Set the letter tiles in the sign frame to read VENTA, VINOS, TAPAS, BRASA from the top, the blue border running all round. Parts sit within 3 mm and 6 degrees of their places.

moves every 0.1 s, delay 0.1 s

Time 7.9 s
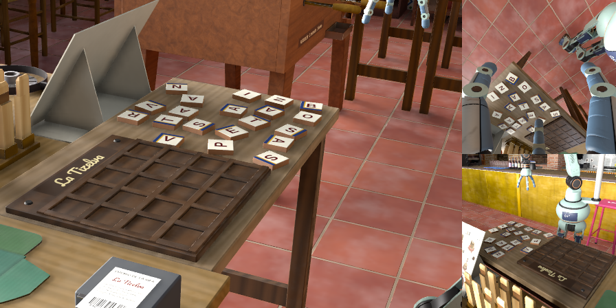C523 R606603713500600500494500400142t500418647i571541647m429541647e646509643

hold
R501503500
R501511500e500510500
R501519500e499520499
R501523500e499525499
R500521500e499523499
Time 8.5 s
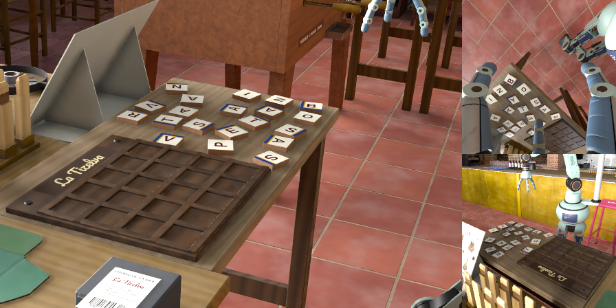C523 R607610713500600500494500400142t500418647i571541647m429541647e646516643

R498519500e499521499
R498513500e500518498
hold
hold
hold
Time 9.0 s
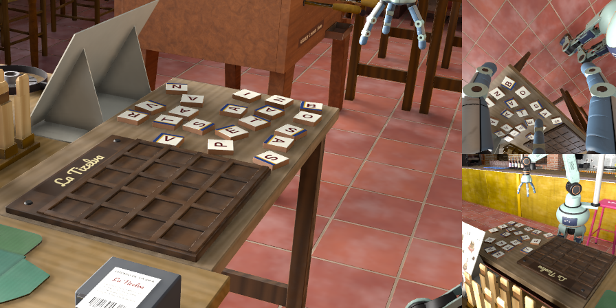C523 R607616713500600500494500400142t500418647i571541647m429541647e646523642

hold
hold
R498502497t500509500i492495500m508495500
R493505493t500512500i490494500m510494500
R483511485500501500500t500511500i490495500m510495500
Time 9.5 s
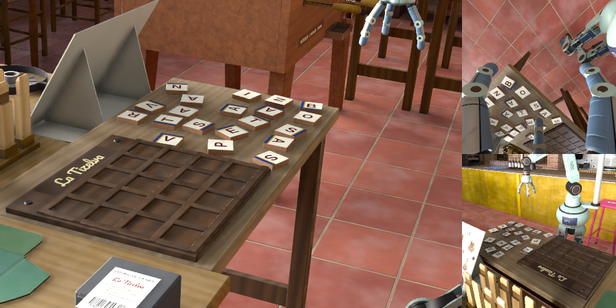C523 R605617712500600500494500400132t500426647i564537647m436537647e646522642

R473517477500502500500t500508499i491495499m509495499
R467521471500503500500t500506500i491495500m509495500
R465523468t500505500i491494500m509494500
R463523467500502501500t500506500i490494500m510494500
R464523467500503501500t500507500i491495500m509495500
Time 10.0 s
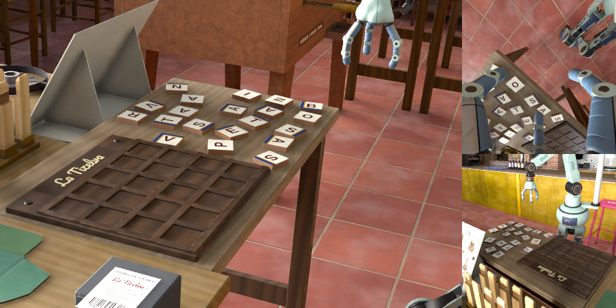C523 R588628696500600500490500401104t500436647i551529647m449529647e641524640

R463524467t500508500i496498500m504498500
R463524467499502500500t500508500i497498500m503498500
R463523468499503501500t500502500i499499500m501500500
R463523467500503501500t500504500i488493499m512493499
R463524467500502501500t500502500i499500500m501499500
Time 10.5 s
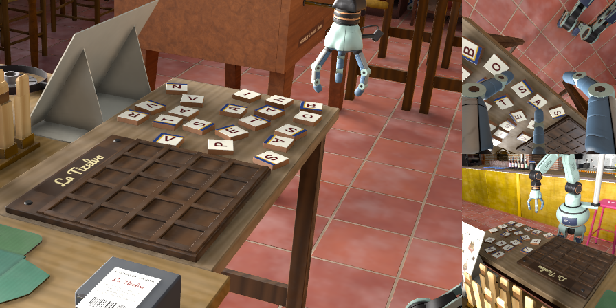C523 R569640678500600500485500401088t500445647i544525647m456525647e630529640

R464523468500502501500t500504500
R463523468499502501500
R464523468499502500500
R463522467500502500500i501500500m499501500
R463521467500503501500
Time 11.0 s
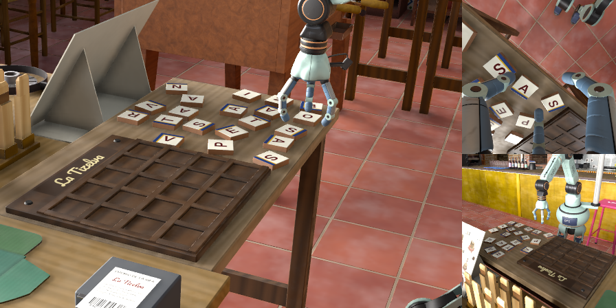C523 R551652662501600500482500402086t500449647i544526647m456525647e618536639

R465519468
R468516471500502501500
R474513477500502501500
R483510485
R492506493
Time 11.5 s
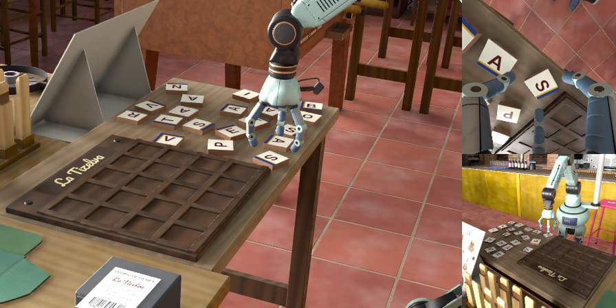C523 R534661646500600501478501403086t500449647i544525647m456525647e604547634

R497503498
hold
R500500500
hold
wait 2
R500506500
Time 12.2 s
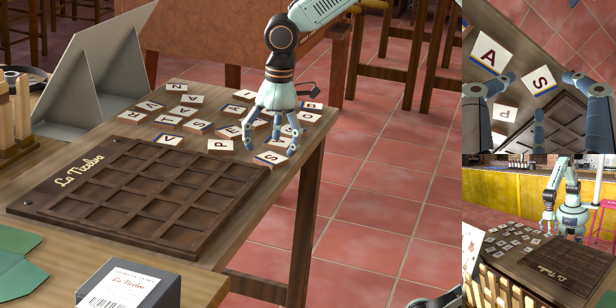C523 R533662645500600500478500403086t500449647i544525647m456525647e603548634

R500511499
R500514499
R500513500
R500511500
R500506500
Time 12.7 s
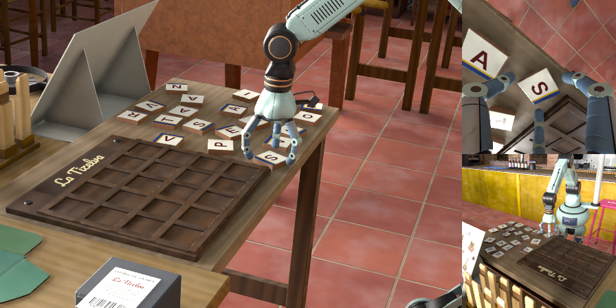C523 R533668645500600500478500403086t500449647i544525647m456525647e601550634

R500503500
hold
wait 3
R500501500
R500503500
R500503500
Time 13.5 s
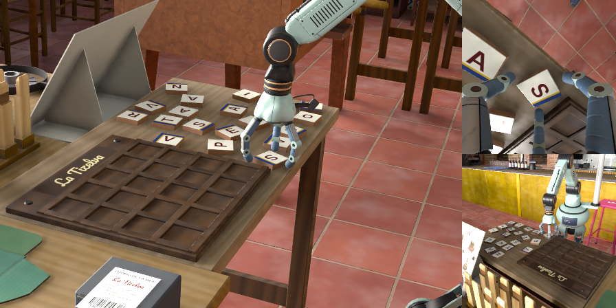C523 R533669645500600500478500403086t500449647i544525647m456525647e600551634

R500503500
R500503500
hold
R500502500
R500500500
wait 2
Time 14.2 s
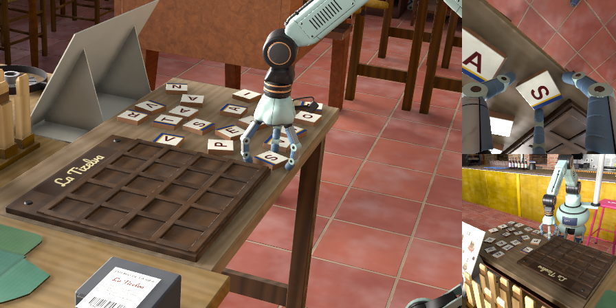C523 R533670645500600500478500403086t500449647i544525647m456525647e600552634

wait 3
R500499500t500512500i490494500m510494500
hold
Rt500512500i490494500m510494500
Rt500511500i490494500m510494500
Rt500508498i490494497m511493497
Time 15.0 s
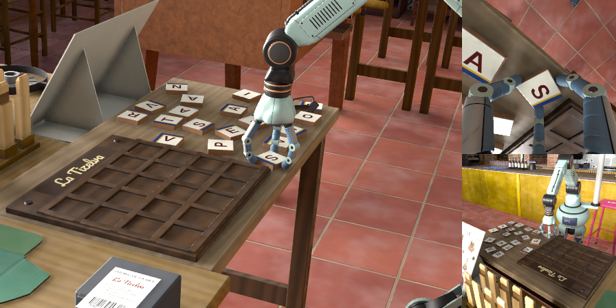C523 R533670645500600500478500403065t500460647i535520647m464521647e600552634

Rt500517495i480489493m522486492
Rt500524491i472484487m531480486
Ri475486489m529480487
R500498500i481490492m527478487
R500492500t500523492i486494495m525476487
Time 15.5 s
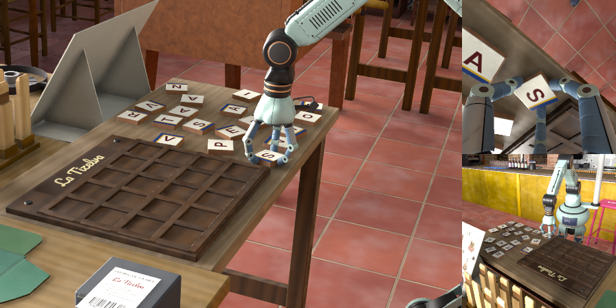C523 R533670645500600500478500403053t500462646i524513643m469523646e600552634

R500485500m525475487
R499478499500502500500m525474487
R496473498500506500500m524473486
R492479496500514500500
R488487495500522500500i486494495m523472487
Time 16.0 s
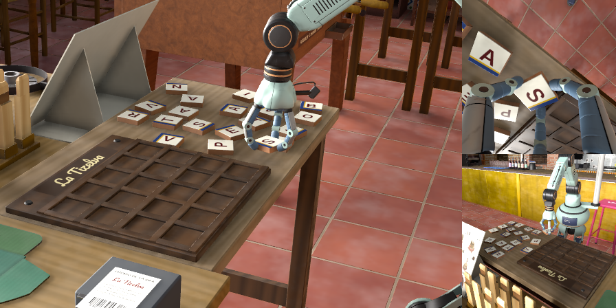C523 R532659644499600500467500405053t500462646i524513644m468522646e603548633

R487495495499528500500
R486498495499531500500t500522492i488495495m522472486
R486500495500532500500
R486501494500532500500t500523492i489496496
R486500494500532500500i491496497m524473486
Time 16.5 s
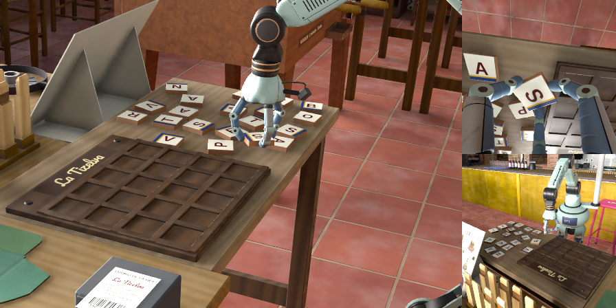C523 R525658641500600500426500433053t500461646i522513643m466520646e600551632

R486500494500532500500
R486500495500532501500
R486500495500533501500i493496497m524473486
R486500494500532500500
R486500494500532500500i494497498
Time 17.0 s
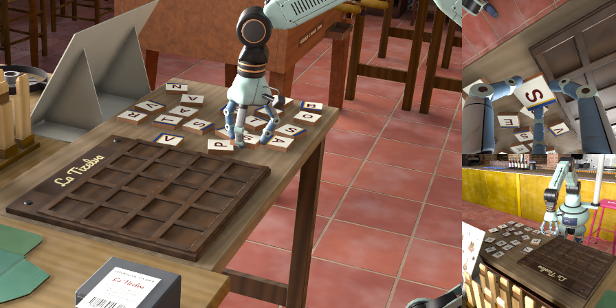C523 R517658637500600500400500493053t500461646i522514644m465520646e595558631

R486500494500533501500
R487500495500533501500i495497499m524472486
R486500495500532500500
R486500494500532500500
R486500494500532500500t499524492i496497498
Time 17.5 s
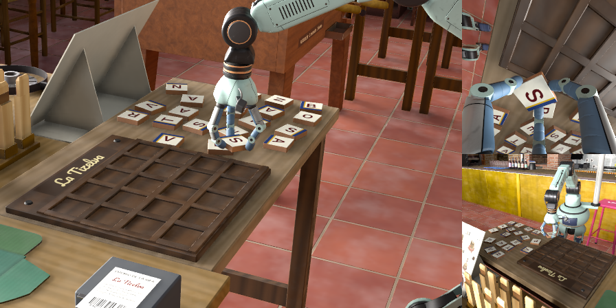C523 R509658634500600500415500552053t500461646i522514644m465520646e591565629

R487500494500532501500
R486500494500533501500
R486500495500532500500t499524492i497498499
R487502495500531500500
R488504495500530501500
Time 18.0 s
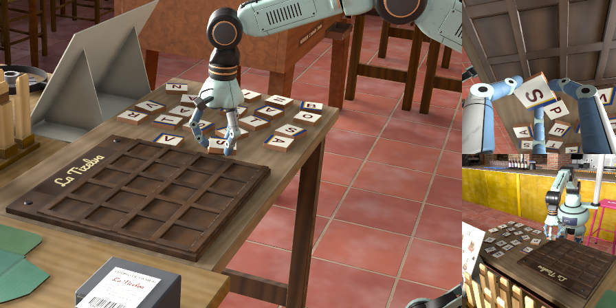C523 R502658631500600500459500591054t500461646i523514644m465520646e586574628

R490506496500525501500
R493507498500517500500
R496505499500509500500
Rt499524492i498498499m524473486
hold
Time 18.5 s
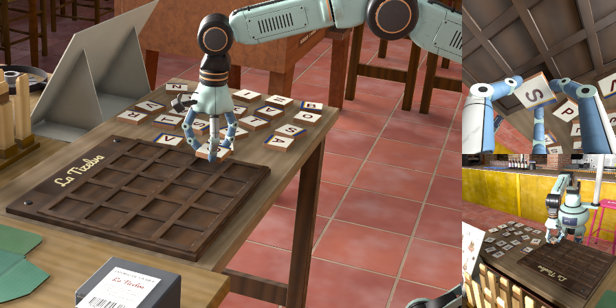C523 R499661630500600500485500599054t500461646i523514644m466520646e584580627

R500500500500500500500
hold
hold
hold
R498502500
R496504500500499500500
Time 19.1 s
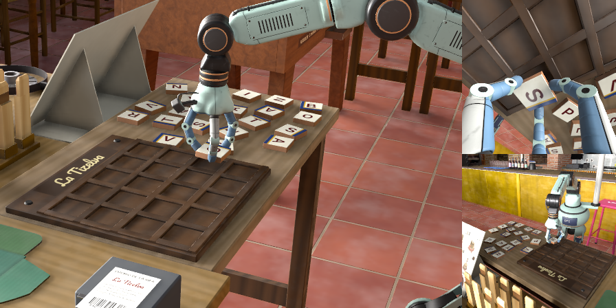C523 R498661630500600500486500599054t500461646i523514644m466520646e583580627

R495507500
R496507500500499500500
R497508500
R499507500t499518494i499498499m522482490
R500506500t500506499i500499500m507492498
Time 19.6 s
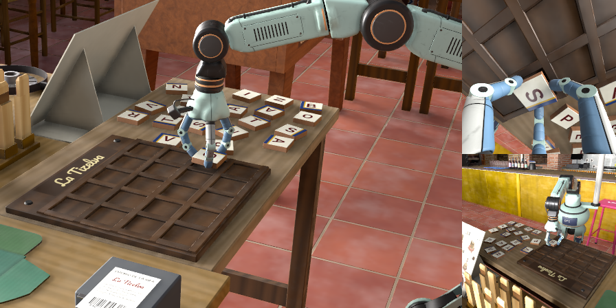C523 R497665630500600500484500599054t500461646i523514644m466520646e582586627

R500504500t500499500i501501500m499500500
Rt500497500i502502500m495500500
Rt500495500i504503500m494501500
Rt500494500i512507501m493501500
R500500500t500494501i511507502m494502501
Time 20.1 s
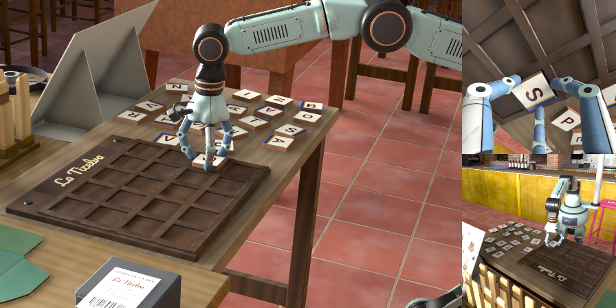C523 R497666630500600500484500599064t500456646i529516645m462522646e582586627

Rt500495501i509505502m495502501
Rt500496500i505503501m496502501
R500500500t500499500
R500494500t500504499i497498499m504498499
R500486500t500513498i487492497m515492497
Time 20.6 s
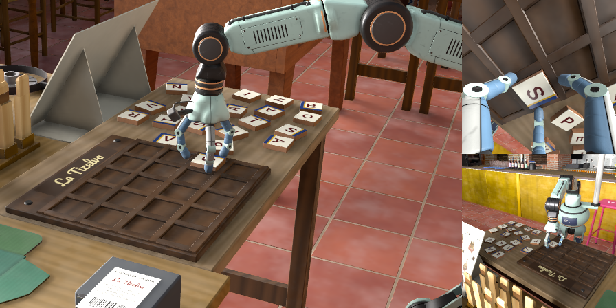C523 R497666630500600500484500599078t500451647i538522647m458524647e582586627

R501482501t500521496i477486493m526485493
R503483503t500499501i505503501m499501501
R510490510500502500500
R519496519500505500500t500491502i513508503m488507503
R530498529500509500500t500494501i509505501m492505501
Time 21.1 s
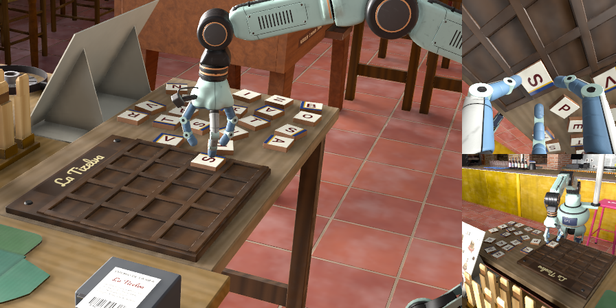C523 R501658634500600500488500599068t500457647i536521646m464521647e585575629

R536499534500512500500t500496500
R538500537500514500500
R539500537500515500500
R540500538500516499500
R539500537500515499500
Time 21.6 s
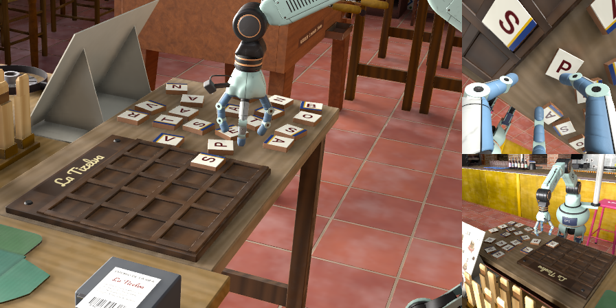C523 R521658654500600500514500599077t500453647i540523647m460523647e597556638

R537504536500514500500
R535507534500514500500
R528510527500511499500
R519511518500508499500
R509508509
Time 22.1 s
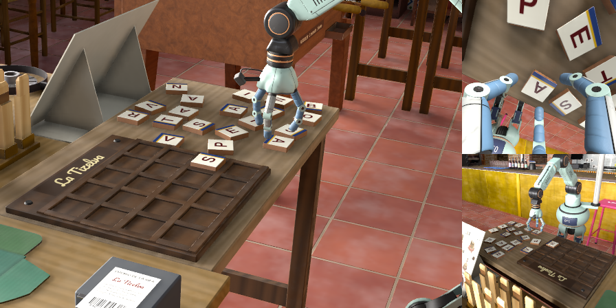C523 R536662670500600500534500594077t500453647i540523647m460523647e604550644

R503504503500502500500
hold
R500501500
hold
hold
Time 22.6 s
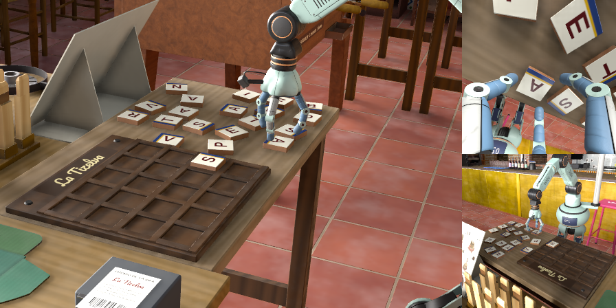C523 R538664671500600500537500593077t500453647i540523647m460523647e604550646

hold
R500505500
R500511500
R500514500
R500513500500499500500t500506500i495497500m505497500
R500510500t500512500i489494500m510494500
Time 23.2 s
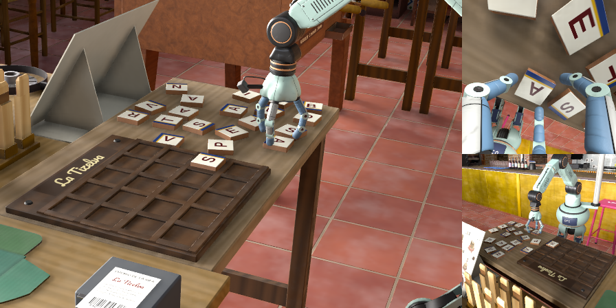C523 R538668671500600500537500593077t500453647i540523647m460523647e602552646

R499508500t500512500
Rt500504500i498499500m507496501
Rt500505498i496498498m506496499
Rm506495499
Rt500508498i493496498m508494499
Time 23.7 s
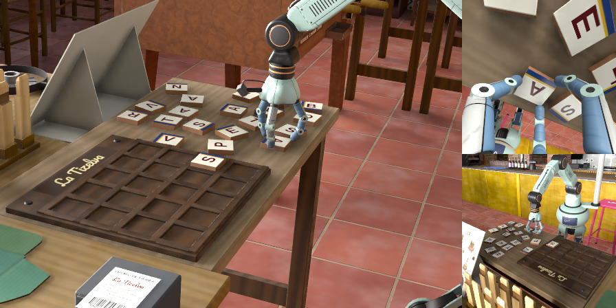C523 R538668671501600500536500593062t500461647i532518646m465522645e602553646

R500507500
hold
Ri496498499m508493500
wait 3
R500504500t500503500i498500500m504496500
R500501500t500499500i500501500m500500501
R500499499t500497500i502501500m498501500
R500496497t500495500i504502500m496503500
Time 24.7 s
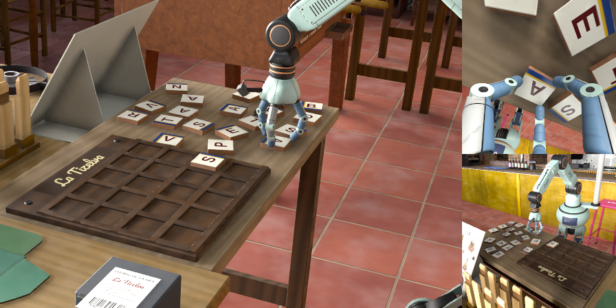C523 R538668671501600500536500593060t500461646i530517646m465522646e602553646

R500496496t500493500i509505500m493504500
R500497495i508505501m495502501
Rm498500501
Ri503503501
hold
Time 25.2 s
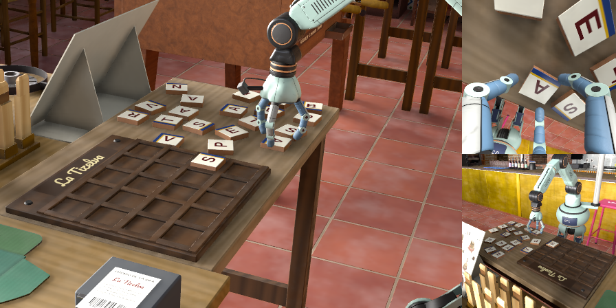C523 R538667669500600500536500593076t500454646i540523647m460524646e603551645

Rm500499500
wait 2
R500502500500501500500
R501505500
R501507500500501500500
R500507501t500506500i495497500m505497500
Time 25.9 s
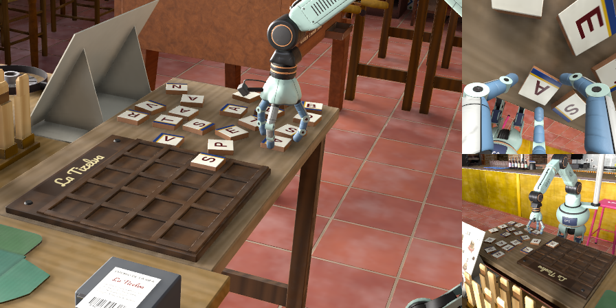C523 R538669670500600500538500593077t500453646i540523647m460523646e602552645

R500505501t500512500i490494500m510494500
R500503500t500512500i490494500m510494500
Rt500501500i499499500m501500500
Rt500503499i491496498m509496498
Rt500512496i479489492m521489493
Rt500522492i469483486m530483487
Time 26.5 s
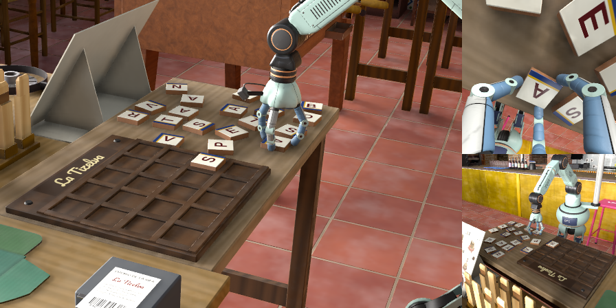C523 R538670670500600500538500593062t500463646i535519647m465519646e602553646

Rt500520493i470485487m530485488
Rt500516494
R500498500t500512496i470489488m531490488
R500492500i469490488
R500485500m531491488
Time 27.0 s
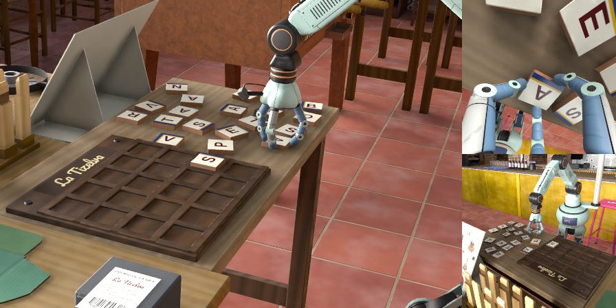C523 R538670670500600500538500593054t500470644i534515645m466515645e602552645

R498477496500498500500
R496474491500495500500i469491488
R492479484500487500500i468491488m532491488
R490488477500479499500
R487494473500473500500t500511496
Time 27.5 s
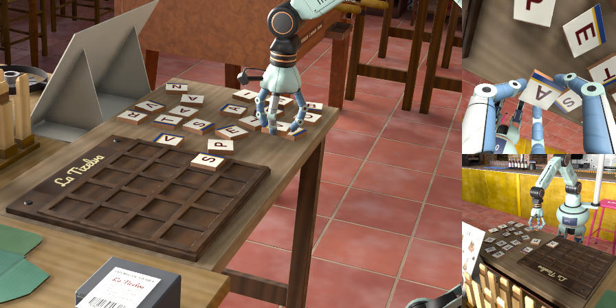C523 R536659665500600500525500597054t500470644i534515645m466516646e605548641

R487498473500470500500i467491487m533491487
R487500473500468500500
R487500472500468500500m533492487
R488500472500470500500t500510496i467492487
R488500472499470500500t500510497i467492488
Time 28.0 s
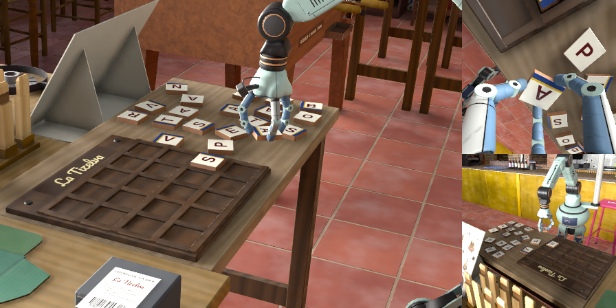C523 R529658649500600500468500595054t500470644i534516645m466516646e602550635

R487500472499469500500t500509497i468493488
R487500473500469500500m533493488
R487500473500469500500i467493487
R487500472500469500500t500508497
R487500472500469500500i467493488
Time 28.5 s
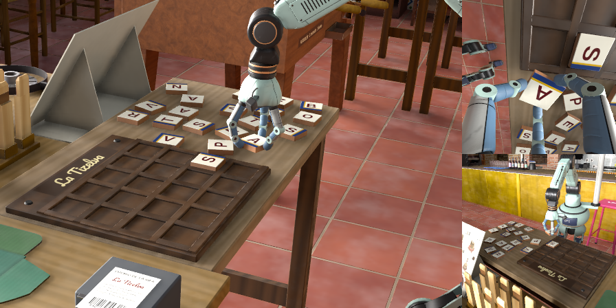C523 R523658634500600500421500561054t500470644i534516646m466517646e598553629

R487500472499469500500
R488500473499469500500t500507498i467494488m533493487
R488500473500469501500
R488500472500469501500
R487500472500469500500m533494488
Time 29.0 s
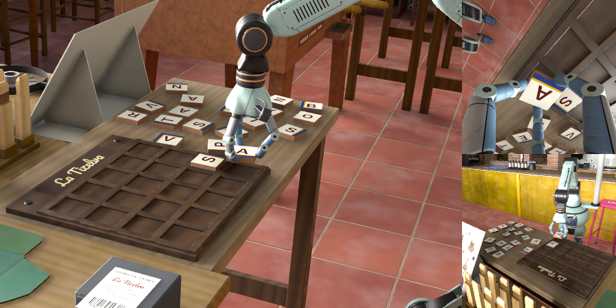C523 R517658620500600500401500513054t500470644i534516646m466517646e595557623

R487500472500469500500t500506498
R487500472500469500500
R487500473500469500500
R487500472500469500500i466495487
R487500473500469500500t500505498m533495487
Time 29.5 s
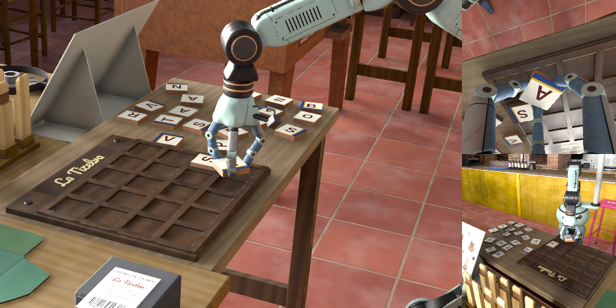C523 R510658604500600500413500450054t500470644i534516646m466517646e590567614

R488500473499470500500m534495487
R488503474499470500500t500504499
R488506475500471501500
R491508480500476501500m534495487
R494508486500483500500i466495487
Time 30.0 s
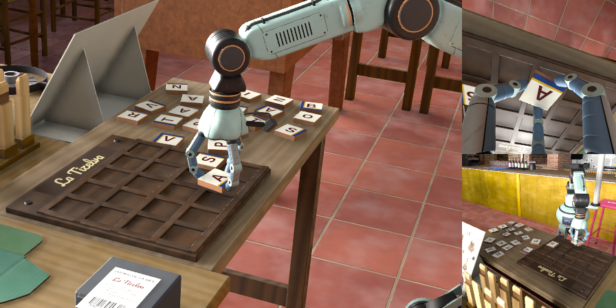C523 R504659591500600500448500414054t500470644i534517646m466517646e586576609

R497506494500491500500
R499503498t500503499
hold
Ri466496487
hold
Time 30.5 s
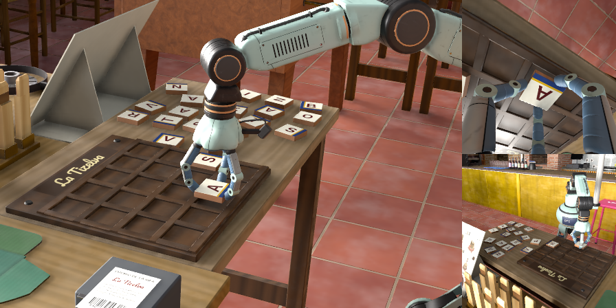C523 R502662587500600500463500407054t500470644i534517646m466517646e585580607

hold
hold
R500501501
R501503503500499500500
R502505503
R501506502
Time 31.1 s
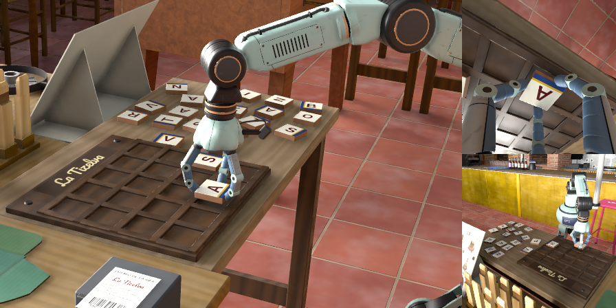C523 R503663588500600500464500407054t500470644i534518646m466517646e585580607

R500506501
R500506501t500502500i474492491m526492491
R500504501t500501500i491498498m509498498
R500503500t500499500i501501500m499501500
Rt500497499i502503500m498503500
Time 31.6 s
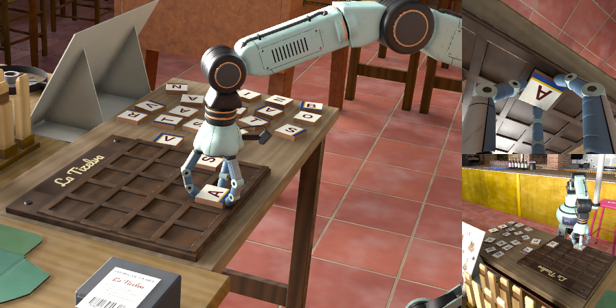C523 R503666588500600500464500407056t500469645i535517646m465517646e585581607

R500500500t500495500i504503500m496503500
Rt500489501i505505500m495505500
R500500500t500490502i506506501m495506501
Rt500492502i503504501m497504501
Rm499502501
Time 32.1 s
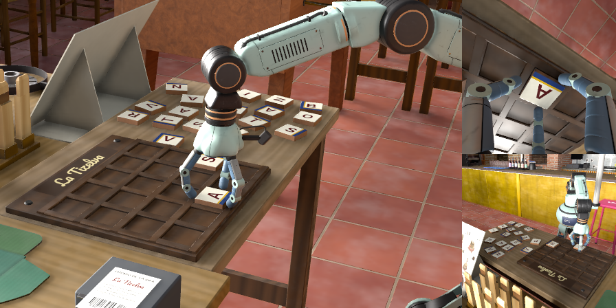C523 R503666588500600500464500407074t500458646i540523646m459523646e585581607

R500499500
R500494500t500499500
R500487500i498499500m502500500
R500482500m503499500
R500482500
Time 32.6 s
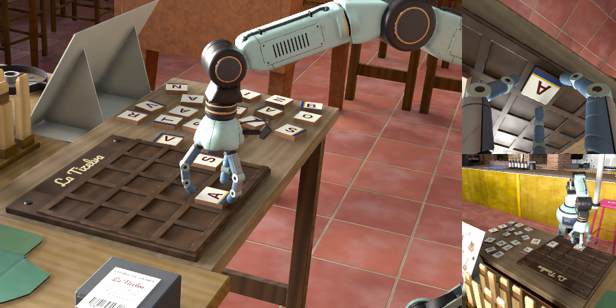C523 R503661588500600500464500407075t500456647i540523647m460523647e586579607

R500488500
hold
hold
hold
B503500498
B511501493
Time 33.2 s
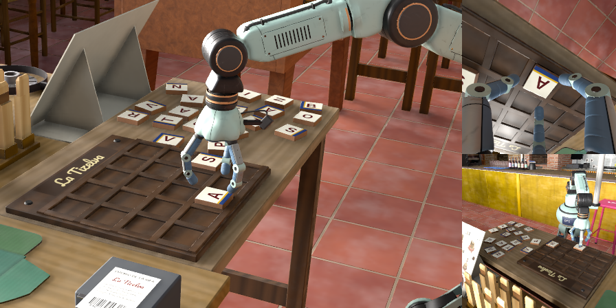C523 R503658588500600500463500407073t500456647i539523647m461523647e585578608

R499500500 B522501486
B535502479
B546502472
B554502467
B560502463
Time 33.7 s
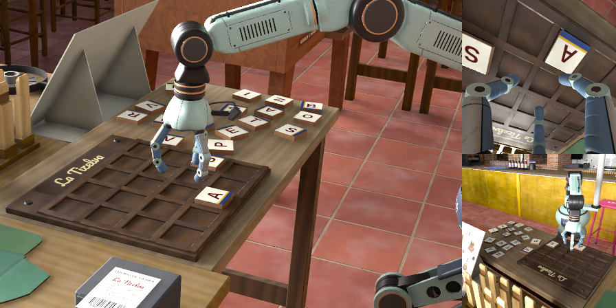C523 R480657603500600500456500410073t500456647i539523647m461523647e565577615

B563502461
B565501460
B564501460
B561502462
B556502465
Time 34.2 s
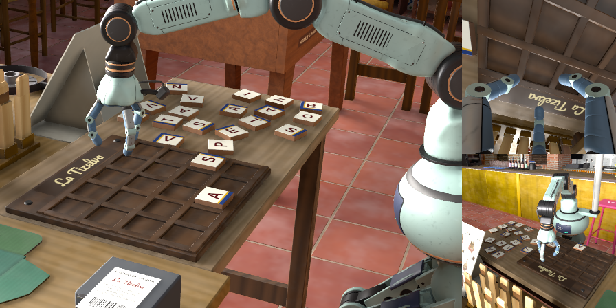C523 R448658630500600500444500417073t500456647i539523647m461523647e536578629

B548502470
B539501475
B529501482
B517501490
hold
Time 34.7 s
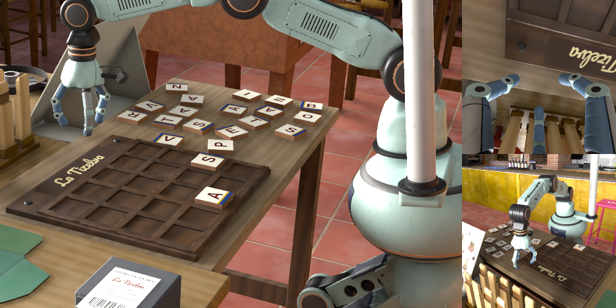C523 R426658652500600500436500423073t500456647i539522647m461523647e512578644

hold
hold
hold
hold
hold
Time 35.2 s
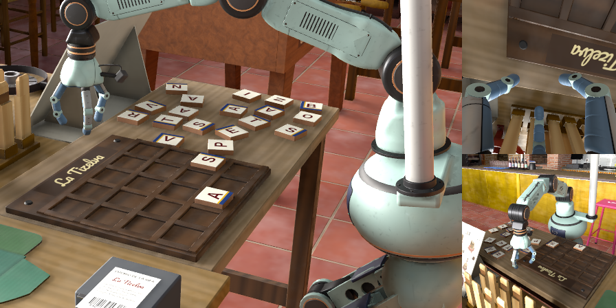C523 R427658652500600500436500423073t500456647i539522647m461523647e512578644

hold
R504500501t500498500i501501500m498501500
R511501503
R525501507
R539500511
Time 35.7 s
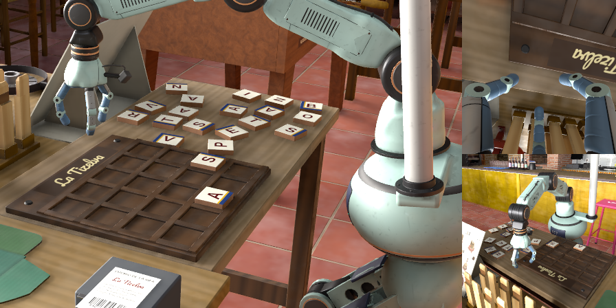C523 R432658653500600500436500423076t500454647i540523647m460523647e515570645

R549500514500499500500i501500500
R553500515
R555500515
R554500515
R555501515500499499500
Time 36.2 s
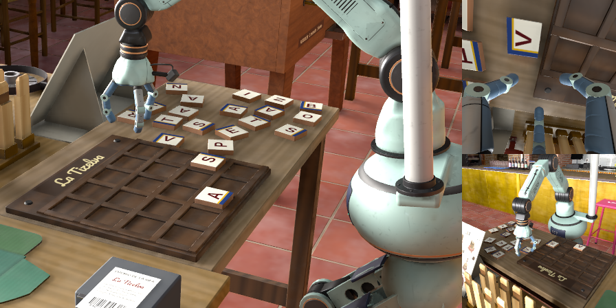C523 R460658662499600500437499422077t500454647i540523647m460524647e532547649

R554501515
R555500515
R554500515
R554500515
R554500515500499499500
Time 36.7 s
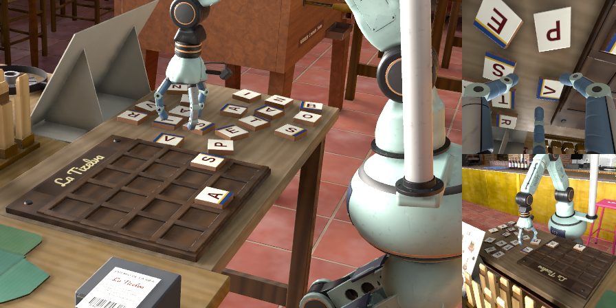C523 R489658671499600500438499422077t500454647i540523647m460524647e548534651

R554500515
R553500515
R554500516500499499500
R553500515
R553500515
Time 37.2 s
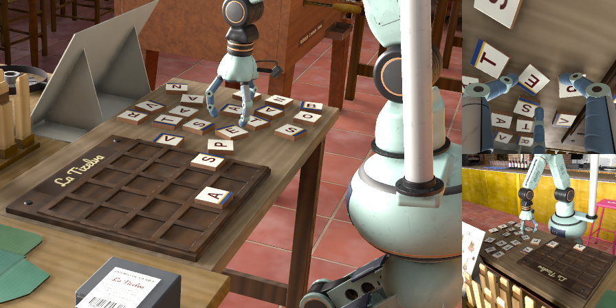C523 R518658680499600500439499421077t500454647i540523647m460524647e563526651

R553500515
R552504515
R549508514500499499500
R537510511
R526511508
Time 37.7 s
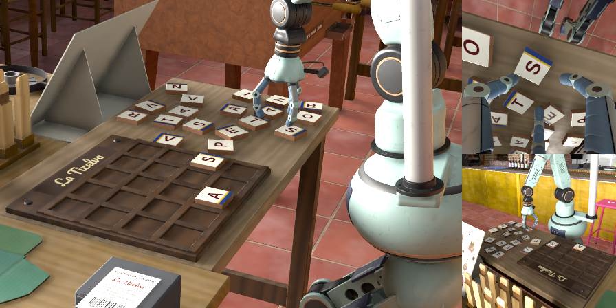C523 R543660687499600499440499420077t500454647i540523647m460524647e571523652

R513509504
R504505502501500499500
hold
R500500500
R500500500
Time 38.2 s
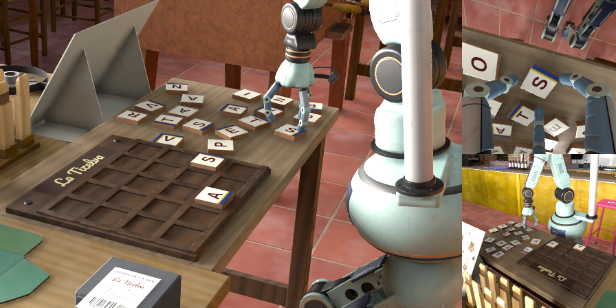C523 R548663689500600500440500420077t500454647i540523647m460524647e570524654

hold
hold
R501505499
R502511499
R501514499
R501513500t500506500i495497500m505497500
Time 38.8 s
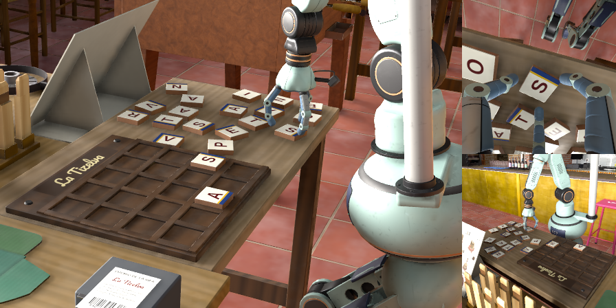C523 R548666689500600500440500420077t500454647i540523647m460524647e569525656

R500509500t500512500i490494500m510494500
R500505500t500512500i490494500m510494500
Rt500501500i499500500m501499500
Rt500503498i491496497m509496497
R500501500t500512496i479490493m521489493
Rt500522492i469484487m531483487
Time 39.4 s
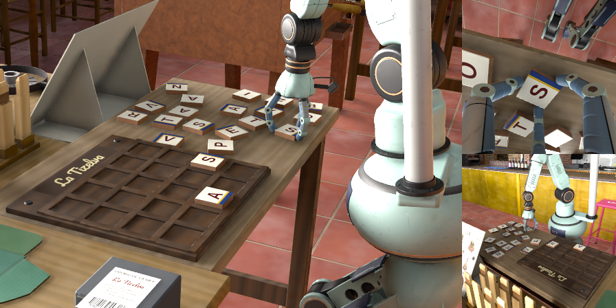C523 R548670689500600500440500420061t500463646i535519646m465519647e566527659

Rt500520493i470485488
Rm530487488
R500499500t500513496i470488488m531490488
R500493500
R499485499500499500500i469489488
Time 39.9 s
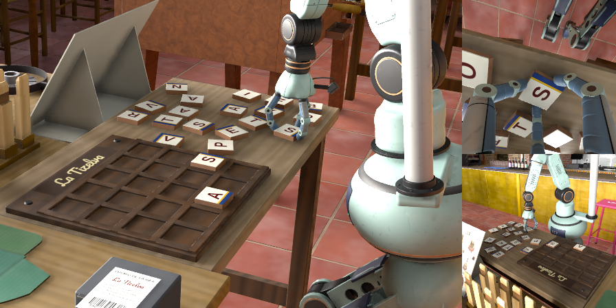C523 R548669689500600500440500420054t500470644i534516646m466515646e567526659

R494477495500498500500m532490487
R487474490500495500500
R476479483500486500500
R466488476499477500500t500512495i468490487m532491487
R460495471499471500500
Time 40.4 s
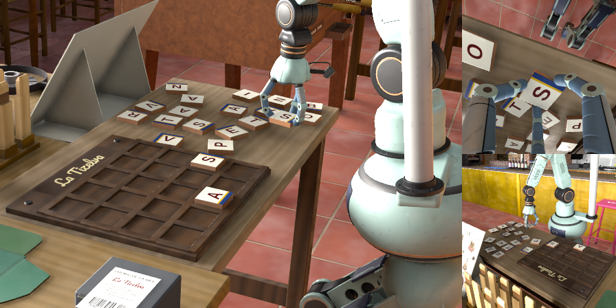C523 R541658683500600501453500412054t500470645i534516646m466516646e572522648

R459498470500468500500
R458500469500467500500
R458501469499466500500t500511496i467490487m533491487
R459501470499467501500
R458500470499467501500
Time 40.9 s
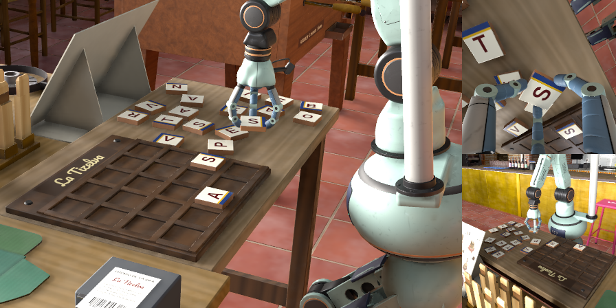C523 R519658666501600501511501401053t500471644i534516646m466516646e564525646

R458500470499467500500t500510496i468492487m534492486
R458501469499467500500
R458501469499467501500t500509497i468492488m533492487
R458500470499467501500i467492487
R460503471499468501500t500508497i466492487
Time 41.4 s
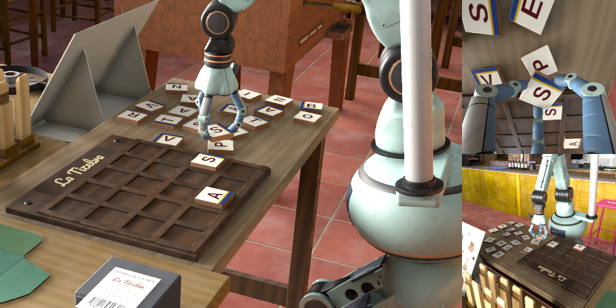C523 R499658650501600501562500422054t500471644i535516646m467517646e554529643

R463506473499470500500m533492486
R471508479500475500500m533492487
R480508486500482501500i467493488
R490506493499491501500t500507498m533493487
R496503498499497501500i466493487
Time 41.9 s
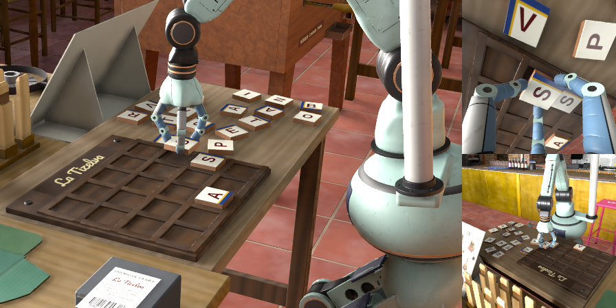C523 R481661637500600500593500463054t500471644i534517646m467517646e542537639

hold
Ri466494487
Rt500506498
Rm533494487
hold
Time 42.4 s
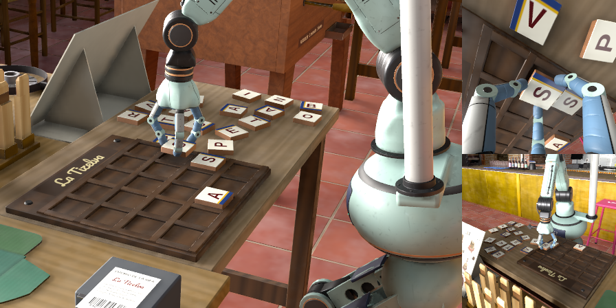C523 R481662637500600500593500464054t500471644i534517646m466517646e542537639

hold
R499501500t500505498
R498503500500501500500i466494487m534494487
R498505500
R498506501t500504499
R499506501m534495487
R500506500t500503499i474492491m526492491
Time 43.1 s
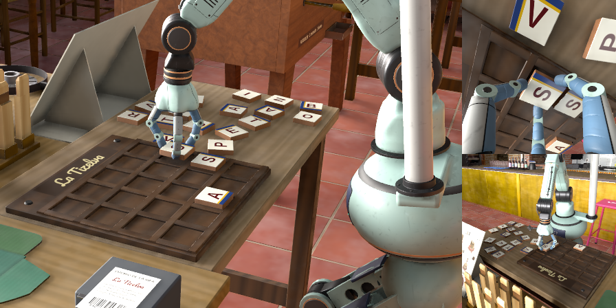C523 R480664637500600500593500463054t500471644i534517646m466517646e540538639

R500504500t500501499i491498498m509498498
R500503500t500499500i501501500m499501500
R500501500t500498500i502502500m498502500
Rt500496500i504503500m496503500
Rt500489501i505505500m495505500
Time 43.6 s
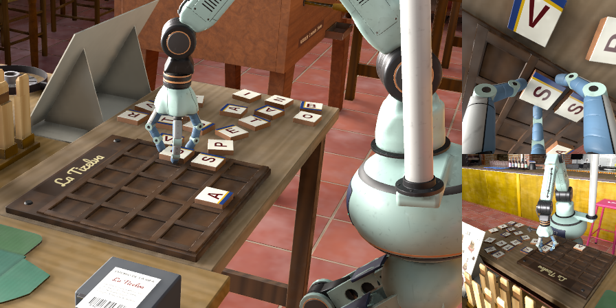C523 R480666637500600500593500463059t500469644i537518646m464518646e539539639

Rt500489502i505506501m495506501
Ri500503501m497504501
Rt500496501
R500499500i497499500
R500493500m500501500
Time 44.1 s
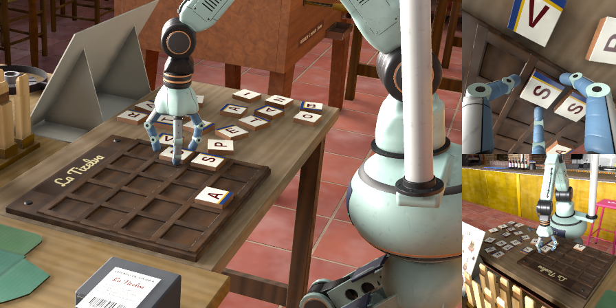C523 R480665637500600500593500463074t500457646i540523647m459523647e539539639

R500487500t500499500m502500500
R501484501m502499500
R502485503500501500500
R505491513500504500500
R510496524500509500500t500497500i502501500m499500500
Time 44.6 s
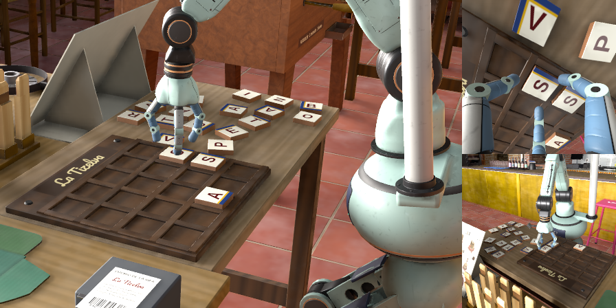C523 R480659638500600500592500462073t500456646i538522647m461523647e544535640

R515499536500516499500
R519500544500522499500
R521499548500525500500
R521500547501526500500
R521500548501526500500
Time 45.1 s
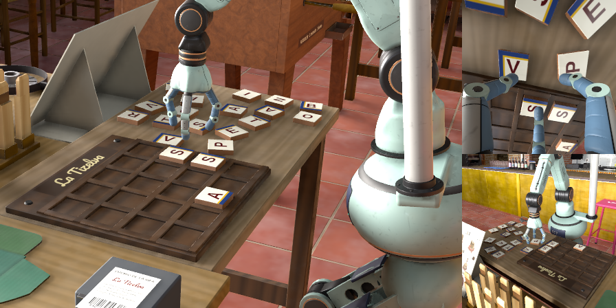C523 R489658660500600499573500431076t500453646i540523647m460523647e549533648

R521500547501526500500
R520500547500526499500
R520500547500526499500
R520500548501526500500
R521500548501526500500
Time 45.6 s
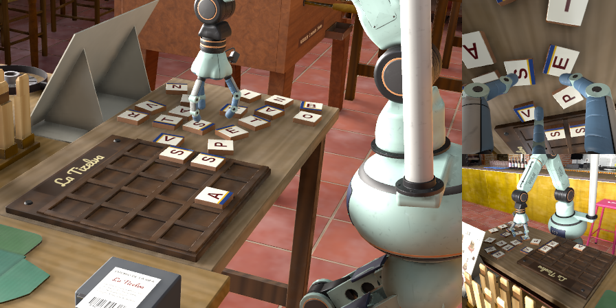C523 R500658686500600499531499405076t500453646i540523647m460523647e553533658

R521500548501526499500
R520501548501526499500
R520504546501525500500
R519507543500524500500
R514510533500519500500
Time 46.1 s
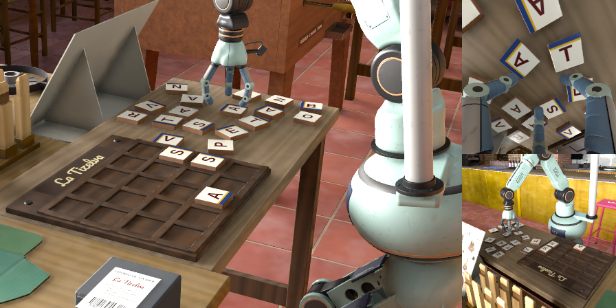C523 R510659712500600499483499401076t500453646i540523647m460523647e554537669

R509512523501514500500
R505508511501508500500
R502504504
hold
R500501500
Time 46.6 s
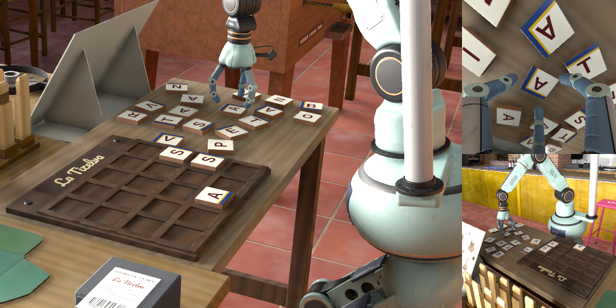C523 R514663721500600500466500406076t500453646i540523647m460523647e553540673

hold
hold
hold
R499505499
R499511499
R499514500
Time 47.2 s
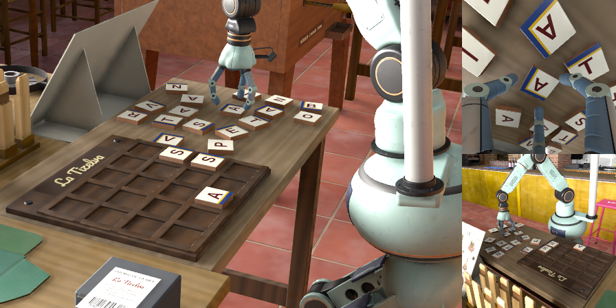C523 R513665720500600500466500406076t500453646i540523647m460523647e553540674

R500513500t500506500i495497500m505497500
R500509500t500512500i490494500m511494500
R500505500t500512500i490494500
R500502500t500501500i499500500m501500499
Rt500503499i491496498m509496497
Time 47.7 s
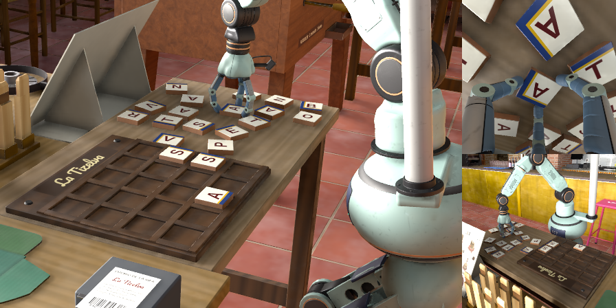C523 R513670720500600500466500406064t500462647i536520647m464519647e551543676

R500501500t500512496i479489493m521489492
Rt500522493i469483487m531483487
Rt500520493i470485487
Rt500516494i469487487m530487488
R500499500t500512496i469490488m531490488
R500493500
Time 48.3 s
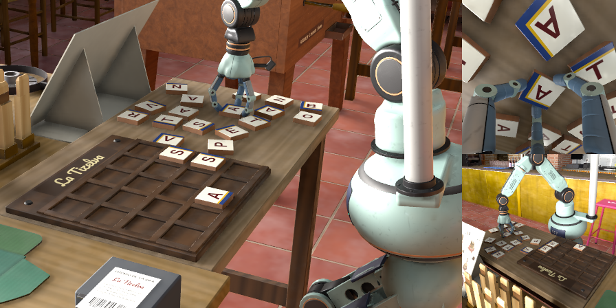C523 R513670720500600500466500406053t500470644i534514646m466514646e551543676

R499485499i468491488m532491488
R496477493
R491473485
R482479474i468491487m533492487
R474488463t500511496i467492487
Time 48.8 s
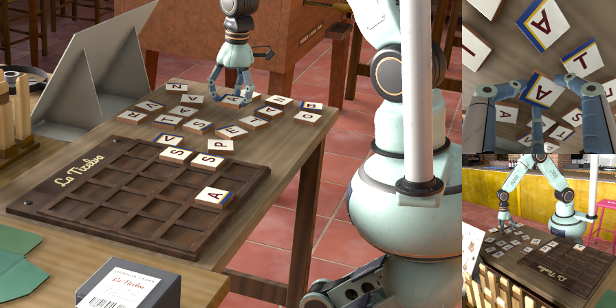C523 R511660716500600500466500406053t500470644i534515646m466515646e553537669

R469495457
R468498454t500510496m533492487
R469500454i468493488
R470500455500501500500m533493488
R469500455t500509497
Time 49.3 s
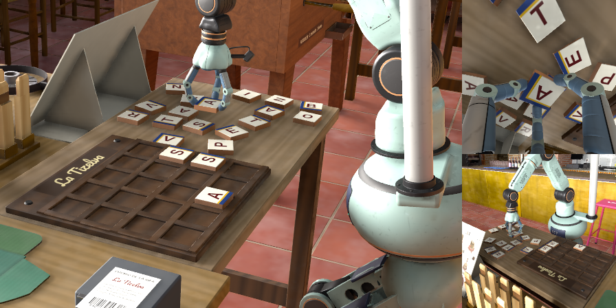C523 R496658694500600500466500406053t500471644i534515646m466515646e550536660

R468500454i467493487
R468500455t500508497m533492487
R469500454499501500500m534493487
R469500454t500507498m533493487
R469500454i467493488
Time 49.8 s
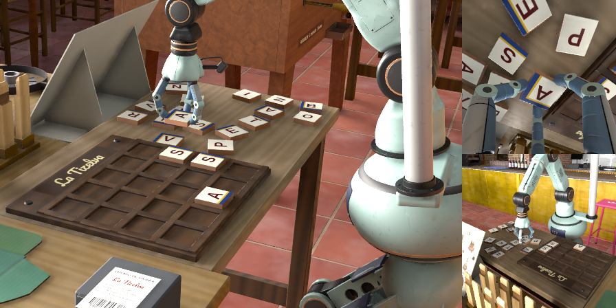C523 R478658667501600501464501407053t500471644i534516646m466516646e541539649

R469503456
R472506459m534494487
R478508469499501501500t500506498i466494487
R485508479
R493505489
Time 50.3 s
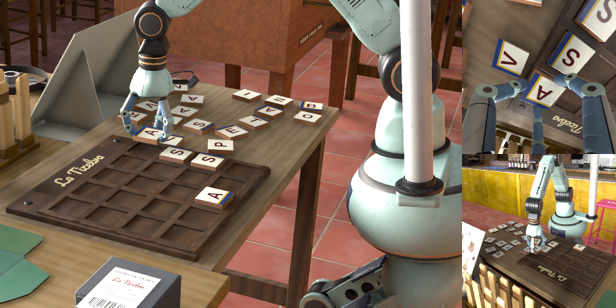C523 R464661646500600500464500407053t500471644i534516646m466516646e533545642

R498503496t500505498i466495487m534494487
hold
hold
Rt500504499m534495487
hold
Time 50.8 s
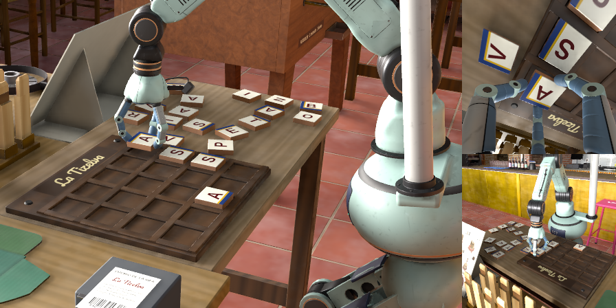C523 R463662644500600500464500407053t500471644i534517646m466516646e532546642

hold
R500502502t500503499i465495487
R500503503m535495487
R501504503i465496487
R501506503500501500500m535496486
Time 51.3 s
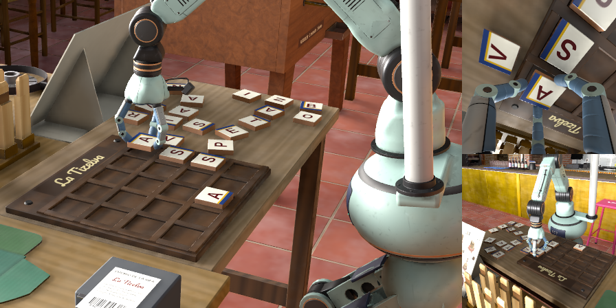C523 R463663645500600500464500407054t500471644i534517646m466516646e532546642

R500506502
R500506500t500502499i473493491m527493490
R500505499t500501500i491498498m510498498
R500503500t500499500i501501500m499500500
Rt500497500i502502500m498502500
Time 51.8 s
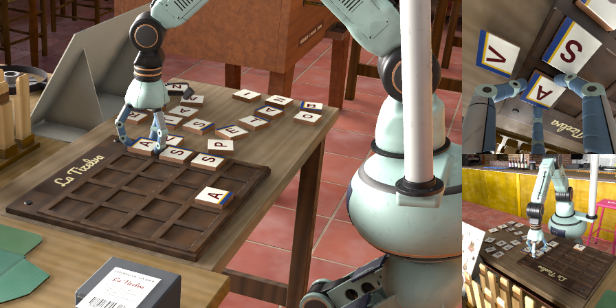C523 R464666645500600500463500407055t500470645i535516646m466516646e530547643

R500500500t500495500i503503500m496503500
Rt500489501i504505500m495505500
Rt500490502i504506501m495506501
Ri501503501m498504501
Rt500496501i499500501
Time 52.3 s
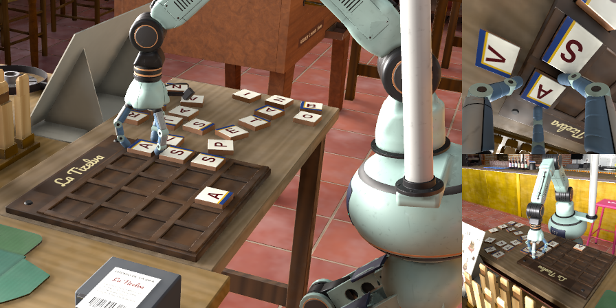C523 R464666645500600500463500407071t500459646i540522646m460521646e530547643

R500499500i498499500m500502500
R500493500i497499500
R500487500i498500500m502500500
R501484501i499500500m502499500
R503484503
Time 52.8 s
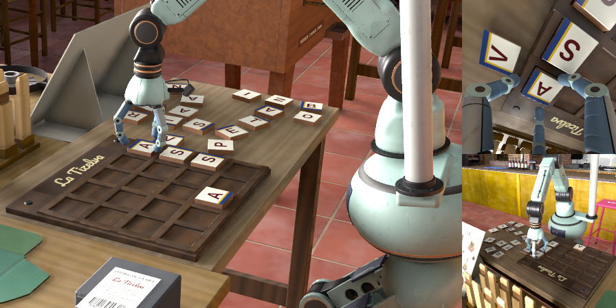C523 R464662645500600500463500407072t500456646i537522647m461523647e533545642

R512490510500502500500m501499500
R522496518500506500500t500497500i503501500m498501500
R531499526500511500500
R538499532500515500500m498501500
R542500536500517499500
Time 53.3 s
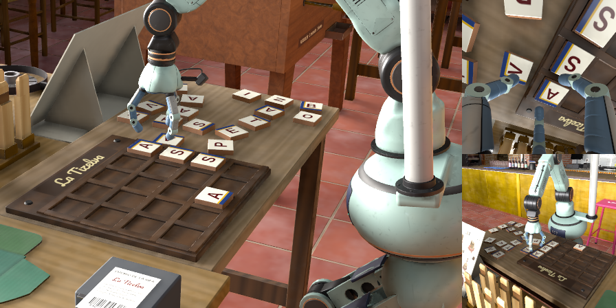C523 R474658655499600500452499412075t500454646i539523647m461523647e541538647

R542500536501517499500
R543500536501517499500
R542500536500517500500
R542500536500518500500
R542500536500518499500
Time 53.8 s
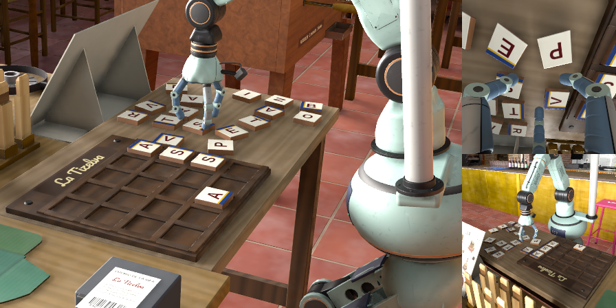C523 R497658675499600499426499432076t500454646i540523647m460523647e553531653

R542500536501517499500
R542500535501517499500
R541504535500517499500
R538508533500516499500
R529511525501514499500
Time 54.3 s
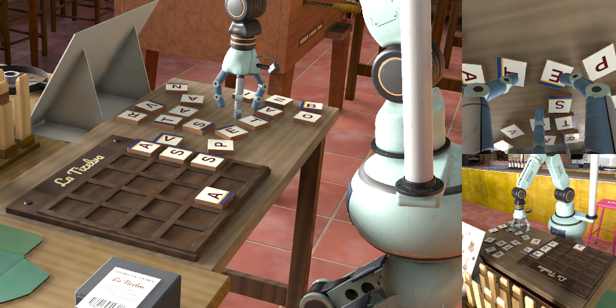C523 R517659693500600499410499457076t500454646i540523647m460523647e560529657

R520511517501510500500
R510508508
R504504503
hold
hold
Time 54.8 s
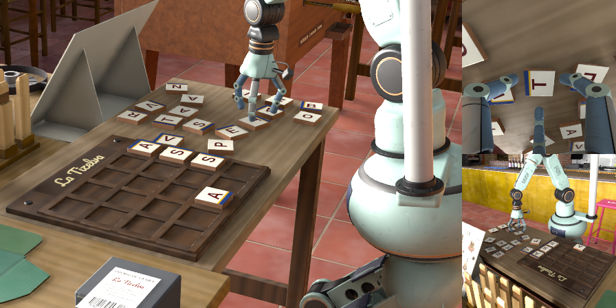C523 R527663701500600500404500471076t500454646i540523647m460523647e561530662

R499500500500501500500
hold
hold
hold
R500506500
R500511500
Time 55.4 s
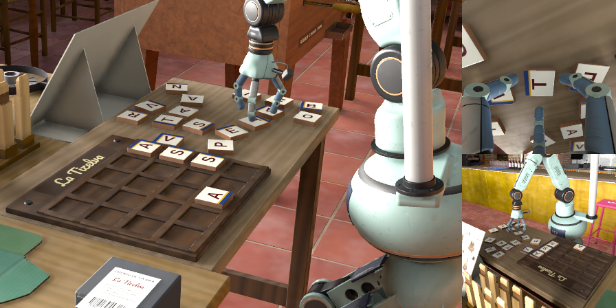C523 R526663701500600500404500472076t500454646i540523647m460523647e560531663

R500514500500501500500
R500514500t500506500i495497500m505497500
R500510500t500512500i489494500m510494500
R500505500t500512500m510494500
Rt500501500i498499500m502499500
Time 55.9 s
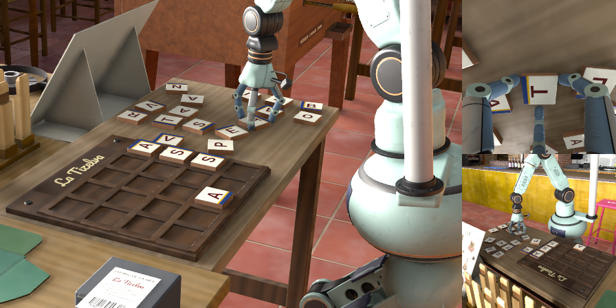C523 R526670701500600500404500472064t500460647i535521647m466520647e557534666

R500501500t500508498i488490496m510494497
Rt500518494i476483490m521488491
Rt500524492i471480487m527484488
Rm524487489
Rt500523492i473479487m518490493
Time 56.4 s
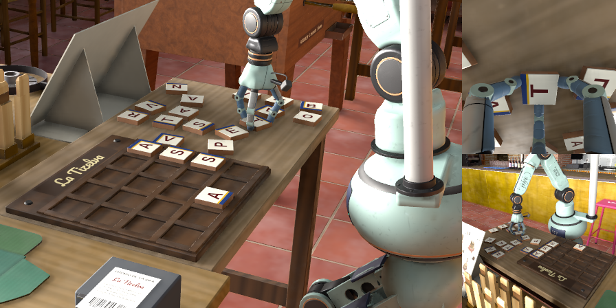C523 R526670701500600500404500472054t500462646i532522646m476514644e557534666

R500499500i474477487m514493494
R500492500i475476487
R499484499
R495477494500498500500i475475487
R488474488500495500500
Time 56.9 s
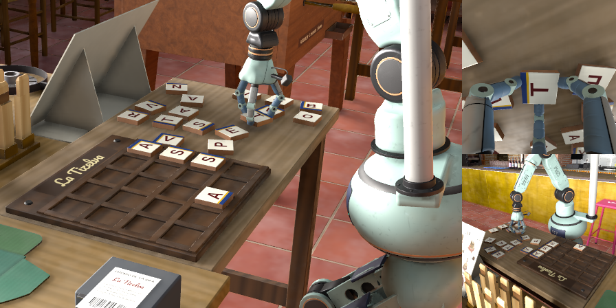C523 R526666701500600500404500472054t500462646i532522646m476514644e559532664

R477479478500487499500i476474487m514493495
R468487468500478499500
R463495462500472500500t500523492i476473486m514494495
R462499461500470500500i477473487m513494495
R462500461499470500500
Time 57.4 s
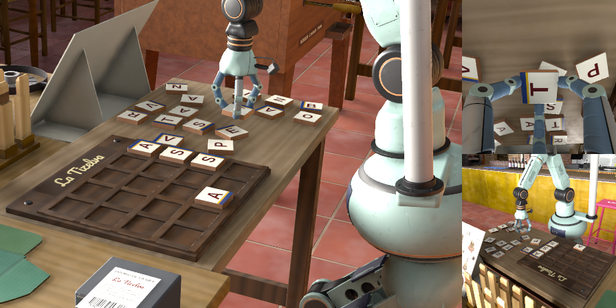C523 R511658685500600501420501440054t500461646i533521646m477514644e559529655

R461500461499469501500t500523492m511494496
R461500461499469501500
R461500460499469500500i477474487m510495497
R461500460500469500500
R461500461500469501500
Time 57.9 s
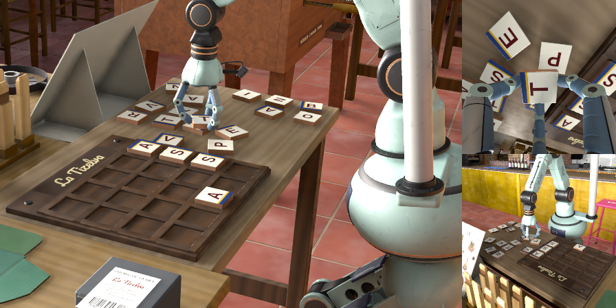C523 R491658663501600500466501406054t500461646i534520646m477514644e550532649

R462500462499469501500i477473487m509496497
R462500461499469500500
R461500460499469500500
R461501461499469501500i477473486m507496497
R463503463500470501500
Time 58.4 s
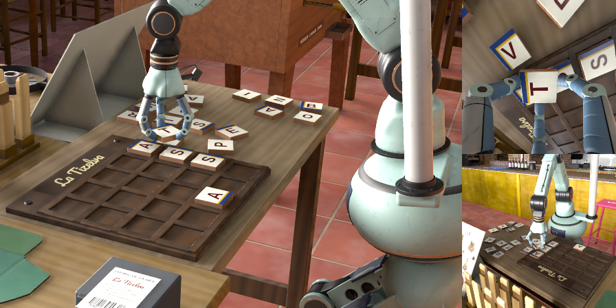C523 R468658640500600500529500404054t500461646i534519646m477514644e536541640

R466505465500472500500m506496498
R473508472499477500500
R482509481499484501500
R491506491500492501500
R497502498500497501500t501523492m505497498
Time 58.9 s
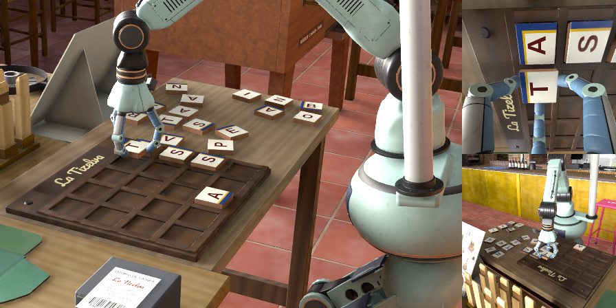C523 R456661626500600500562500421054t500461646i535519646m477514644e528550634

hold
R500500500t501524492m504497498
hold
R500500500
Rt501524492m503497499
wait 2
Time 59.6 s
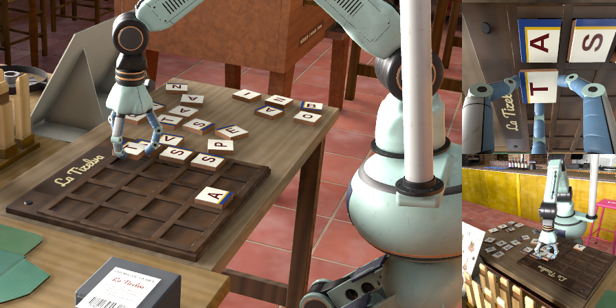C523 R456662626500600500562500422055t500461646i534519646m476514644e528550634

R499501498500501500500
R499503496500502500500
R499505495500502500500
R499506496
R499506498500501500500
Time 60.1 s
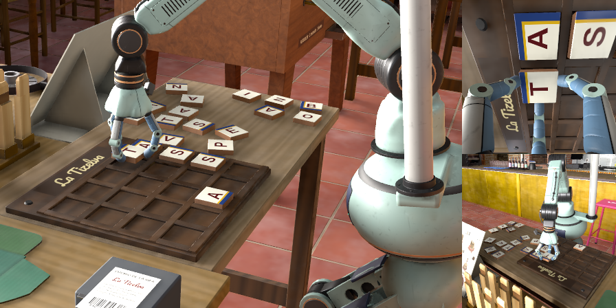C523 R456663625500600500560500420055t500461646i534519646m476514644e527551633

R500506499t501518495i479483491m502497500
R500505500t500506499i493493498m501499500
R500503500t500499500i501500500m499501500
Rt500497500i504500500m498502499
Rt500495500i506501500m496503500
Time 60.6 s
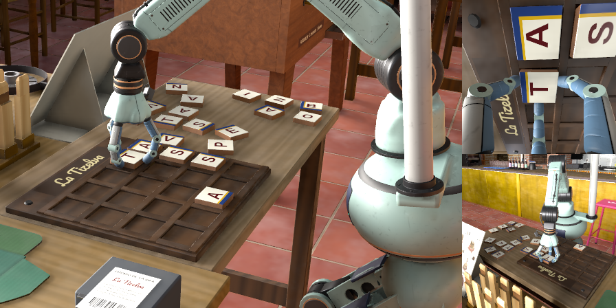C523 R455666624500600500560500420058t500459646i534521646m475515645e526552633

Rt500495500i506502500m489506501
Rt500495500i505502500m489506501
Rt500500501i504502500m491505501
Ri502501501
R500499500i500500501
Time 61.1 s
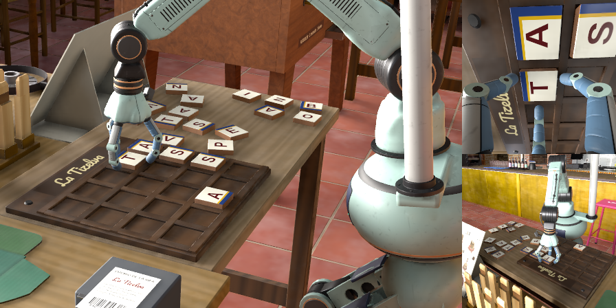C523 R455666624500600500560500420074t500455647i541523646m463522646e526552633

R500493500t500501500
R500487500i498499500
R500484501i497499500
R500486504i498499500m499500501
R502491516500502499500
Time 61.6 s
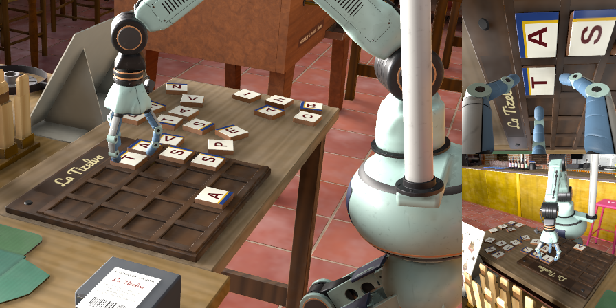C523 R455660625499600500560500420073t500456647i539523647m462522646e528549633

R505496529500505499500t500498500i501501500m497501501
R507499542500508500500m498501500
R508500551500511500500
R509500555500514500500
R510500556500514500500
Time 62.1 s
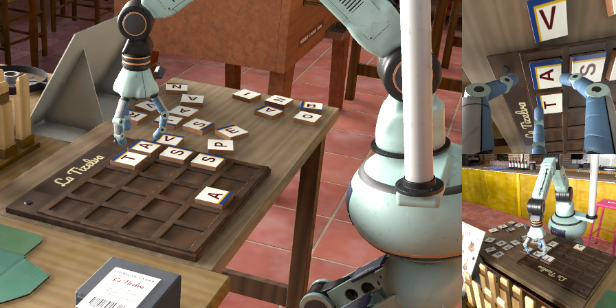C523 R458659645500600500548500412076t500454647i540523647m460523647e530548641

R509500555500514500500
R509500556501514500500
R509500556501514500500
R509500555500514500500
R509500556500514500500
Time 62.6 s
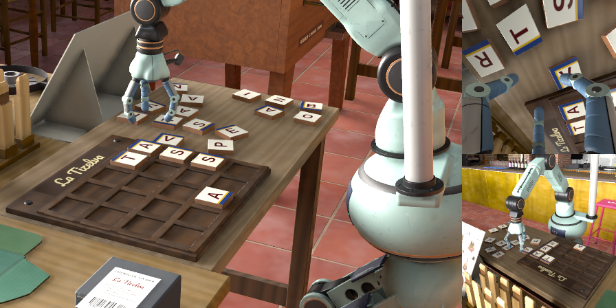C523 R463658678500600499520499402076t500454647i540523647m460523647e533549656

R509500557501514500500
R510500556501513500500
R510500556501513500500
R509500555500514500500
R509500556500514500500
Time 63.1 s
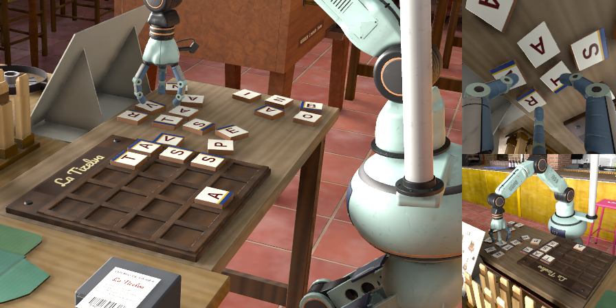C523 R467658709500600499495499400076t500454647i540523647m460523647e533555670

R509500556501514500500
R509500556501514500500
R509500555501514500500
R509501556500514500500
R509505554500513500500
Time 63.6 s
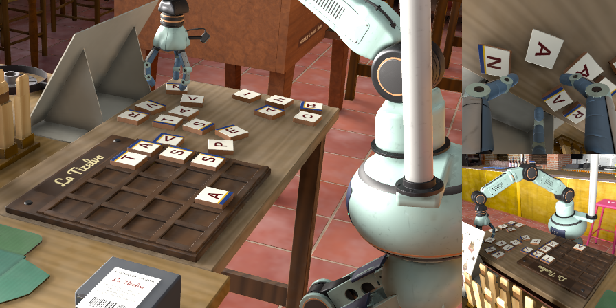C523 R471658739500600499469499405076t500454647i540523647m460523647e534569685

R509508551501513500500
R506511539501511500500
R504511526501507500500
R502508513501503500500
R500504505
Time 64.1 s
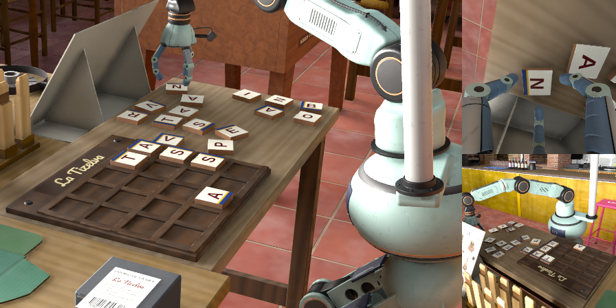C523 R474663758500600500454500411076t500454647i540523647m460523647e534587696

R499502501500501500500
hold
R500500500
hold
hold
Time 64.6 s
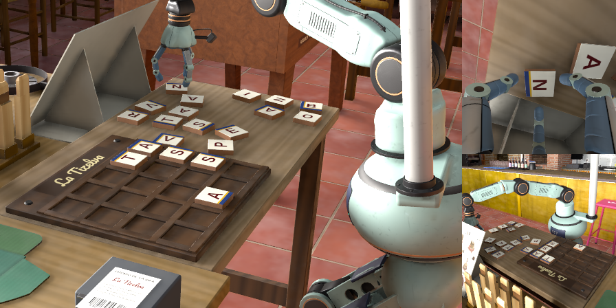C523 R474664758500600500453500412076t500454647i540523647m460523647e534588697

hold
R500505500500499500500
R501510499
R501513499
R500512500t500506500i495497500m505497500
R500510500t500512500i490494500m511494500
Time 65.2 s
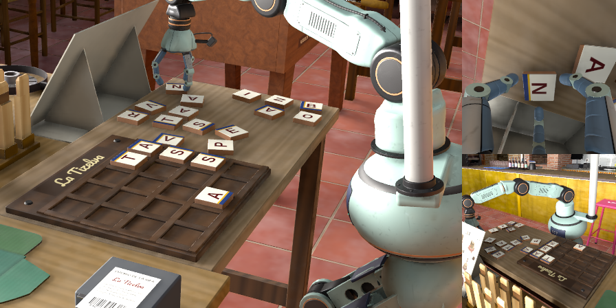C523 R474668758500600500454500411076t500454647i540523647m460523647e534589697

R499505500t500512500i490494500
Rt500501499i498498499m502499499
R500501500t500509497i487491496m510494497
Rt500519493i476484490m521488491
Rt500525492i470481487m527485488
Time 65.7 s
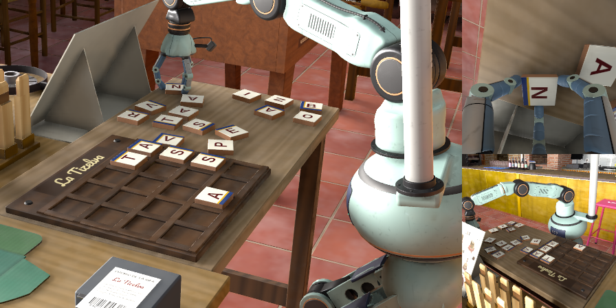C523 R474670758500600500454500411063t500460647i535521647m467519646e534590697

Rm524487490
R500500500t500523492i474478488m518491493
R500499500i475476488m515493495
R500493500i475475487
R500485499i476474487
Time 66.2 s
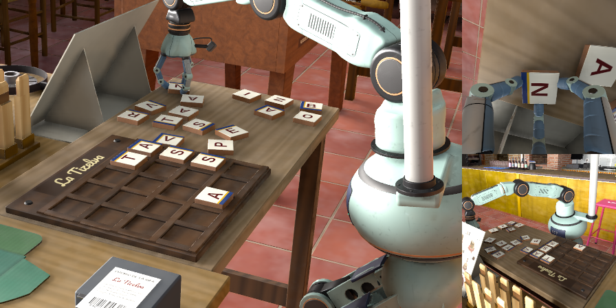C523 R474670758500600500454500411054t500462646i531523646m475514644e534590697

R499477492500499500500
R497474483500497500500
R493478468500494500500i477474487
R491487455500492500500
R490494448500490500500i477473487m513494495
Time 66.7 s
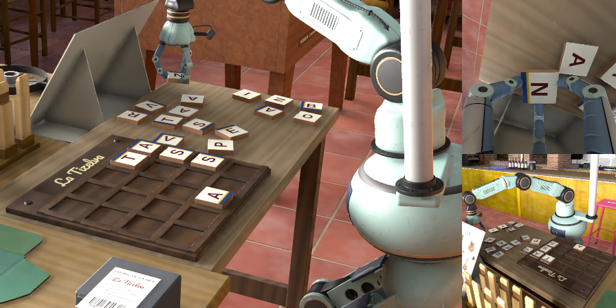C523 R472659748500600500459500409054t500462646i533521646m476514644e534572688

R490498446500488500500
R490500446499487500500
R489500445499487500500i477473488m511494496
R489499446500488499500
R490499446500488499500
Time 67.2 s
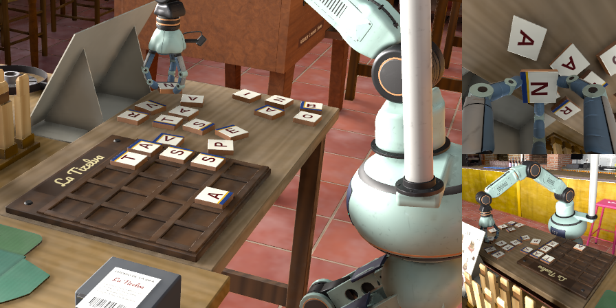C523 R468658721500600500479500402054t500462646i533521646m476514644e533559676

R490500446499488500500i477473487m509495497
R490500446499488500500
R489500446500488500500
R489500447500488500500m507495497
R490500446499488500500
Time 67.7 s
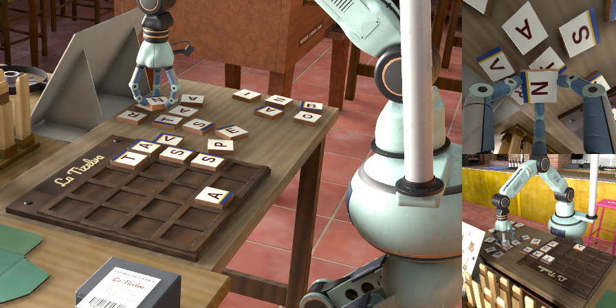C523 R463658689500600501503501400054t500461646i534520646m477515644e532551659

R489499446499488500500
R490499446499488500500t501523492i477472486m506496498
R490500446499488500500
R490500447500488500500
R489500447500487500500t501523492m505496498
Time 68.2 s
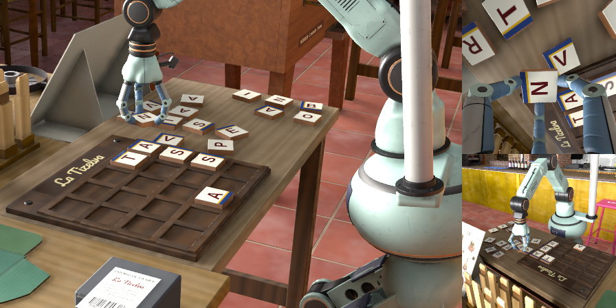C523 R458658659500600500526500403054t500461646i535520646m477515644e530549647

R489500445499487500500
R490500446499488500500t501523492i476473486m504496498
R490500446500488500500
R490500447500488500500
R489502448499488500500t501524492m503497499
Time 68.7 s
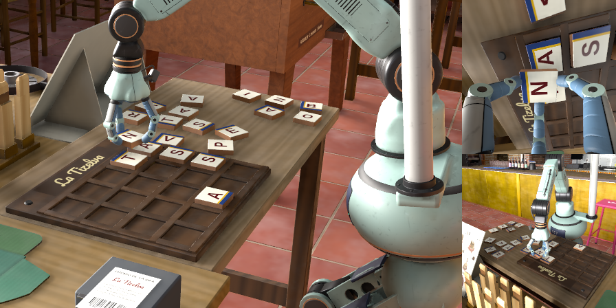C523 R453658632500600501546500411054t500461646i534519646m476514644e527550636

R490506451499489500500
R493508462500491500500
R496508475500493500500
R497506487
R499503495
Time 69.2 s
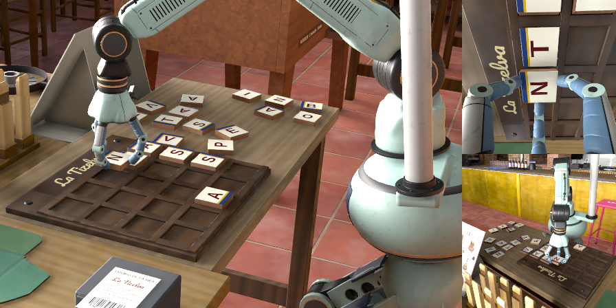C523 R449661609501600501562500422055t500461646i534519646m476514644e523556625

hold
R500500501
hold
R500500500
hold
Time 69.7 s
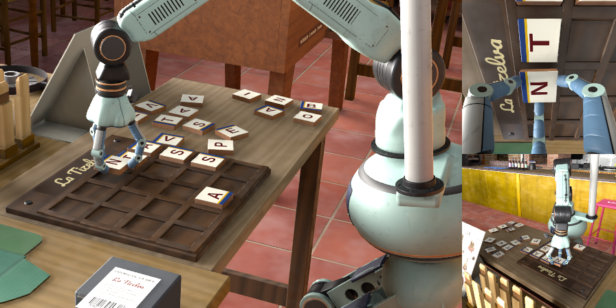C523 R449662608500600500562500422055t500461646i534519646m476514644e523556625

Rt501524492i476474486m502496499
hold
hold
R499501498500501500500
R498503496
R498505495500502500500
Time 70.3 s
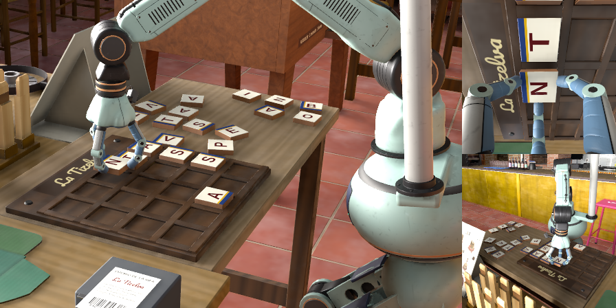C523 R449662608500600500562500421055t500461646i534520646m475513645e522557625

R499506496
R500506498
R500505499t501518495i479482491m502498500
R500504500t500506499i494493498m501499500
R500503500t500499500i501500500m499500500
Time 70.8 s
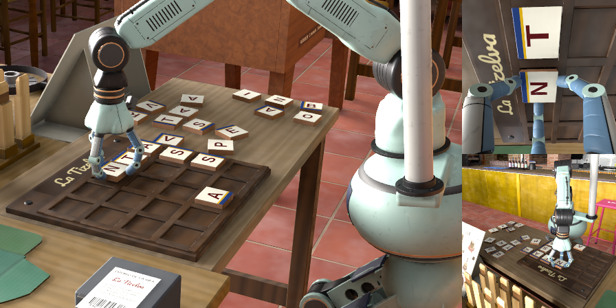C523 R448665607500600500560500420055t500461646i533521646m474514645e521559624

Rt500497500i504500500m498501499
R500500500t500495500i505501500m496503500
Rt500494500i506502500m489507501
Rm489507501
Rt500500501i501500500m491506501
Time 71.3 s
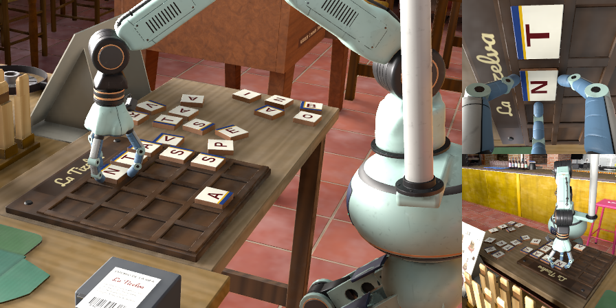C523 R448666607500600500560500420068t500454646i539523646m468518646e521559624

Ri500499501
R500498500
R500492500
R500486500
R500484501
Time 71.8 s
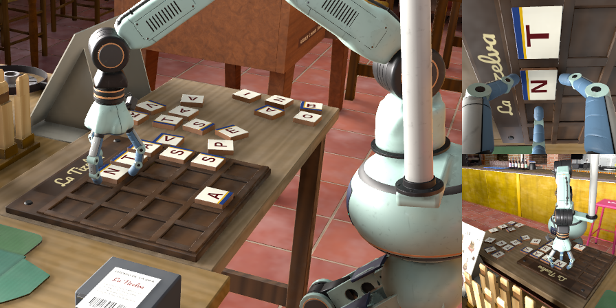C523 R448663607500600500560500420073t500455647i539522647m462522646e522557624

R502485503
R509490510500501500500
R517495519500503500500t500498500i501501500m498502501
R525499529500505500500
R531500536500506500500
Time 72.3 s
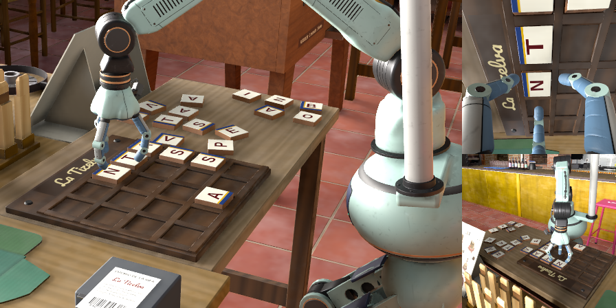C523 R453658613500600500558500419075t500455647i539523647m461523647e528550629

R533500538500506500500i501501500m499500500
R533499538500507500500
R533500538500507499500
R534500538500507499500
R534500538500507499500
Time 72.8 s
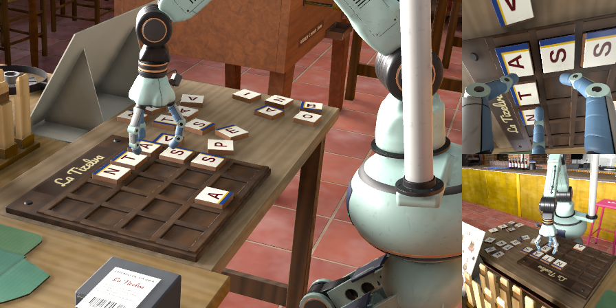C523 R471658634500600499547500412077t500454647i540523647m459523647e539539639

R533499538501507500500
R533500538501507500500
R533500537500506499500
R533500538500507499500
R533500538501507500500
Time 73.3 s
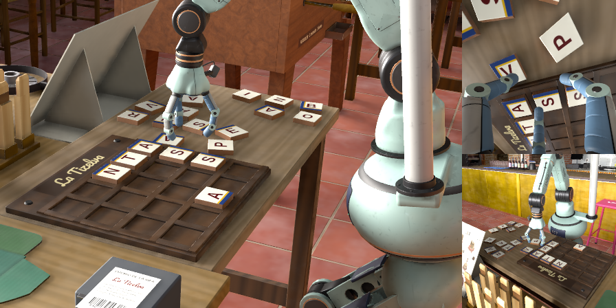C523 R489658655500600499536499407077t500454647i540523647m459523647e549532646

R533500537501507500500
R533500538500507499500
R532504537500507499500
R529507534501506500500
R524510527501505499500
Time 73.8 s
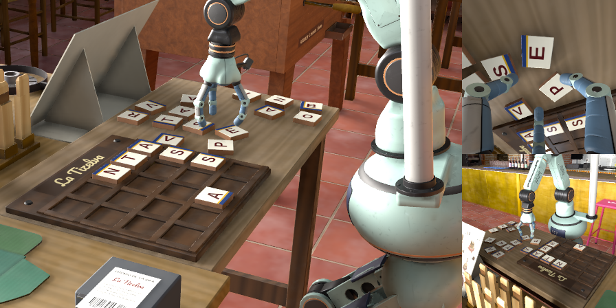C523 R504659673499600499524499403077t500454647i540523647m459523647e556529651

R516511518501504499500
R508509509
R503505503
hold
hold
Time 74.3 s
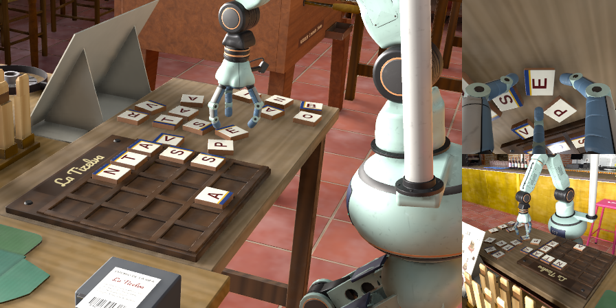C523 R512663682500600500519500402077t500454647i540523647m459523647e556530655

hold
hold
hold
R500505500
R500511501
R500514501
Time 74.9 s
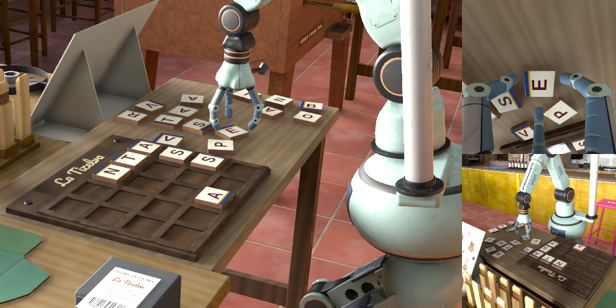C523 R512665682500600500519500402077t500454647i540523647m459523647e555531655

R500514500t500506500i495497500m505497500
R500510500t500512500i490494500m511494500
R500505500t500512500i490494500
R500502500t500502499i497498499m503499499
Rt500509497i487490496m511494496
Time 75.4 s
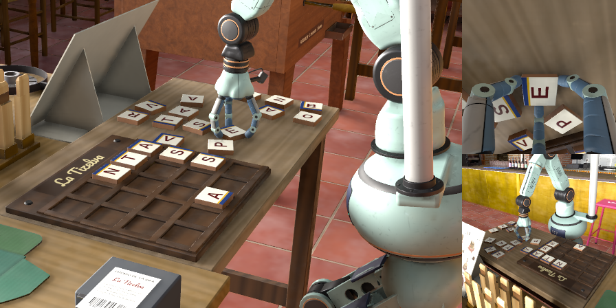C523 R512670682500600500519500402063t500461647i535522647m467519647e552534658

Rt500519493i476484490m522488491
Rt500525492i470480487m527485488
Rt500524492m524487490
Ri473478487m517490493
R500498500t500523492i474477487m515492494
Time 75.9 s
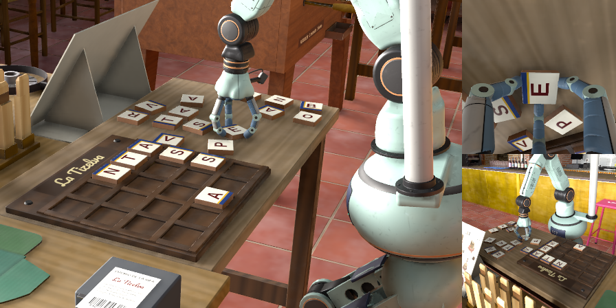C523 R512670682500600500519500402054t500462646i532523646m475514644e551534658

R500492500i474476487
R499485499
R495478494500499500500i475475487m515493494
R489474486500498500500
R480479474500497500500i476474487
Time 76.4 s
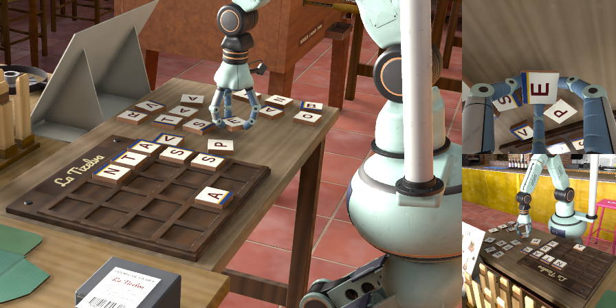C523 R510661680500600500520500402054t500462646i533522646m475514644e556530653

R471487464500495500500
R467495458499494500500i476473487m514493495
R465499456499494500500
R465500456499493500500
R465500455499493500500i476474487m512494495
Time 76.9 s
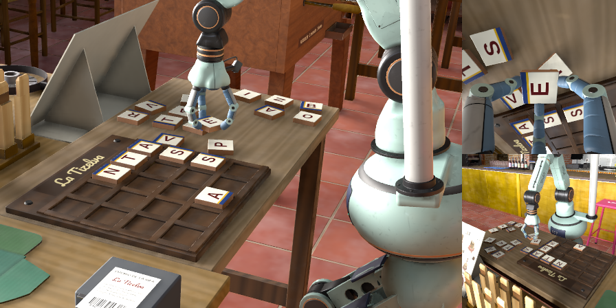C523 R493658657501600500531500405054t500462646i534521646m476514644e551531646

R466500456500493501500
R466501457500493501500
R465500457499493500500i477473487m511495496
R465500457499494500500
R465500455499494501500m510495497
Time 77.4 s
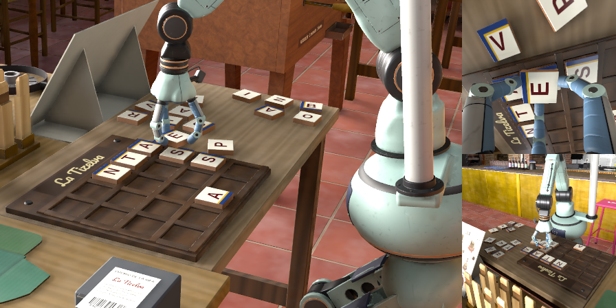C523 R474658633501600501543500409054t500462646i534520646m477515644e539538637

R466500456499493501500
R466500457500493501500
R465500456500493501500i476472486m508495497
R465500455499493500500
R466501457499493500500
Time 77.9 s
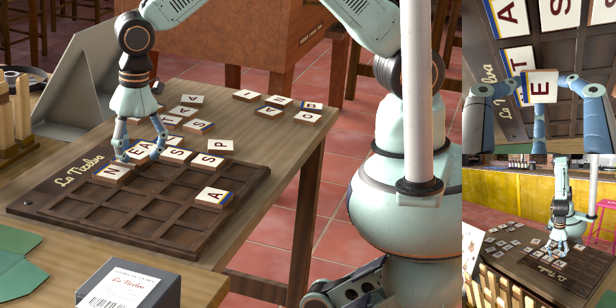C523 R458658611500600501553500415054t500462646i535520646m477515644e530547628

R467503458499494501500m507496498
R469505461500494501500
R476507470500495501500
R484509479499496500500
R492506489t501524492m506496498
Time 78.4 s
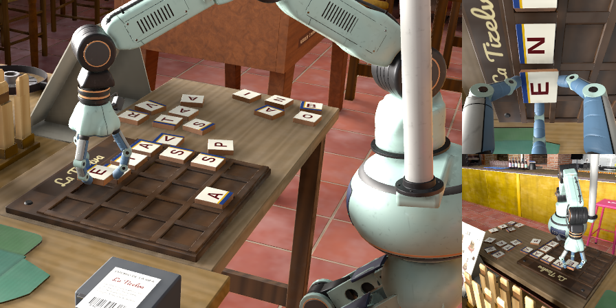C523 R442661590501600500562500422054t500462646i535520646m476515645e518566615

R497503496
R499501500500500501500
hold
Rm505496498
hold
hold
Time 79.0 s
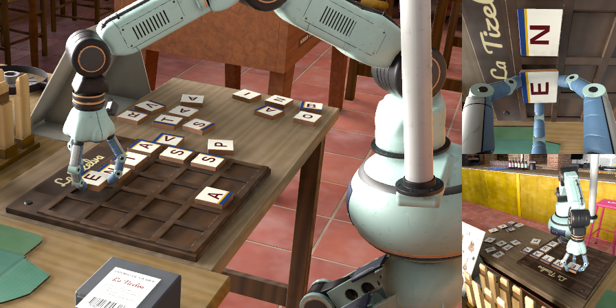C523 R441662589500600500563500422054t500462646i534520646m476514645e518567615

R500503501500502500500
R500507501500503500500t501524491i476473486m504496498
R500508501500503500500
R500507501t501518495i478482491m503497499
R500505500t500506499i493493498m501499500
R500503500t500499500i501500500m500501500
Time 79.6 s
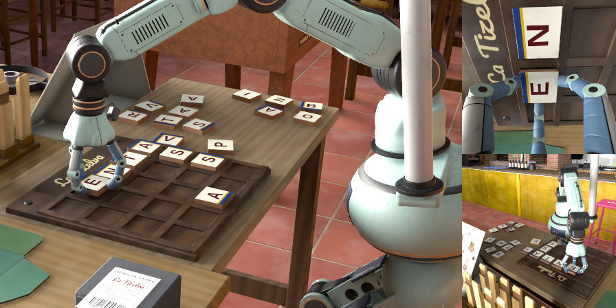C523 R441665589500600500560500420055t500462646i534521646m475514645e517568615

Rt500497500i504500500m498502500
Rt500495500i505501500m496503500
Rt500494500i507502500m488507501
Rt500494500m489506501
Rt500499500i503501500m491505501
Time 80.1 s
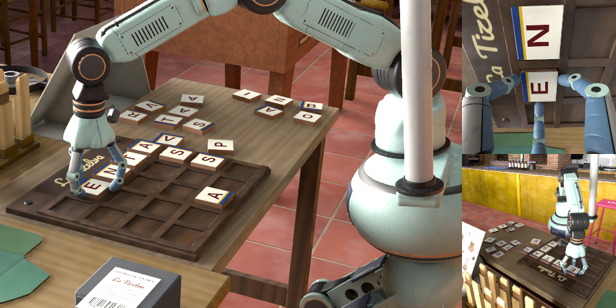C523 R441666589500600500560500420069t500455646i540523646m468519646e517568615

hold
R500499500i497499500
R500493500
R500486500m499500500
R501483500
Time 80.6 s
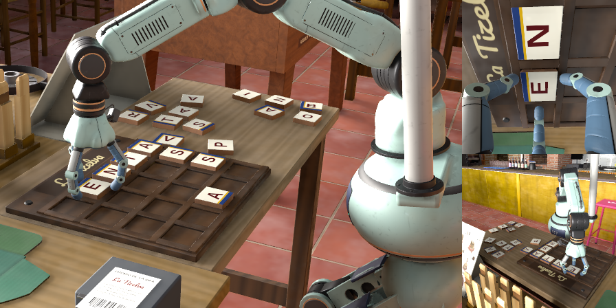C523 R441664589500600500560500420074t500455646i539523646m462522646e518567615

R503484503
R510490510500502500500
R519496519500505500500t500498500i502501500m498501500
R528499528500509500500
R535499535500513500500m498501500
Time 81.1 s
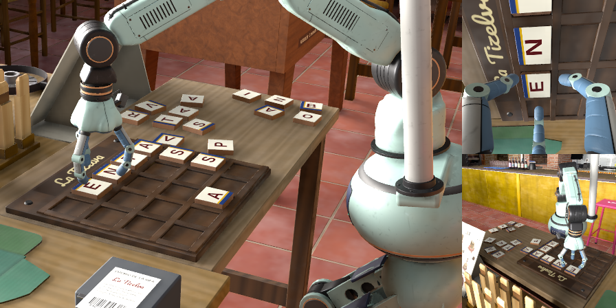C523 R446658593500600500557500418074t500455646i539523646m461522646e521560618

R538499538500514499500
R538500538500514499500
R537500537500514499500
R537500537501515499500
R538500538501515500500
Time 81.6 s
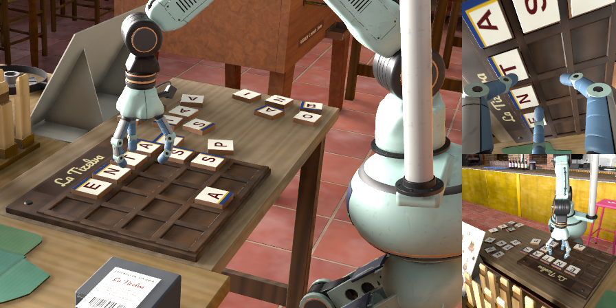C523 R467658616500600499532499405077t500453646i540524646m460523646e536541631

R538500538500515500500
R537499537500514499500
R537500537501514499500
R537500537501514499500
R538500538500515499500
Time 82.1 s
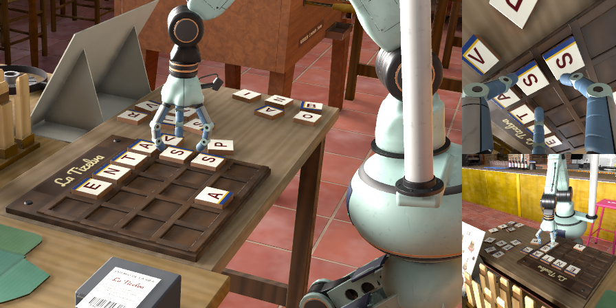C523 R485658634499600500508500400077t500453646i540524646m460523646e546533638

R538500537500514499500
R538500538501514500500
R537499537501514500500
R537499537500515499500
R538500538500515499500
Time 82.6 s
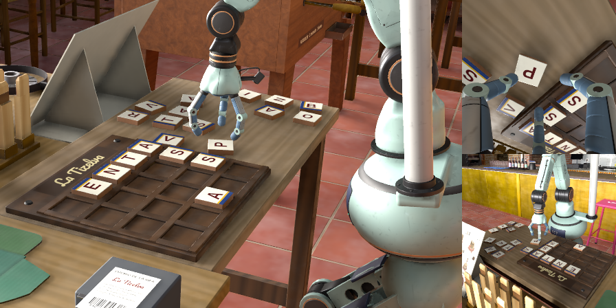C523 R507658657499600500478499403077t500453646i540524646m460523646e560526646

R538501538501514499500
R538500538501514499500
R537500537501515499500
R537500537501514500500
R537500537500514500500
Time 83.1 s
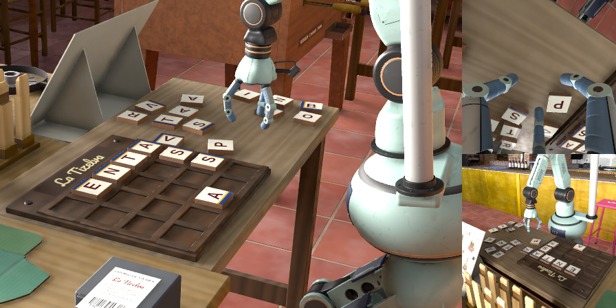C523 R527658678499600500452499412077t500453646i540524646m460523646e568524650

R538500538500515499500
R538500538501515499500
R537500537501514499500
R537501538501514499500
R536504537500514499500
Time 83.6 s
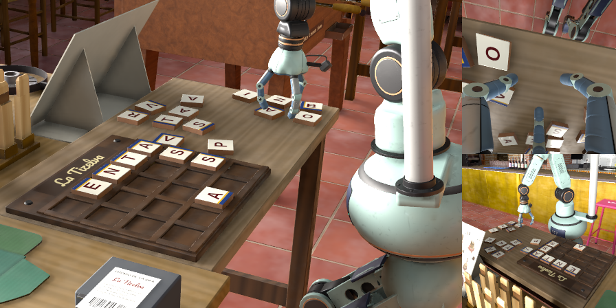C523 R547658699499600500430499429077t500453646i540524646m460523646e572524656

R534508535500514499500
R526511527501511499500
R517512519501507499500
R509508510
R503504504501501500500
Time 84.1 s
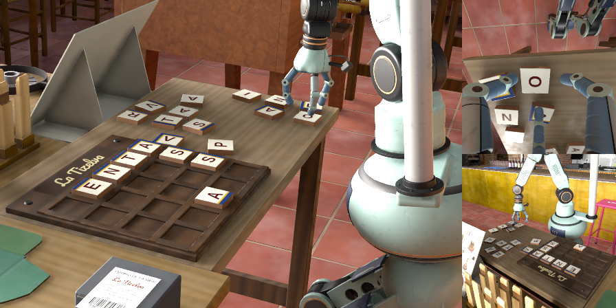C523 R561663713500600500417499444077t500453646i540524646m460523646e572527667

hold
hold
hold
hold
hold
R500506500
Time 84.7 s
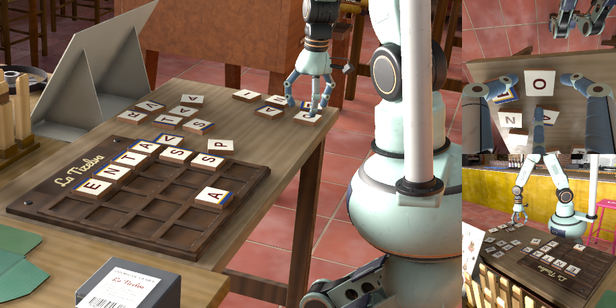C523 R561663714500600500417500444077t500453646i540524646m460523646e572528667

R500512500
R500514500
R500514500t500506500i495497500m505497500
R500510500t500512500i490494500m510494500
R500505500t500512500i490494500m510494500
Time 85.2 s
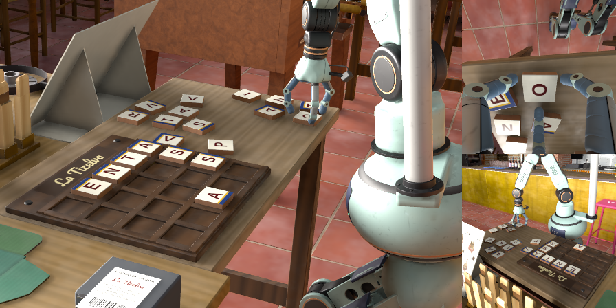C523 R561669714500600500417500444076t500454646i540523646m460523646e570530672

Rt500504500i497498500m503499500
Rt500507498i490492497m508495497
R500501500t500516495i478485492m519489492
Rt500523492i470481487m527484488
Ri472481488m525486490
Rt500523492i474479488m519491493
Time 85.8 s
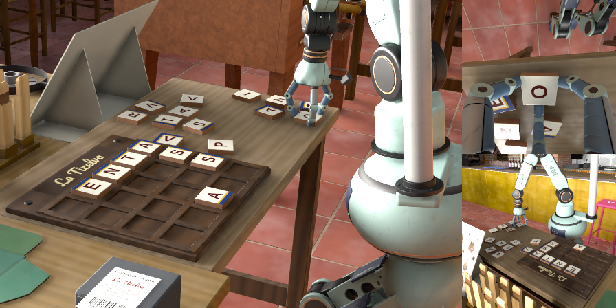C523 R561670714500600500417500444054t500462646i531523646m475513643e570531673

R500499500i476477488m514494495
R500492500i476476488
R499484499
R494477494500499500500i477474488
R488474487500497500500
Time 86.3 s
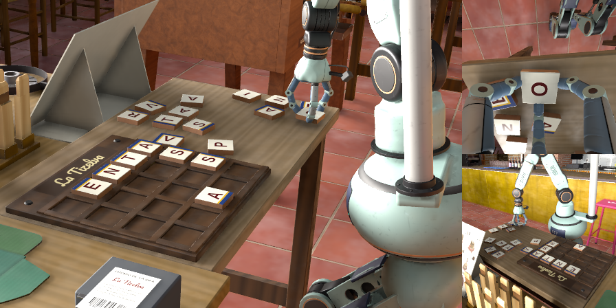C523 R561665713500600501417500444053t500462646i531523646m476513644e572528667

R477479476499491499500i477473487m514494495
R468488466499485499500
R463495461500482500500i478473488m513495496
R461498459500480501500
R460500458499479501500t500522493m511495496
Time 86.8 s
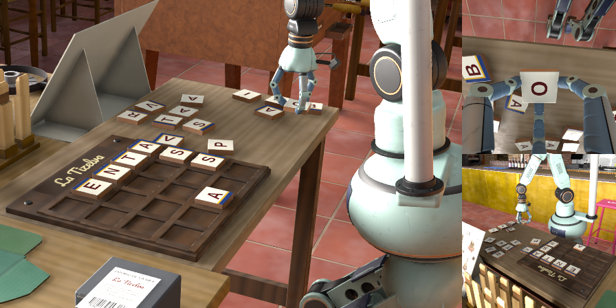C523 R548658700501600501430501429053t500462646i533521646m477513644e572524655

R460500459499479500500
R461500459499478500500
R461500459499478501500i477473487m509496497
R460501459499479501500
R460501459499479501500
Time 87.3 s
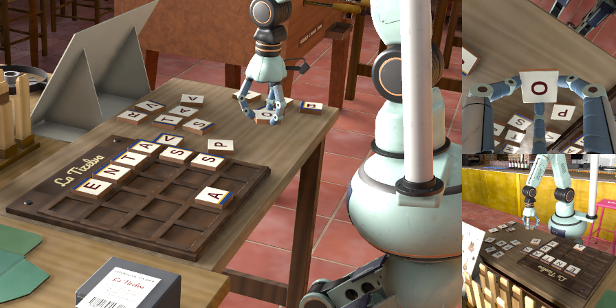C523 R525658674500600501467501406053t500461646i534520646m478514644e567524648

R460500459499479501500m507496497
R459500458499479500500
R460501458499479500500
R460501458499479501500i477472486m506497498
R460500458499478501500
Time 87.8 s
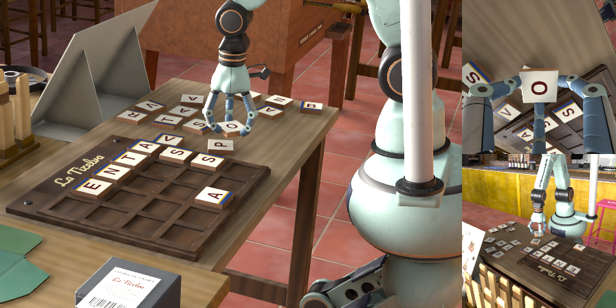C523 R505658652501600501505501400053t500461646i534520646m478514644e557527643

R460500459499478500500m505497498
R460501459499479500500
R461502459499479501500
R462503460499479501500m504497499
R465505464499481501500
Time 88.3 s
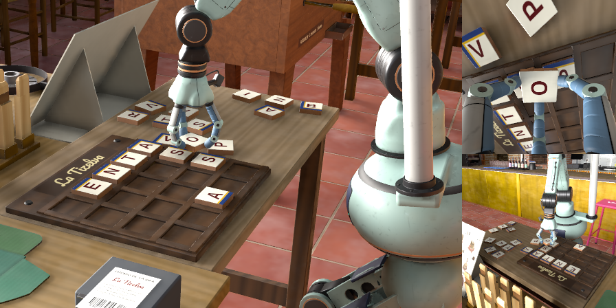C523 R484658629500600500544500410053t500461646i534520646m478514644e544535635

R472508471500485500500
R481509480500489500500
R490506490499494501500t501523492i477473486m503497498
R497503497
Rt501523492m502498499
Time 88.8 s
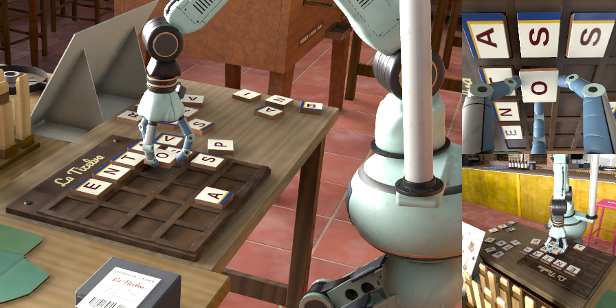C523 R473661617500600500562500422054t500461646i534520646m477513644e536541631

hold
hold
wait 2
R500503500
R500507500500501500500
R500508500500502500500
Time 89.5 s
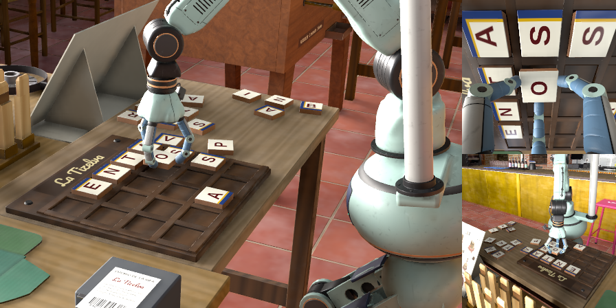C523 R473662617500600500562500421054t500461646i534520646m477513644e536541631

R500508500t501518495i479482491m502498500
R500506499t500506499i494493498m501499500
R500503499t500499500i501500500m499501500
R500501500t500497500i504500500m498502499
Rt500495500i505501500m496503500
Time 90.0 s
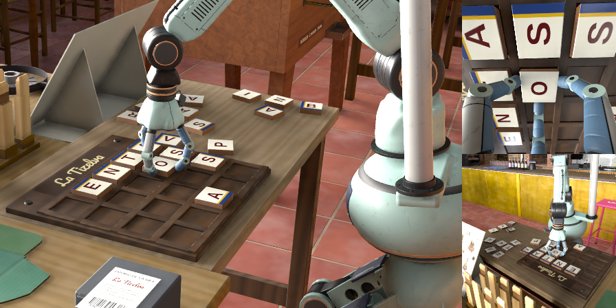C523 R473666617500600500560500420057t500459646i534522646m476514645e534543631

Rt500494500i506501500m488507501
Ri506502501
Rt500498501m491505502
R500500500t500498501i504502501m495503501
hold
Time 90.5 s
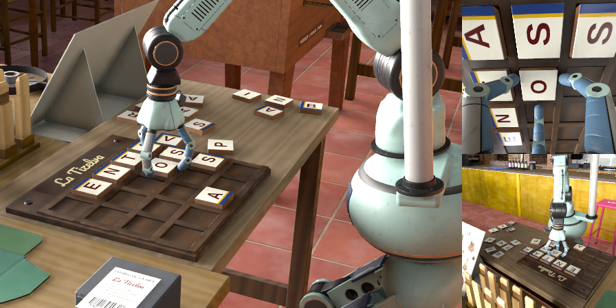C523 R473665617500600500560500420072t500455646i540523646m464521646e534543631

hold
R501500500t500498500
hold
Rt500498500
Rt500499500
Ri501500500
Ri500501500
Ri499500500
hold
R501500499
hold
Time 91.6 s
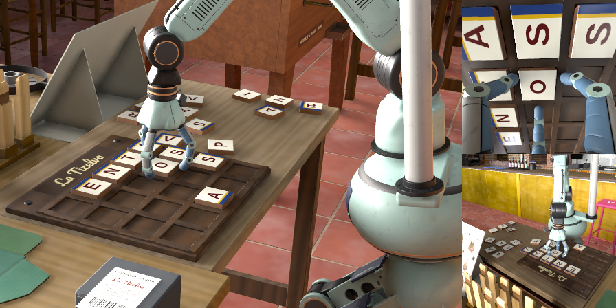C523 R473665617500600500560500420075t500454647i541524647m462522646e535542631

R500501500t500502500i499500500
hold
R500499500i499499500
R500493500
R500487500i498498500
R500484501i498499500
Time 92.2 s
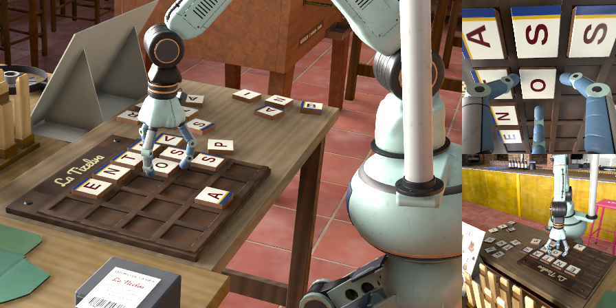C523 R474663617500600500560500420073t500455647i540523647m462522646e536541631

R502485504
R508490513500502500500
R515496524500505500500t500497500i502501500m497502500
R521499536500508500500
R525500544500511499500t500498500
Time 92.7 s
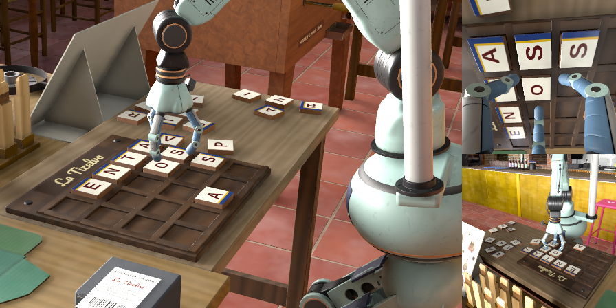C523 R478658625499600500556500417075t500454647i540523647m461523646e541537634

R528500548500513499500
R529500548501514500500
R529500548501513500500
R529500548501513499500
R528500548501513499500
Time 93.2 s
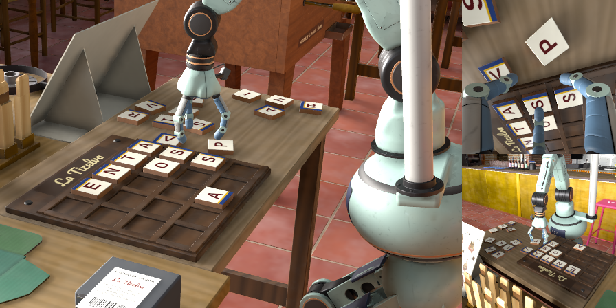C523 R494658653500600500533500406078t500453647i541523647m460524646e551531645

R528499548501514500500
R528500547500513500500
R529500548500513500500
R528500548501514499500
R528500548501514499500
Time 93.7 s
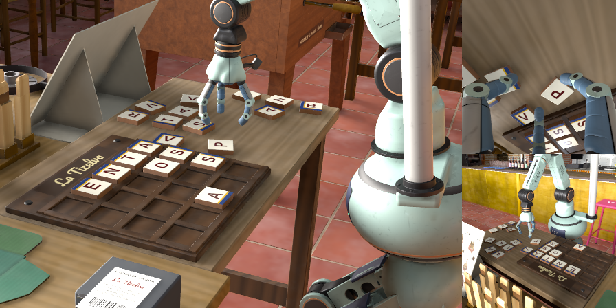C523 R507658677499600499510499401078t500453647i541523647m460524646e557529651

R528500548501513499500
R529500548501513499500
R529500548501513499500
R527500547500513500500
R527500548501513500500
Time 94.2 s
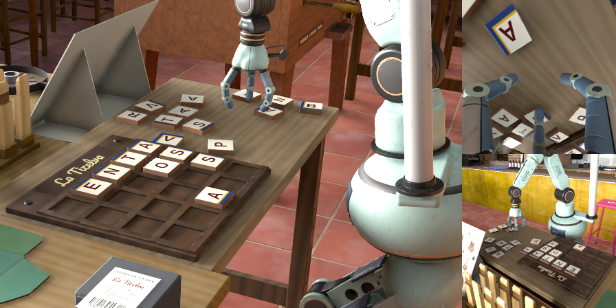C523 R522658703500600500485500401078t500453647i541523647m460524646e561530660

R528501549501514499500
R528500548501513499500
R528501547501513500500
R528504546500513500500
R526508543500513499500
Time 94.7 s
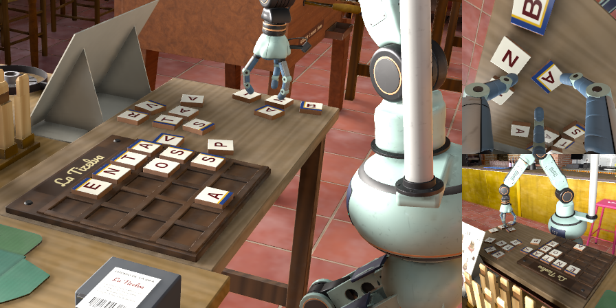C523 R538659732500600499459499409078t500453647i541523647m460524646e564535676

R520510534501510499500
R512511522501507500500
R506508511
R502504504
R500501500
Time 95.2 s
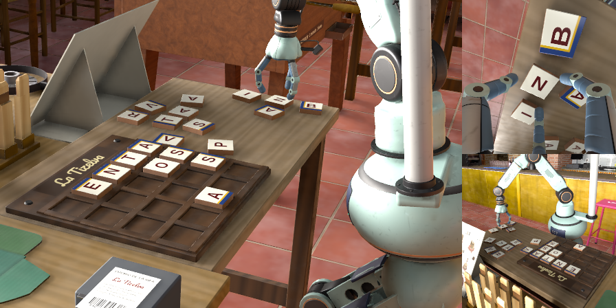C523 R544663743500600499449499414078t500453647i541523647m460524646e565540684

hold
hold
hold
hold
R500506500
R500511499
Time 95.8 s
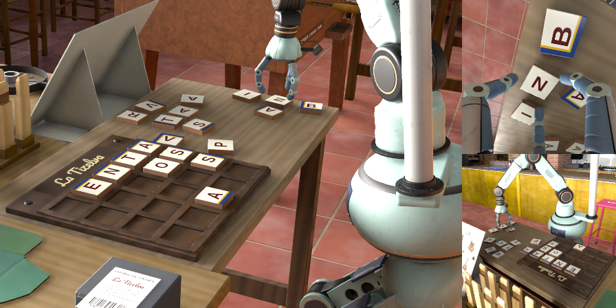C523 R544664743500600500449500414078t500453647i541523647m460524646e565540685

R499514499
R499513499t500506500i495497500m505497500
R500510500t500512500i489494500m510494500
R501506500t500512500m510494500
Rt500501500i499499500m501499500
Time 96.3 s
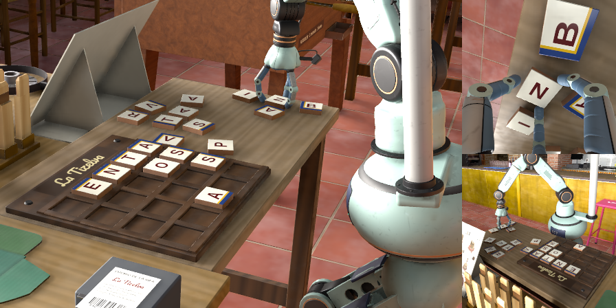C523 R544670743500600500449500414063t500462647i535520647m464520647e563543687

Rt500504499i491496498m509496498
Rt500513496i479489493m521489493
Rt500522492i469483487m531483487
hold
Rt500516494i469487487m530488488
R500498500t500511496i469490487m531490488
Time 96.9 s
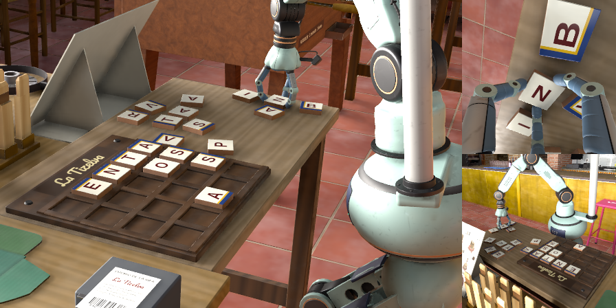C523 R544670743500600500449500414053t500471644i534515646m466515646e563543687

R500492500i468490487m531491488
R499485499500501500500i468491487
R496477493500502500500
R491473485500505500500i468491487m532492488
R484478471500513500500
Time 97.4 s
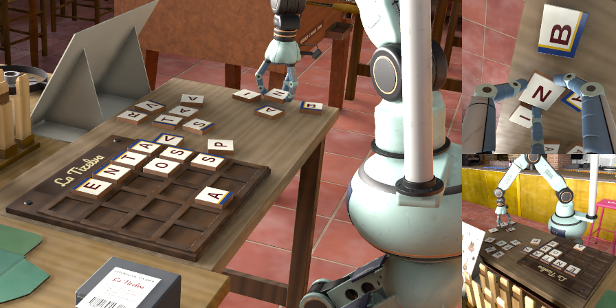C523 R543663741500600500447500415053t500471644i534515646m466515646e565538681

R478487461500521500500i467492487m533492487
R474495456500525500500m533492487
R473499453499528500500t500510497
R472500452499530500500t500509497m533493488
R472500452499530500500i468493488
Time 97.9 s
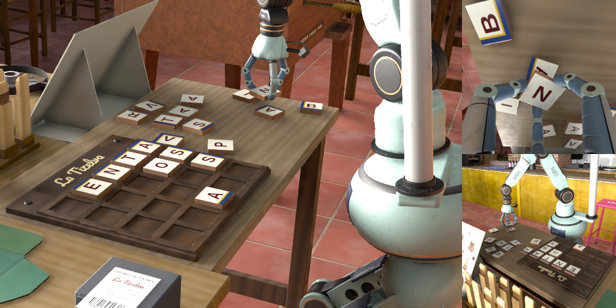C523 R532658721500600501420500441053t500471644i534515646m466515646e563532669

R472500452499530500500
R473500452500530500500t500508497m533493487
R473500453500529501500i467493487
R472500452499530501500m533494487
R473500453499530501500t500507498
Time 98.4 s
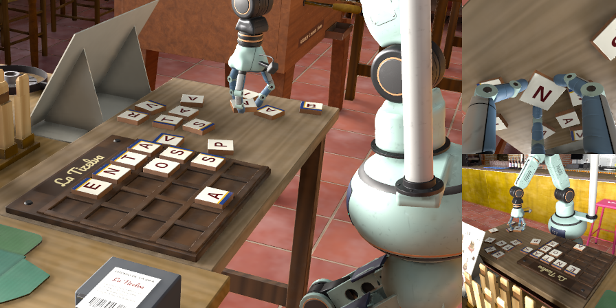C523 R517658692500600501400500497053t500471644i534516646m466516646e560528655

R472500452499530500500i467494487
R472500452499530500500t500506498
R472500452499530501500m533494487
R472500453499530501500i466494487
R472500453499530501500t500505498m533495487
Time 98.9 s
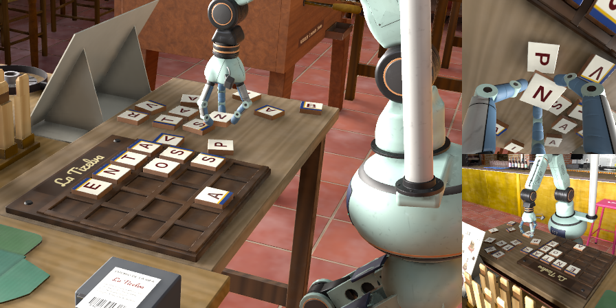C523 R503658666500600500414500551053t500471644i534516646m466516646e555529647

R472500452499530501500i466495487
R472500452500530500500
R472500453500529500500t500504499
R471501452499530501500m534495487
R472500453499530501500t500503499i466495487
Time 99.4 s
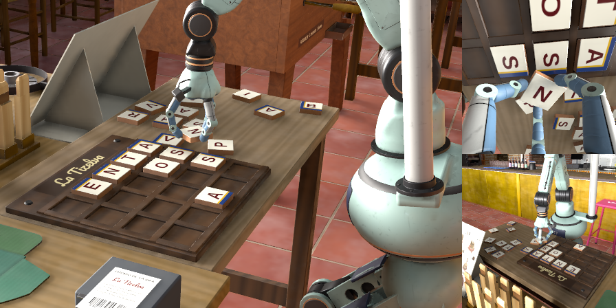C523 R490658642501600501449500586053t500471644i534517646m466517646e549532641

R472500452499530501500
R473500453499529501500t500503499m534496487
R473501453499529500500
R474503455500529500500t500502500i465496487
R475506457500528501500
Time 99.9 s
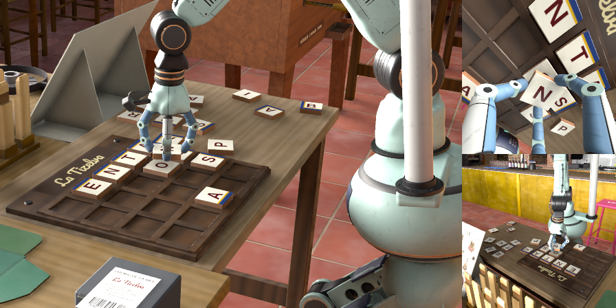C523 R474658613501600500507500600053t500471644i534517646m466517646e537540628

R481508466500523501500
R487508478499516501500t500502499
R494505490499508501500
R498503496499503500500
hold
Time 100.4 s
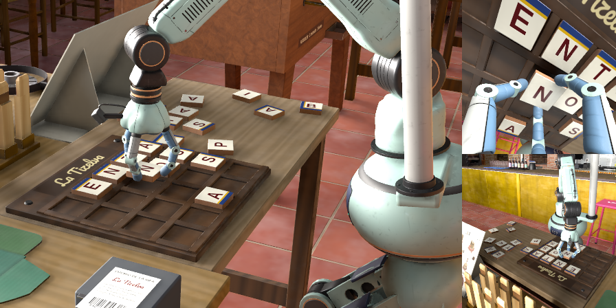C523 R467661600500600500537500593054t500471644i534517646m466517646e532546623

hold
R500499501500500501500
hold
hold
hold
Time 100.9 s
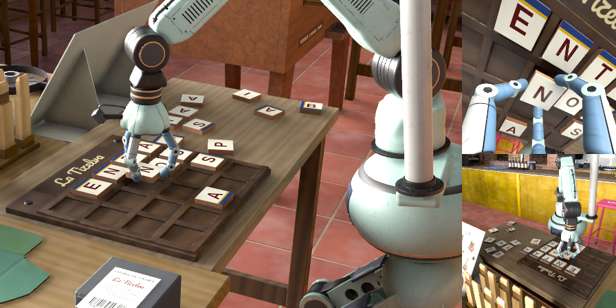C523 R467661600499600500537501593054t500471644i534517646m466517646e532546623

R499504500
R499507500
R499508500
R499508500t500501500i473493491m526493491
R500506500i491498498m509498498
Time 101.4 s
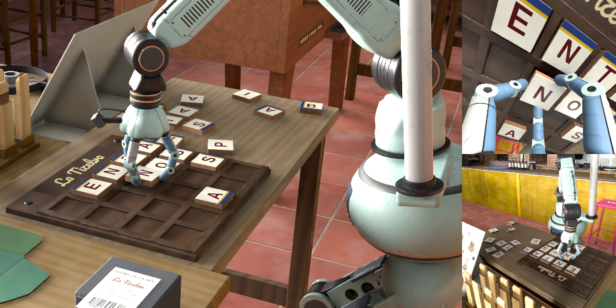C523 R466664600499600500537501593054t500471644i534517646m466517646e530547623

R501503500t500499500i501501500m499501500
R501501499t500497500i503502500m498503500
R501500499t500495500i504503500m496503500
Rt500489501i505505500m495505500
Rt500490502i504505501m495506501
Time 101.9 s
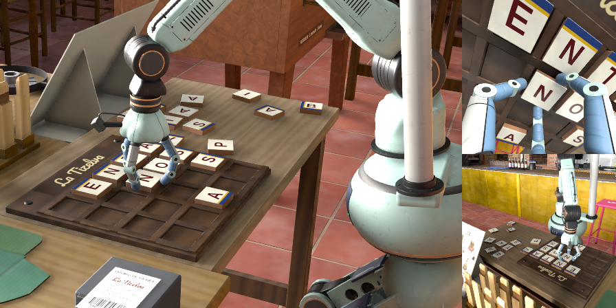C523 R467666600499600500537500593062t500467645i538519646m463519646e530548622

Rt500492502i500502501m497504501
Rt500496501
Rt500498500i498500500
Rt500498500m500501500
R501501500t500499500
hold
R500500500500499500500
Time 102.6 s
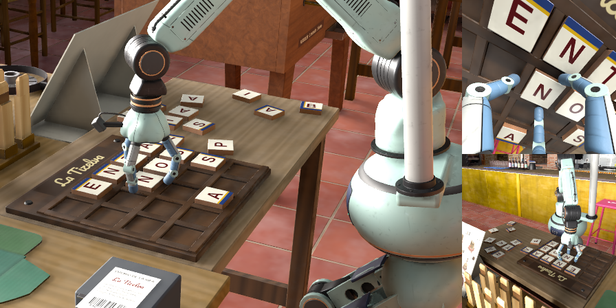C523 R467665600499600500537500593073t500456647i538522647m460523646e530547622

hold
hold
R500494500m501500500
R500487500
R501483501m502499500
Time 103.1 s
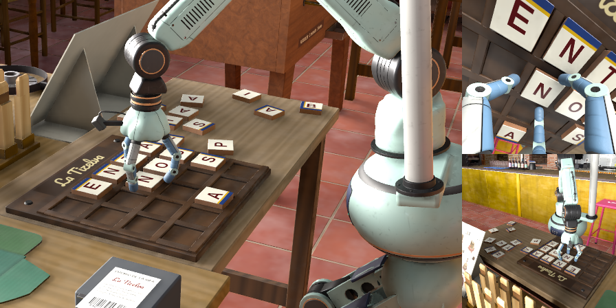C523 R467663600500600500537500593073t500456647i538522647m460524646e531546623

R502484504
R505490513500498499500
R509496525500496499500t500497500i503501500m498501500
R515499537500492500500m498501500
R519500546500489500500
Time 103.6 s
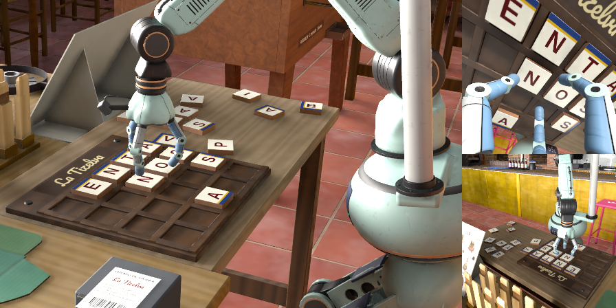C523 R471658610500600500530500595076t500454647i540523647m460523646e536541628

R519500549500488500500i501501500m499500500
R519500549501488500500
R520500548501488500500
R520500550501487500500
R519500550500487499500
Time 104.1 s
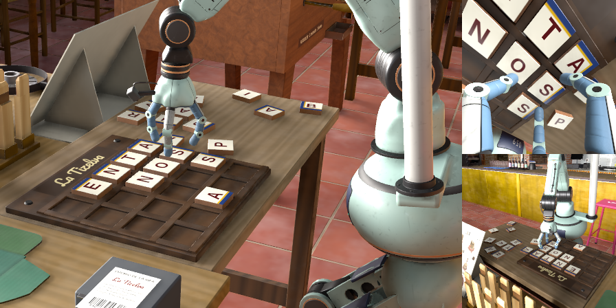C523 R481658637499600500507500600077t500453647i540523647m459523646e544535639

R519500548500488499500
R520500549501487500500
R520499549501487500500
R519500549501487499500
R519500549501487499500
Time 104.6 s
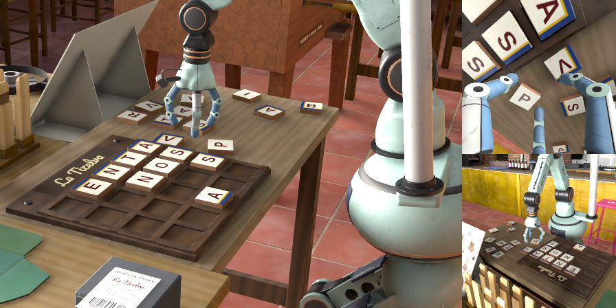C523 R491658664500600499484500599077t500453647i540523647m459523646e549533649

R520500549501487500500
R520500549500487500500
R520500549500487500500
R520500550501487500500
R520500550501487499500
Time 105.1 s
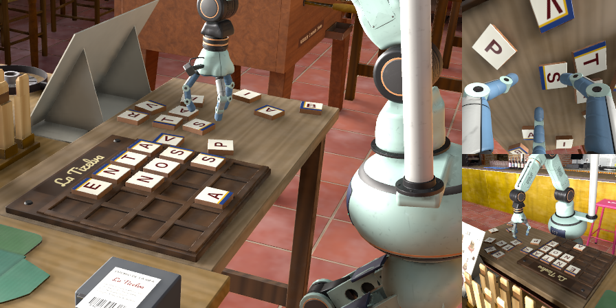C523 R501658691499600499460500592077t500453647i540523647m459523646e552533658

R519500550501487499500
R519500550501487500500
R520500550501487500500
R520500549501488500500
R520500549501488500500
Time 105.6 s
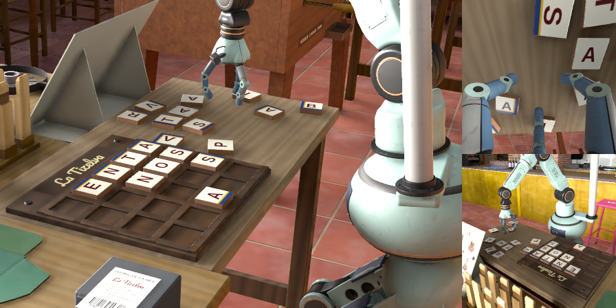C523 R511658718499600500440500580077t500453647i540523647m459523646e554537670

R520500550500487499500
R519501549500487499500
R518504547501487500500
R518507544501488500500
R514510534501491500500
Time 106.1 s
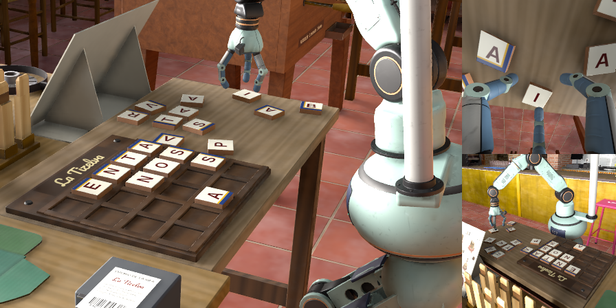C523 R520659742500600499424500565077t500453647i540523647m459523646e556543681

R509511523501494500500
R505509512501496500500
R502505504
hold
hold
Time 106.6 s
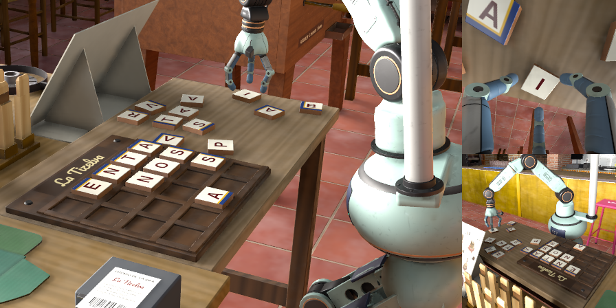C523 R523664751500600500419500558077t500453647i540523647m459523646e556549689

hold
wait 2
R499505500
R499511500
R499514500
R499513500t500506500i495497500m505497500
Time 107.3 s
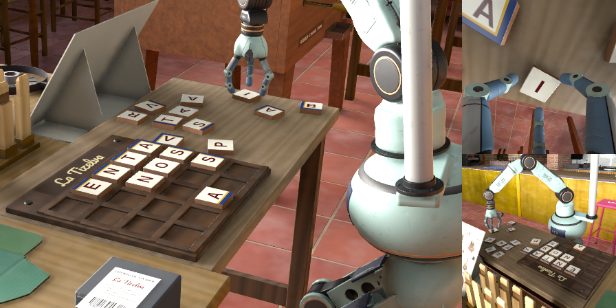C523 R523667751500600500419500558077t500453647i540523647m459523646e555551690

R499509500t500512500i490494500m510494500
R500505500t500512500i490494500m510494500
R500502500t500501500i499499500m501499500
Rt500503499i491496498m509496498
R500501500t500513496i479489493m521489493
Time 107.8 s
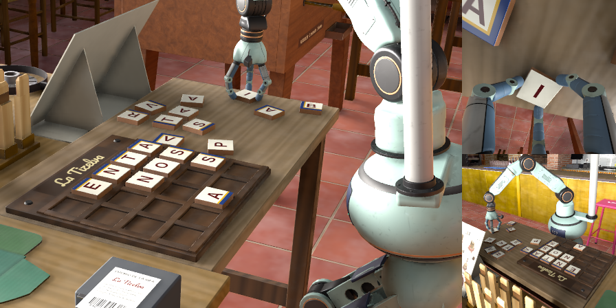C523 R523670751500600500419500558064t500462647i536520647m464520647e555552691

Rt500522492i469483487m531484487
hold
Rt500516494i470487488
R500499500t500513495i469489487m530488488
R500492500m531489488
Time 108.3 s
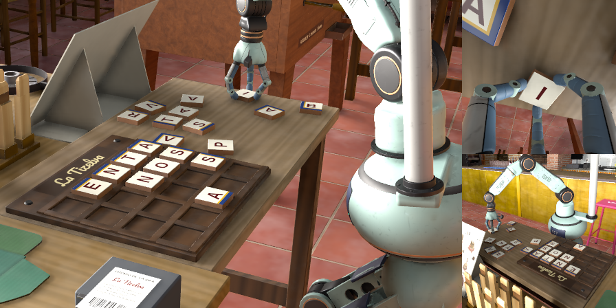C523 R523670751500600500419500558054t500470644i534515646m466516646e555552691

R499484498i468490488
R497477492500501500500
R494474484500502500500
R488479469500505500500t500512496i468491488m532490488
R483487457500509500500
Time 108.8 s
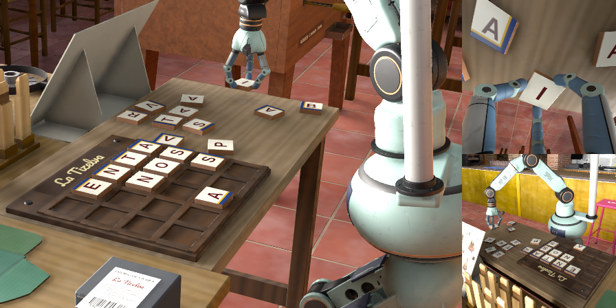C523 R520659743500600501421499562054t500470644i534515646m466516646e556544683

R480494450499511500500
R479498448499512500500i467491487m533491487
R479500448500512500500t500511496
R478500448500512500500
R478500447499512500500i467492487
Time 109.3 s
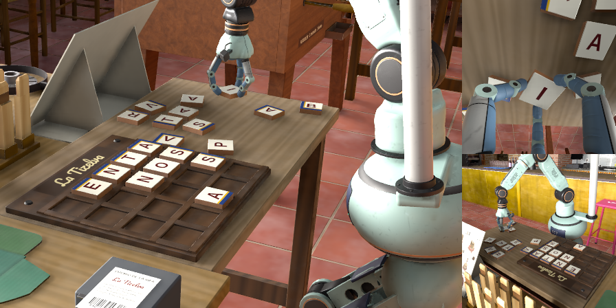C523 R509658715500600501436499577054t500470644i534516646m466516646e554536668

R479500447499512500500t500510497m533491487
R479500448499512500500m533492487
R479500448499512500500i467492487
R479500448499512500500i467493487
R479500447499513501500t500509497
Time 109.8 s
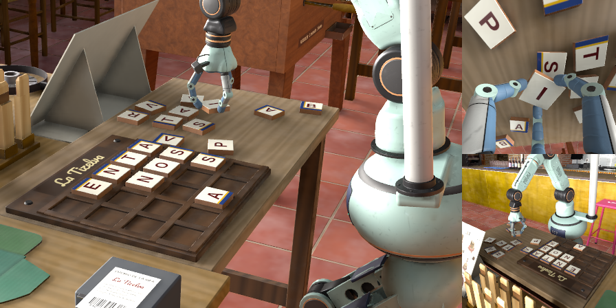C523 R500658689501600501453500588054t500470644i534516646m466516646e552534659

R479500448500512501500m532493488
R479500447500512500500
R478500447499513500500t500508497i467493487m533493487
R478500448499513501500
R479500448499512501500
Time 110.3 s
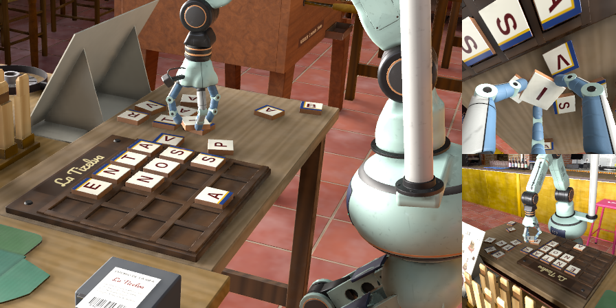C523 R489658660500600501475499597054t500470644i534517646m466516646e549533648

R479499448499512500500i467494487m533493487
R479500448499512500500t500507498
R479500448500512500500m534494487
R479500448500512500500t500506498
R479500447499513501500
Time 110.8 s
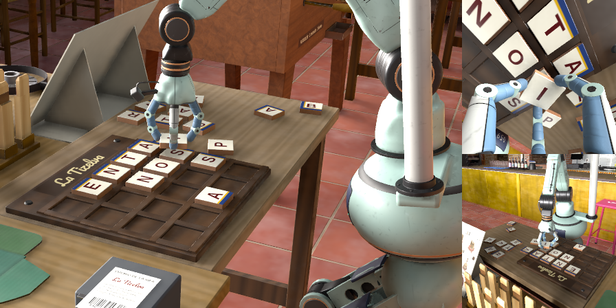C523 R477658628501600501500499600054t500471644i534517646m466517646e541537636

R479500448499512501500
R479500449499512500500t500505498i466494487m534494487
R478500447499512500500
R479501448500512501500
R480503450500512501500t500504499
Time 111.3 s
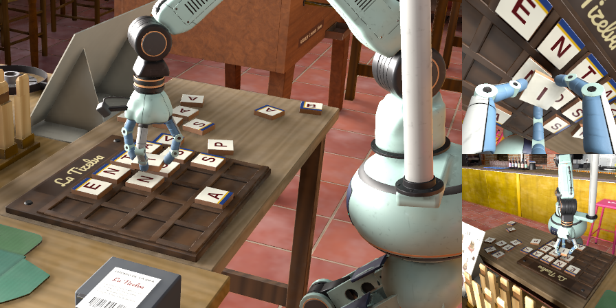C523 R466658600500600501523499597054t500471644i534517646m466517646e533545623

R482505454499511500500m534495487
R485507463499509500500i466495487
R490508475499507501500
R495506488t500504499
R498503496t500503499m535495487
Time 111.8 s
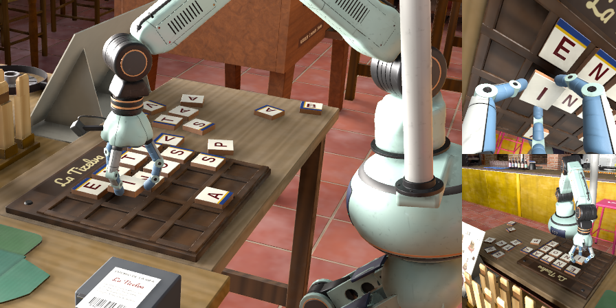C523 R460661582500600500537500593054t500470644i534517646m466517646e527553614

R500501500500500500500
R500500500
Ri465495487
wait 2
R500503500
R500507500
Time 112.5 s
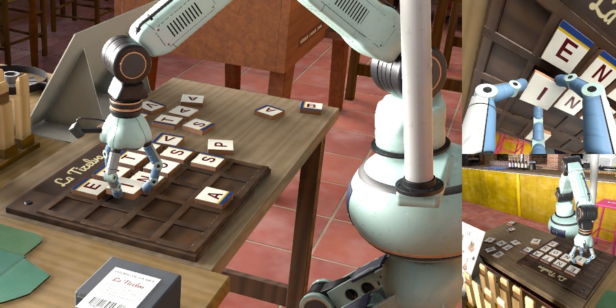C523 R459662582500600500537500593054t500470644i534517646m466518646e527554613

R500509500
R500508500t500502500i473492491m526492491
R500505500t500501500i491498498m509498498
R500503500t500499500i501501500m499501500
R501501500t500497499i502503500m498503500
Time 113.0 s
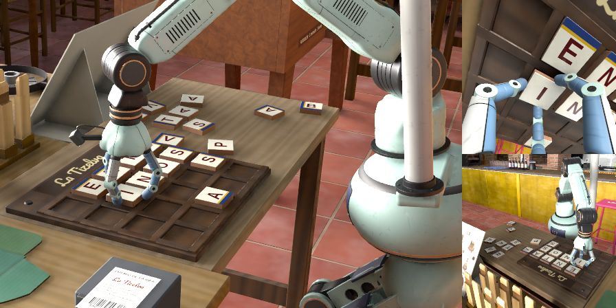C523 R459665582500600500537500593056t500469645i535517646m465517646e525556613

Rt500495500i504503500m496503500
R501500500t500489501i505505500m495505500
Rt500490502i505506501m496505501
Ri504506501m500502501
Ri503504501
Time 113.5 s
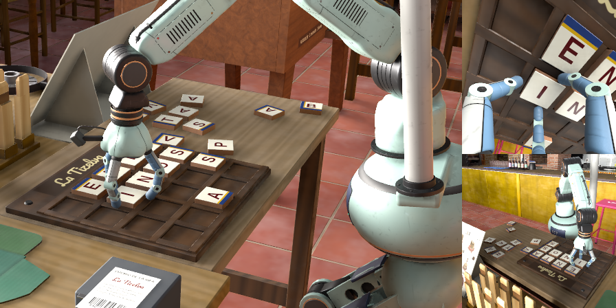C523 R460666582500600500537500593071t500460646i539521646m460522646e526555613

R500499500t500498500i502503500m502499500
R500493500m502499500
R500487500t500499500
R500483501i500499500
R500484504500499500500i497497500
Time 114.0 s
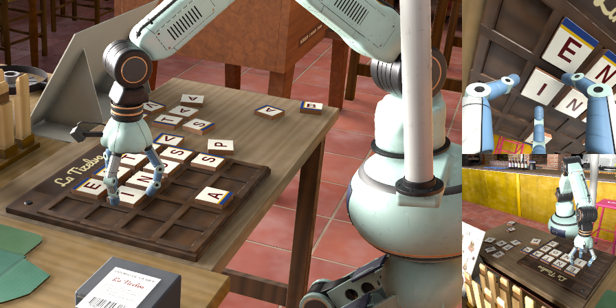C523 R460662582500600500537500593075t500456646i542526647m462522647e527553614

R500490514500495500500
R500496527500490500500t500497500i499499500m497502500
R501499540500481500500
R501500547500473500500
R501500552500468500500i501500500
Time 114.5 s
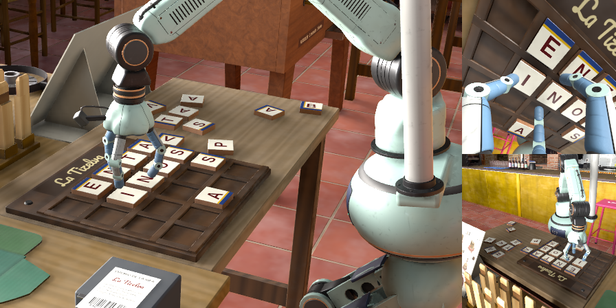C523 R460658596500600500516500599076t500454646i540523647m460523647e529548622

R501500552501468500500
R501500552501468500500
R501500553500467499500
R501499553500467499500
R501500552501467500500
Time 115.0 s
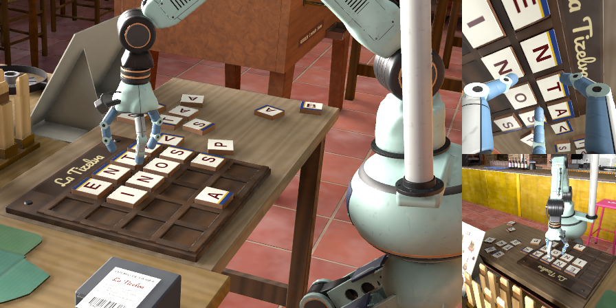C523 R460658624500600499457501590077t500453646i540523647m459523647e531546635

R501500551501467500500
R501500552500468500500
R501500552500468500500
R501500552501467500500
R501500552501467500500
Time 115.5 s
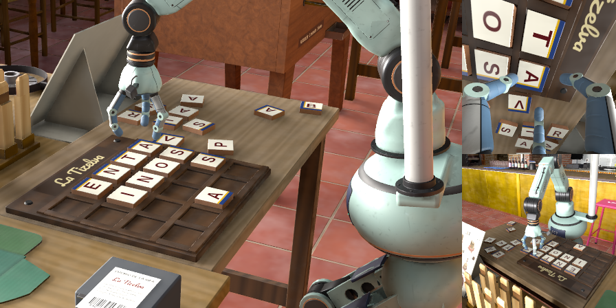C523 R460658650500600499416500555077t500453646i540523647m459524647e531546644

R501500551501468500500
R501500552500467500500
R501500553500467500500
R501500552501468500500
R501500551501467500500
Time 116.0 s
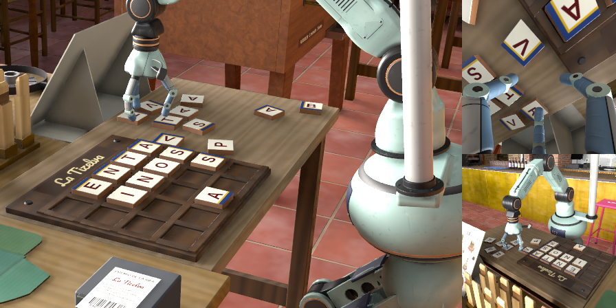C523 R459658681500600499400500490077t500453646i540523647m459524647e531552659

R501501551501467500500
R501501552501468500500
R501504551500468500500
R501507547500469500500
R501510536501476500500
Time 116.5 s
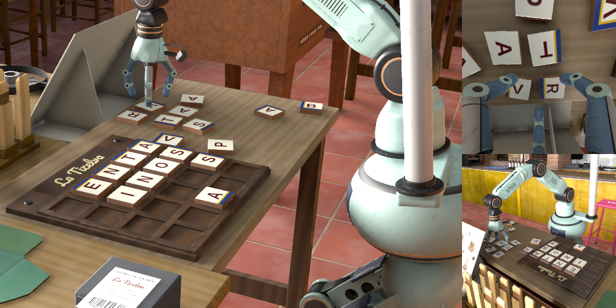C523 R459659709500600499423500436077t500453646i540523647m459524647e529562672

R501512525501483500500
R500509512501490500500
R500504504
R500501500
hold
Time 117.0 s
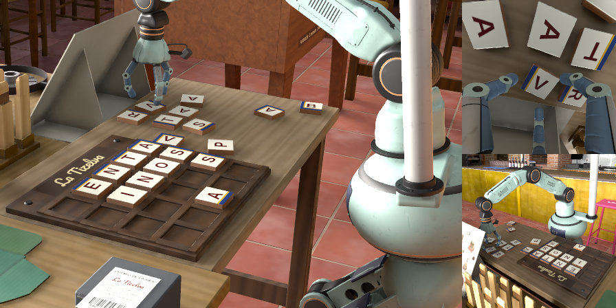C523 R459663718500600500440500420077t500453646i540523647m459524647e528567675

hold
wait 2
R499505500
R499511500
R500514500
R500514499t500506500i495497500m505497500
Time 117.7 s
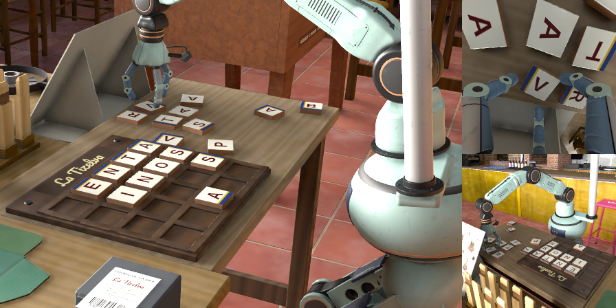C523 R459665718500600500440500420077t500453646i540523647m459524647e527569676

R500510500t500512500i490494500m510494500
R500506500t500512500i490494500m510494500
Rt500501500i499499500m501499500
Rt500503499i491496498m509496498
Rt500512496i479490493m521489493
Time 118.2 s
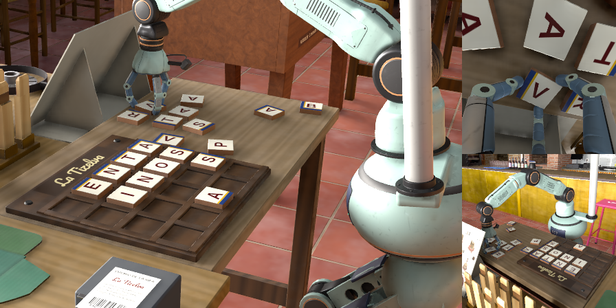C523 R459670718500600500440500420064t500462647i536519647m464520647e526571676

Rt500522492i469484487m531484487
hold
Rt500517494
R500499500t500513496i470488488m531489488
R500492500
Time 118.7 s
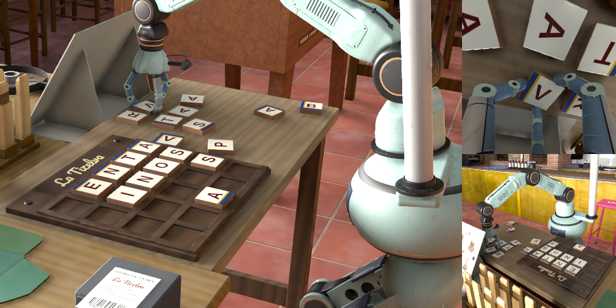C523 R459670718500600500440500420054t500469644i534516646m466516646e526571676

R500484499t500512496i469488487
R499477492500502500500m531490488
R499474482500505500500
R498478467500513500500i468490488m532491488
R497487454499521500500
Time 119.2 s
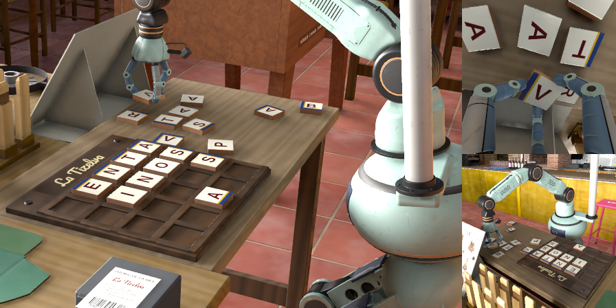C523 R459660713500600501435500424054t500469644i534516646m466516646e528564673

R496494447500527500500
R496498444500530500500i468490487
R496500444500530500500i467490487m533491487
R496500444499531500500t500511496
R496500444499531500500
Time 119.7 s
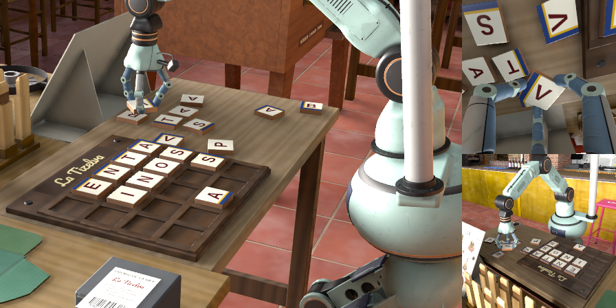C523 R458658680500600501404500472054t500470644i534516646m466516646e530552657

R496500444499531500500i467491487
R497500444499531500500
R496500444500531500500t500510497m534491487
R496500444500531500500i467491487
R496500443499531500500m533492487
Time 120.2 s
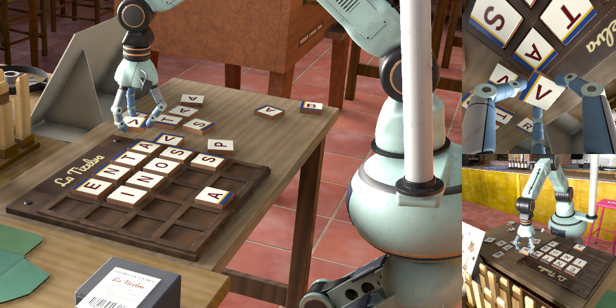C523 R456658650500600501404500529054t500470644i534516646m466517646e529549644

R496499444499531500500i467492487
R497500446500531500500t500509497
R496500445500531500500
R496500443499531501500i467492487m533493487
R496500444499531501500t500508497i467493487
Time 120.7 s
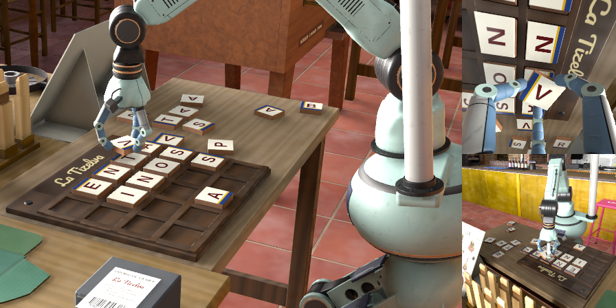C523 R455658619500600500435500576054t500470644i534517646m466517646e528549631

R496500444500531500500
R496500445500531500500
R497500444499531500500
R497500444499531501500t500507498m533493488
R496500444500531501500m533494487
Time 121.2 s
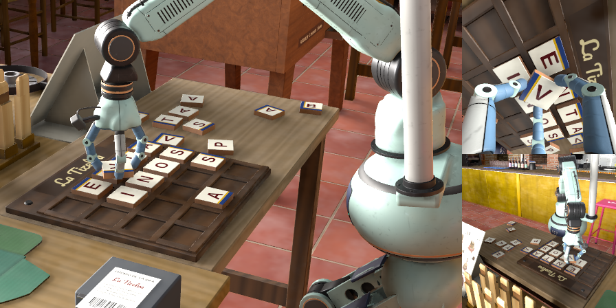C523 R454658589500600500488500599054t500470644i534517646m466517646e525555617

R496503446500531500500
R497506450499529500500t500506498i466493487
R498508460499523500500i466494487m534494487
R498508474500516500500
R499506487500509500500
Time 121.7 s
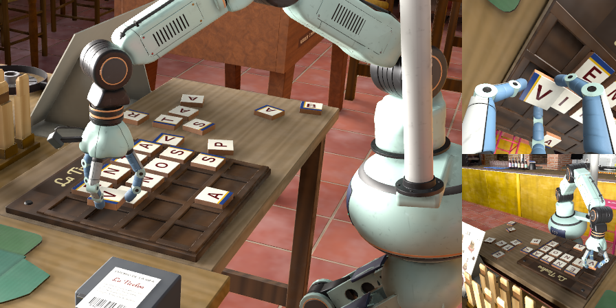C523 R453661566501600501534499594055t500470644i534517646m466517646e522564604

R499503495499504501500
Rt500505498
Ri466494487
Rt500505499m534495487
Rt500504499
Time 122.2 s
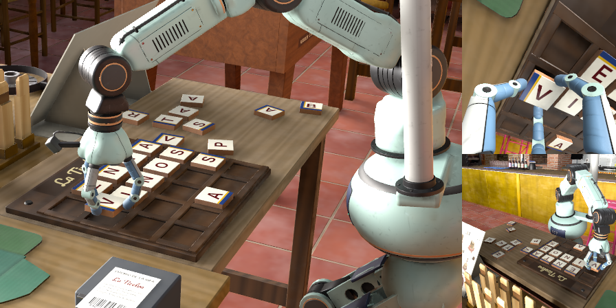C523 R452662564500600500537500593055t500470644i534517646m466517646e522565603

Ri466495487
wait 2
R502501501500499500500i465495487
R503503501500498500500
R503505501500498500500
R502506501
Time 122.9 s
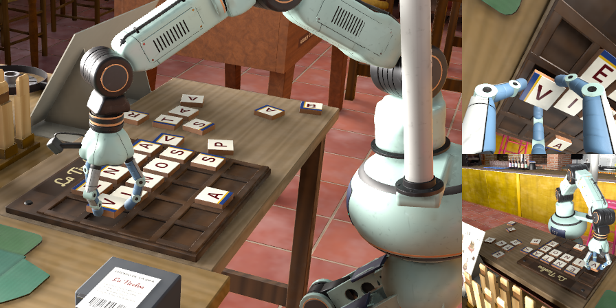C523 R453663565500600500535500594055t500470644i534518646m466518646e523564604

R501506501500499500500
R500506500t500503499i474492491m526492491
R500505500t500501500i491498498m509498498
R500503500t500499500i501501500m499501500
Rt500497500i502502500m498502500
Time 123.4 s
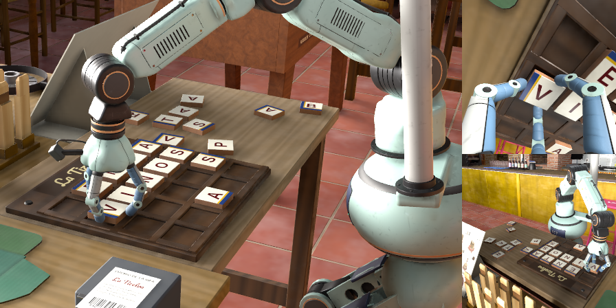C523 R453665565500600500534500594056t500469645i535517646m465517646e522565603

R499500500t500495500i503503500m496503500
Rt500489501i505505500m494506500
Rt500490502i506506501m495506501
Rt500492502i505505501m499503501
Rt500496501i503504501
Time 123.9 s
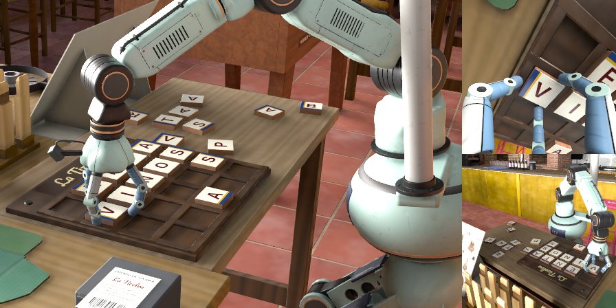C523 R453665565500600500534500594074t500458646i540523646m459523646e522566603

hold
Ri501502500
hold
Rm501500500
Ri500500499
Ri500499500
Ri499498500
R500499500i497497500
R500494500m502499500
R500487500m501499500
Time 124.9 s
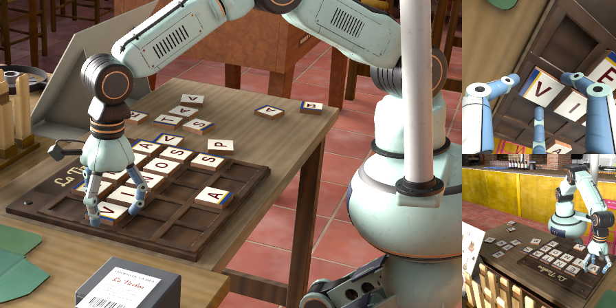C523 R453664565500600500534500594075t500455647i540523646m461523647e522565603

R500484501
R501484504
R503490514500498500500
R506496527500494500500t500497500i501501500m498501500
R508499539500490500500
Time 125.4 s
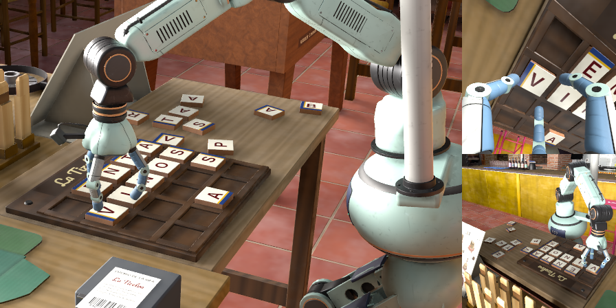C523 R454658569500600500532500595074t500455647i539523646m461522647e524561606

R510499548501486499500t500498500
R511499552501484499500
R512500553500483500500
R512500553500483500500
R511500551500483500500
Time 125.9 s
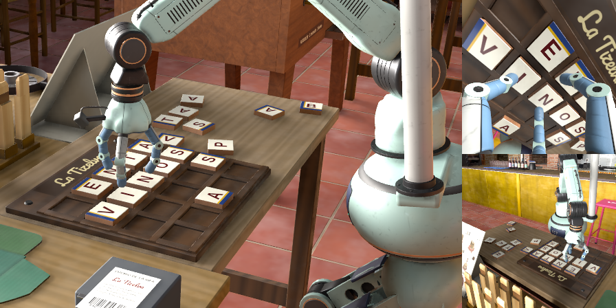C523 R460658599500600500502500600077t500453647i540523646m460523647e529549622

R511500552501483500500
R512500552501484499500
R511500551500484499500
R511500552500483500500
R511500552501483500500
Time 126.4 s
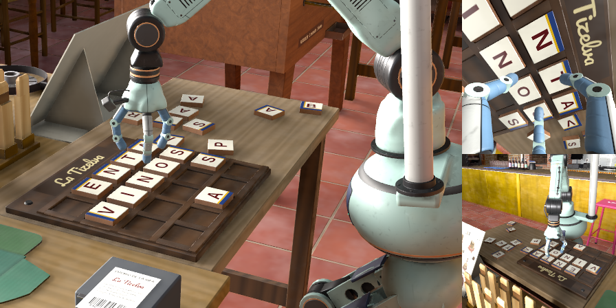C523 R465658627500600499470501596077t500453647i540523646m460523647e534543635

R511499552501483500500
R511500552501483500500
R511500552500483500500
R511500551500483499500
R512500552501483499500
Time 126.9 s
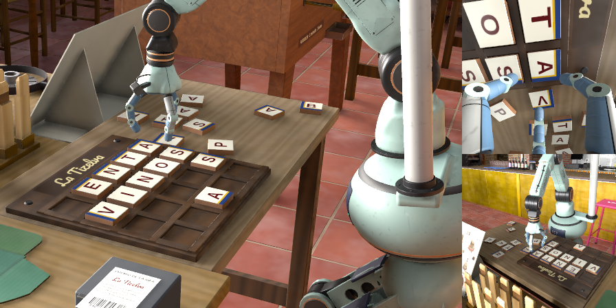C523 R471658655500600499442501581077t500453647i540523646m460523647e538541646

R511500551501484500500
R511500552501484500500
R511500552501483500500
R511500552500483500500
R511500551500483500500
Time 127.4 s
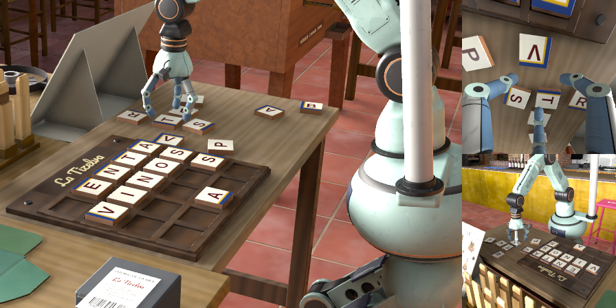C523 R476658684500600499420500560077t500453647i540523646m460523647e540542658

R511500552501483500500
R512500552501483499500
R511500552501483500500
R511500551501484500500
R511501551501484500500
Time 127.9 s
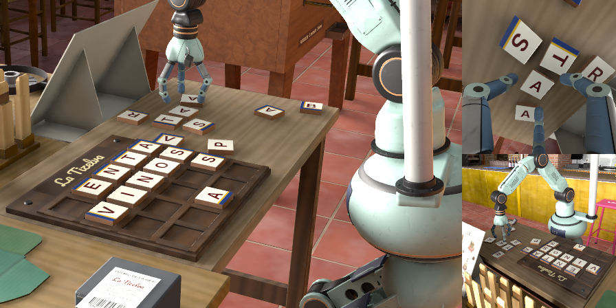C523 R482658712500600500405500532077t500453647i540523646m460523647e541547670

R511504550500483500500
R510508547500484500500
R508511537501488500500
R506511525501491500500
R502507512501495500500
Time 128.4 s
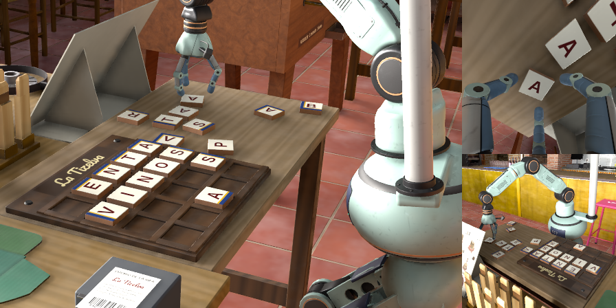C523 R486662733500600499400500508077t500453647i540523646m460523647e540555681

R501504504
hold
R500501500
hold
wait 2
R500505499
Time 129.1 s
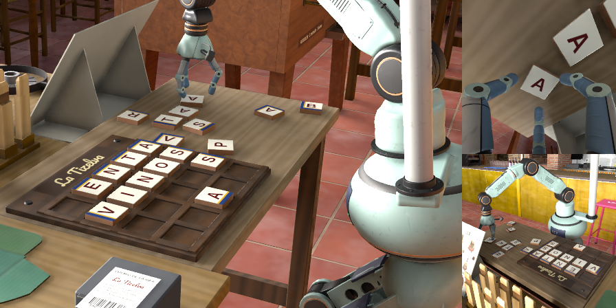C523 R486664735500600500400500505077t500453647i540523646m460523647e540557683

R500511500
R499514500
R499513500t500506500i495497500m505497500
R500510500t500512500i490494500m510494500
R500505500t500512500i490494500m511494500
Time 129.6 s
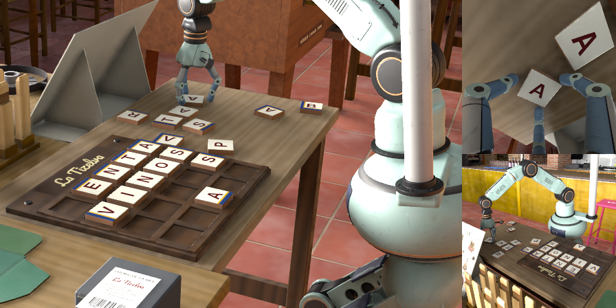C523 R486670735500600500400500505068t500458647i537521646m463521647e539560684

R500502500t500502500i498499500m502499500
Rt500505498i489495497m511495497
Rt500514495i478488492m523488492
Rt500522492i470484487m531484487
Rt500520493
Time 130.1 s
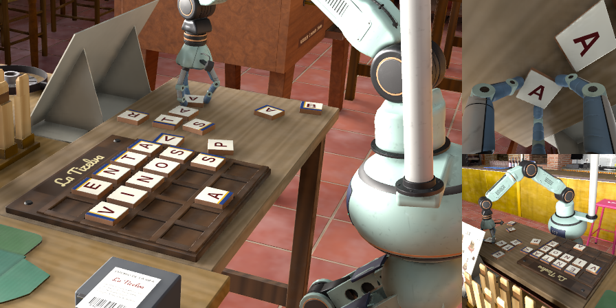C523 R486670735500600500400500506056t500467645i534516646m466516646e538561684

Rt500515494i470488488
R500499500t500512495i469490488m530489487
R500492500m531489487
R500484499t500512496
R501477492500501500500i469490488m531490488
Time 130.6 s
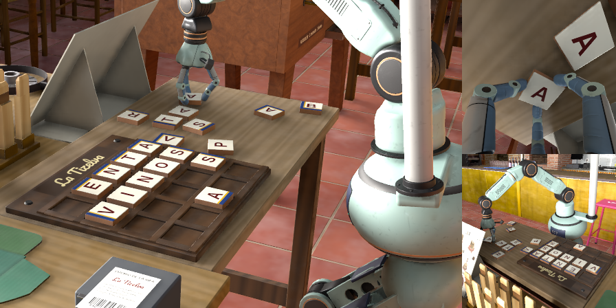C523 R486667735500600500400500506054t500470644i534515645m466516646e539559683

R501474483500504500500
R501478468500510500500i468491488
R500487456500517500500
R500494449500521500500t500511496i468492488m532491487
R501498447499523500500i467491488
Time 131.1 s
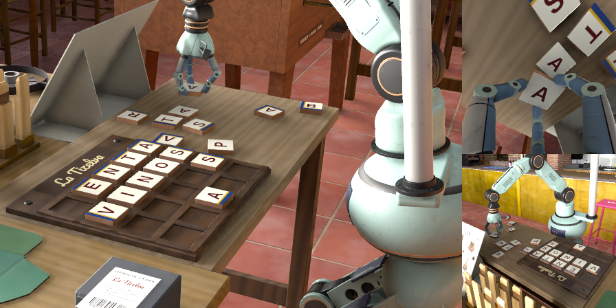C523 R487658717500600501404499528054t500470644i534516645m466516646e543546671

R501500446499524500500m533491487
R501500445499524500500
R501500446499524500500t500510497i466492487
R502500446499525500500
R501500447499524500500m532491487
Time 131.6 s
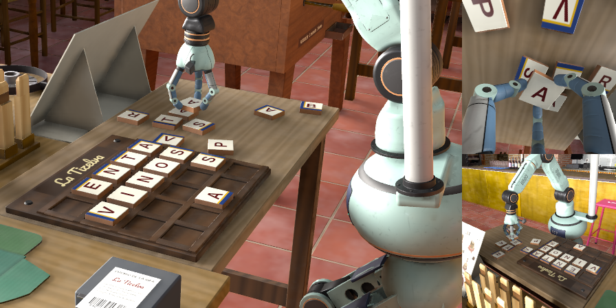C523 R488658687500600500426499567054t500470644i534516646m466516646e546537658

R501499446499524500500t500509497i467492487m532492488
R501499446499524500500
R501500446500525500500i466492487m533492487
R501500447500524500500t500508497
R501500447499524500500
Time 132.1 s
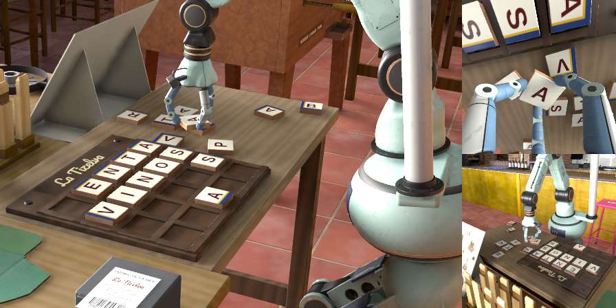C523 R489658658500600501463499593054t500470644i534516646m466516646e549532646

R501500446499525500500i466493487m533493487
R501500447499524500500
R501500445499524500500t500507498
R501500447499524500500i467493487m533493487
R501503448499525500500t500506498
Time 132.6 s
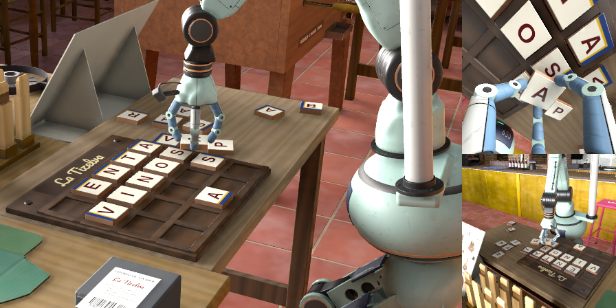C523 R491658629500600501507499600054t500470644i534517646m466517646e549531636

R501506452499523500500i466494487
R501507463499518500500m534494487
R500508474499513500500
R500506487500507500500t500505498
R500503496500503500500
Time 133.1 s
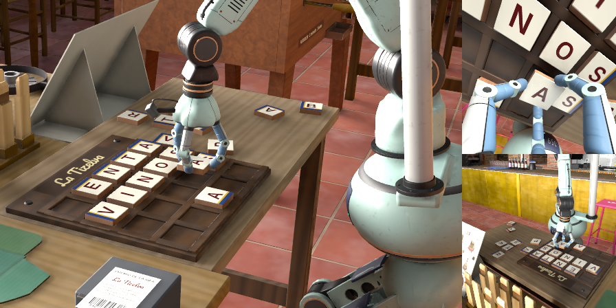C523 R491661611500600501536499593054t500470644i534517646m466517646e546533629

Rt500505499i467495488m534494487
hold
Rt500504499i466495487m534495487
hold
hold
R500503500
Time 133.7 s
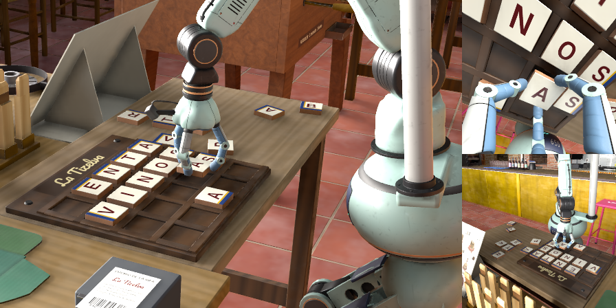C523 R491662611500600500537500593054t500470645i534517646m466517646e546534629

R500507500t500503499
R500508500i466495487m535495487
R500508500t500502499i474492491m527492491
R500506500t500501500i491498498m509498498
R500503500t500499500i501501500m499501500
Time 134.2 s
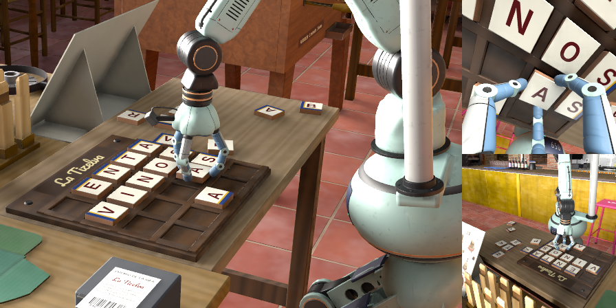C523 R491665611500600500537500593055t500469645i534517646m466517646e544535629

Rt500498500i502503500m497502500
R501500500t500495500i504503500m496503500
Rt500489501i505505500m495505500
Ri504505501m495506501
Rt500492502i501503501m497504501
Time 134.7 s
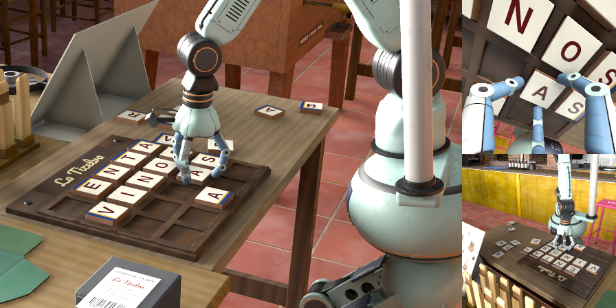C523 R492666611500600500537500593071t500460646i540522646m460521646e543535629

Rt500496501i499501501
R500500500
Rm500501500
R501500500i498500500
hold
Ri498499500m502499500
Ri500499500
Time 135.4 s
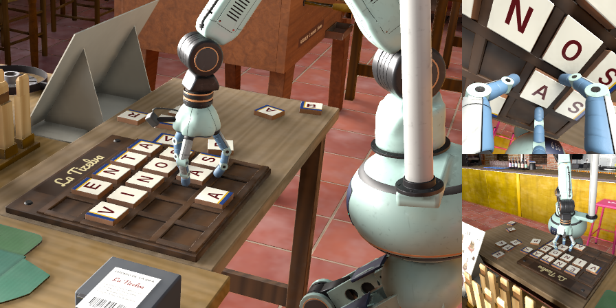C523 R492665611500600500537500593073t500456647i538522647m461523647e543535629

Rm502499500
hold
R500497500
R500490500
R500485500
R501484501
R502487506500499500500
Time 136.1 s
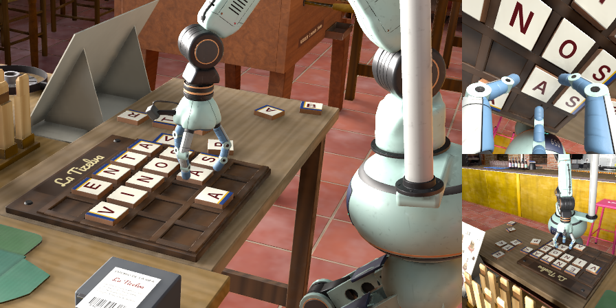C523 R492661611500600500537500593073t500456647i538522647m461523647e546533629

R505492516500498500500
R508497527500496500500t500497500i502502500m498501500
R510499537500493500500
R513500543500490500500
R514500545500489500500
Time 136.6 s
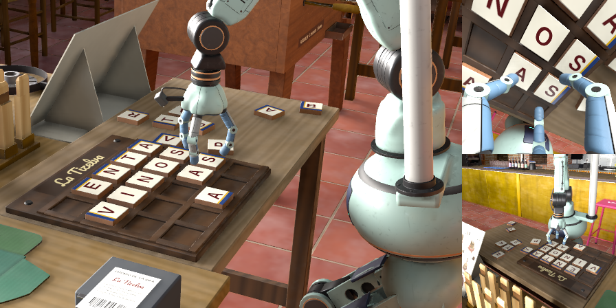C523 R496658627500600500527500596077t500453647i540523647m460523647e552529636

R513500545501489500500i501500500
R513500545501490500500
R513502544501490500500
R513505543500490499500
R512509537500490499500
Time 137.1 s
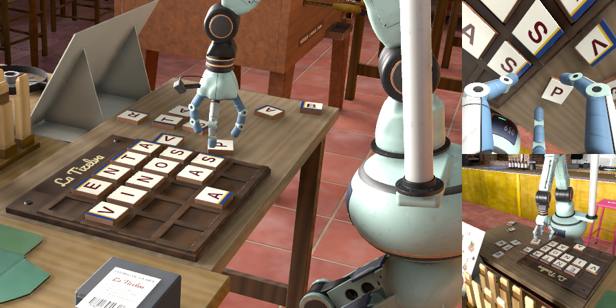C523 R503659651500600499508501600077t500453647i540523647m459523647e556528644

R508511527501493500500
R505510516501495500500
R503507508
hold
R500501500
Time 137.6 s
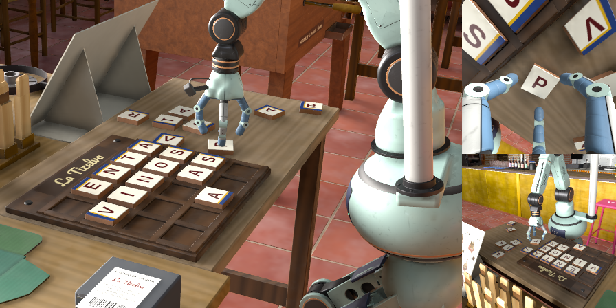C523 R505663659500600500499500600077t500453647i540523647m459523647e554530647

hold
hold
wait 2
R500505500
R500511501
R500514501
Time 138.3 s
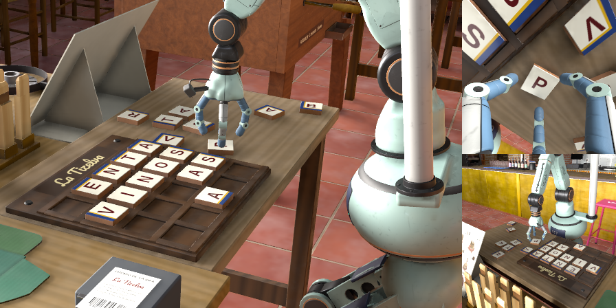C523 R505665659500600500500500600077t500453647i540523647m459523647e552531648

R500514501t500506500i495497500m505497500
R500510500t500512500i490494500m510494500
R500506500t500512500i489494500m510494500
Rt500501500i499499500m501499500
Rt500503498i491496497m509496497
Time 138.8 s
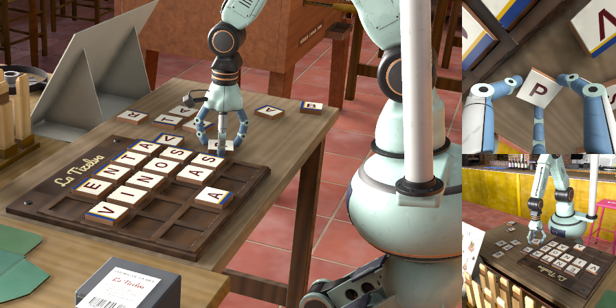C523 R505670660500600500500500600064t500462647i536519647m464520647e549533649

Rt500513496i479489493m521489493
Rt500522492i469484487m531484487
hold
Rt500516494i470487487
R500498500t500512496i469489487m531489488
R500492500
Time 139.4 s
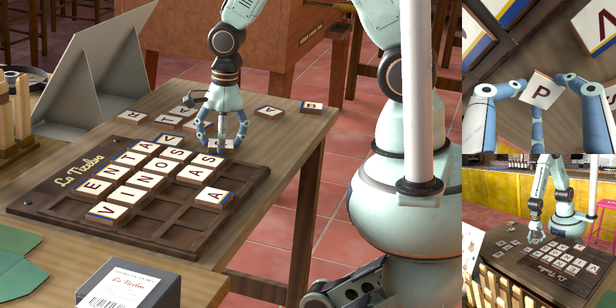C523 R505670660500600500500500600053t500470644i534515646m466515646e549533649

R500485498m532490488
R498478493500501500500i469490488
R495474486
R491479474500503500500i468491487m532491487
R487487462500506500500
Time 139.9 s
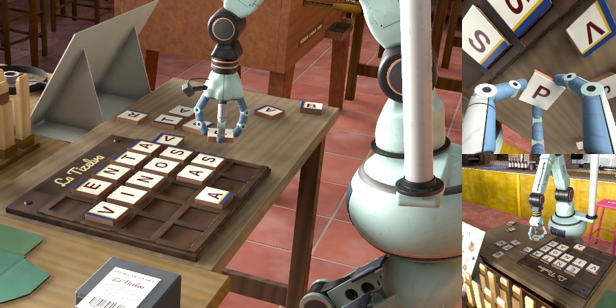C523 R504660655500600500501500600053t500470644i534515646m466515646e556528644

R485494456500507500500t500511496i467491487m533491487
R484499454500507500500
R484501454499508500500m534492487
R484500454499508500500
R485500455499508500500t500510496i468492487m533492487
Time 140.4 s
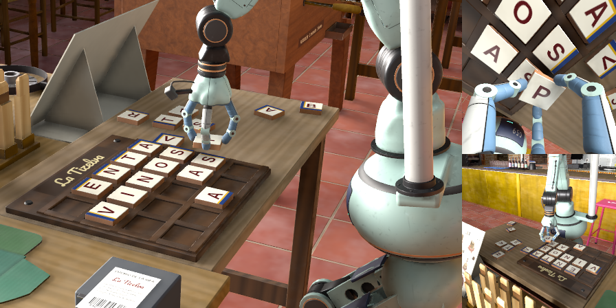C523 R496658631500600500515500599053t500470644i534516646m466516646e552530636

R485500454499508500500t500510497i468492488
R484500453500508500500t500509497m533492487
R484500455500508501500i467492487
R485503456499508501500
R486506458499507500500t500508497i467493487m534493487
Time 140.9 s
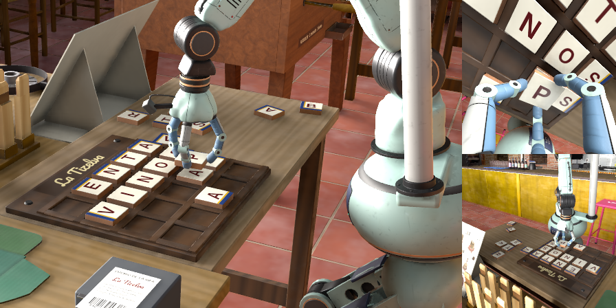C523 R488658606500600501529499596053t500471644i534516646m466516646e545534626

R489507468499506500500
R492508478499504500500m533494487
R497506489t500507498
R499503496500501501500i467494487
Rm533493487
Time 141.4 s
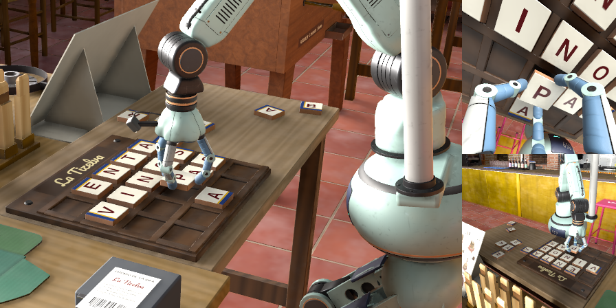C523 R484661593501600500537500593054t500471644i534516646m466517646e540538621

Ri466494487
Rt500506498m533494487
hold
Ri466494487
Rt500505498m534494487
Rt500505499
Ri466494487m534495487
R500501500t500504499
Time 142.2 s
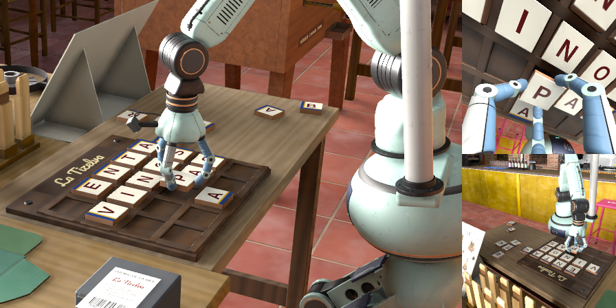C523 R484661593500600500537500593054t500471644i534517646m466517646e540538621

R500504500i466495487
R500507501
R500508501
R500507500t500503499i474492491m526492491
R500505500t500501499i491498498m509498498
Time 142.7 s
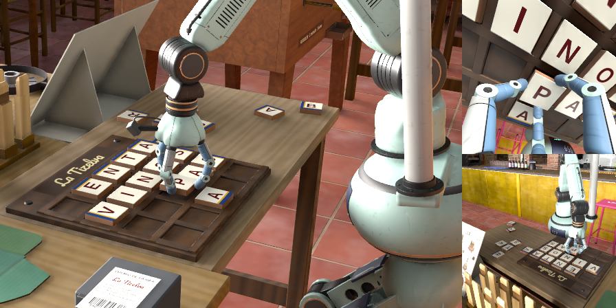C523 R484664593500600500537500593054t500471644i534517646m466517646e539540620

R500503500500499500500t500499500i501501500m499501500
Rt500497500i502502500m498502500
Rt500495500i504503500m496503500
Rt500489501i504505500m496505500
Rt500490502m496505501
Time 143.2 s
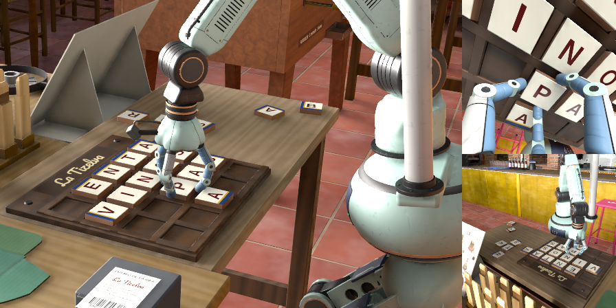C523 R484666593500600500536500593060t500467645i537518646m463518646e538540620

Ri502503501m499503501
Ri501502501
Ri500501500
Rt500505499i494497499m506497499
Rt500512498i486492497m514492497
Rt500518496i478487494m522487494
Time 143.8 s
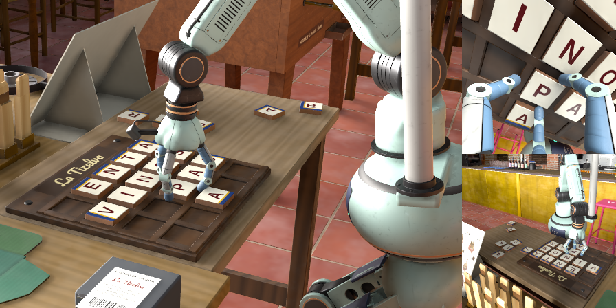C523 R484665593500600500536500593070t500458646i538522646m462522647e538540620

Rt500496501i501501501m499501501
Rt500489502i502503501m498503501
Rt500487502i502504501m498504501
Rt500496501i500503501m501503501
Rt500501500i499501501m501502500
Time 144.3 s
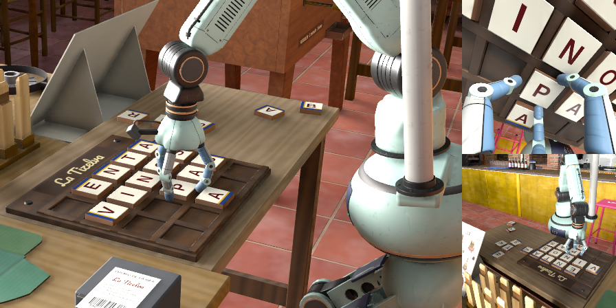C523 R484665593500600500536500593069t500457647i537521647m463520647e538540620

Ri498500500
Rm502501500
Ri498499500
Ri498499500m502500500
hold
R500499500i497499500
R500494500i497498499m503499499
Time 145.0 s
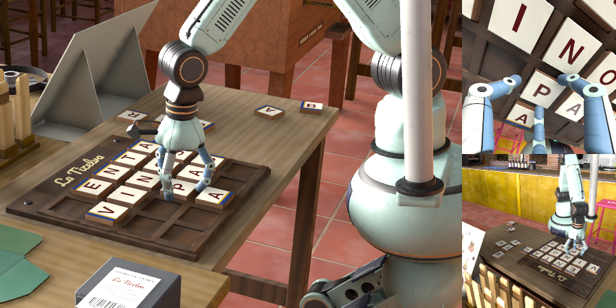C523 R484665593500600500536500593067t500459647i536521647m464521647e538540620

R500487500
R500484500
R500485500i501500500m500499500
R500490501m499500500
R501496504t500495500i506504501m494503501
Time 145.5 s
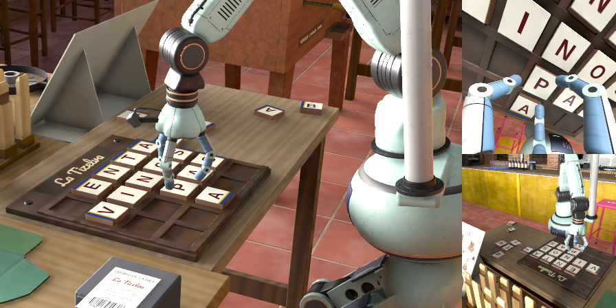C523 R484658593500600500536500593064t500459647i534520646m466520646e542537622

R502499515500497500500t500494500i506504500m493503500
R503500528500492500500m494503500
R504500541500485500500
R505500551500480500500
R506500555500478499500i501500500
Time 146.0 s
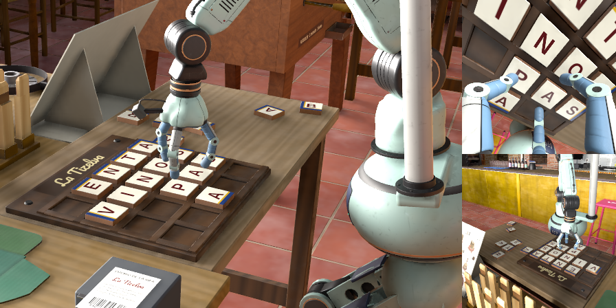C523 R485658607500600500521500598077t500453647i540523646m459523646e544535627

R506500556500476499500
R505500555501476500500
R506500555501476500500
R506500556501476500500
R506500556500476500500
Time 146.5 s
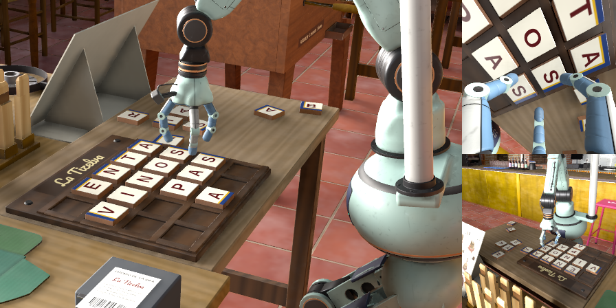C523 R488658640500600500473500596078t500453647i541523646m459524646e548532641

R506500556500475500500
R505500556501475500500
R505500556501476500500
R506500555501476500500
R506504554501476500500
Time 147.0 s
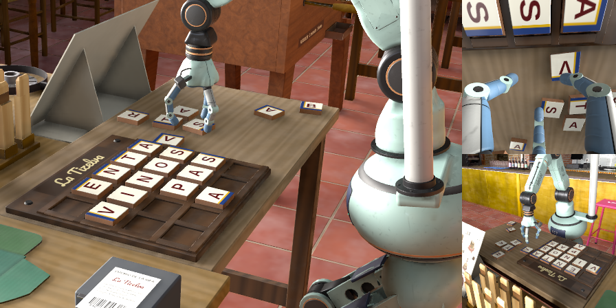C523 R491658671500600499434501575078t500453647i541523646m459524646e549534651

R505508550501477500500
R503510538501482499500
R503511526501487499500
R501508513501493500500
R500504504
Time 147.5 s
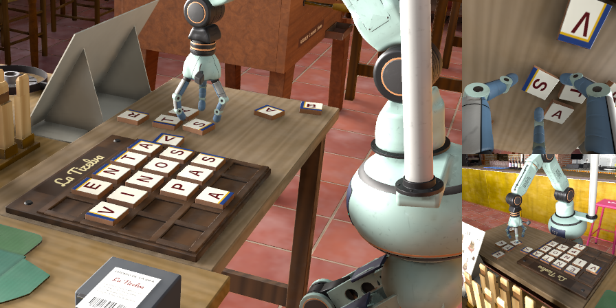C523 R492663689501600499415501553078t500453647i541523646m459524646e546538659

R500502501
R500501500
hold
hold
hold
R500505500500499500500
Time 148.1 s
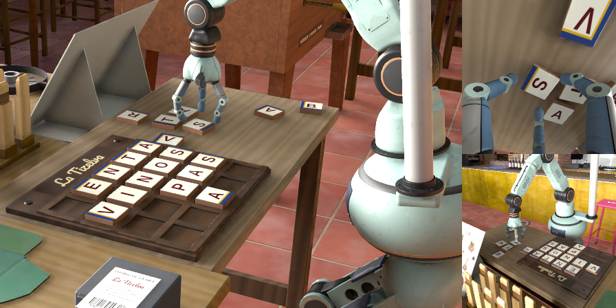C523 R492663689500600500415500553078t500453647i541523646m459524646e545539660

R500511500
R500514500500499500500
R500513500t500506500i495497500m505497500
R500509500t500512500i490494500m510494500
R500506500t500512500i490494500m510494500
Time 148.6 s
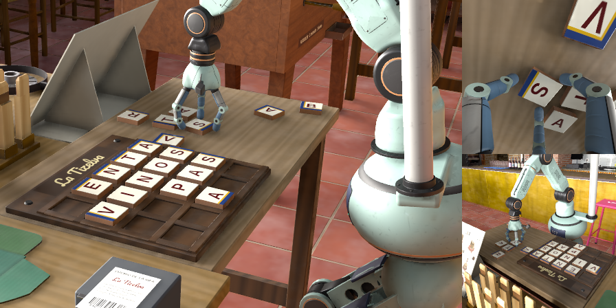C523 R492669689500600500414500551073t500456647i539522647m461522646e543541661

Rt500504500i497498500m503498500
Rt500502498i493497498m507497498
Rt500511496i481491494m519491494
Rt500520492i471485488m529485488
Rt500520493i470485488m529485488
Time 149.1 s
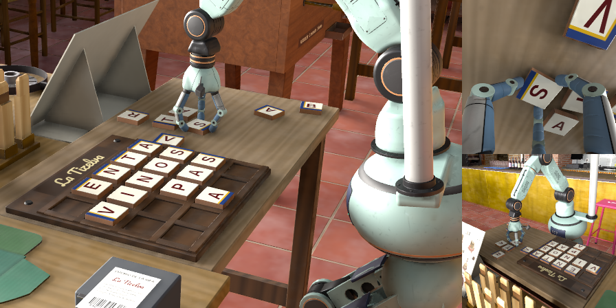C523 R492670689500600500414500551059t500465645i535518646m465518646e542542662

Rt500517494m529487488
R500498500t500512496i469488488m530489489
R500492500i469489488m530490489
R500485498
R501477492m531490488
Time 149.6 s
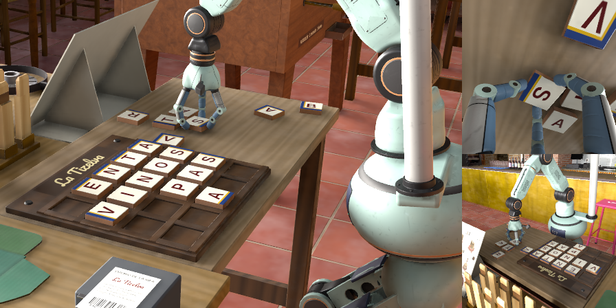C523 R492668689500600500414500551053t500470644i534515646m466515645e543541661

R503473484
R507479470500498500500i469490487m531491488
R508488458
R509494452500497500500t500511496i468491487m532492488
R510498449499497500500
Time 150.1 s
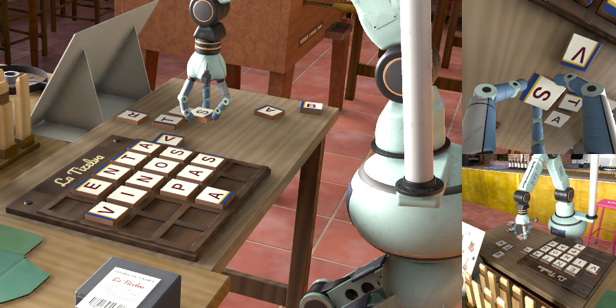C523 R496658672500600501413499549053t500471644i534516646m466516645e552532651

R511500448499497499500i467491487
R510500448499497499500t500510497
R510500448500497500500
R510500448499497500500i467491487m533492487
R510500448499497500500
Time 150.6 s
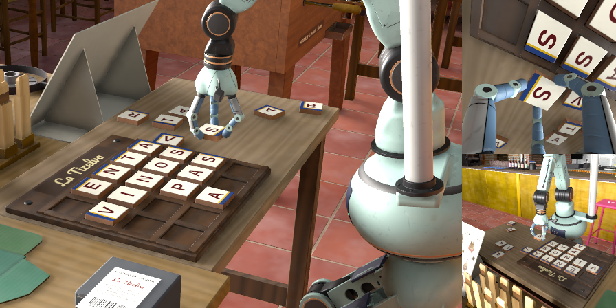C523 R501658647500600501410500544053t500471644i534516646m466516645e556528643

R510500448499497500500t500509497i467492487
R510500449499497500500i468492488m532492488
R510500448499497500500i468493488
R510503450499498500500i467493487
R509506453499498500500t500508497m533493487
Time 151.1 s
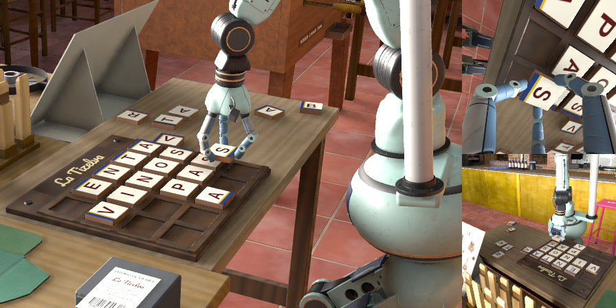C523 R508658616500600501408499539053t500471644i534516646m466516645e558526633

R507508464499498500500m533493488
R505508475499498499500
R502506488t500507498m532494488
R500503495m533493488
Ri467493487
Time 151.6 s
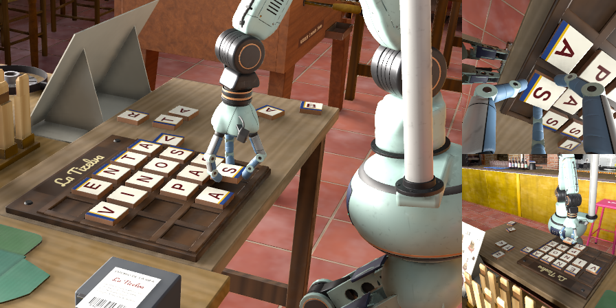C523 R511661604500600500407500537054t500471644i534516646m466517645e555528628

hold
Rt500506498m533494487
Ri467494487
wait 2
R500504501t500505499i466494487m533495488
R501508501
R501509501
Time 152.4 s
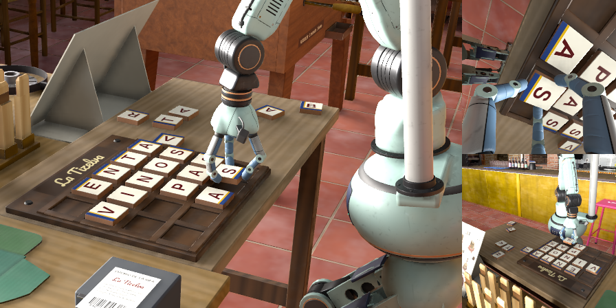C523 R511663605501600500407501537054t500471644i534517646m466517645e554529628

R500508500t500503499i475491491m525492492
R500506500t500501499i491498498m509499498
R500504500t500499500i501501500m499501500
Rt500498500i502503500m497502500
Rt500495500i504504500m496503500
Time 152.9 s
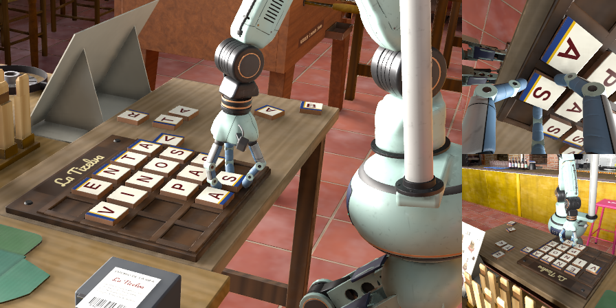C523 R511666605500600500407500537057t500469645i535516645m464517646e552530627

R500500500t500489501i505506501m495505501
Rt500489501i506507501m495506501
Rt500492501i505507501m496506501
Rt500496501
Ri503504501
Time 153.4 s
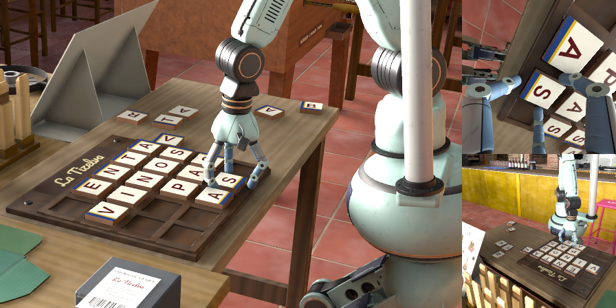C523 R511665605500600500407500537074t500457646i540523646m459523646e552530627

Ri503503501
R500501501
hold
Rm501499500
hold
Ri502502500
R499500500m501499500
R499494500m501499500
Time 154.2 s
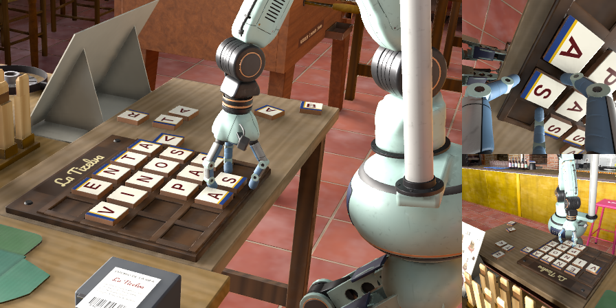C523 R511665605500600500407500537077t500456646i541524647m459524647e552529628

R500488500i501501500m502498500
R500484501i500499500m503498500
R499485504i496497500
R496490515500497500500
R493496528500492500500t500497500i499499500m498501500
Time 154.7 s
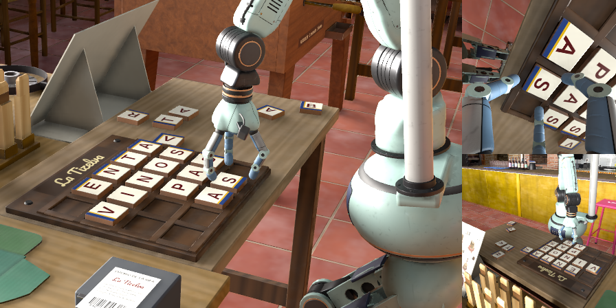C523 R511659607500600500407500536074t500456646i541524647m462522647e558526630

R489499541500486500500
R487500550501481500500
R486500555501478500500i501500500
R486500555500478500500
R486500555501478500500
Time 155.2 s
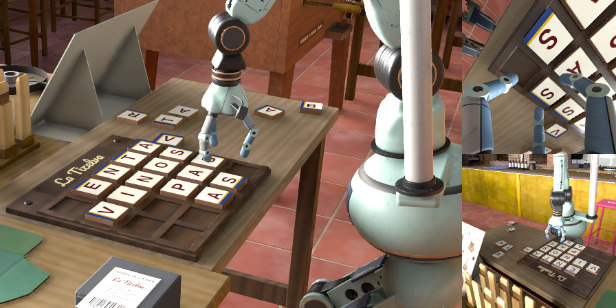C523 R504658631500600499400500506077t500453646i540524647m460523647e556527638

R485500556501477500500
R486500554501477500500
R486500555501477501500
R486500556501477501500
R485500556501477500500
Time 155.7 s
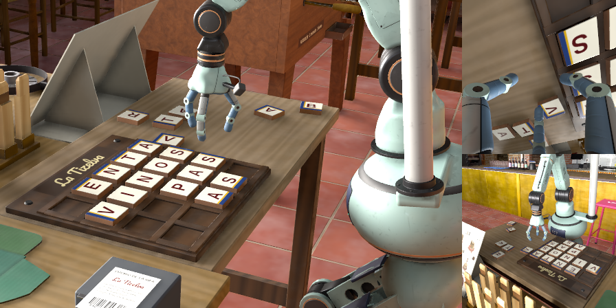C523 R495658661500600499407499464077t500453646i540523647m460523647e551531648

R485500554501477500500
R486501555501477500500
R486501555501477500500
R486501555501477500500
R486504553501477500500
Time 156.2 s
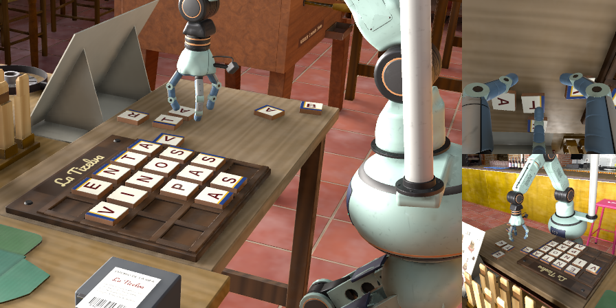C523 R487658690500600499430500428077t500453646i540523647m460523647e544540661

R487507549501479501500
R490510538501483501500
R493511527501488500500
R496509513501493500500
R499505504
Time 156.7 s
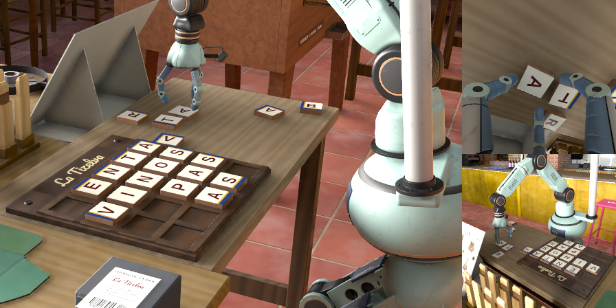C523 R481662710500600500454500411077t500453646i540523647m460523647e539549670

R500502500
hold
hold
hold
hold
R500505500
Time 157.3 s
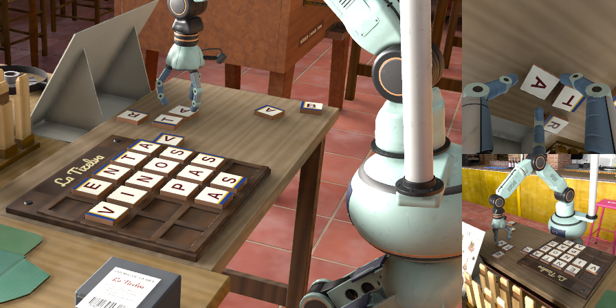C523 R481664711500600500457500410077t500453646i540523647m460523647e539550671

R501510500
R501513499
R500513499t500506500i495497500m505497500
R500509500t500512500i490494500m510494500
R500505501t500512500i490494500m510494500
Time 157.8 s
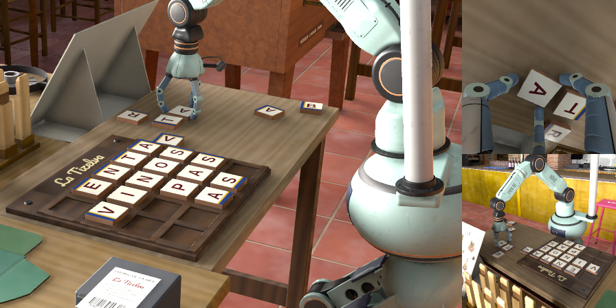C523 R481670711500600500457500410068t500458647i537521647m463521647e537552672

Rt500502500i497498500m503498500
Rt500505498i488494496m512494496
Rt500515495i476488491m524488491
Rt500522492i469484486m531484486
Rt500520493i470485488m530485488
Rt500515495i470488488m530488488
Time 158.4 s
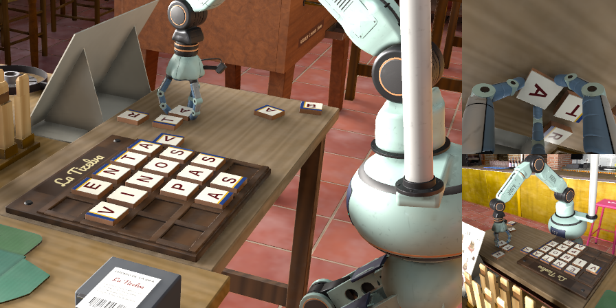C523 R481670711500600500457500410054t500470644i534515645m466515645e537553672

R500498500t500512496i469489488m531489488
R500492500m531490488
R500485498i469490488
R499477492500501500500i468490488m532490488
R499473483500503500500
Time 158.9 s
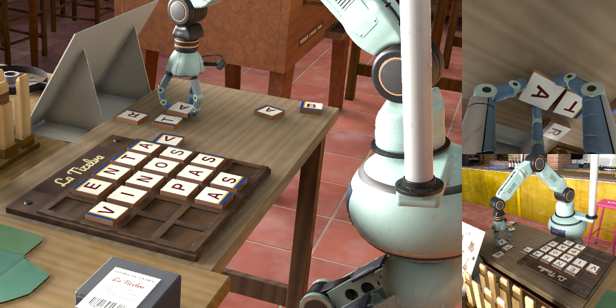C523 R481666711500600500456500410053t500470644i534515645m466515645e539549670

R499479469500507500500i468491488m532491488
R498488456499512500500
R498494449499516500500t500511496i467491487m533491487
R498498448500517500500
R498500447500517500500t500510496m533491487
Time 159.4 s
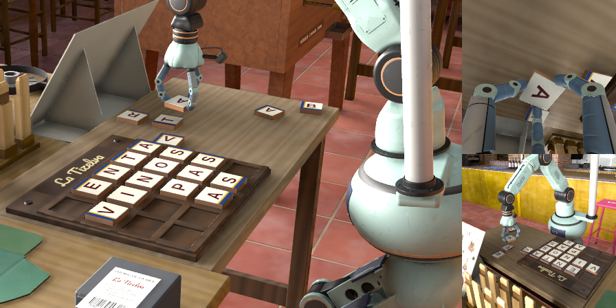C523 R481658690500600500439500421053t500470644i534516645m466516645e542540658

R498500447499517500500i467491487m533492487
R498500446499517500500i467492487
R498500447499517500500t500509497m533492488
R498500447499518500500i467493488m533493488
R498500446499518500500
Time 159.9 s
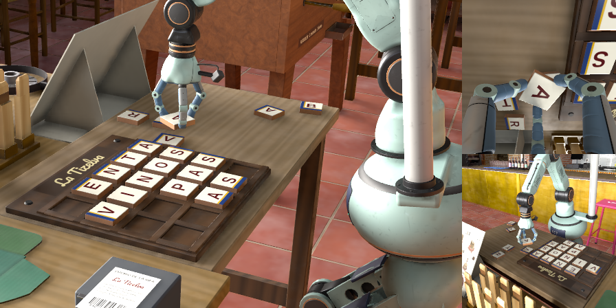C523 R480658661499600501417500444053t500471644i534516646m466516646e544536647

R498500447500517500500
R498500447500517500500t500508497
R498500447499518500500
R497500447499518500500t500507498
R497500446499517500500i466493487m534493487
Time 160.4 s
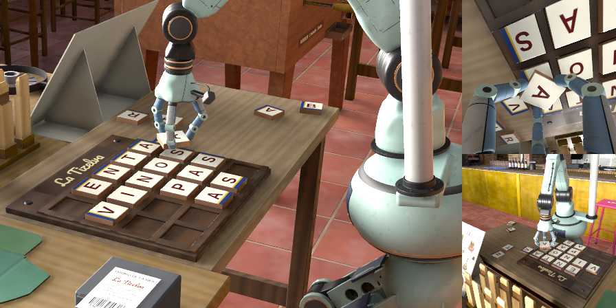C523 R480658631500600501403500474053t500471644i534517646m466516646e543535636

R498500447499517500500
R498500447499518500500t500507498m534494487
R498500446499518500500t500506498i467494488m533494488
R498500447499517500500
R498500448499517500500i466494487
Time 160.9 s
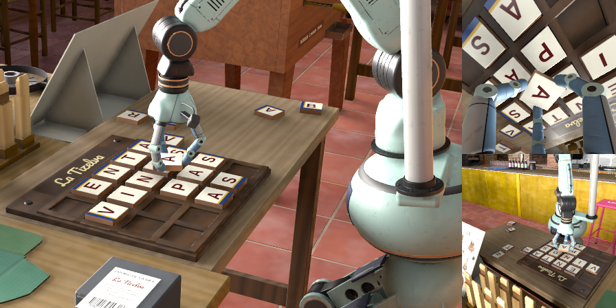C523 R479658602500600501400500506054t500471644i534517646m466517646e540538624

R498503449500517500500m534494487
R498506452500516500500t500505498
R499508463499513501500i466494487m534495487
R499508475499509501500i466495487
R499505487499505500500t500504499
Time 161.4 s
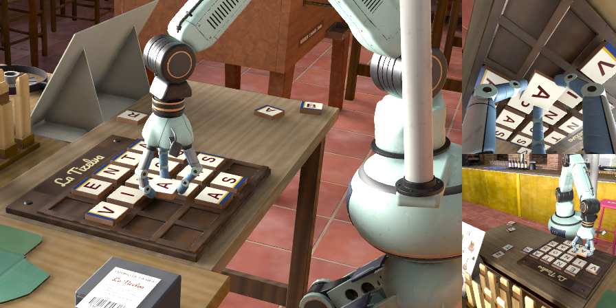C523 R479660579500600501405500532054t500471644i534517646m466517646e537543614

R499503496
hold
hold
Rt500503499i465495487m535495487
Rm535496487
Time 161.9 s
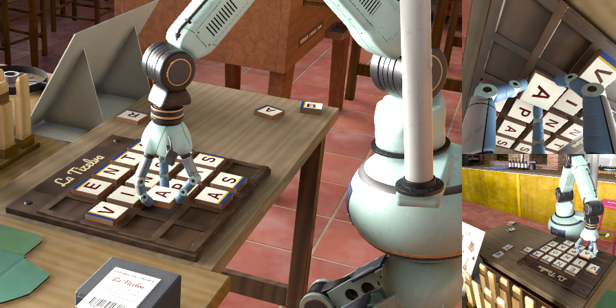C523 R479662576500600500407500536054t500471644i534517646m466517646e536544612

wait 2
R501503500
R501507500500501500500
R501509500
R501508500t500502499i473493491m526492491
R500505500t500501500i491498498m509498498
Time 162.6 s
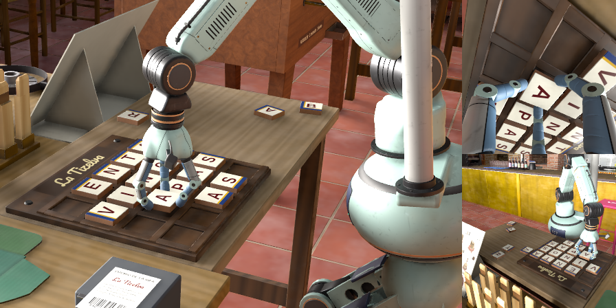C523 R479665576500600500407500537054t500471644i534517646m466517646e535546611

R500503500t500499500i501501500m499501500
Rt500497500i503502500m498503500
Rt500495500i504503500m497503500
Rt500489501i505505500m496505500
Rt500490502i505506501m496505501
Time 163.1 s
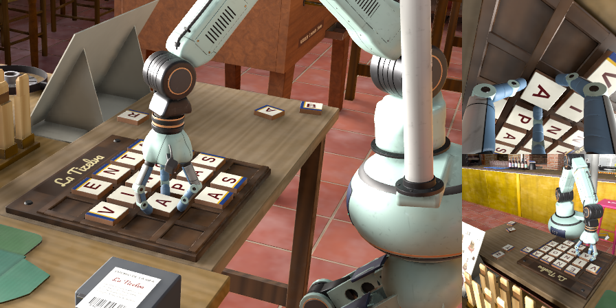C523 R479666576500600500407500537061t500467644i537518646m463519646e534546611

Ri504506501m499502501
Rt500496501m501500501
hold
Ri502503500
Ri501502500m501500500
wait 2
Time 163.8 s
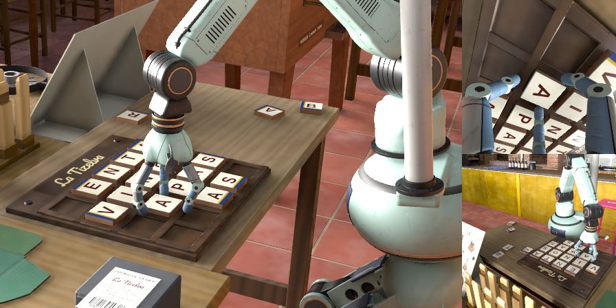C523 R479665576500600500407500537075t500456646i542525646m461522647e535546611

R499494499i500500501
R499487499i499499500
R500483501i496497500
R500484504i496497500
R497490514500497500500i497497500
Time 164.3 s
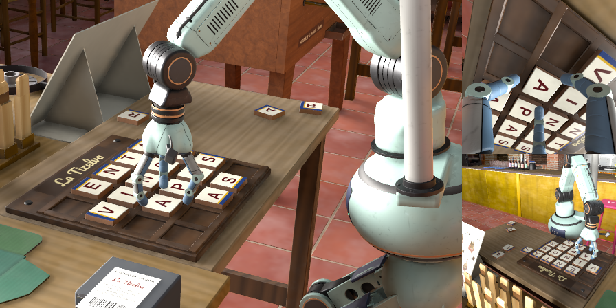C523 R479660576500600500407500537073t500456646i540524647m462522647e536544612

R494496526500494500500t500497500i501500500m497501500
R492499539500489500500
R490500548500484500500
R489499552500481500500m499501500
R489500552501481500500i501500500
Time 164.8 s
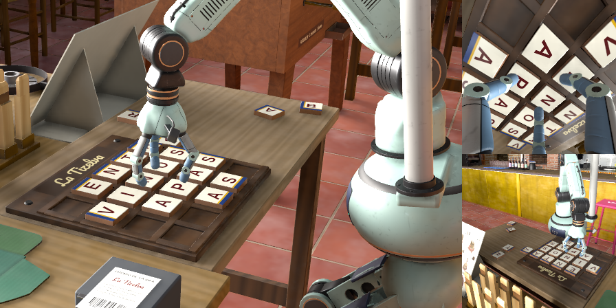C523 R475658595500600500402500518077t500454646i540523647m459523647e537541620

R489500552501482500500
R489500552501481500500
R489500552500481500500
R489500553500481500500
R489500553501481500500
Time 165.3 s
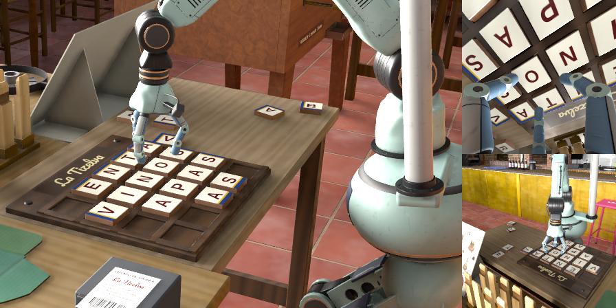C523 R468658623500600499401500483077t500453646i540523647m460523647e536541632

R489500552501481500500
R489500551501481500500
R489500552501480500500
R489500552500481500500
R490500551500481500500
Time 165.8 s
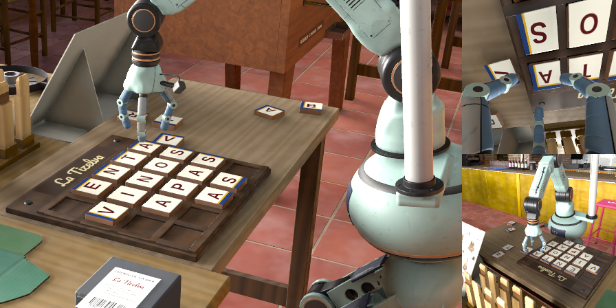C523 R462658651500600500414500449077t500453646i540523647m460523647e533545643

R489500552501481501500
R489500552501481501500
R489500552500481500500
R489501552500481500500
R490505551501481500500
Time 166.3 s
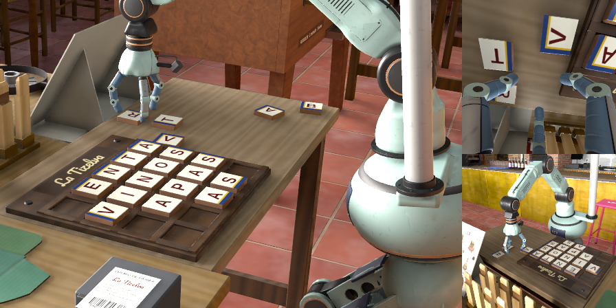C523 R454658682500600499439499420077t500453646i540523647m460523647e528555658

R490508547501482500500
R492510535501486501500
R495511523501491501500
R498508512500495500500
R499505504500498500500
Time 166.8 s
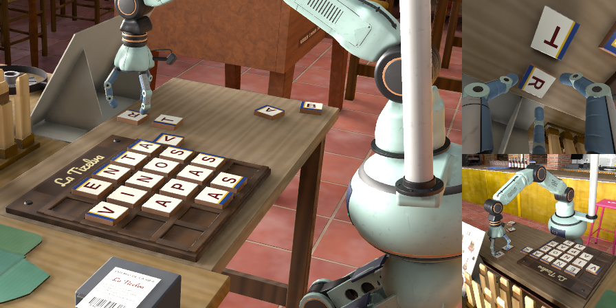C523 R451663699500600499459500409077t500453646i540523647m460523647e524566667

hold
R500500500
hold
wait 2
R500506500
R501511501
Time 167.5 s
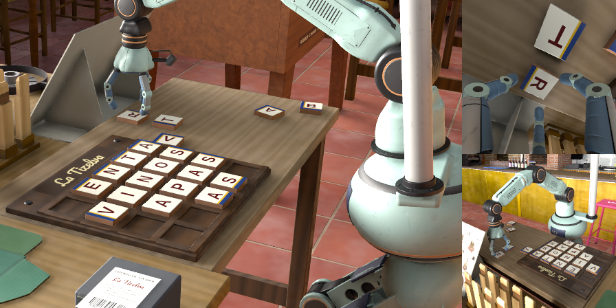C523 R450664699500600500459500409077t500453646i540523647m460523647e523567667

R501514501
R500513501t500506500i495497500m505497500
R500509500t500512500i490494500m510494500
R500505500t500512500i489494500m510494500
Rt500502499i497499499m503498499
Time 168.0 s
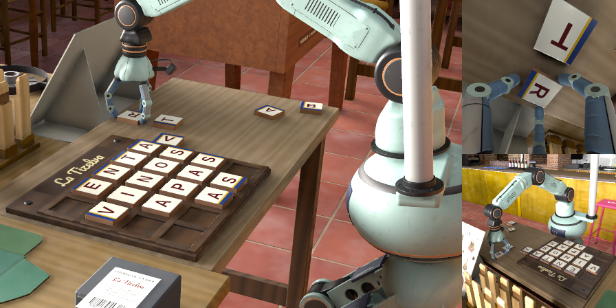C523 R451669699500600500459500409068t500459647i537521647m463521647e522569667

Rt500505498i488494496m512494496
Rt500515495i477488491m524488491
Rt500521493i470484487m531484487
hold
Rt500515495i469488488m530487488
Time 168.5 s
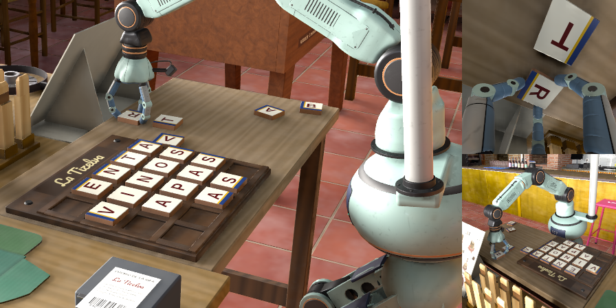C523 R451670699500600500459500409054t500469644i534515645m466516646e522569667

R500499500t500512496i469490488m531489488
R500493500
R500485498i468491488m531490488
R502477492500501500500
R505473484500503500500
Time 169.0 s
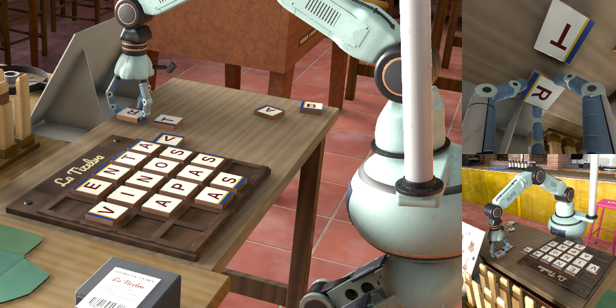C523 R451666699500600500459500409053t500470644i534515645m466515646e524566666

R510478470500507500500i468491488m532491488
R514487457500512500500
R516495450500516500500t500511496i467492488m533491487
R517498449500517499500
R518500448499518499500i467492487m533491487
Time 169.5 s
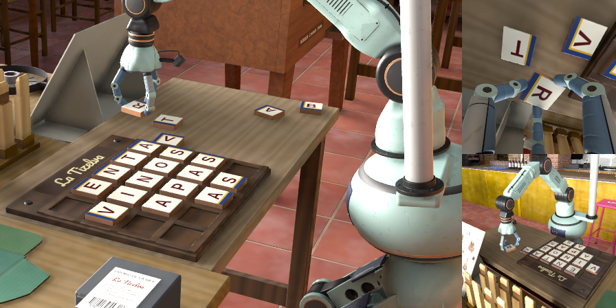C523 R458658679499600501441500419053t500471644i534516645m466516646e531550655

R517500448499518500500t500510496i466491487m533492487
R517500448500518500500i466492487
R517499448500517500500t500509497i467492488m533492488
R516500448499517500500i467493488m532493488
R517500448499518499500
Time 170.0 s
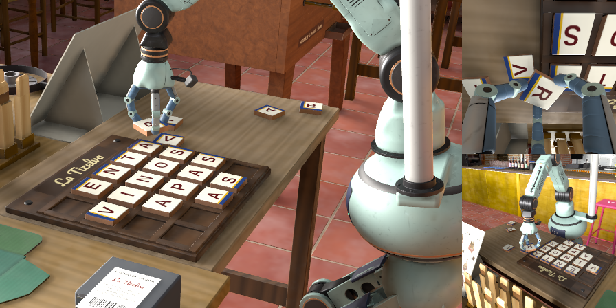C523 R468658651499600501418500442053t500471644i534516645m466516646e537541643

R517500449499518499500t500508497i466492487m533492487
R517500448499518500500i466493487
R517500447499518500500m533493487
R517500448500518500500t500507498i467493488m533493488
R516499448500518500500
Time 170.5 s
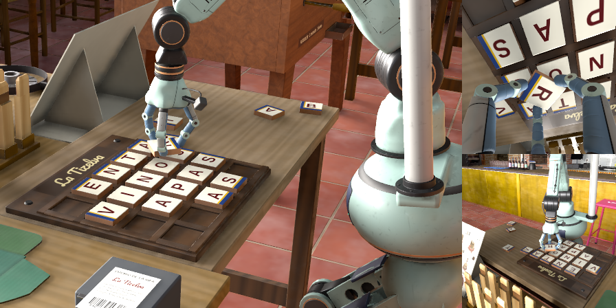C523 R478658622500600501404500472053t500471644i534517645m466516646e542536632

R517500448499518500500i467493488m533494488
R517500449499518500500i466493487m534493487
R517500448499518500500t500506498i466494487
R517500448499518500500i467494488m534494487
R517501448499518500500
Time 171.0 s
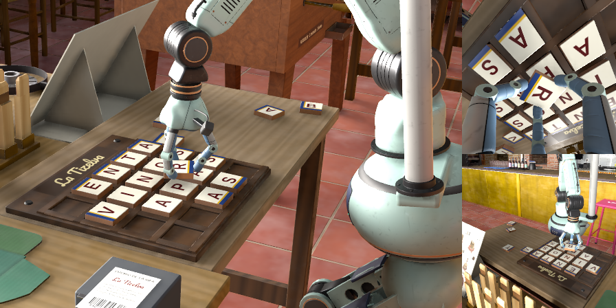C523 R487658597499600501400499502053t500471644i534517646m466517646e544535624

R516503450499517500500t500505498
R515505453499516499500i466495487
R512507464499513499500m534494487
R508508475499510500500
R504506488499506500500t500504499m534495487
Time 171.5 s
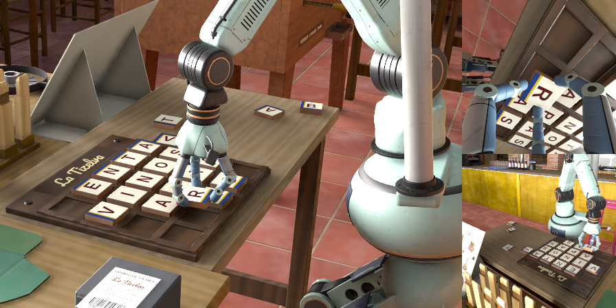C523 R496660571500600501406500533053t500471644i534517646m466517646e544538611

R502503496500502500500
R500501500
Rt500503499i465496487
Rm535495487
hold
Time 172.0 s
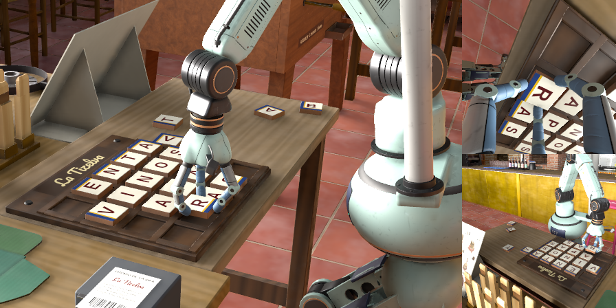C523 R497662569500600500407500537054t500471644i534517646m466517646e544538610

hold
R500503500
R501507500
R501509500
R500508500t500502499i474492491m527492491
R500506500t500501500i491498498m509498498
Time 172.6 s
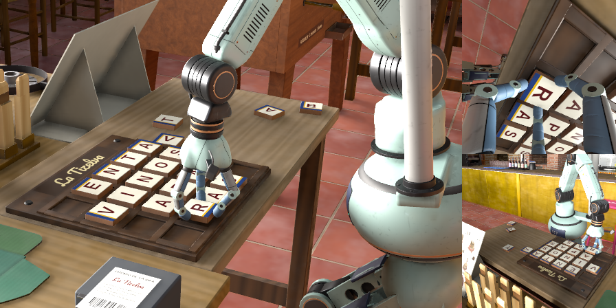C523 R497665569500600501407500537054t500471644i534517646m466517646e542540609

R500503500t500499500i501501500m499501500
Rt500497500i502503500m498503500
Rt500495500i504504500m496503500
Rt500489501i506506500m495505500
Rt500490502i506506501m495506501
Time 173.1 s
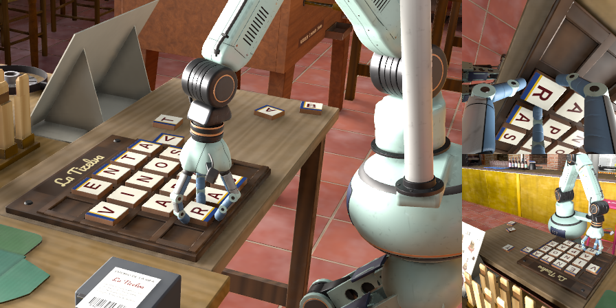C523 R497666569500600500407500537064t500465645i538520646m462519646e542540609

R500500500t500492502i505506501m497505501
Rt500496501i504504501
Ri503503501
Rt500499500i502502501m498502500
hold
R499501499
Ri500501500m497501500
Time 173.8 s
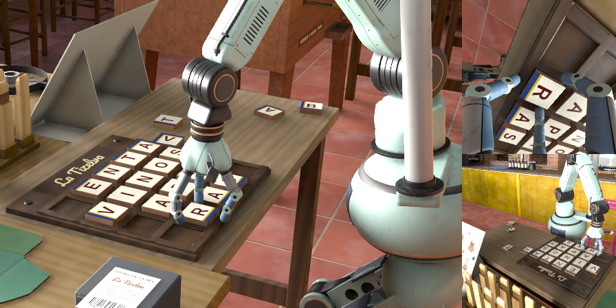C523 R497665569500600500407500537076t500456646i542525647m460524647e542540609

R500501500m498500500
Rm500499500
R500501500i500500501
Rm500499500
R500501499i499499500
Rm502498500
Rm503498500
Ri500498500
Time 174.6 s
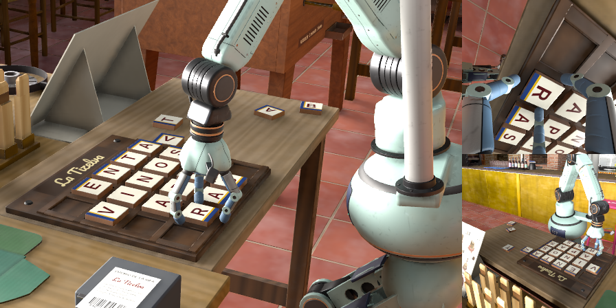C523 R497665568500600500407500537075t500456646i541525647m460523646e542540609

R500501500
hold
R500498500i499498500
R500491500i499498500
R500485500i498498500
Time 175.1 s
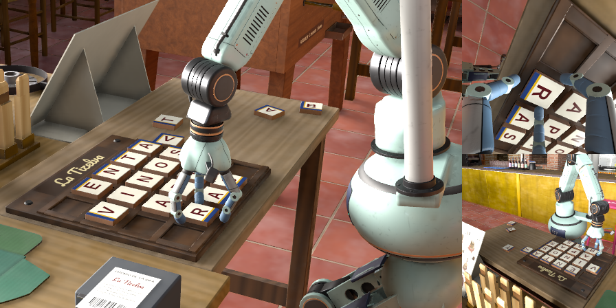C523 R497664568500600500407500537073t500456646i540523647m462522646e543539609

R500483501i498499500
R498486508500501500500
R495492520500502500500
R493497534500503500500
R491499545500505500500
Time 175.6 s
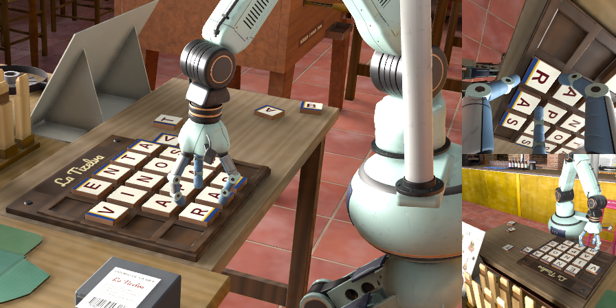C523 R495658577500600500408500539072t500456646i539522647m462522646e545536615

R489500552500507500500
R488500556500508500500
R489500556501508500500
R489500555501507500500
R489500555501507500500
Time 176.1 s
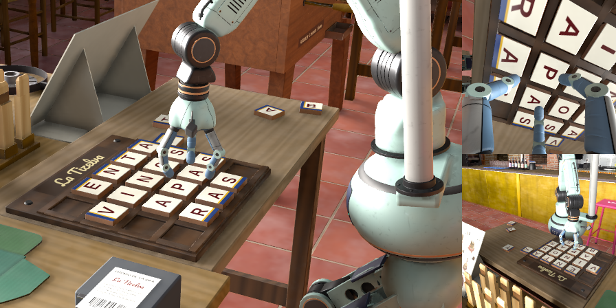C523 R488658606500600500414500551072t500456646i539522647m462522646e546534628

R489500555501508500500
R488500555500508500500
R488500555500507500500
R489500555501507500500
R489500555501508500500
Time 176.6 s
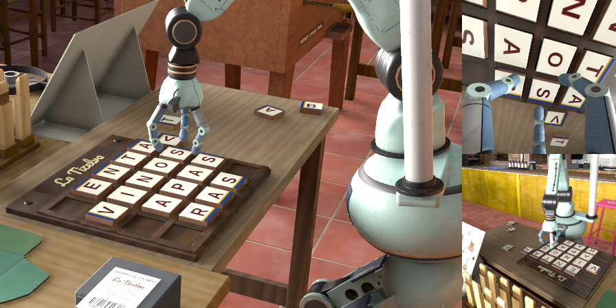C523 R482658633500600499421501562072t500456646i539522647m462522646e544535637

R489502553501508500500
R489506552501507500500
R491509545501506500500
R493511535501505500500
R495510521501504501500
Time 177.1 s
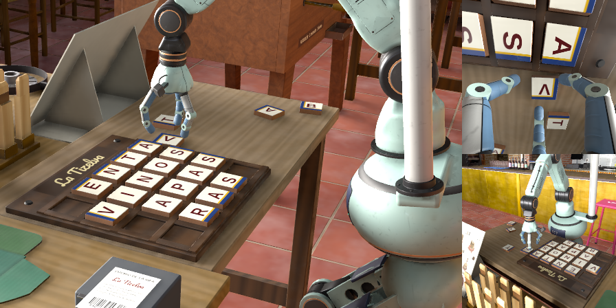C523 R476662661501600499431501572072t500456646i539522647m462522646e539541649

R498506508
R500503502
R500501500
hold
hold
hold
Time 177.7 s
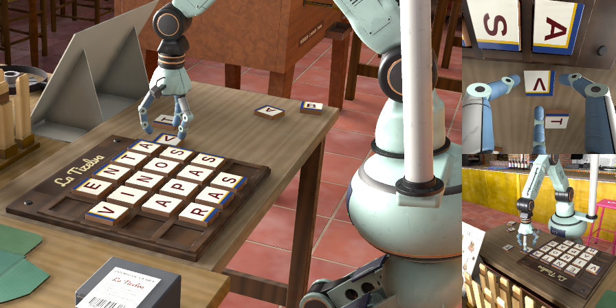C523 R475663664500600500432500573072t500456646i539522647m462522646e538542650

hold
R500505500
R500511500500499500500
R500514500
R500513500t500506500i495497500m505497500
R500510499t500511500i489494500m510494500
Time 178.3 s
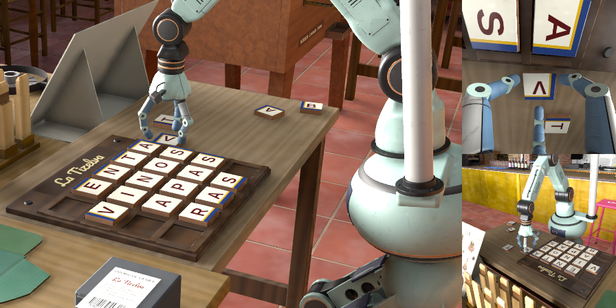C523 R475668664500600500431500573072t500457646i539522647m462522646e535544650

R500505500t500502500i498499500m501499500
R500502500t500506499i491494498m508496498
Rt500515495i480486492m518490493
Rt500524492i470480487m528484488
Rt500524492
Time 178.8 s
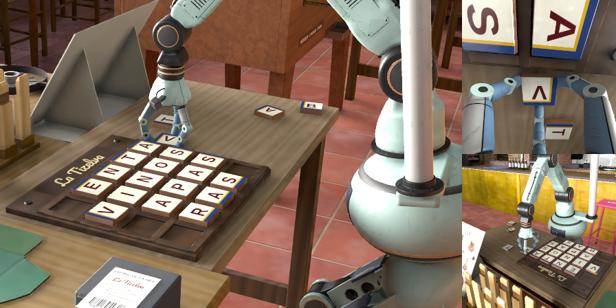C523 R475670663500600500431500573059t500461646i534521646m471517645e534545651

Ri473479488m519489492
Rt500523492i475477488m514493495
R500499500
R500493500i476476488
R499485499i476475487m514493494
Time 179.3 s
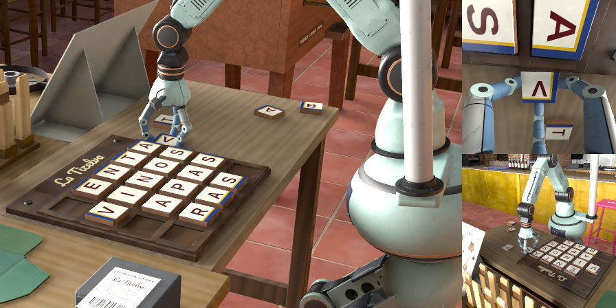C523 R475669663500600500431500573053t500462646i532522646m476513644e535544650

R496477493500499500500i477474487
R493474485500496499500
R487480472500490499500i477473487
R481488461500484500500
R477495454500479500500i478473487m512494495
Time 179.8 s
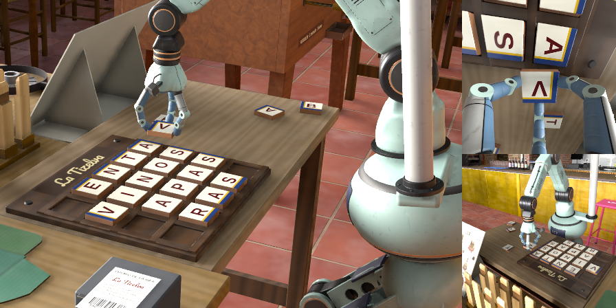C523 R472659657500600500426500568053t500462646i533521646m477513644e538541647

R477498453500477500500
R477500453499477500500i478473487m511495496
R477501453499477500500
R477500453499477500500m509495497
R477500453500477500500
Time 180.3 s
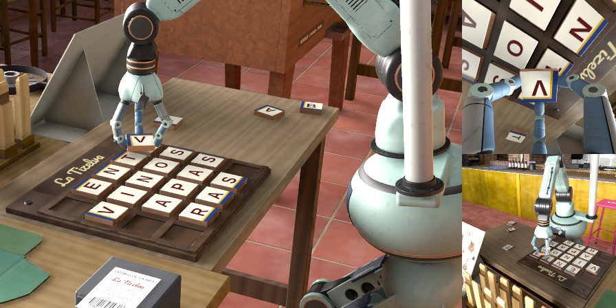C523 R460658631501600500405500532053t500461646i534520646m478514643e531546636

R477500453500477500500
R477500453499477501500i477473487m507495497
R477500452499476501500
R477500452500476500500
R477500453500477500500i477472487m506496498
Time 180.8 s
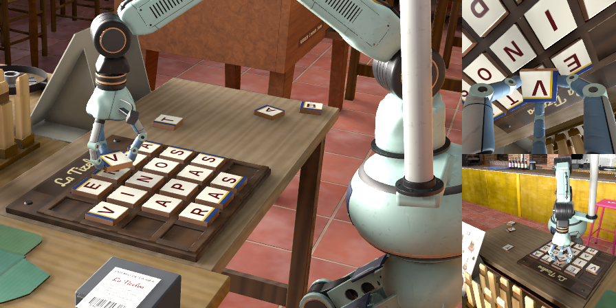C523 R447658602500600501401500483053t500461646i534520646m478514644e521559621

R477501453499477500500
R477503455499478500500
R479506458499479501500m505496498
R484508467500483501500
R489508477500487501500
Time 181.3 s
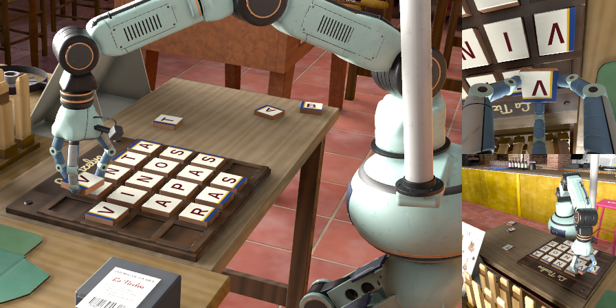C523 R436660578500600500417501445054t500461646i534520646m477514644e514579607

R494506488t501523492m504496499
R497503496499498500500
hold
hold
hold
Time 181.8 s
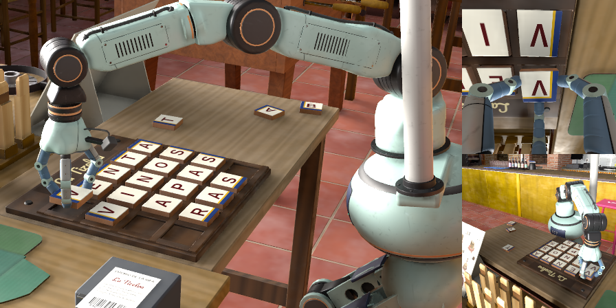C523 R433662573500600500422500438054t500461646i534520646m477514645e513585605

Rt501524492i477473487m503496499
hold
hold
R500504501500501500500
R500507501500502500500
R500508501
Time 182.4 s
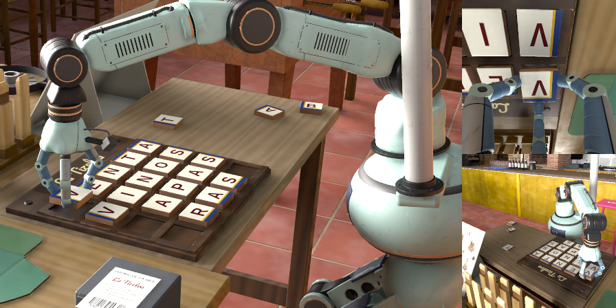C523 R433663574500600500421500439054t500461646i534520646m477513645e513585605

R500507500500501500500t501518495i479482491m502497499
R500505500t500506499i494493499m501499500
R500503500t500499500i501500500m499501500
Rt500497500i504500500m498502500
Rt500496500i504501500m497502500
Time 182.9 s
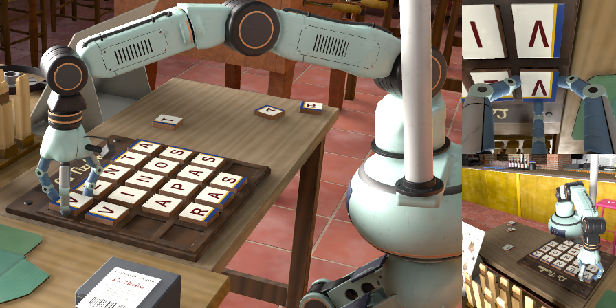C523 R433666574500600500420500440057t500459646i534522646m475514645e513586605

hold
Ri502501500m498501500
Rt500501500
Rt500502500i502500500
R500499500i501500500
R500493500
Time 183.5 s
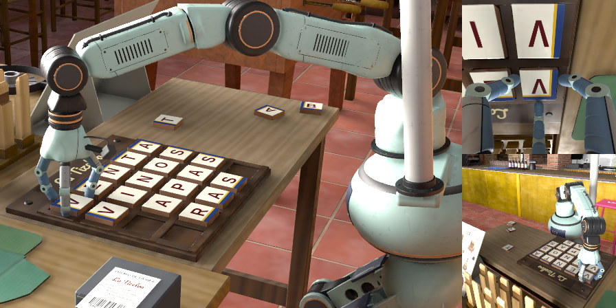C523 R433666574500600500420500440063t500457646i538522646m472516645e513586605

R500486500i498499500m493504501
R501483501m492505501
R502484504t500499500m492505501
R505490514500501500500
R508496525500502500500t500495500i504502500m494504500
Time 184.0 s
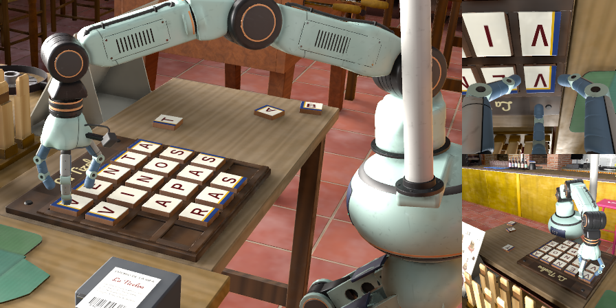C523 R434658575500600500420500440067t500458646i537521646m465520646e514580607

R513498537500503500500
R516499546500504500500
R518499550500505500500
R518500551501506500500
R518500550501506499500
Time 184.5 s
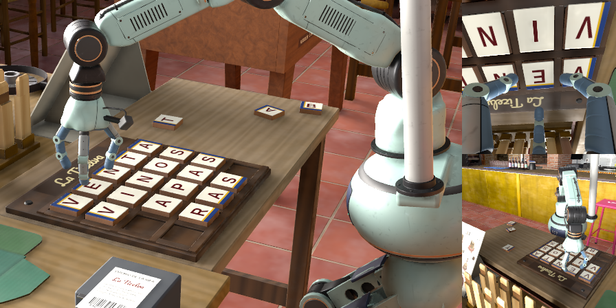C523 R440658595499600499417499445077t500453646i540523646m460523646e518564618

R517500550500505499500
R517500551500505500500
R518500550501505500500
R518499549501505499500
R517499550500506499500
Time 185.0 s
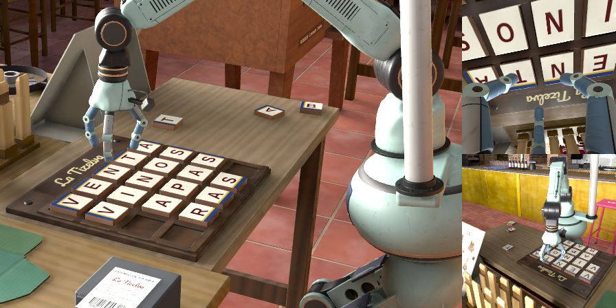C523 R450658625499600500411500454077t500453646i541523646m460523646e526552634

R517500550500506500500
R518500551501505500500
R518500550501505499500
R517500550500505500500
R517500550500506500500
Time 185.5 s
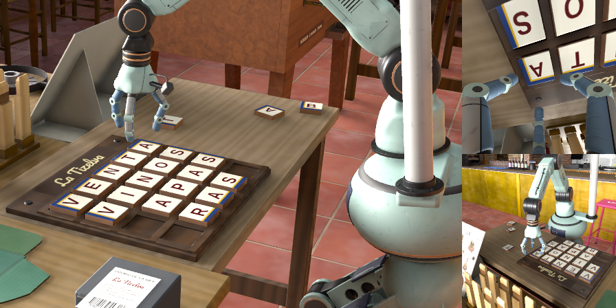C523 R459658653500600500407500464077t500453646i541523646m460523646e532547646

R518500549501506499500
R518500550501505500500
R517500550500505500500
R517504548500505500500
R515508544501505500500
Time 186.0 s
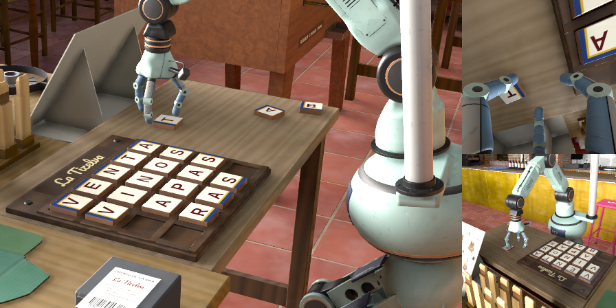C523 R468658680500600500404500474077t500453646i541523646m460523646e536546658

R512510534501504499500
R509511524501503499500
R505509513
R501504504
hold
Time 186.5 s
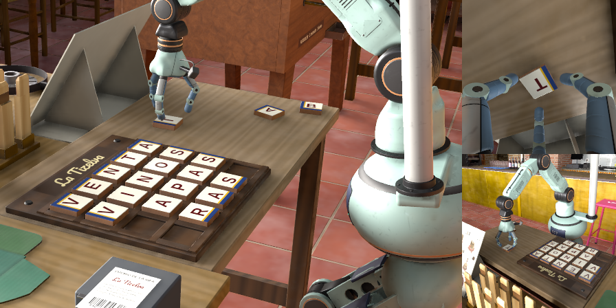C523 R472663694500600500402500479077t500453646i541523646m460523646e535549663

hold
hold
hold
hold
R500506500
R500512501500501500500
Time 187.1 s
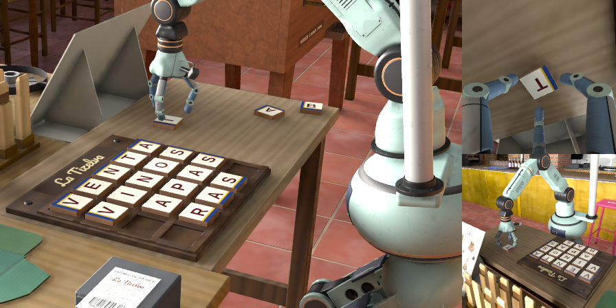C523 R472663694500600501402500479077t500453646i541523646m460523646e535549663

R500515501
R500514500t500506501i495497501m505497501
R500510500t500512501i490494501m510494501
R500505500t500512500i490494500m510494500
R500502500t500501500i499500500m501499500
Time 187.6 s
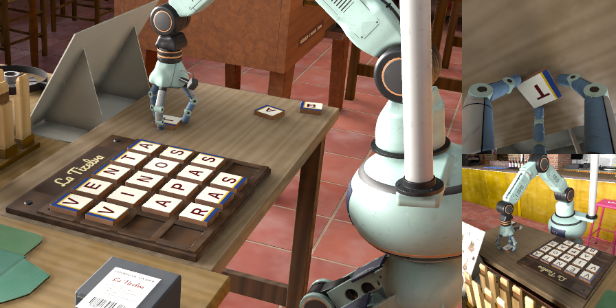C523 R472670694500600501402501480063t500460647i533519647m465522647e533552664

Rt500508497i491495497m511492496
Rt500518494i480489492m523485491
Rt500524492i472484488m530480487
Ri475486489m528480487
Rt500523492i481490492m526478488
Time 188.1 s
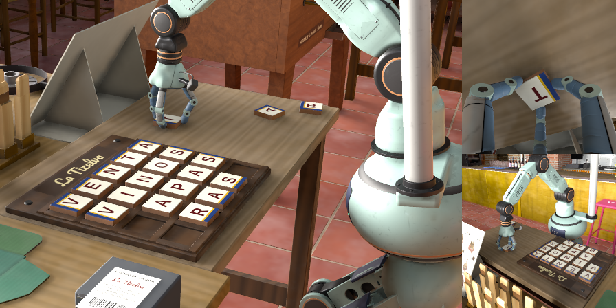C523 R472670694500600501402501480053t500462646i524514644m469522646e533552664

R500499500i486493495m525477488
R500492500m524476488
R500484498t500523492m524475487
R500477492
R500473483m523474487
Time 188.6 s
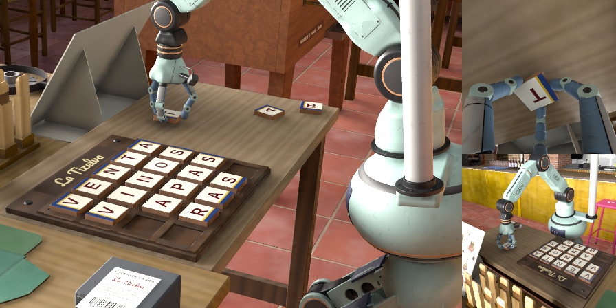C523 R472664693500600501402500480054t500462646i524514644m469522646e535549662

R499479468
R498488456i486493494m523473487
R498495448499501500500
R498498446i487494495m522473487
R498500446
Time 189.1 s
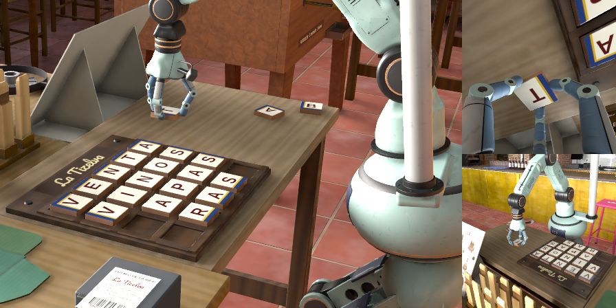C523 R472658669500600500402500480053t500461646i524514644m468521646e538542652

R497500445
R498500446500501500500i489494496
R498500447
R498500446i491495497m523473487
R498500445
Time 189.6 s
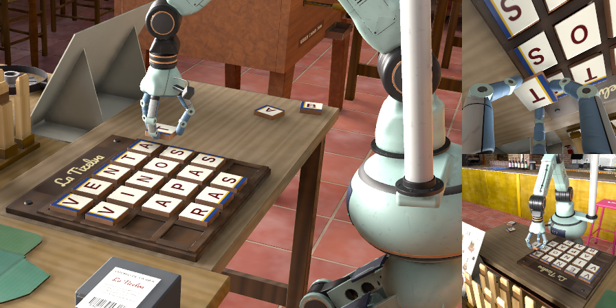C523 R472658640500600501402500481054t500461646i523514644m467520646e538539640

R498500446499501500500
R498500446
R498500447i492495497m523472487
R498500445
R497500445500501500500i493496497m522472486
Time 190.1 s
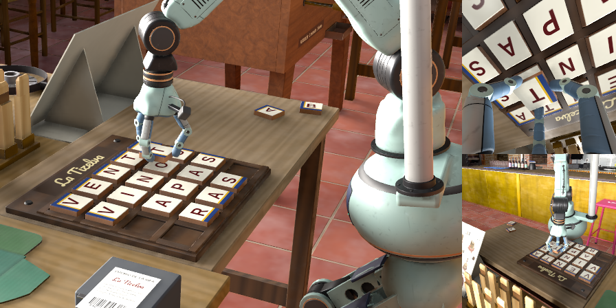C523 R471658610500600501402500482054t500461646i523514644m466520646e536541628

R497499446
R498500446499501500500i494496498
R498500446
R498500445
R498500446t499524492i495496498
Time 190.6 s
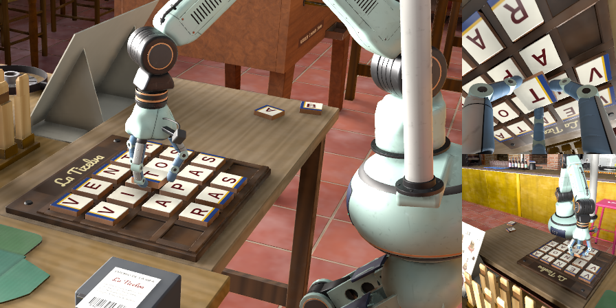C523 R471658580500600501401501484054t500461646i523514644m466519646e534546614

R498503449499501500500
R498506452t499524492i496496498m523473486
R499508462
R499508474
R499506487t499524492i497496499
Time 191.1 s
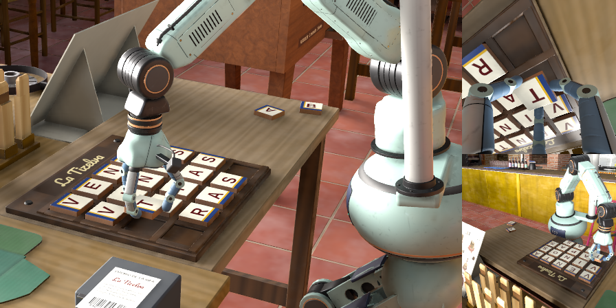C523 R470660559501600501401501485054t500461646i523514644m466520646e531553603

R499503496
hold
hold
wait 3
R500503500
R500507501500499500500
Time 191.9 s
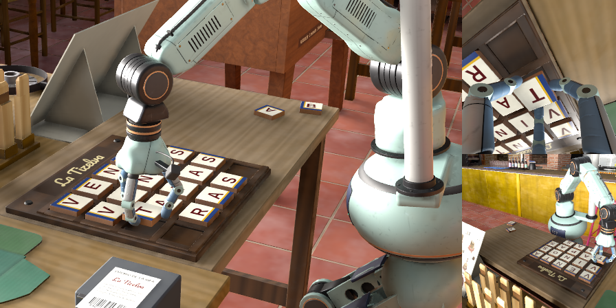C523 R470662557500600500401500485054t500461646i524514644m466520646e530555601

R500508501
R500507500t499518495i498497499m521482491
R500505500t500506499i499499500m506493498
R500504500t500499500i501501500m499500500
R501502500t500497500i502502500m496500500
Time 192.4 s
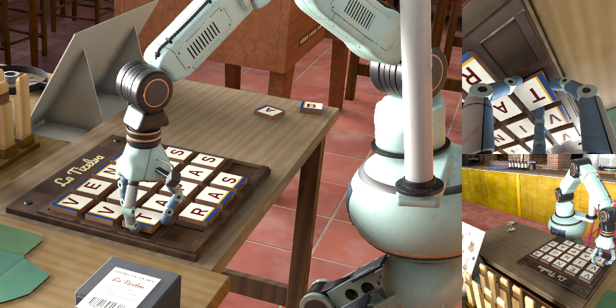C523 R470665557500600500401500484056t500460646i525514645m467521646e529556601

R501500500t500497500i503502500m496501500
R501500500t500498500
Rm498500500
Rt500501500
hold
R500499500
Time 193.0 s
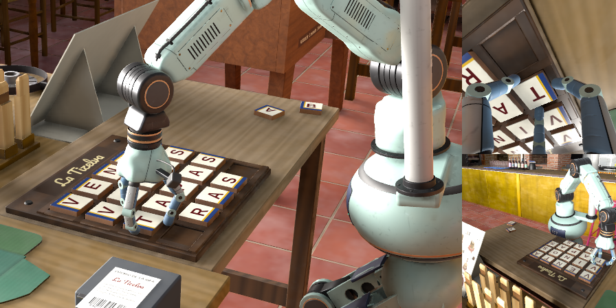C523 R471666557500600500401500484062t500457646i528516645m463522646e529556601

R500493500
R500486500
R501483501i507504501m501499501
R502484503i508505501
R507490513501499500500i508504501
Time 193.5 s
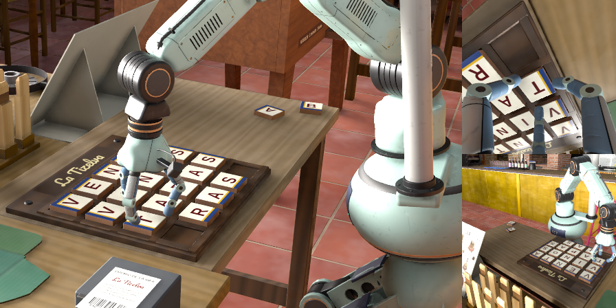C523 R471660557500600500401500484064t500458646i530518645m463522646e531554602

R513495525t500495500i508505501m497502500
R519499536500499500500
R524500544i505503500m496502500
R526500547500499500500
R526500548
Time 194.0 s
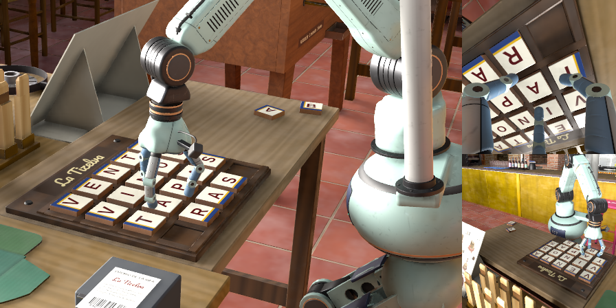C523 R480658575500600500402500482077t500453646i540523646m460523647e537544611

R526500548500498499500
R527500548
R527499548501499500500
R526499547501499500500
R526500547501498499500
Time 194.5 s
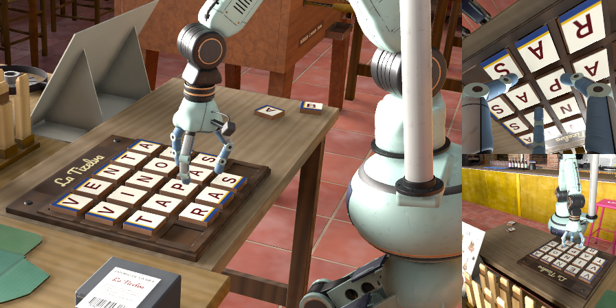C523 R495658604499600500402499479078t500453646i541524646m459523647e549531627

R526500547
R526500547501499500500
R526500547501499500500
R526500548500498499500
R526500547
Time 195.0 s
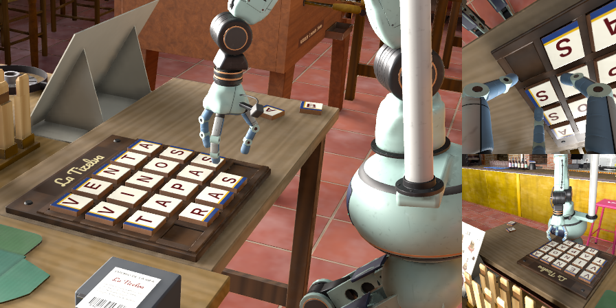C523 R507658627499600500403499477078t500453646i541524646m459523647e558526636

R527500548501499500500
R527500547501499500500
R527500548501499499500
R526500548501498499500
R526500548
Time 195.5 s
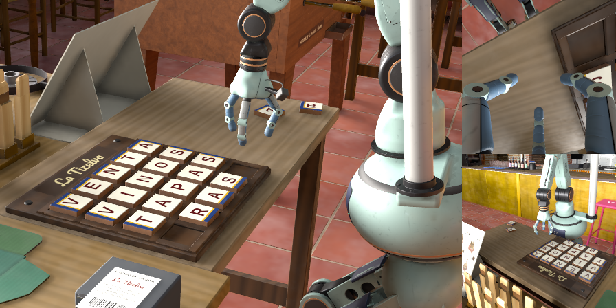C523 R523658656500600499403500474078t500453646i541524646m459523647e569523643

R526500547501499500500
R527500548501499500500
R527499549501498499500
R527500548
R527500548501499499500
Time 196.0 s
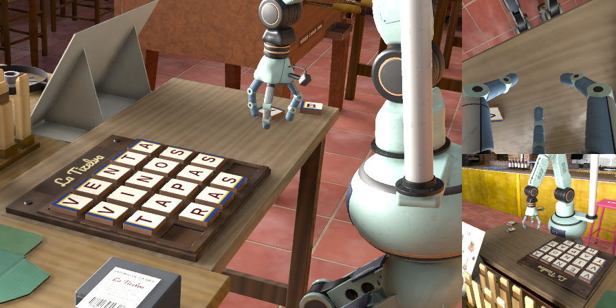C523 R537658682500600499404500471078t500453646i541524646m459523647e571523649

R527500548501499500500
R527500548501499500500
R527500548501498499500
R527500548
R527501548501499499500
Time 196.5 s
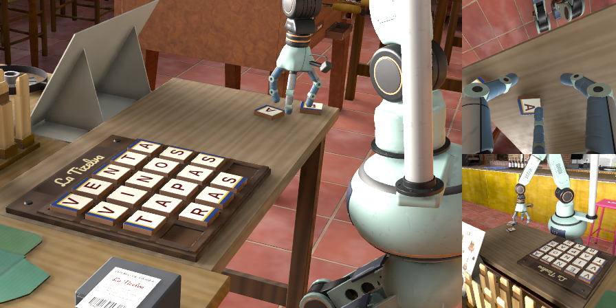C523 R551658708500600500405499469078t500453646i541524646m459523647e572525660

R527501548
R526504547501499500500
R524508543501498500500
R519511534
R512511522
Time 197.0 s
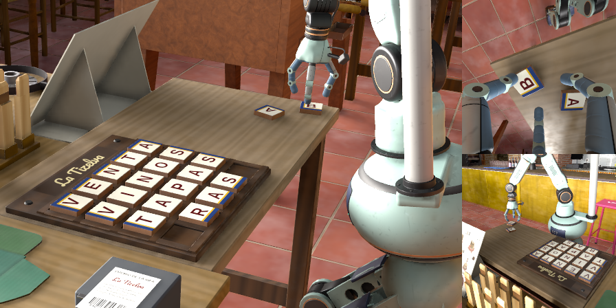C523 R563660730499600500406499467078t500453646i541524646m459523647e573530673

R506508511
R501504504
R500502501
hold
hold
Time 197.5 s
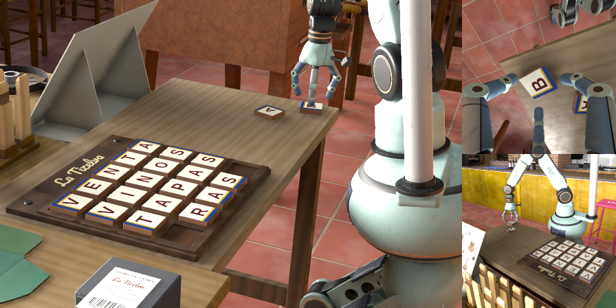C523 R566663734500600500406500467078t500453646i541524646m459523647e573533679

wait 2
R500505501
R500511501
R500514501
R500514500t500506500i495497500m505497500
R500510500500499500500t500512500i490494500m511494500
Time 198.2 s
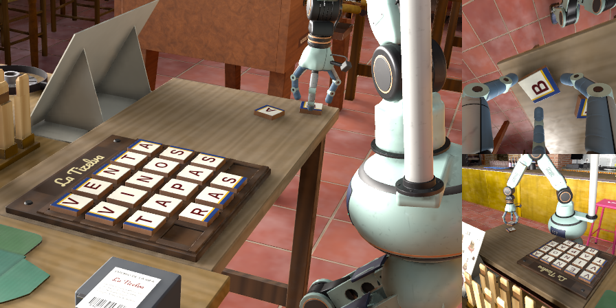C523 R566668734500600500406500467078t500453646i541524646m459523647e572536683

R500506500t500512500i490494500
Rt500507500i494496500m506497500
Rt500507498i492495498m510492497
Rt500516495i481489493m522484491
Rt500524492i473484488m530479486
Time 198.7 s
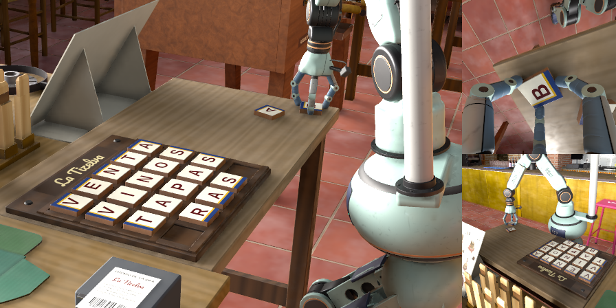C523 R566670734500600500406500466062t500461647i533519646m465522647e572537684

Ri475486489
Rt500523492i480490492
R500499500t500524492i485493494m526477487
R500492500
R499484499m525476487
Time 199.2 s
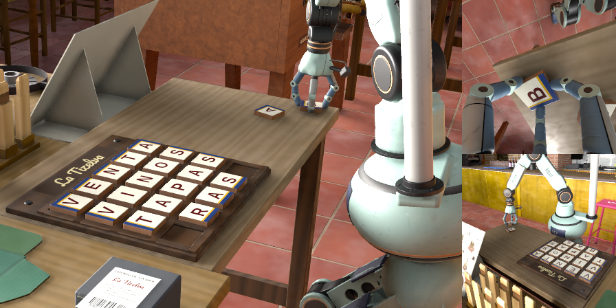C523 R566669734500600500406500466054t500462646i525514644m468522646e572536683

R495477493
R490474485500498500500i485493495m525474487
R483480473500495500500
R476488462500492500500m524473487
R472495456499490500500
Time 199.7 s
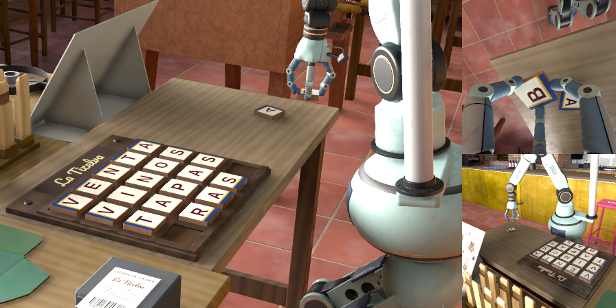C523 R559658723500600501408500460054t500462646i525514644m467521646e572528669

R471498453499489500500
R471500453499489500500t500523492i487494495m524474487
R472500453500489500500
R473500453500489500500
R472500452499489500500i489494496m524473487
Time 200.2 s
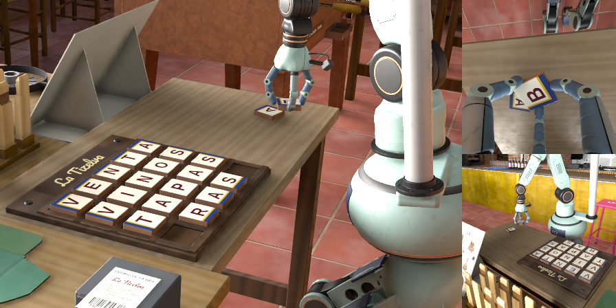C523 R544658697500600501419501442055t500461646i524515644m466520646e571524655

R473500451499489501500
R474500451499489501500
R474500451499489500500i490495497m524473486
R474501450499489500500
R475500450499489501500i491496497
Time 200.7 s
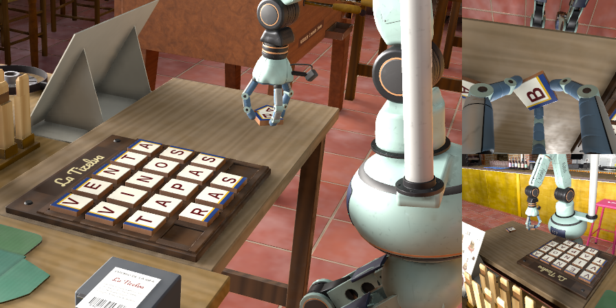C523 R531658670500600501432501426055t500461646i524515644m465519646e571522646

R476500450499489501500
R476500451499489500500
R476500449499489500500i493496497m524473486
R477500449499489500500
R478501449499489500500
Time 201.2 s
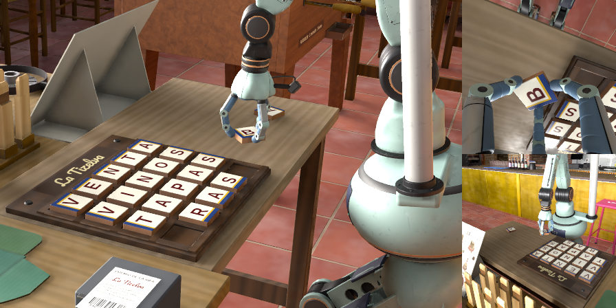C523 R519658643500600502449501414055t500461646i524515644m465519646e567523640

R478501449498489501500t499524492i494496498
R479500449498489500500
R479500449499489500500
R479501448499489500500
R480501447499488500500t499524492i495496498
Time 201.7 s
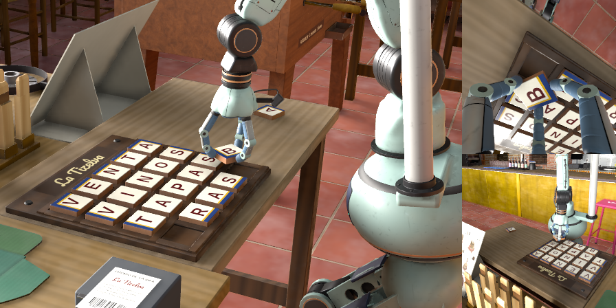C523 R508658615500600501468501405055t500461646i524515644m465519646e558526633

R481500448499488500500
R482500448499489501500
R482501447499489501500t499524492i496497499
R483501447499489500500
R484500447499489500500
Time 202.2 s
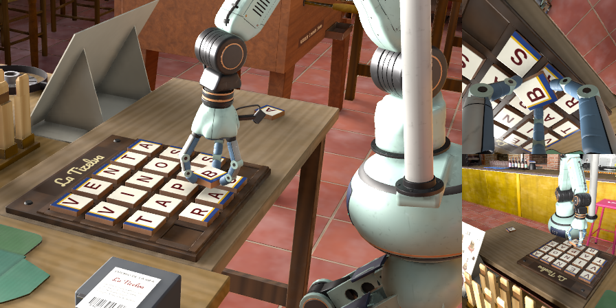C523 R499658586500600501489501401055t500461646i525515645m465519646e549532620

R484500447499489500500
R485501447499489500500
R486503448499489500500
R488505453500490500500
R491508463500492501500
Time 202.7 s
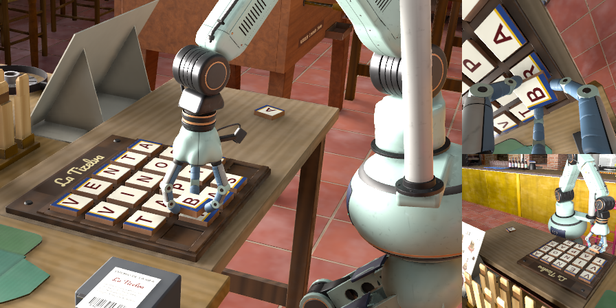C523 R492659558500600501509501400055t500461646i525515645m465519646e542542604

R494509474499494501500
R497506487
hold
R499500500
hold
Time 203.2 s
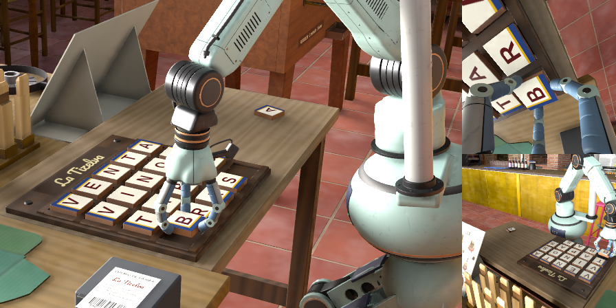C523 R491662551499600500514500401055t500461646i525515645m465519646e540546600

hold
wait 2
R500504500500498500500
R499507501500496500500
R499508501
R500507500500499500500t499518495i497497499m522482491
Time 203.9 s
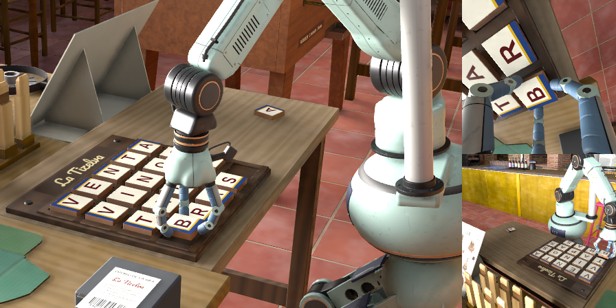C523 R490664551499600500518500402055t500461646i525515645m465519646e539547599

R500506500t500506499i499499500m507493498
R500503500t500499500i501501500m499500500
Rt500497500i502502500m496500500
R500500499t500497500i503502500m496501500
Rt500498500m497500500
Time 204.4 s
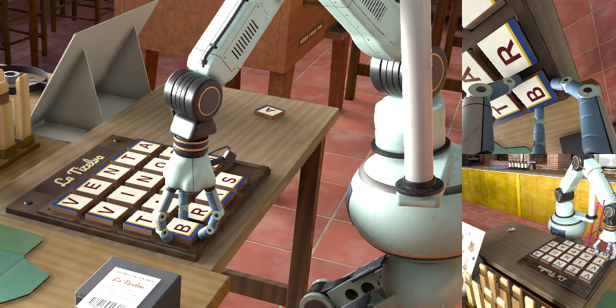C523 R490666551499600500518500402061t500458646i527516645m463521646e538548599

Rt500498500m498500500
Rt500499500m498500500
Rt500502500
R500499500t500502500m499500500
R500493500
R500487500i502502500m502499500
R500484501i506504500m502500500
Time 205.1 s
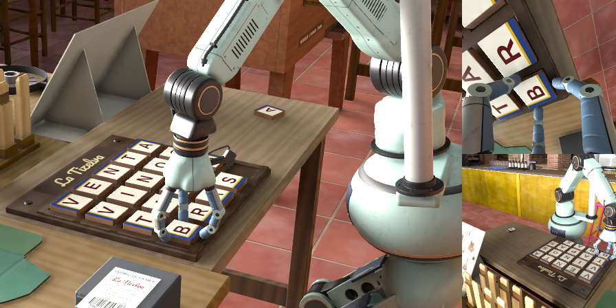C523 R490664551499600500518500402063t500458646i529517645m461521646e539546600

R501485504i507504501
R504490514500501500500t500499500i506503501
R508496526500502500500t500495500i507504501m497502500
R512498540500504500500
R514499548500507499500i504502500
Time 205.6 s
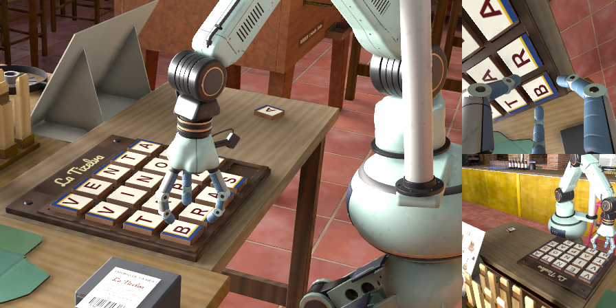C523 R492658559499600500516500401072t500455646i537522646m462522646e543540607

R515500551500508499500
R516500552501508500500
R516500553501507500500i501500500
R515500552501507500500
R516500553501508499500
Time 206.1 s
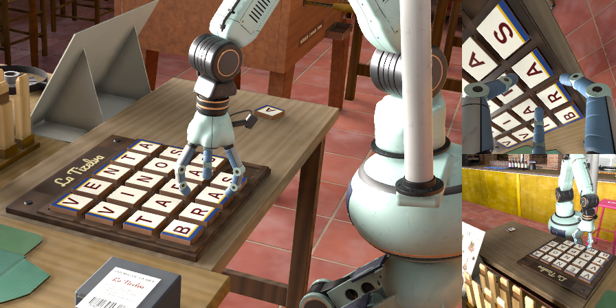C523 R499658584499600500503500400077t500453646i540523646m460523646e549532619

R516500552500508499500
R515500551500507500500
R515500551501507500500
R516500552501508500500
R515500552501508500500
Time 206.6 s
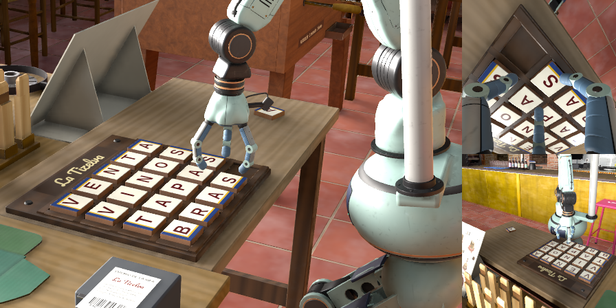C523 R508658616499600499488499401077t500453646i540523646m460523646e559526634

R515500553501507499500
R515500552501507499500
R516500552501508500500
R515499552501508500500
R515500552501507499500
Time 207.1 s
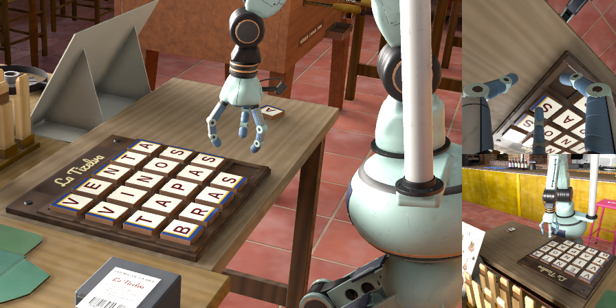C523 R516658644499600499473499404077t500453646i540523646m460523646e566523642

R515500553501507499500
R515500552501508500500
R515500553501508500500
R515500553501507500500
R515500552501507499500
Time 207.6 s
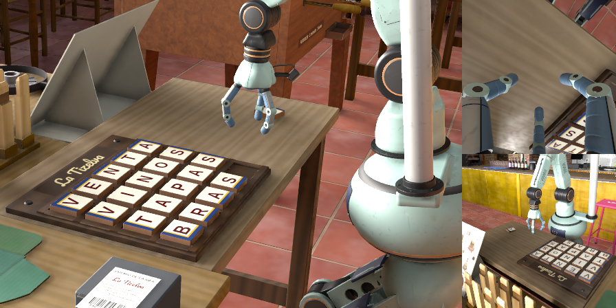C523 R524658673499600499460499408077t500453646i540523646m460523646e567524649

R515500553501508499500
R514500553501508500500
R515500553501507500500
R515501553501507499500
R514504551501507499500
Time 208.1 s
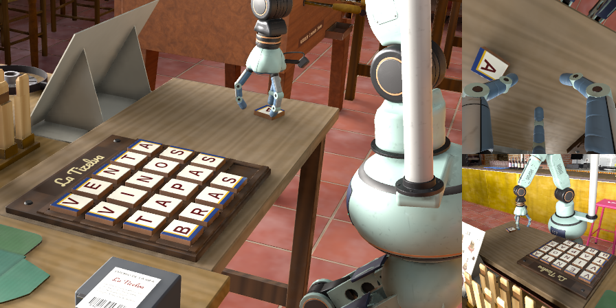C523 R532658701499600499448499415077t500453646i540523646m460523646e565528661

R513508548501507499500
R510511537501506500500
R507512525501504500500
R503508513501502500500
R501504504
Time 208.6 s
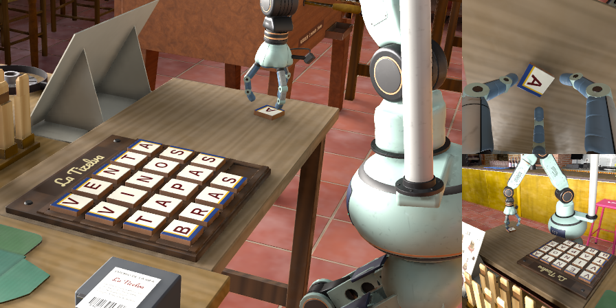C523 R537662720500600500439500421077t500453646i540523646m460523646e563533671

hold
R500501500
hold
hold
hold
R499505499
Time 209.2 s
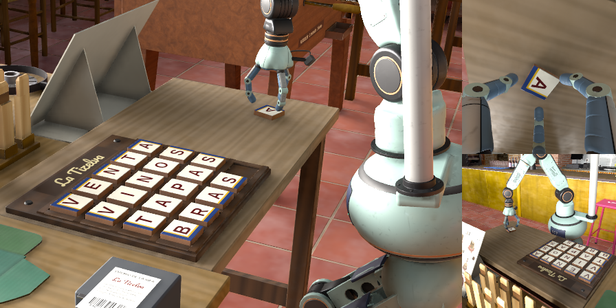C523 R537663722500600500439500421077t500453646i540523646m460523646e563534672

R499511499
R499514500
R500513500t500506500i495497500m505497500
R500509500500501500500t500512500i490494500m510494500
R500505500t500512500i490494500m510494500
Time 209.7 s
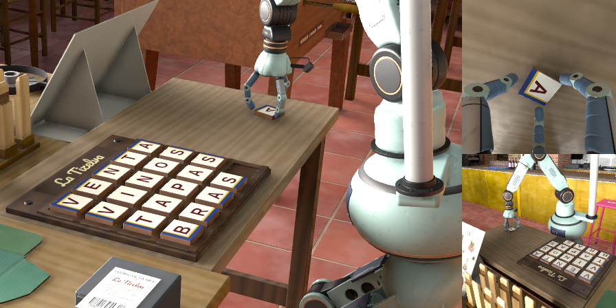C523 R537669721500600500439500421072t500456646i539522646m462522646e560537676

R500502500t500501500i498499500m502499500
Rt500504498i489495497m511495497
Rt500514495i477489492m522489492
Rt500521492i470484487m530484487
Rt500519494
Rt500515495i470487488m530488488
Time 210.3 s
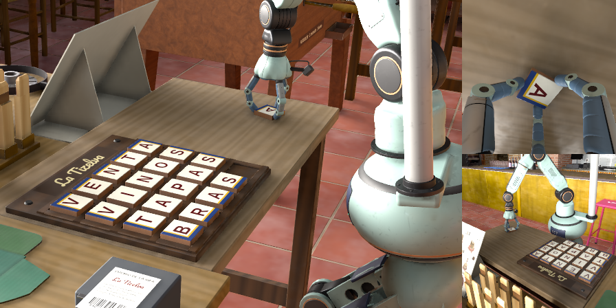C523 R537670721500600500438500421055t500469644i534515645m466515645e560537676

R500499500t500512496i470489488
R500492500i469489488m530490488
R499484498i469490488m531490488
R498477492500501500500
R497474484500503500500
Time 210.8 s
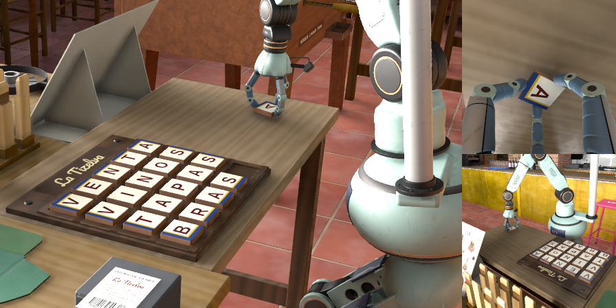C523 R536666721500600500438500422054t500469644i534515645m466515645e562534672

R494479469500508500500i469491488m531491488
R491488457500514500500i468491488
R489495450499518500500m532491488
R488498448499520500500
R489500447499520500500
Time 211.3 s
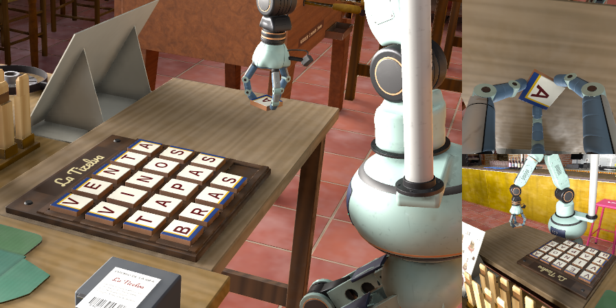C523 R532658700500600501422500438054t500469644i534516645m466516645e566526657

R489500448500520500500t500511497m533491488
R489500447499520500500i467491488
R488500447499520500500t500510497i467491487m533491487
R488500447499520500500
R488500447499520501500m534491487
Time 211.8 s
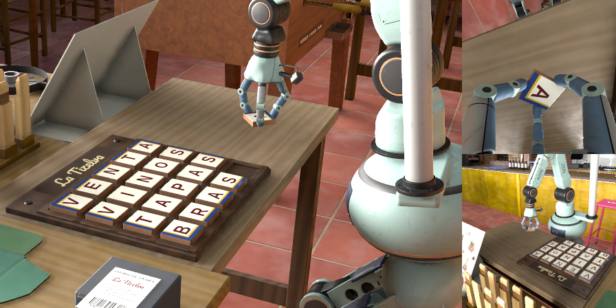C523 R528658674501600501405501467054t500470644i534516646m466516645e569523648

R489500446499521501500i467491487
R489500447499520500500t500509497m534492487
R488500447499520500500i467492487m533492487
R488501448499520501500
R488503448499520501500t500508497i467493488
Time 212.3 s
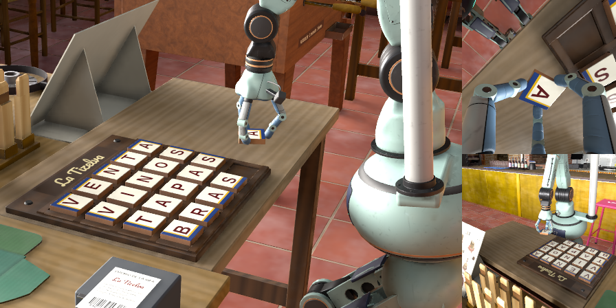C523 R522658643500600501400500508054t500470644i534516646m466517645e569522640

R489505451499519500500m533492487
R491508462499515500500
R494509474499511500500m533493488
R497506487499506500500t500507498
R498503495
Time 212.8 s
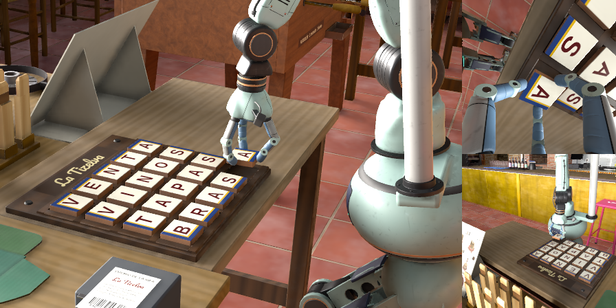C523 R518661623500600501406500535054t500470644i534517646m466517645e562524635

Rm534493487
hold
Rt500506498i466494487m534494487
hold
hold
R500504501i467494488m533494488
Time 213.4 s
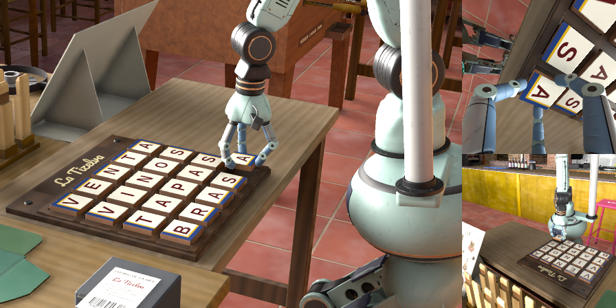C523 R518662622500600500407500536054t500470644i534517646m466517646e561525635

R500507501499501500500
R500508500t500505499
R500508500t500504499i475492492m525492492
R500506500t500501499i491498498m509498498
R500503501t500499500i501501500m499501500
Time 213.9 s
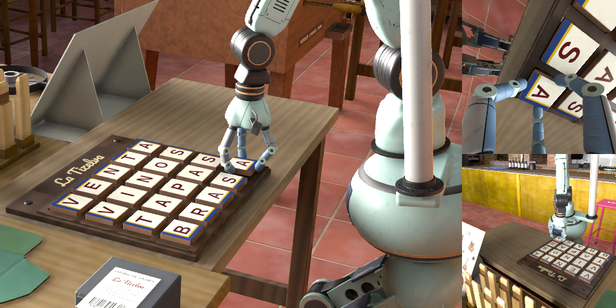C523 R518665622501600500407501537055t500469645i534517646m466517646e558526635

Rt500497500i502502500m498502500
Rt500496500i504503500m496503500
Rt500496500
hold
Ri502502500
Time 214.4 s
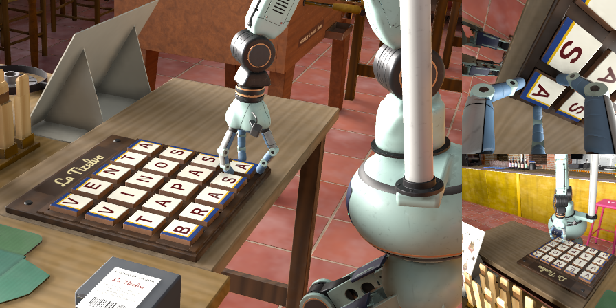C523 R518666623500600500407501537064t500465645i538519646m462519646e557527635

hold
R500499500i500501500
R500493500
R500486500t500497501i498500501m502500501
R500480500t500495502m502501501
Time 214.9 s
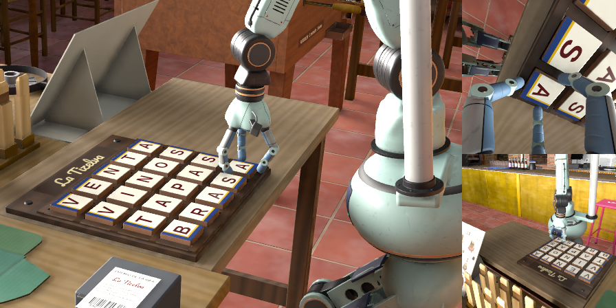C523 R518664623500600500407501537066t500464645i539520646m461520646e559526635

R500475501t500495502i498500501
R500474503t500496501i499501500
R500475507501500500500m500501500
R499477517
R498480527t500499500
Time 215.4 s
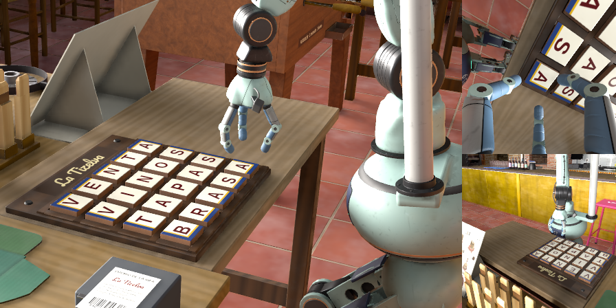C523 R518650625500600500407500537068t500458647i537521646m463521647e573521638

R498484533
R498488536
R498492537
R498496536
R499498532
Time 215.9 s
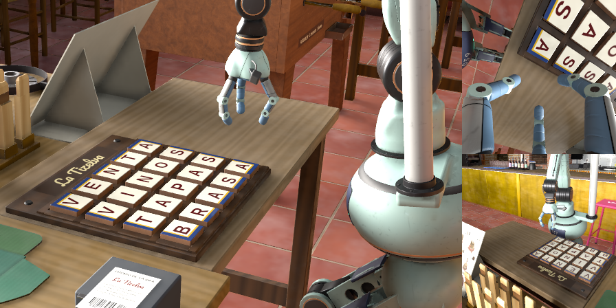C523 R516643644500600500407500537069t500458647i537521646m463521647e578520640

R499499527
R499500518
R499501509
hold
hold
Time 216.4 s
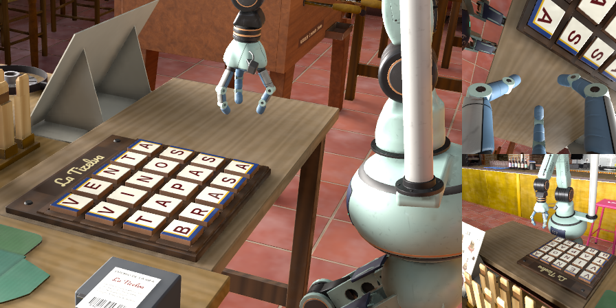C523 R515643654500600500407500537069t500458647i537521646m463521647e576520640

R500500500
hold
hold
hold
hold
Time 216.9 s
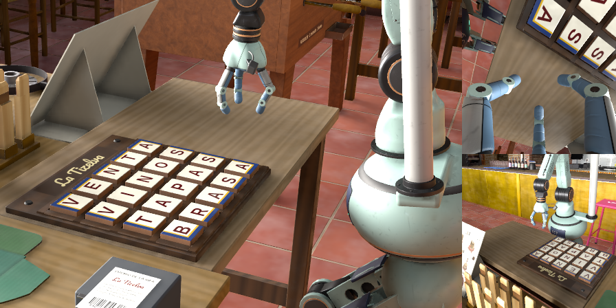C523 R515643654500600500407500537069t500458647i537521646m463521647e576520640

hold
hold
hold
hold
hold
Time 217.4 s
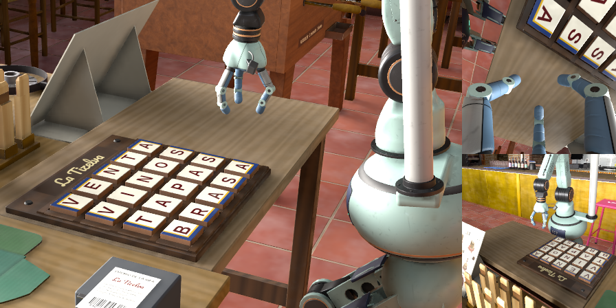C523 R515643654500600500407500537069t500458647i537521646m463521647e576520640

done
